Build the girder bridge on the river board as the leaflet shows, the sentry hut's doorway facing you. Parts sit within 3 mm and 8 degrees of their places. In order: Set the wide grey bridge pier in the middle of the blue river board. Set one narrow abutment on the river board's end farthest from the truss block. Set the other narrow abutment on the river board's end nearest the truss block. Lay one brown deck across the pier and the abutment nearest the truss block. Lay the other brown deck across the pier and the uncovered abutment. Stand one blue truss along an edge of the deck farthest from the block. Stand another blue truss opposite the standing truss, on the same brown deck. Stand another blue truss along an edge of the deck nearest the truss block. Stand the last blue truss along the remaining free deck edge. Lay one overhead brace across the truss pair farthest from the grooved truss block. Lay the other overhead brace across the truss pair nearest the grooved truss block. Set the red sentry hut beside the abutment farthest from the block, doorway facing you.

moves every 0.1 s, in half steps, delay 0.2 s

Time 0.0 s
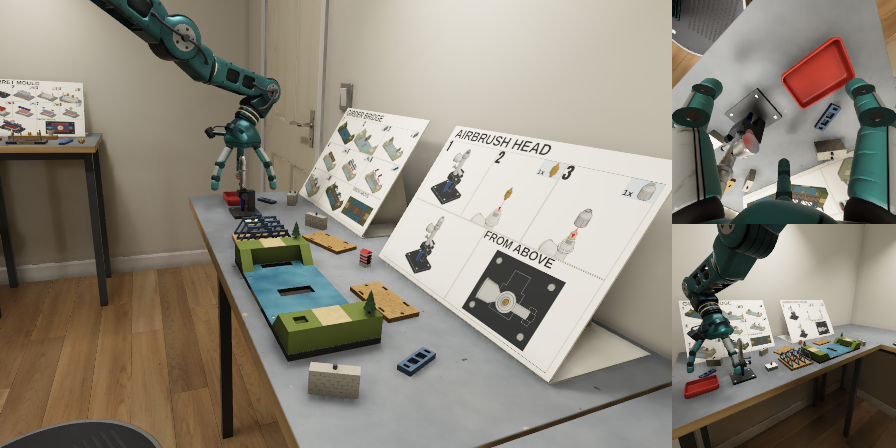C517 R444561539500600500569500573148t500416653i573542653m427542653e413478508

hold
R500494500e500494500
R500482500e500482500
R500470500e500468500
R500466500e500464500
R499474499e500474500
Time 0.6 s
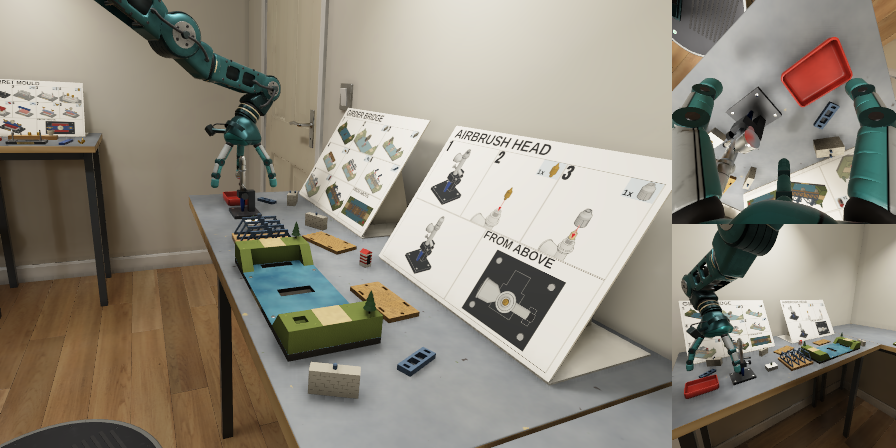C517 R444559539500600500569500573148t500416653i573542653m427542653e413477508

Re500490500
hold
hold
hold
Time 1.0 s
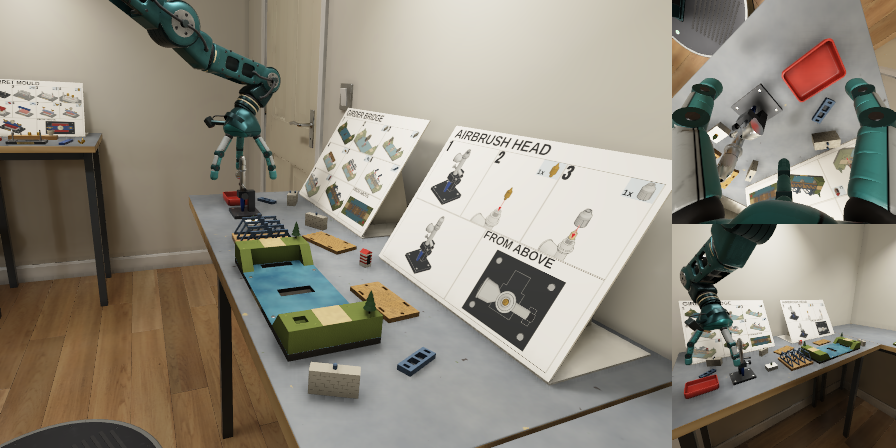C517 R444554539500600500569500573148t500416653i573542653m427542653e413471508

hold
R501500504501500499500
R500498523507500496500
R499496552517500489500
R495492576524500484500
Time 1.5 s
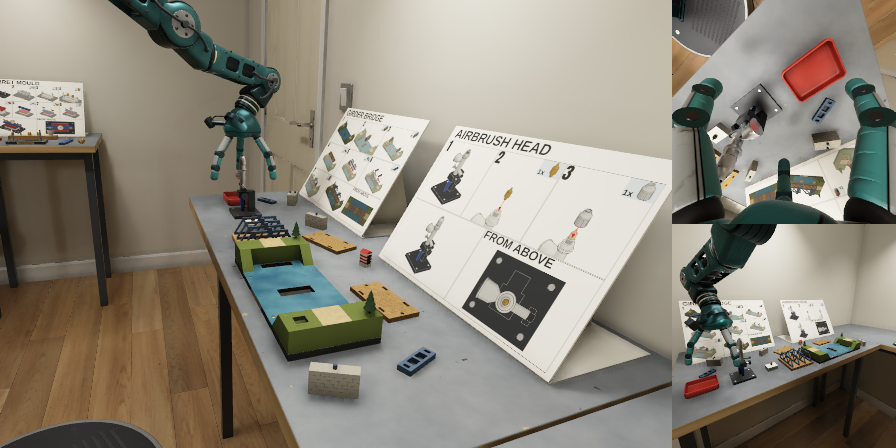C517 R444555539500600500569500573148t500416653i573542653m427542653e413472508

R494490578525500486500
R495490557518500490500
R499494527510500496500
R500498508504500499500
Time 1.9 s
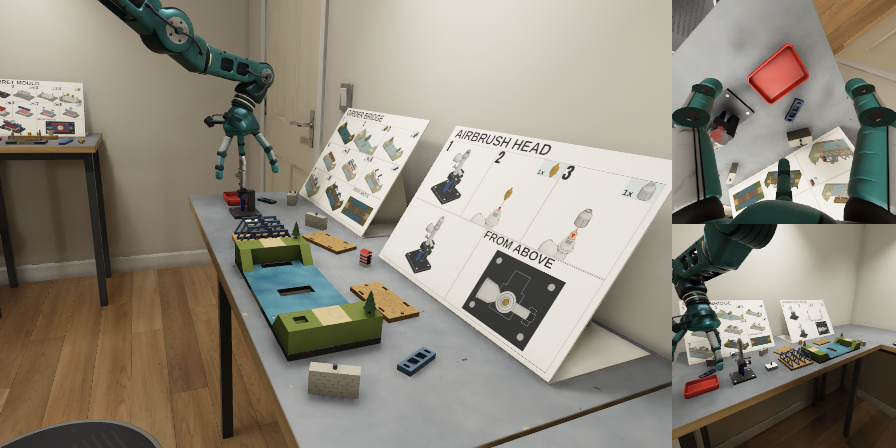C517 R444553550508599512568486572148t500416653i573542653m427542653e409475509

hold
hold
R499498499503500497500t500503500i498499500m502499500
R499498499506500494500t500508500i493496500m507496500
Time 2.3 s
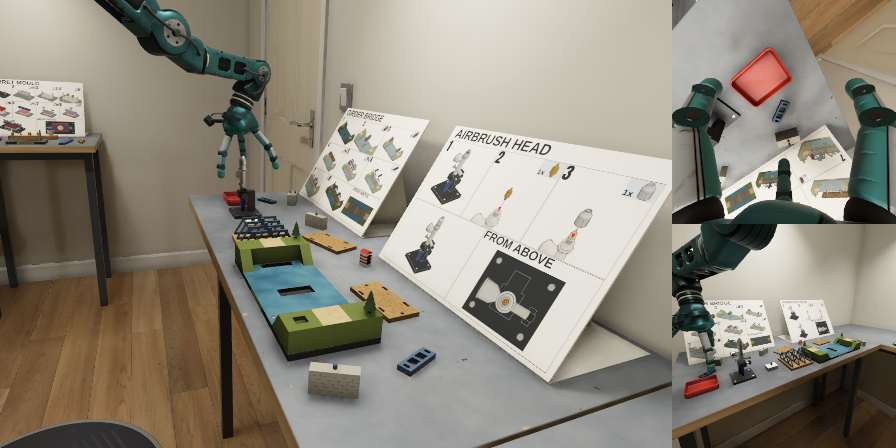C517 R443552556511598518567479571148t500416653i573542653m427542653e407476509

R499496499511500491500t500512500i490494500m510494500
R499494499515500487500t500510500i490495500m510495500
R499494496520502483500t500508500i491495500m509495500
R499490499525502480500t500505500i491495500m509495500
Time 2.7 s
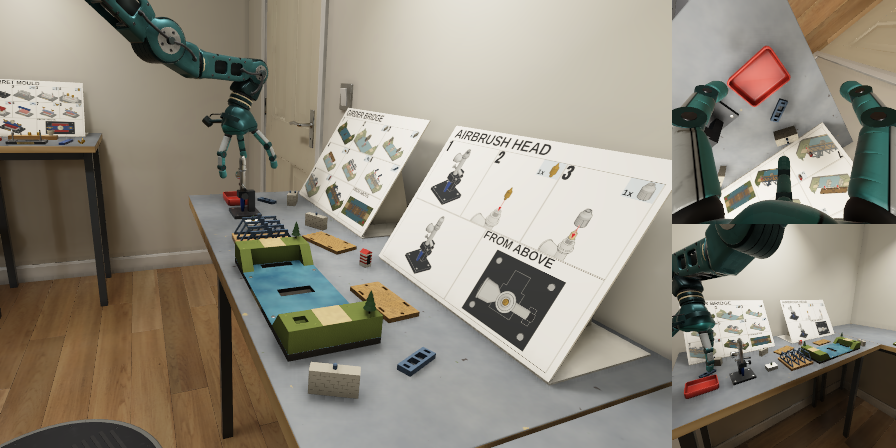C517 R443552556515596522567474570135t500424653i566538653m434538653e405481506

R499480499527502479500t500505500i491495500m509495500
R500466503527504479500t500506500i491495500m509495500
R504450516525504480500t500507500i490495500m509495500
R512442531520504483500t500508500i490494500m510494500
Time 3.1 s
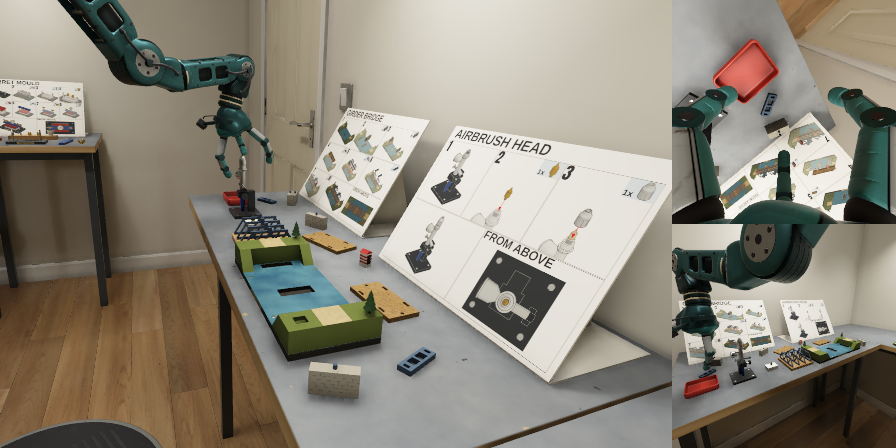C517 R443549556527589537563454563112t500433653i555532653m445532653e396493495

R522454552503504494500t500508500i491495500m509495500
R527472563486502506500t500508500i496498500m504498500
R523488554477500514500t500508500i497498500m504498500
R513496532475500517500t500508500
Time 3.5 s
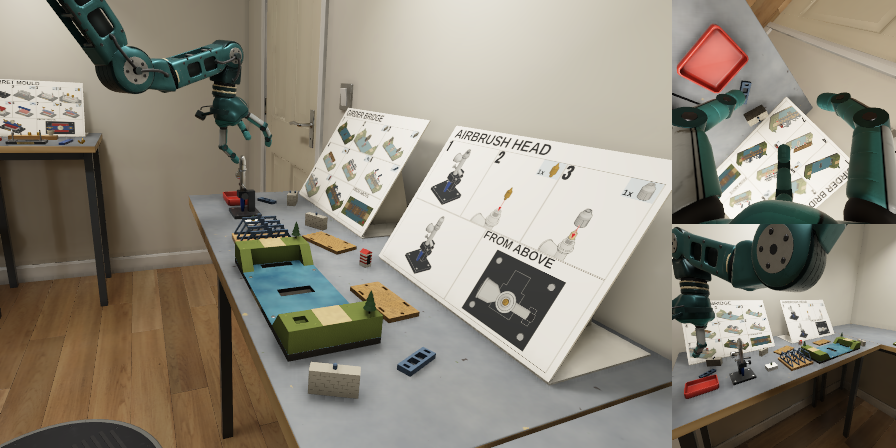C517 R446539562538580546559441555089t500442653i543525653m456525653e394495495

R507500515477500514500t500502500i493496499m507496499
R504498510483500511500t500513498i480489495m520489495
R504504510493500504500t500503499i498499499m502499499
R506508514500502497500t500501500i506503501m494504501
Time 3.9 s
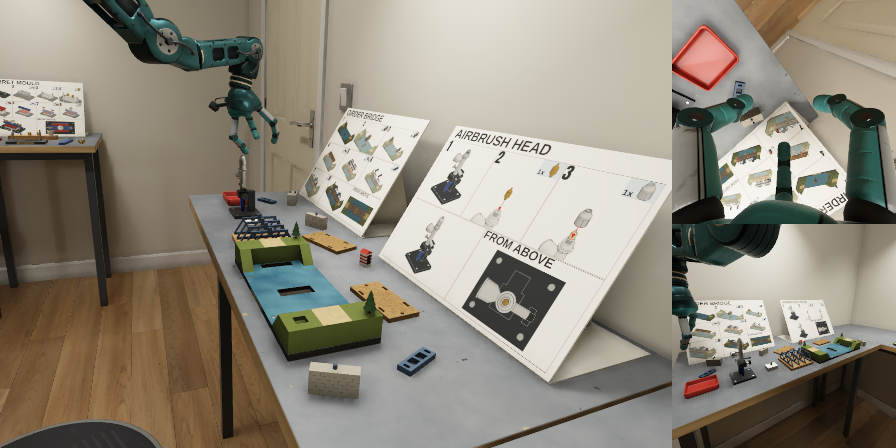C517 R449538570529590532564457563077t500451653i540523653m461523653e404478510

R503510511
hold
Rt500499500
hold
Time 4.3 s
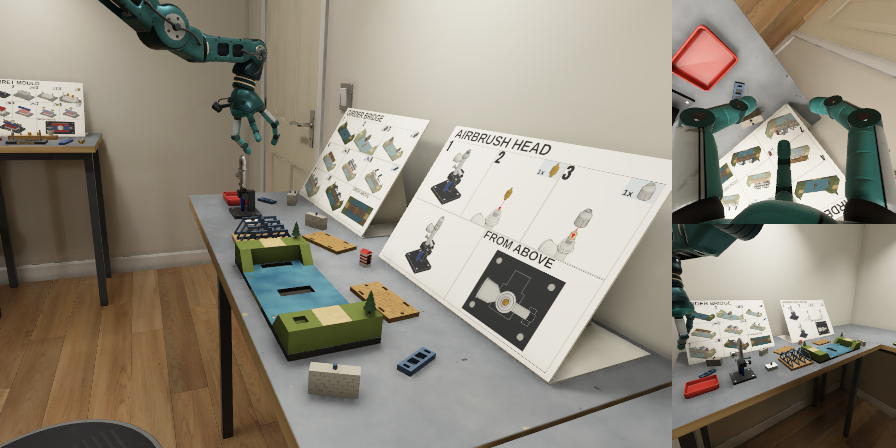C517 R450539572529591529565459564072t500455652i538522652m462522652e406472514

hold
B500500495
B500500487
B500500477
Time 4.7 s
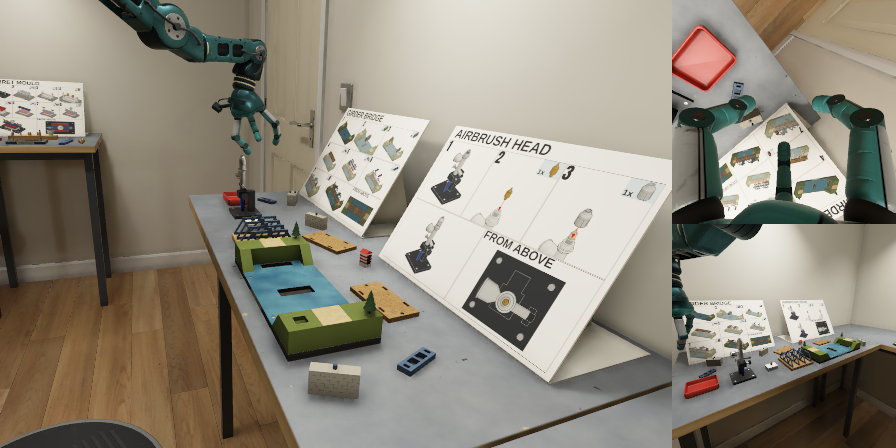C517 R450539572529591529565459564075t500454652i540523653m460523653e406472514

R504500499 B500500468
B500500459
R503500497 B500500450
B500500443
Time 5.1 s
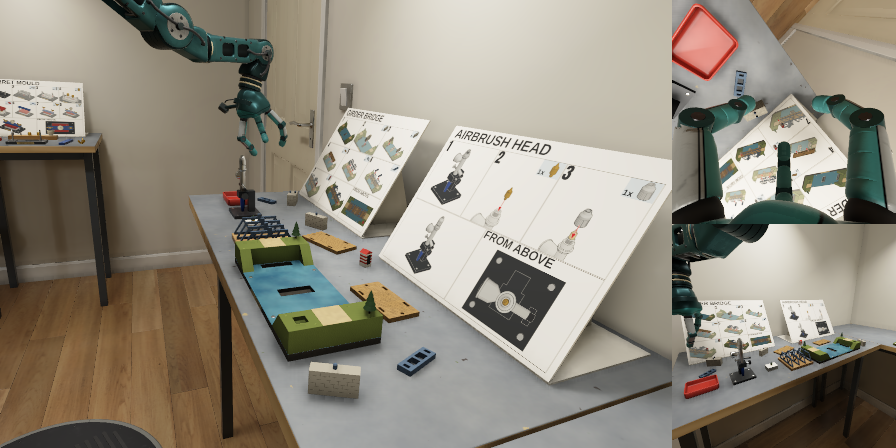C517 R457539566530591528568459560076t500454652i540523653m460523653e410472510

R500500497 B500500435
B500500429
R501500499 B500500424
R501500499 B500500420
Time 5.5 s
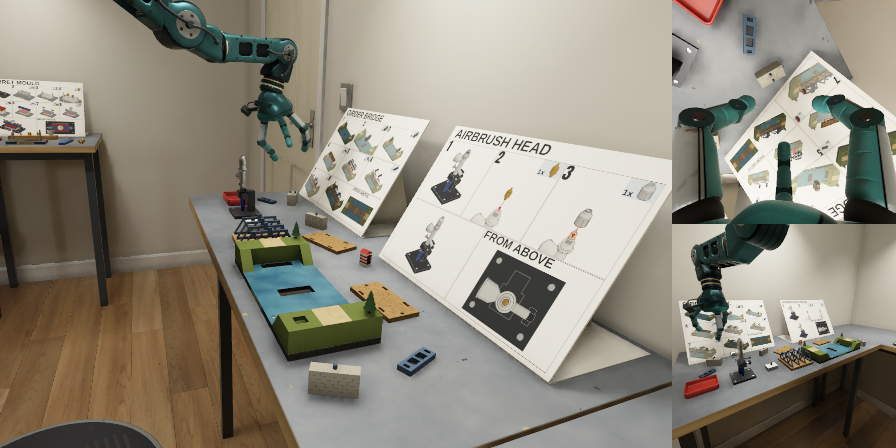C517 R475539548534591523577459549076t500454652i540523653m460523653e420472500

B500500416
B500500414
B500500412
B500500413
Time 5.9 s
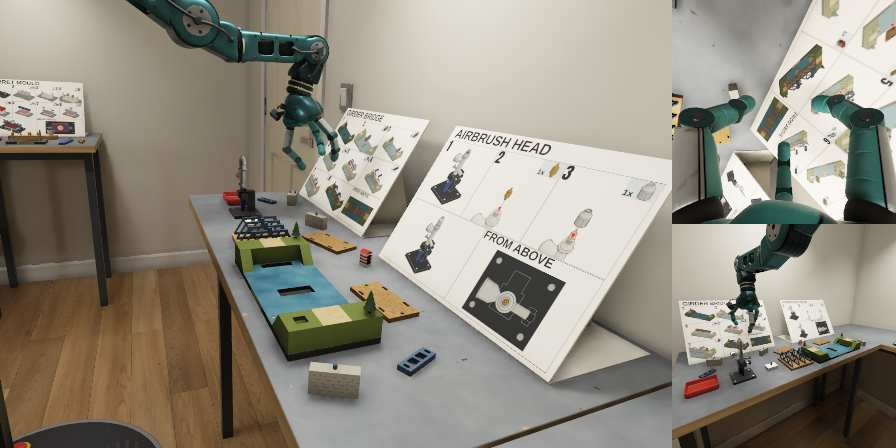C517 R496539517538591514586459531076t500454652i540523653m460523653e431472483

B500500414
B500500416
B500500418
B500500422
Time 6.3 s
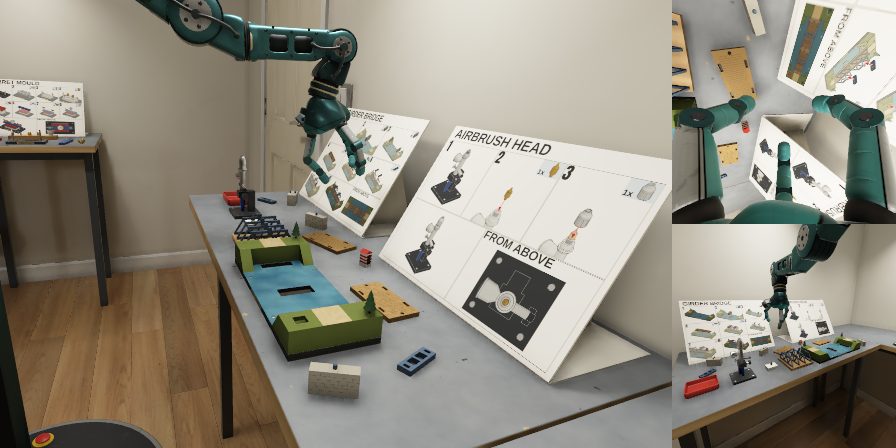C517 R510539479541591505591459509076t500454652i540523653m460523653e438472462

B500500427
B500500434
B500500441
B500500449
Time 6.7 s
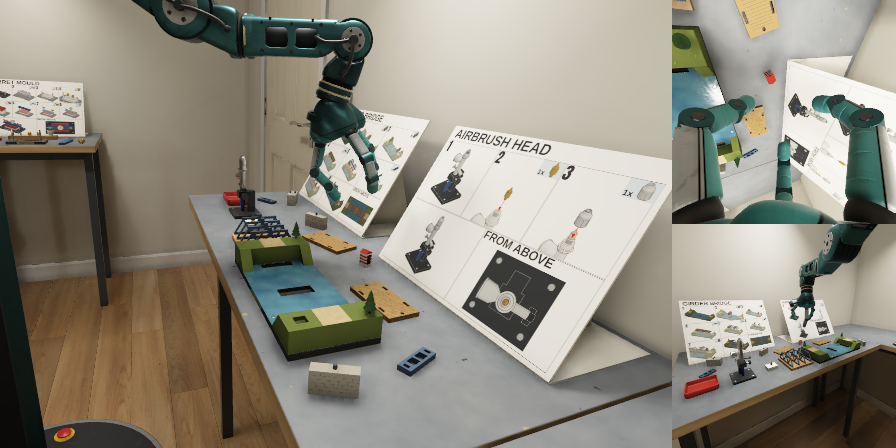C517 R514539442541591495590459488076t500454652i540523653m460523653e440472442

R500500503 B500500457
B500500466
B500500475
R500500503 B500500485
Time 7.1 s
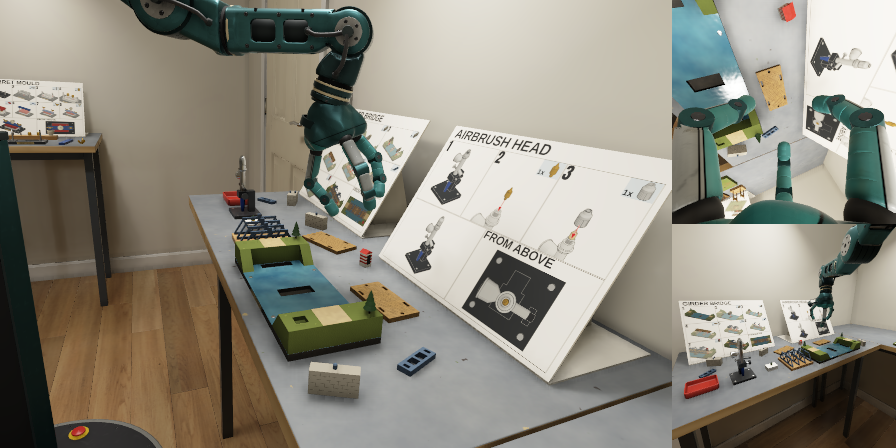C517 R512539418540591489588459475076t500454652i540523653m460523653e439472428

R501500504 B501500494
B510500497
B524500496
R504502499 B540500493
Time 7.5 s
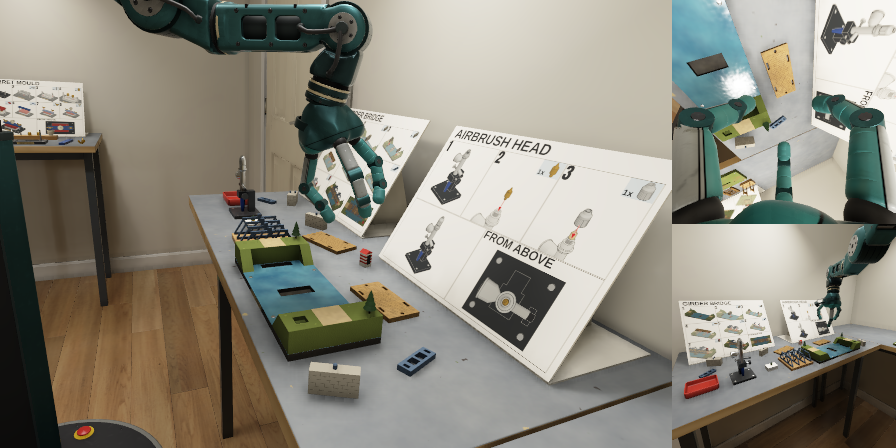C517 R510539410539591487586459470076t500454652i540523653m460523653e439472424

B552500491
B558499489
B557499489
B550500491
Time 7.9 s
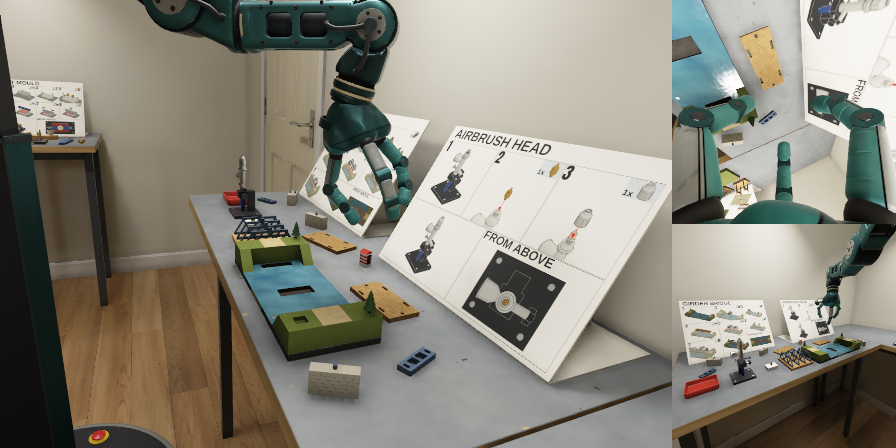C517 R522539404539591486585458469076t500454652i540523653m460523653e452473418

B538500495
B522500495
hold
hold
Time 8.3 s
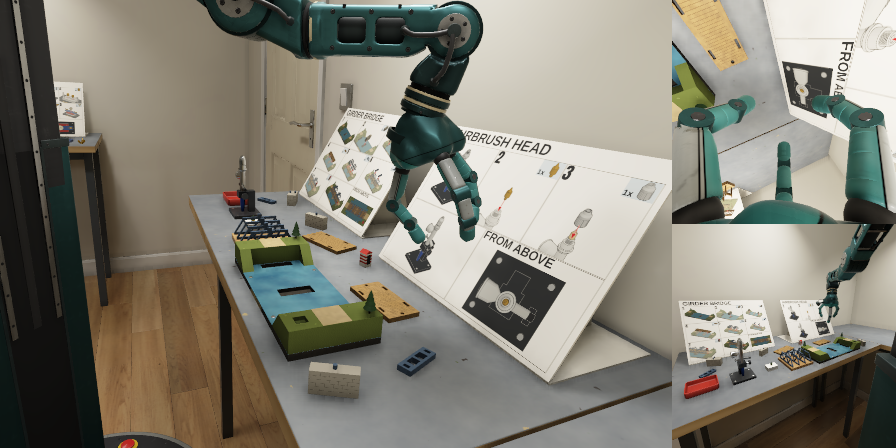C517 R543540392538591486585459466076t500454652i540523653m460523653e471472409

hold
hold
hold
hold
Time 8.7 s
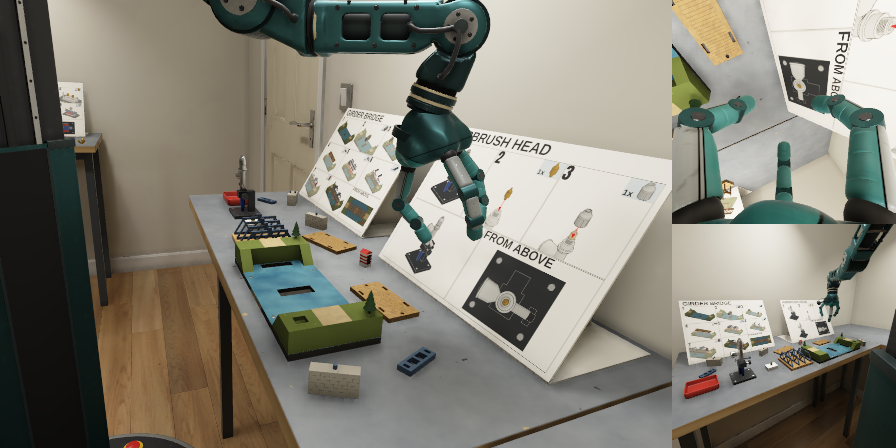C517 R543539391539591485585459466076t500454652i540523653m460523653e472472408

R503492500
R497478503
R494474506499502493500
R493478510497502486500
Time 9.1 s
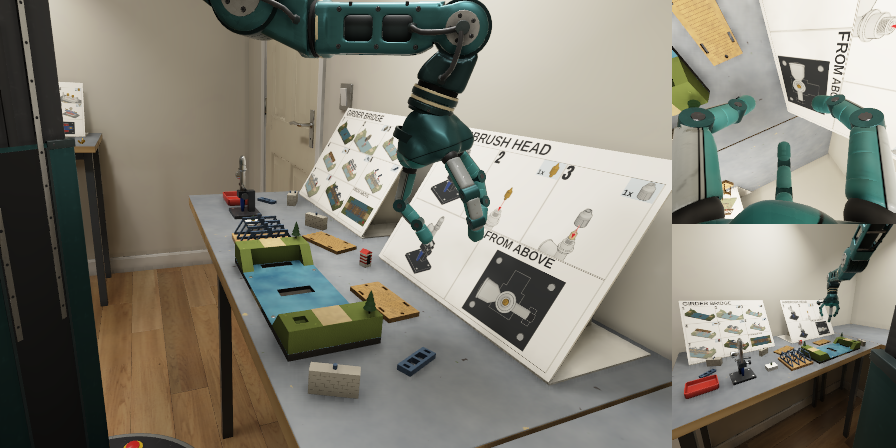C517 R544539391538591485585459466076t500454652i540523653m460523653e472472408

R493484513496504476500
R492484520497504469500
R483482540500508466500
R472476562504514467500
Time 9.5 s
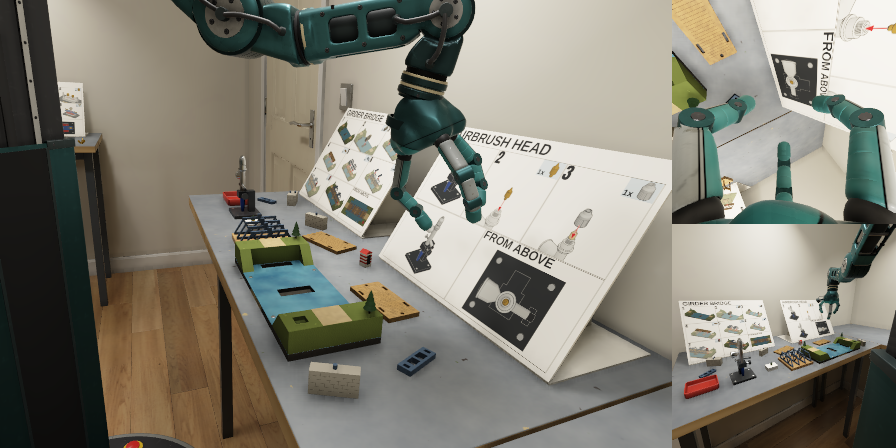C517 R543534393546587483580451466076t500454652i540523653m460523653e466481410

R464480585511518474500
R463486598518518481500
R463494604523516488500
R464498602524514496500
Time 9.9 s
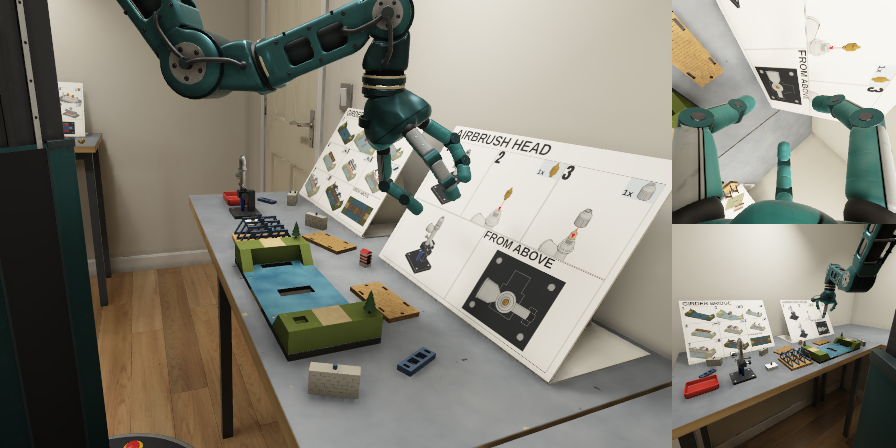C517 R538530404562576480564436458076t500454652i540523653m460523653e452494417

R463500601524512501500
R461500602524510504500
R461500602521508507500
R463498604520508511500
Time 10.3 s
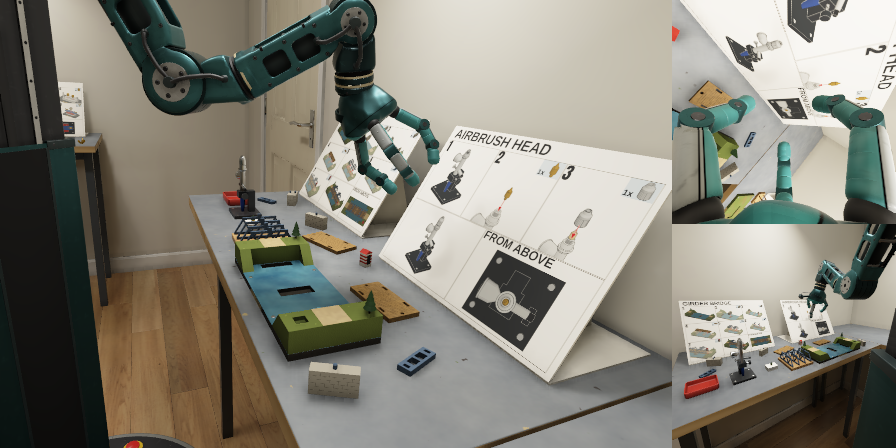C517 R531529425564575485556441441076t500454652i540523653m460523653e443500424

R461500602518506513500
R461500602517504514500
R463500601513502515500
R464498602510500518500
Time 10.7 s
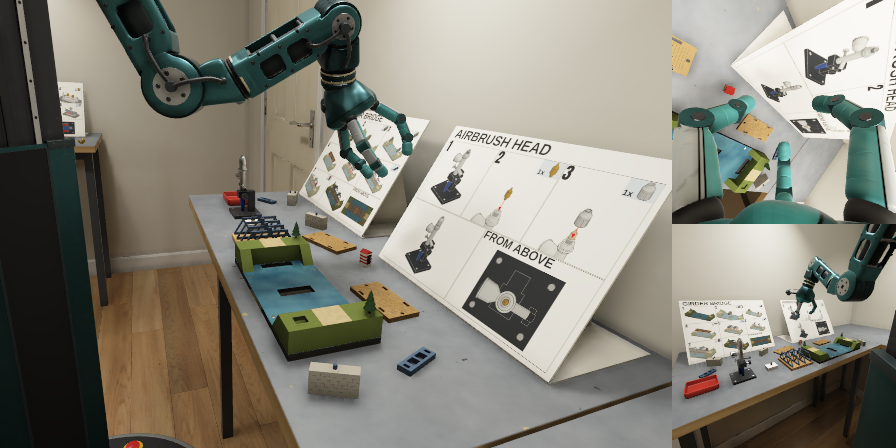C517 R523529447558581492555454431076t500454652i540523653m460523653e440501430

R463500604507500518500
R463498604504500518500
R463498604500498520500
R463498604497496520500
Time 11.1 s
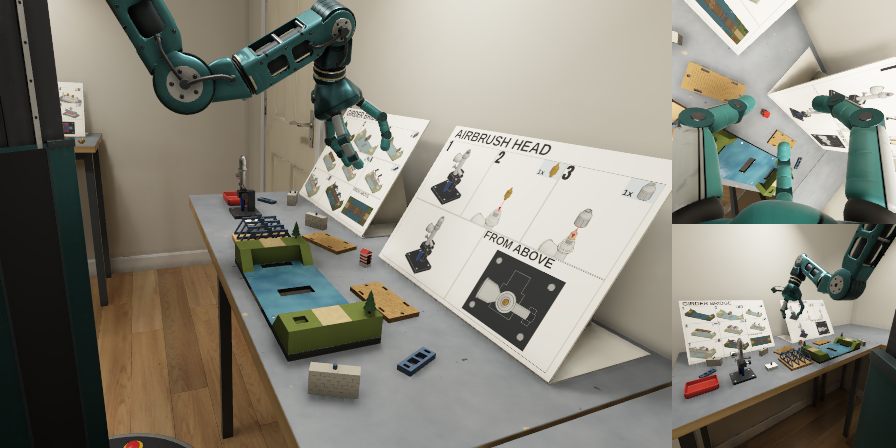C517 R515529468548588498559466427076t500454652i540523653m460523653e441500437

R463498604496498518500
R463498604496500516500
R463500604499502510500
R460500604503506503500
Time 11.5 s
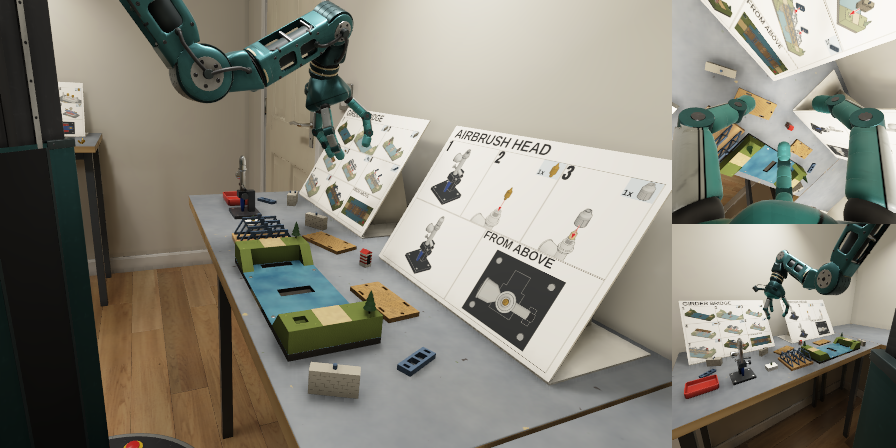C517 R508529487537593497563472428076t500454652i540523653m460523653e445495448

R458500602506510500500
R460498604508512500500
R461498602510512499500
R461498602508514497500
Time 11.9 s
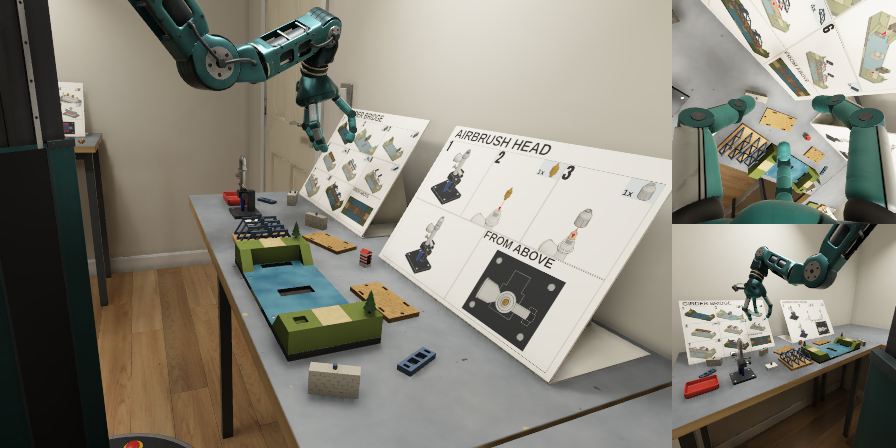C517 R499529511532595495562475425076t500454652i540523653m460523653e444491459

R461500602508514497500
R460500604508514497500
R461500602508514497500
R463500598507514499500
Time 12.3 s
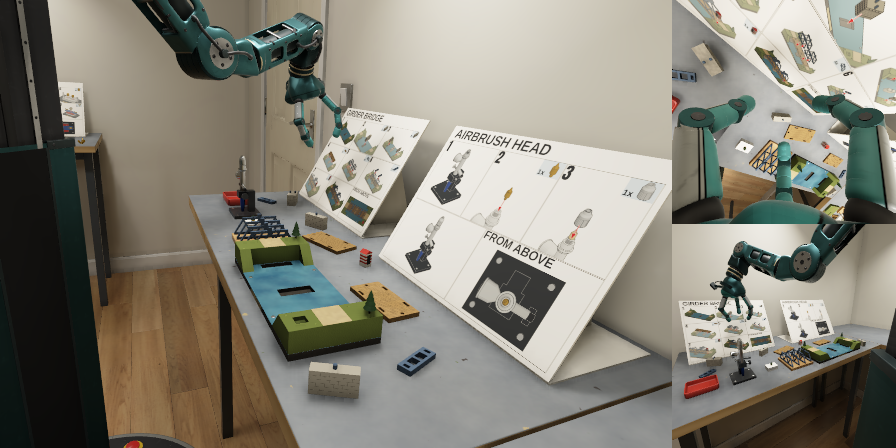C517 R491529532532595497554479418076t500454652i540523653m460523653e441486470

R470504579507514499500
R478508560506510497500
R489512531504506499500
R496512513
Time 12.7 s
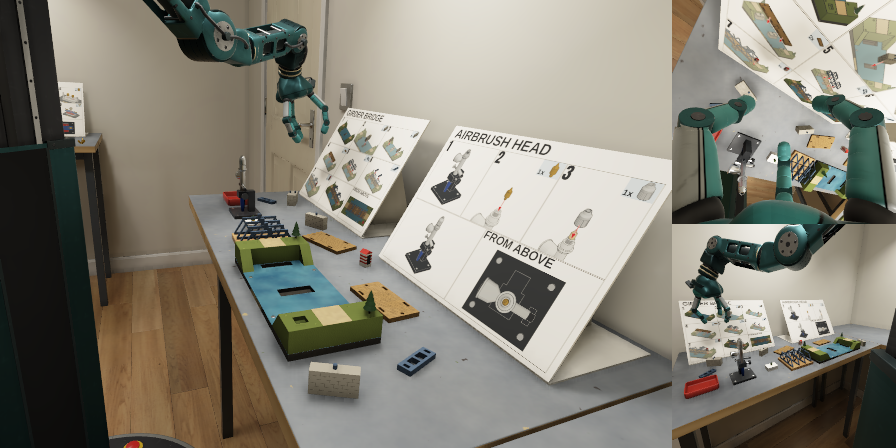C517 R483529551533594497545482412076t500454652i540523653m460523653e438478481

hold
hold
hold
hold
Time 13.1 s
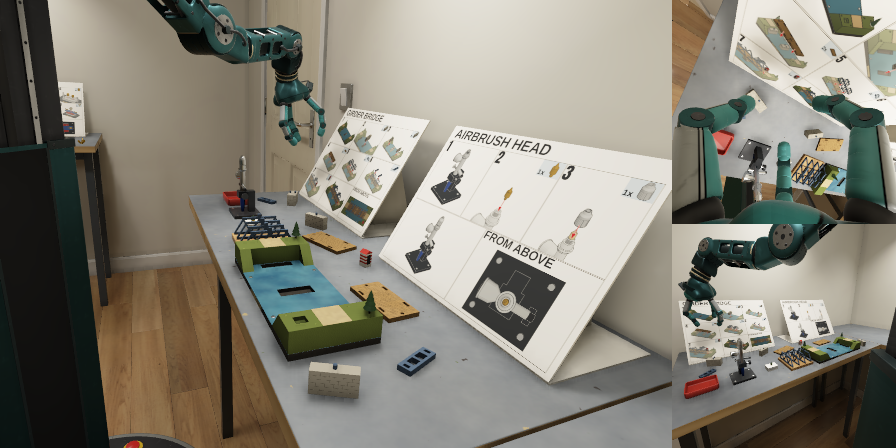C517 R482531556534594498542483411076t500454652i540523653m460523653e437475484

R500502500
R500508500e500508500
R500520500e500520500
R501536499e500536500
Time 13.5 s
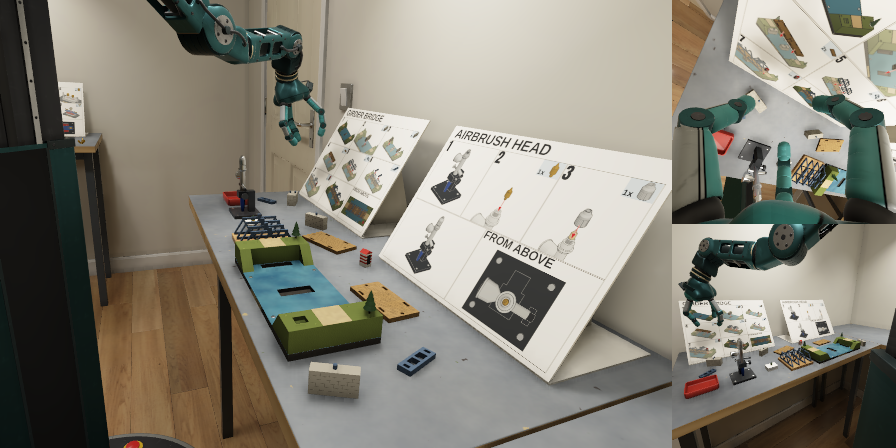C517 R482531556534594498542483411076t500454652i540523653m460523653e437475484

R500548500e500544500
R500556500e500546500
R500550500e500544500
R500544500e500542500
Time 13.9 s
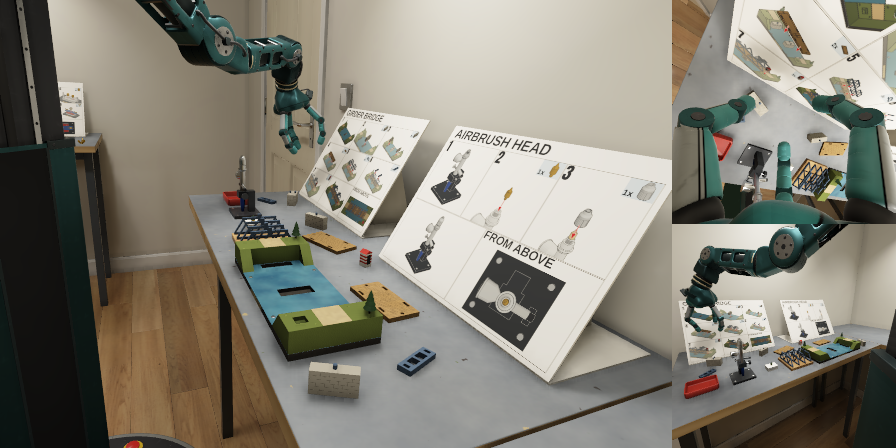C517 R482538556534594498542483411076t500454652i540523653m460523653e437482484

R500540500e500542500
R500544500e500544500
R500544500e500546500
R500544500e500546500
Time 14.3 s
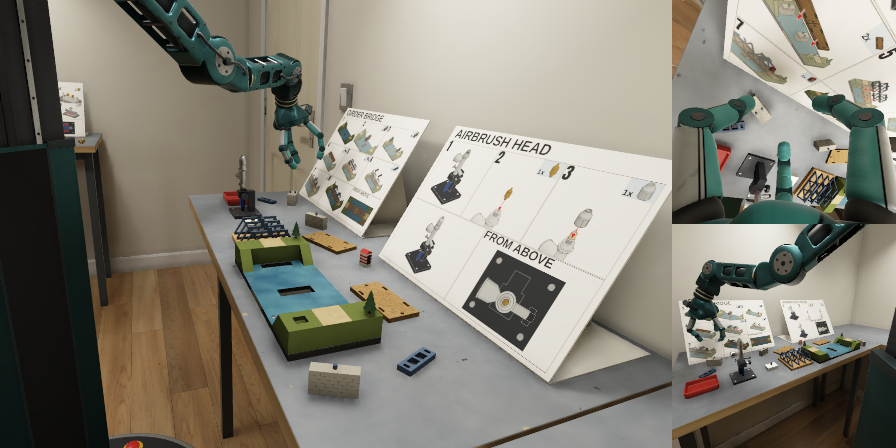C517 R482548556534594498542483411076t500454652i540523653m460523653e437490484

R500544500e500546500
R500540500e500546500
R500530500e500544500
R500514500
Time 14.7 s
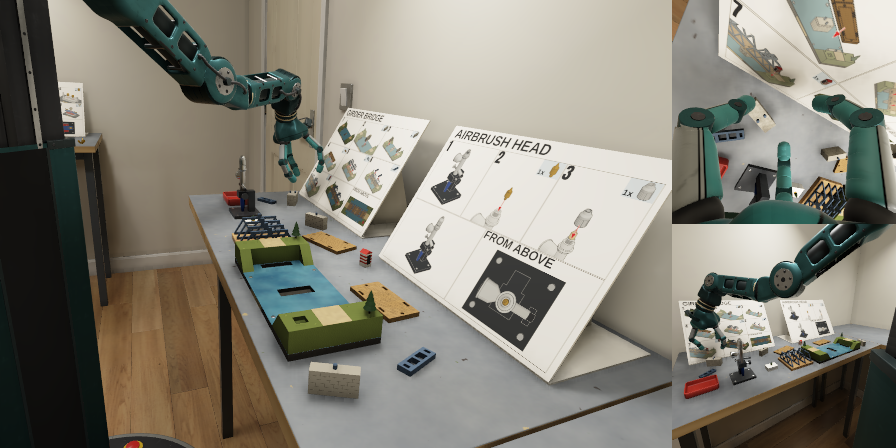C517 R482557556534594498542483411076t500454652i540523653m460523653e437500484

hold
hold
hold
hold
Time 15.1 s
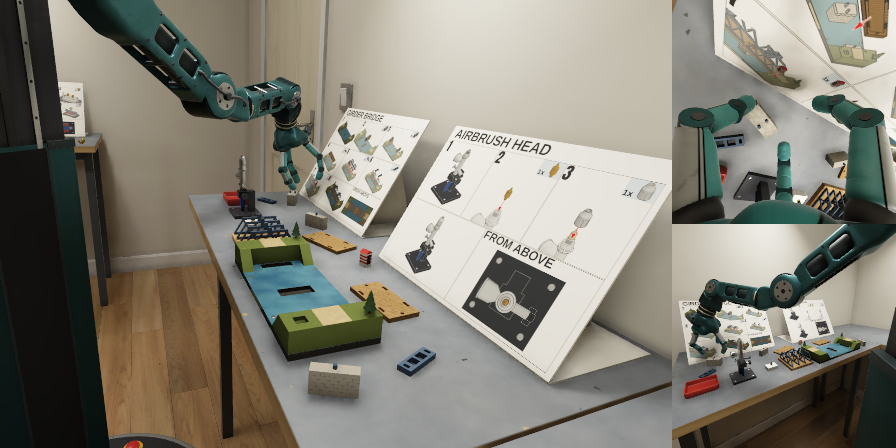C517 R482561556534594498542483411076t500454652i540523653m460523653e437505484

R490504496500498500500
R483508492
R484512493
R494516497
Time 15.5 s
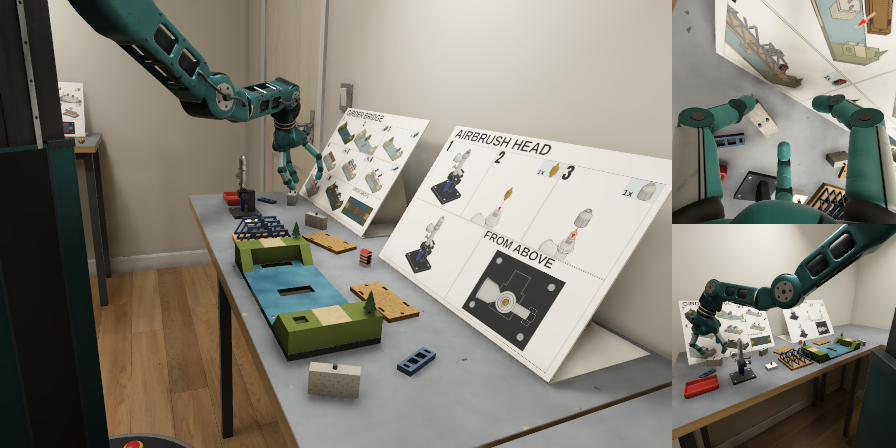C517 R481562555534594498543483411076t500454652i540523653m460523653e437506483

R499526499
R500532500
R500530500
R500520500t500503500i498499500m503499500
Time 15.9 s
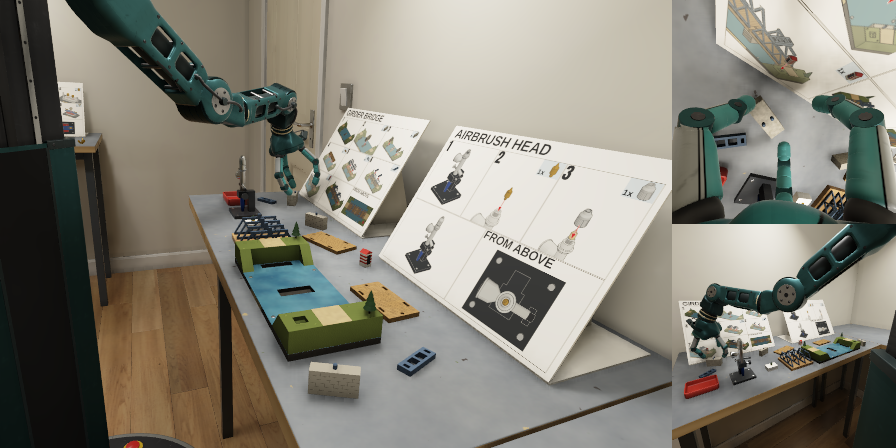C517 R479566555534594498543483411076t500454652i540523653m460523653e436508482

R500512500t500508500i493496500m507496500
R500508500t500502500i498499500m501499500
Rt500505499i493496499m506496499
Rt500509498i488493497m512493497
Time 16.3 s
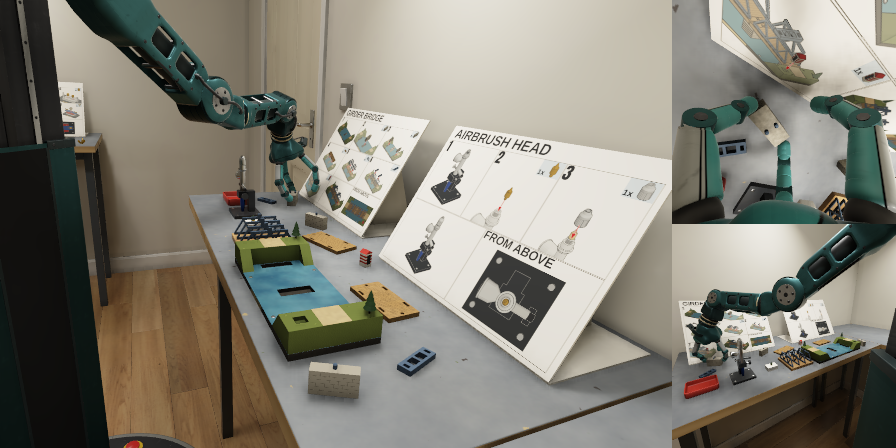C517 R480570555534594498543483411067t500458653i536521653m464521653e436508482

Rt500513498i485491496m516491496
hold
Rt500513497i492496498m515491496
hold
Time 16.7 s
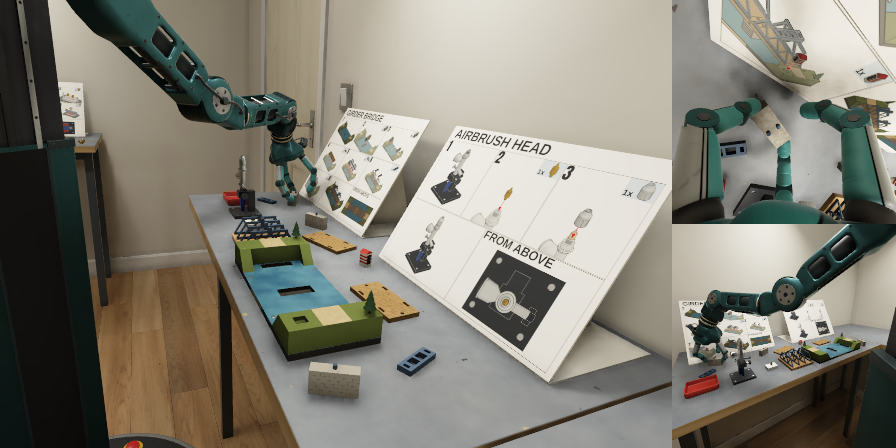C517 R480570555534594499543483411054t500461652i524514650m467519652e436508482

Ri498499500
hold
hold
R500486500
R499472499
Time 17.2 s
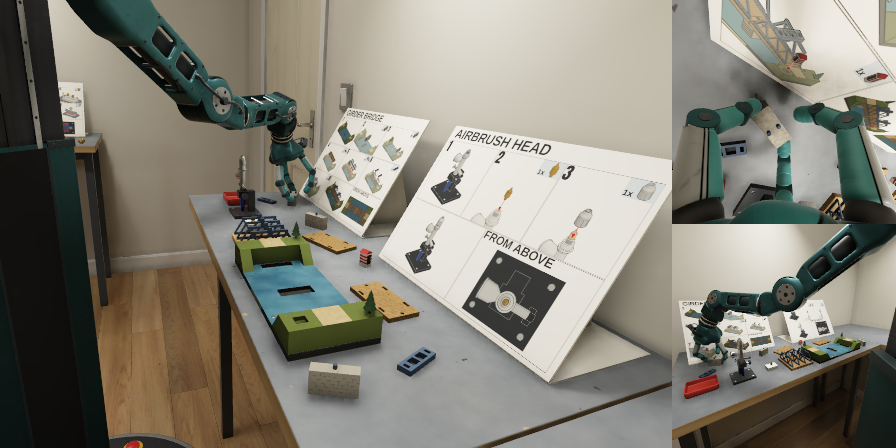C517 R480570555534594499543483411050t500461652i519511649m467519652e436508482

R500452492
R501442479499502499500
R504434456499504499500
R506436431500508500500
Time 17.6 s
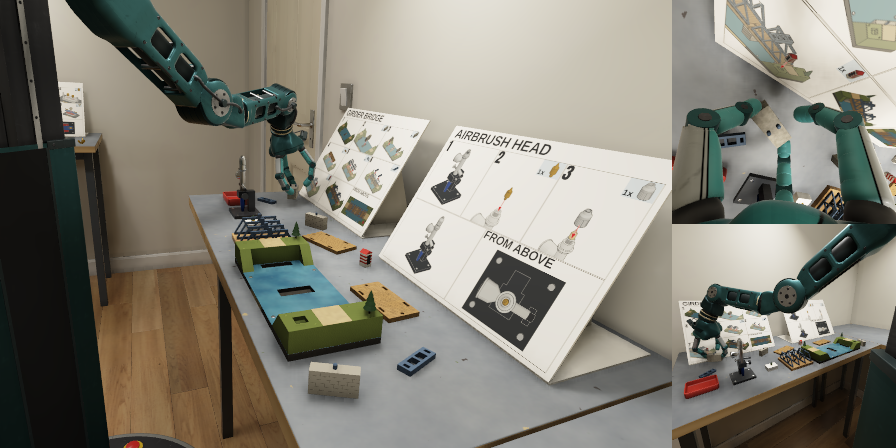C517 R480563554534594499543483411050t500461652i519511649m467519652e435509482

R508446409500510500500
R510458398499512501500
R510472392499514501500
R510480390497514500500
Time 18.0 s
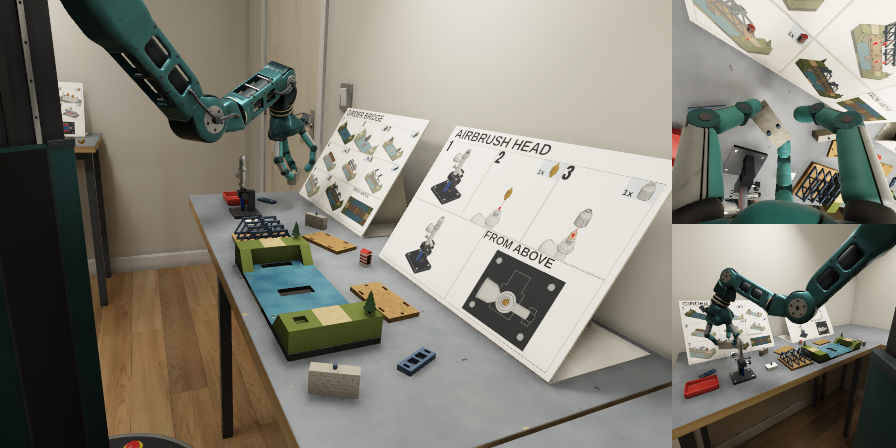C517 R480551539534594498538484409050t500461652i519511649m467519652e434516474

R510488390497516500500
R510492390497516500500
R509496388499518501500
R509498388499520501500
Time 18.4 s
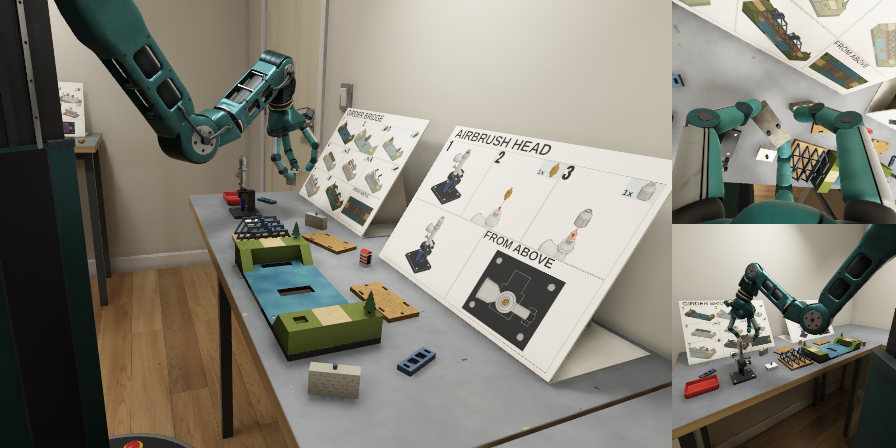C517 R483547517534594494529483406050t500461652i519511649m467519652e433525462

R510500390499522501500
R510500390497522500500
R510500390497524500500
R510500390497526500500
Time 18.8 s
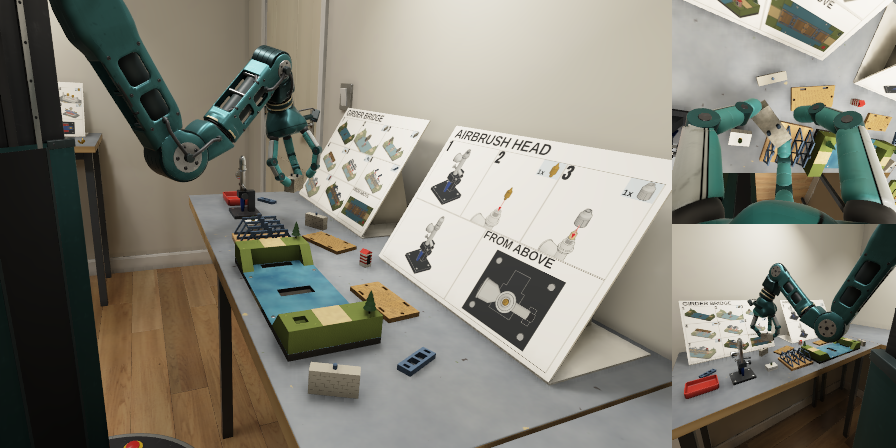C517 R484547494532594490516484403050t500461652i519511649m467519652e431531450

R512502388500528500500
R510502390500528500500
R510500390501530499500
R509500391500532497500
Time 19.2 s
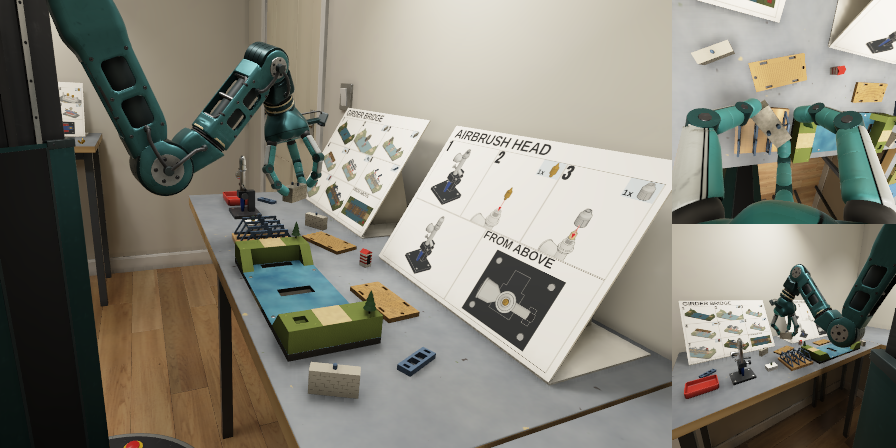C517 R486547471530594484498484401050t500461652i519511649m467519652e428534440

R510500390500534497500
R510502390499534499500
R510506390499534499500
R510510392499534501500
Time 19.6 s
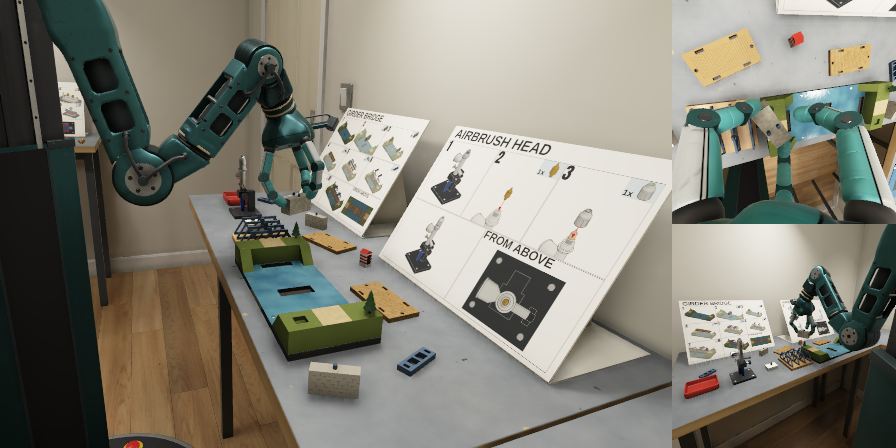C517 R488547449527594479476486404050t500461652i519511649m467519652e424537431

R510516392497534503500
R509524394496534504500
R509536400497530503500
R509546411499528501500
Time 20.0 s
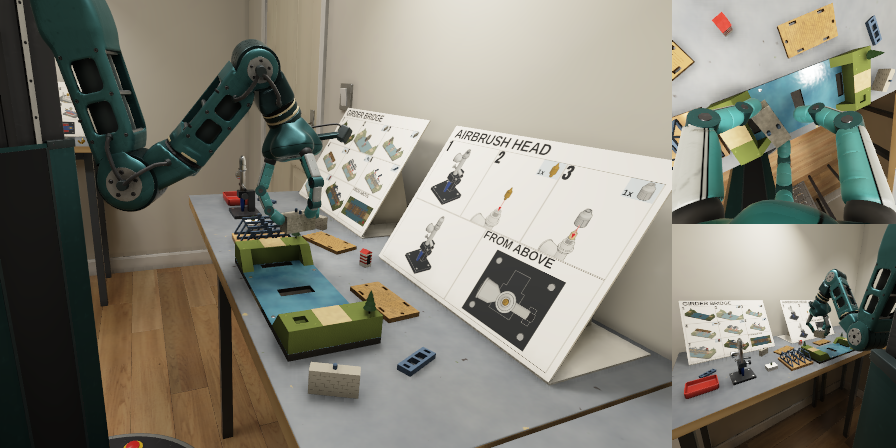C517 R490549426520594473454484413050t500461652i519511649m467519652e422537425

R507554433497522500500
R505558458499514499500
R503550480
R501538493
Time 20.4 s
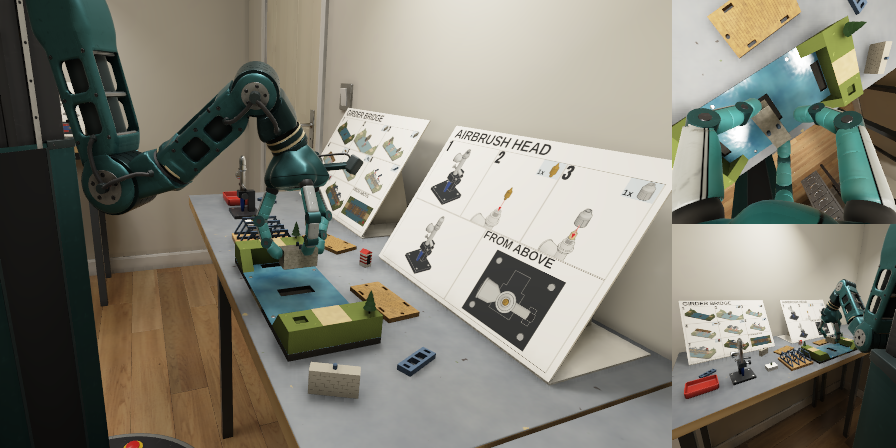C517 R491559410513594469439483422050t500461652i519511649m467519652e419538422

R500520500
hold
R500510500499500501500t500506499i503502501m508496498
Rt500504500i505503502m506497499
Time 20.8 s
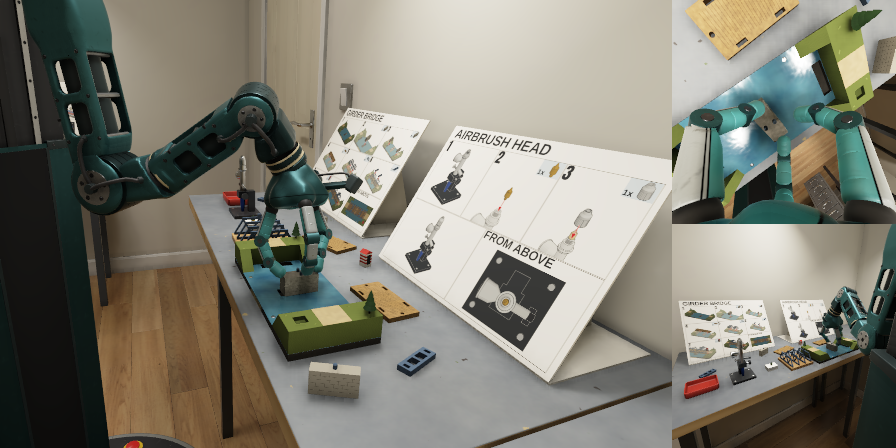C517 R491565408514594469438484423044t500466651i519511649m471517651e415539422

Rt500503500i506503502m504497499
R499508501t500502500m504498499
R499498501t500499500i506503501m501500500
R500484500t500493501i511506502m494503501
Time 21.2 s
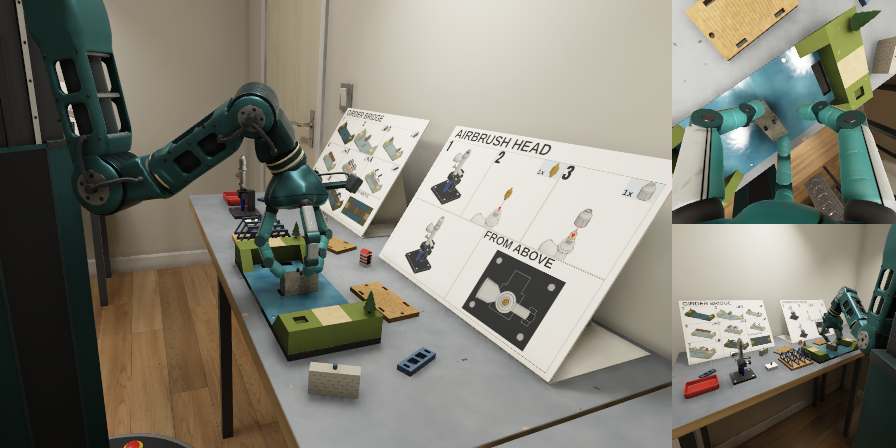C517 R491564408514594469438484423047t500466652i524514650m470517652e415539422

R501470501t500489501i514508502m490506501
R501466501t500490501i512507501
R499478501i507504500
Rt500498500
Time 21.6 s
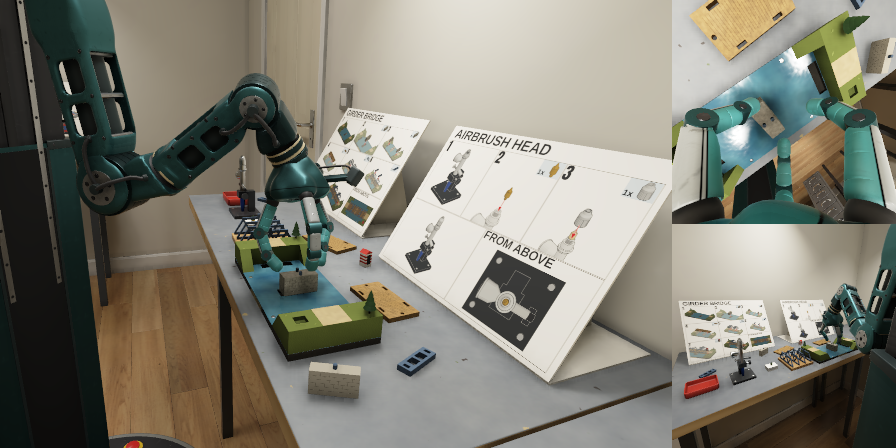C517 R491561408513594469438483423067t500457653i535520653m464521653e417538422

hold
hold
R501510499500496500500
R503520497500492500500
R500530497
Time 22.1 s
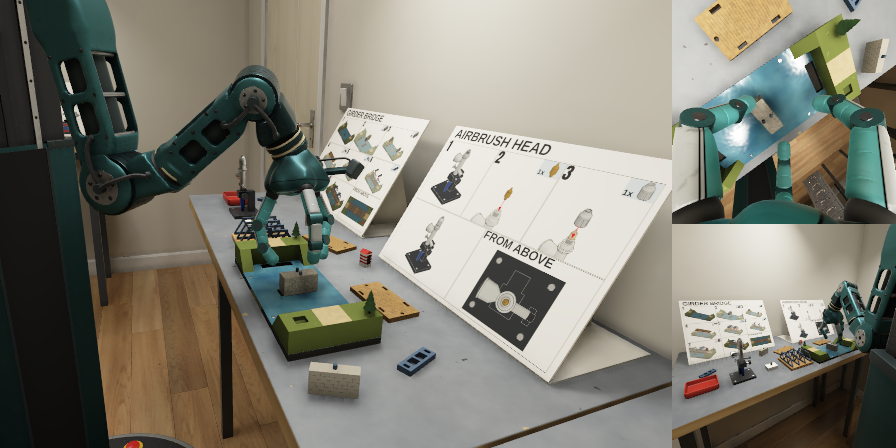C517 R491559408513594469438483423075t500454653i540523652m461523653e418538422

R501532499
R500528500
R500520500t500503500i498499500m503498500
R500514500t500509500i493496500m507496500
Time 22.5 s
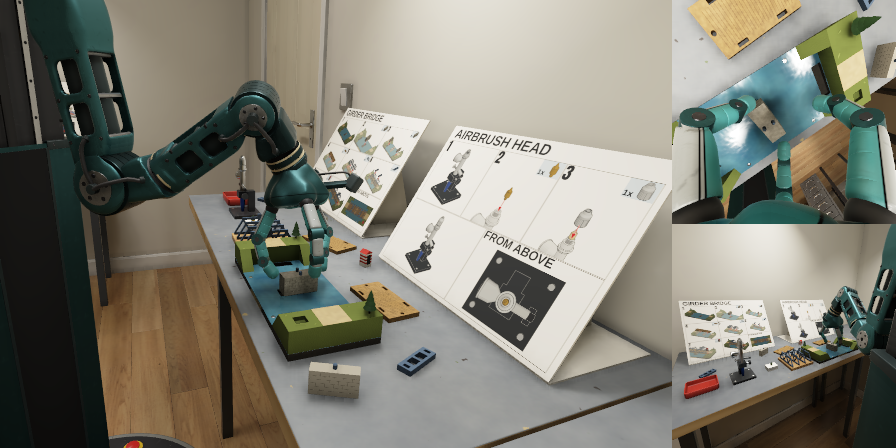C517 R491565407514594469441483421075t500454653i540523652m460523653e416539422

R500510500t500501500i499499500m502499500
Rt500505499i493496499m506496499
Rt500508498i490494497m510494497
Rt500513497i485491496m516491496
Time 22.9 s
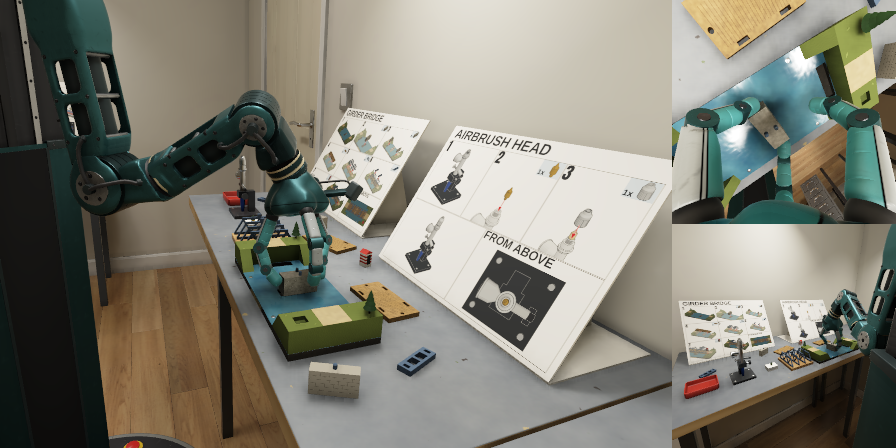C517 R491567408514594469441483421067t500458653i537521653m464521653e414539422

Rm514492496
Rt500513497i492495498m515491496
hold
Ri498499500
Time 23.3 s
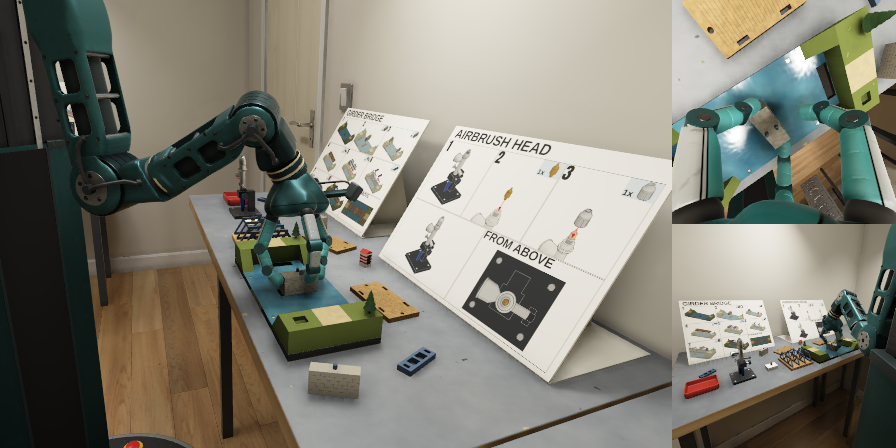C517 R491568408514594469441483421053t500460652i523513649m467519652e414539422

hold
hold
R496498501499502501500
R493496504499504504500
R493498504499504504500
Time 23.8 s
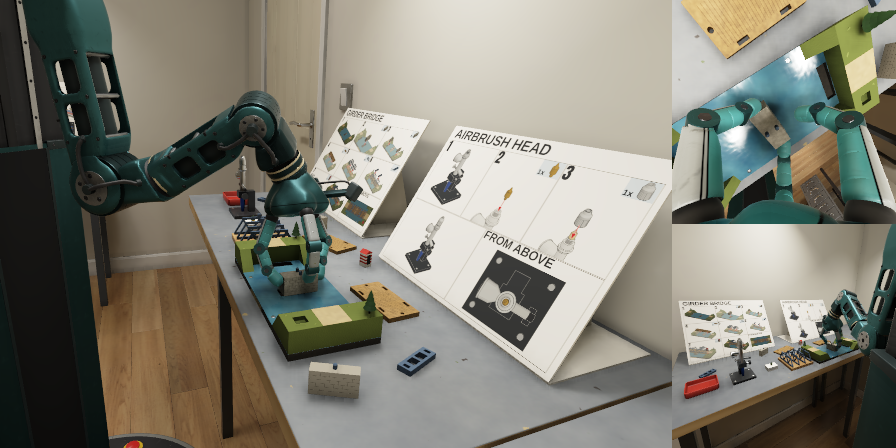C517 R491568408514594469441483421050t500461652i520512649m467519652e414539422

R497502503
R499506501
R500510500
R500510500
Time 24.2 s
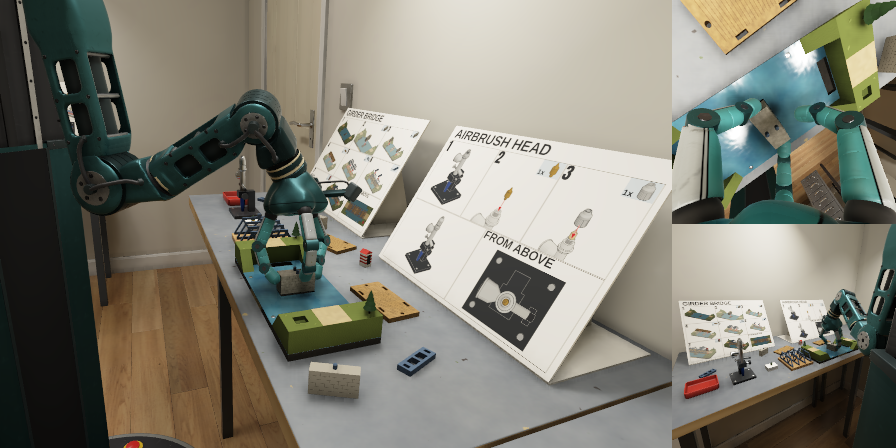C517 R490567408512594468440481423050t500461652i520512649m467519652e414539422

R500512500
R500510500
hold
hold
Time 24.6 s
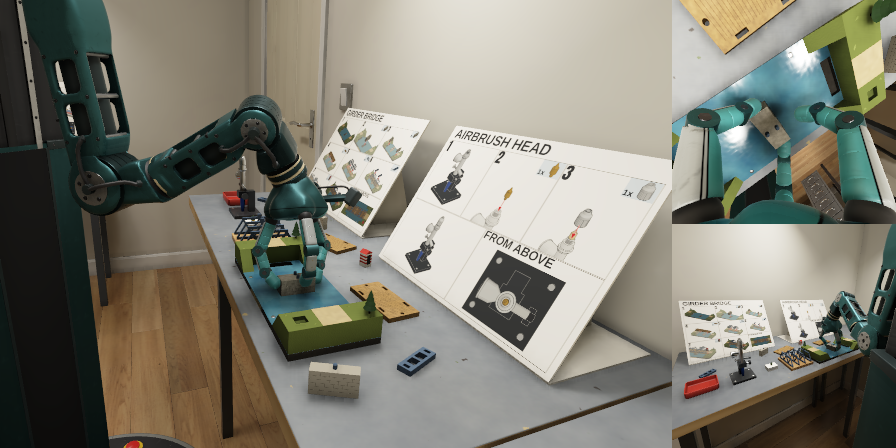C517 R490570408511594468439481423050t500461652i520512649m466519652e414539422

R500500500
hold
hold
hold
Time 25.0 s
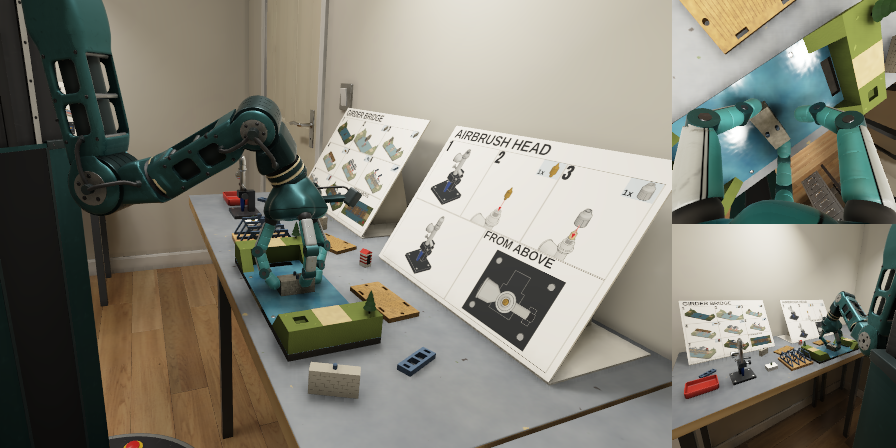C517 R490570408512594468439481423050t500462652i520512649m466519652e413539422

hold
R500500500
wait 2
Rt500509498m512494497
Rt500503499m504498499
Rt500499500m499500500
Rt500499500i501501500
Rt500498500i502501500m499501500
Rt500498500i503502500m498501500
Rt500494500i508505501m495503500
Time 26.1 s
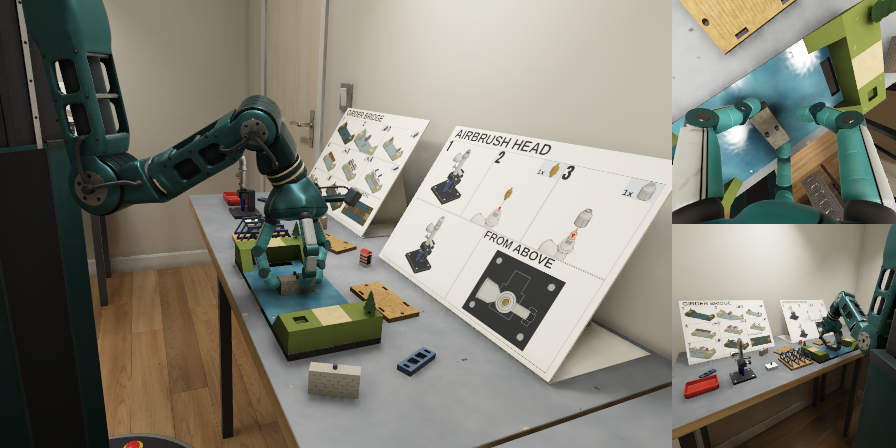C517 R490569408512594468439481423053t500460652i520512649m465520653e414539422

Rt500494500i514508503
Rt500497500i513508503m498501500
Rt500501500i510506502
Ri505503501m501499500
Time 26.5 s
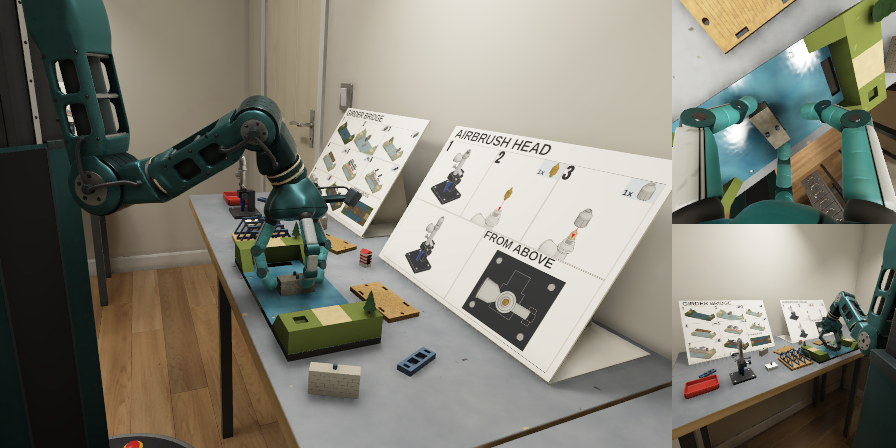C517 R490570408511594468440481423065t500455652i528516650m461523653e414539422

hold
hold
R500490500
R499478499500502500500t500498500i503502500m499501500
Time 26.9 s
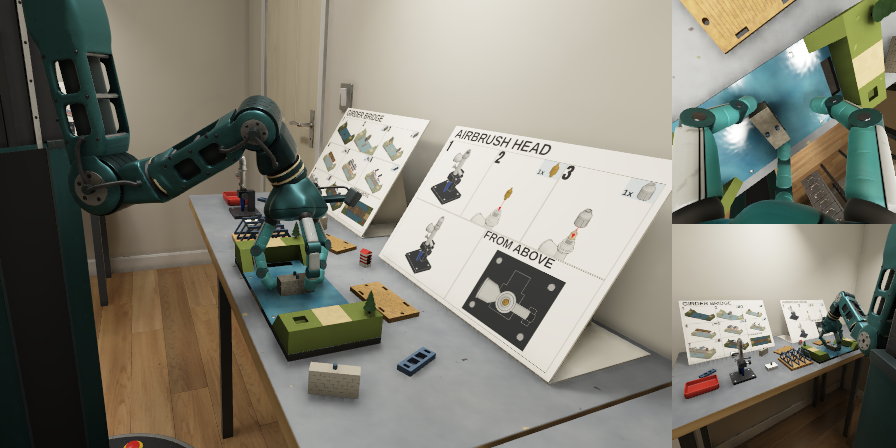C517 R490570408511594468440481423072t500455652i537522652m461522653e414539422

R501460493
R504450482499506501500
R511452455497514500500
R516464426496524499500
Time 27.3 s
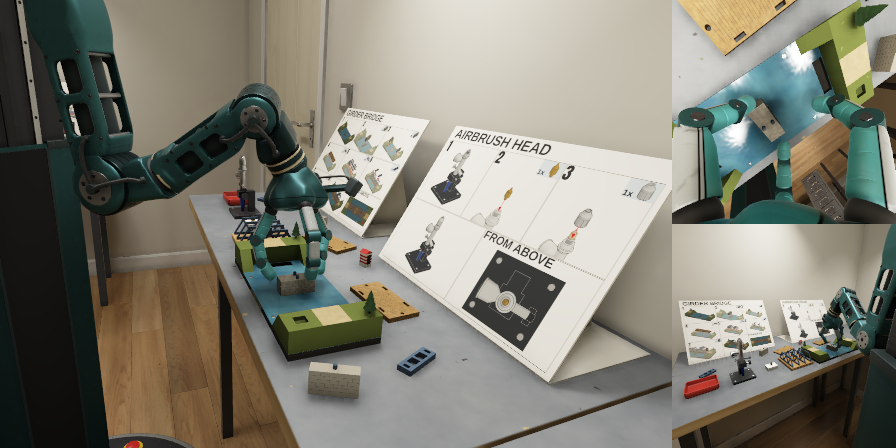C517 R490565408511594468439481423074t500454652i539523652m461523653e415539422

R520480408497528497500
R522490404497528497500
R523496402496526499500
R523498402493526499500
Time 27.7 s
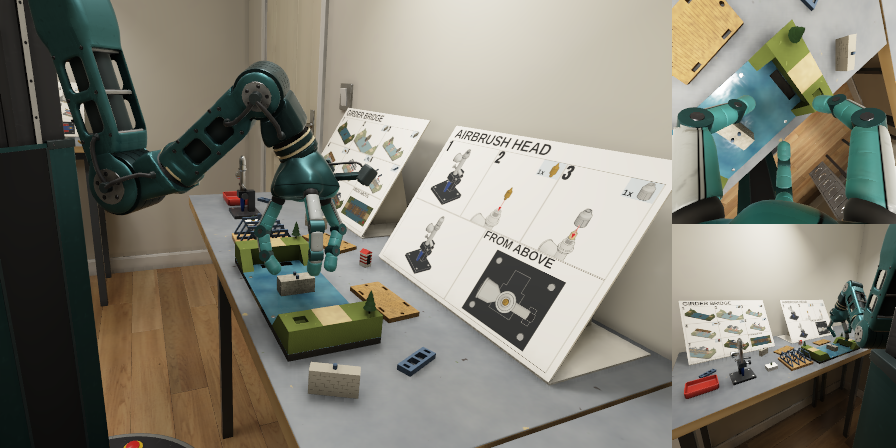C517 R494558392507593465427481435076t500454652i540523652m460523653e423537418

R522500401494524497500
R522500401494522497500
R522500404496522499500
R522500406496520499500
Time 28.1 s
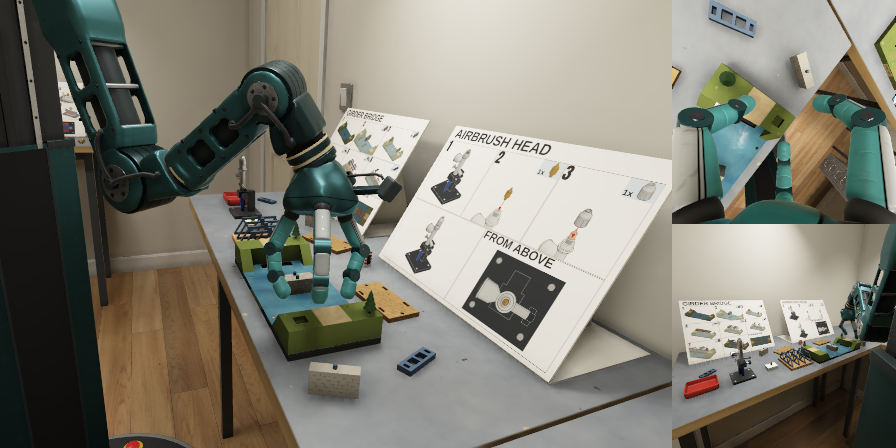C517 R498557372501592461416480449076t500454652i540523652m460523653e431534411

R519504418496516499500
R515508436496512499500
R508516463496506499500
R503520483
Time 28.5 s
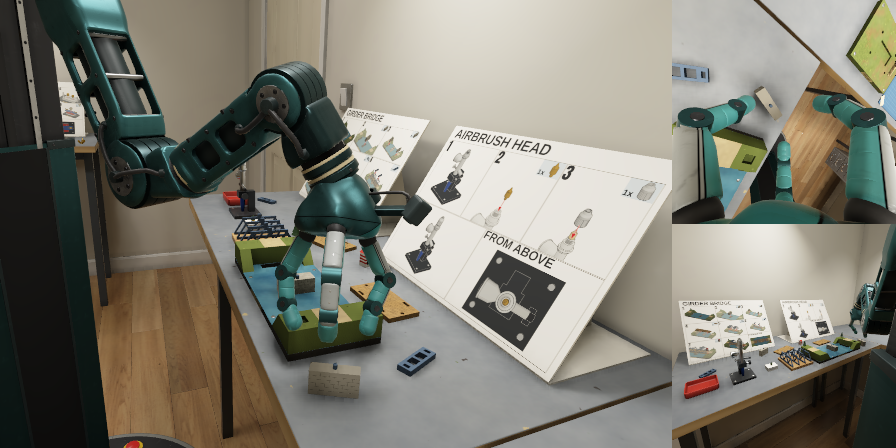C517 R502558354496591459410479461076t500454652i540523652m460523653e437530403

R499518496
hold
hold
hold
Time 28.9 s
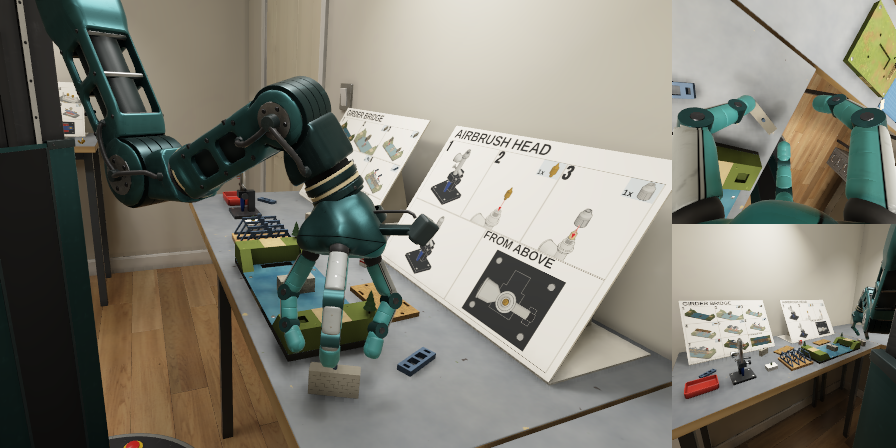C517 R503561350496591458410479463076t500454652i540523652m460523653e438529401

R503508503
R504518504500502500500
R503526503
R501528501
R500526500
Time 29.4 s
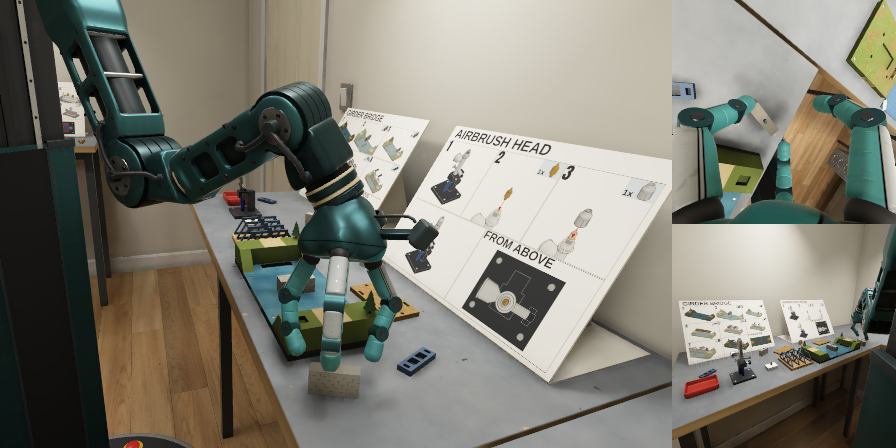C517 R503563350496591458409479463076t500454652i540523652m460523653e437529402

R500522500t500503500i498499500m503499500
R500514500t500508500i493496500m507496500
R499508501t500502500i499499500m502499499
Rt500504500i494496500m506496499
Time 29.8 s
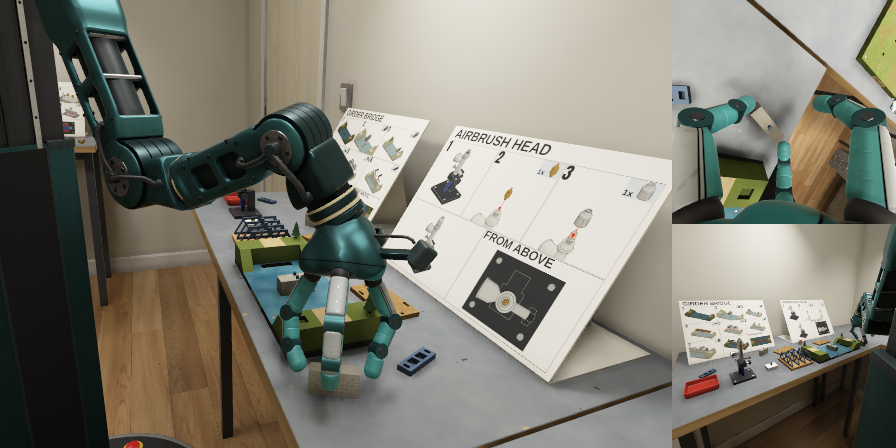C517 R503568350495591458409479464075t500454652i540523652m461523653e436530403

Rt500508499i489494498m511494498
Rt500512497i485491496m515491496
hold
Rt500513497i492495498m515491496
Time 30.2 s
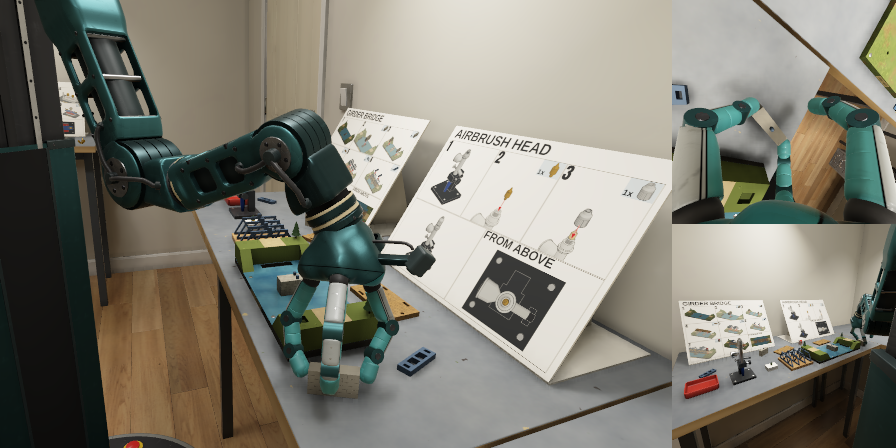C517 R503569350496591458409479464062t500459652i533519652m466519652e436530403

hold
hold
hold
R500488500
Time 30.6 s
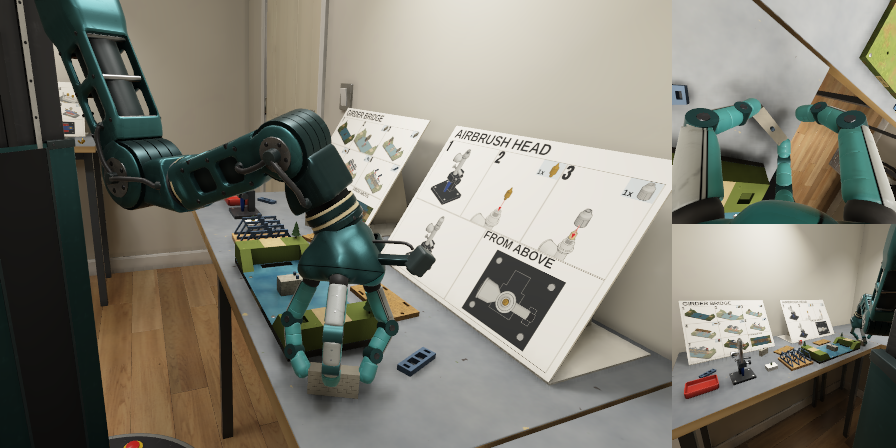C517 R503569350496591458409479464051t500460652i521512648m467519652e436530403

R500476500
R500458506500498500500
R499448513500494500500
R496442535500486500500
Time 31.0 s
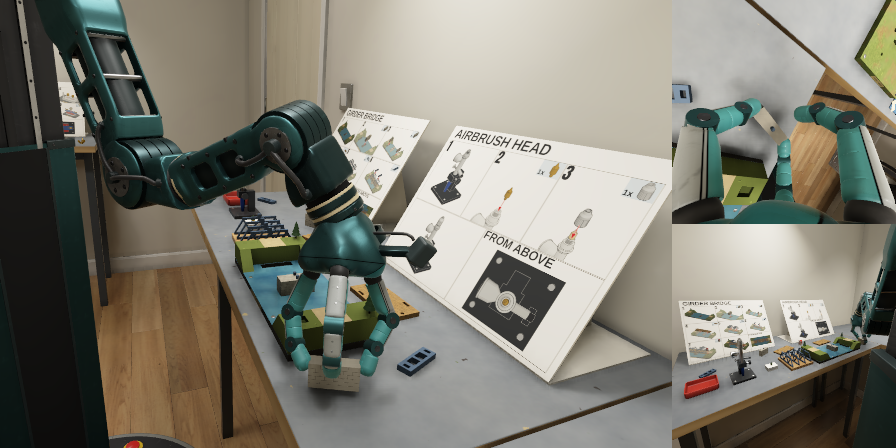C517 R503566350496591458409479464050t500461652i520511648m467519652e436530403

R495446557500478500500
R491462575501472501500
R489480579500468503500
R489494582500466503500
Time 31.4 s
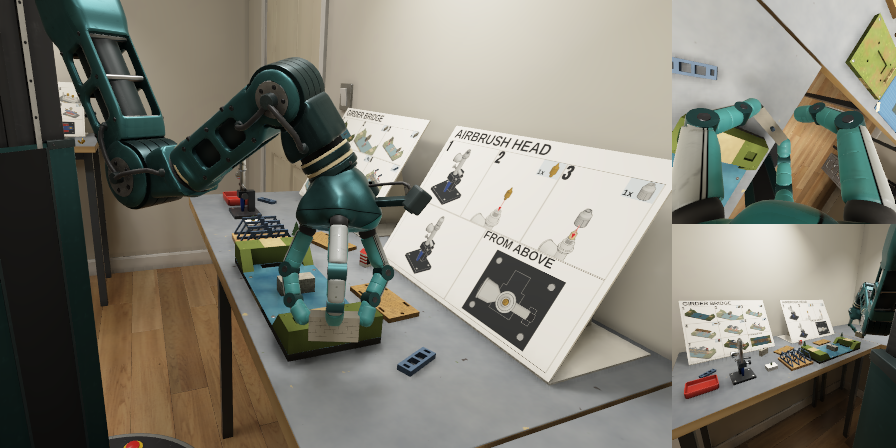C517 R502555359501590457414479453050t500461652i520511648m467519652e437530404

R491502581501466501500
R492512576501468501500
R491524569500470500500
R493540547500478500500
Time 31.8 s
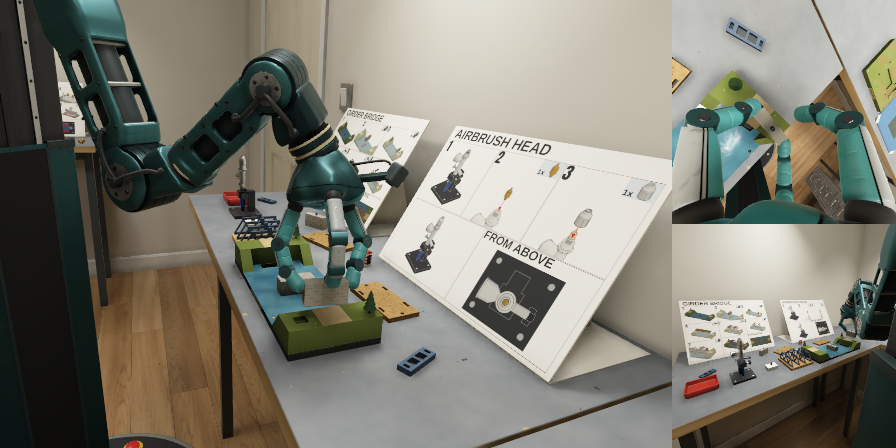C517 R501554375510591459428478435050t500461652i520511648m467519652e433533410

R497550523
R500546506
R500536500
hold
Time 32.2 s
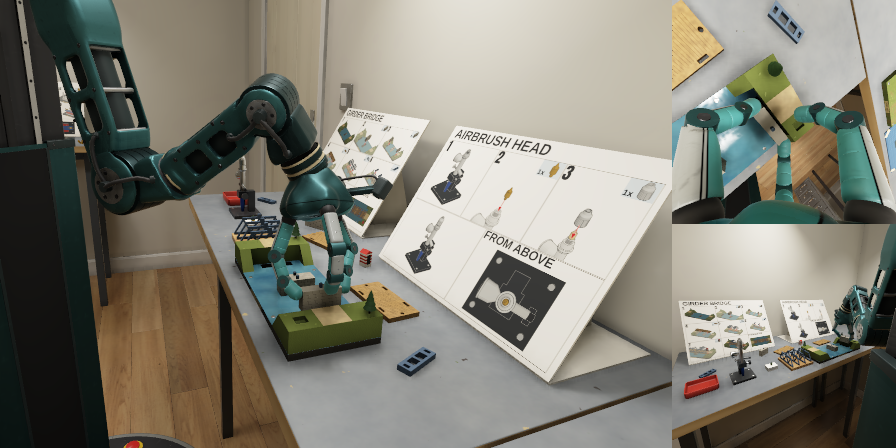C517 R500562384515590460436478426050t500461652i520511648m467519652e426536415

R500506500
hold
hold
R501500499500498500500
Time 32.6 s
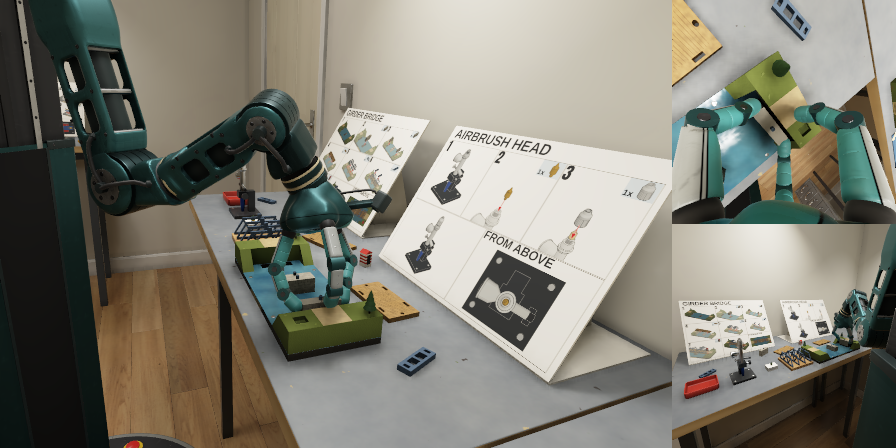C517 R500565384515590460436478426050t500461652i520511648m467519652e424537416

R504502496
R506502494
R504504496
R501506499
R500510500
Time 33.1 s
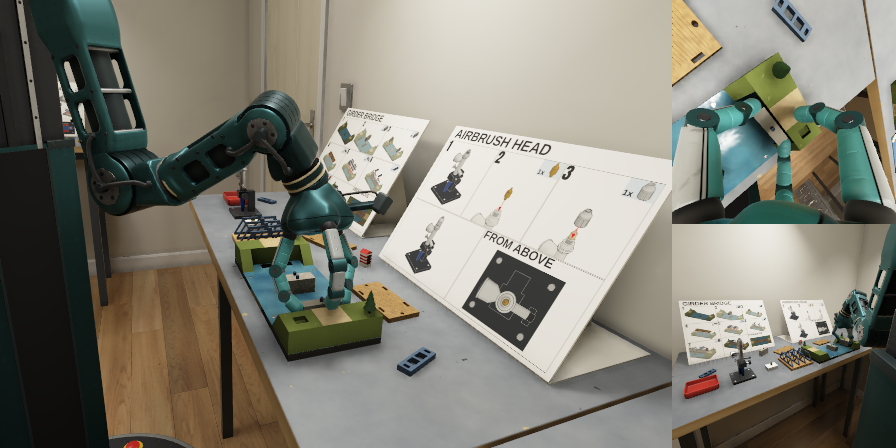C517 R500566383515590460437478426050t500461652i520511648m467519652e425536416

R499510501
R500510500
R500508500
hold
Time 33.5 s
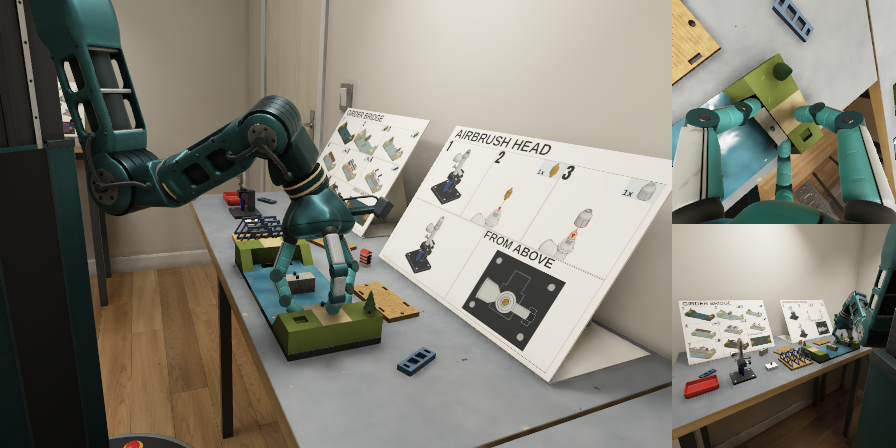C517 R501567383516590460437478426050t500461652i520511648m467519652e424537416

hold
Rt500509498m512493496
R500502500t500503499m504498499
Rt500499500m499500500
Rt500499500i501501500m499501500
Rt500499500i502501500m499501500
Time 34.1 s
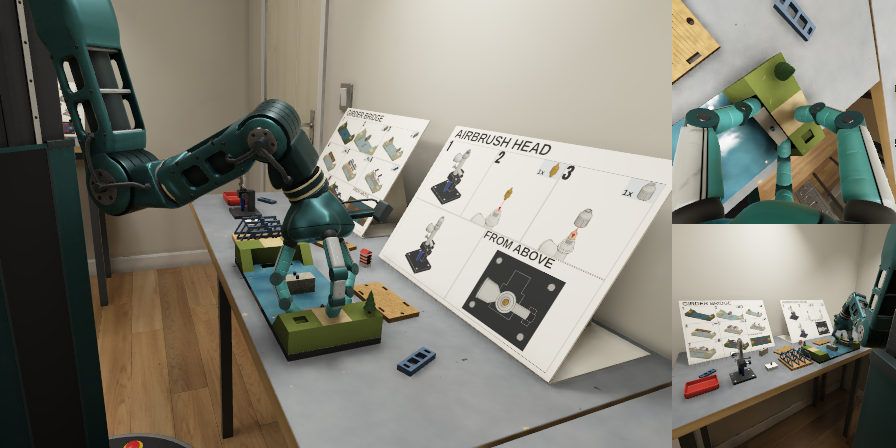C517 R501568383516590460437478426051t500460652i520511648m467519652e424537416

Rt500498500i503502500m498501500
Rt500496500i504503501m497502500
R500500500i504502501
Rt500498500
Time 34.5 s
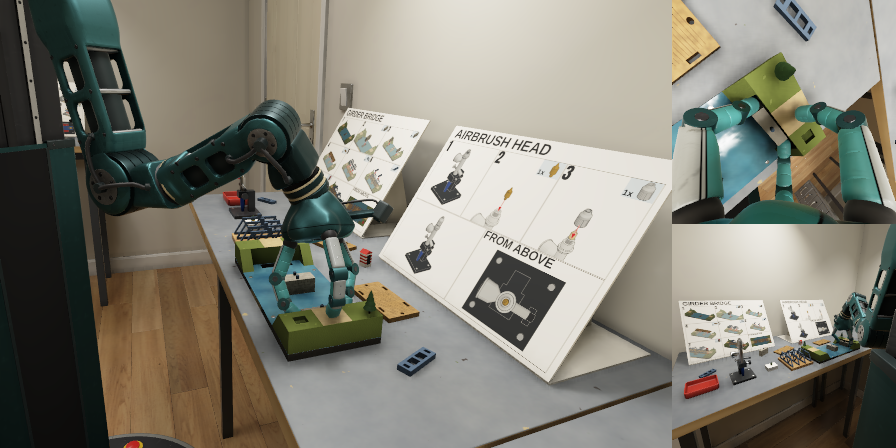C517 R501568383516590460437478426054t500458652i521512648m465520652e424537416

Rt500498500i501500500m497502500
Rt500497500
hold
Rm496502501
hold
Rt500496501
R500496500m495503501
R500480500
R501460501t500494500i503501500m494504500
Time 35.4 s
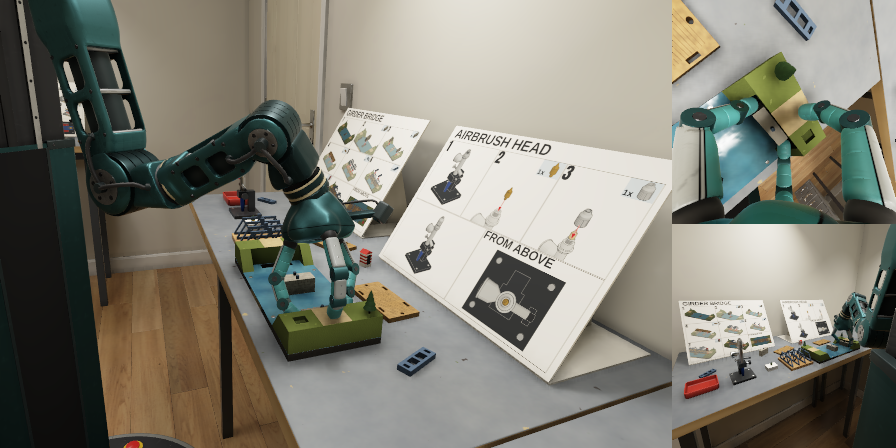C517 R501569383515590460437478426058t500457652i524514649m464521652e424537416

R503448506500494500500t500491500i512507502m492505500
R509450514501486501500t500497500i513508503m498501500
R516464530503472506500t500502500i512507503m501499500
R524480544504460507500t500505500
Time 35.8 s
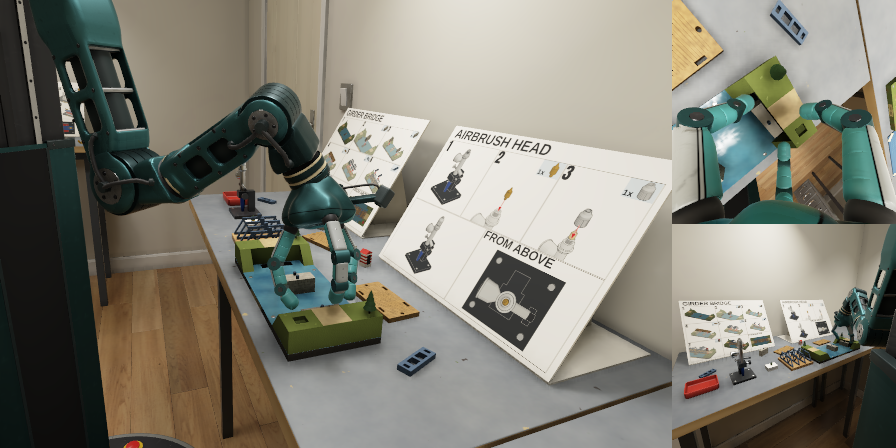C517 R501562383516590460438478425070t500451652i528516649m458524653e426536415

R530494555503450508500
R532498559504444507500
R530500566503442500500
R529500570501444493500
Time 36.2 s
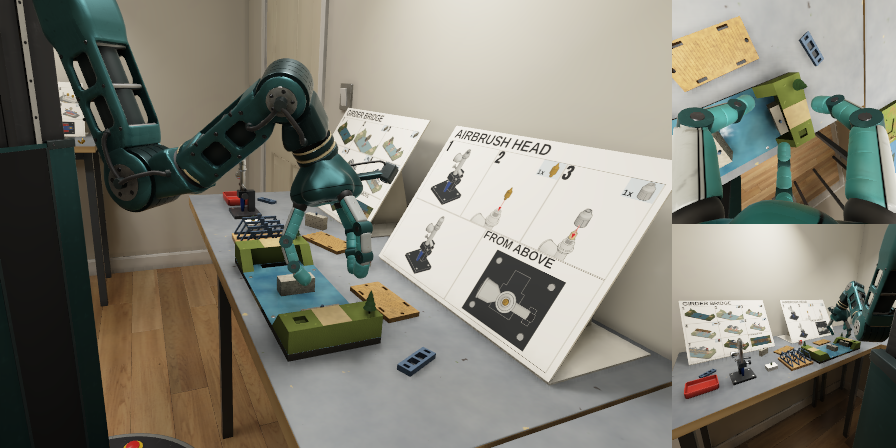C517 R505557391522592467460478411076t500453652i539523652m459524653e432534414

R527502575500446486500
R528500578498446482500
R525500578496446482500
R522500578490448482500
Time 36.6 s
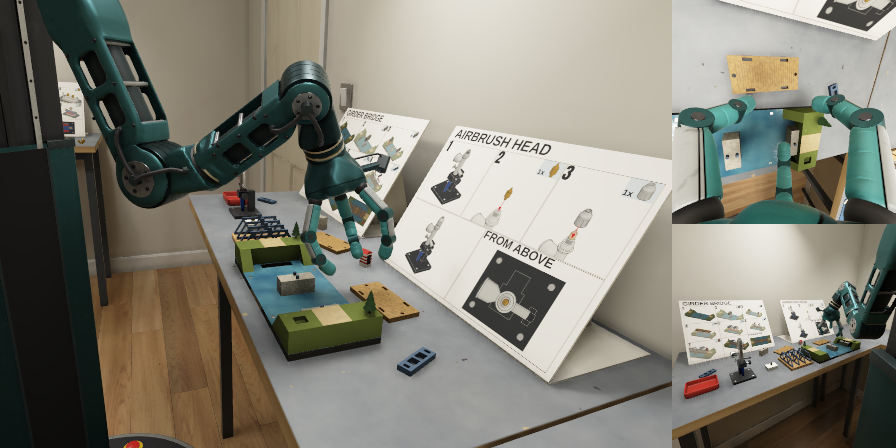C517 R511557404534591477493478403076t500454652i539523652m459524653e435533416

R519502575487448482500
R516502572483450480500
R512502568480450480500
R508500566477450480500
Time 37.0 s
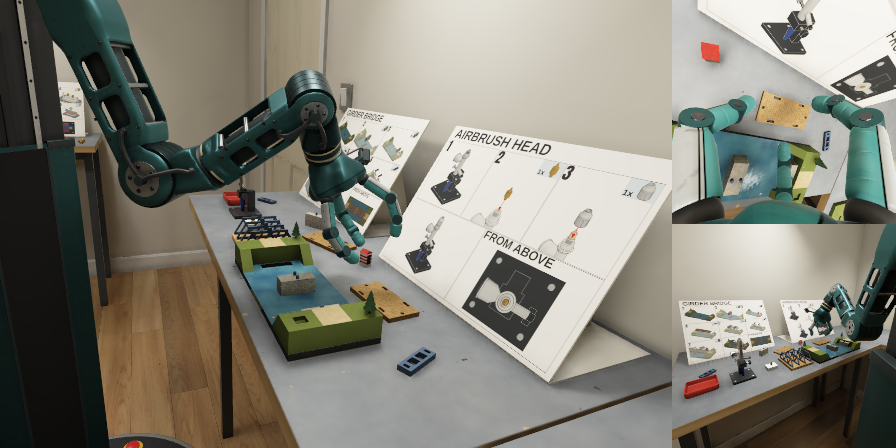C517 R517557422553584490530470409076t500454652i539523652m459524653e434534420

R506500562473452482500
R505500558472454480500
R503502554469454480500
R500502551469454480500
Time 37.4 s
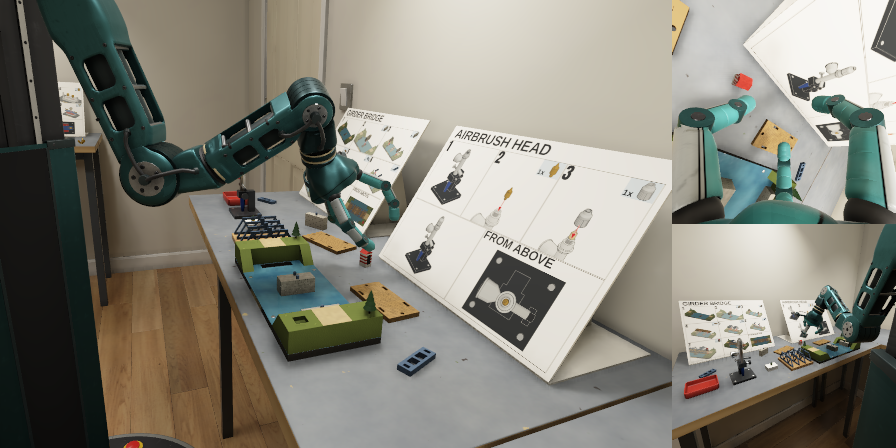C517 R520557436566575498553451431076t500454652i539523652m459524653e432535424

R498500548469454483500
R498500545467456485500
R498500545466456486500
R496502544465454488500
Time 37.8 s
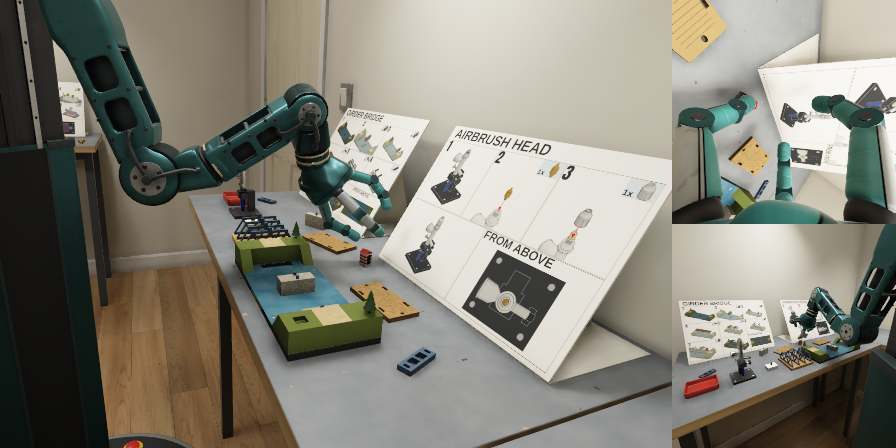C517 R521557446574567505562433459076t500454652i539523652m459524653e429535428

R495500542465454488500
R495500542466456489500
R493500544465456490500
R492500542463456492500
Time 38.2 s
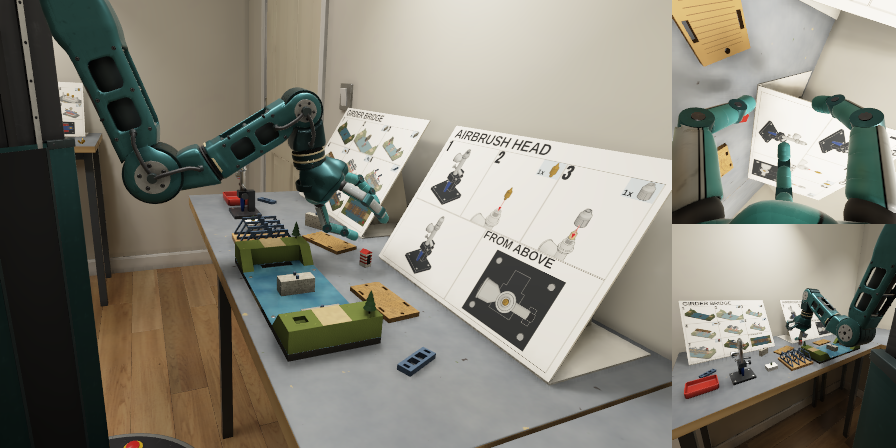C517 R520557456578561515561421503076t500454652i539523652m459524653e428535431

R490498544463456495500
R489500543462454496500
R488500544463454497500
R486498545463456497500
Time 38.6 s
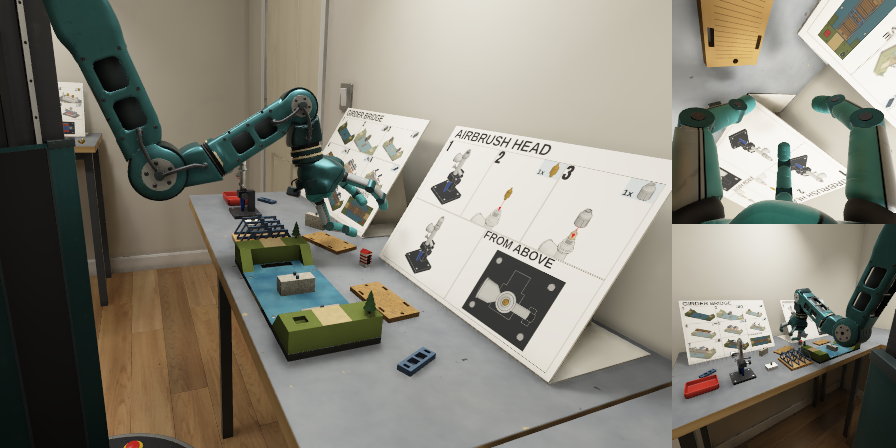C517 R518557464576561523552422536076t500454652i539523652m459524653e429535435

R485496550463456500500
R482500550465456502500
R479500553465454502500
R475500554465454505500
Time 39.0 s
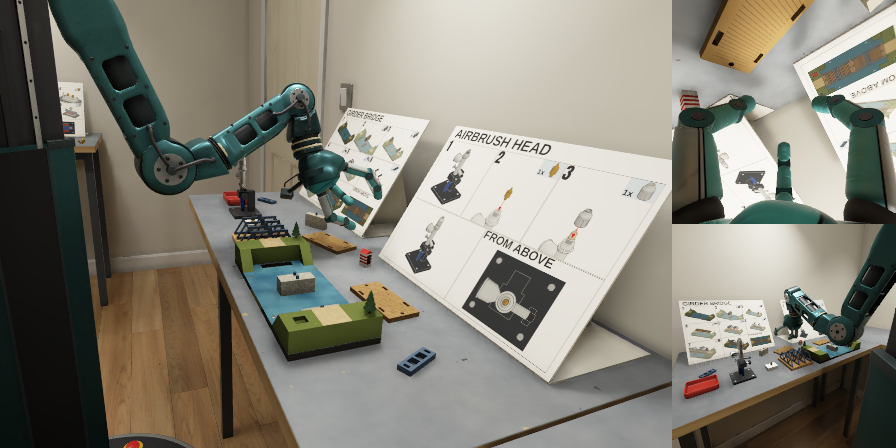C517 R515557475567568529531438573076t500454652i539523652m459524653e430534440

R472496557466454506500
R468498561469452509500
R462498564472450509500
R458498565476450510500
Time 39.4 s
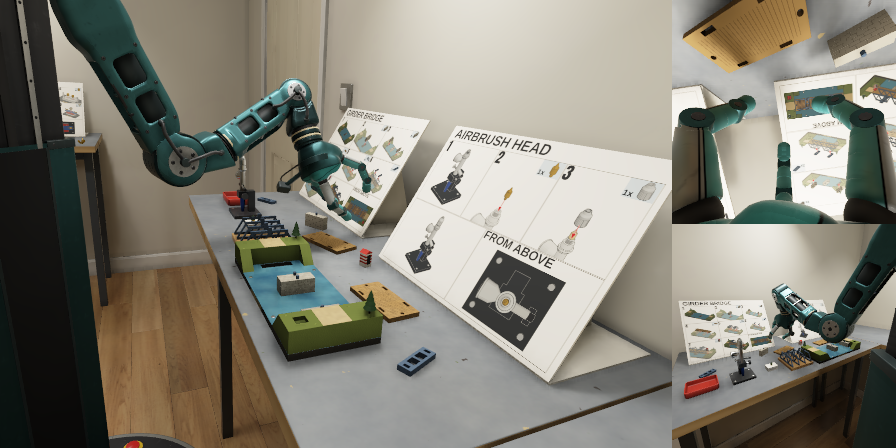C517 R510557486555578531505460591076t500454652i539523652m459524653e432531447

R455498565479452513500
R455500560483454514500
R466506543489466511500
R480512526496480507500
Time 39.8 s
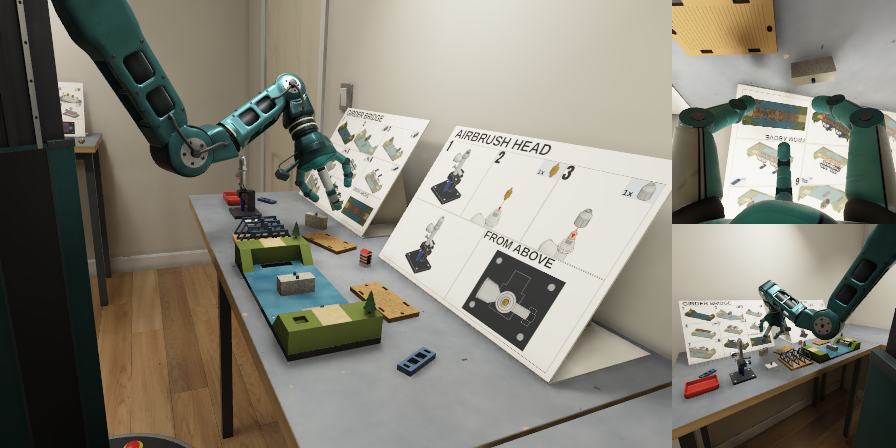C517 R503557498540586533478475594076t500454652i539523652m459524653e433529454

R492518509499492504500
R496520501
R499514499
hold
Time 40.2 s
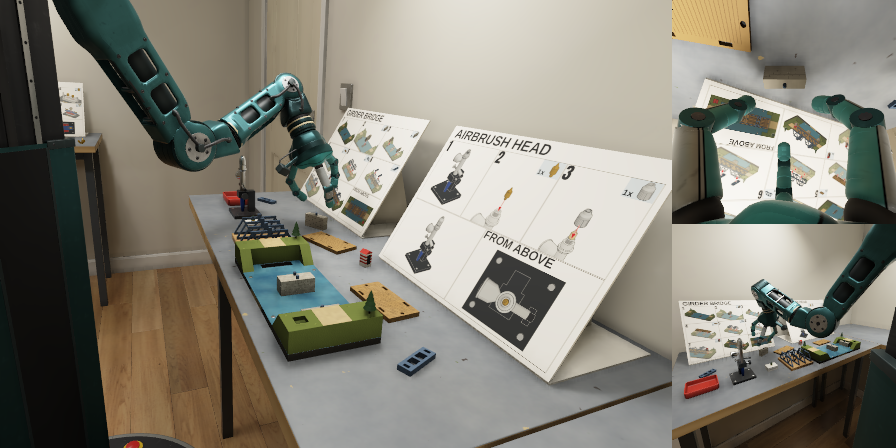C517 R496559506526591533460479589076t500454652i539523652m459524653e433527457

hold
hold
R501510501
R503522503500502500500
R501530504
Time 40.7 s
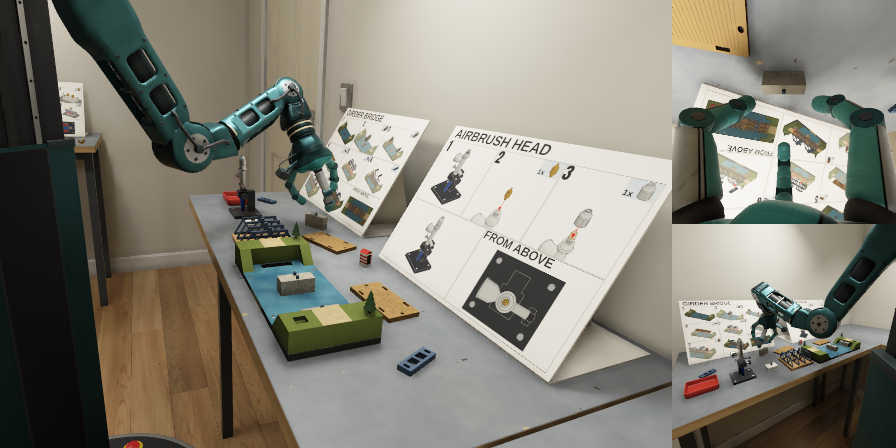C517 R496561506526591533460479589076t500454652i539523652m459524653e432528456

R500530503
R500526500
R499520499t500503500i498499500m503499500
R500512500t500508500i493496500m507496500
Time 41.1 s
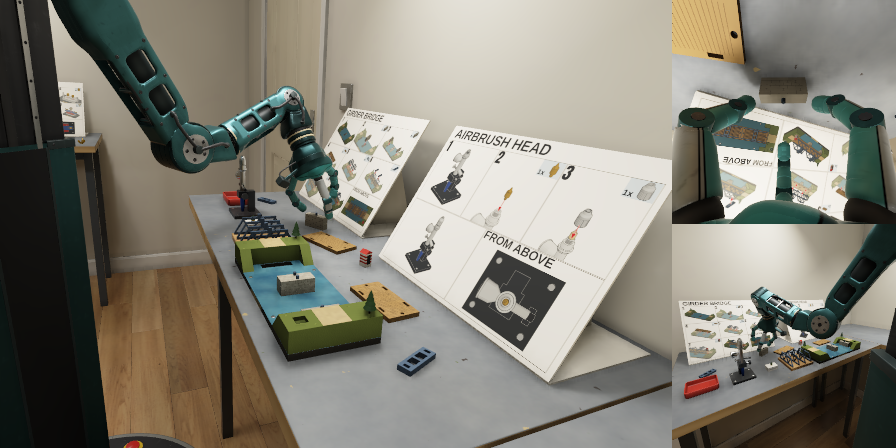C517 R496566506526591533461479590076t500454652i539523652m459524653e432528456

R500508500t500505500i497498500m504498500
Rt500504499i494497499m506497499
Rt500508498i489494497m510494497
Rt500512497i485491496m515492496
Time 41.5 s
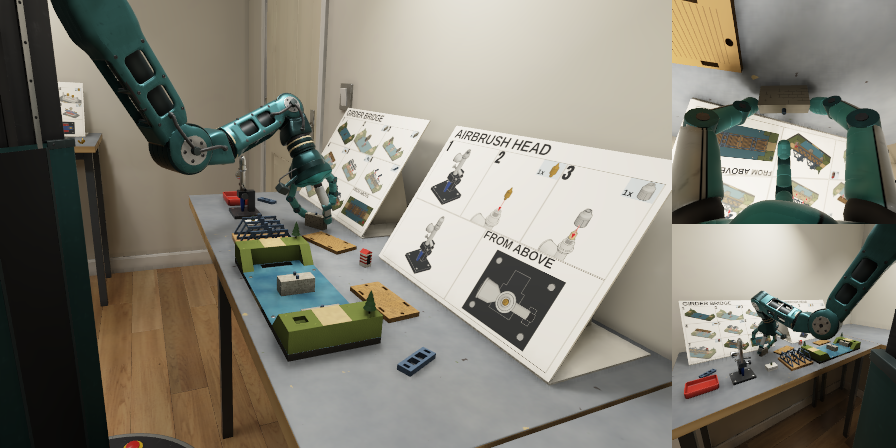C517 R496569506526591533461479590066t500459653i536521652m464521653e431528455

hold
Rt500513497i485491496m508495498
hold
hold
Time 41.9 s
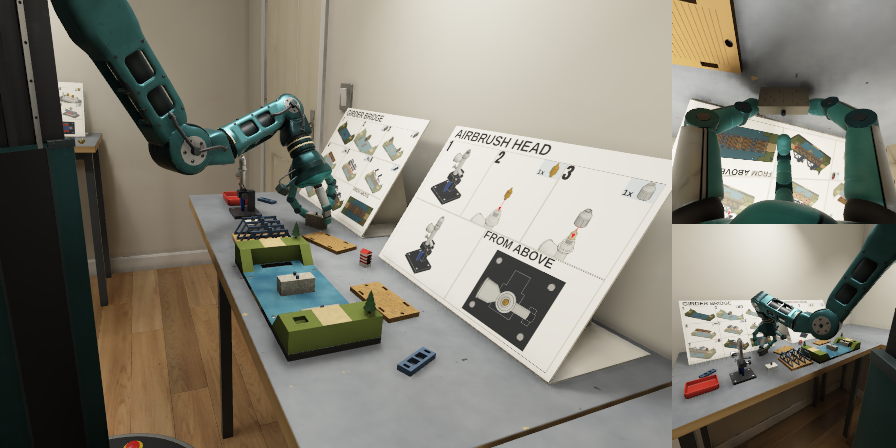C517 R496569506526591533461479590053t500461652i533519652m476514649e431529455

R500486500
R500470497
R500452494501496499500
R497440486500492500500
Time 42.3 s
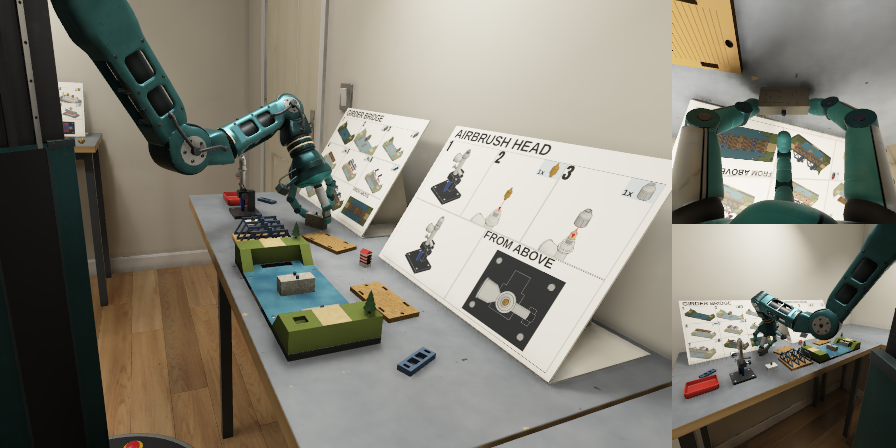C517 R496569506526591533461479590050t500461652i533519652m480512649e431528455

R493430470501484499500
R488430455501474496500
R483444438500466497500
R481458428499464499500
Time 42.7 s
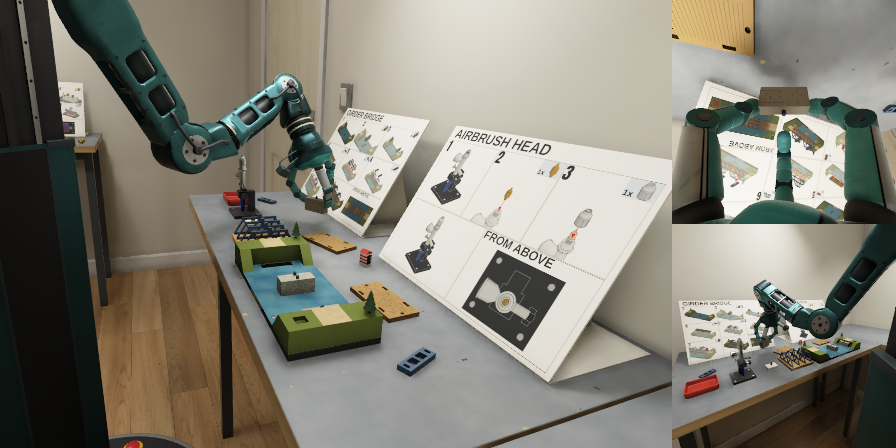C517 R496557504525590535456479587050t500461652i533519652m480511649e432528455

R480470424499462501500
R481480422499462504500
R481488422499462504500
R480492421499462501500
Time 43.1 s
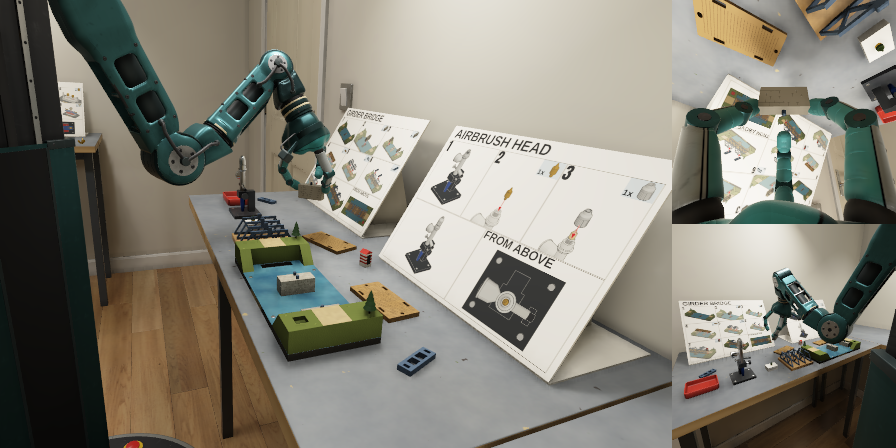C517 R492548492518590539438480576050t500461652i533519652m480511649e430532446

R478496420500460500500
R478498417500462500500
R478500414500462500500
R477504410500462500500
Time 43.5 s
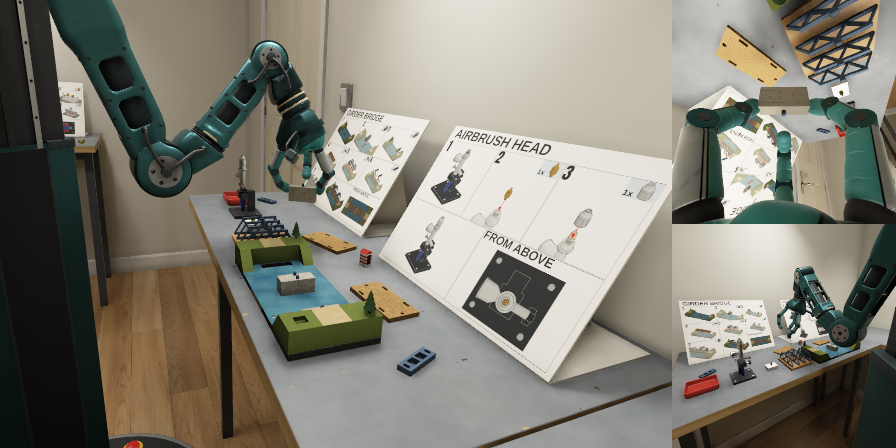C517 R487545474504590542418479553050t500461652i533519652m480511649e428535437

R474510407499462501500
R475518405499462501500
R475538411500466500500
R478556422500472500500
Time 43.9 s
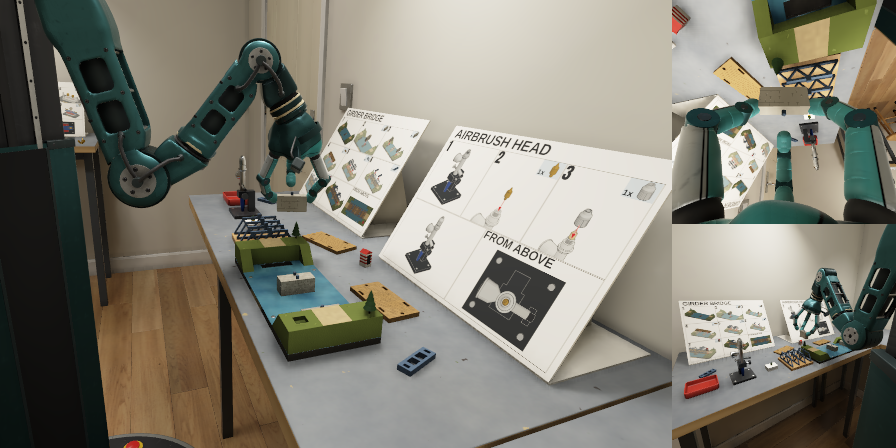C517 R482546456492590542407479529050t500461652i533519652m480511649e424537428

R485566449499482499500
R494566477499492499500
R499556496
R500540500
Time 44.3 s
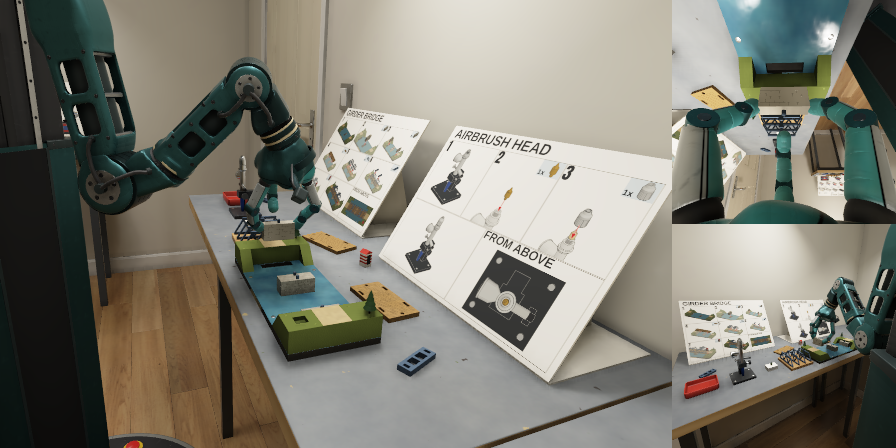C517 R477556440484590540403479510050t500461652i533519652m480511648e416539423

R500520500
R500508500
hold
hold
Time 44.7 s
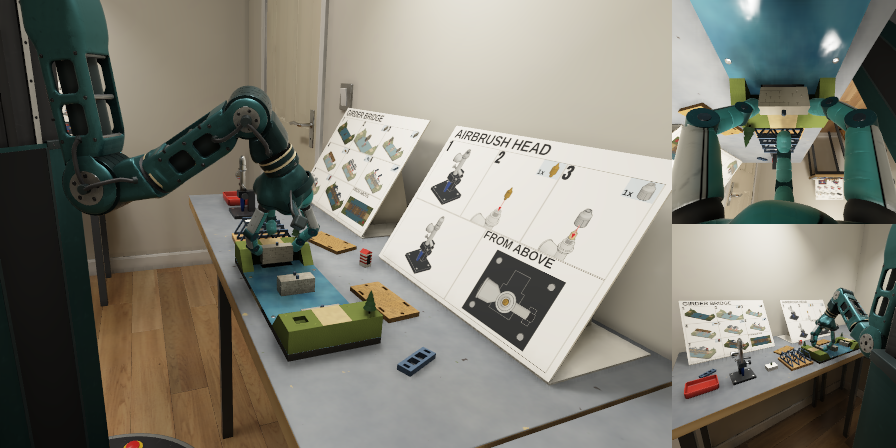C517 R477565439484591539403479509050t500461652i533519652m480511648e411539423

hold
R500500506
R500502508499500499500
R499504510
R499506504
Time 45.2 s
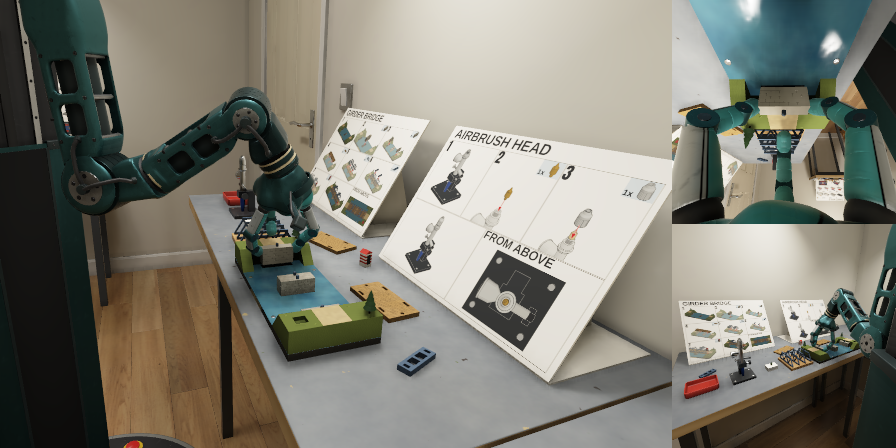C517 R477565440484591539403479509050t500461652i533519652m480511648e410539424

R499508501
R500510500
R500512500
R500512500
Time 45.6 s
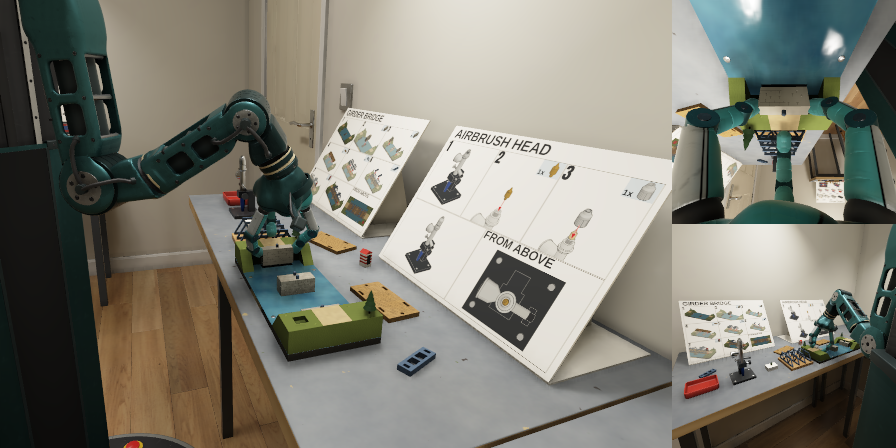C517 R477566441485591539403480509050t500461652i533519652m480511648e409539424

R500508500
hold
hold
Rt500507499i491494498
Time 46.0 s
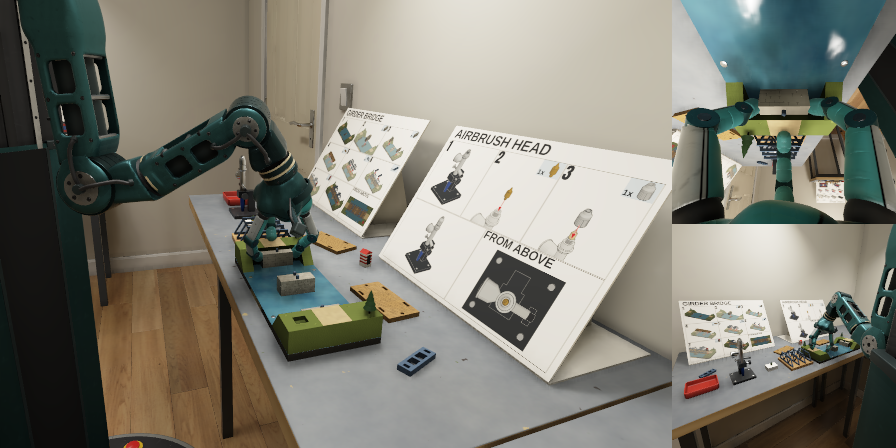C517 R477568441485591539403480509050t500461652i533519652m480512648e408539424

R500502500t500501500i498499500
Rt500499500i501500500m499500500
Rt500499500i501501500m498501500
Rt500498500i501501500
R500502500t500498500i502501500m497502501
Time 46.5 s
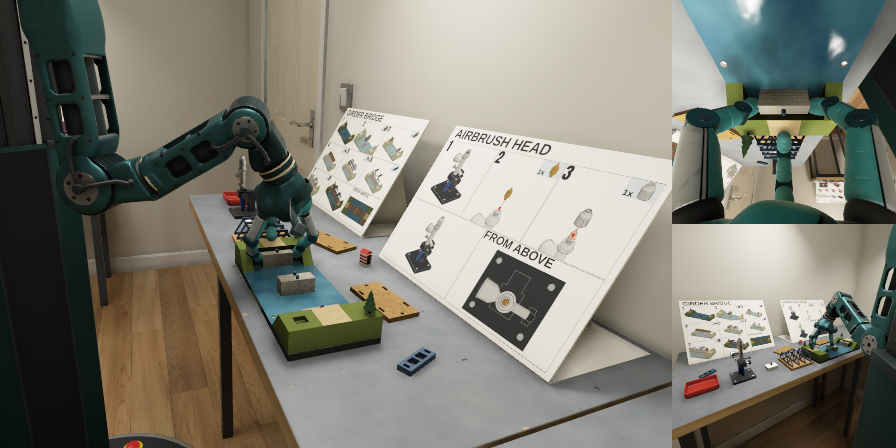C517 R477568441485591539403480509052t500459652i535520652m480512648e408539424

Rt500497500i503502500m496502501
Rm496502501
Rt500497500i504502500
Rm499500500
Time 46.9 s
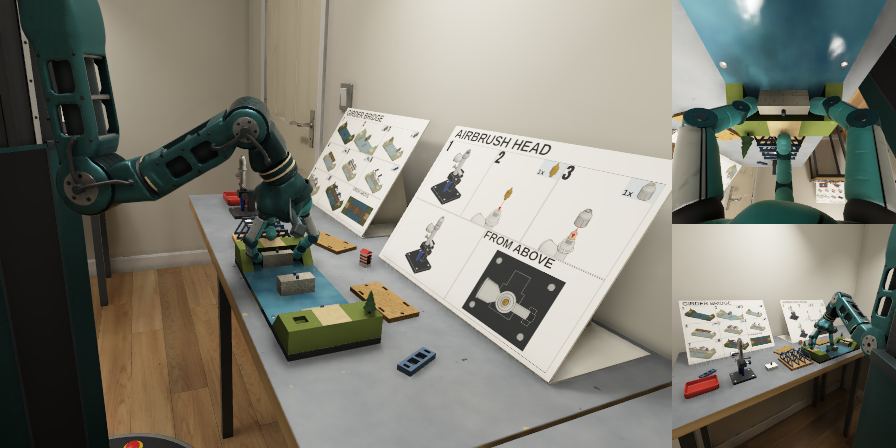C517 R477569441485591539403480509057t500458652i535520652m477513649e408539424

Ri505503500
Rt500496500
hold
Rt500495500i506503500
hold
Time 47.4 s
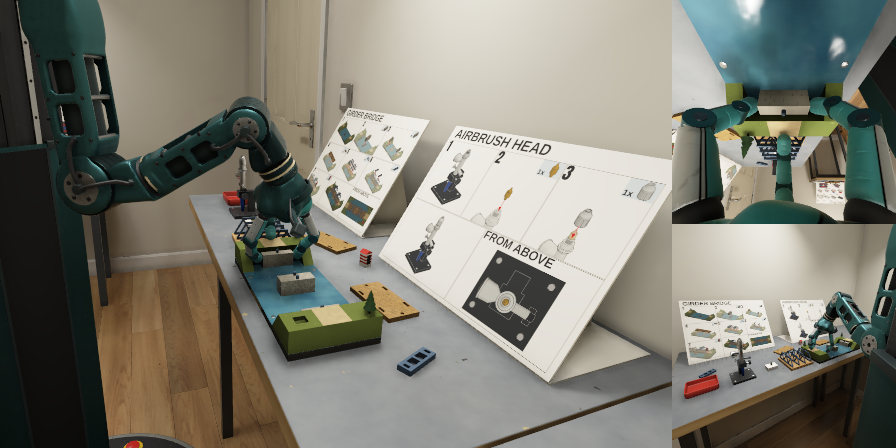C517 R477569441485591539403480509058t500458652i536521652m475514649e408539424

Ri507504501
Rt500494500
R500496500
R500484500i508504501
R500468500500502500500t500494501
R500450503499504499500t500495501i507504501
R497448509496508496500t500499501i499500500
R494458517490516490500t500504500i495497500m492505502
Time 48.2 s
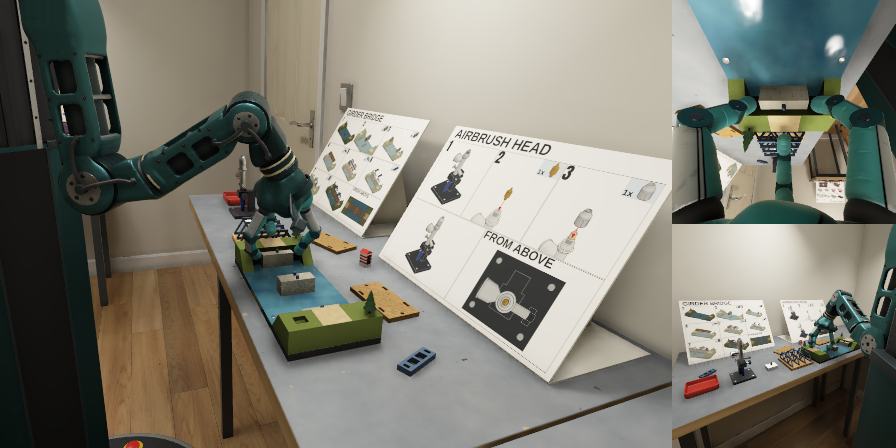C517 R477566441485591539403479510065t500453652i541523652m475514649e410539424

R496476524484522487500t500505500m490506503
R499488530482526487500i496498500m490506503
R507496532480528486500t500502500
R513500535480528486500m497502501
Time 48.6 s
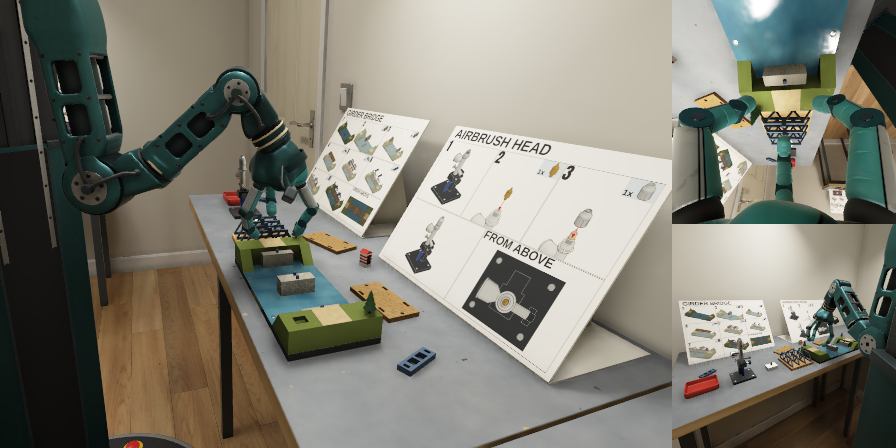C517 R476557444494594533403486521067t500455652i539523653m470518651e409539425

R522500538482526487500
R529500539480526489500
R533500541479528490500
R539500544479528490500
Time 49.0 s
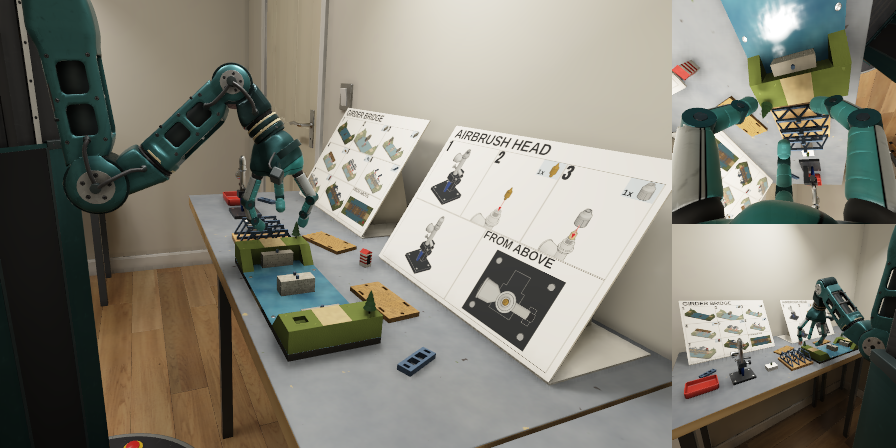C517 R479557450508598520408499540069t500457652i537522653m464521652e409539426

R546500545480528492500
R551502548480528492500
R554504548479528493500
R560508548477528495500
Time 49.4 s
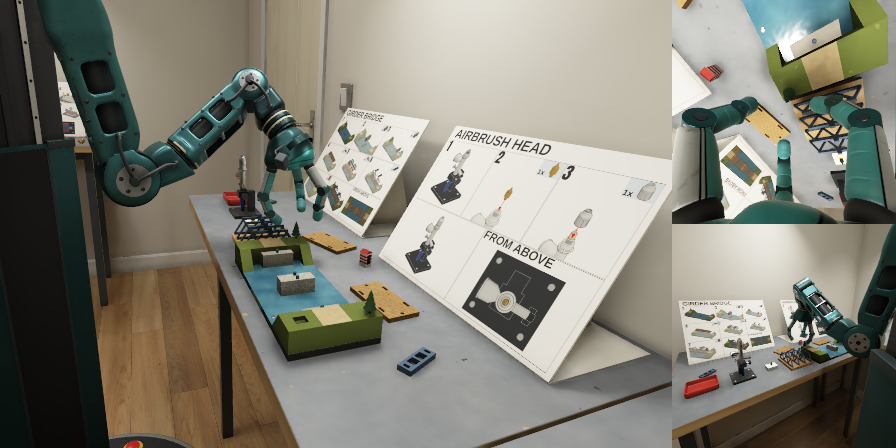C517 R487557459517598503419512557069t500457652i537522653m464521652e418538434

R558514546482526496500
R553524541484522496500
R538530529489516497500
R521532515
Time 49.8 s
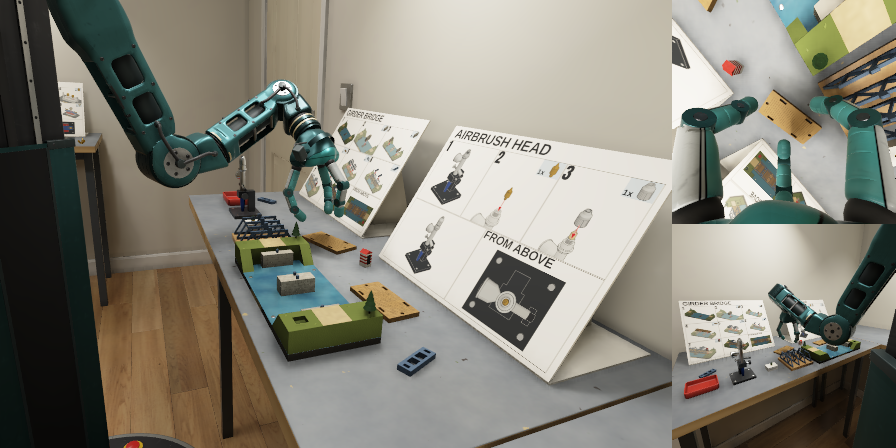C517 R499559468520597485432525569069t500457652i537522653m464521652e430532448

R507526504
R500516500500500500500
hold
hold
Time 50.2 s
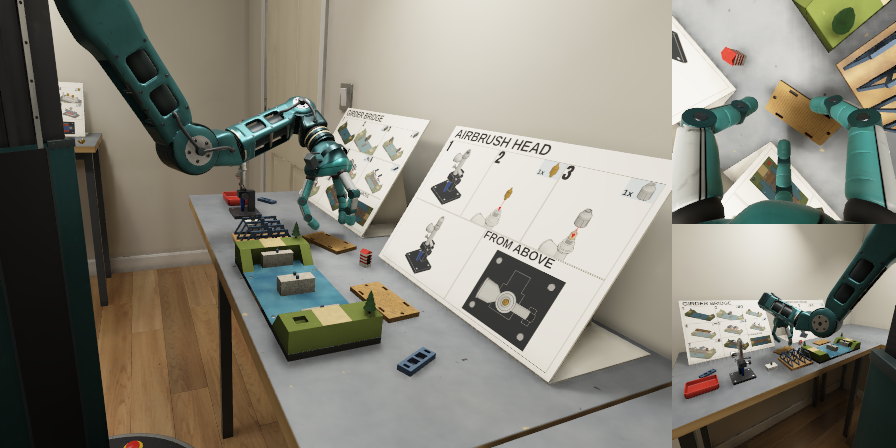C517 R505565472519596478437529572069t500457652i537522653m464521652e435528453

R500508503
R500518503
R499526501
R500526500
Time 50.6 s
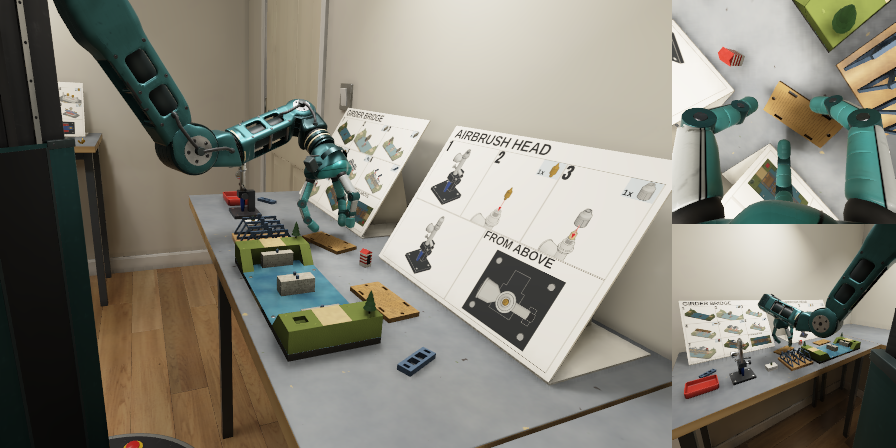C517 R505566472519596478437529572069t500457652i537522653m464521652e435528453

R500522500
R500518500t500502500i497499500m502499500
R500512500t500508500i493496500m507496500
R500508500t500512500i489494500m510494500
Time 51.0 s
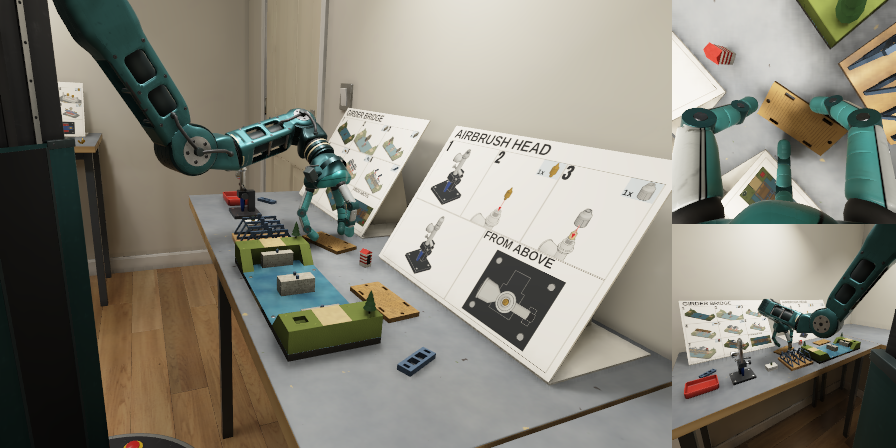C517 R505571472519596478437529572069t500457652i537522653m464521652e434528453

Rt500501500i498499500m502499500
Rt500504499i493496498m507496498
Rt500506498i489493496m511494496
Rt500510497i486492495m514492495
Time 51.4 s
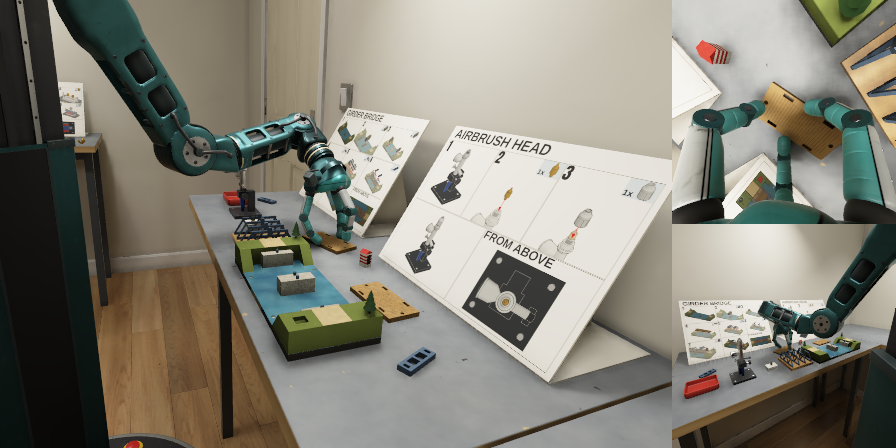C517 R505573472519596478437530572054t500466652i531518653m469518653e434528453

Rt500507498
hold
Rt500501500
hold
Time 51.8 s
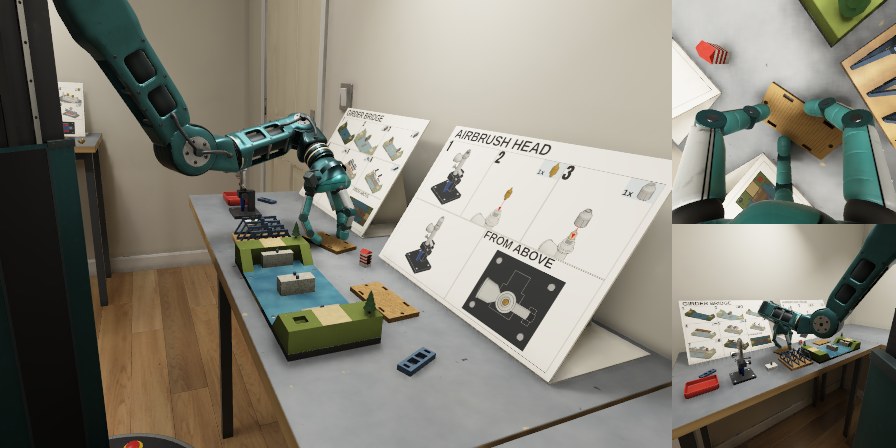C517 R505573472519596478437529572049t500473650i531518653m469518653e434528453

hold
R500486500
R499470499
R499450496
R496436490
R491422475500502500500
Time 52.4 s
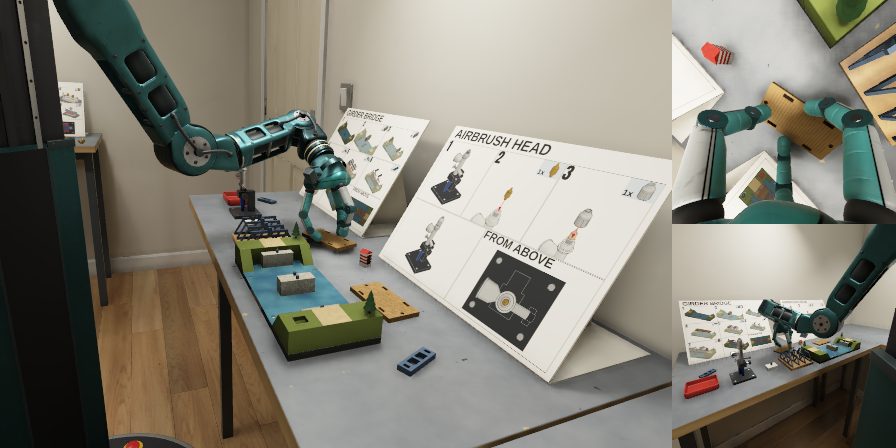C517 R504570472519596478437529572048t500474650i531518653m469518653e434528453

R483418455500506500500
R474428432500510500500
R467446414499512501500
R462466401499514501500
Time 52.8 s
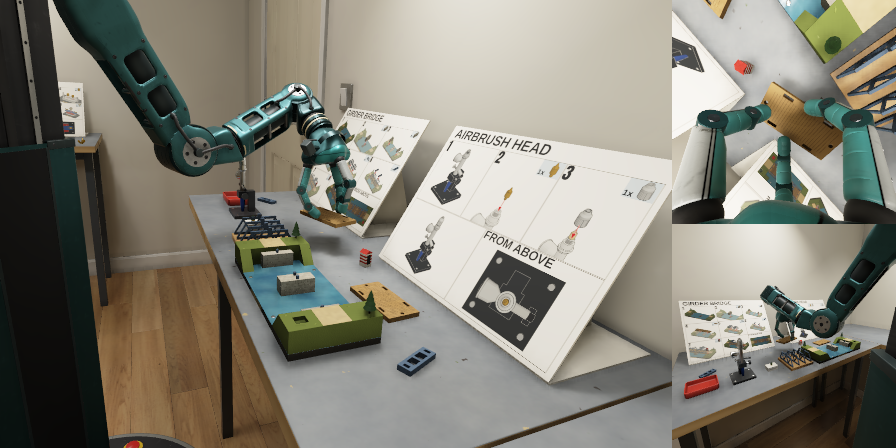C517 R503555467519596478439529573048t500474650i531518653m469518653e435529452

R460484396499516501500
R458498394499518499500
R460508396499520499500
R461520400499524501500
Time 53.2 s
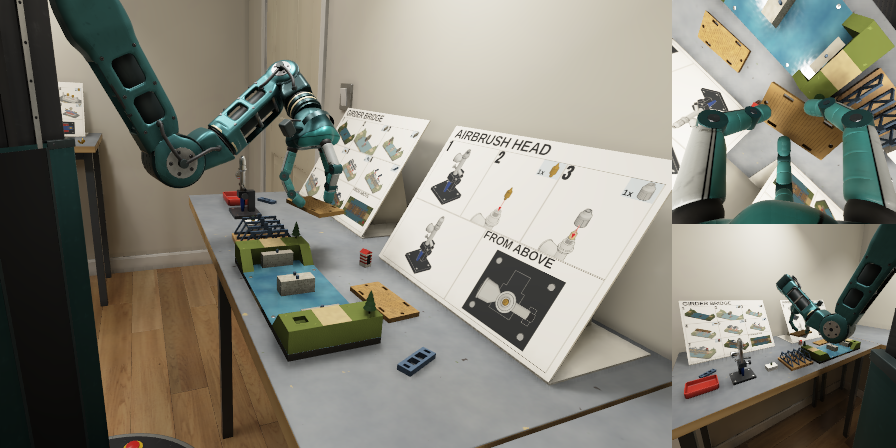C517 R496547451517596477444529578048t500474650i531518653m469518653e431533444

R464532408500524503500
R474544430499520501500
R483550452499514501500
R491548477
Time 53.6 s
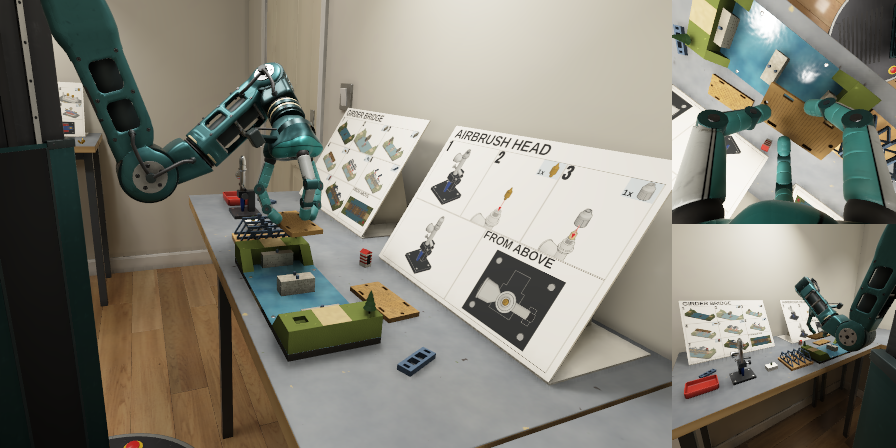C517 R487551428513596475458528586048t500474650i531518653m469518653e423537434

R496538493
R500520500
hold
R500500500
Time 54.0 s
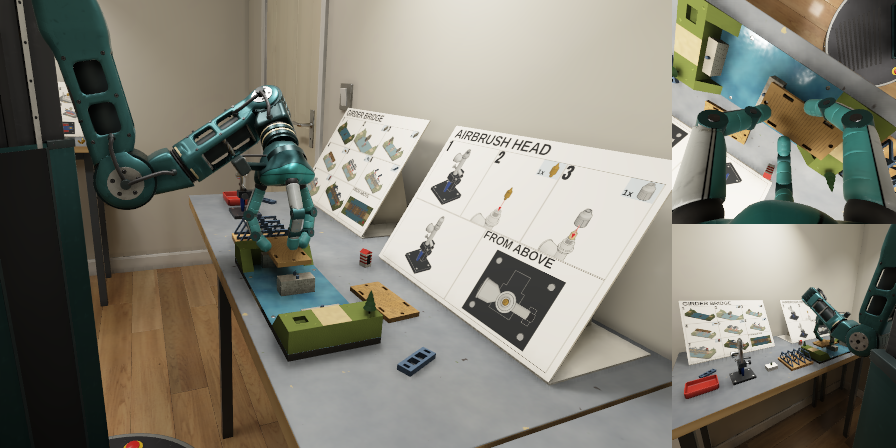C517 R484560421510596473463529589048t500474650i531518653m469518653e417538430

hold
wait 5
R501502501499500499500
R504502501
R504504501
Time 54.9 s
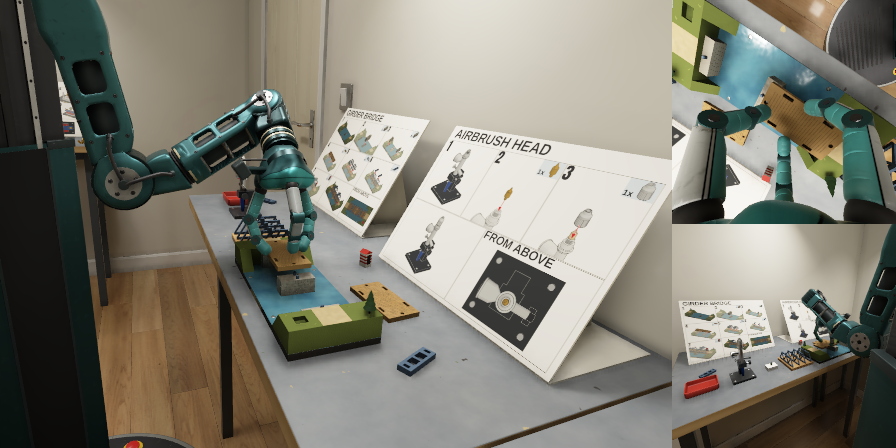C517 R484561421511596473463529588048t500474650i531518653m469518653e416538429

R503506503
R501508501
R500510500
R500510500
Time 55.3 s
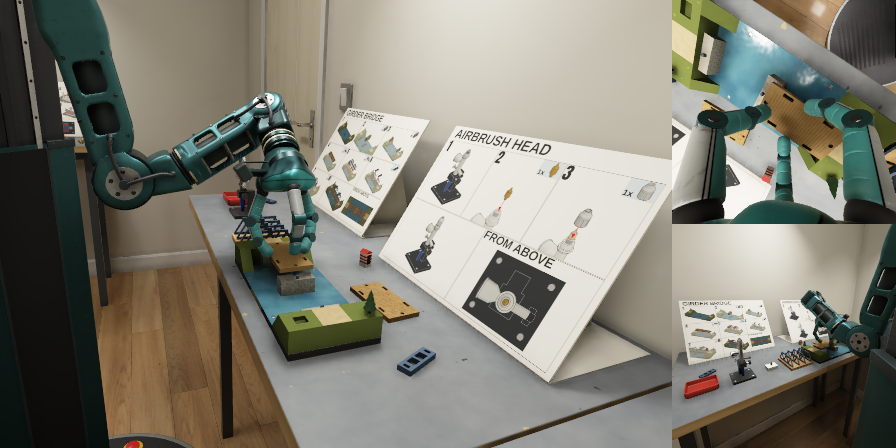C517 R485562422511596473464530588048t500474650i531518653m469518653e416538430

R500510500
R500506500
R500506500
hold
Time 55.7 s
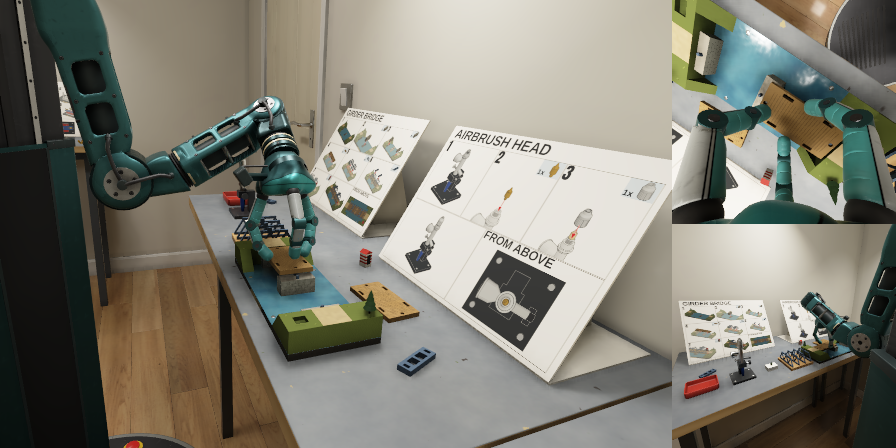C517 R485563422511595473464530588048t500474650i531518653m469518652e416538429

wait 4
Rt500496501i490494497m509495497
Rt500490502i498499499m501499499
Rt500486503i504502500m495503500
Rt500489502i505503500
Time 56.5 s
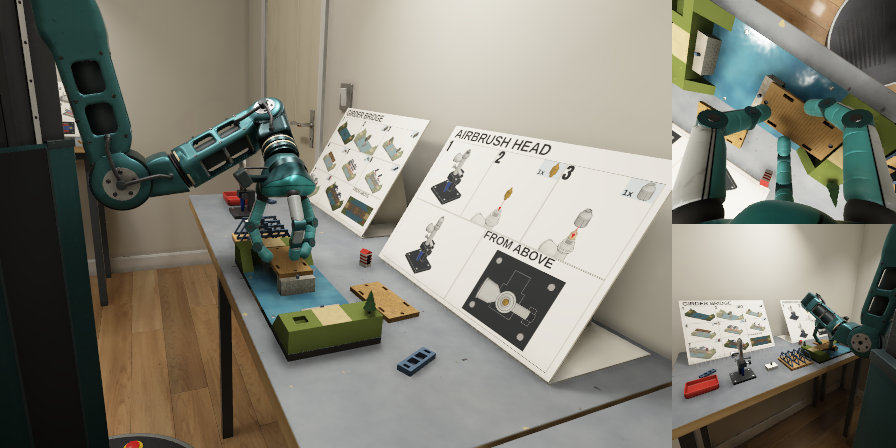C517 R485564422511596473464530588049t500473650i531518653m469518652e416538429

Ri505503500m495503500
hold
Ri501500500
hold
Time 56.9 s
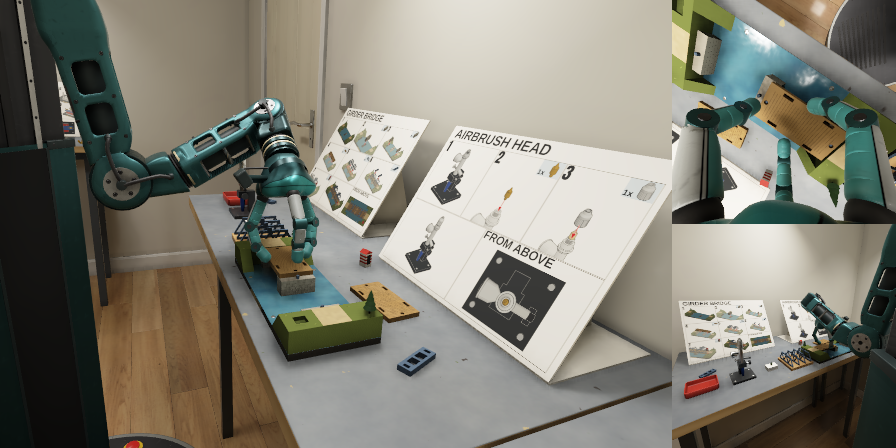C517 R485564422511596473464530588064t500460653i535520652m465520652e416538429

hold
R501488499t500498500i501501500m499501500
R506478497
R527478490
R549486481
R570494471500498500500
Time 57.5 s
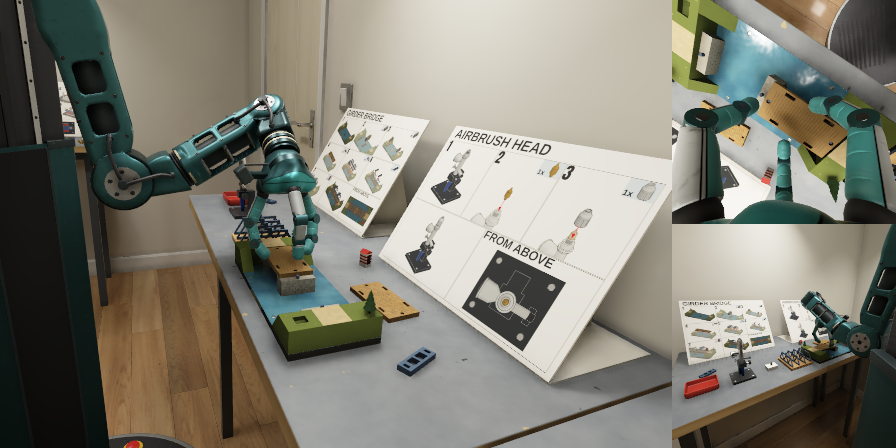C517 R485562421511596473464530588068t500458653i537521652m463521652e417538430

R585498465500496500500
R590500462500496500500
R593498462500494500500
R592500464499494499500
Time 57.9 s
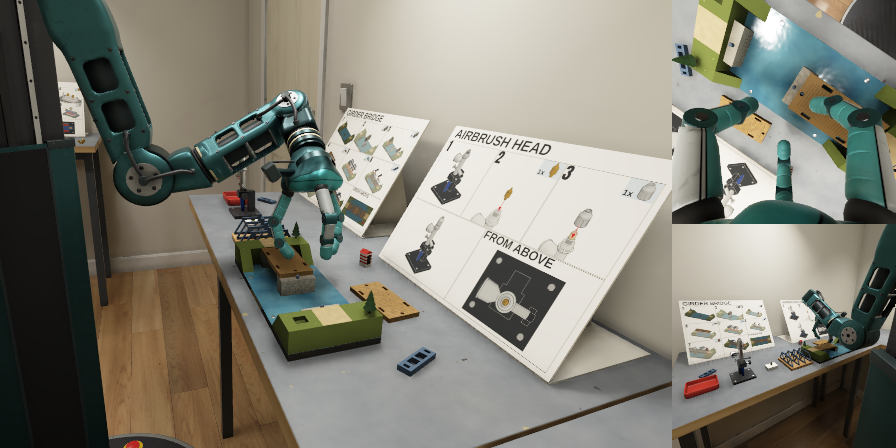C517 R496560417511596473463529588069t500457653i537521652m463521652e427536431

R589502464500494497500
R576508468500494497500
R559514477501494499500
R535522487
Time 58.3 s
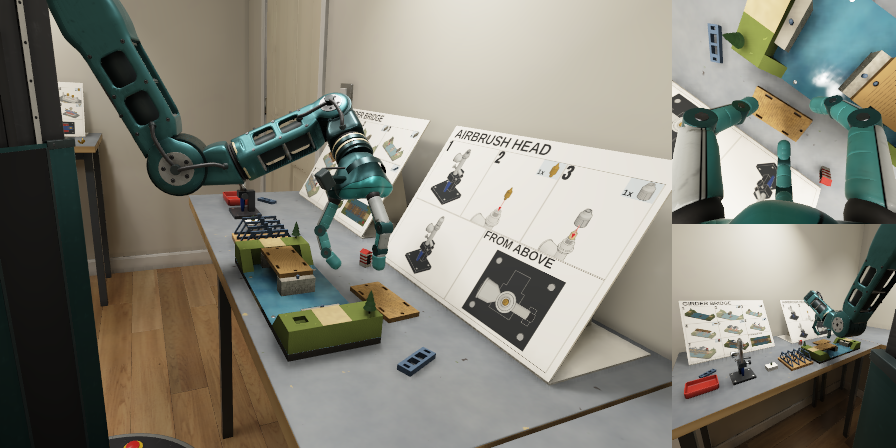C517 R515560410511596473459529587069t500457653i537521652m463521652e441531430

R514524494
R501516499
hold
hold
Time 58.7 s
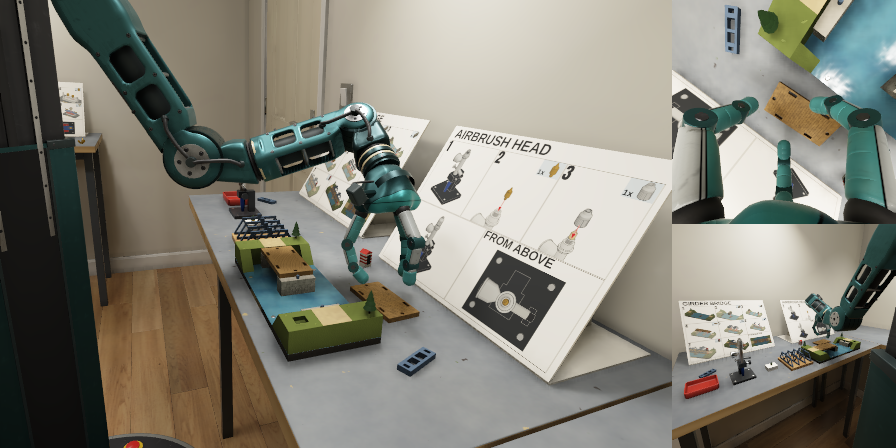C517 R525564405512596474457529586069t500457653i537521652m463521652e446528429

R501510504
R503520506499498499500
R501526504
R501526501
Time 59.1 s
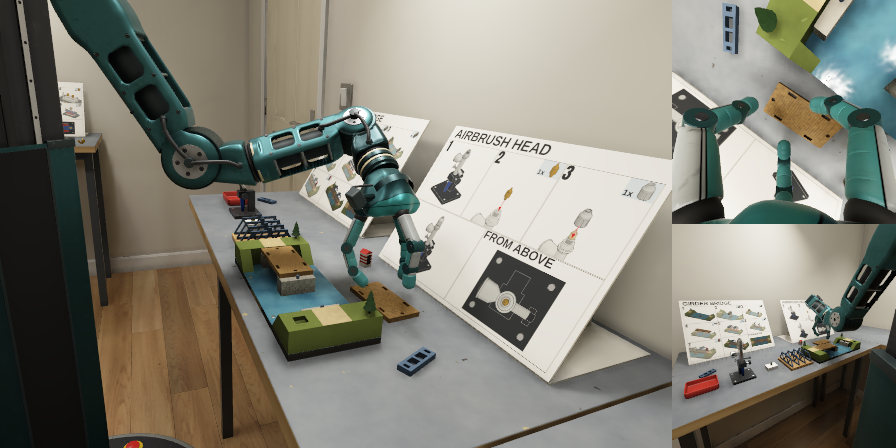C517 R525566405513596474457529586069t500457653i537521652m463521652e446528429

R500524500
R500520500t500503500i498499500m502499500
R500512500t500509500i493496500m507496500
R500506500t500512500i490494500m510494500
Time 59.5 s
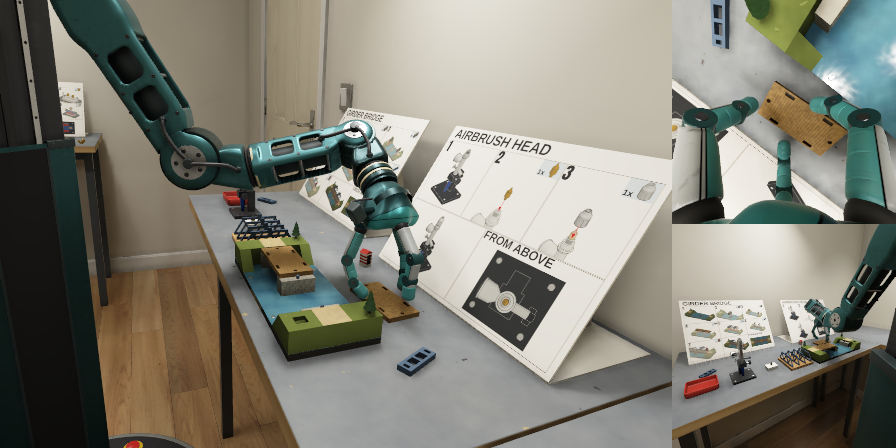C517 R526571406513595474457530585069t500457653i537521652m463521652e445528429

Rt500502500i498499500m502499500
Rt500505498i493496498m507496498
Rt500507497i489494496m511494496
Rt500511497i486492496m514492496
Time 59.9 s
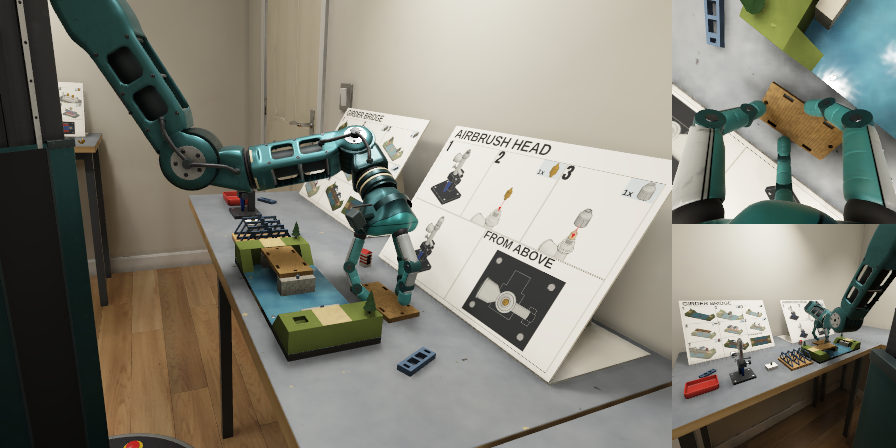C517 R526572406514595473456530585053t500467653i531518653m469518653e445529429

hold
hold
Rt500501500i486492495
hold
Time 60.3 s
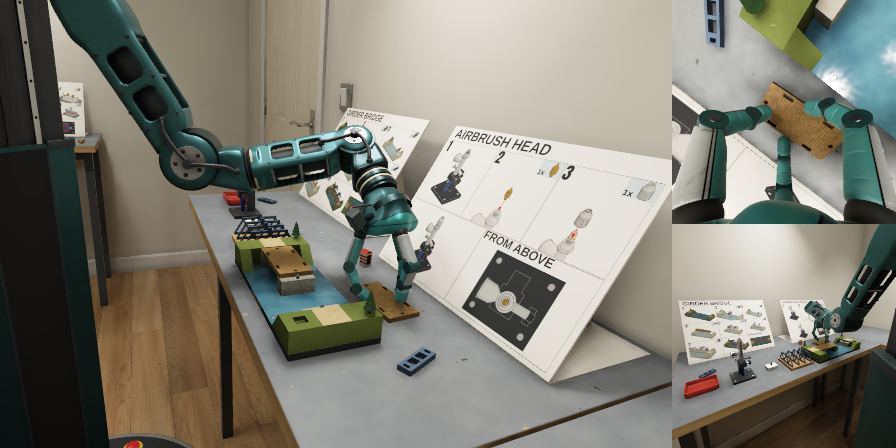C517 R526572406514595474457530585047t500476649i531518653m469518652e445529429

hold
R500490500
R499476499
R496458499m514492495
R491446497
R476436490500502500500
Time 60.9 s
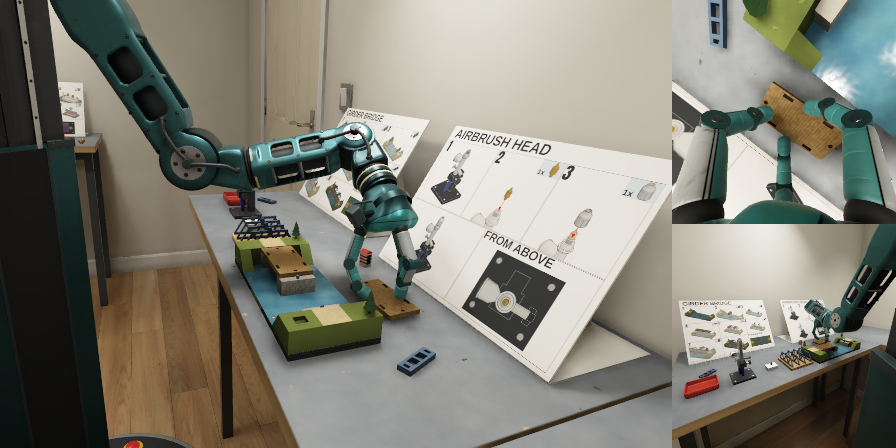C517 R526571406514595474457530585046t500477649i531518653m469518653e445529429

R456434482
R433450474500504500500
R419470468500504500500
R413492465500506503500
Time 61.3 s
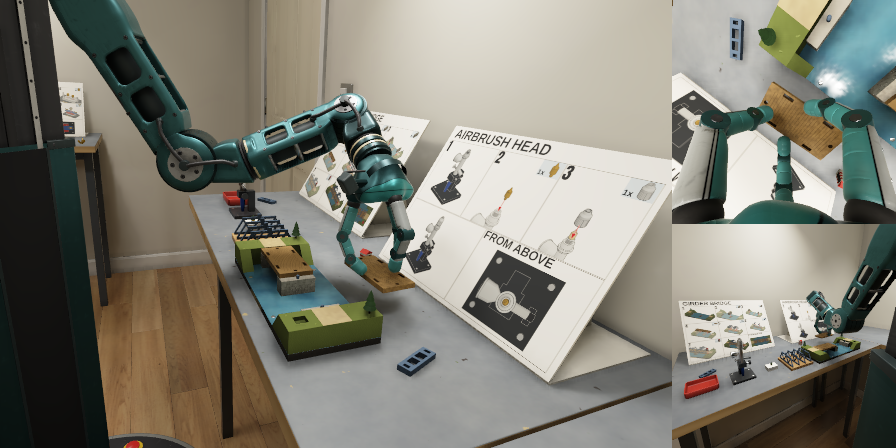C517 R521558404514595474457530585046t500477649i531518653m469518653e443530428

R416504465500508503500
R429516472499508501500
R446524478
R470528488
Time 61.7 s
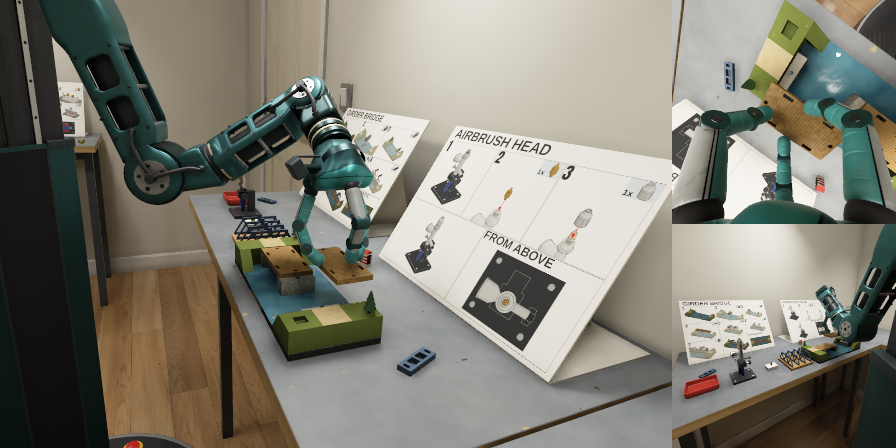C517 R504555397513596473460529587046t500477649i531518653m469518653e431535425

R486526494500502500500
R497516500
R500508500
hold
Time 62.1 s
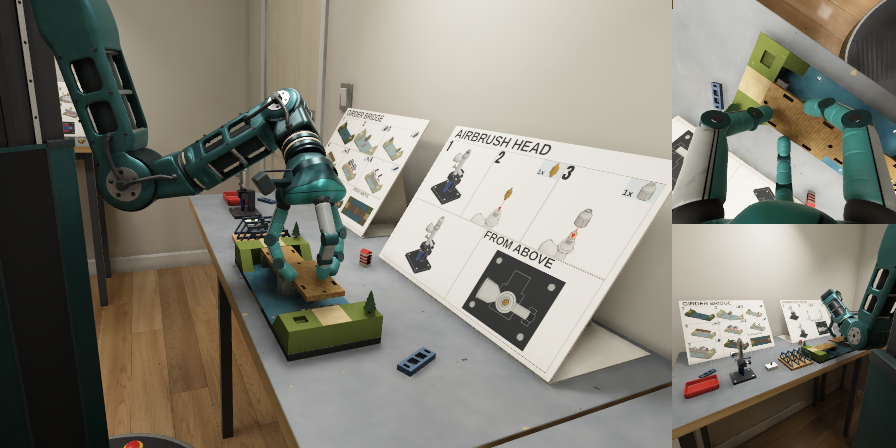C517 R496560394512595473463530588046t500477649i531518653m469518653e423537424

hold
hold
R500500500499500501500
hold
R499504501499502501500
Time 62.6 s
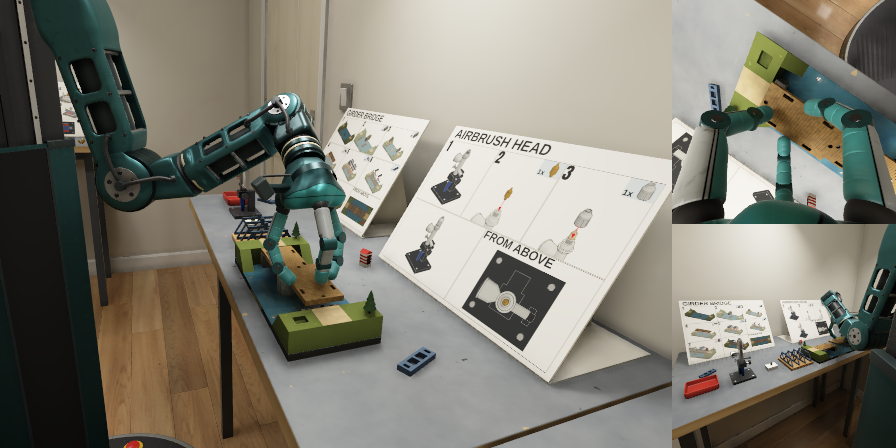C517 R496561394512595473463530588046t500477649i531518653m469518653e422537425

R499506501
R500508500
R500510500
R500512500
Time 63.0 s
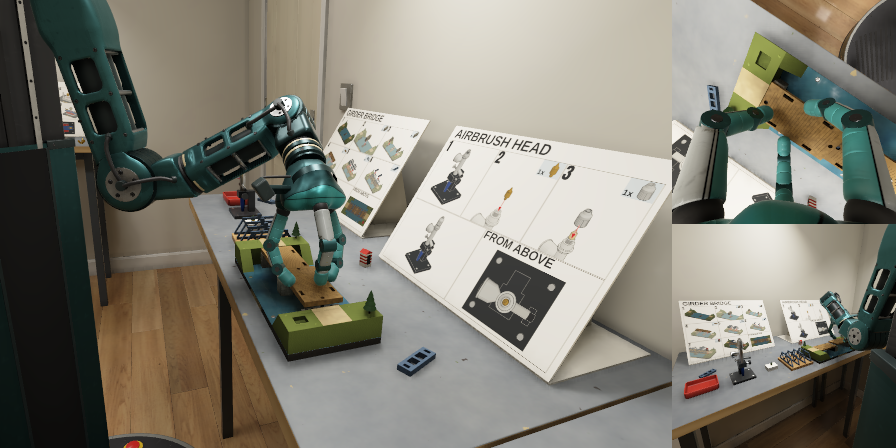C517 R496562394511595472464530588046t500477649i531518653m469518653e423537425

R500510500
hold
hold
hold
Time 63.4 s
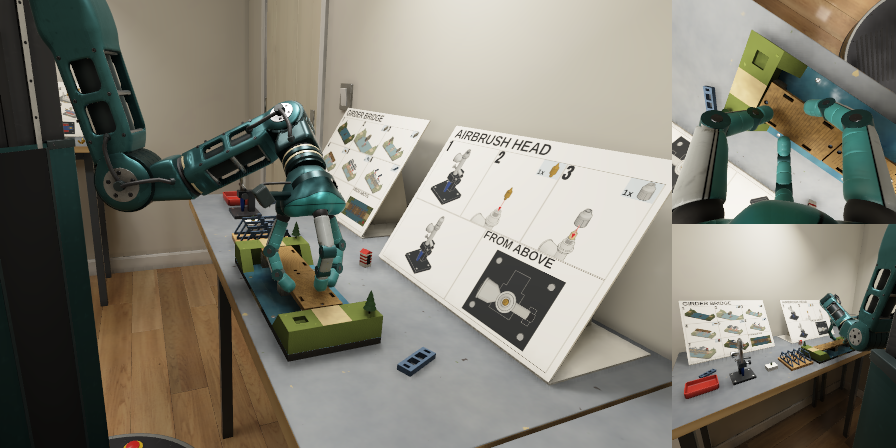C517 R496564394511595472464530588046t500477649i531518653m469518653e422537425

Rt500498501i487493496m512493496
Rt500492502i494497498m506497498
Rt500485503i502501500m498501500
Rt500485502i505503500m495503500
Ri506503500m494503500
Ri504502500m496502500
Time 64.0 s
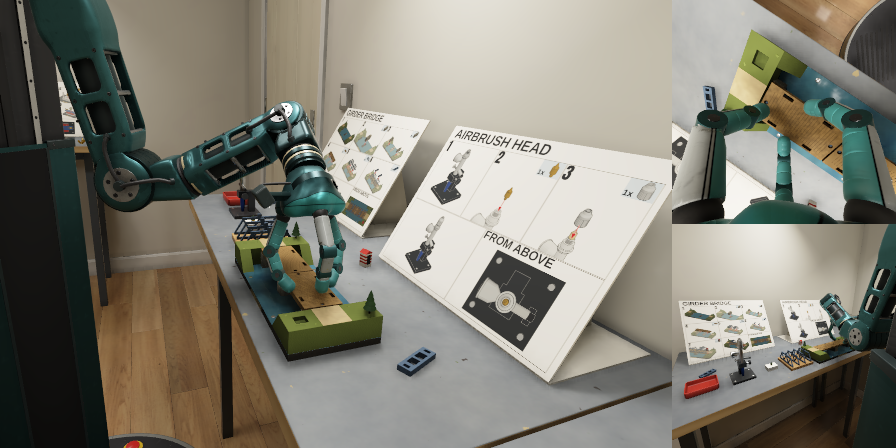C517 R496564394511595472464530588050t500472651i531518653m469518653e422537425

hold
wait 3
R499488501t500506500i495497500m505497500
R499476504500498500500t500511500i490494500m510494500
R493464518503494500500t500512500i489494500m511494500
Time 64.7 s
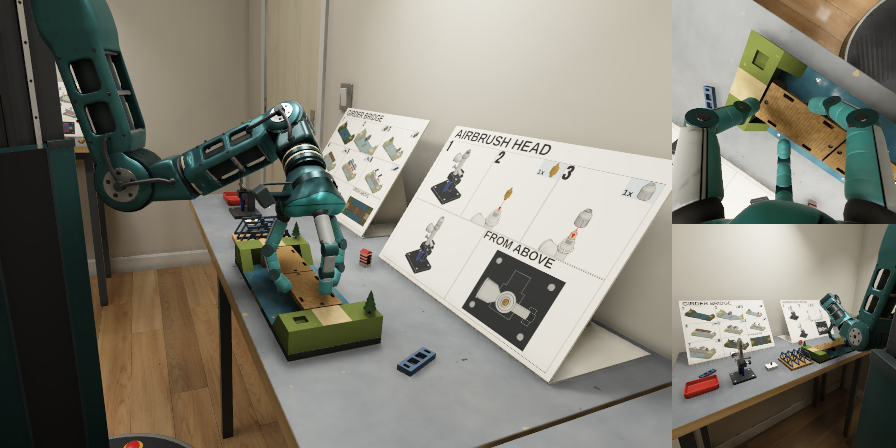C517 R496564394511595472464530588066t500459652i536521653m464521653e422537425

R485462535504490501500t500512500i489494500m511494500
R475468560507484501500t500512500i489494500m511494500
R468478578510478501500t500503499i496498499m504498499
R463490589513474504500t500506498i491495497m509495497
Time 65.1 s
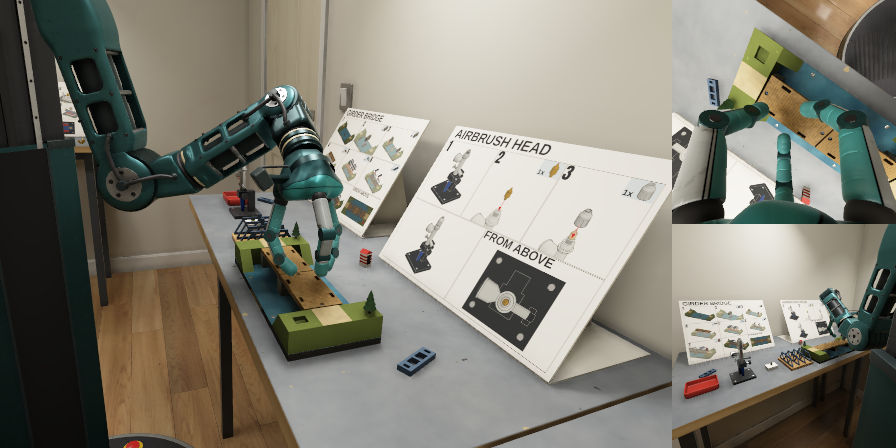C517 R495558398512596474460529587041t500472652i525515653m475515653e422537425

R461496594513472504500t500502500i497498500m503498500
R464500594511470506500t500503500i496498499m504498499
R464500594513468507500t500499501i501501501m499501501
R464500591513466507500t500501500i499499500m501499500
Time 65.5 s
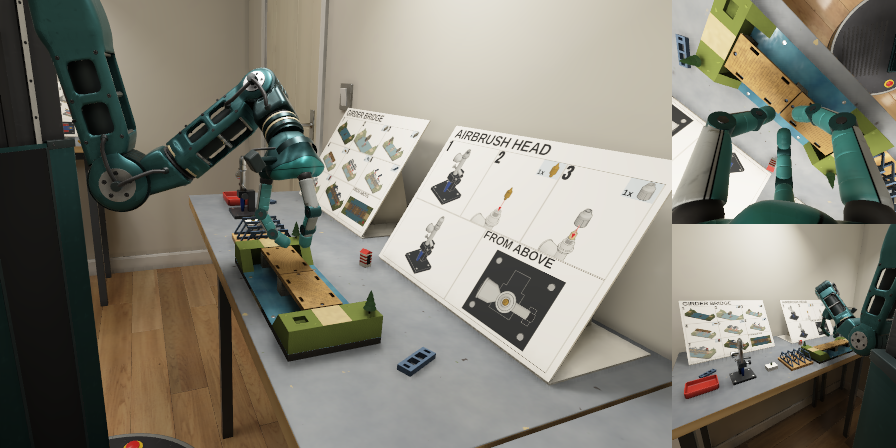C517 R489555413514597482447523582024t500479651i517510651m483510651e416538427

R464502591513466507500t500504499i494497498m506497498
R467502588510466507500t500501500i499499500m501499500
R467500585510466507500t500499501i502501501m498501501
R468500584511466508500
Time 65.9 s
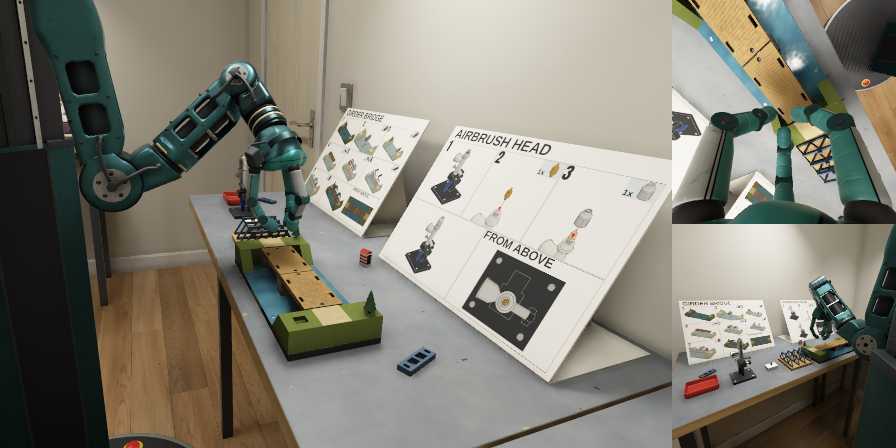C517 R481555435513599493427514567019t500482652i515509651m485509651e412539428

R468500584510466510500
R468500584509466508500
R468500584509466508500
R468500587510466510500
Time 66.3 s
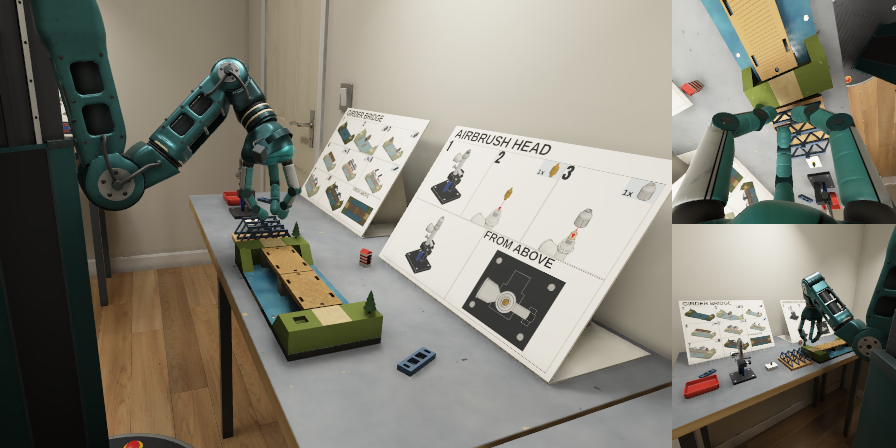C517 R475555450509600501414507551021t500481653i516509652m484509652e411539430

R468500584509468511500
R472504574506472508500
R478510560504478507500
R486518537503486506500
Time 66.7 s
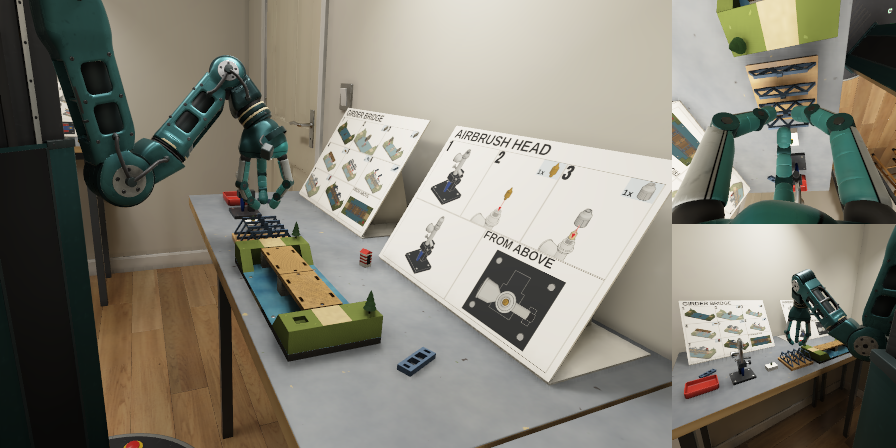C517 R468555468502600508404500529022t500481653i517510652m483510652e413538434

R493522518503494503500
R499516504
R500506500
hold
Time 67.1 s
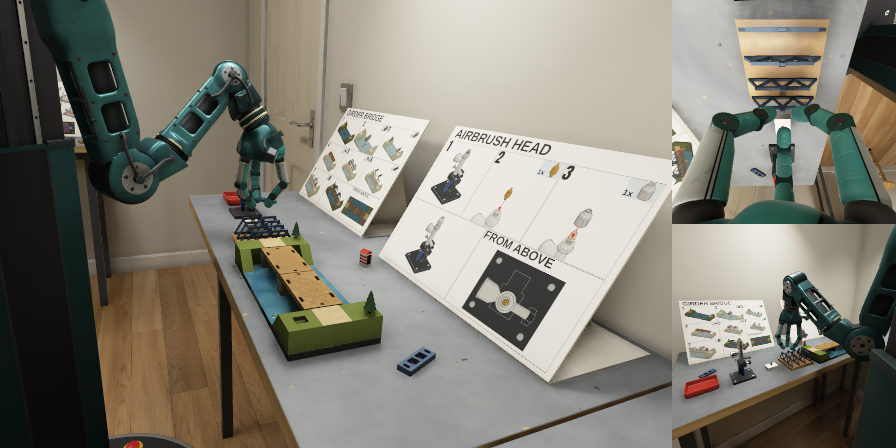C517 R464558479496599510401494516022t500481653i517510652m483510652e413538436

hold
R500510500
R499520501
R499528501
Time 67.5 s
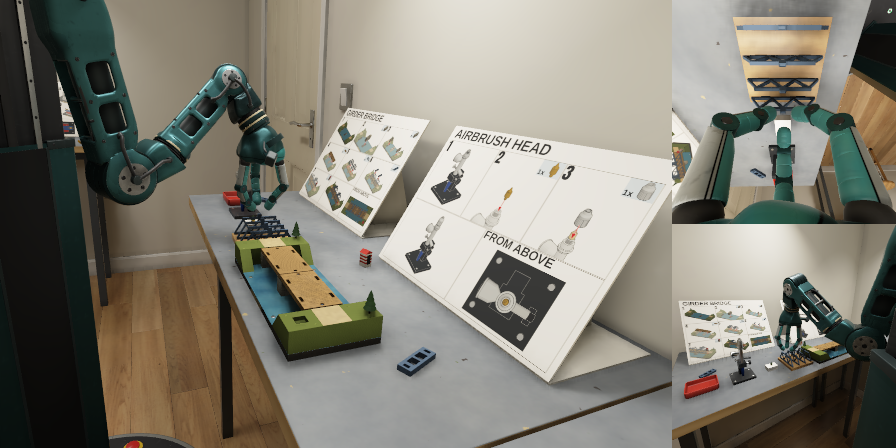C517 R464559479496599510401495516022t500481653i517510652m483510652e413538435

R500528500
R500524500
R500518500t500503500i498499500m502499500
R500512500t500505500i496498500m504498500
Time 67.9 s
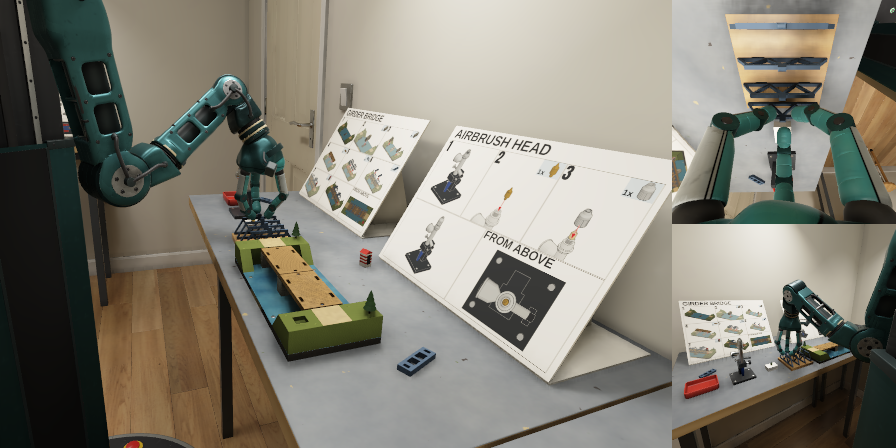C517 R464564479496599510401494516022t500481653i517510652m483510652e411539433

R500508500t500506500
Rt500506500i496498500m504498500
Rt500505500i496498500m504498500
Rt500506500i496498500m504498500
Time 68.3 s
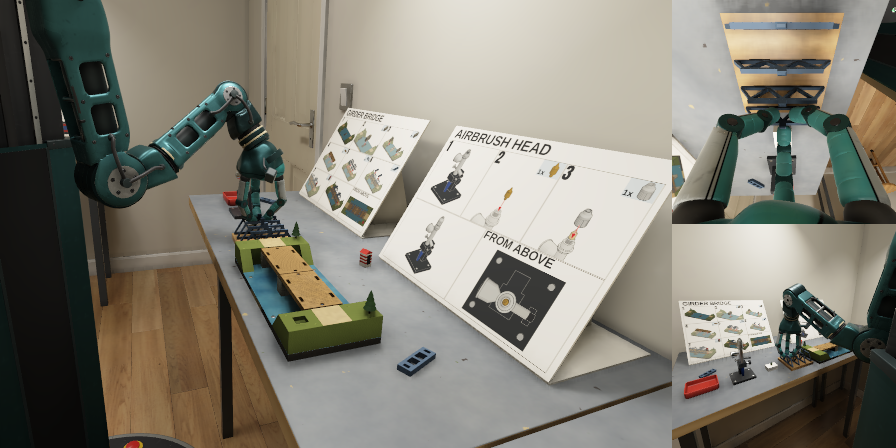C517 R464567479496599510401494516013t500486653i513508652m487508652e410539432

Rt500506500i496497500m505497500
Rt500500499i495497500m500500499
Ri495497500m500500499
Ri495497500
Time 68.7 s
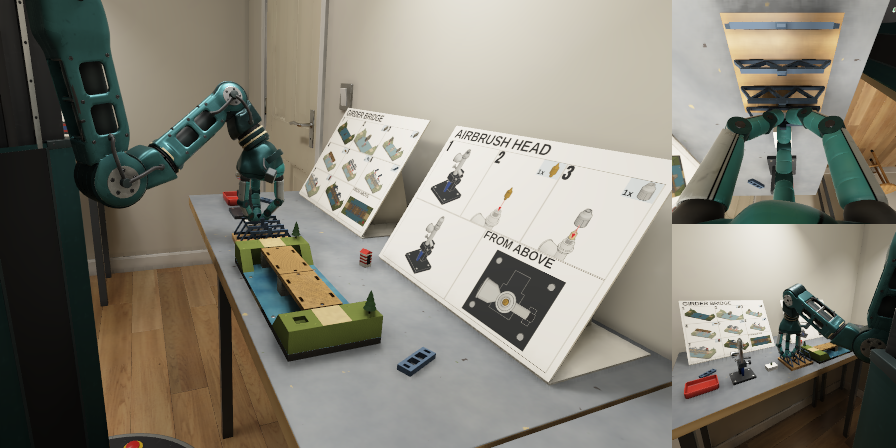C517 R464566479496599510401495516005t500491654i509505653m489507654e410539432

Rt500507498i495497497m508495497
Rt500511496i491495493m514492493
Rt500514494i487493490m517490491
hold
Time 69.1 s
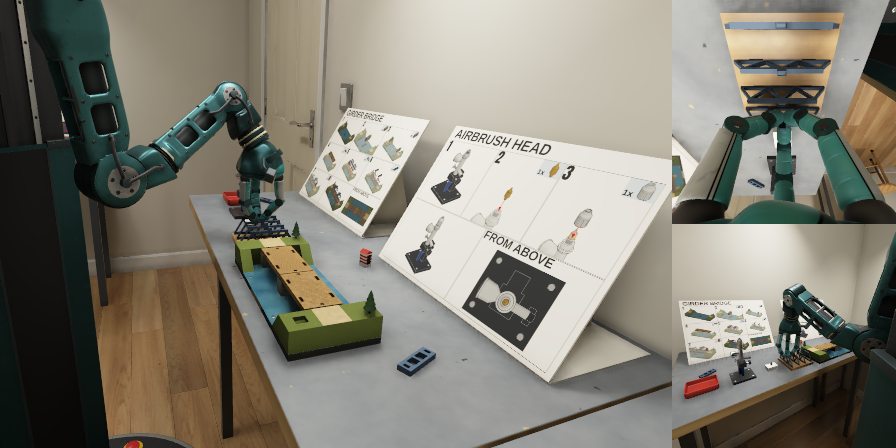C517 R464566479496599510401495516003t500492652i507504653m488507653e410539432

R500492500e500490500
R500476500e500476500
R500458500e501462501
R500446500e503456503
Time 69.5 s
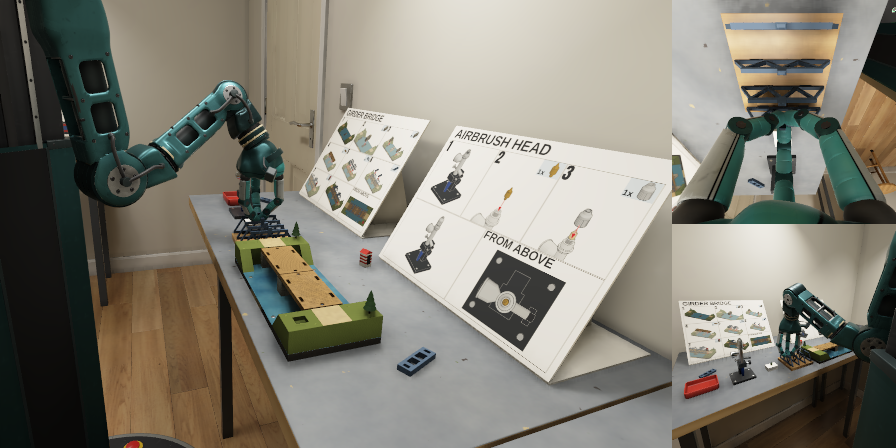C517 R464565479496599510401494516001t500493652i506504652m489506653e410538432

R500446500e503454503
R500452500e501454501
R499454499e500454500
R500458500e500456500
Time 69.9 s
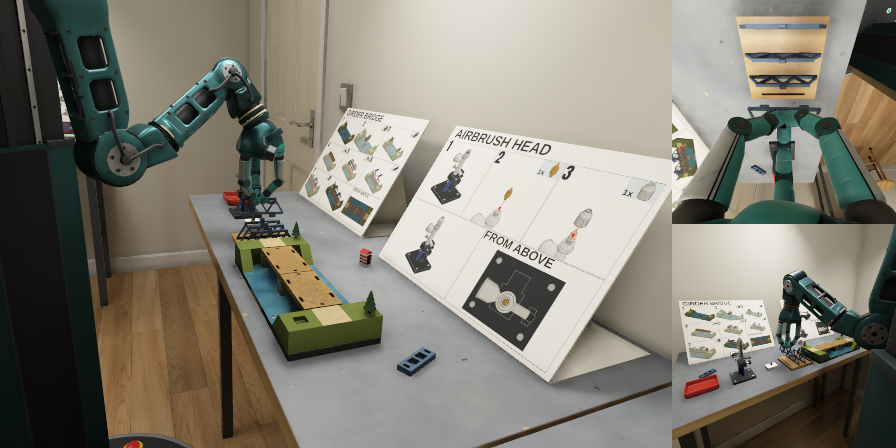C517 R464555479496599510401495516001t500493652i506504652m489506653e411530432

R500466500e497458497
R500482500e496468496
hold
hold
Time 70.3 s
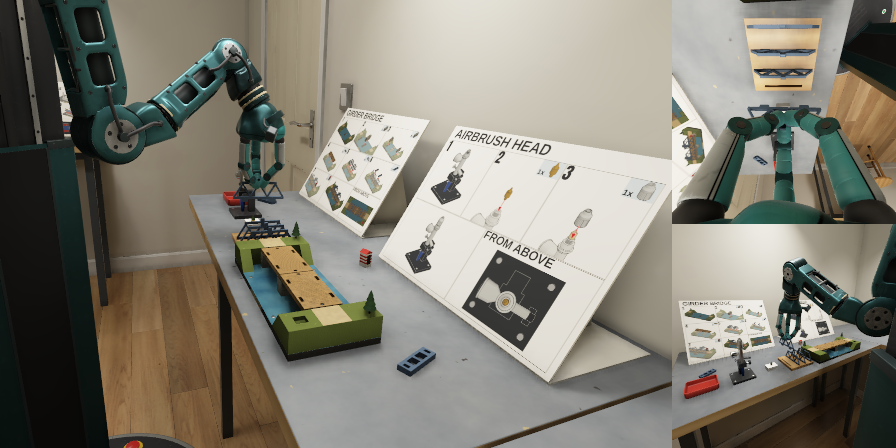C517 R464547479496599510401495516001t500493652i506504652m489506653e410521432

hold
hold
R503488494500502500500
R504478487500506500500
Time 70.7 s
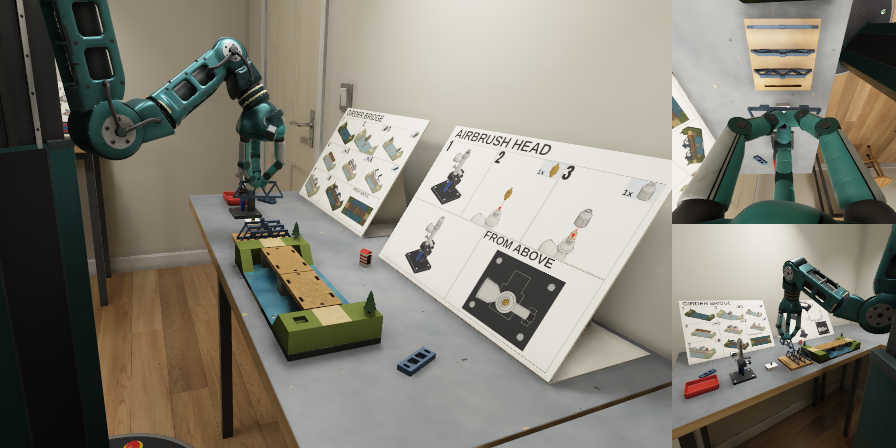C517 R464547479496599510401494516001t500493652i506504652m489506653e410519432

R511480474500514500500
R518490462500524500500
R524496447500532500500
R525500440500534500500
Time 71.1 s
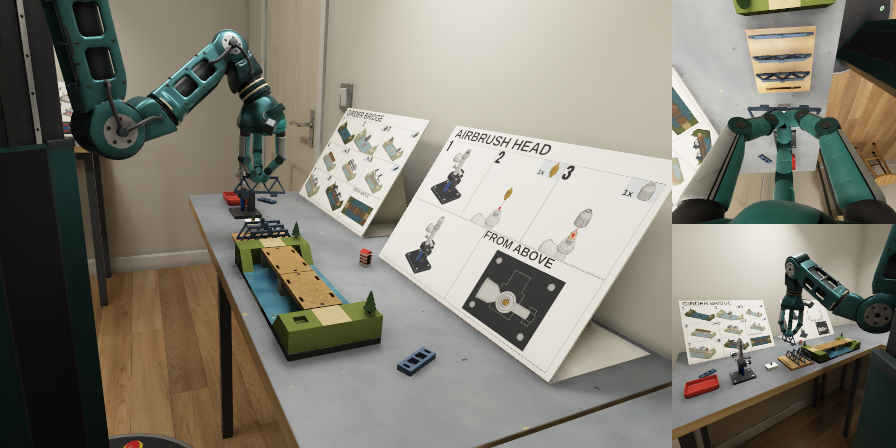C517 R465544475497599511403494523001t500493652i506504652m489506653e411519432

R528500438500536500500
R528500438500538500500
R528500438497538500500
R528500438497538500500
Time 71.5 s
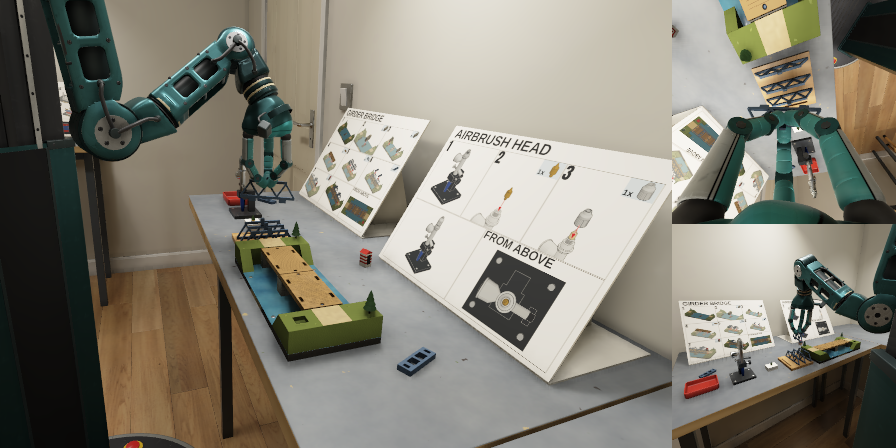C517 R471543463499599512411494546001t500493652i506504652m489506653e411519430

R528500438500538500500
R529498436500538500500
R529498439499538499500
R529500439497538500500
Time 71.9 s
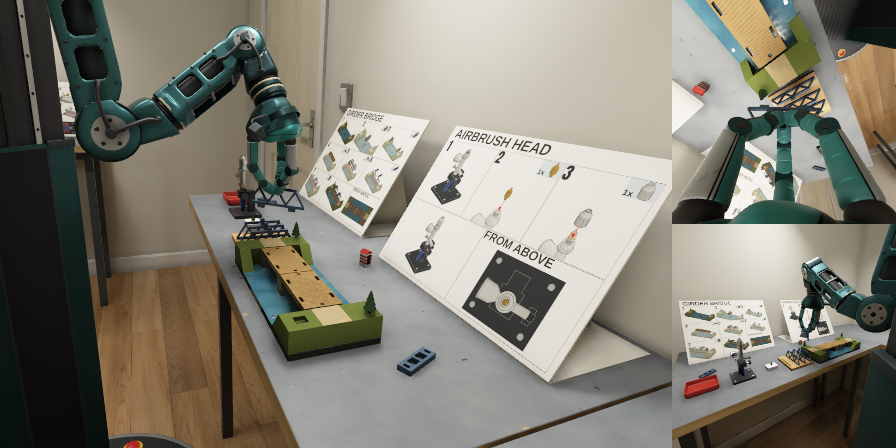C517 R476544450502599512427494568001t500493652i506504652m489506653e412519429

R529500436497538500500
R529500436500538500500
R529500433500538500500
R529500433499538499500
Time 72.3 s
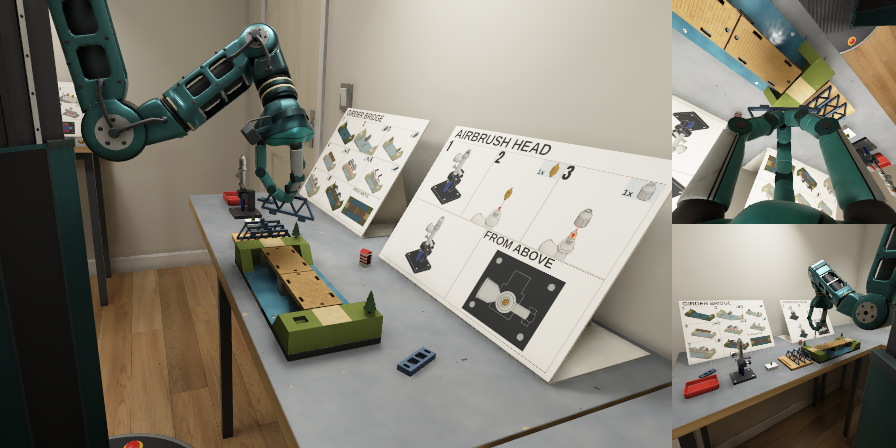C517 R482543437505599510448494585001t500493652i506504652m489506653e416519429

R531498432497538500500
R532500430497538500500
R533500429500538500500
R533504426500538500500
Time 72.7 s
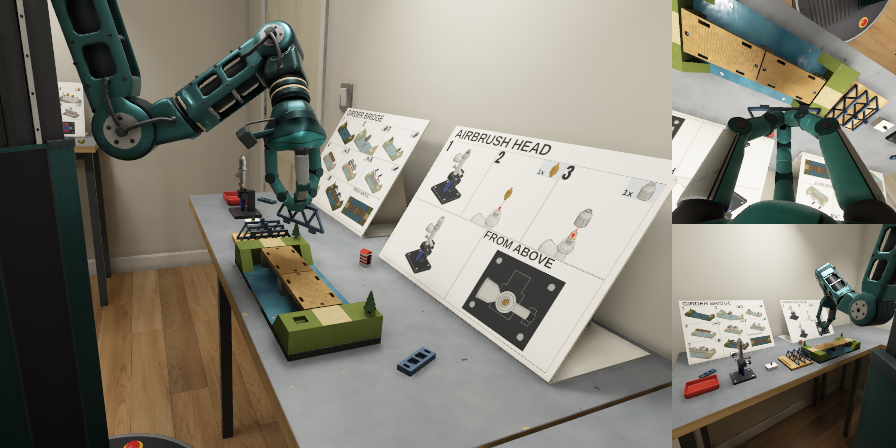C517 R488543425508599509469494595001t500494652i506504652m489506653e421518427

R535510425499538499500
R533520426497536500500
R526534439497530500500
R519544457500520500500
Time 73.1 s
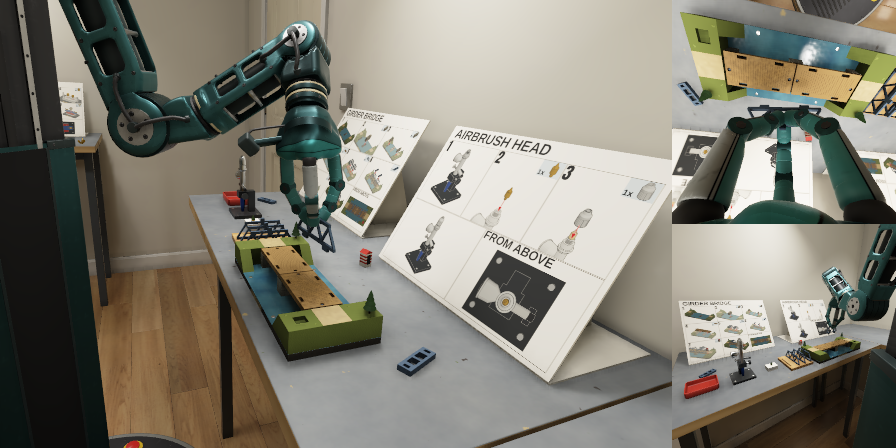C517 R495545408510599506499494600001t500493652i506504652m489506653e429516424

R511544477500510500500
R503536491499504499500
R500520500
hold
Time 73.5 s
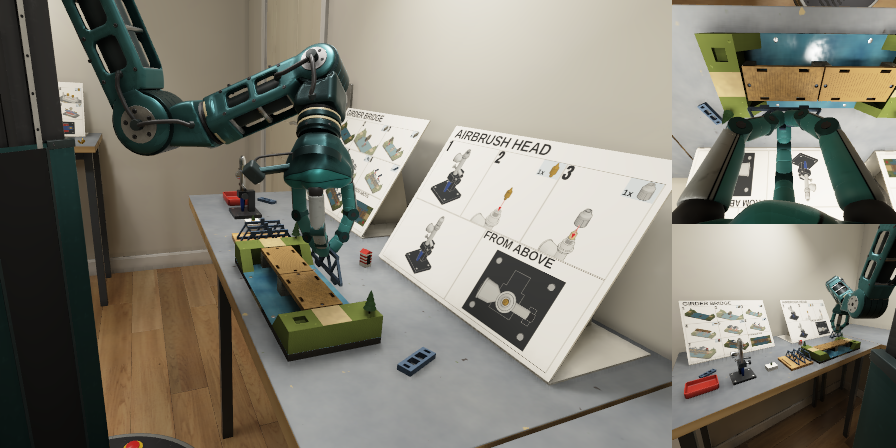C517 R499553400510599505512494599001t500493652i506504652m489506653e433514421

hold
R500500500
hold
R499502501496502499500
R499504501493504499500
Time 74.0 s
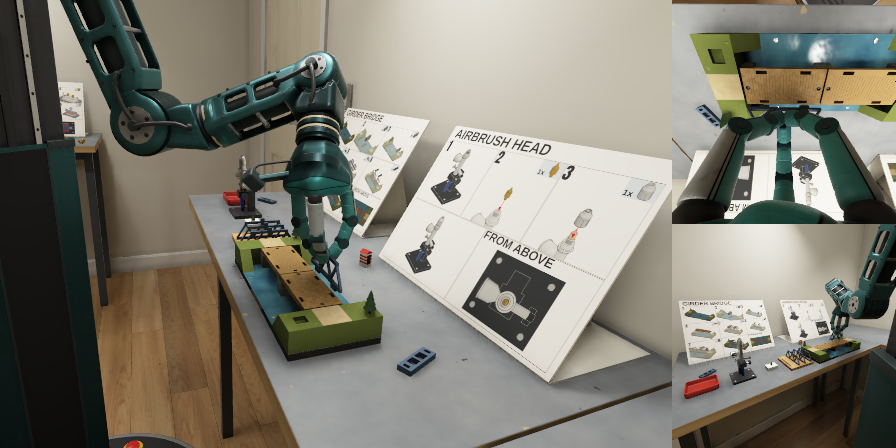C517 R499555400511599504512495599001t500493652i506504652m489506653e432515421

R499506501493504499500
R500508500
R500508500
R500510500
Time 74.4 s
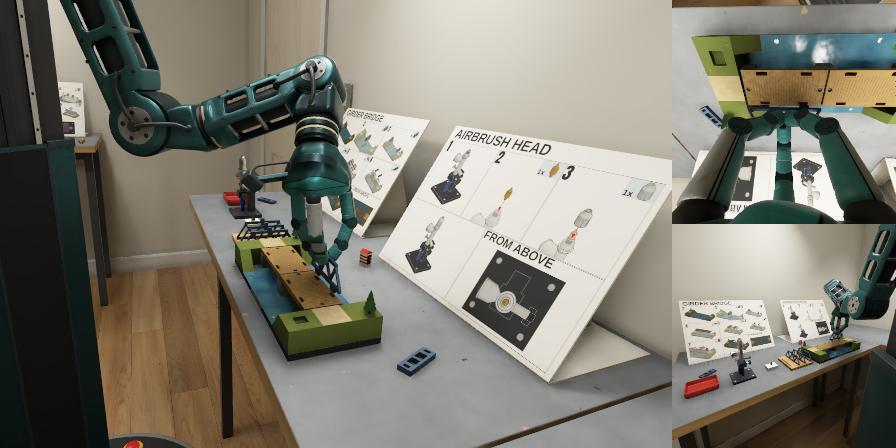C517 R499556400511599500514498599001t500493652i506504652m489506653e431515422

R500512500
R500510500
R497510500
hold
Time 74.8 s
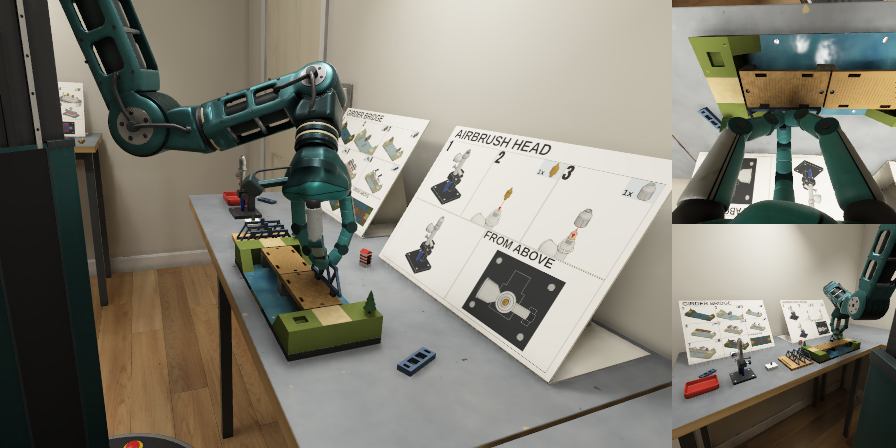C517 R499557400512599500514498599001t500494652i506504652m489506653e431515422

R503502500500500500500
R501500499501500501500
hold
hold
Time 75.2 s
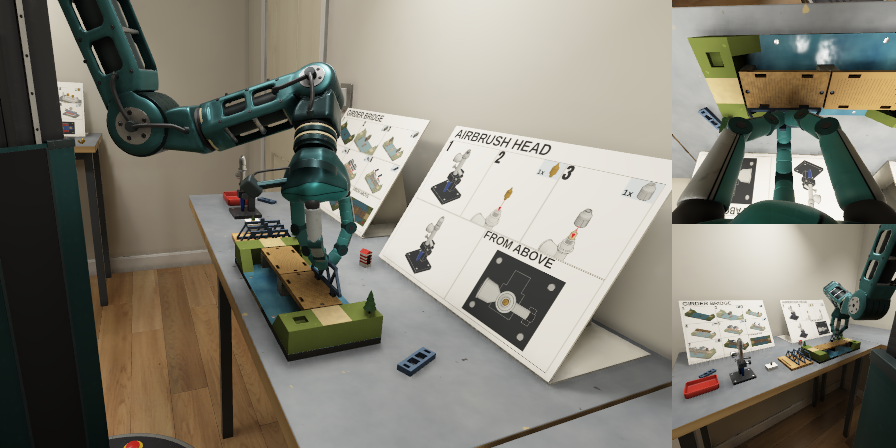C517 R499558400512599500514499599001t500494652i506504652m489506653e431515422

hold
hold
R500498500
R500492500
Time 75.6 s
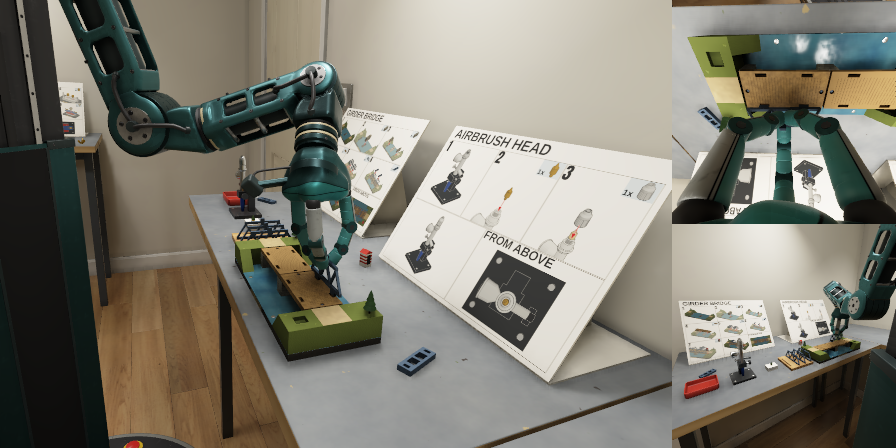C517 R499557400512599500514498599001t500494652i506504652m489506653e431515422

hold
hold
hold
R500498500499500501500
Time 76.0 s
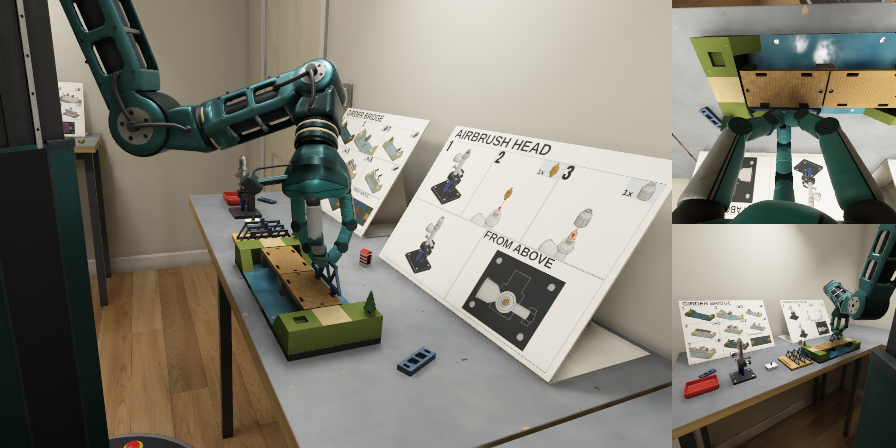C517 R499556400511599500514498599001t500494652i506504652m489506653e431515422

R499498499
hold
R500504500500502500500
R499508501
R499510501
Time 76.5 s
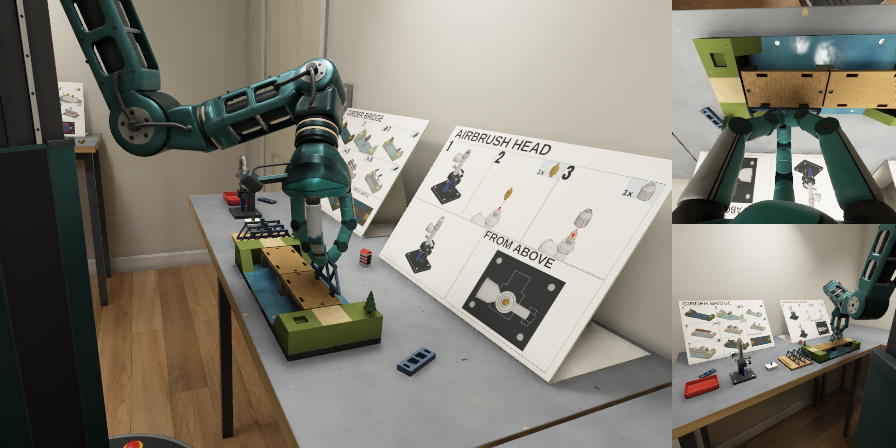C517 R499556400511599500514499599001t500494652i506504652m489506653e431515422

R500510500
R500510500
R500508500
hold
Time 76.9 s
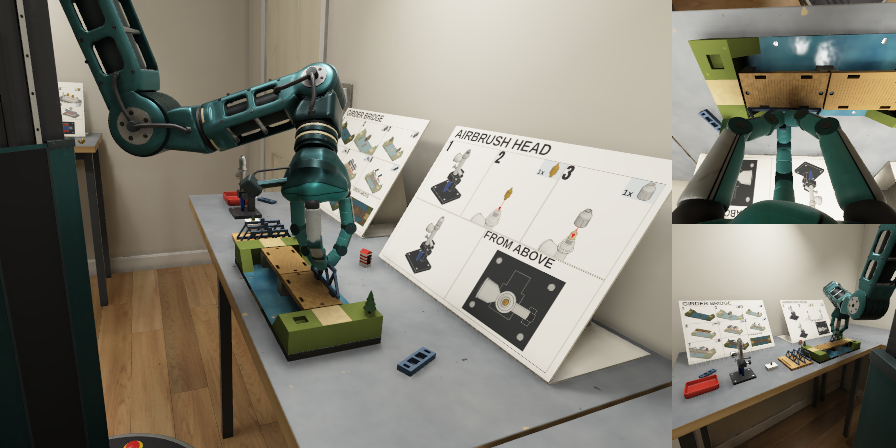C517 R499558400511599500515499599001t500494652i506504652m489506653e431515422

R500502500
hold
hold
Rt500505497i494496496m508495496
Rt500501500i499500500m501500500
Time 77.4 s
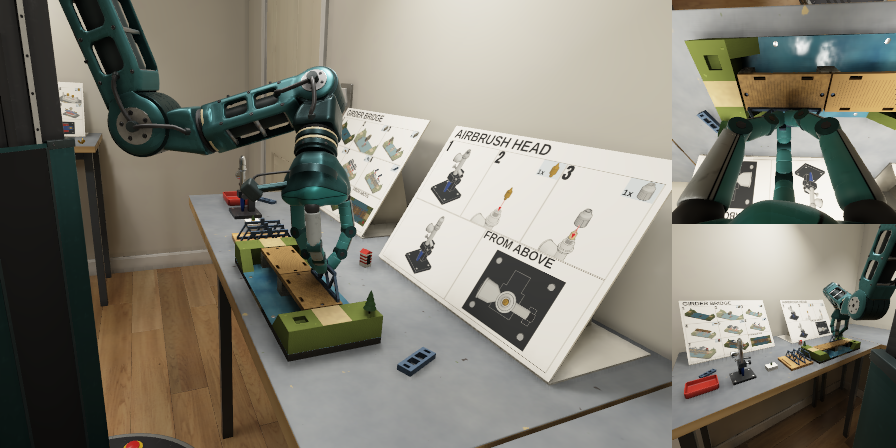C517 R499559400511599500515499599001t500494652i506504652m489506653e431515422

Rt500499500i501500500m499500500
Rt500498500i501501500m499501500
Rt500498499i502501499m499501499
Rt500497499i502501499m498501499
Rt500490500i508504500m494504499
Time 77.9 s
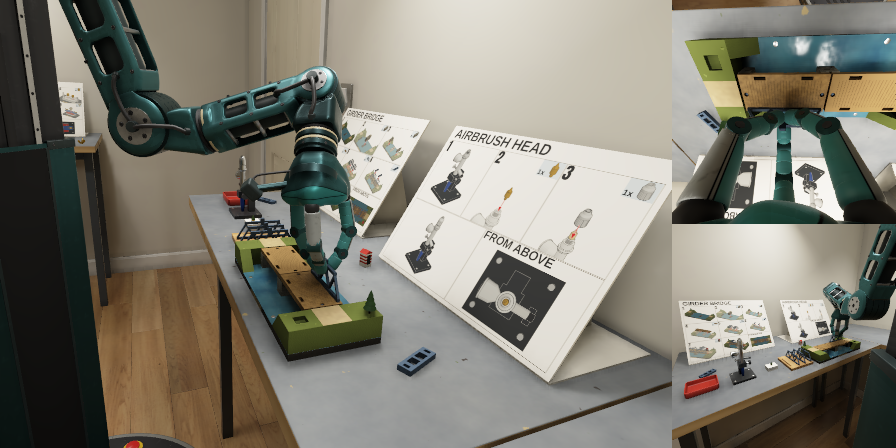C517 R499559400511599500515499599005t500492652i508505653m487507654e431515422

hold
Rt500494501m498501500
hold
Rm502499500
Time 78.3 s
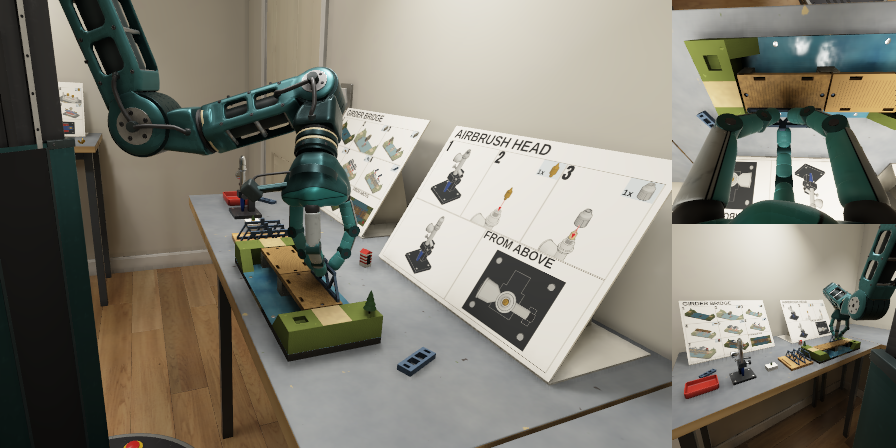C517 R499559400511599500515499599018t500483652i513508652m483510652e431515422

hold
hold
R500482500
R500466503t500499500i501500500m499500500
R501452510499506499500
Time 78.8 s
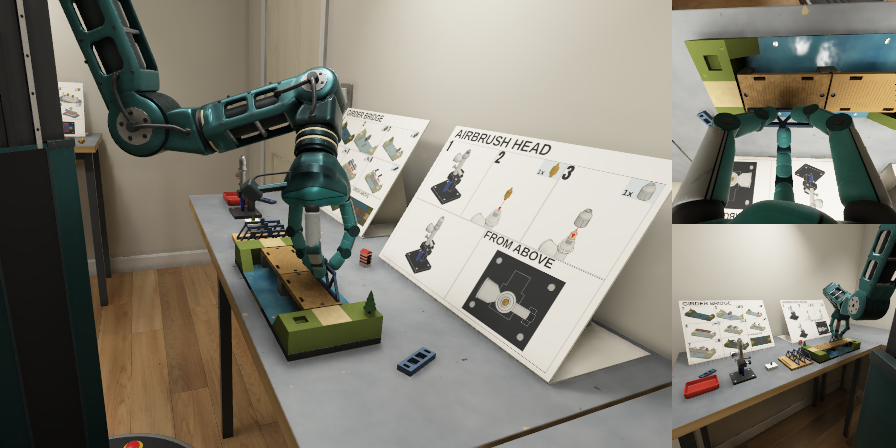C517 R499559400511599500515499599020t500482653i516509652m484509652e431515422

R502452521496514493500
R500464537494518480500
R496484550491520469500
R493498555495522462500
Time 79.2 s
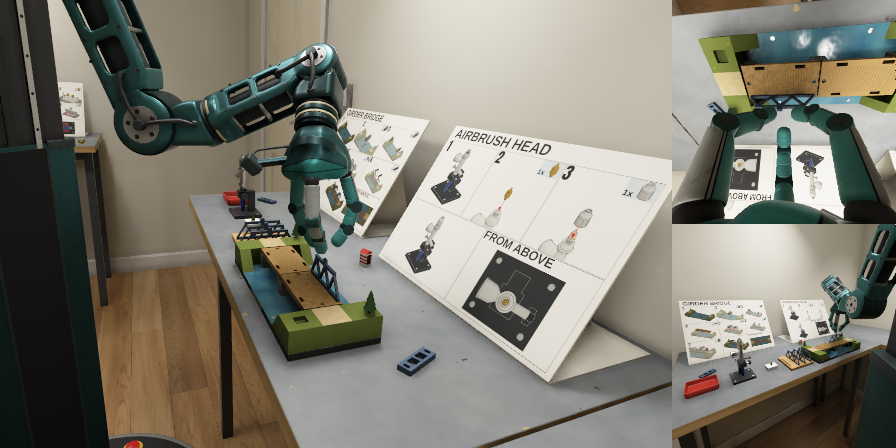C517 R499550403515599497521500598022t500481653i516510652m483510652e432515423

R492500557501522459500
R493502552510522459500
R492502548518522462500
R492502542525524466500
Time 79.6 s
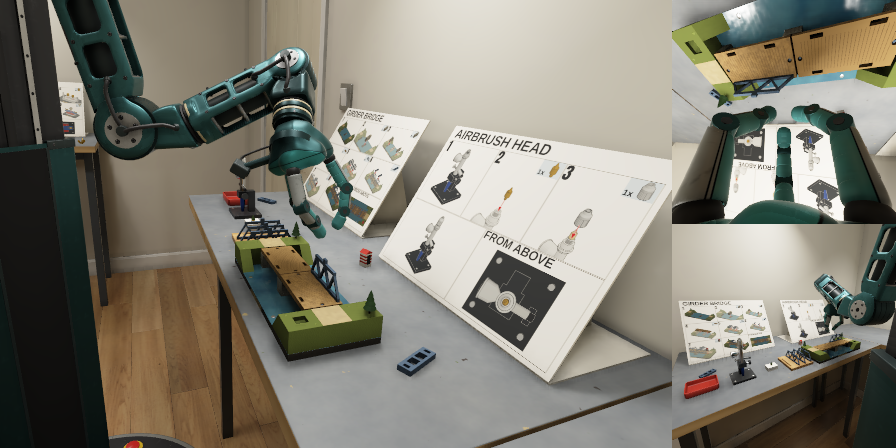C517 R498548414539591491535495594022t500481653i517510652m483510652e422518427

R492502537528524469500
R490502533531524471500
R490502530532526476500
R490500527535526478500
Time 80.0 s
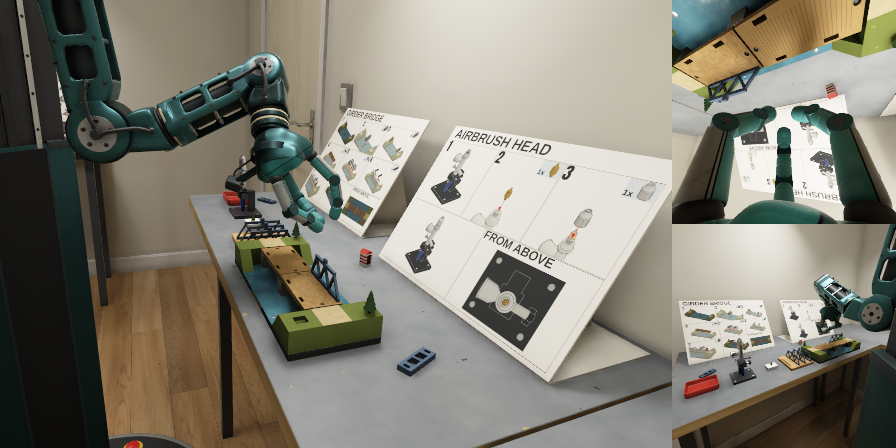C517 R498549422557582496545473585022t500481653i517510652m483510652e412519426

R493500524537526483500
R492502523538528487500
R493502521537528488500
R492502520537528491500
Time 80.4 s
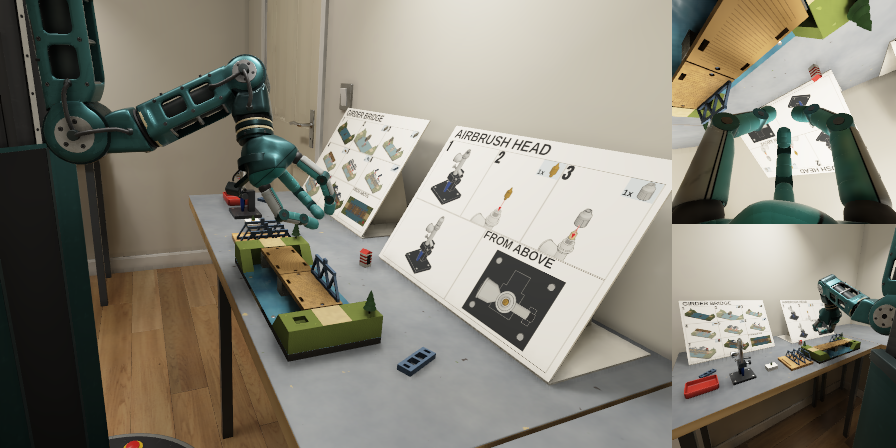C517 R496548429570571503554444563022t500481653i517510652m483510652e405520424

R492500520538528493500
R490500518538528495500
R492500517538530498500
R494500517538530501500
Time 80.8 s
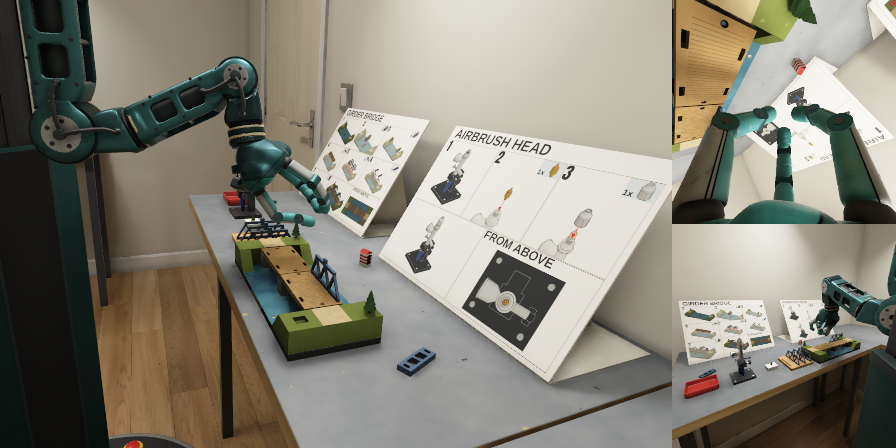C517 R494549433576565506560428534022t500481653i517510652m483510652e401520424

R493500518538530504500
R492500517537530505500
R492500517537528508500
R492500517537528508500
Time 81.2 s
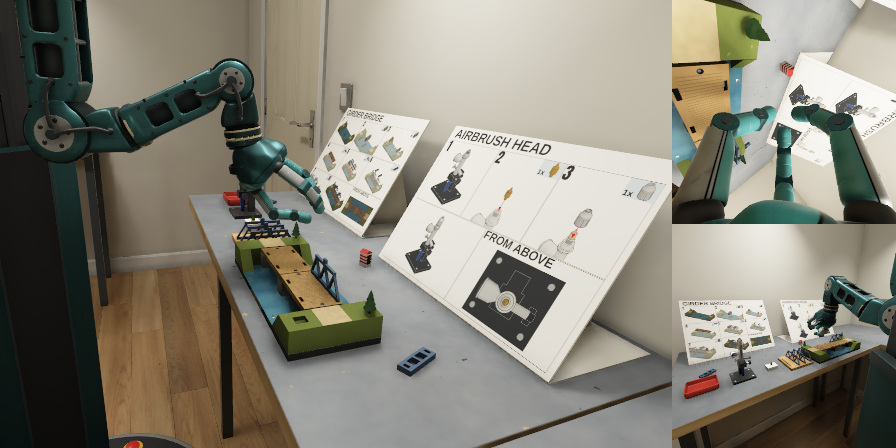C517 R493549437576564506564424500022t500481653i517510652m483510652e399520423

R493498518537528511500
R493498518535528515500
R493498518534528517500
R490500518534528520500
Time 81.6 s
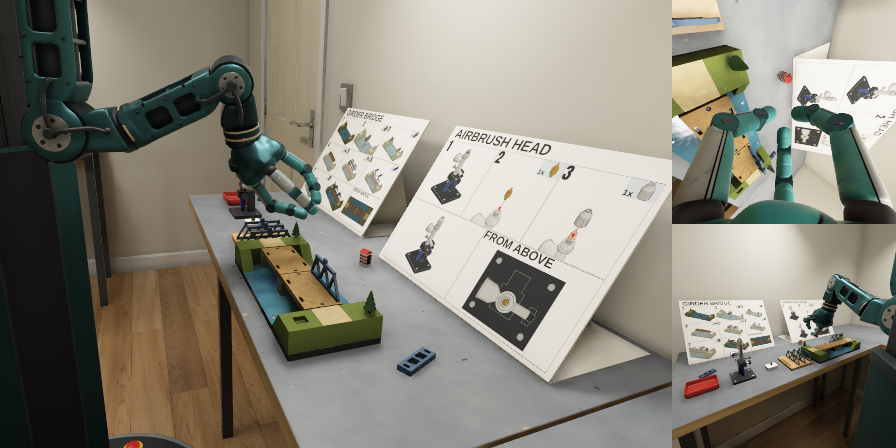C517 R491548440573568508566432467022t500481653i517510652m483510652e398520424

R489500520534528520500
R489498520533526524500
R490498521531524525500
R489498523530524529500
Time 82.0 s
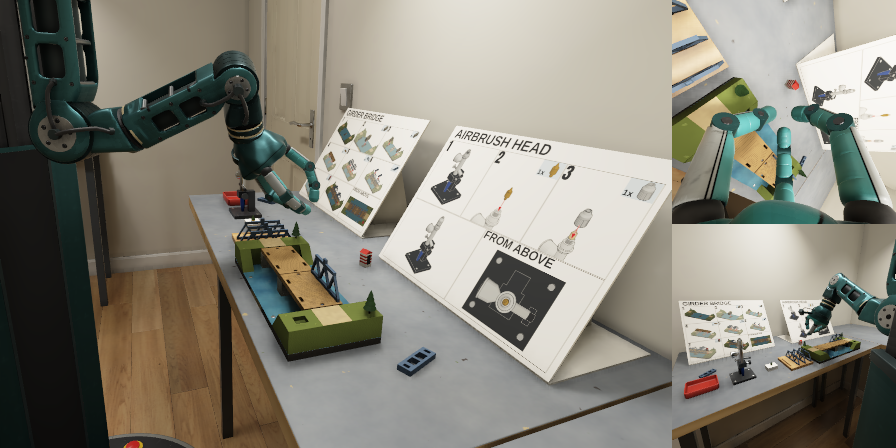C517 R489549444565575511564452440022t500481653i517510652m483510652e400520424

R487500524529524531500
R485500527526522534500
R480500528523520537500
R478498534520518539500
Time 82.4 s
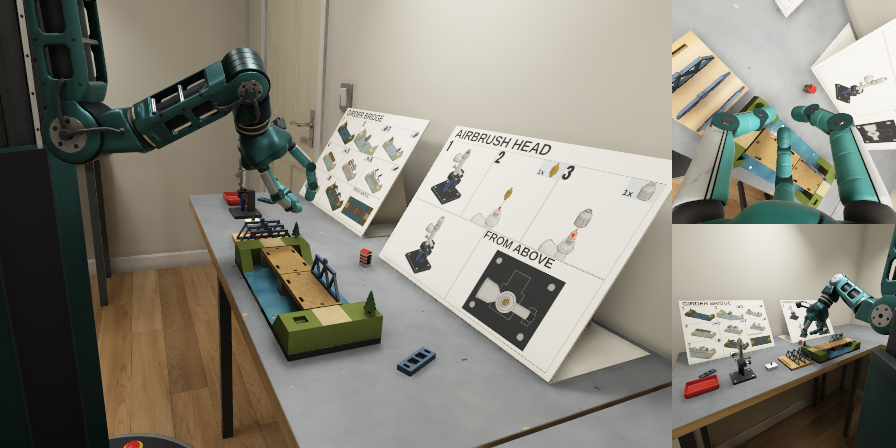C517 R486548449553583516560476424022t500481653i517510652m483510652e405520424

R472498540516518541500
R466498546510516544500
R461500551503516545500
R454502556493514544500
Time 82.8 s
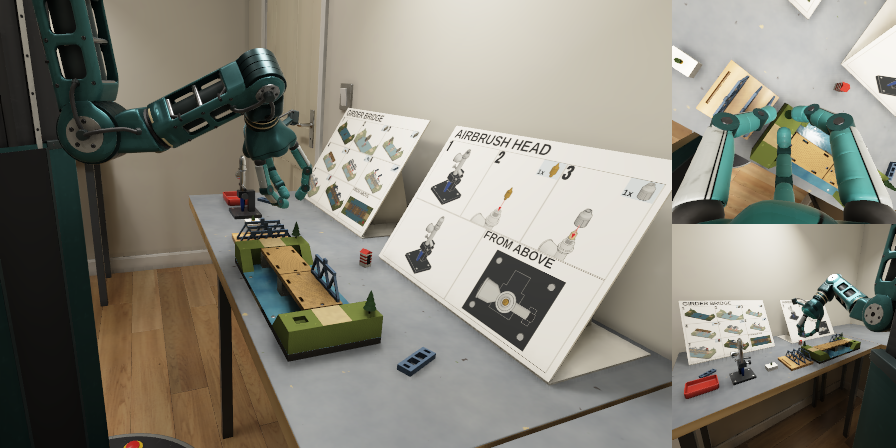C517 R480549457529593523550506414022t500481653i517510652m483510652e410519424

R450508557485512538500
R457524547482508530500
R468538533485506521500
R483542517493504510500
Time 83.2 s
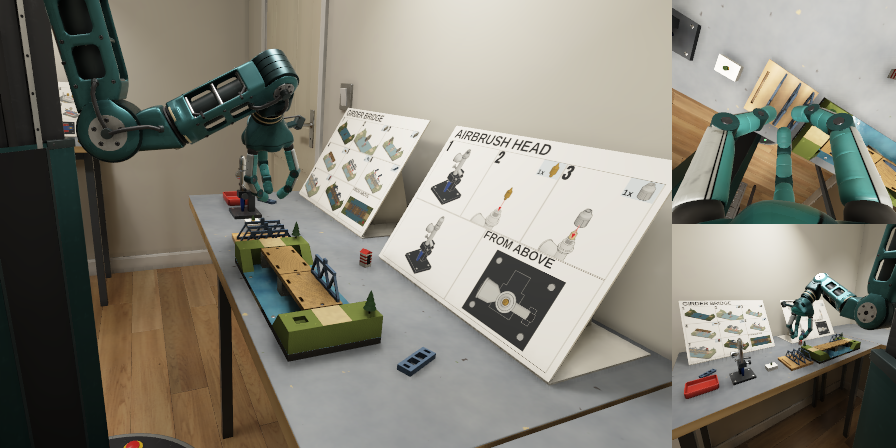C517 R470550468503599515538513409022t500481653i517510652m483510652e415519427

R493540507
R497526500500502500500
hold
R500500500
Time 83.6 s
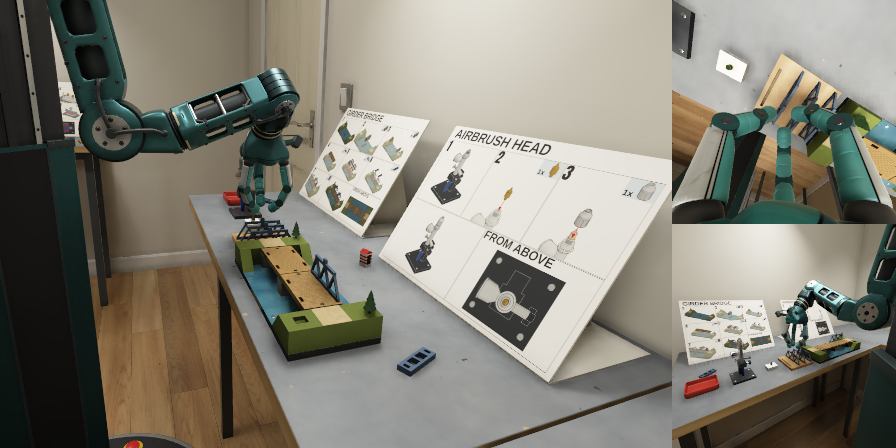C517 R467558471496599510535511407022t500481653i517510652m483510652e415519428

hold
hold
R501508499
R503516497503498500500
R501524499
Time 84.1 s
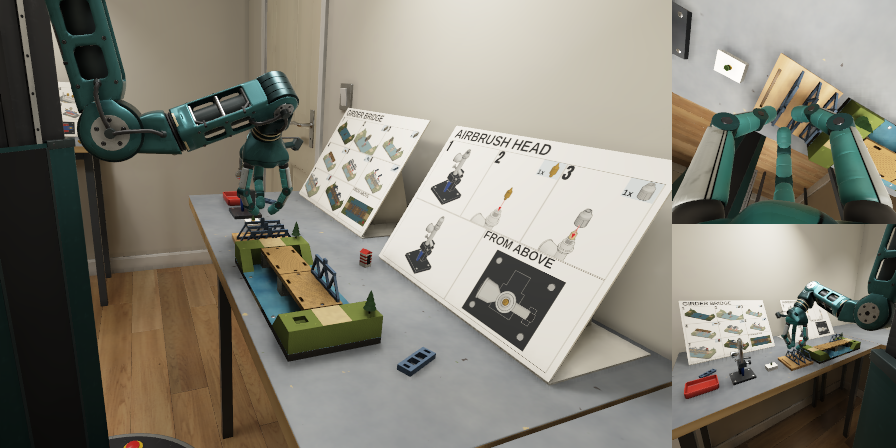C517 R467559471496599510535511407022t500481653i517510652m483510652e415519428

R501528499
R500526500
R500520500t500503500i498499500m502499500
R500512500t500505500i496498500m504498500
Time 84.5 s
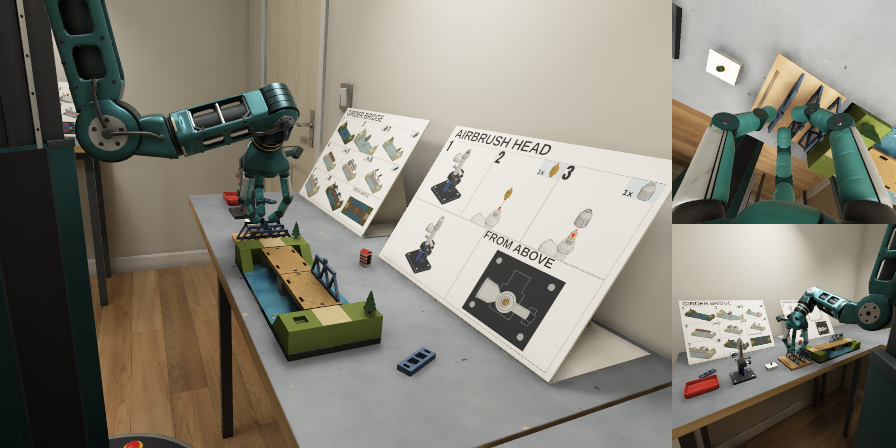C517 R467563471496599511536512407022t500481653i517510652m483510652e414519428

R500506500t500505500m504498500
Rt500505500i496497500m504497500
Rt500505500i496497500m505497500
Rt500505500i496497500
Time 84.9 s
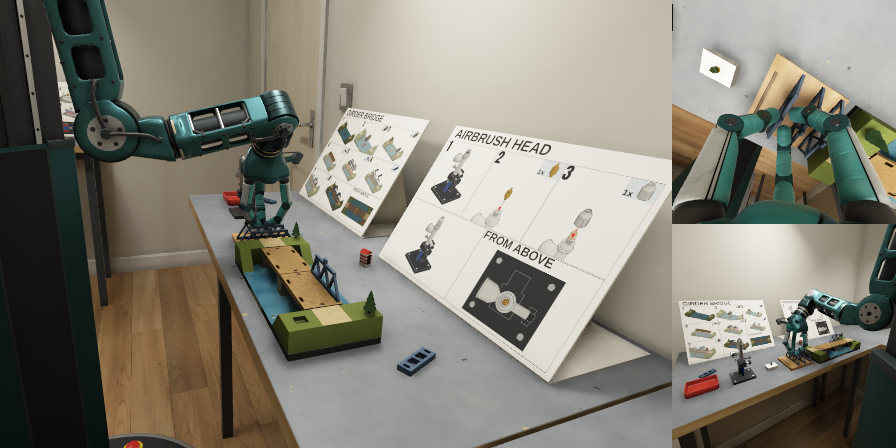C517 R467566471496599511536512407014t500486653i513508652m486508653e414519427

Rt500501500i495497500m505497500
Ri495497499m500500499
Ri494496499
Rt500505498i496498498m504498498
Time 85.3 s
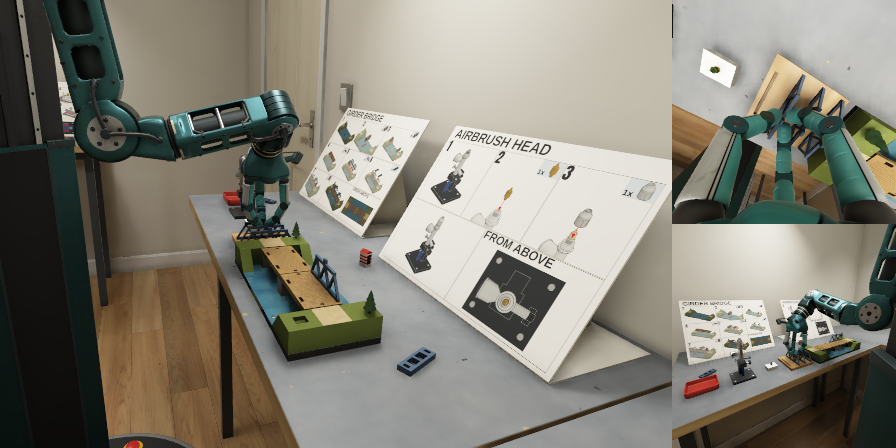C517 R467566471496599511536512407007t500488654i510506653m490506653e414519427

Rt500509496i492495495m510494496
Rt500513493i488493491m514492492
Rt500514493i486492491m513492492
R500498500m513493492
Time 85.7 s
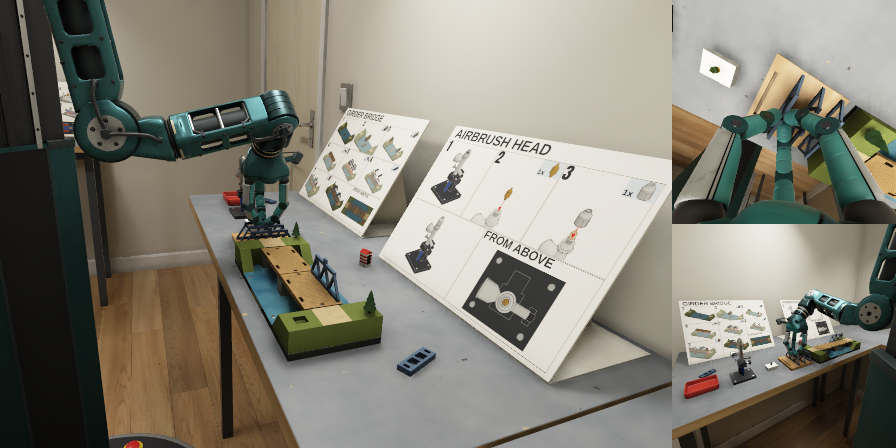C517 R467566471496599511536512407003t500488653i507504653m493504652e414519427

R500488500
R500472500
R500452497500502500500
R503438491500506500500
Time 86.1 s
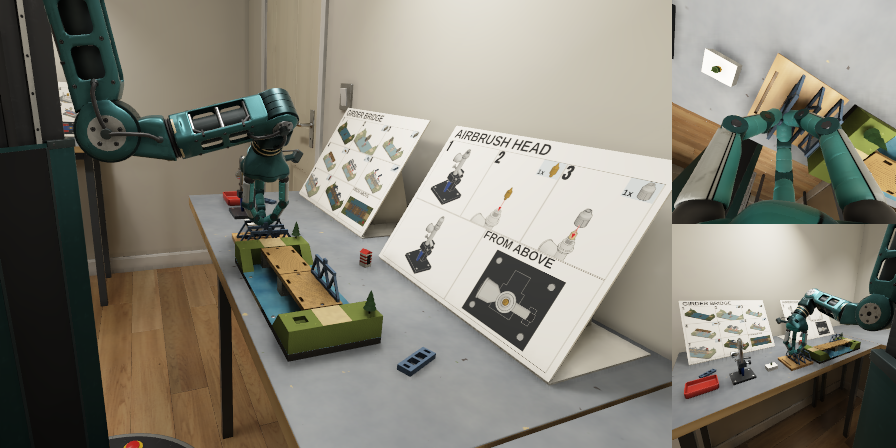C517 R467564471496599511536512407001t500488653i506504652m494504651e414519427

R507428476500514500500
R512424459499524501500
R516436443499532501500
R519456438500538500500
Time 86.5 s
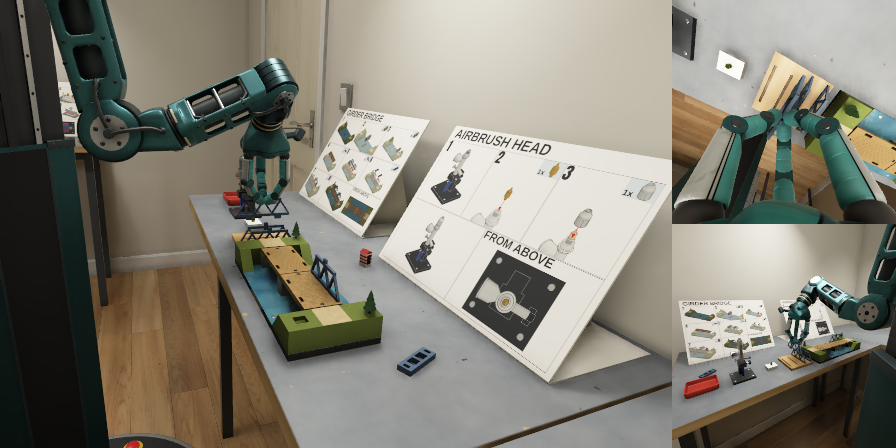C517 R468551468497599512529512405001t500488653i506504652m494504651e415519428

R518474436500538500500
R516482438499538501500
R515488439499538501500
R516492440500538500500
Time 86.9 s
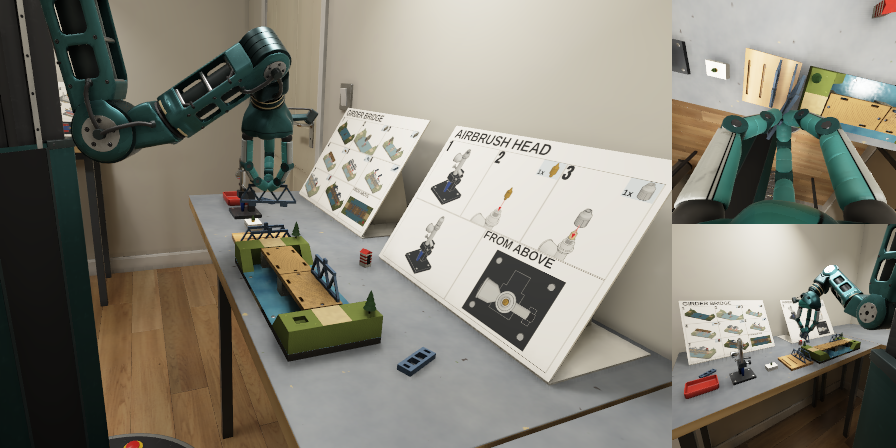C517 R472543455500599512504512401001t500488653i506504652m494504651e415519425

R518496439499538499500
R518496439499538499500
R518498439497538500500
R518500439499538501500
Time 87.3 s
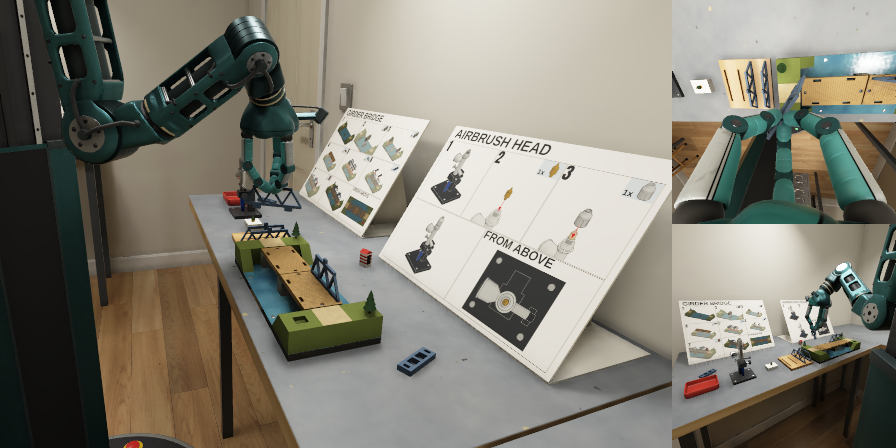C517 R475541443503599512477512403001t500488653i506504652m494504651e413519424

R518502439500538500500
R516500438499538499500
R516500438499538499500
R518500436499538499500
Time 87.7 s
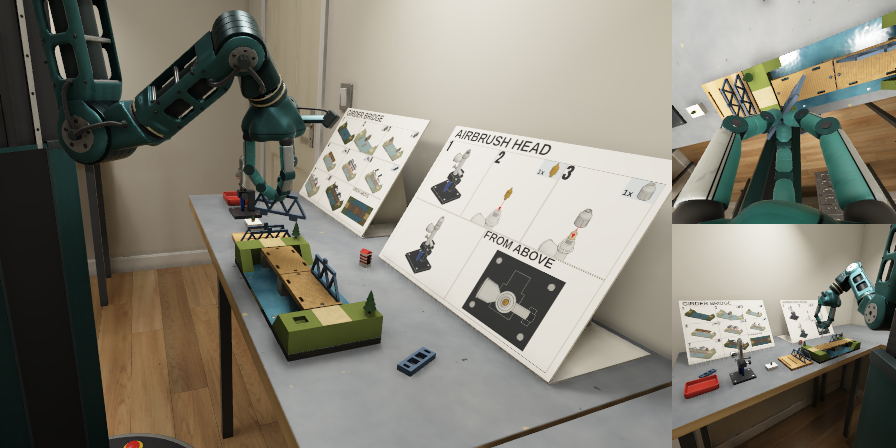C517 R479541430506599511452513413001t500488653i506504652m494504651e412519422

R519500435500538500500
R519502435499538501500
R519504435499538501500
R519508432499540499500
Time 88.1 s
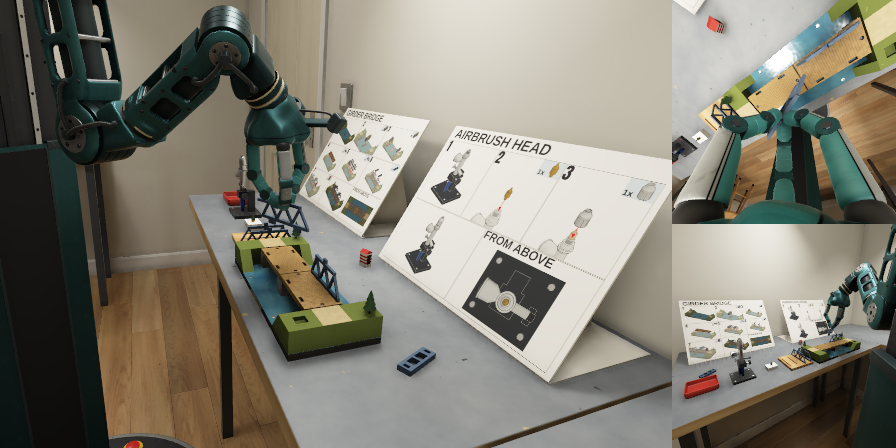C517 R482541418508599510433513427001t500488653i506504652m494504651e412519421

R521518431499538499500
R519530432499536499500
R515544445497528500500
R510552462497520500500
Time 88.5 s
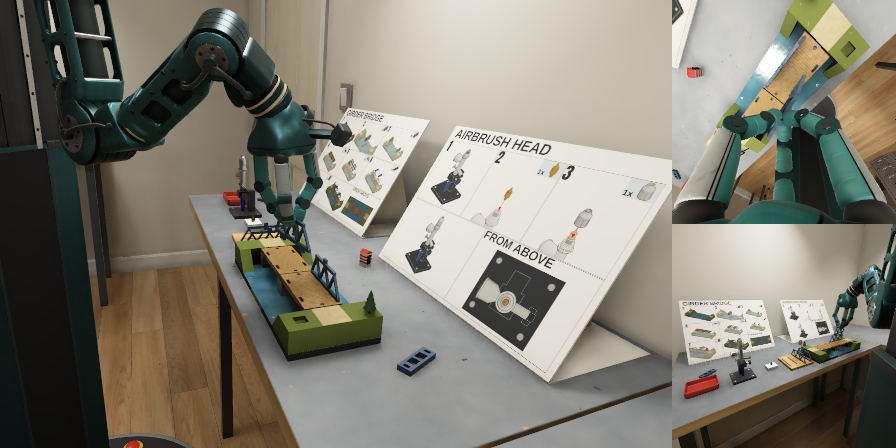C517 R486543405510599507416512448001t500488653i506504652m494504651e414519419

R504548482499510499500
R501538493
R500520500
R500508500500500500500
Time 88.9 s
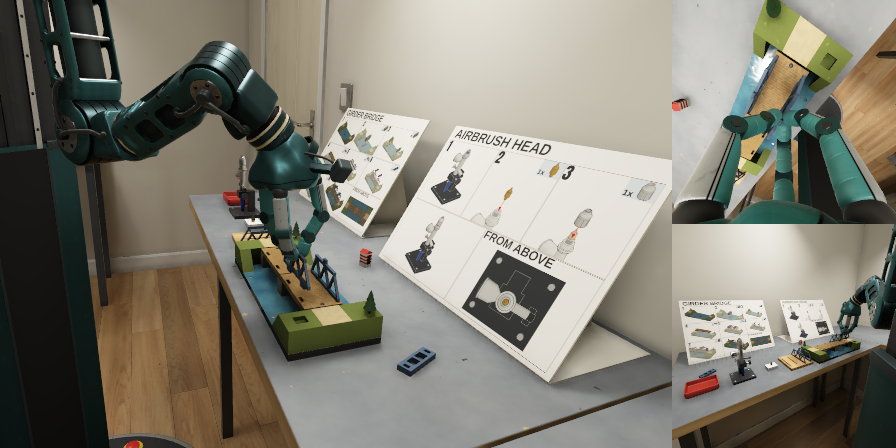C517 R488553396511599505408512462001t500488653i506504652m494504651e412519419

R500500500
hold
hold
R500502500503502503500
R499504499507502504500
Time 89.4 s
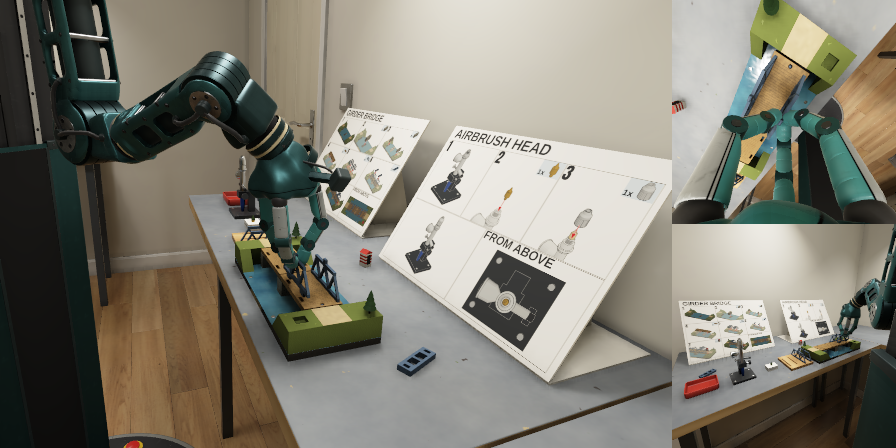C517 R488555396511599505408512462001t500488653i506504652m494504651e412519419

R500506497507502504500
R500508497
R500510500
R499512501
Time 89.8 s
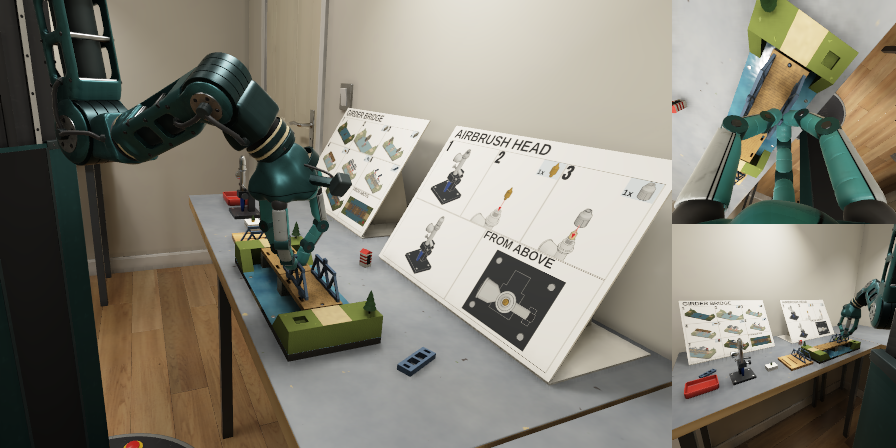C517 R488556395509599508408512463001t500488653i506504652m494504651e413519418

R499512501
R499510501
hold
hold
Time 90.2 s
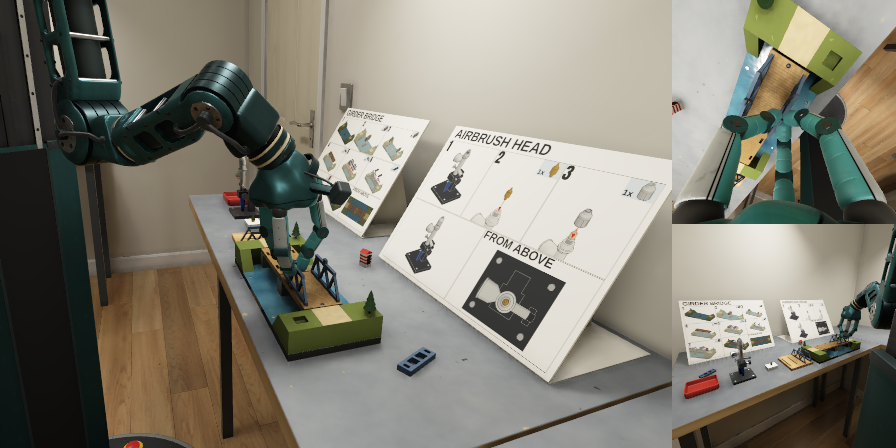C517 R488558395509599509408511463001t500488653i506504652m494504651e413519418

Rt500510495i491495494m509495494
Rt500503498i497498498m503498498
Rt500499500i501500500m499500500
Rt500499500i501501500m499501500
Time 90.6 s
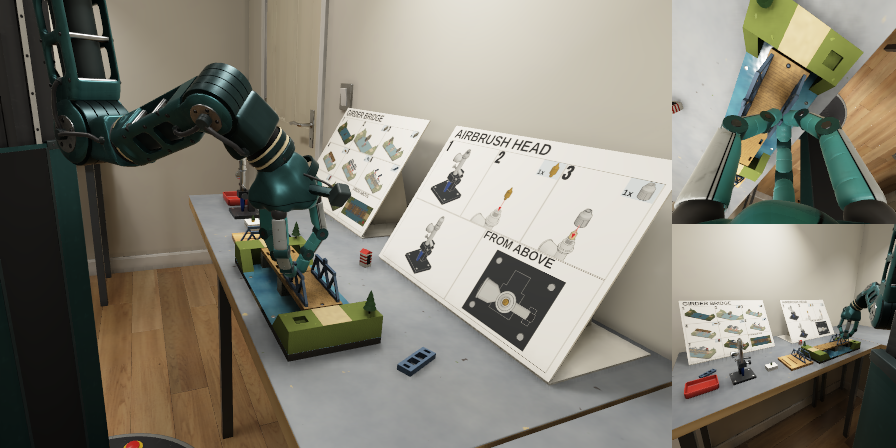C517 R488559395509599509408512463001t500488653i507504652m493504651e412519418

Rt500499500i501501500m498501500
Rt500498500i502501500m498501500
Rt500495499i506504500m495503500
Rt500494499i508505500m493504501
Rt500497499i506504500
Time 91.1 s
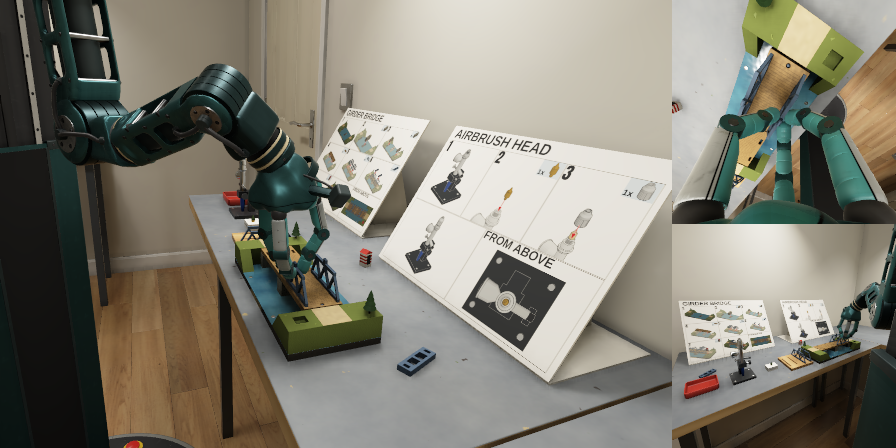C517 R488559395509599509408512463006t500485653i508505652m491505651e412519418

hold
Rt500501500
Rt500501500
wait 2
R500488500
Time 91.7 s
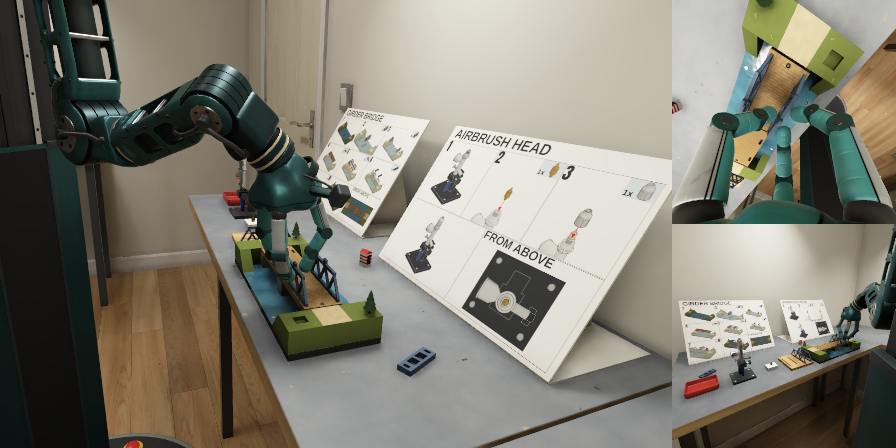C517 R488559395509599509408512463020t500481652i516509652m485509652e412519418

R501474501t500499500i501501500m499501500
R499456507500496500500
R496450518500490500500
R489462537499478501500
R485478552499468501500
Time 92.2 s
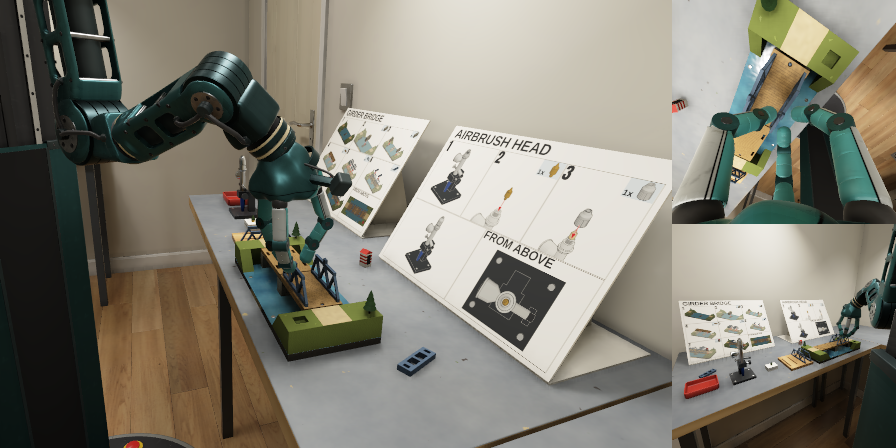C517 R488555396509599508408512463021t500481652i516509652m484509652e413519418

R482492561500464500500
R484498562500464500500
R484500560500464500500
R485500558500462500500
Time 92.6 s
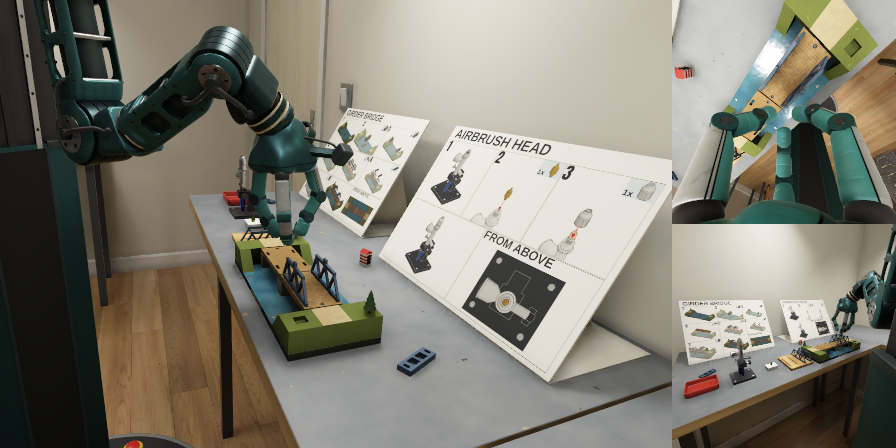C517 R485548405507599509417511445022t500480652i517510652m483510652e413519419

R484500557500462500500
R485500558501464499500
R486500557501464499500
R485500555500464500500
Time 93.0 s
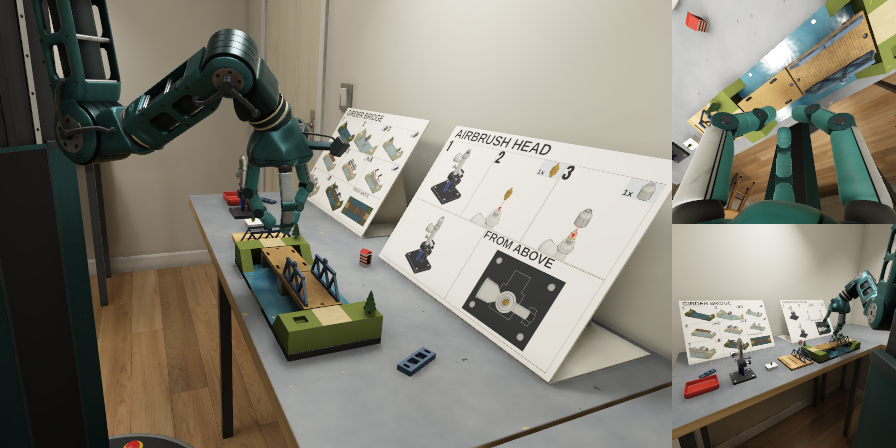C517 R482548418505599510434511425022t500480652i517510652m483510652e411519421

R486500554500464500500
R486500554500464500500
R486500554501462499500
R486500554501462499500
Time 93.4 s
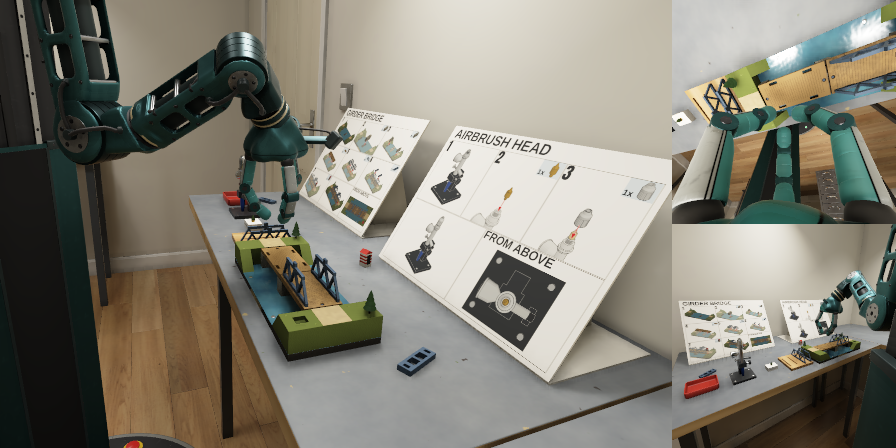C517 R479548428503599510453511413022t500480652i517510652m483510652e411519422

R485500552500464500500
R485500552500464500500
R485500552503464500500
R486500554503464500500
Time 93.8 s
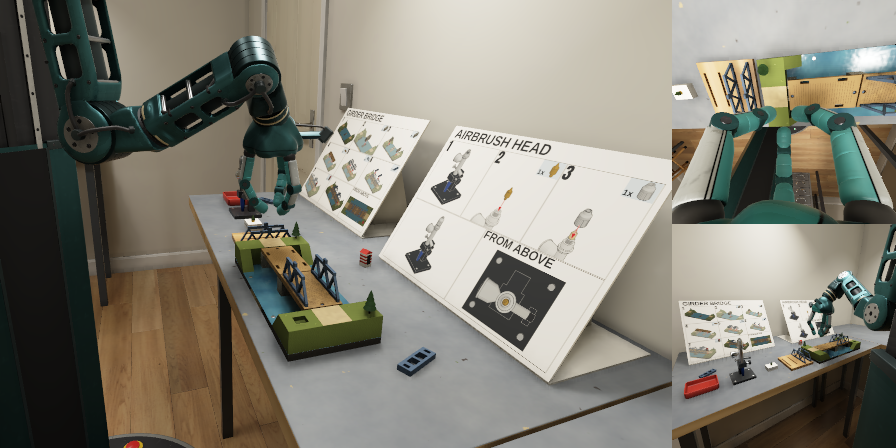C517 R476548440501599511480511403022t500480652i517510652m483510652e412519423

R486500557503464497500
R485504558503464494500
R484512557504464496500
R483520554501466499500
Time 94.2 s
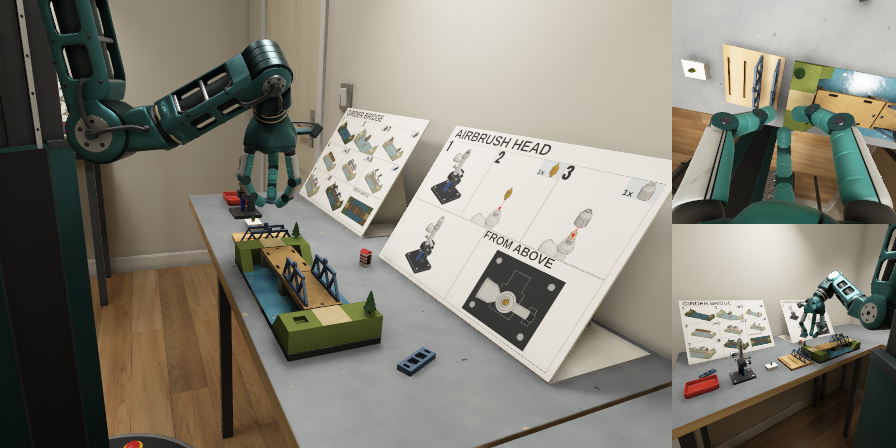C517 R473548450499599511503511401022t500480652i517510652m483510652e414519425

R489528543499472501500
R493536527497478503500
R499536513499486504500
R499532504
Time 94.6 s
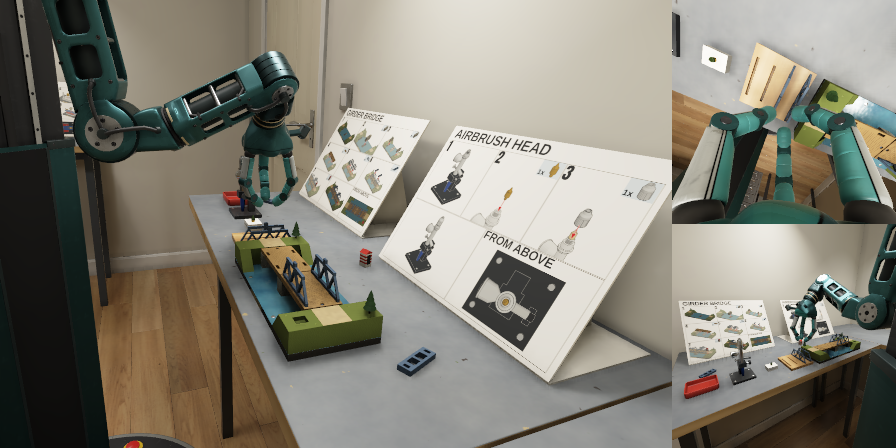C517 R470552462498599511529511405022t500480652i517510652m483510652e415519426

R500518500
hold
R500500500
hold
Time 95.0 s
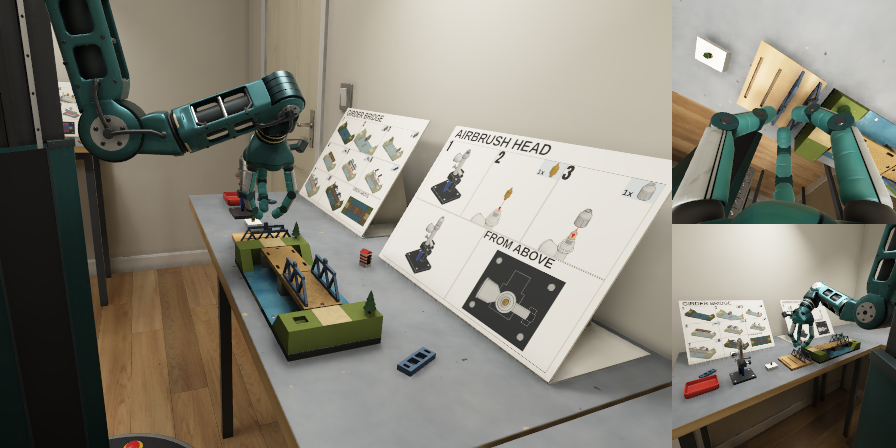C517 R469559464495599510535511407022t500480652i517510652m483510652e416519427

hold
R501508499
R503516497501500499500
R501524499
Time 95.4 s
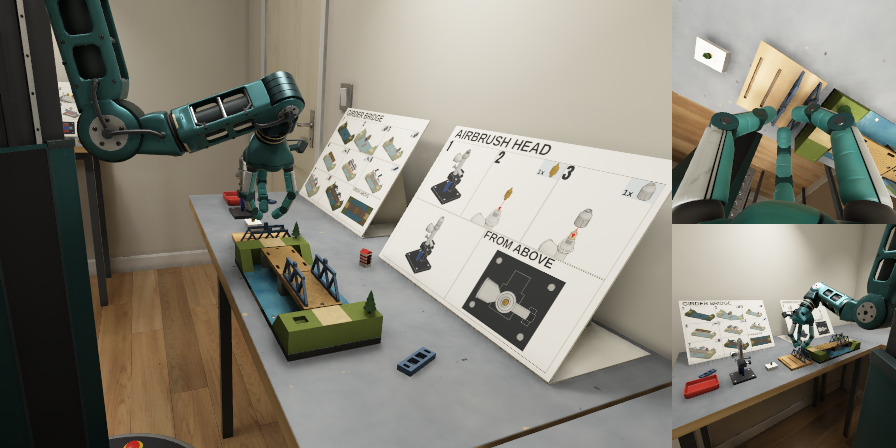C517 R470559464496599510535511407022t500480652i517510652m483510652e416519427

R500528500
R500526500
R500520500t500503500i499499500m502499500
R500512500t500505500i497498500m504498500
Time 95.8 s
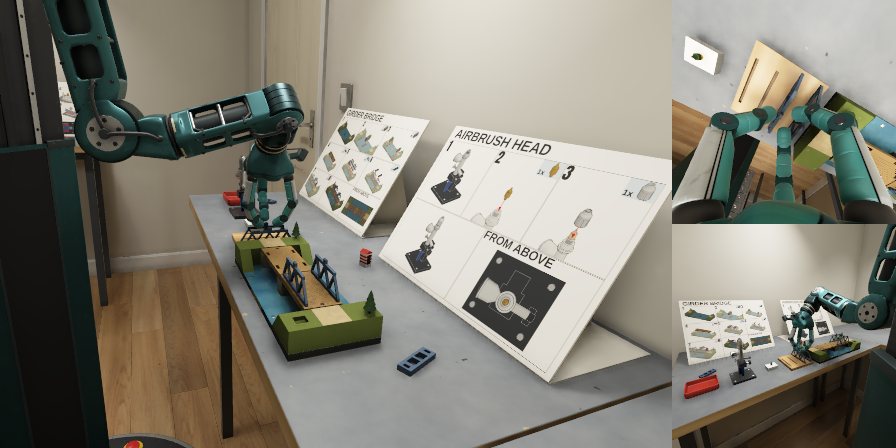C517 R470563464496599511535512407022t500480652i517510652m483510652e415519427

R500506500
R500502500t500505500i497498500m504498500
Rt500505500i497498500m504497500
Rt500505500i497498500m504497500
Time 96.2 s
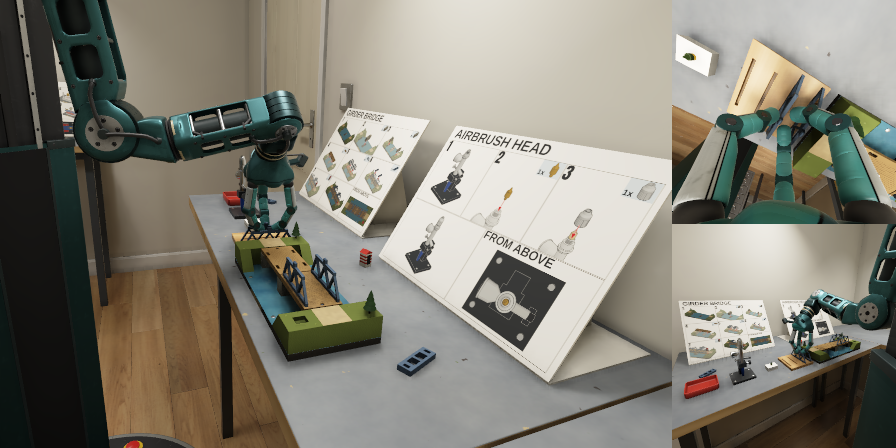C517 R470566464496599511535512407016t500485652i515509652m486508652e415519427

Rt500505500i496498500m505497500
Rt500500499i496498500m500500499
Rt500499499i496498500
Ri495497500
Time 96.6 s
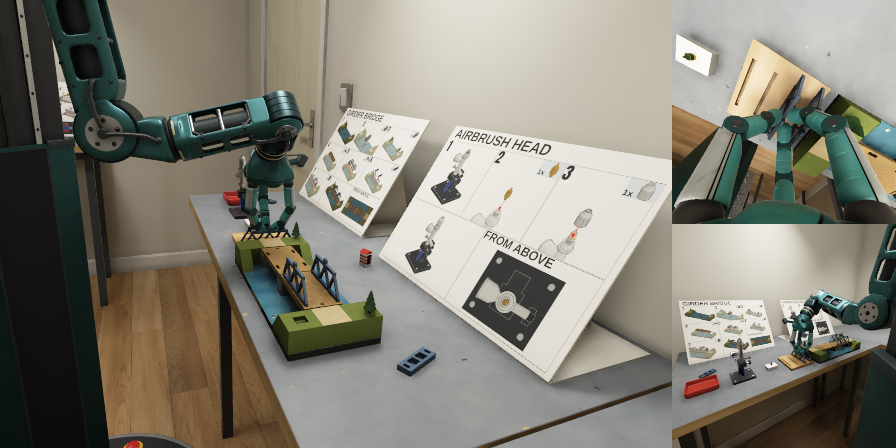C517 R470566464496599511535512407008t500489653i512507653m489506654e414519427

Rt500503499i498499499m503498499
Rt500508497i494496496m508495497
Rt500512494i490494492m513493493
R500498500t500512494i488493492m513493493
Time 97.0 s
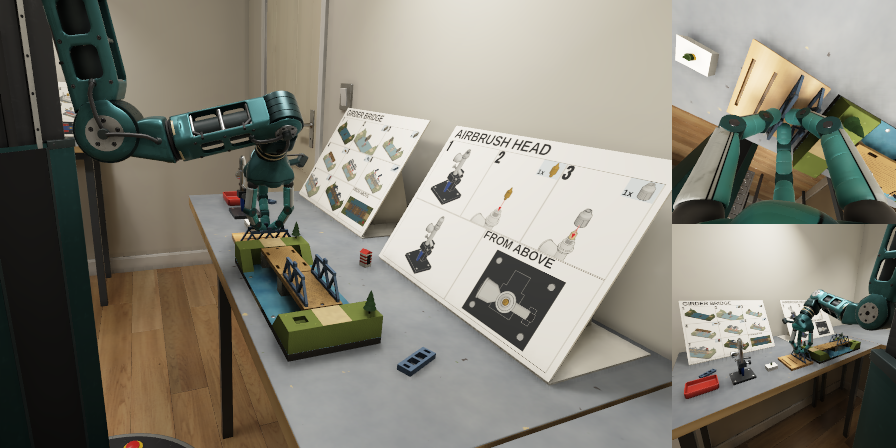C517 R470566464496599511535512407006t500487653i509505653m490506652e414519427

R500488500t500512494m510494494
R500474500i491494494
R500454500i489494493m511494493
R500438497500502500500
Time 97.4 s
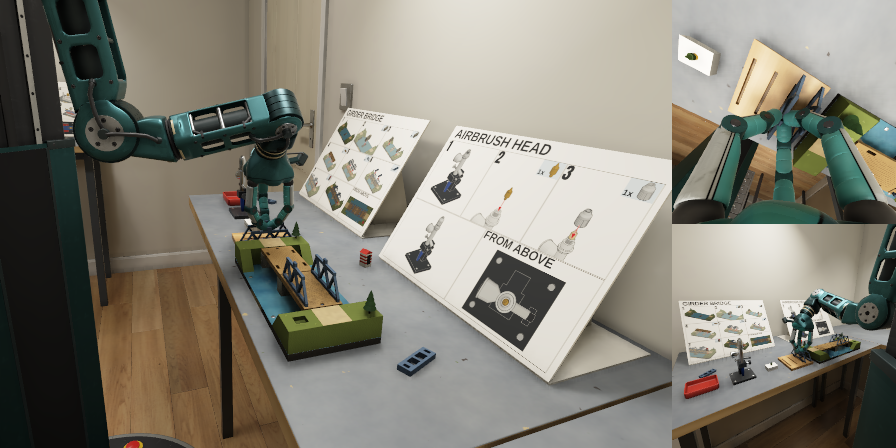C517 R470565464496599511535512407002t500488652i507504651m493504651e415519427

R503424491503514497500
R506418486506526494500
R508424477507532496500
R513434473506534497500
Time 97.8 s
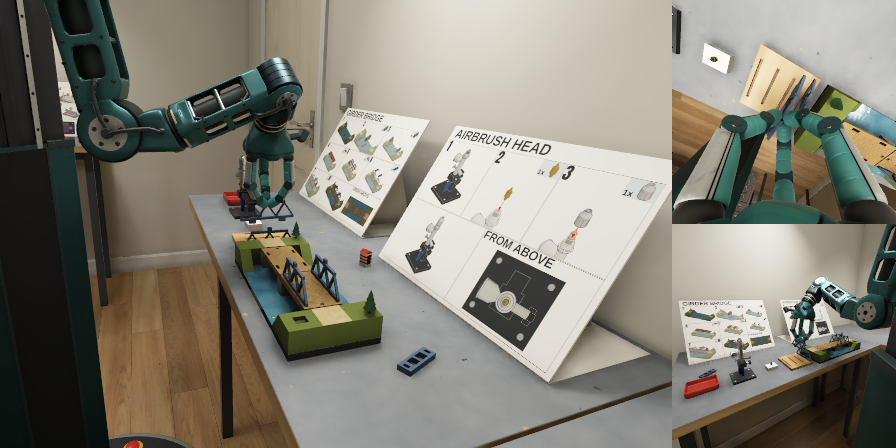C517 R470551463498599513530512405002t500488652i507504651m493504651e416519427

R514448469501536501500
R517458469499538504500
R517470469497538506500
R517476469496536504500
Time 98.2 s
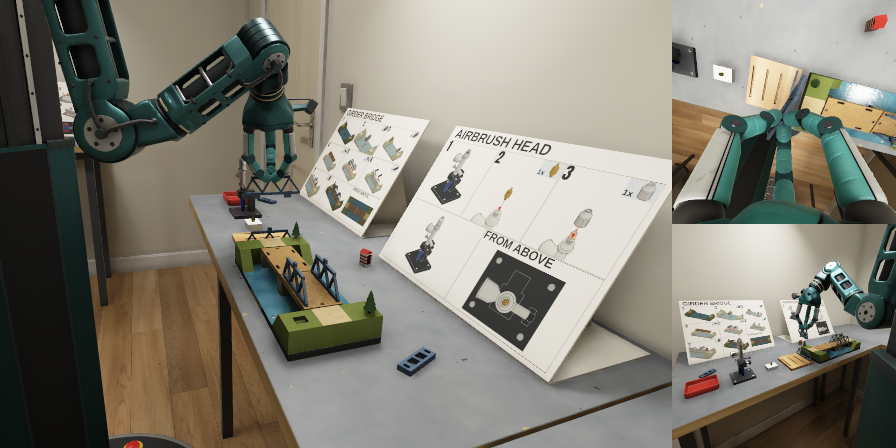C517 R473539457503599515506515401002t500488652i507504651m493504651e416519425

R515482467496536504500
R515488467496536504500
R514492469497536503500
R514494469499536501500
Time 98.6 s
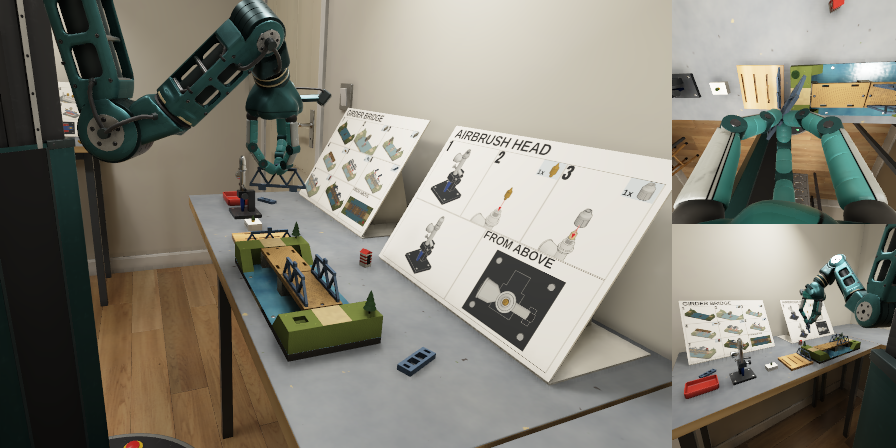C517 R476534451503599513483513402002t500488652i507504651m493504651e418518425

R514496469500536500500
R512498470499536499500
R512500470499536499500
R514498472499536499500
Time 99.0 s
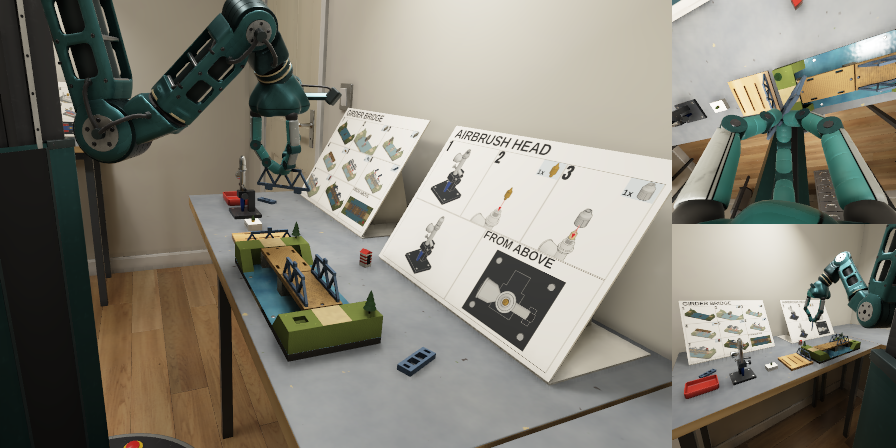C517 R479533444505599511455512411002t500488652i507504651m493504651e417519424

R515500470500538500500
R514500469500538500500
R512500470500536500500
R512500470499536499500
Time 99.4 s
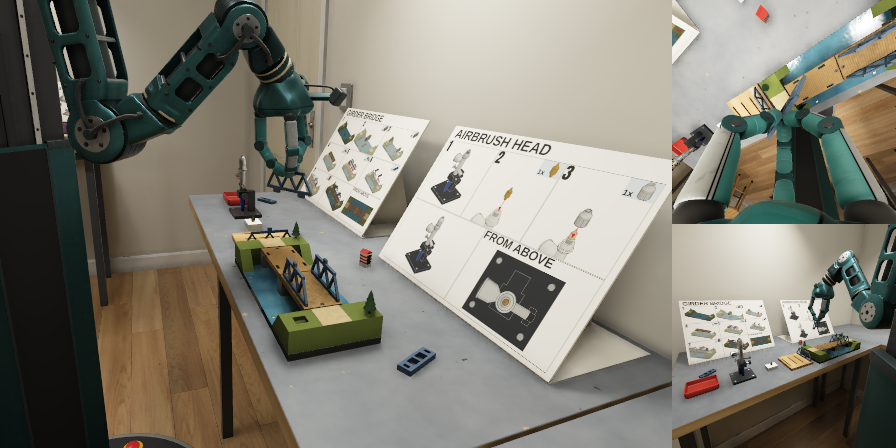C517 R482533438508599509434512426002t500488652i507504651m493504651e415519423

R514500472499536499500
R514500472500536500500
R513500473500532500500
R511504477499526499500
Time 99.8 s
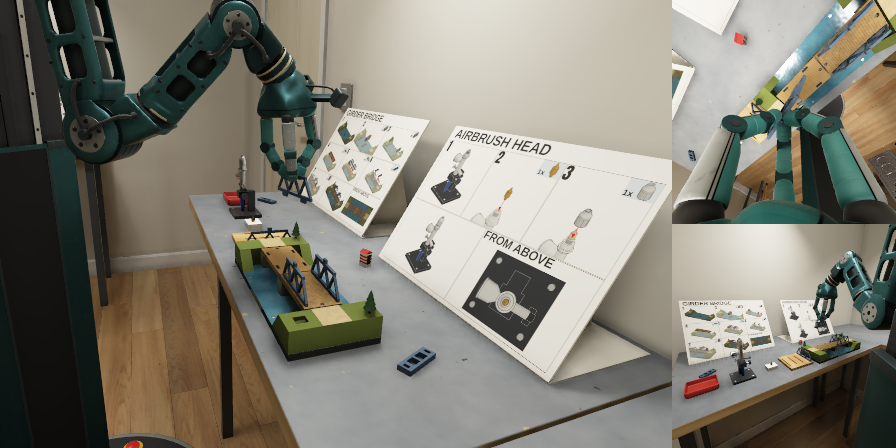C517 R485533432510599507417512445002t500488652i507504651m493504651e413519423

R508512483499518499500
R504518490500512500500
R500514494500506500500
hold
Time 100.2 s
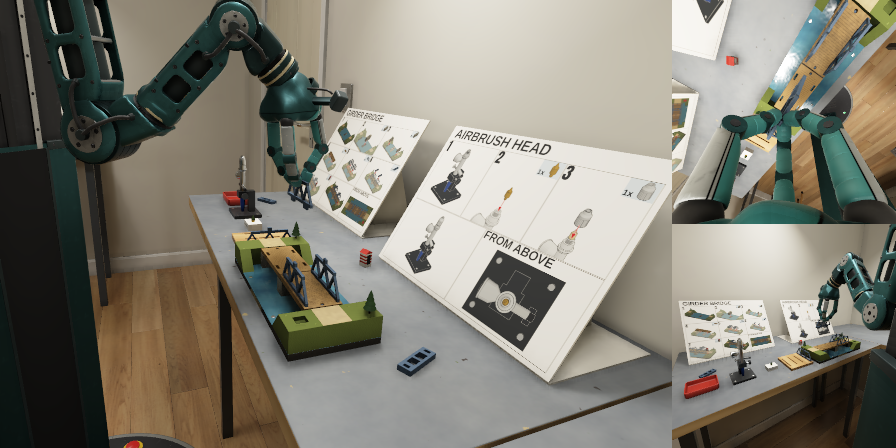C517 R487534427511599505409512460002t500488652i507504651m493504651e413519423

hold
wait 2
R500508500e500508500
R500524500e500524500
R500542500e500538500
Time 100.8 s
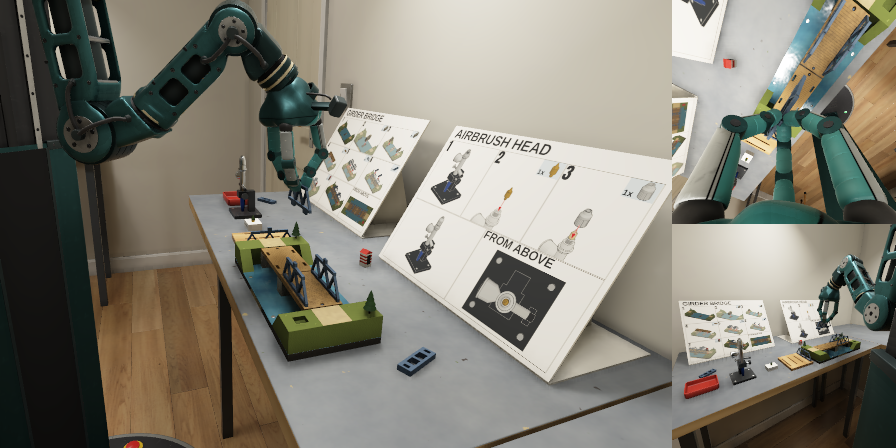C517 R487535427511599505408512462002t500488652i507504651m493504651e411519423

R500552500e496546501
R501554499e496546501
R500550500e497546500
R500544500e500546500
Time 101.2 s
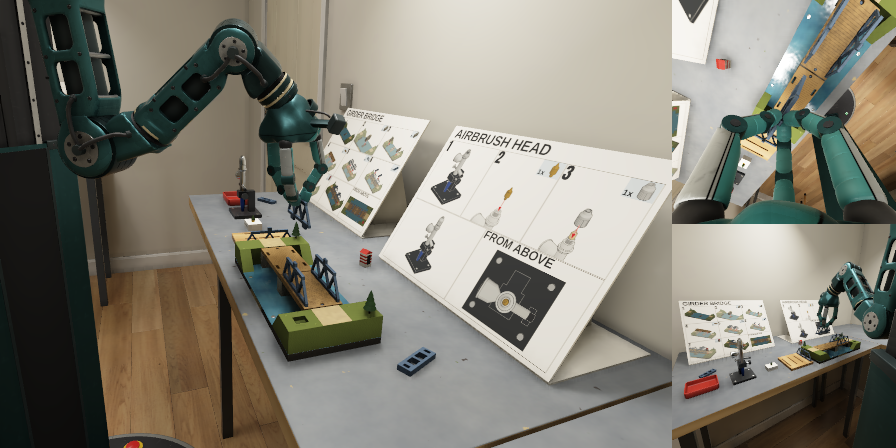C517 R487543427511599505408512462002t500488652i507504651m493504651e411526423

R500542500e503546500
R500534500e508544500
R500520500e508532500
hold
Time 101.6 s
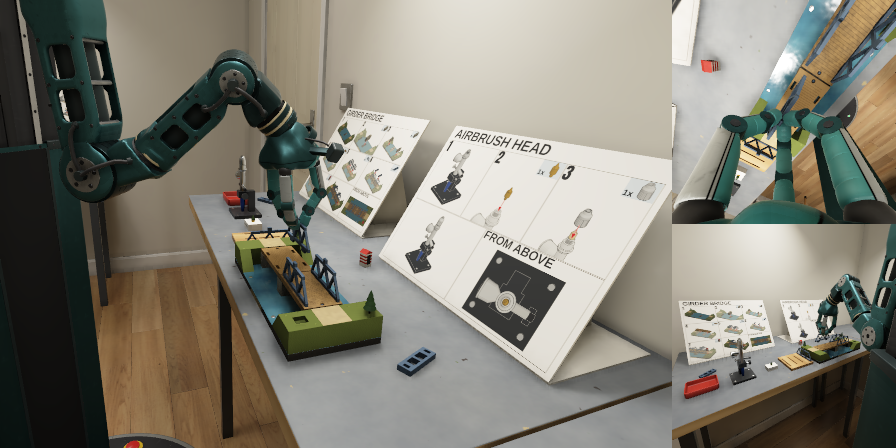C517 R487552427511599505408512462002t500488652i507504651m493504651e410535423

hold
hold
hold
R500502500
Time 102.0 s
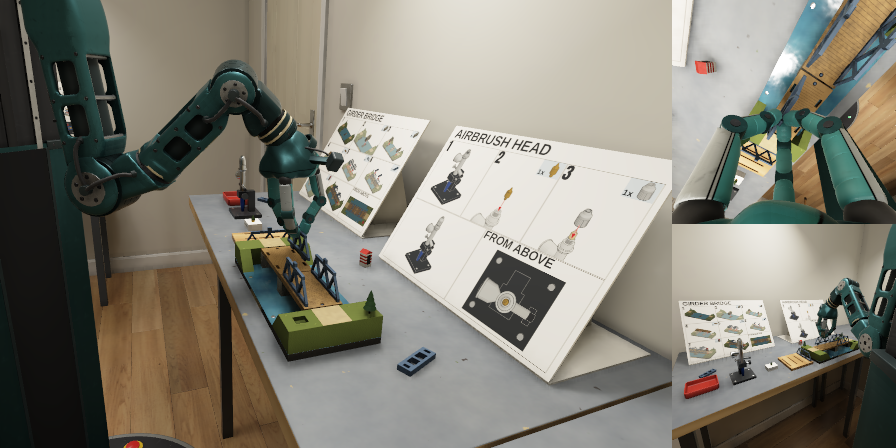C517 R487555427511599504408512462002t500488652i507504651m493504651e412539423

R501504501501500501500
R503506503503500503500
R503506503504500501500
R501506501
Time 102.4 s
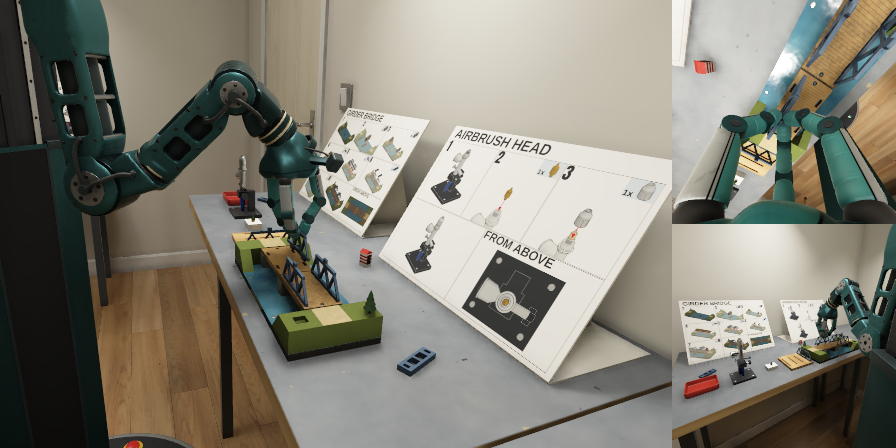C517 R487556427511599505408512462002t500488652i507504651m493504651e412539423

R500508500501500501500
R500510500
R500512500
R500512500
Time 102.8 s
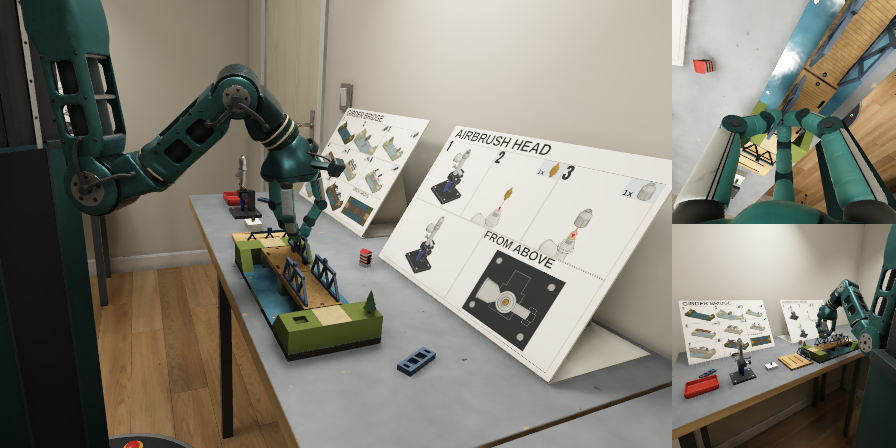C517 R487557427510599507408512462002t500488652i507504651m493504651e412539423

R500508500
hold
hold
Rt500511495i490494494m510494494
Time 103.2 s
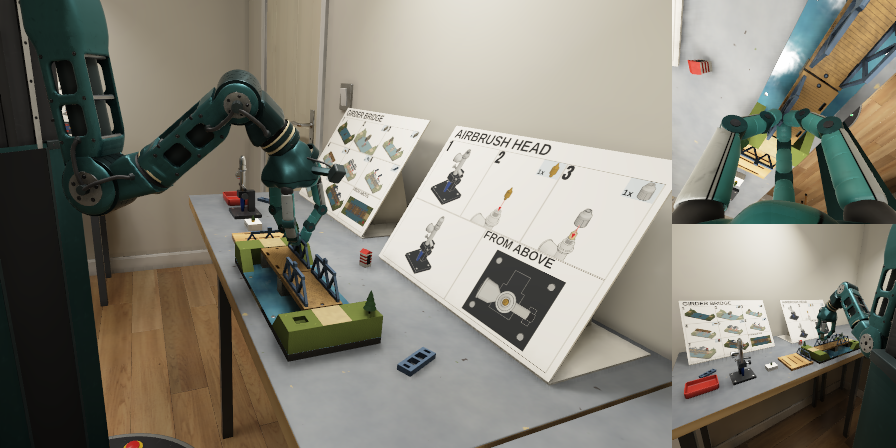C517 R487559427509599507408511462001t500488652i507504651m493504651e411539423

Rt500506497i496498497m504498497
Rt500498499i504502500m496502500
Rt500494500i509505502m491505502
Rt500494500i509505502m491505502
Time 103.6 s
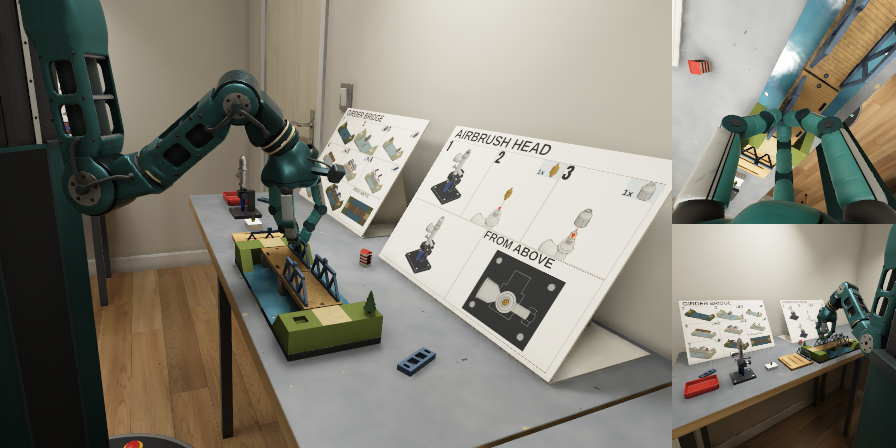C517 R487559427510599507408511462002t500488653i507504651m493504651e411539423

Rt500495500i507504502m493504502
Rt500498500i503502501m497502501
hold
hold
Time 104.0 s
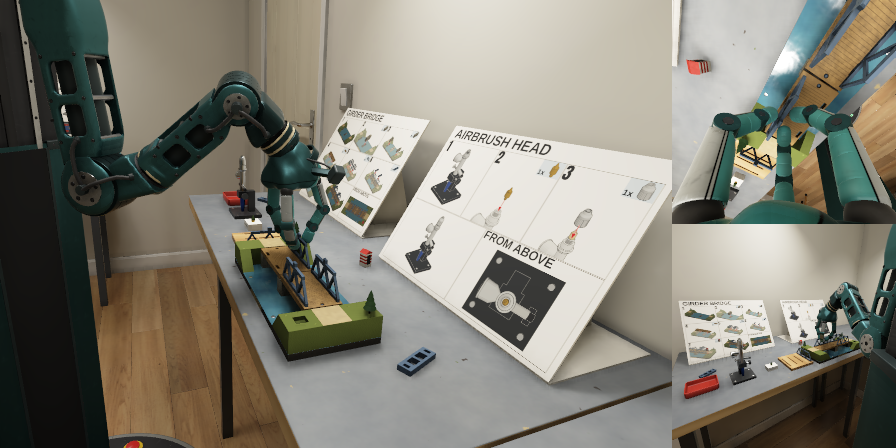C517 R487559427509599507408511462019t500482652i515509652m485509652e410539423

hold
R500486500
R499472501
R494456511497496500500
R489452526496490501500
R476462550493480504500
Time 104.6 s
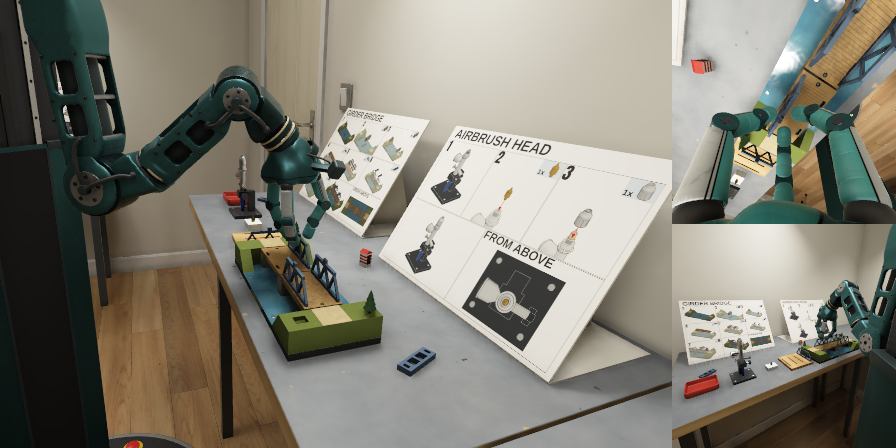C517 R487556427510599507408511462021t500481652i516509653m484509653e412539423

R465478570489472509500
R460492581485466507500
R458498582486464506500
R458508580486464506500
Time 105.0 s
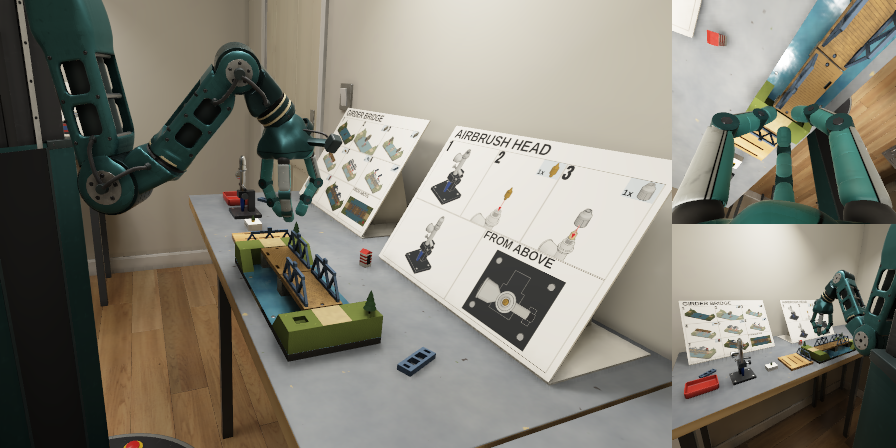C517 R483549436506600502414507450021t500481652i516509653m484509653e416539425

R464516574487466504500
R471530561489472503500
R478540545493478501500
R486540526
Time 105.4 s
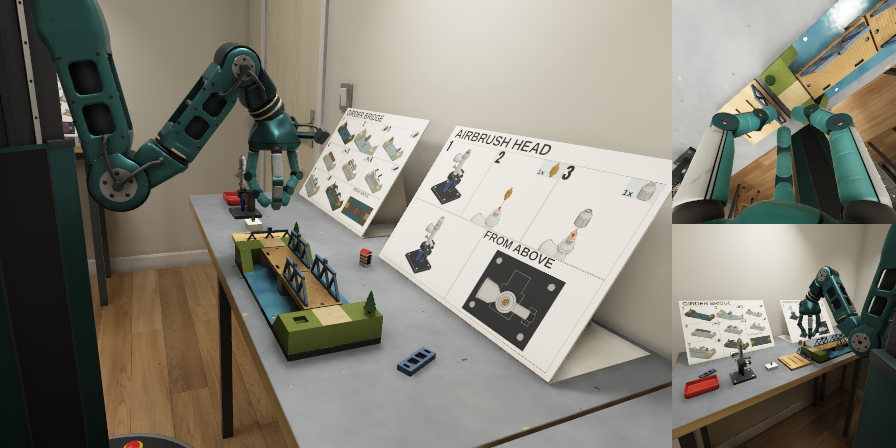C517 R475550452504600492429497430021t500481652i516509653m484509653e416539428

R493534510500496500500
R499520501
hold
hold
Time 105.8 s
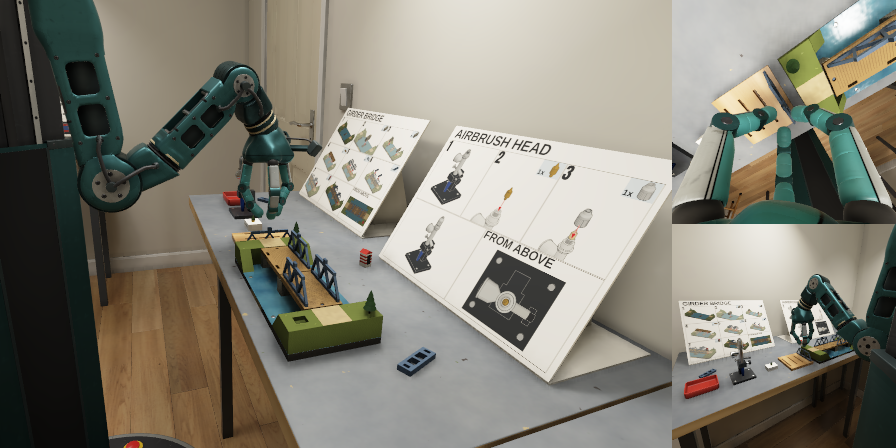C517 R471557459504599489436494423021t500481652i516509653m484509653e411539428

hold
R501508499
R501516499
R500526497
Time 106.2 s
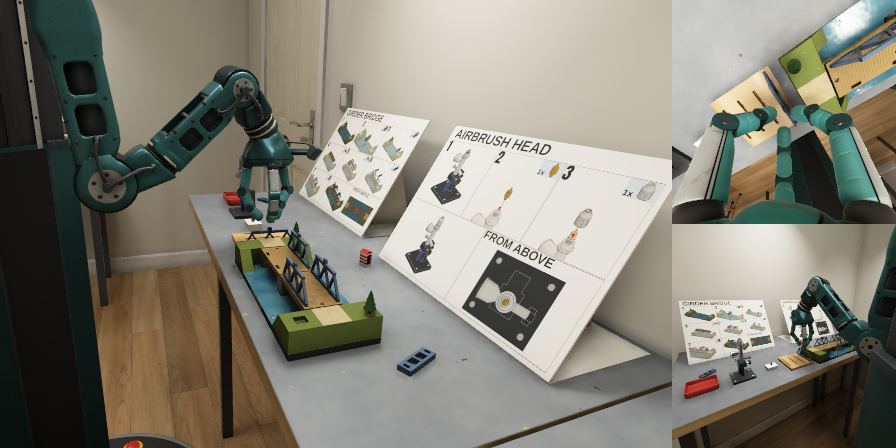C517 R471559459504599489436494423021t500481652i516509653m484509653e410539427

R499528499
R500526500
R500518500t500503500i497498500m503498500
R500512500t500505500i495497500m505497500
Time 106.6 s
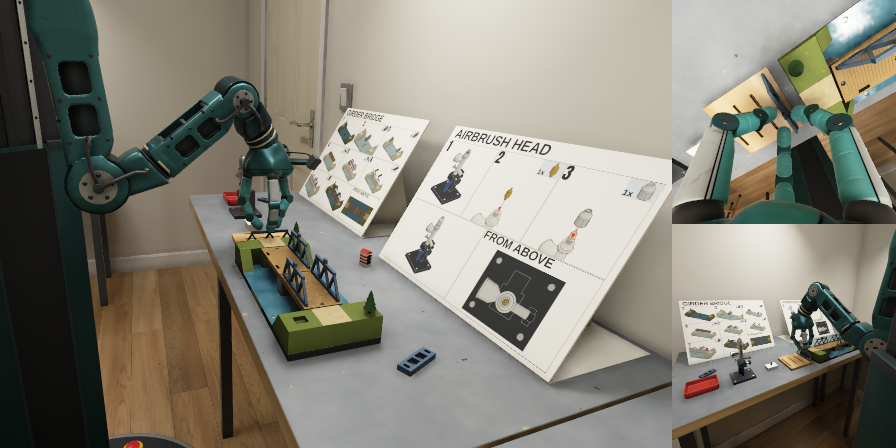C517 R471564458504599489436494423021t500481652i516509653m484509653e407540426

R500508500
Rt500505500i495497499m505497499
Rt500505500i495497499m505497499
Rt500505500i495497500m505497500
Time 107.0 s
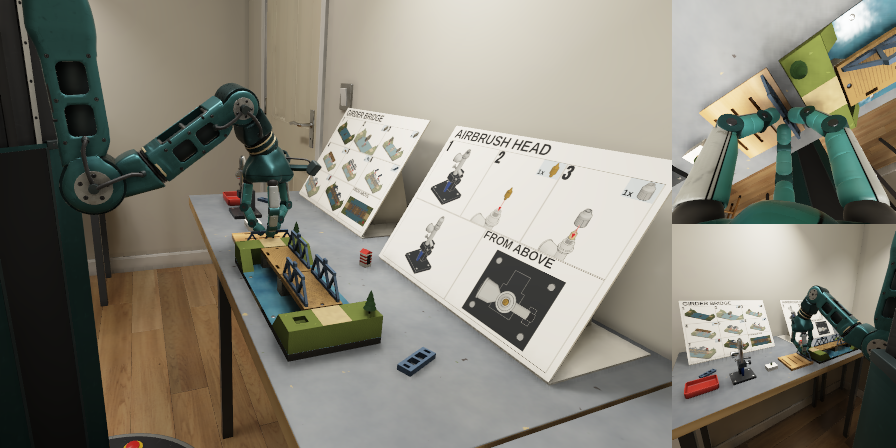C517 R471566458504599489436494423011t500486652i512507653m488507653e406540425

Rt500505500i500500499m499500500
Rt500506500i500500499
Rt500504499i497498498m502499499
Rt500504497i491495496m508496497
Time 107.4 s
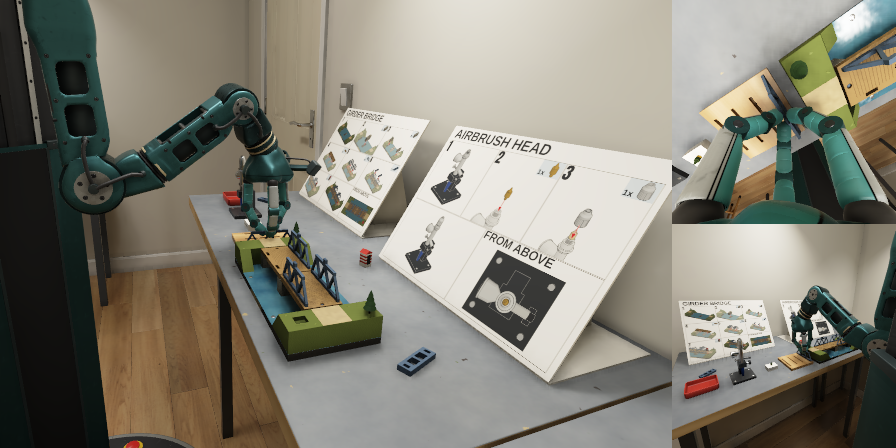C517 R471566458504599489436494423006t500490653i512507653m490506653e406540425

Rt500507495i485492493m513493494
Rt500510493i483490490m514492491
Rt500510494
R500498500
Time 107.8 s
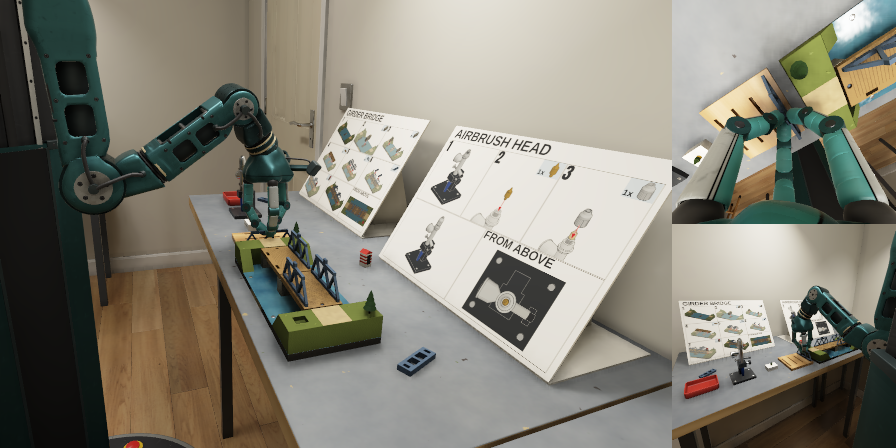C517 R471566458504599489436494423002t500492652i511506653m493504652e406540425

R500490500e500488500
R500472500e500472500
R500458500e500458500
R500456500e500454500
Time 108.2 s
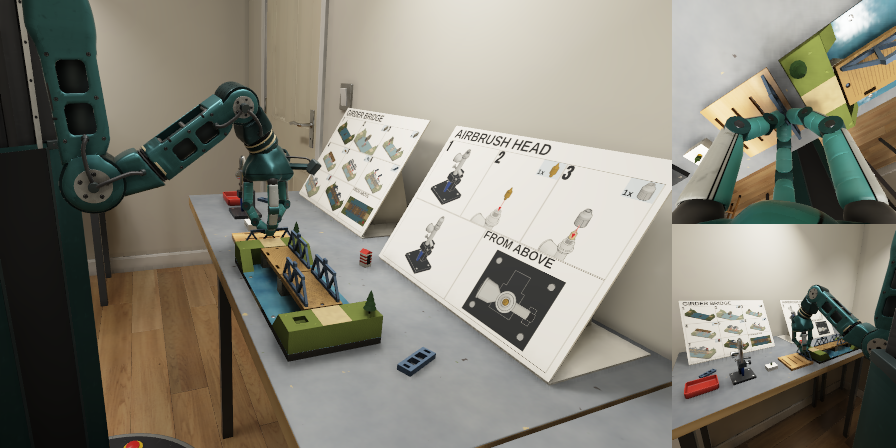C517 R471565458504599489436494423001t500493651i510506653m494504651e406539425

R500464500e500460500
R500480500e500476500
hold
hold
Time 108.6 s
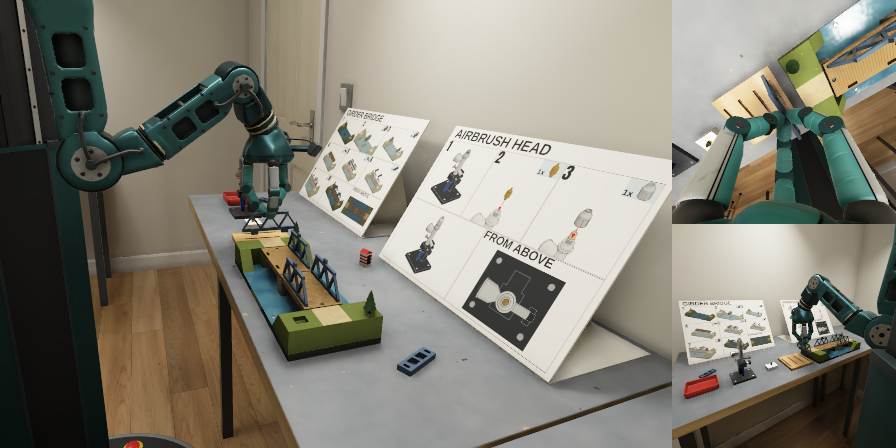C517 R471557458504599489436494423001t500493651i510506653m494504651e406531425

R501472499500496500500
R506446497500492500500
R517434497500478500500
R527440496500462500500
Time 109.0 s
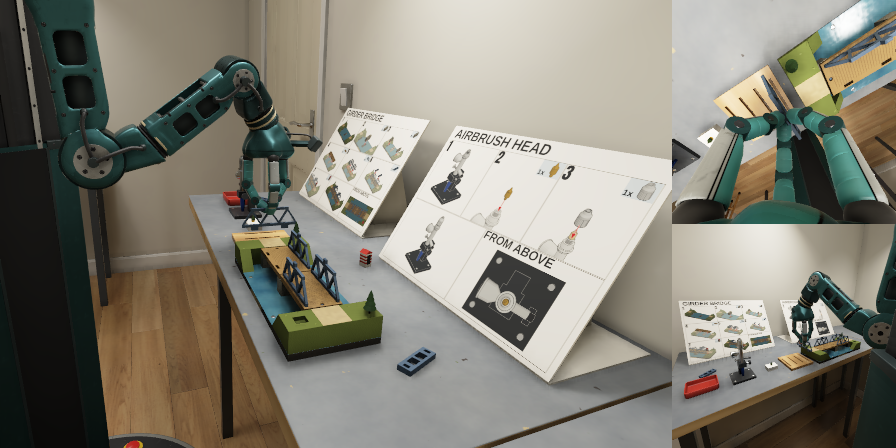C517 R472553458504599489437494422001t500493651i510506653m494504651e407530426

R537456494500444500500
R541474490500434500500
R542490488506432491500
R542496486513434482500
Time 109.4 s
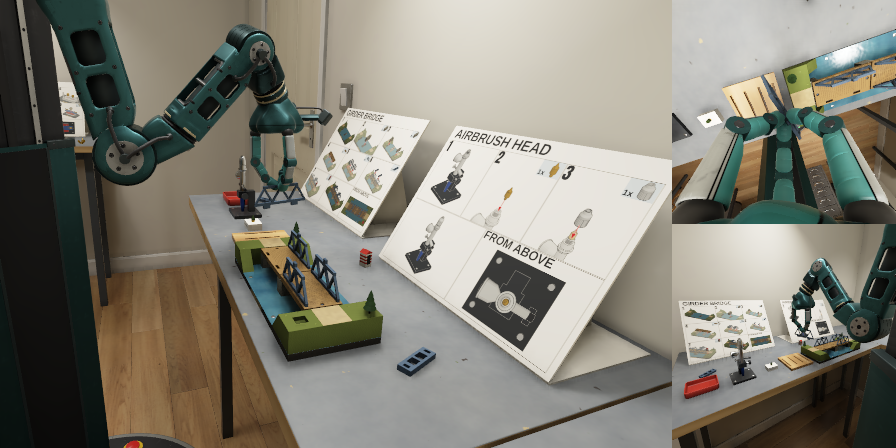C517 R476543457507599491458495410001t500493651i510506653m494504651e418528430

R538500484518436473500
R537500483519440463500
R534502480518444456500
R532502479512448450500
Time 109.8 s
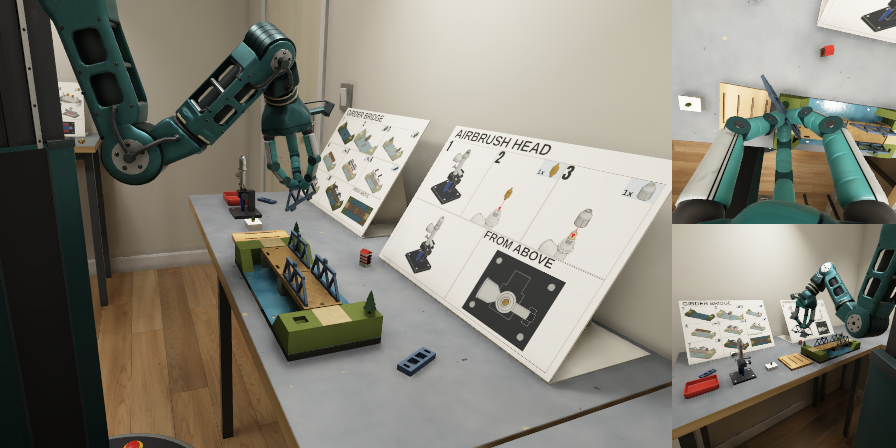C517 R486542455523597507509505401001t500493651i510506653m494504651e423527427

R528502480501452445500
R522504483490456442500
R515502484480460441500
R511502486471464444500
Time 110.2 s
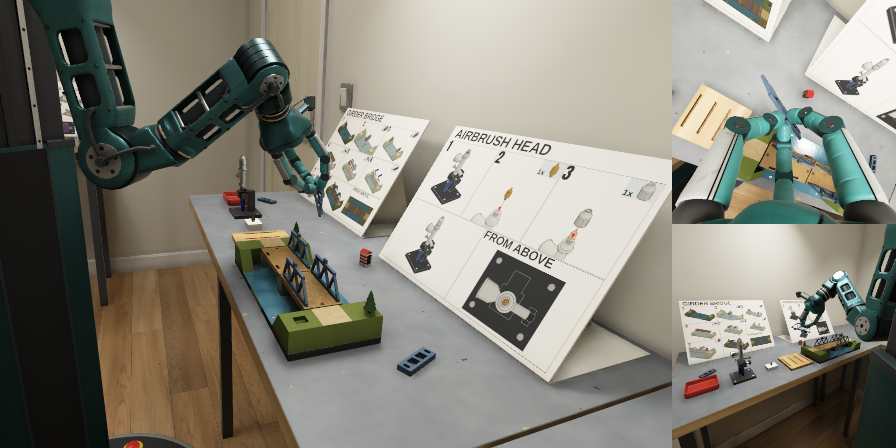C517 R493542451550583525545500411001t500493651i510506653m494504651e418529424

R507502487463466447500
R506502489456466451500
R503502491452464455500
R503500491449464461500
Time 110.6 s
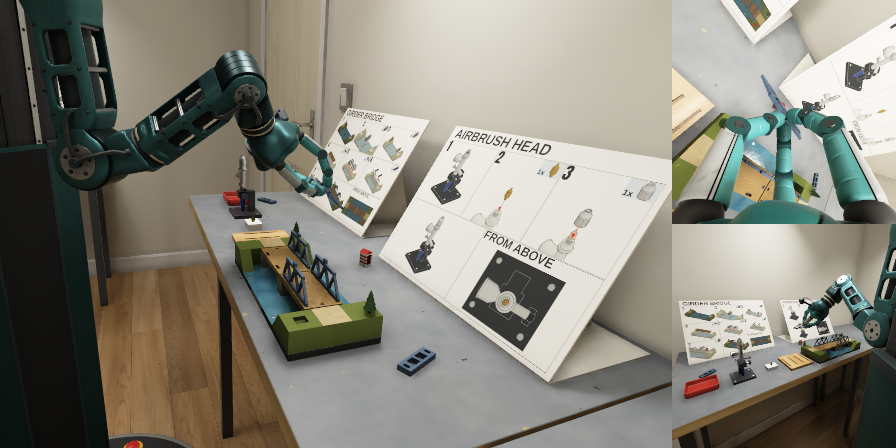C517 R496542448572564525559462429001t500493651i510506653m494504651e408530424

R501500493446464467500
R501500493443464469500
R501500493442462474500
R501500493440462478500
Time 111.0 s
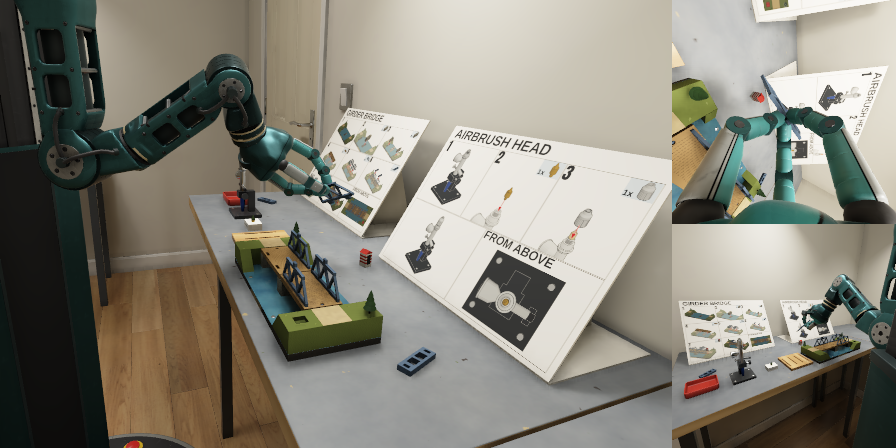C517 R497542446582553524558426466001t500493651i510506653m494504651e402530424

R501500493439462479500
R500500492439462482500
R500500492438462486500
R500498492438462489500
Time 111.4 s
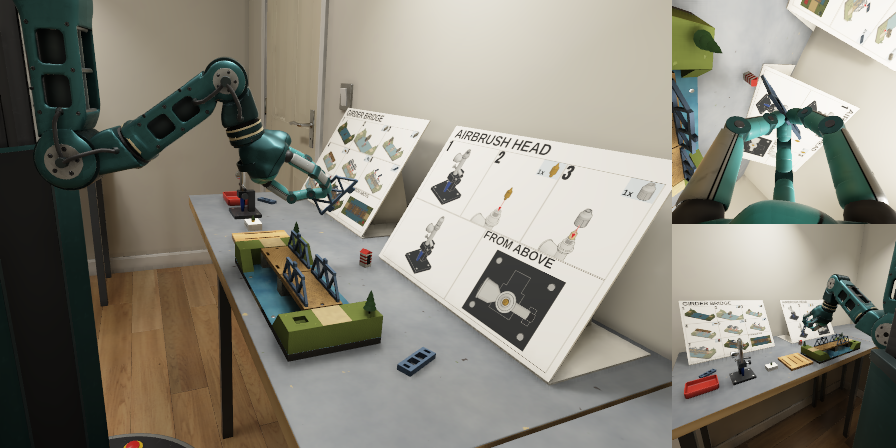C517 R497542445583550525547413515001t500493651i510506653m494504651e401530424

R501498493438462495500
R501498493436464499500
R500500492435464503500
R499498493436464508500
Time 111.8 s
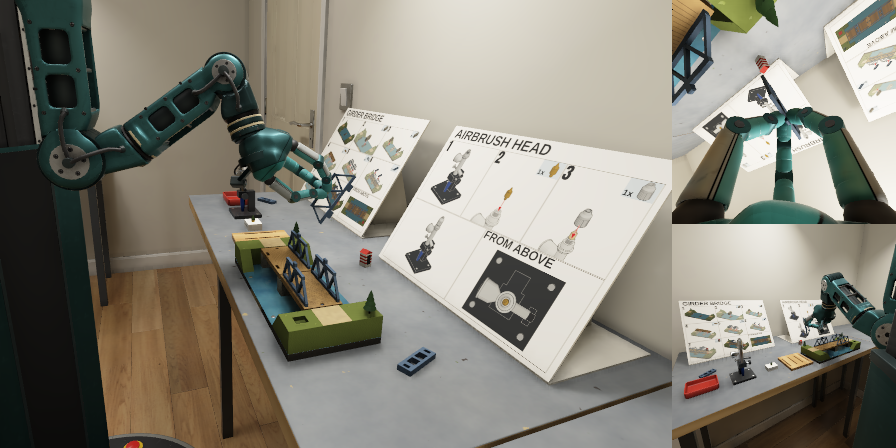C517 R497541443579556524531428562001t500493651i510506653m494504651e402530424

R497498492438466515500
R497498489439468519500
R496498487441466526500
R494498486442466533500
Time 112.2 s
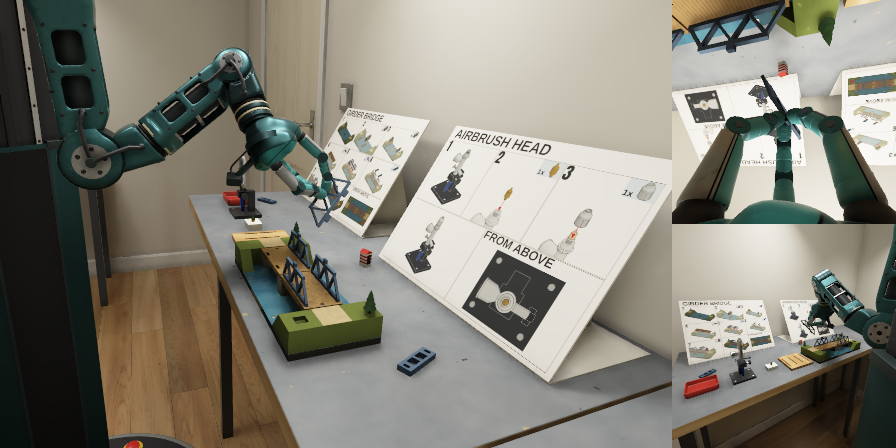C517 R496541441569570515515465592001t500493651i510506653m494504651e407530426

R491498483447464537500
R487498479454462541500
R483498475461458546500
R477498469469454548500
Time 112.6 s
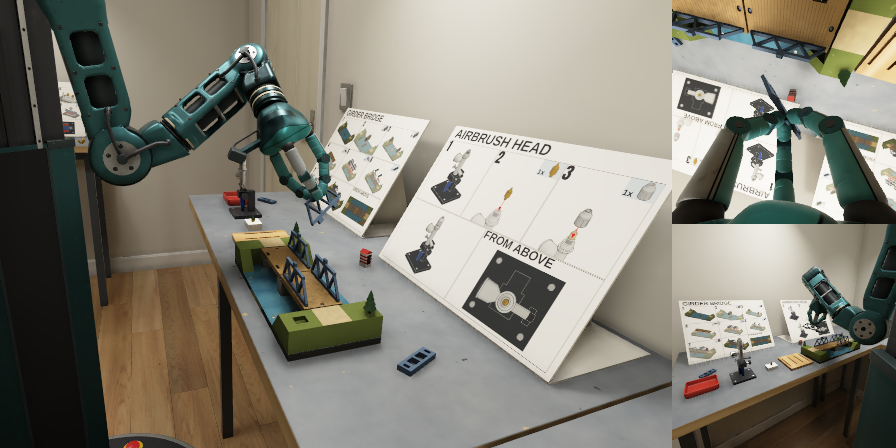C517 R494542437549587499494504600001t500493651i510506653m494504651e415529430

R470498465481450551500
R466500464491448550500
R463504464496446547500
R463512466500444540500
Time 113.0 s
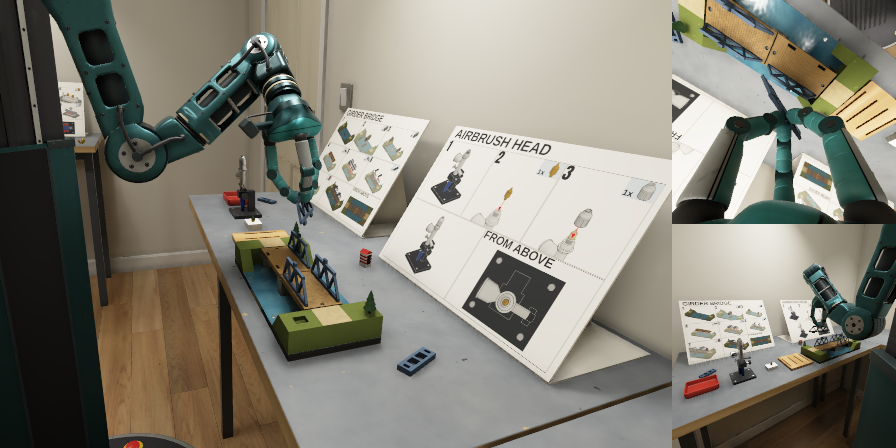C517 R489542432522597493463515592001t500493651i510506653m494504651e421527432

R466530472505450532500
R472550478504460524500
R480560486503474514500
R490560493501486504500
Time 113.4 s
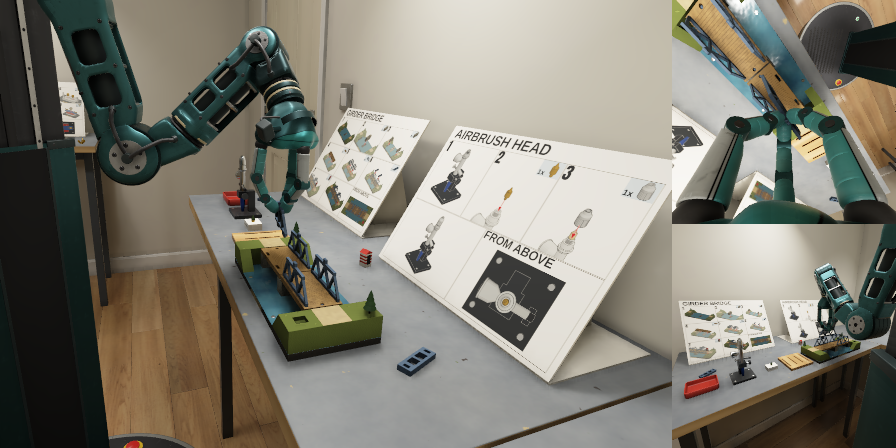C517 R480546425493600496427498568001t500493651i510506653m494504651e421528428

R496538499
hold
hold
R501500501
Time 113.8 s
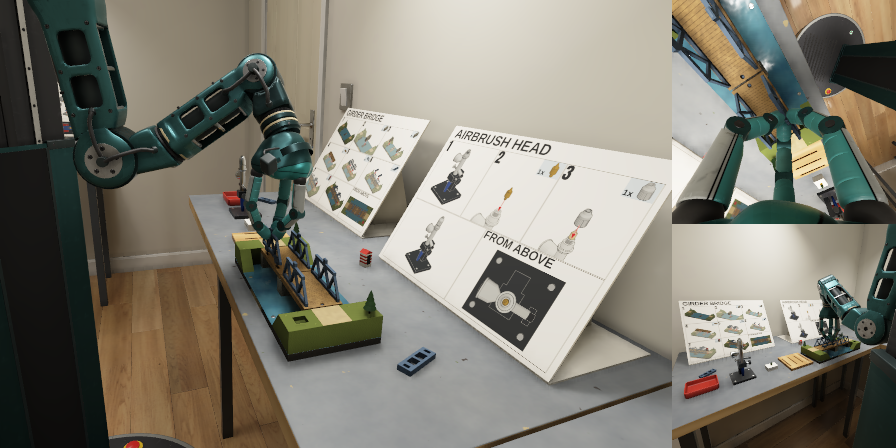C517 R478556423490599496421494561001t500493651i510506653m494504651e414529426

hold
R503502503499500504500
R506502506499498507500
R504504504
R501508501
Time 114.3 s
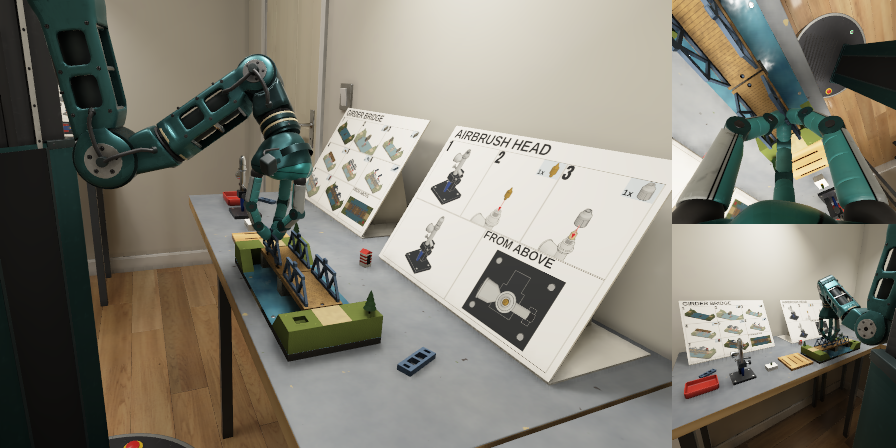C517 R478556424489599496421494561001t500493651i510506653m494504651e414529426

R500510500
R500510500
R500510500
R500510500
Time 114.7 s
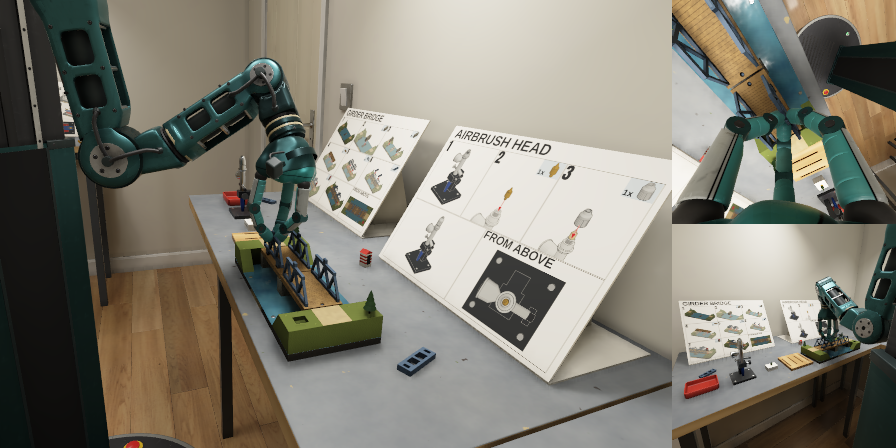C517 R479557424487599495421492561001t500493651i510506653m494504651e415529426

R500506500
hold
hold
Rt500509495i484491491m512493493
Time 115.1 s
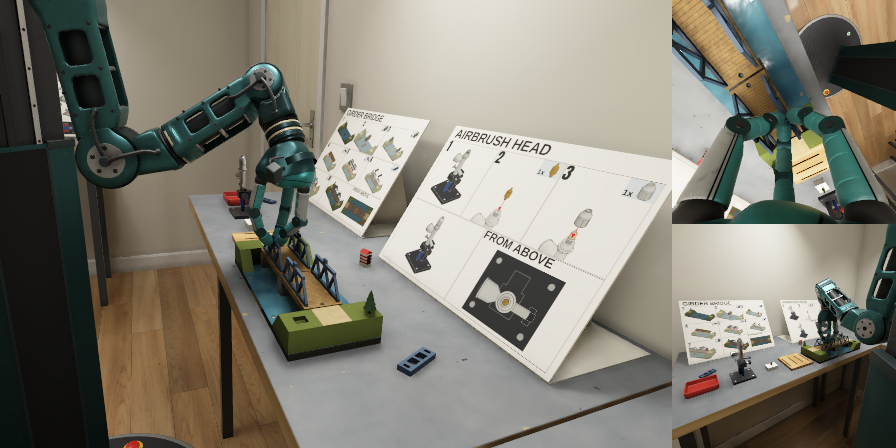C517 R479559424487599495421492561001t500493651i510506653m494504651e414529426

Rt500504497i489494493m507496495
Rt500496499i498499497m498501499
Rt500490501i505503499m491505501
Rt500490501i506503500m490506501
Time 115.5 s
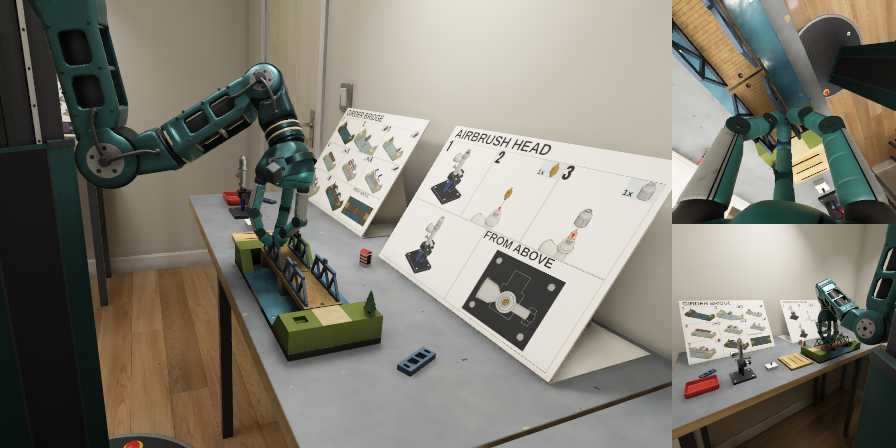C517 R479559424487599495421492561001t500493651i510506653m494504651e414529426

Rt500492502i505503501m490506502
Rt500497501m496502501
Ri501500500
Rm501499500
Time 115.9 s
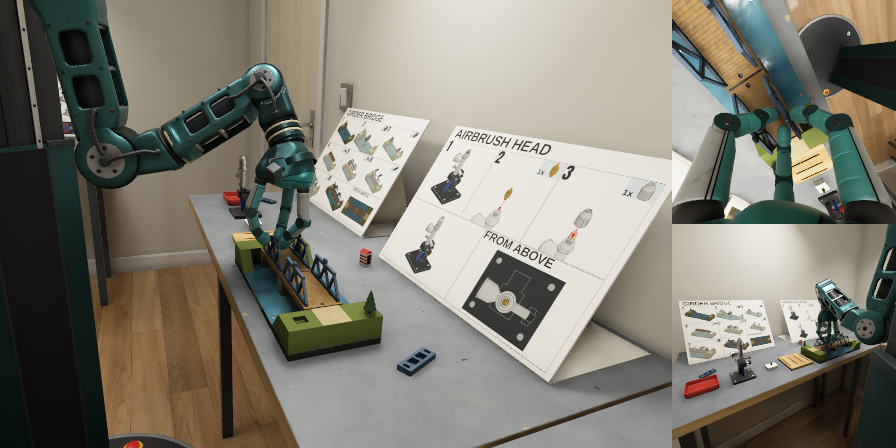C517 R479559424487599495421492561019t500482652i515509652m484509652e414529426

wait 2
R500488500
R501474501t500498499i502501500m498501500
R503458511500494500500t500492499i507504500m493504500
R502454527499488499500t500487500i512507500m488507500
R502462549499478499500t500484500i515509500m485509500
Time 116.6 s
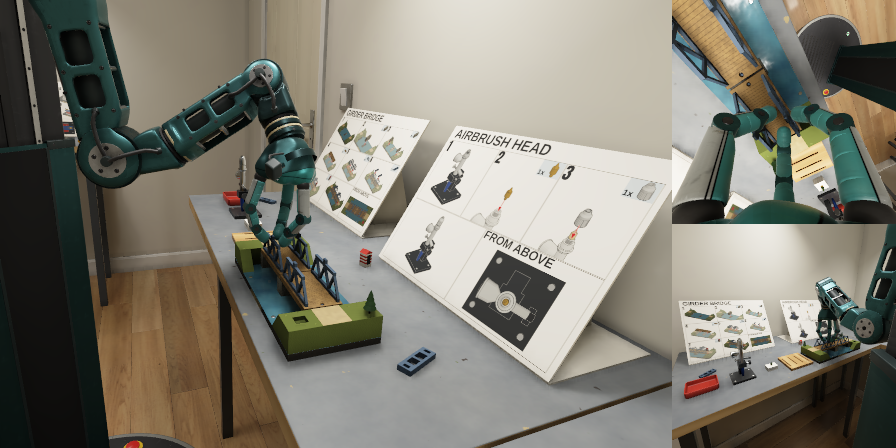C517 R479557424487599495421492561021t500481653i516509652m484509652e415529426

R499478569500470497500t500483500i516509500m484509500
R501488582499464496500
R501496585500462494500
R499498586501462496500
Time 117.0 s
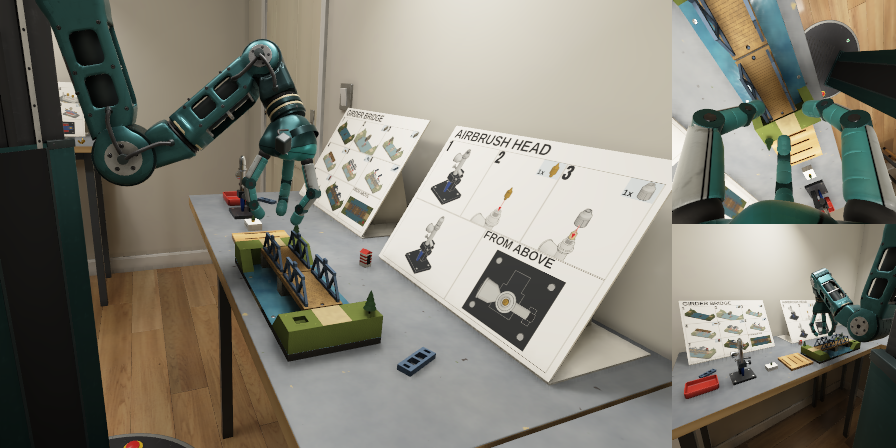C517 R479549433489599493413494549056t500463652i531518652m469518652e419528429

R498500588501464496500
R499500589503464494500
R498500591503464494500
R497500595504462496500
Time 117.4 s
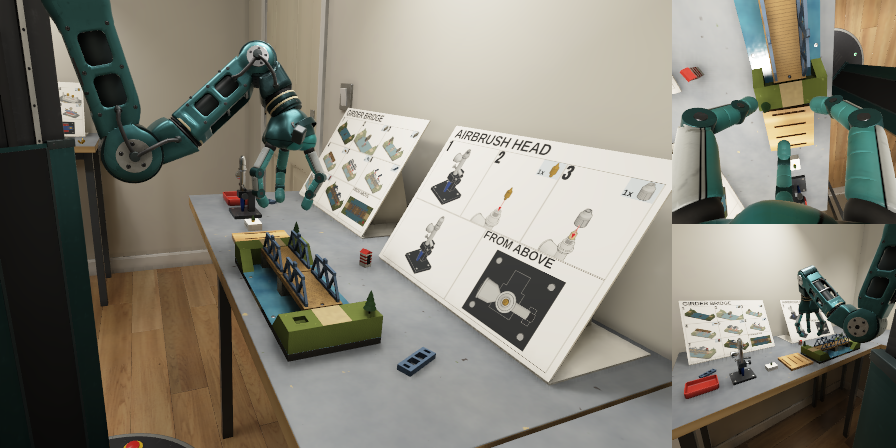C517 R480548451495599490403498524070t500457652i538522652m463522652e419528433

R494500598504462496500
R492500599506464494500
R490500602504464493500
R488500606506464494500
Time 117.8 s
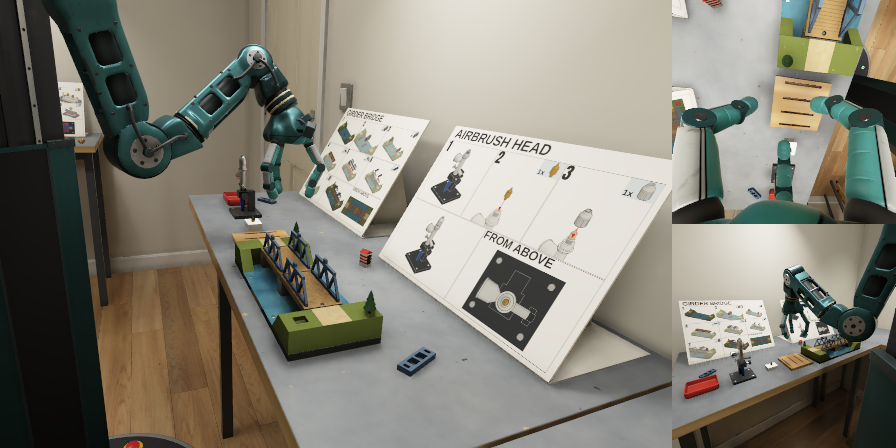C517 R479549468500600490400500501070t500457652i538522652m463522652e419527438

R488500606506464494500
R485500606506466494500
R484500605506466494500
R483500606508468494500
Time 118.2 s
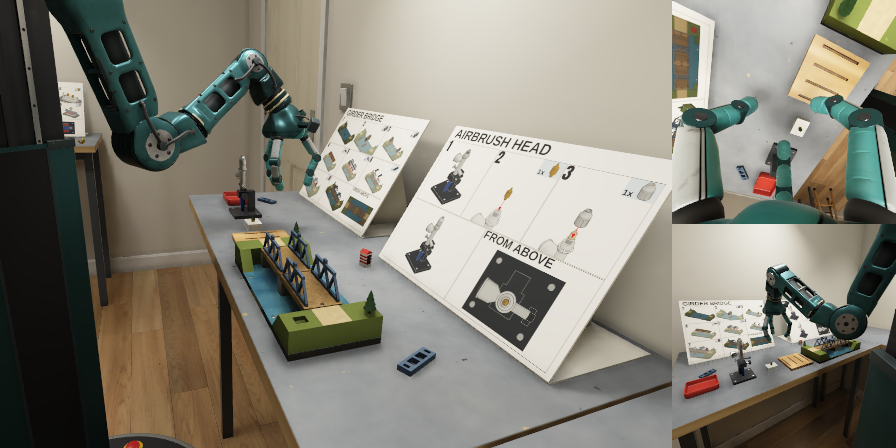C517 R477549489507600494403505476070t500457652i538522652m463522652e421525446

R481500605508468494500
R477500603507470496500
R474500603508470497500
R473500605510470496500
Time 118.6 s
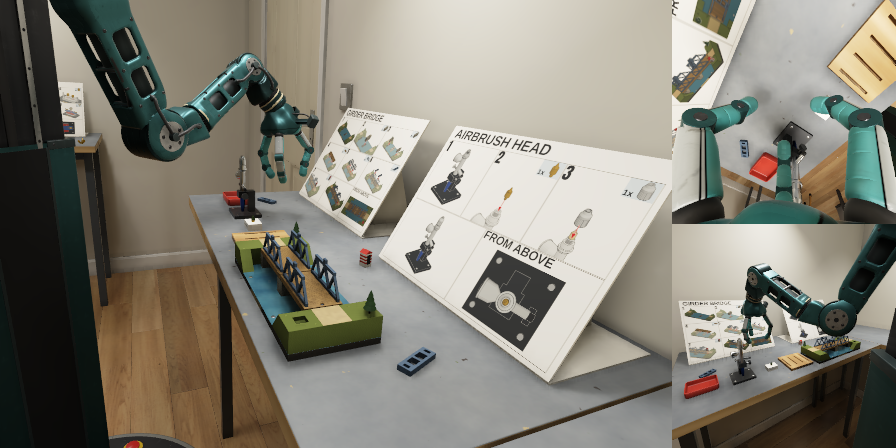C517 R474549514512599500413511452070t500457652i538522652m463522652e421522454

R473504602510470496500
R468510601508472497500
R465518598508474497500
R465530592508474497500
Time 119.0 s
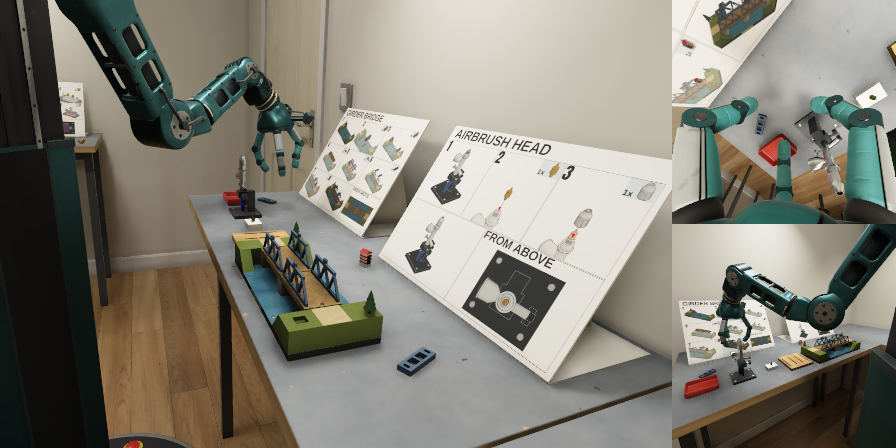C517 R468549535514599508426516435070t500457652i538522652m463522652e421518463

R468542581508478497500
R475552560507484499500
R485556535506490500500
R494550514
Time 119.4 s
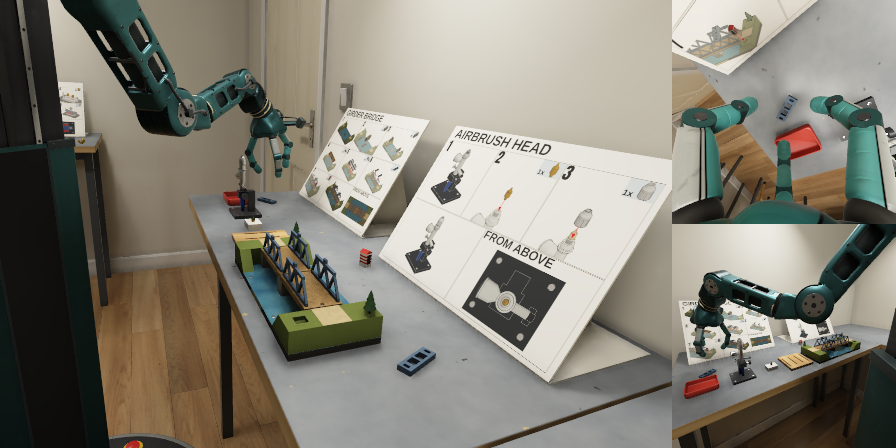C517 R462554553514598514437519424070t500457652i538522652m463522652e421513472

R499536504503498500500
R500520500
R501508499
hold
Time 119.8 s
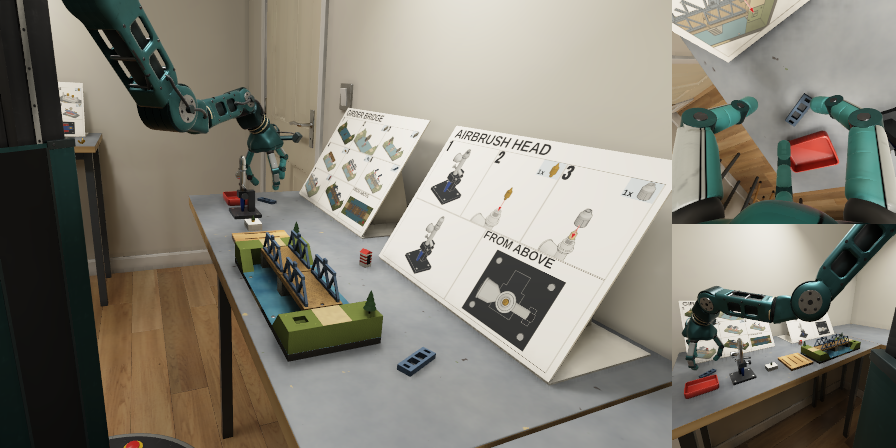C517 R459564560513598517442522421070t500457652i538522652m463522652e420512473

hold
R503508497
R504518499501502499500
R504526499
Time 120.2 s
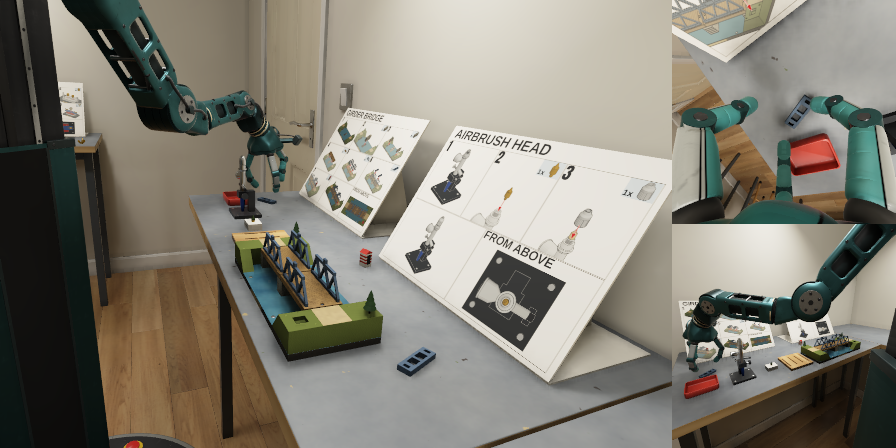C517 R459566560513598518443522421070t500457652i538522652m463522652e420512473

R501526499
R500522500
R500518500t500503500i498499500m502499500
R500510500t500508500i493496500m507496500
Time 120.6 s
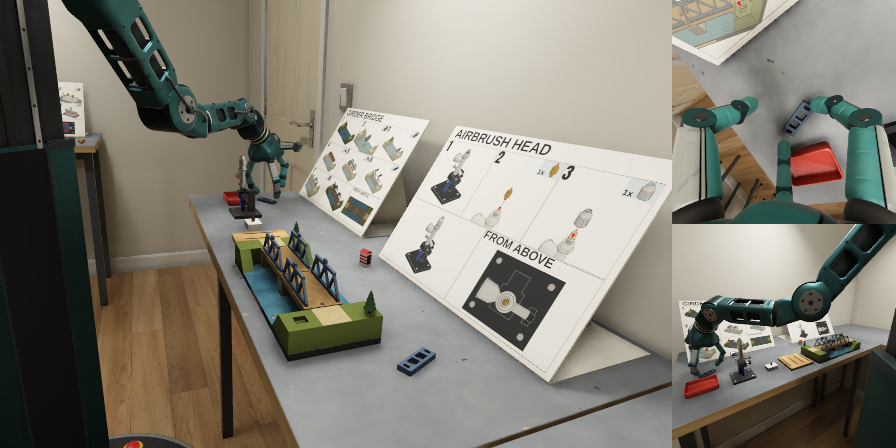C517 R460571559514597518442523422070t500457652i538522652m463522652e420512473

R500506500t500512500i490494500m510494500
Rt500501500i498499500m502499500
Rt500505499i494496499m506496499
Rt500507498i489494497m511494497
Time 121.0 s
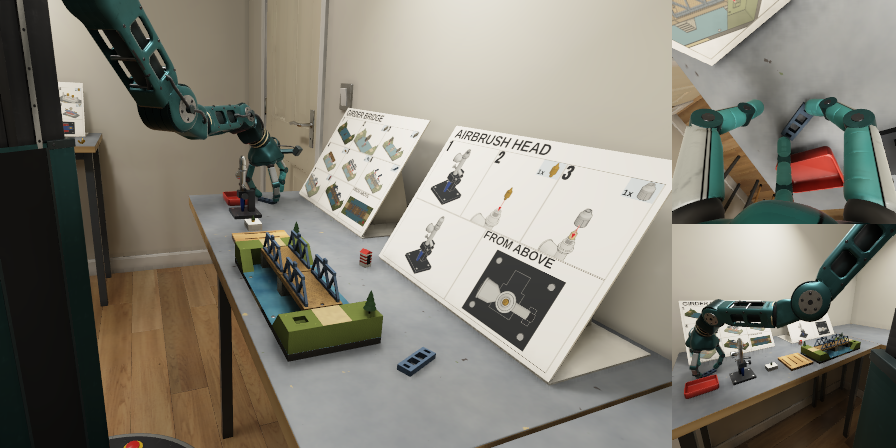C517 R460573560514597518442523422055t500466652i532518653m469518653e420512473

Rt500511497i486492495m514492495
hold
hold
hold
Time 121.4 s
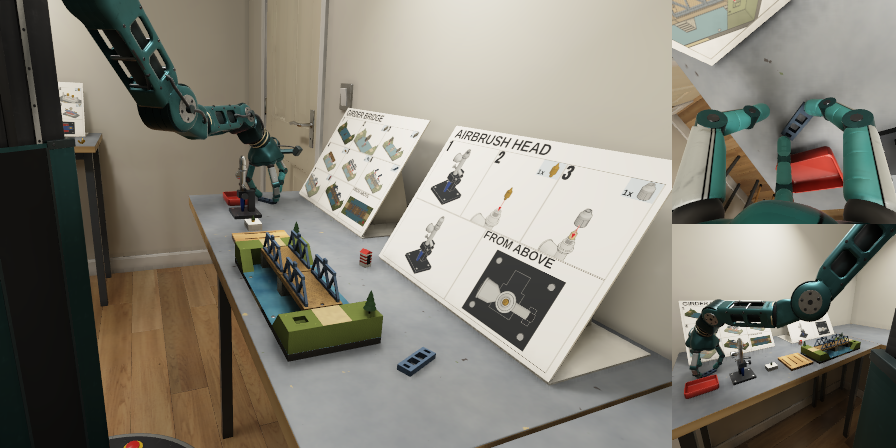C517 R460573560514597518442523422049t500473650i532518652m469518653e420512473

R500486500
R500470497
R501452493500502500500
R503438483499504501500
R508426463499508501500
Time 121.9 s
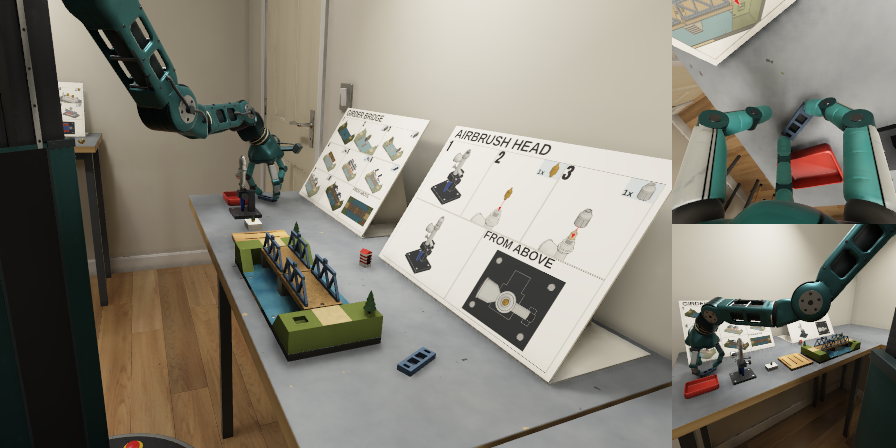C517 R460570560514597518442523422048t500475649i531518652m469518653e420512473

R514424440500514500500
R518434419500520500500
R520446405500522500500
R523460397499526501500
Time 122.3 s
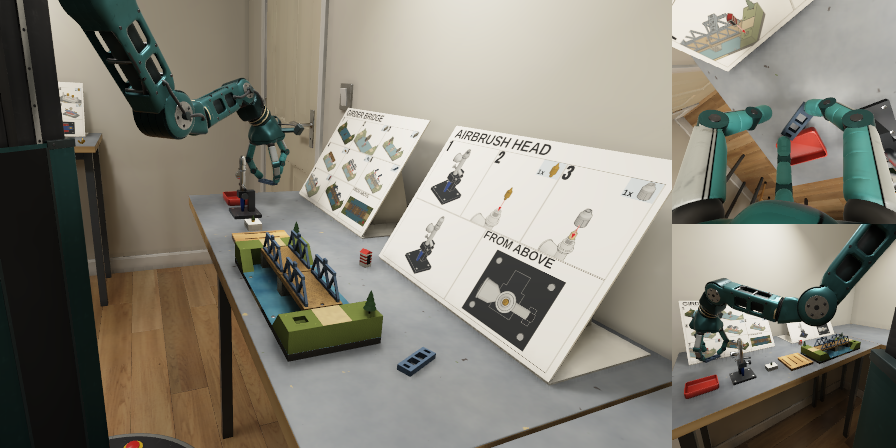C517 R462556553515597518438523425048t500475649i531518652m469518653e420516468

R525470392497528500500
R526478391497530500500
R525484389497532500500
R525488389499534501500
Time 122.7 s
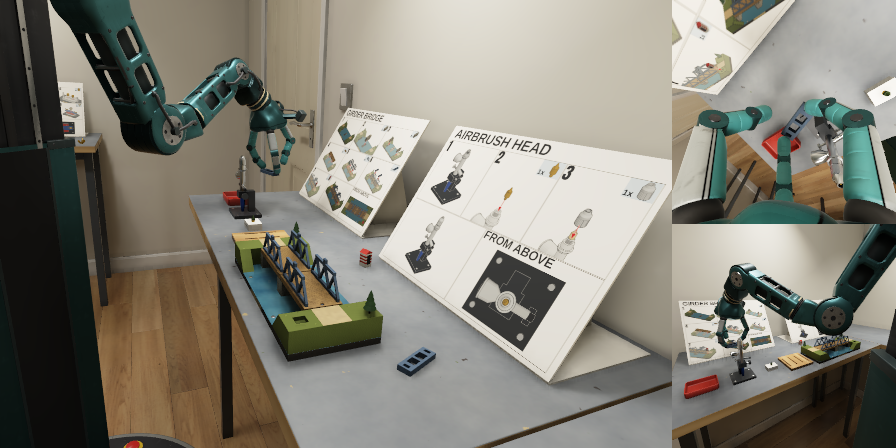C517 R466547532517597515426523437048t500475649i531518652m469518653e418522457

R525492389499534501500
R526494388499536499500
R525498389497538500500
R525500389497540500500
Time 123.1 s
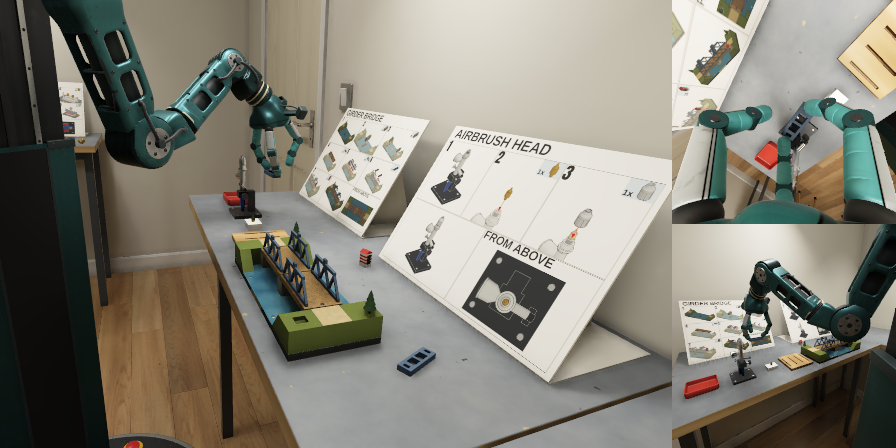C517 R471544510520597511413523456048t500475649i531518652m469518653e416526446

R526500394497540500500
R523502397499540499500
R522502401499540499500
R522500404497540500500
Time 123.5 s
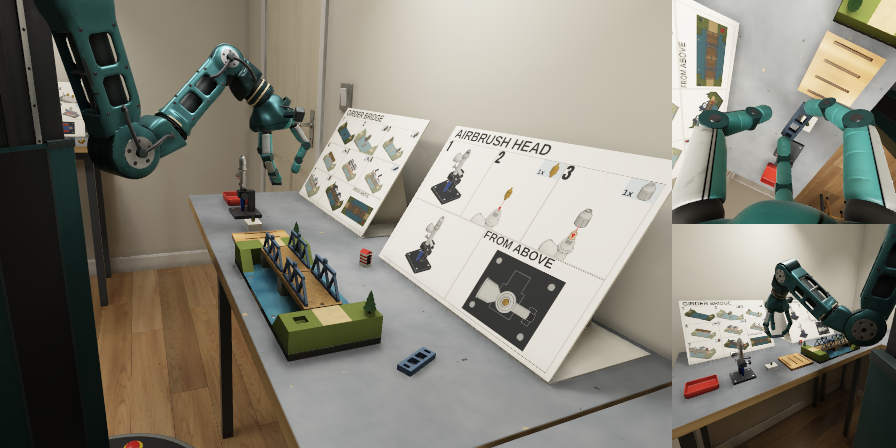C517 R476543487522597505405522480048t500475649i531518652m469518653e413528437

R523500408499540501500
R522500409499540501500
R520502411499540499500
R519500412499540499500
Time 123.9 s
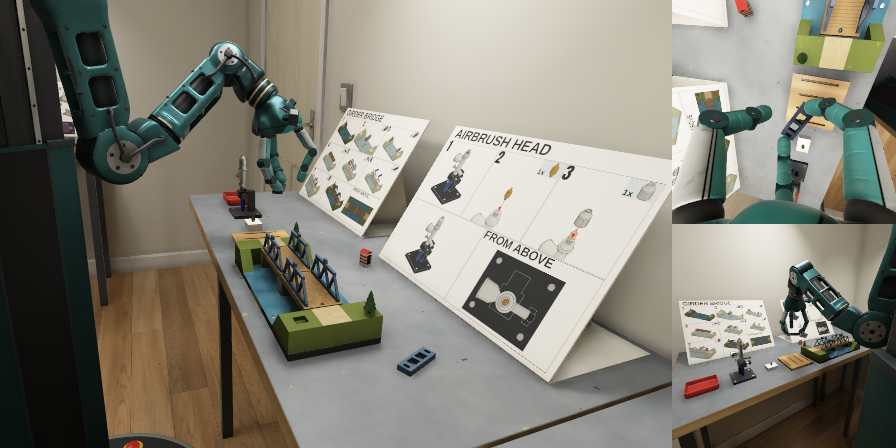C517 R480543467522597499403522507048t500475649i531518652m469518653e411529432

R519500415499538499500
R519500415497538500500
R519500415497540500500
R521500416499540501500
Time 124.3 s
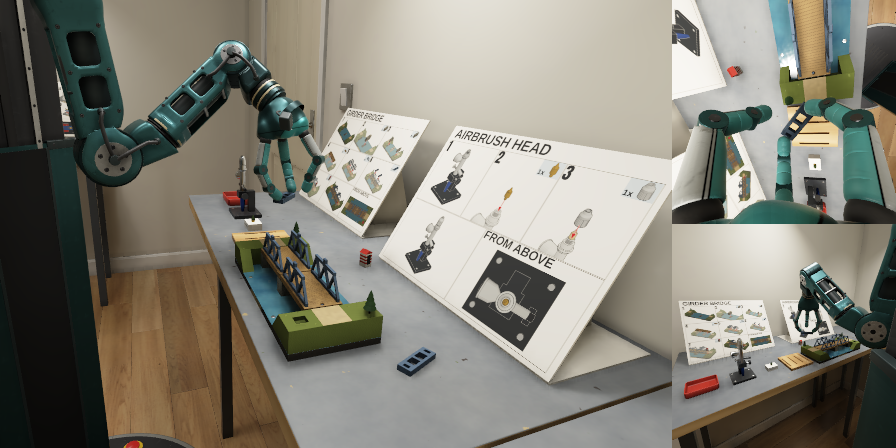C517 R484543451521597494408522531048t500475649i531518652m469518653e411529429

R521500416500540500500
R520498414499538499500
R519498412497538500500
R520500411497540500500
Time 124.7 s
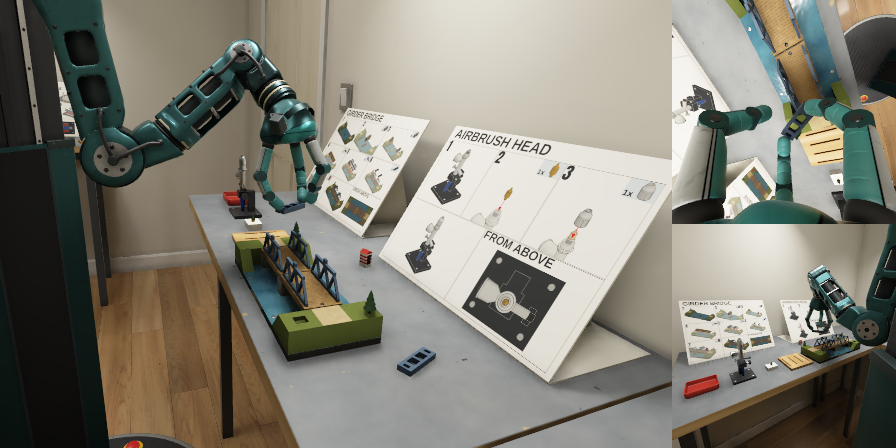C517 R488544431518598487421522558048t500475649i531518652m469518653e414529428

R522500409499540499500
R522502406499538499500
R522504409499536501500
R519512418499534501500
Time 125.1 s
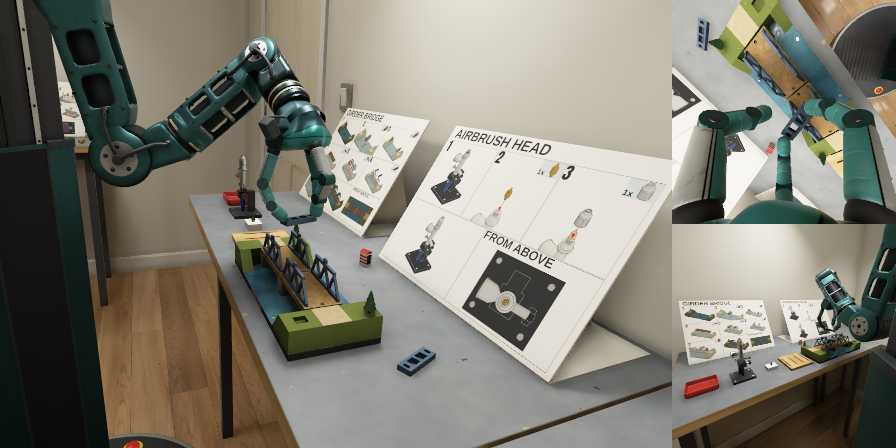C517 R492544413514598483441522577048t500475649i531518652m469518653e420528427

R515520433499526499500
R510528459499516499500
R503528483
R500518497
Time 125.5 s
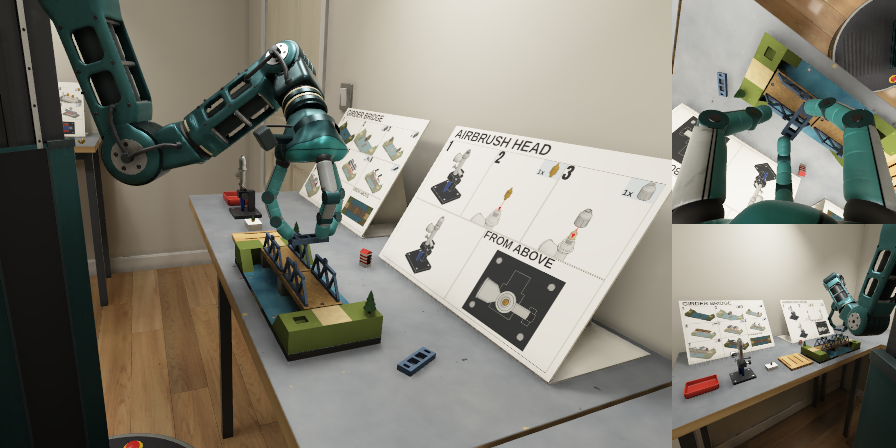C517 R496546396509598480460522589048t500475649i531518652m469518653e426527424

R500508500
hold
hold
hold
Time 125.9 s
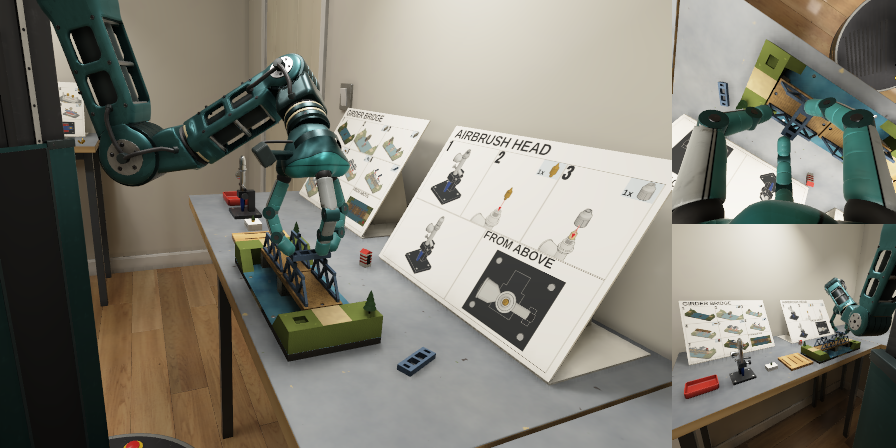C517 R496550394509597479462522590048t500475649i531518652m469518653e425527423

hold
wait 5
R500500503499502501500
R501500504
R501502504497500500500
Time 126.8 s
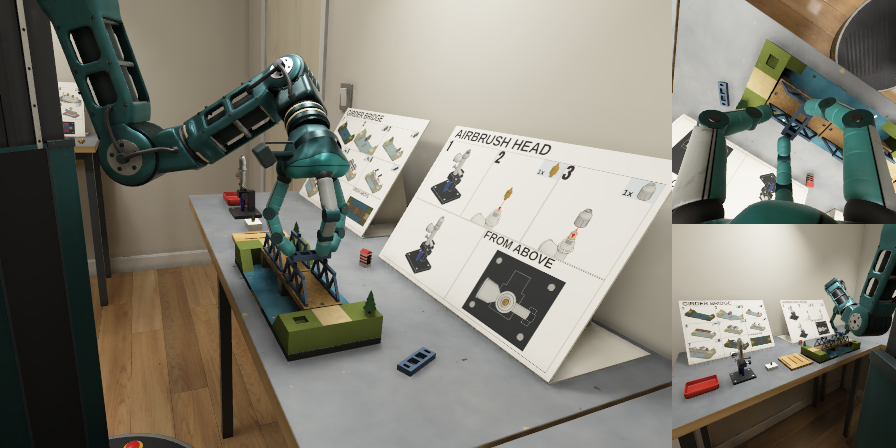C517 R496550394508597479462522590048t500475649i531518652m469518653e425527423

R501504501
R500508500
R500510500
R500512500
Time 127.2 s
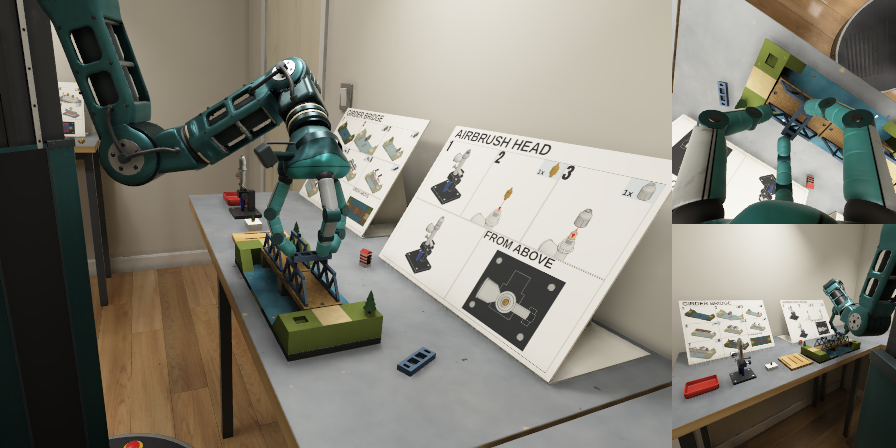C517 R496551394508597478462524590048t500475649i531518652m469518653e425527424

R500510500
R500506500
hold
hold
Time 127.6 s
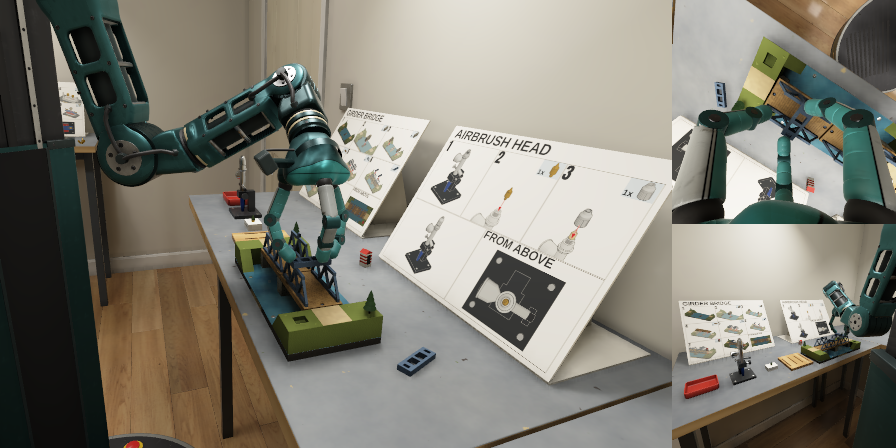C517 R496553394508597478463524590048t500475649i531518652m469518653e425527424

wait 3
Rt500496501i490495497m509495497
Rt500489502i498499499m501499499
Rt500484503i504502500m496502500
Ri505503500m495503500
Rt500493501m495503500
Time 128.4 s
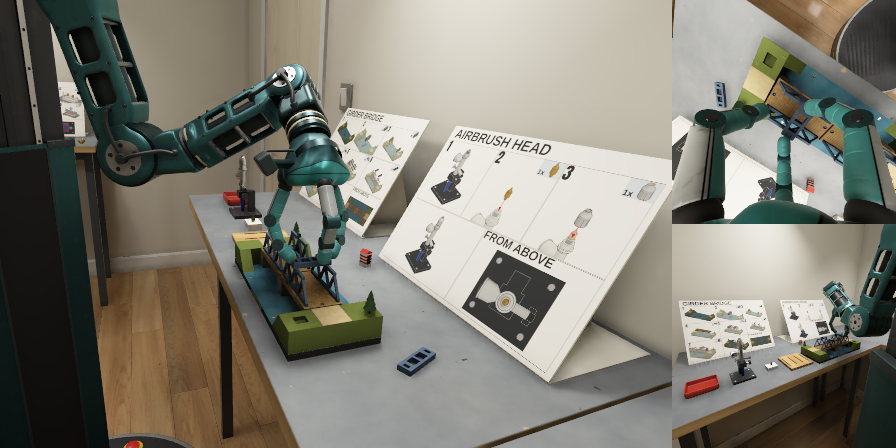C517 R496553394508597478463524590053t500468651i531518652m468518652e424527424

hold
hold
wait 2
R501490499t500498500i501501500m499500500
R504480496
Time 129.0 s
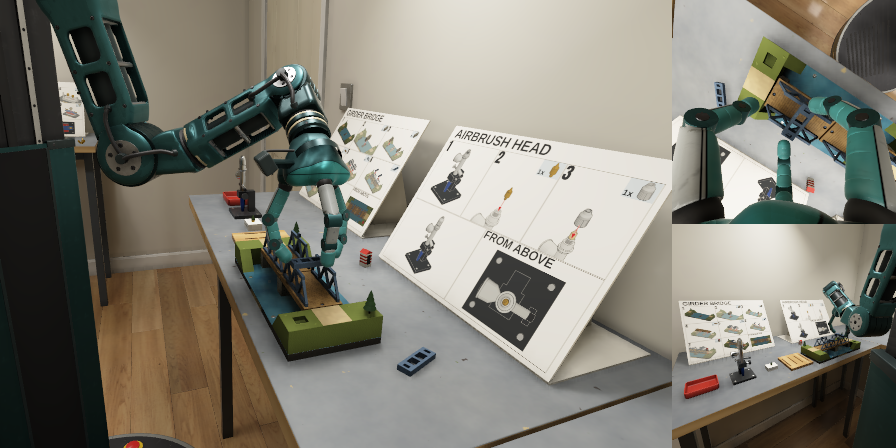C517 R496553394508597478463524590067t500458652i536521652m463521652e424527424

R520478483500494500500
R538486470500488500500
R556494457499484499500
R566500447496480499500
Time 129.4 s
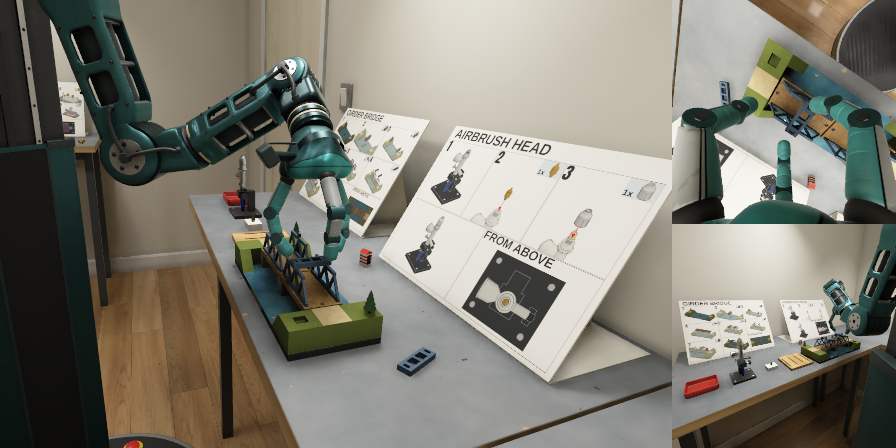C517 R498550393508597478461524589069t500457652i537521652m463521652e427526423

R572504441497478497500
R574506441497476497500
R574512441497476494500
R573518443497474494500
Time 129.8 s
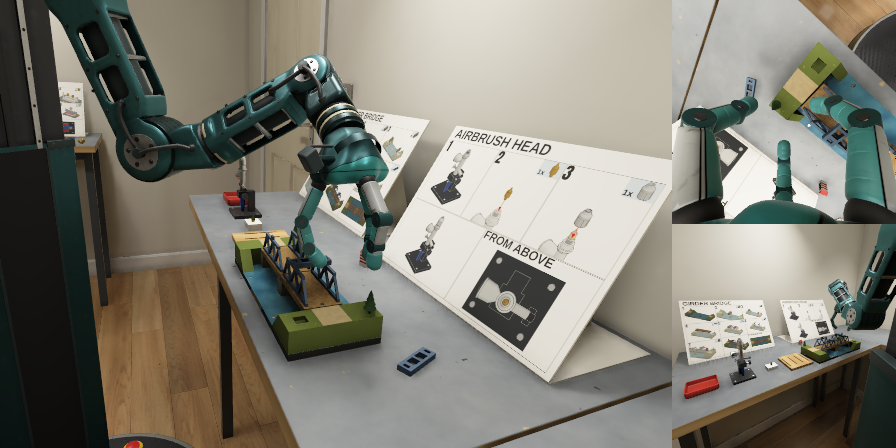C517 R511550383512597478450525583070t500457652i537521652m463522652e435524419

R569530444497476494500
R562540449497478497500
R545550463497484497500
R528552480499490496500
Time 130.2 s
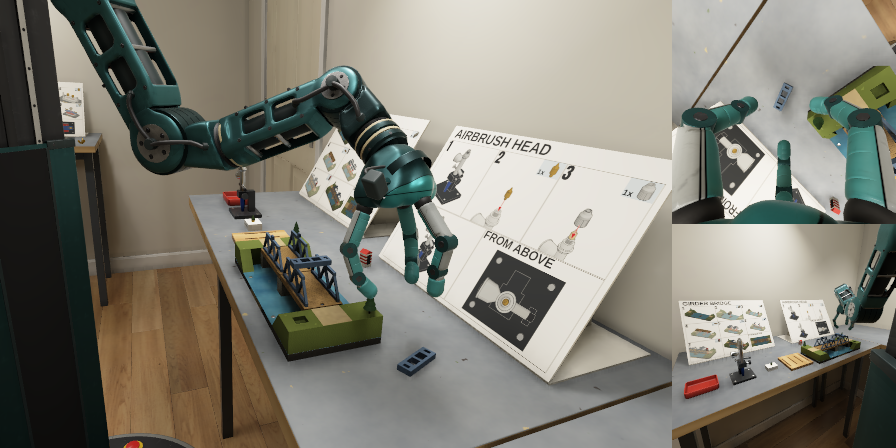C517 R526553371517596479437527573070t500457652i537521652m463522652e443519413

R513544493
R504532499500498497500
R500518500
hold
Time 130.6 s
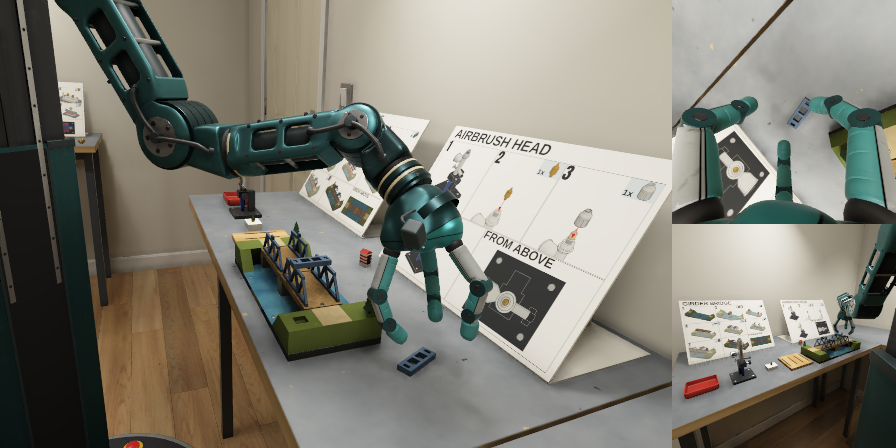C517 R533563366520596480432529567070t500457652i537521652m463522652e446517410

hold
hold
R500508503
R501516504500498500500
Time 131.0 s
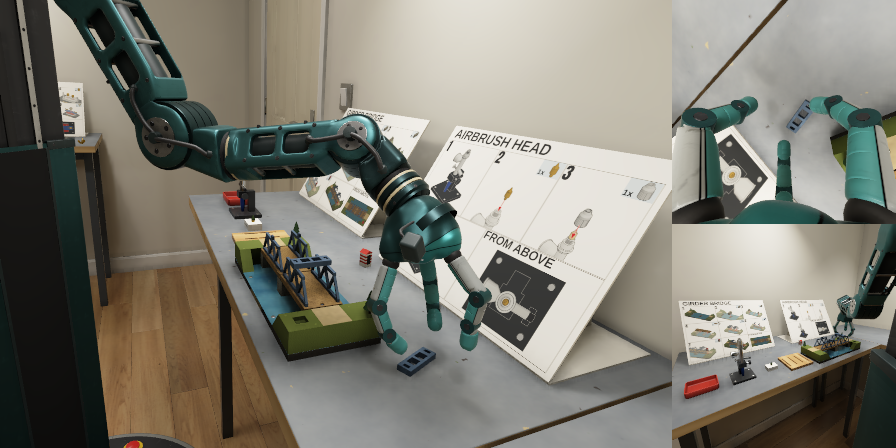C517 R533565366521596480432529567070t500457652i537521652m463522652e446517410

R501524504
R500526503
R500524500
R500518500t500503500i498499500m502499500
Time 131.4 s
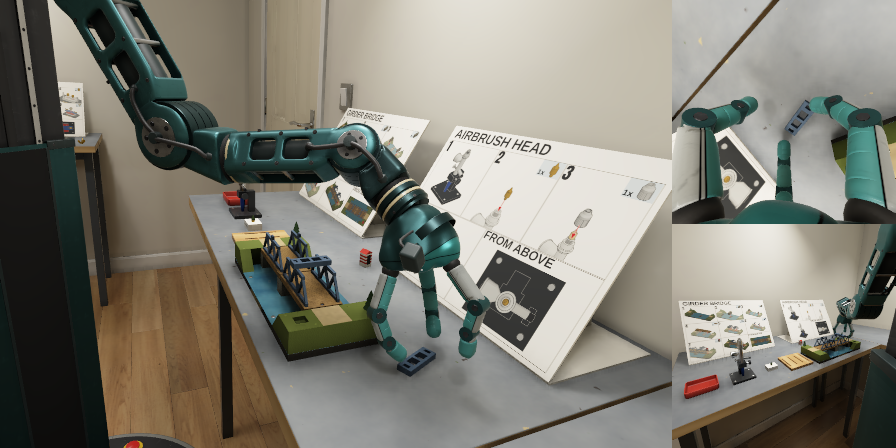C517 R533569366521596480431529567070t500457652i537521652m463522652e446517410

R500510500t500508500i493496500m507496500
R500506500t500512500i490494500m510494500
Rt500503499i496498499m504498499
Rt500506499i492495498m508495498
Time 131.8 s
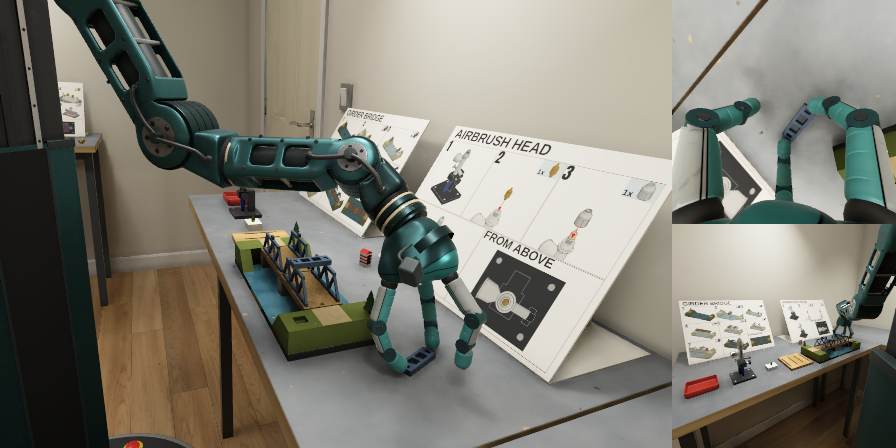C517 R533572366521596480431529567060t500462652i533519652m466519652e446517410

Rt500508498i487493496m513493496
Rt500509498i486492496m514492496
hold
hold
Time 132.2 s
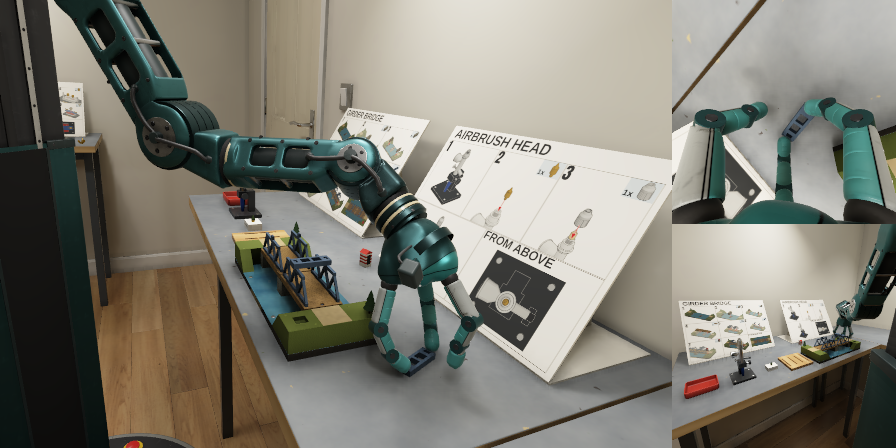C517 R533572366521596480431529567052t500469651i531518652m468518652e446517410

hold
R500496500
R500486500e501484501
R500470500e501466501
R500454500e501454501
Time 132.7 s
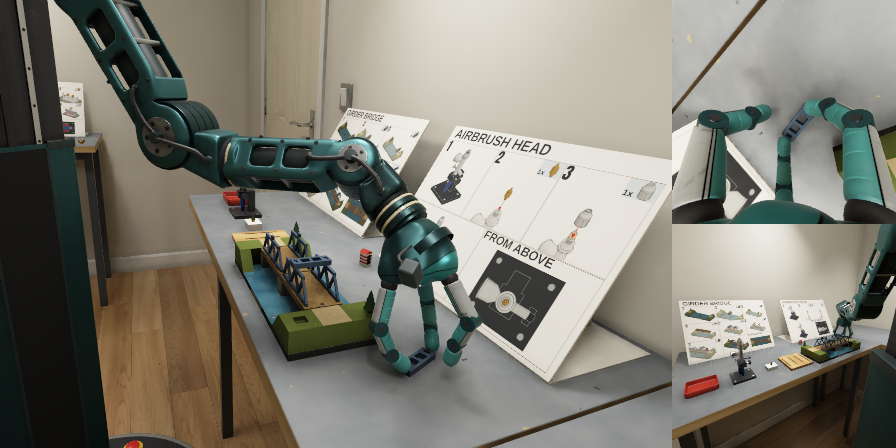C517 R533572366521596480431529567049t500474650i531518653m469518653e446517410

R500444500e500454500
R500444500e500456500
R500452500e500456500
R500456500e500456500
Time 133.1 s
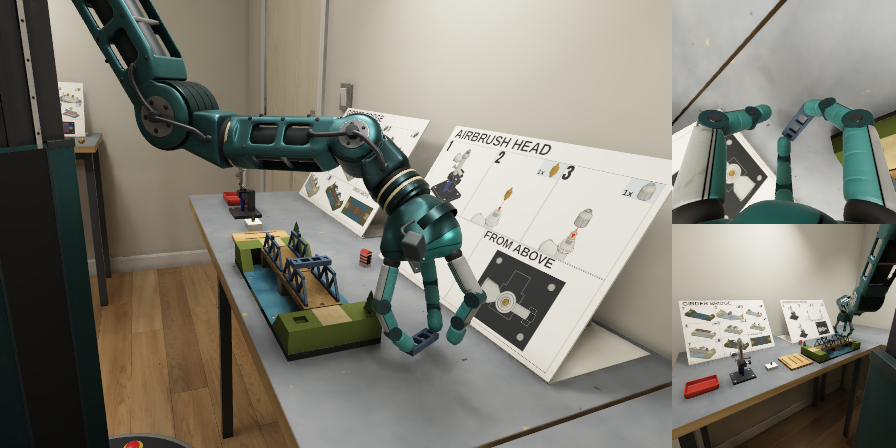C517 R533564366521596480431529567049t500474650i531518653m469518653e446509410

R500460500e500456500
R500470500e501456501
hold
hold
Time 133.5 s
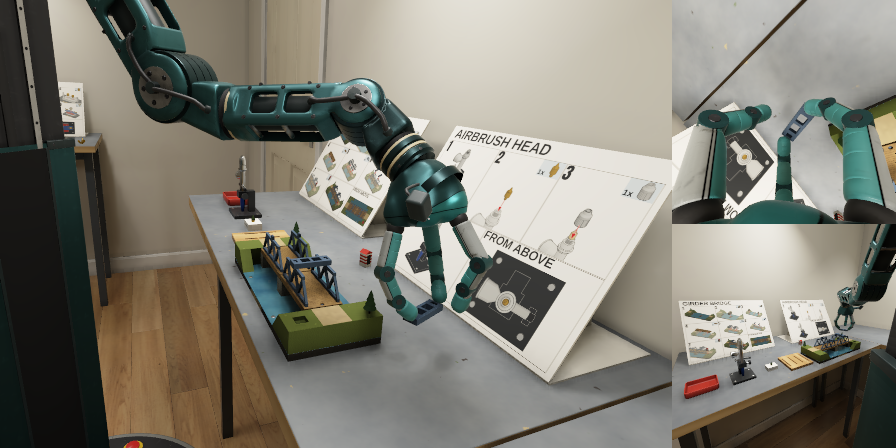C517 R533554366521596480431529567049t500474650i531518653m469518653e446500410

hold
hold
hold
R497486503
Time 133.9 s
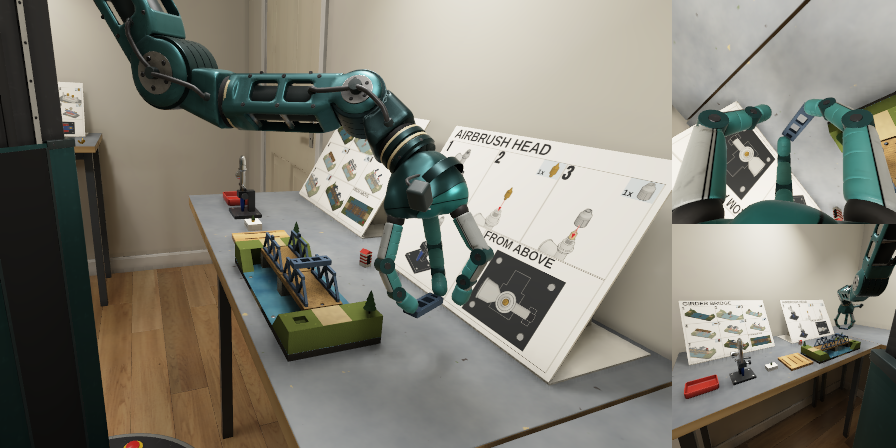C517 R533553366521596480431529567049t500474650i531518653m469518653e446497410

R493474507500502500500
R479470524500508500500
R464474543500512500500
R447482563499518501500
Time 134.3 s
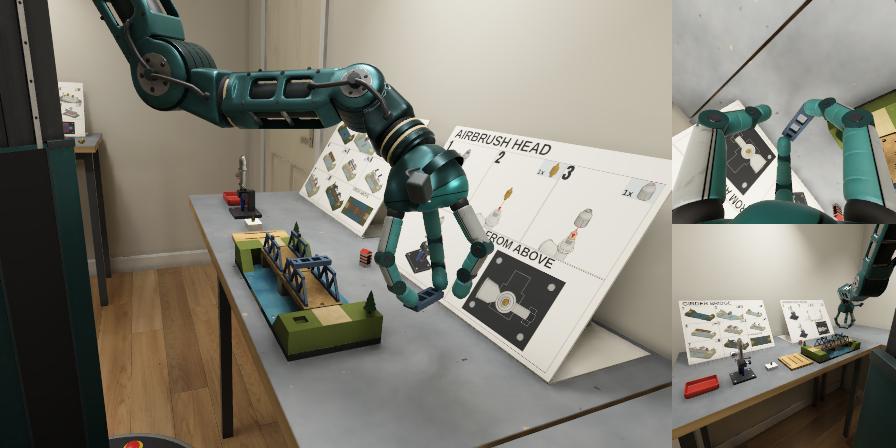C517 R532550367521596480432529567049t500474650i531518653m469518653e445498411

R434490576499520501500
R427496583501522501500
R424500585501522501500
R427500585501522501500
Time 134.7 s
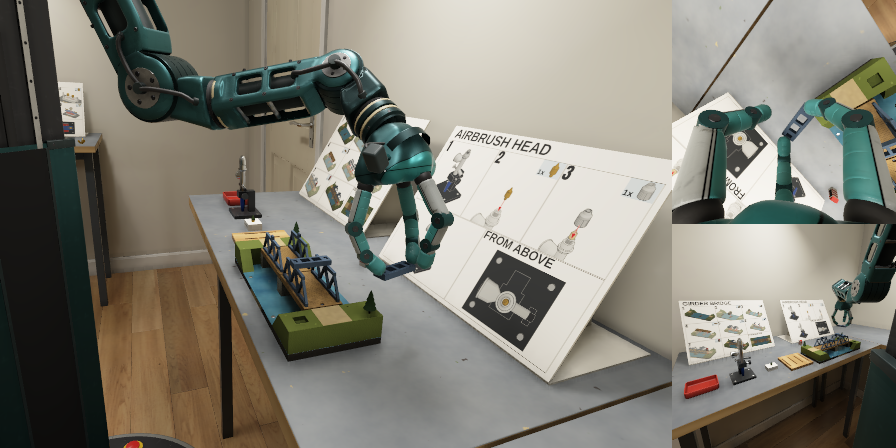C517 R523546378519595477439530574049t500474650i531518653m469518653e437503417

R427500585501520501500
R427500585501518501500
R424502585500518503500
R424502585500516503500
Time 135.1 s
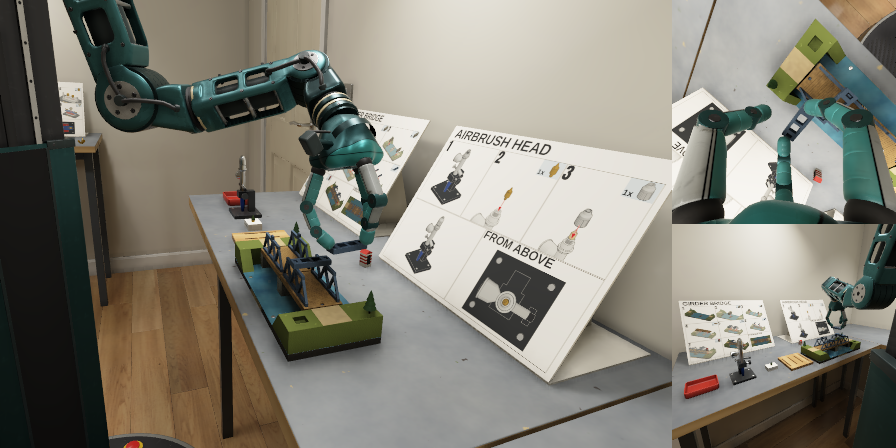C517 R507546396516596475451529582049t500474650i531518653m469518653e425507424

R429502581501512501500
R438504571501510501500
R450506557
R469516537501504501500
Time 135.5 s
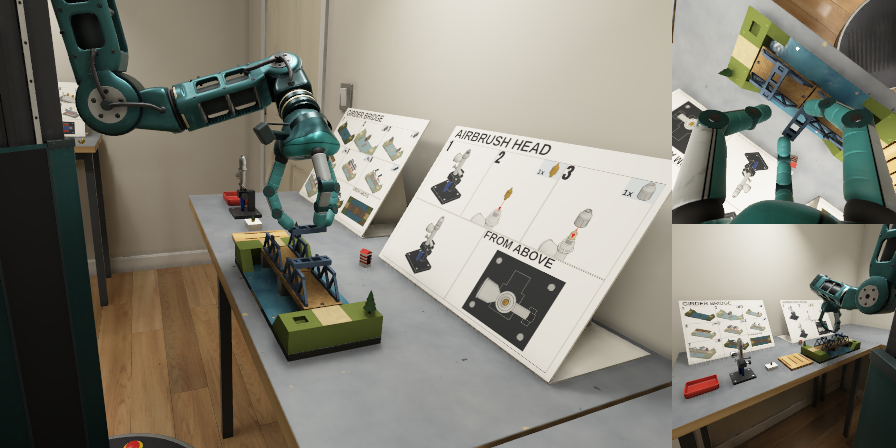C517 R492546413513596474460529587049t500474650i531518653m469518653e415509427

R483522520501502501500
R493518507
hold
hold
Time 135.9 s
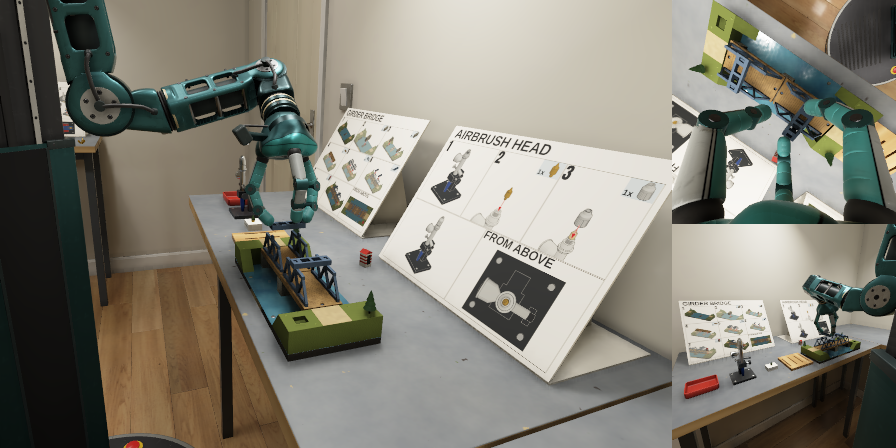C517 R485548421512596473463529588049t500474650i531518653m469518653e411509427

hold
R501500501499500501500
R503500503497498503500
R503502503
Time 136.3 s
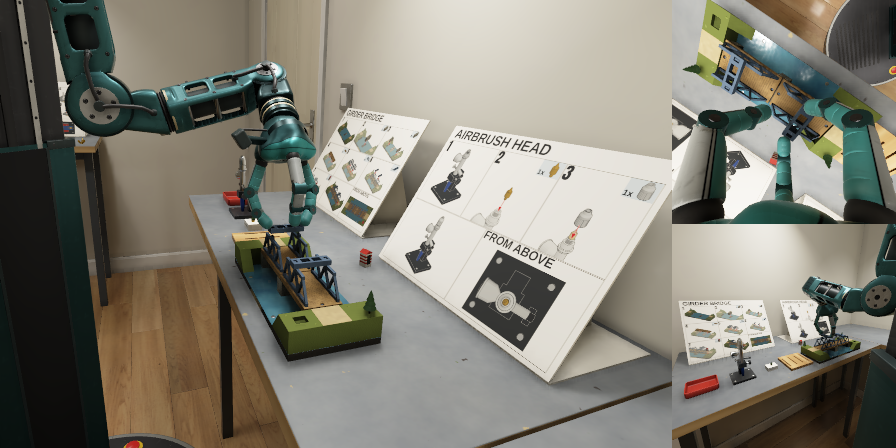C517 R485549421511596474463529588049t500474650i531518653m469518653e411509427

R501504501499498501500
R500508500
R500510500
R499512499
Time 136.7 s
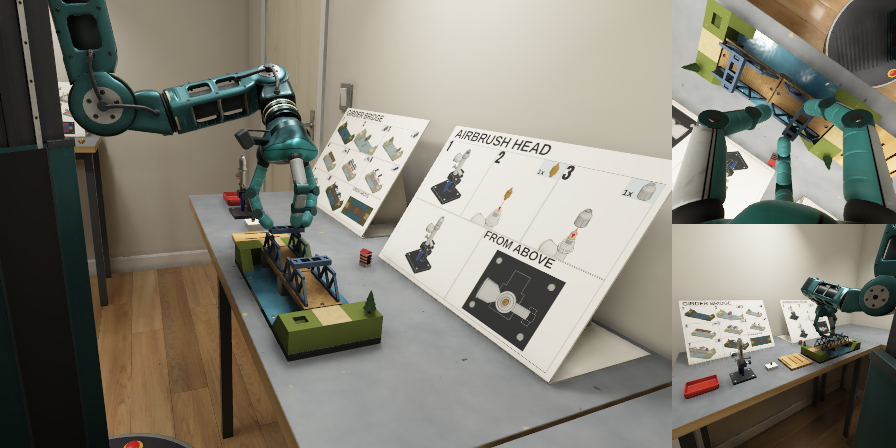C517 R485550422510596472461529587049t500474650i531518653m469518653e412509428

R500510500
R500508500
hold
hold
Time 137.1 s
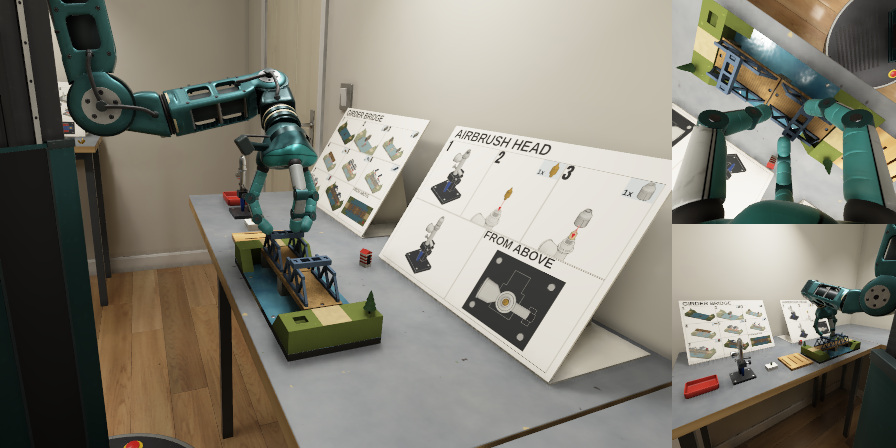C517 R485552422510596472461529587049t500474650i531518653m469518653e412509428

hold
Rt500498500i488493496m512493496
Rt500493501i495497498m505497498
Rt500487503i502501500m498501500
Rt500486502i505503500m495503500
Ri506503500
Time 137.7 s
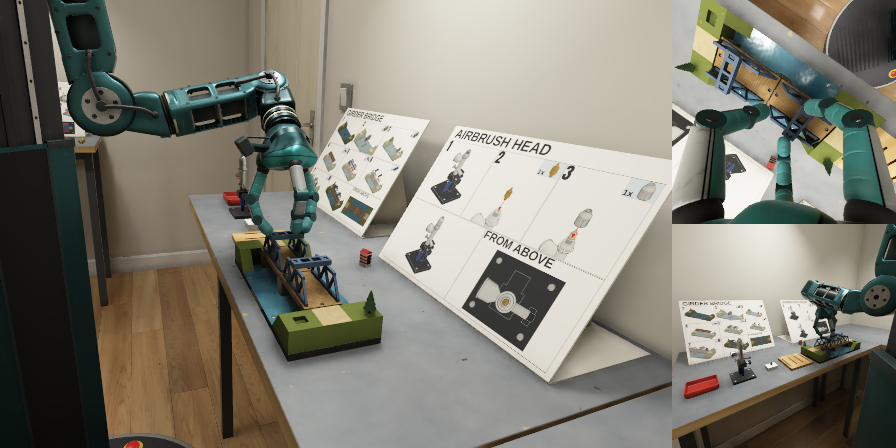C517 R485552422510596472461529587052t500470650i531518652m468518652e412509428

Ri504502500
hold
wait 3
R501488501500498500500t500505500i495497500m505497500
R503478503500496500500t500511500i490494500m510494500
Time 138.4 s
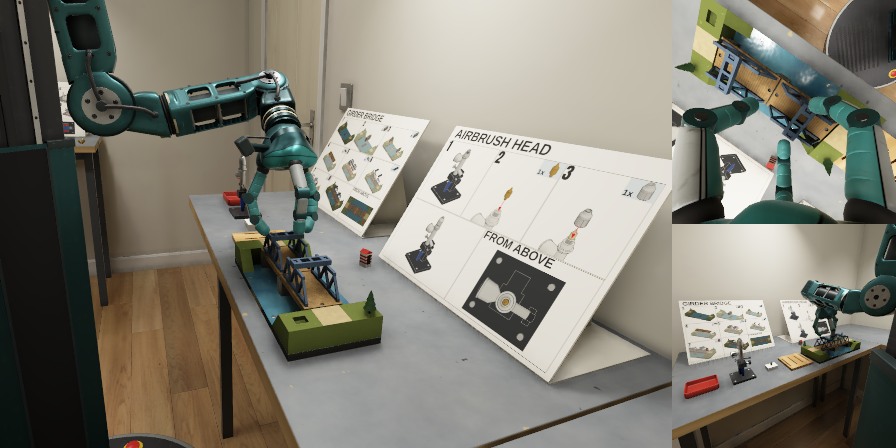C517 R485552422510596472461529587067t500458652i536521652m464521652e412509428

R513478510504488501500t500511500i490494500m510494500
R526486517506480503500t500511500i490494500m510494500
R536492524509474503500t500501500i497498499m503498499
R538496527510470504500t500505499i493496498m507496498
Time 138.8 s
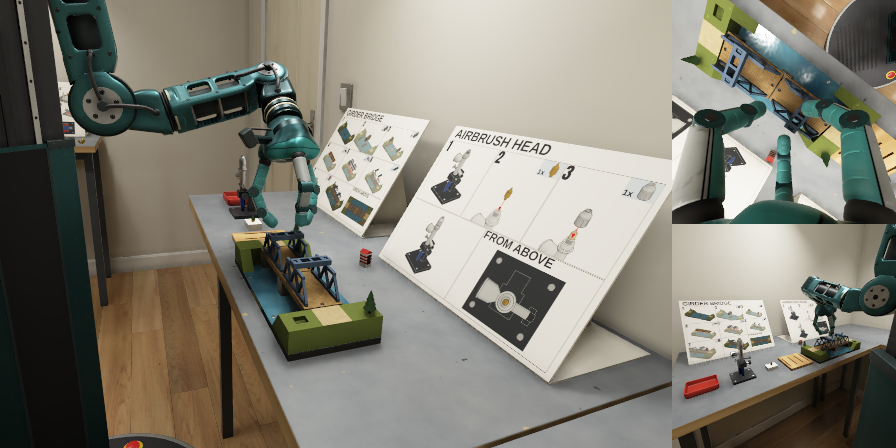C517 R487549423511596475456528586046t500469652i527516653m473516653e412509428

R541500527510468507500t500503500i497498500m503498500
R543500528510468507500
R544500529509468506500t500499501i501500501m499500501
R543500531509468506500t500504499i495497498m505497498
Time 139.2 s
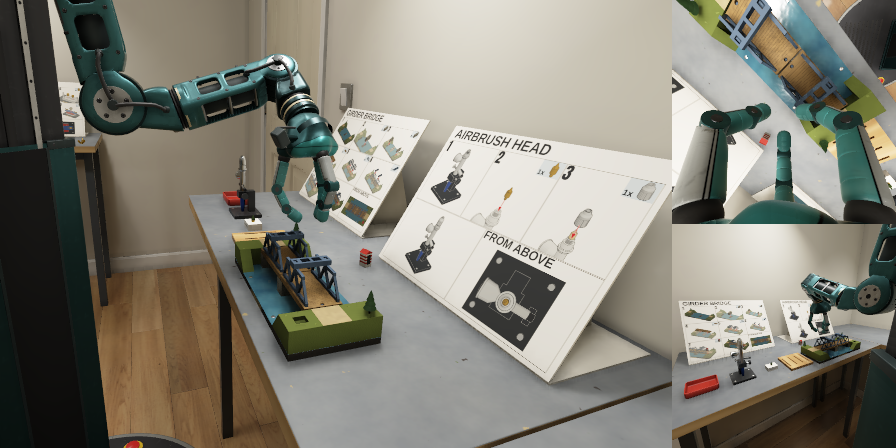C517 R495549429512598483438520576034t500474652i521512652m479512652e416509429

R544500532509466508500t500502500i499500500m501500500
R546504531509466508500t500503499i497498499m503498499
R546508531509468508500t500499501i502501501m498501501
R546514531509468508500
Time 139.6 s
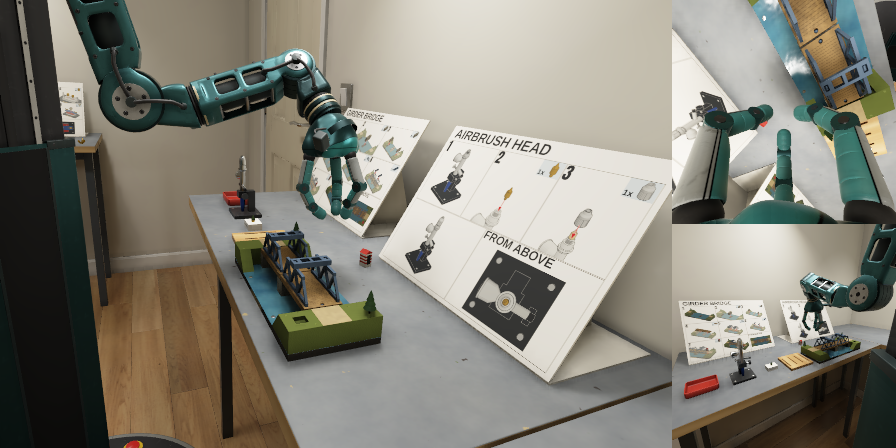C517 R504549435509599491421512560029t500476652i519511652m481511652e422507430

R547524532507468510500t500499501
R544534529507470510500
R534546525504478507500
R523552517504484504500
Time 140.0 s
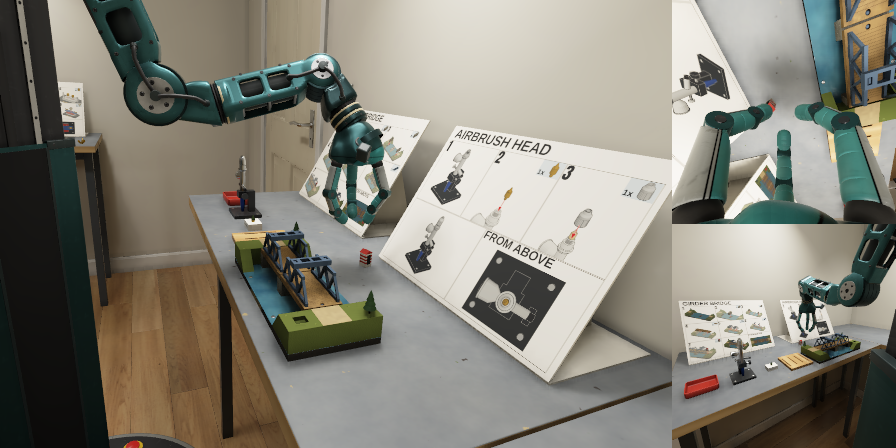C517 R512552441504600497410505544031t500475653i521512652m480512652e431505432

R509546508501492501500
R501534501
R497520500
hold
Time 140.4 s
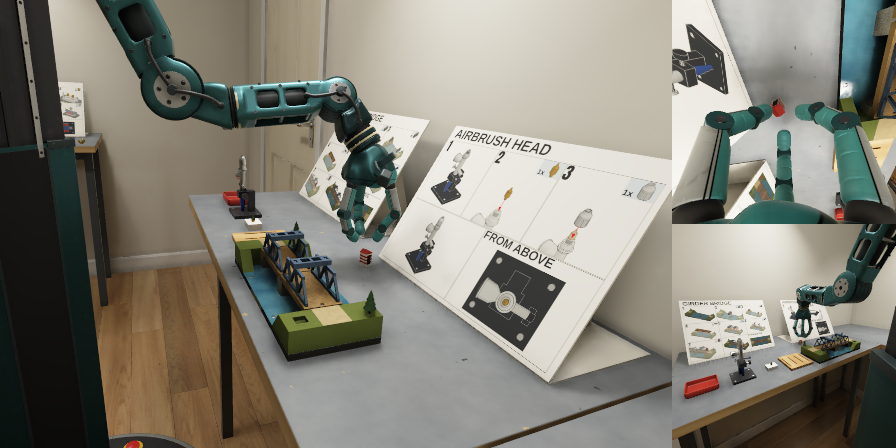C517 R517562445500600500405500532032t500475653i521512652m479512652e437502433

R500500500
hold
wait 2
R500510500
R500520503
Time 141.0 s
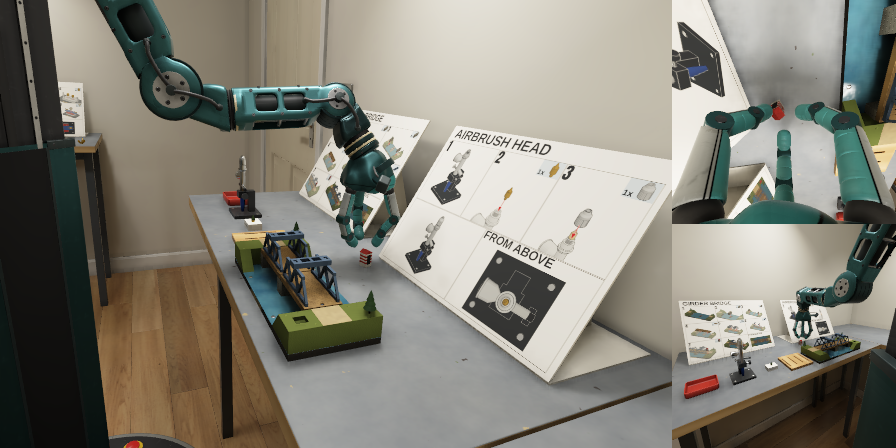C517 R517564445500600500405500532032t500475653i521512652m479512652e437502433

R500530503
R500532500
R500528500
R500520500t500503499i498499500m502499500
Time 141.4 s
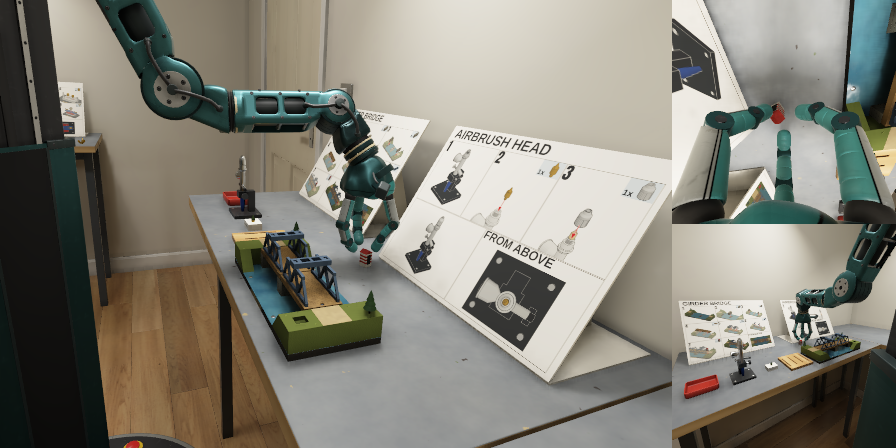C517 R517567445500600500405500532032t500475653i521512652m479512652e437502433

R500514500t500506499i496498500m504498500
R500508500t500505500
Rt500504500i496498500m504498500
Rt500504500i496498500m504498500
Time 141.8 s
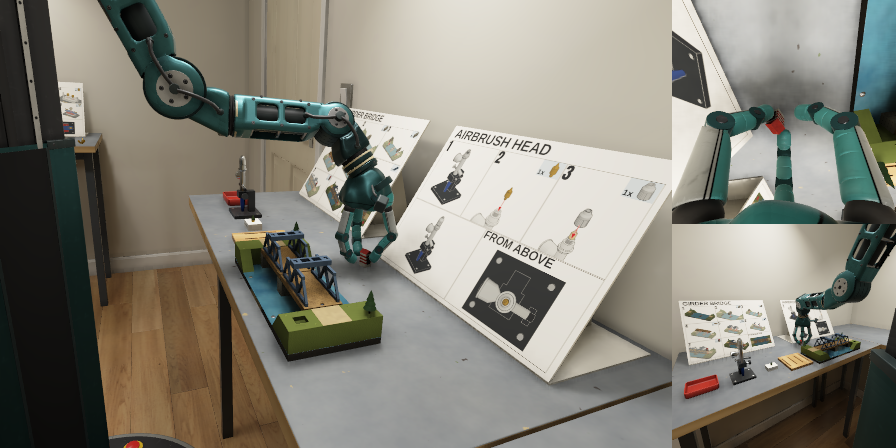C517 R517572445500600500405500532028t500478652i519511652m481511652e438502434

Rt500504500i496498500m504498500
Rt500501499i498499499m502499499
Rt500504498i494497497m507496497
Rt500508496i491495495m511494494
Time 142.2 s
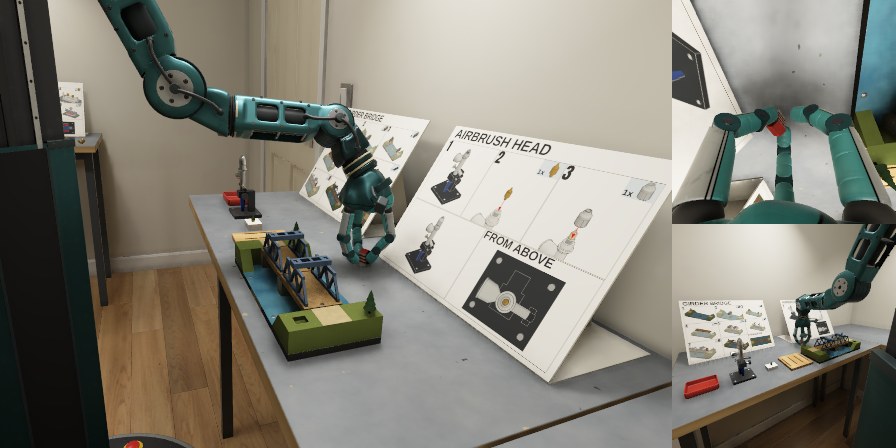C517 R517572445500600500405500532018t500483652i515509652m484509653e438502434

Rt500509496i491495495m511494494
Rt500510496i493496496m511494494
hold
Ri499499500
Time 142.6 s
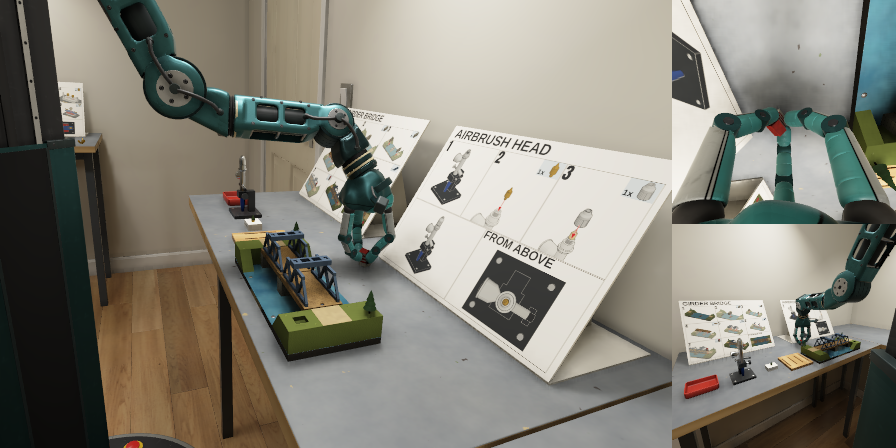C517 R517572445500600500405500532010t500484652i507504648m486508652e438502434

R500498500t500509496
R500486500
R500472500
R499452496500502500500
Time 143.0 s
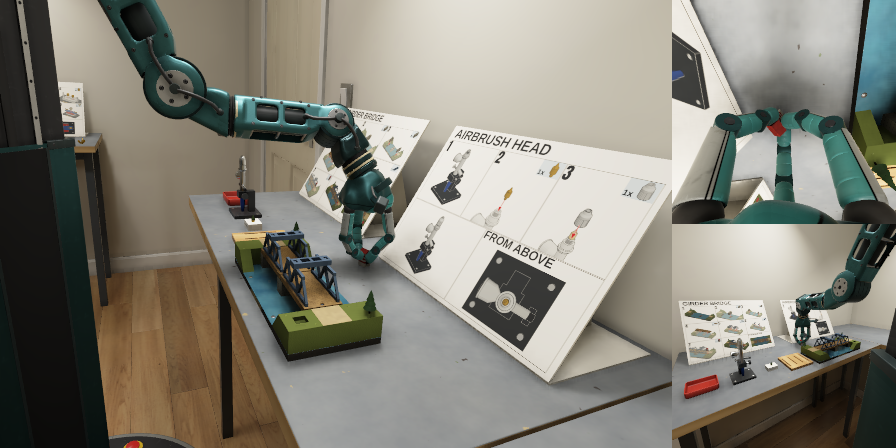C517 R517572445500600500405500532008t500484652i505503647m486508651e438502434

R496436490501506501500
R491424475501518501500
R487424462499528501500
R484436453499536501500i499499499m510494495
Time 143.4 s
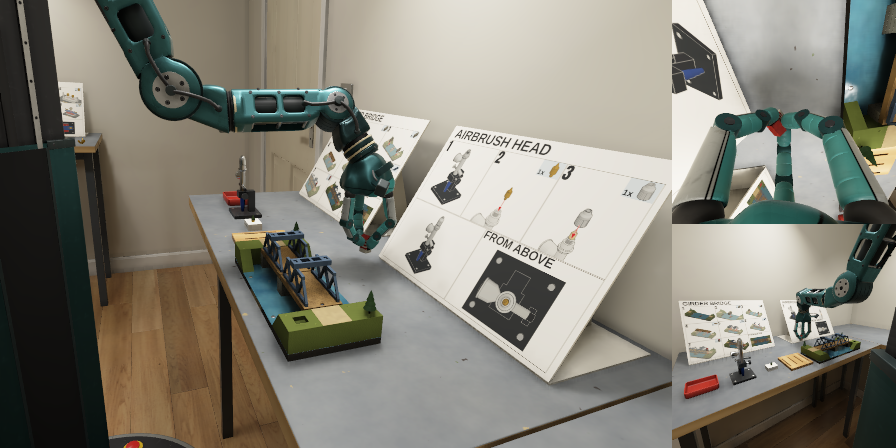C517 R517563445500600500406500534008t500484652i505503647m486508651e436503433

R481454451500538500500
R481470448500540500500
R481480448499540501500
R483486449499540501500
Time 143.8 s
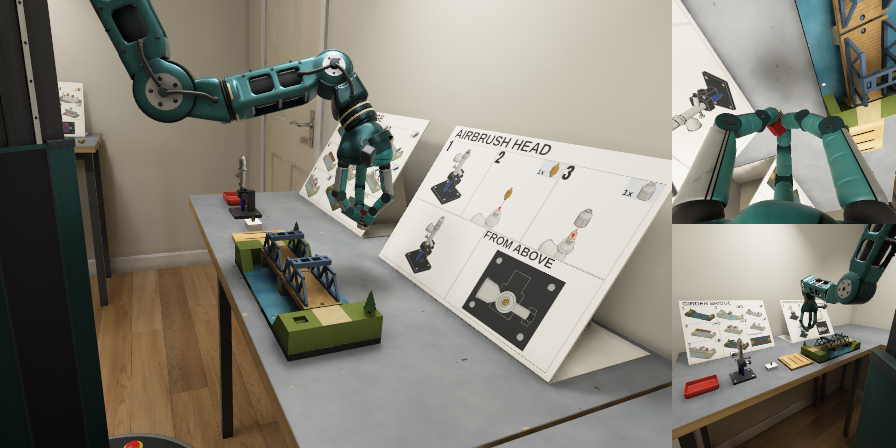C517 R514551437500600500414500551008t500484652i505503647m486508652e435503431

R483490449499540501500
R483494449499540501500
R483496452500538503500
R483498452500538500500
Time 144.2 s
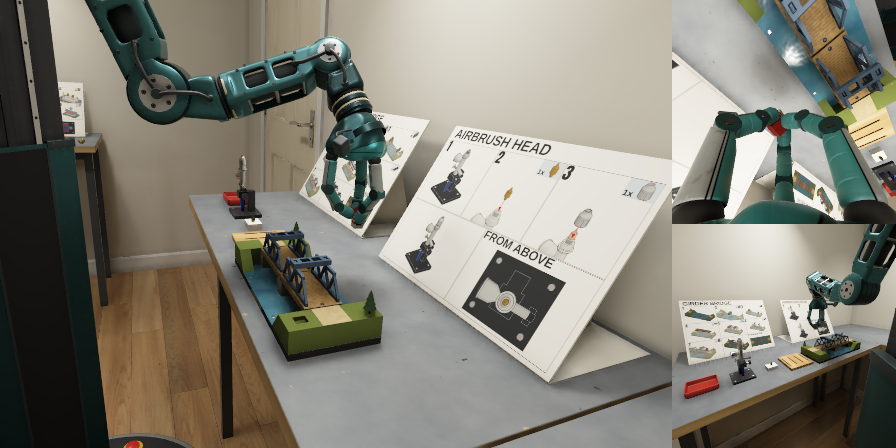C517 R510547425500600500435500576008t500484652i505503647m486508652e434504429

R483498452500538500500
R481500451499540501500i499498499m509493495
R483500452499540501500
R483500452500540500500i499498499m509493495
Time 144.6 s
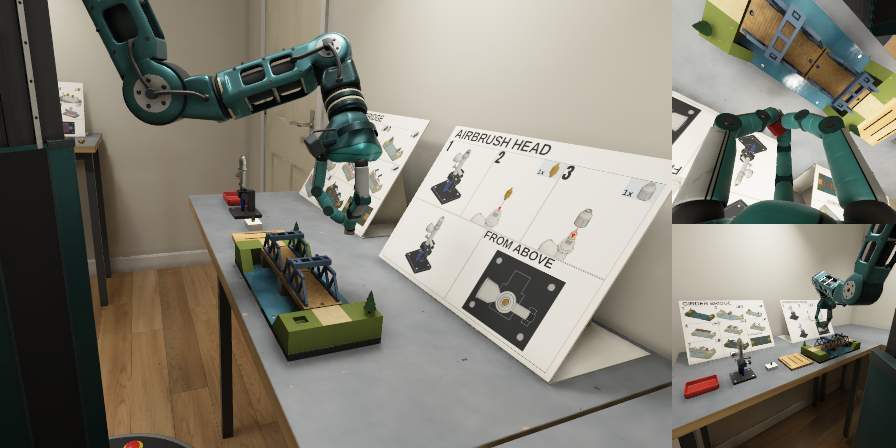C517 R506546415500600501458500591008t500484652i505503647m486508652e434504426

R483500452500538500500i499498499m509493495
R483500452499538501500i499498499m509493495
R483500452499538501500i499498499m509493495
R483500452500540500500i499498499m509493495
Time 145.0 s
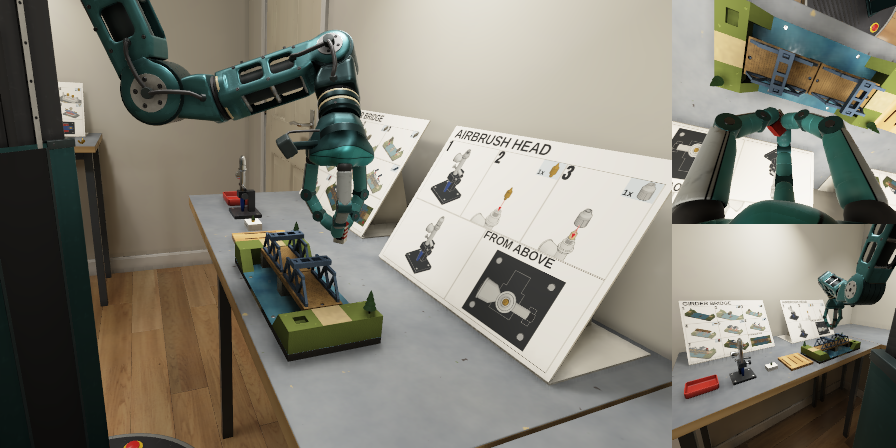C517 R502546405500600501485499599008t500484652i505503647m486508652e435504424

R483500452500540500500i499498498m509493495
R483500452499540501500i499498498m509493495
R483502452499540501500i499498499m509493495
R483504452500538500500i499498499m509493495
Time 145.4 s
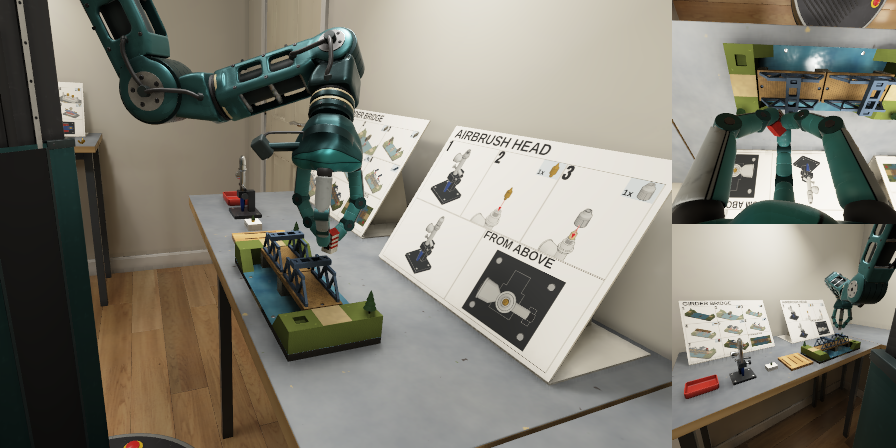C517 R499546396500600501513499599008t500484652i504503647m486508652e437503420

R483510452500538500500i499498499m509493495
R484518453499538501500i499498499m509493495
R484528456499538501500i499498499m509493495
R486542463500530500500i499498499m509493495
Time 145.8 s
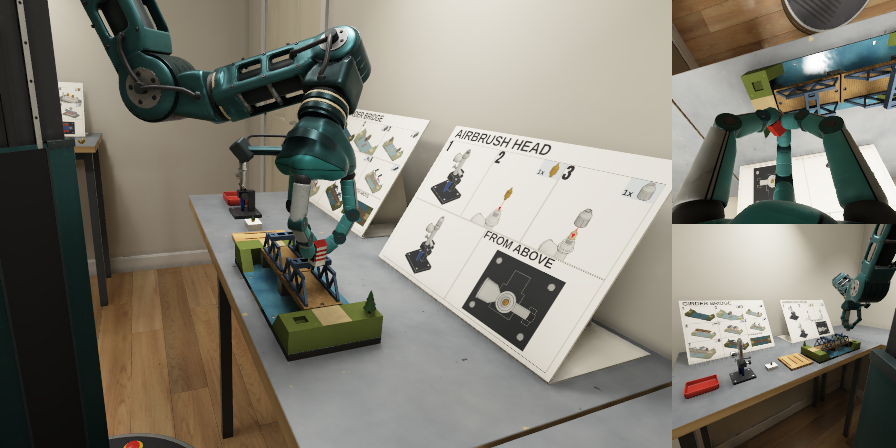C517 R495547386500600500540499592008t500484652i505503647m486508652e439502416

R490552473500522500500i499498499m509493495
R494548486500512500500i499498499m509492495
R497536494500506500500i499498499m508492495
R500520500i499498499m508492495
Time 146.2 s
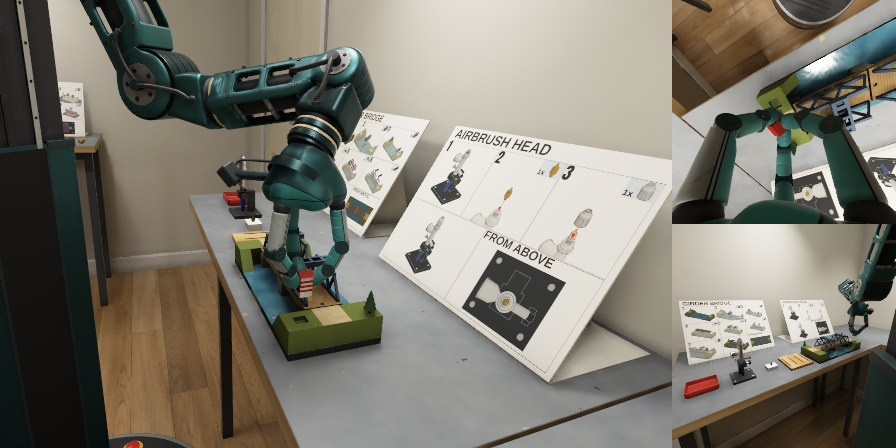C517 R492554379500600500558500582008t500484652i505503647m486508652e440501412

Ri499498499m508492495
Ri499498499m508492495
Ri499498499m508492495
R500500500499500499500i499498499m508492495
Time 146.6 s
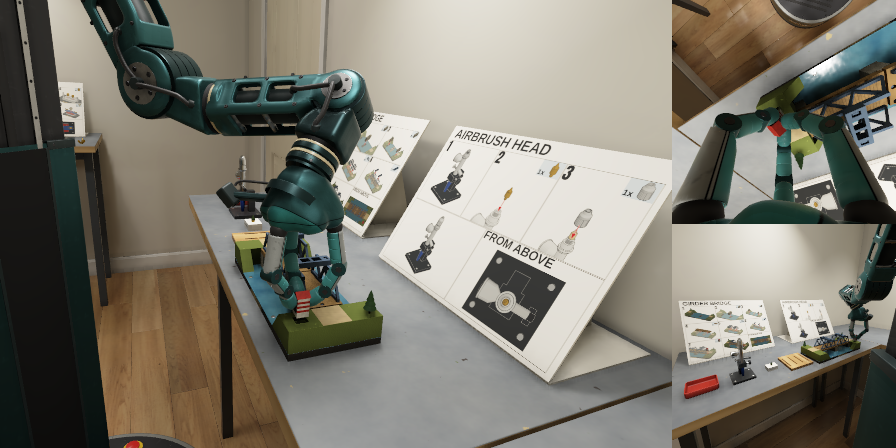C517 R492561377500600500561500579008t500484652i505503647m486508652e440500412

R500502500494500497500i499497499m508492495
R499506501489500494500i499497499m508492495
R499508501i499497499m508492495
R499508501i499497499m508492496
R500508500i499497499m508492496
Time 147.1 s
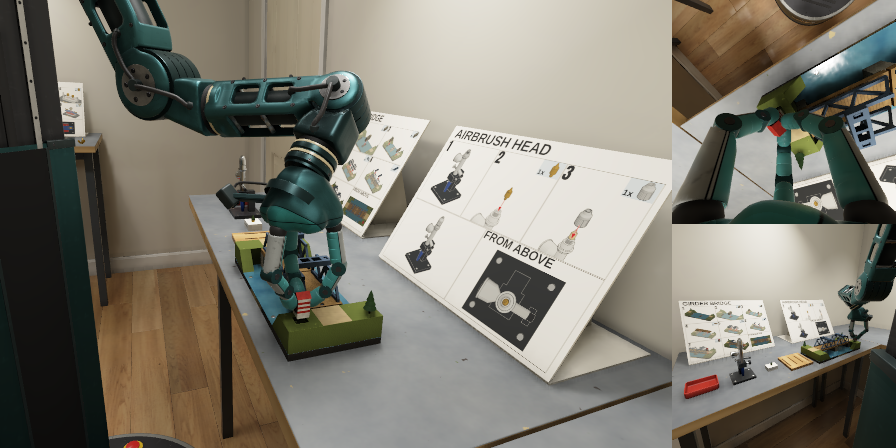C517 R492561377502600497561502579008t500484652i504503647m486508652e439501413

R501510499i499497499m508492495
R501510499i499497499m508492495
R500508500i499497499m508491495
Ri499497499m508492495
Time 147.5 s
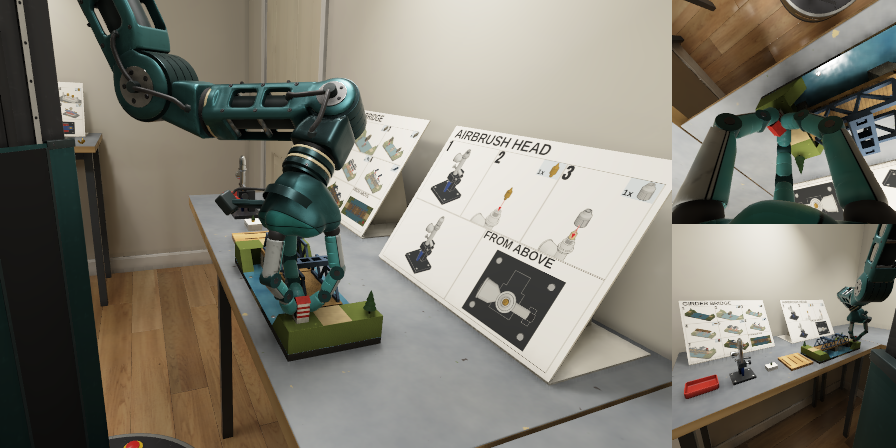C517 R492563377503600495561502579008t500484652i504502647m486508652e438502413

Ri499497498m508492495
R500502500i499497498m508491495
Ri499497498m508491495
Ri499497499m508491495
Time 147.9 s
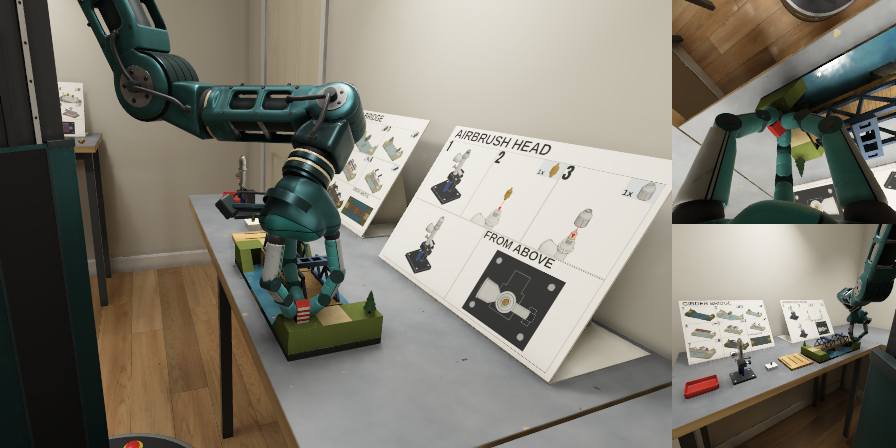C517 R492564377503600495561502579008t500484652i504502647m486508652e438501413

Ri499497499m508491495
Rt500504498i500499499m504496498
Rt500501500i500500499m501500500
Rt500499500i501500500m499500500
Rt500498500i501501500m499501500
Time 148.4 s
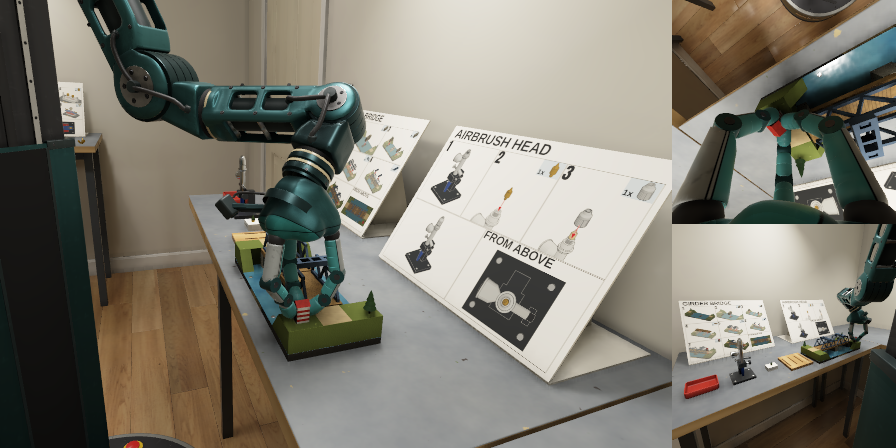C517 R492564377503600495561502579008t500484652i505503646m486508652e438502413

Rt500498500i502501501m498501500
Rt500497500i503502501m498501500
Rt500497500m497502500
Ri505503502
Ri508504503
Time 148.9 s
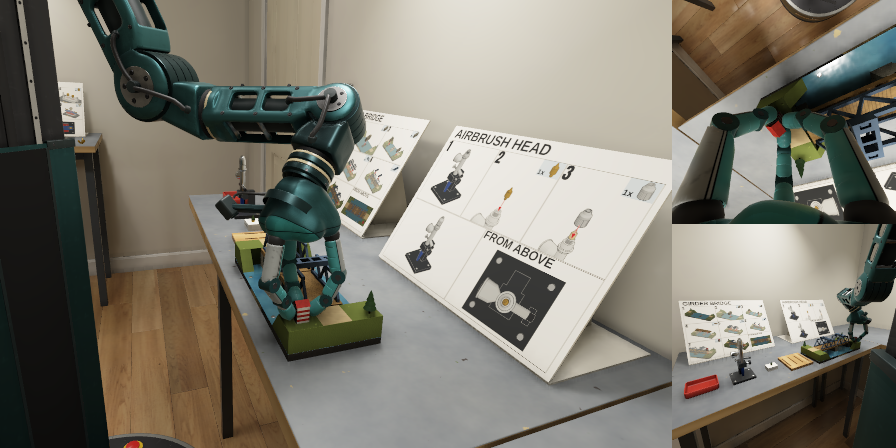C517 R492564378503600495561502579014t500481652i506504647m484509652e438502413

Rt500499500i509505504
Ri507504503
Ri505503502
hold
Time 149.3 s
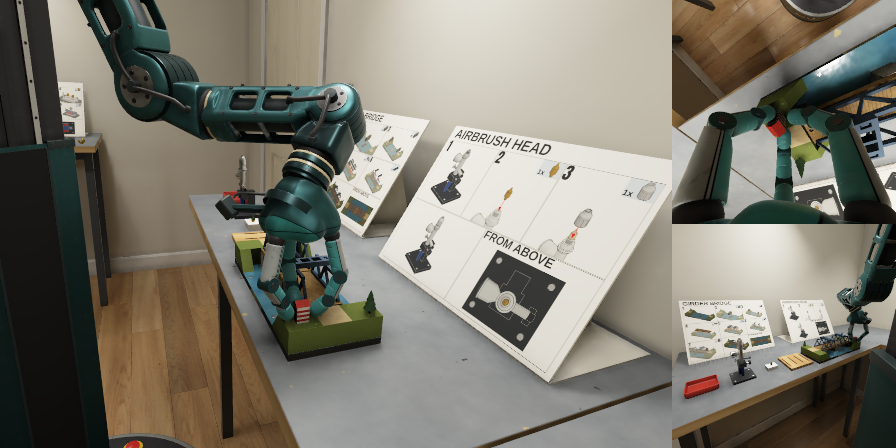C517 R492564377503600495561502579022t500479652i514508650m481511652e438502413

Ri502501501
hold
R500494500
R500482500
R500464500t500494500i505503500m494503500
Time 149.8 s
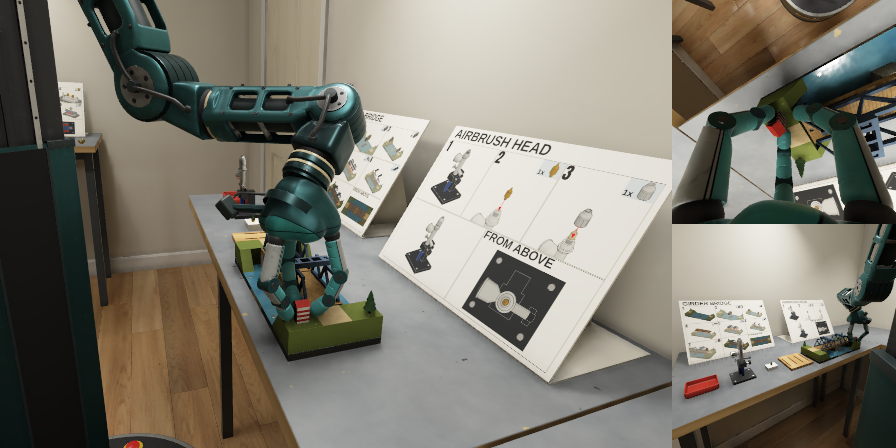C517 R492564377503600495561502579027t500478652i519511652m481511652e438501413

R500448500t500488500i510506500m490506500
R499434501496496496500t500485500i514508500m486508500
R496422501491490489500
R490418504487482485500
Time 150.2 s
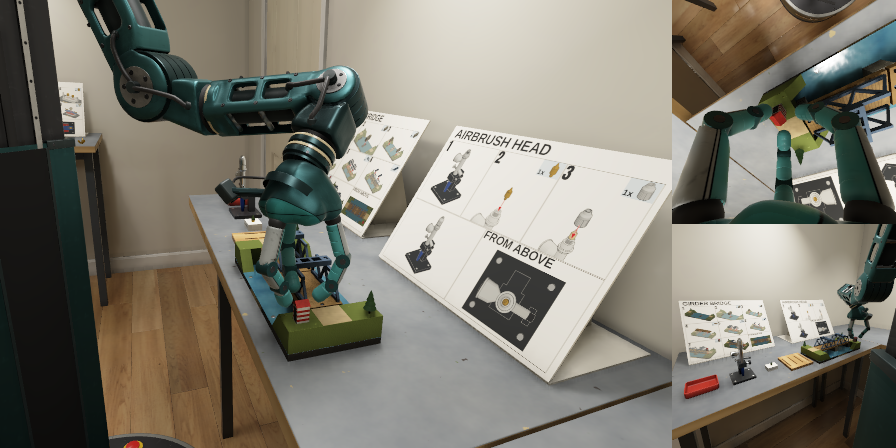C517 R492557377503600495561502579037t500472652i523513652m477513652e438502413

R485416510484478485500i502501500m498501500
R473430516483480486500
R462456522486486489500
R461484520
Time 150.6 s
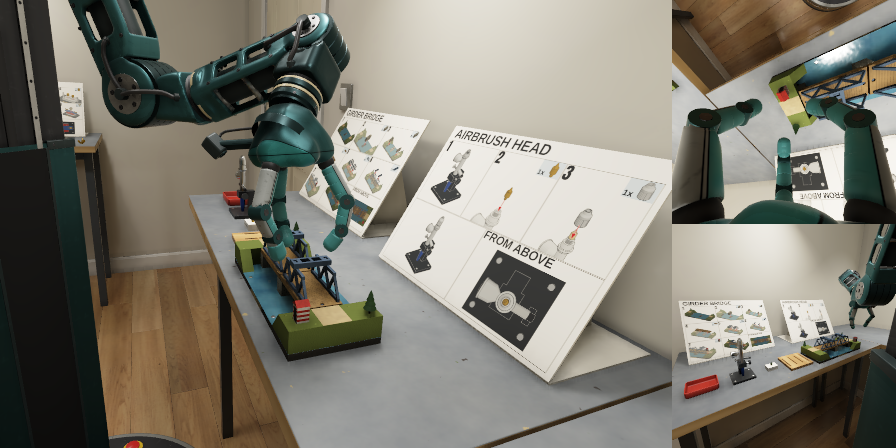C517 R491541378513598488553504585060t500462652i533519652m467519652e432505416

R472504514
R485512507
hold
hold
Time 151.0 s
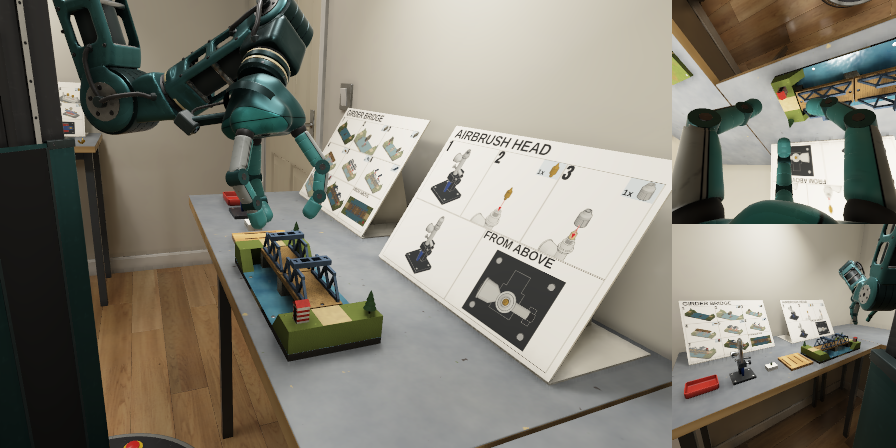C517 R484535382519597482548507588060t500462652i533519652m467519652e422507420

hold
hold
hold
hold
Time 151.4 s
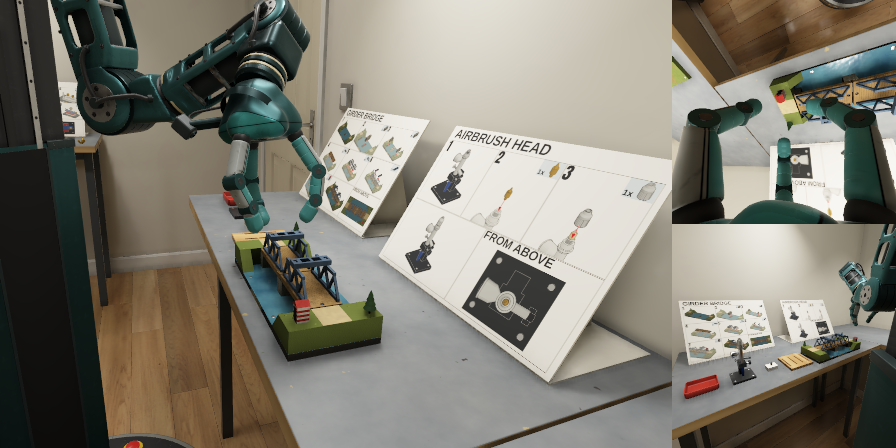C517 R483537382519597483548507588060t500462652i533519652m467519652e421508420

hold
hold
hold
hold
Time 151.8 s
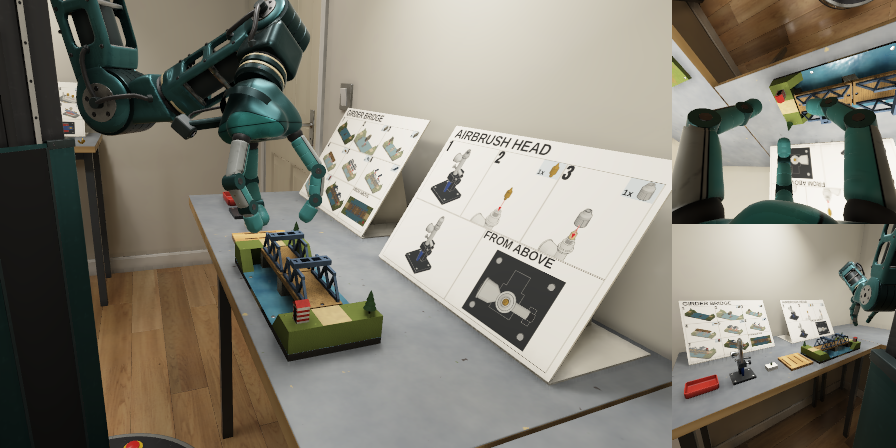C517 R483537382519597483548507588060t500462652i533519652m467519652e421508420

hold
hold
hold
hold
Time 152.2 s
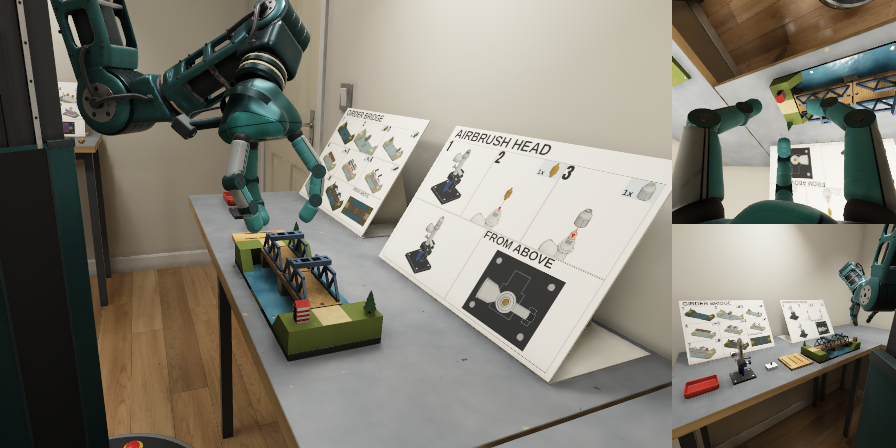C517 R483537382519597483548507588060t500462652i533519652m467519652e421508420

done
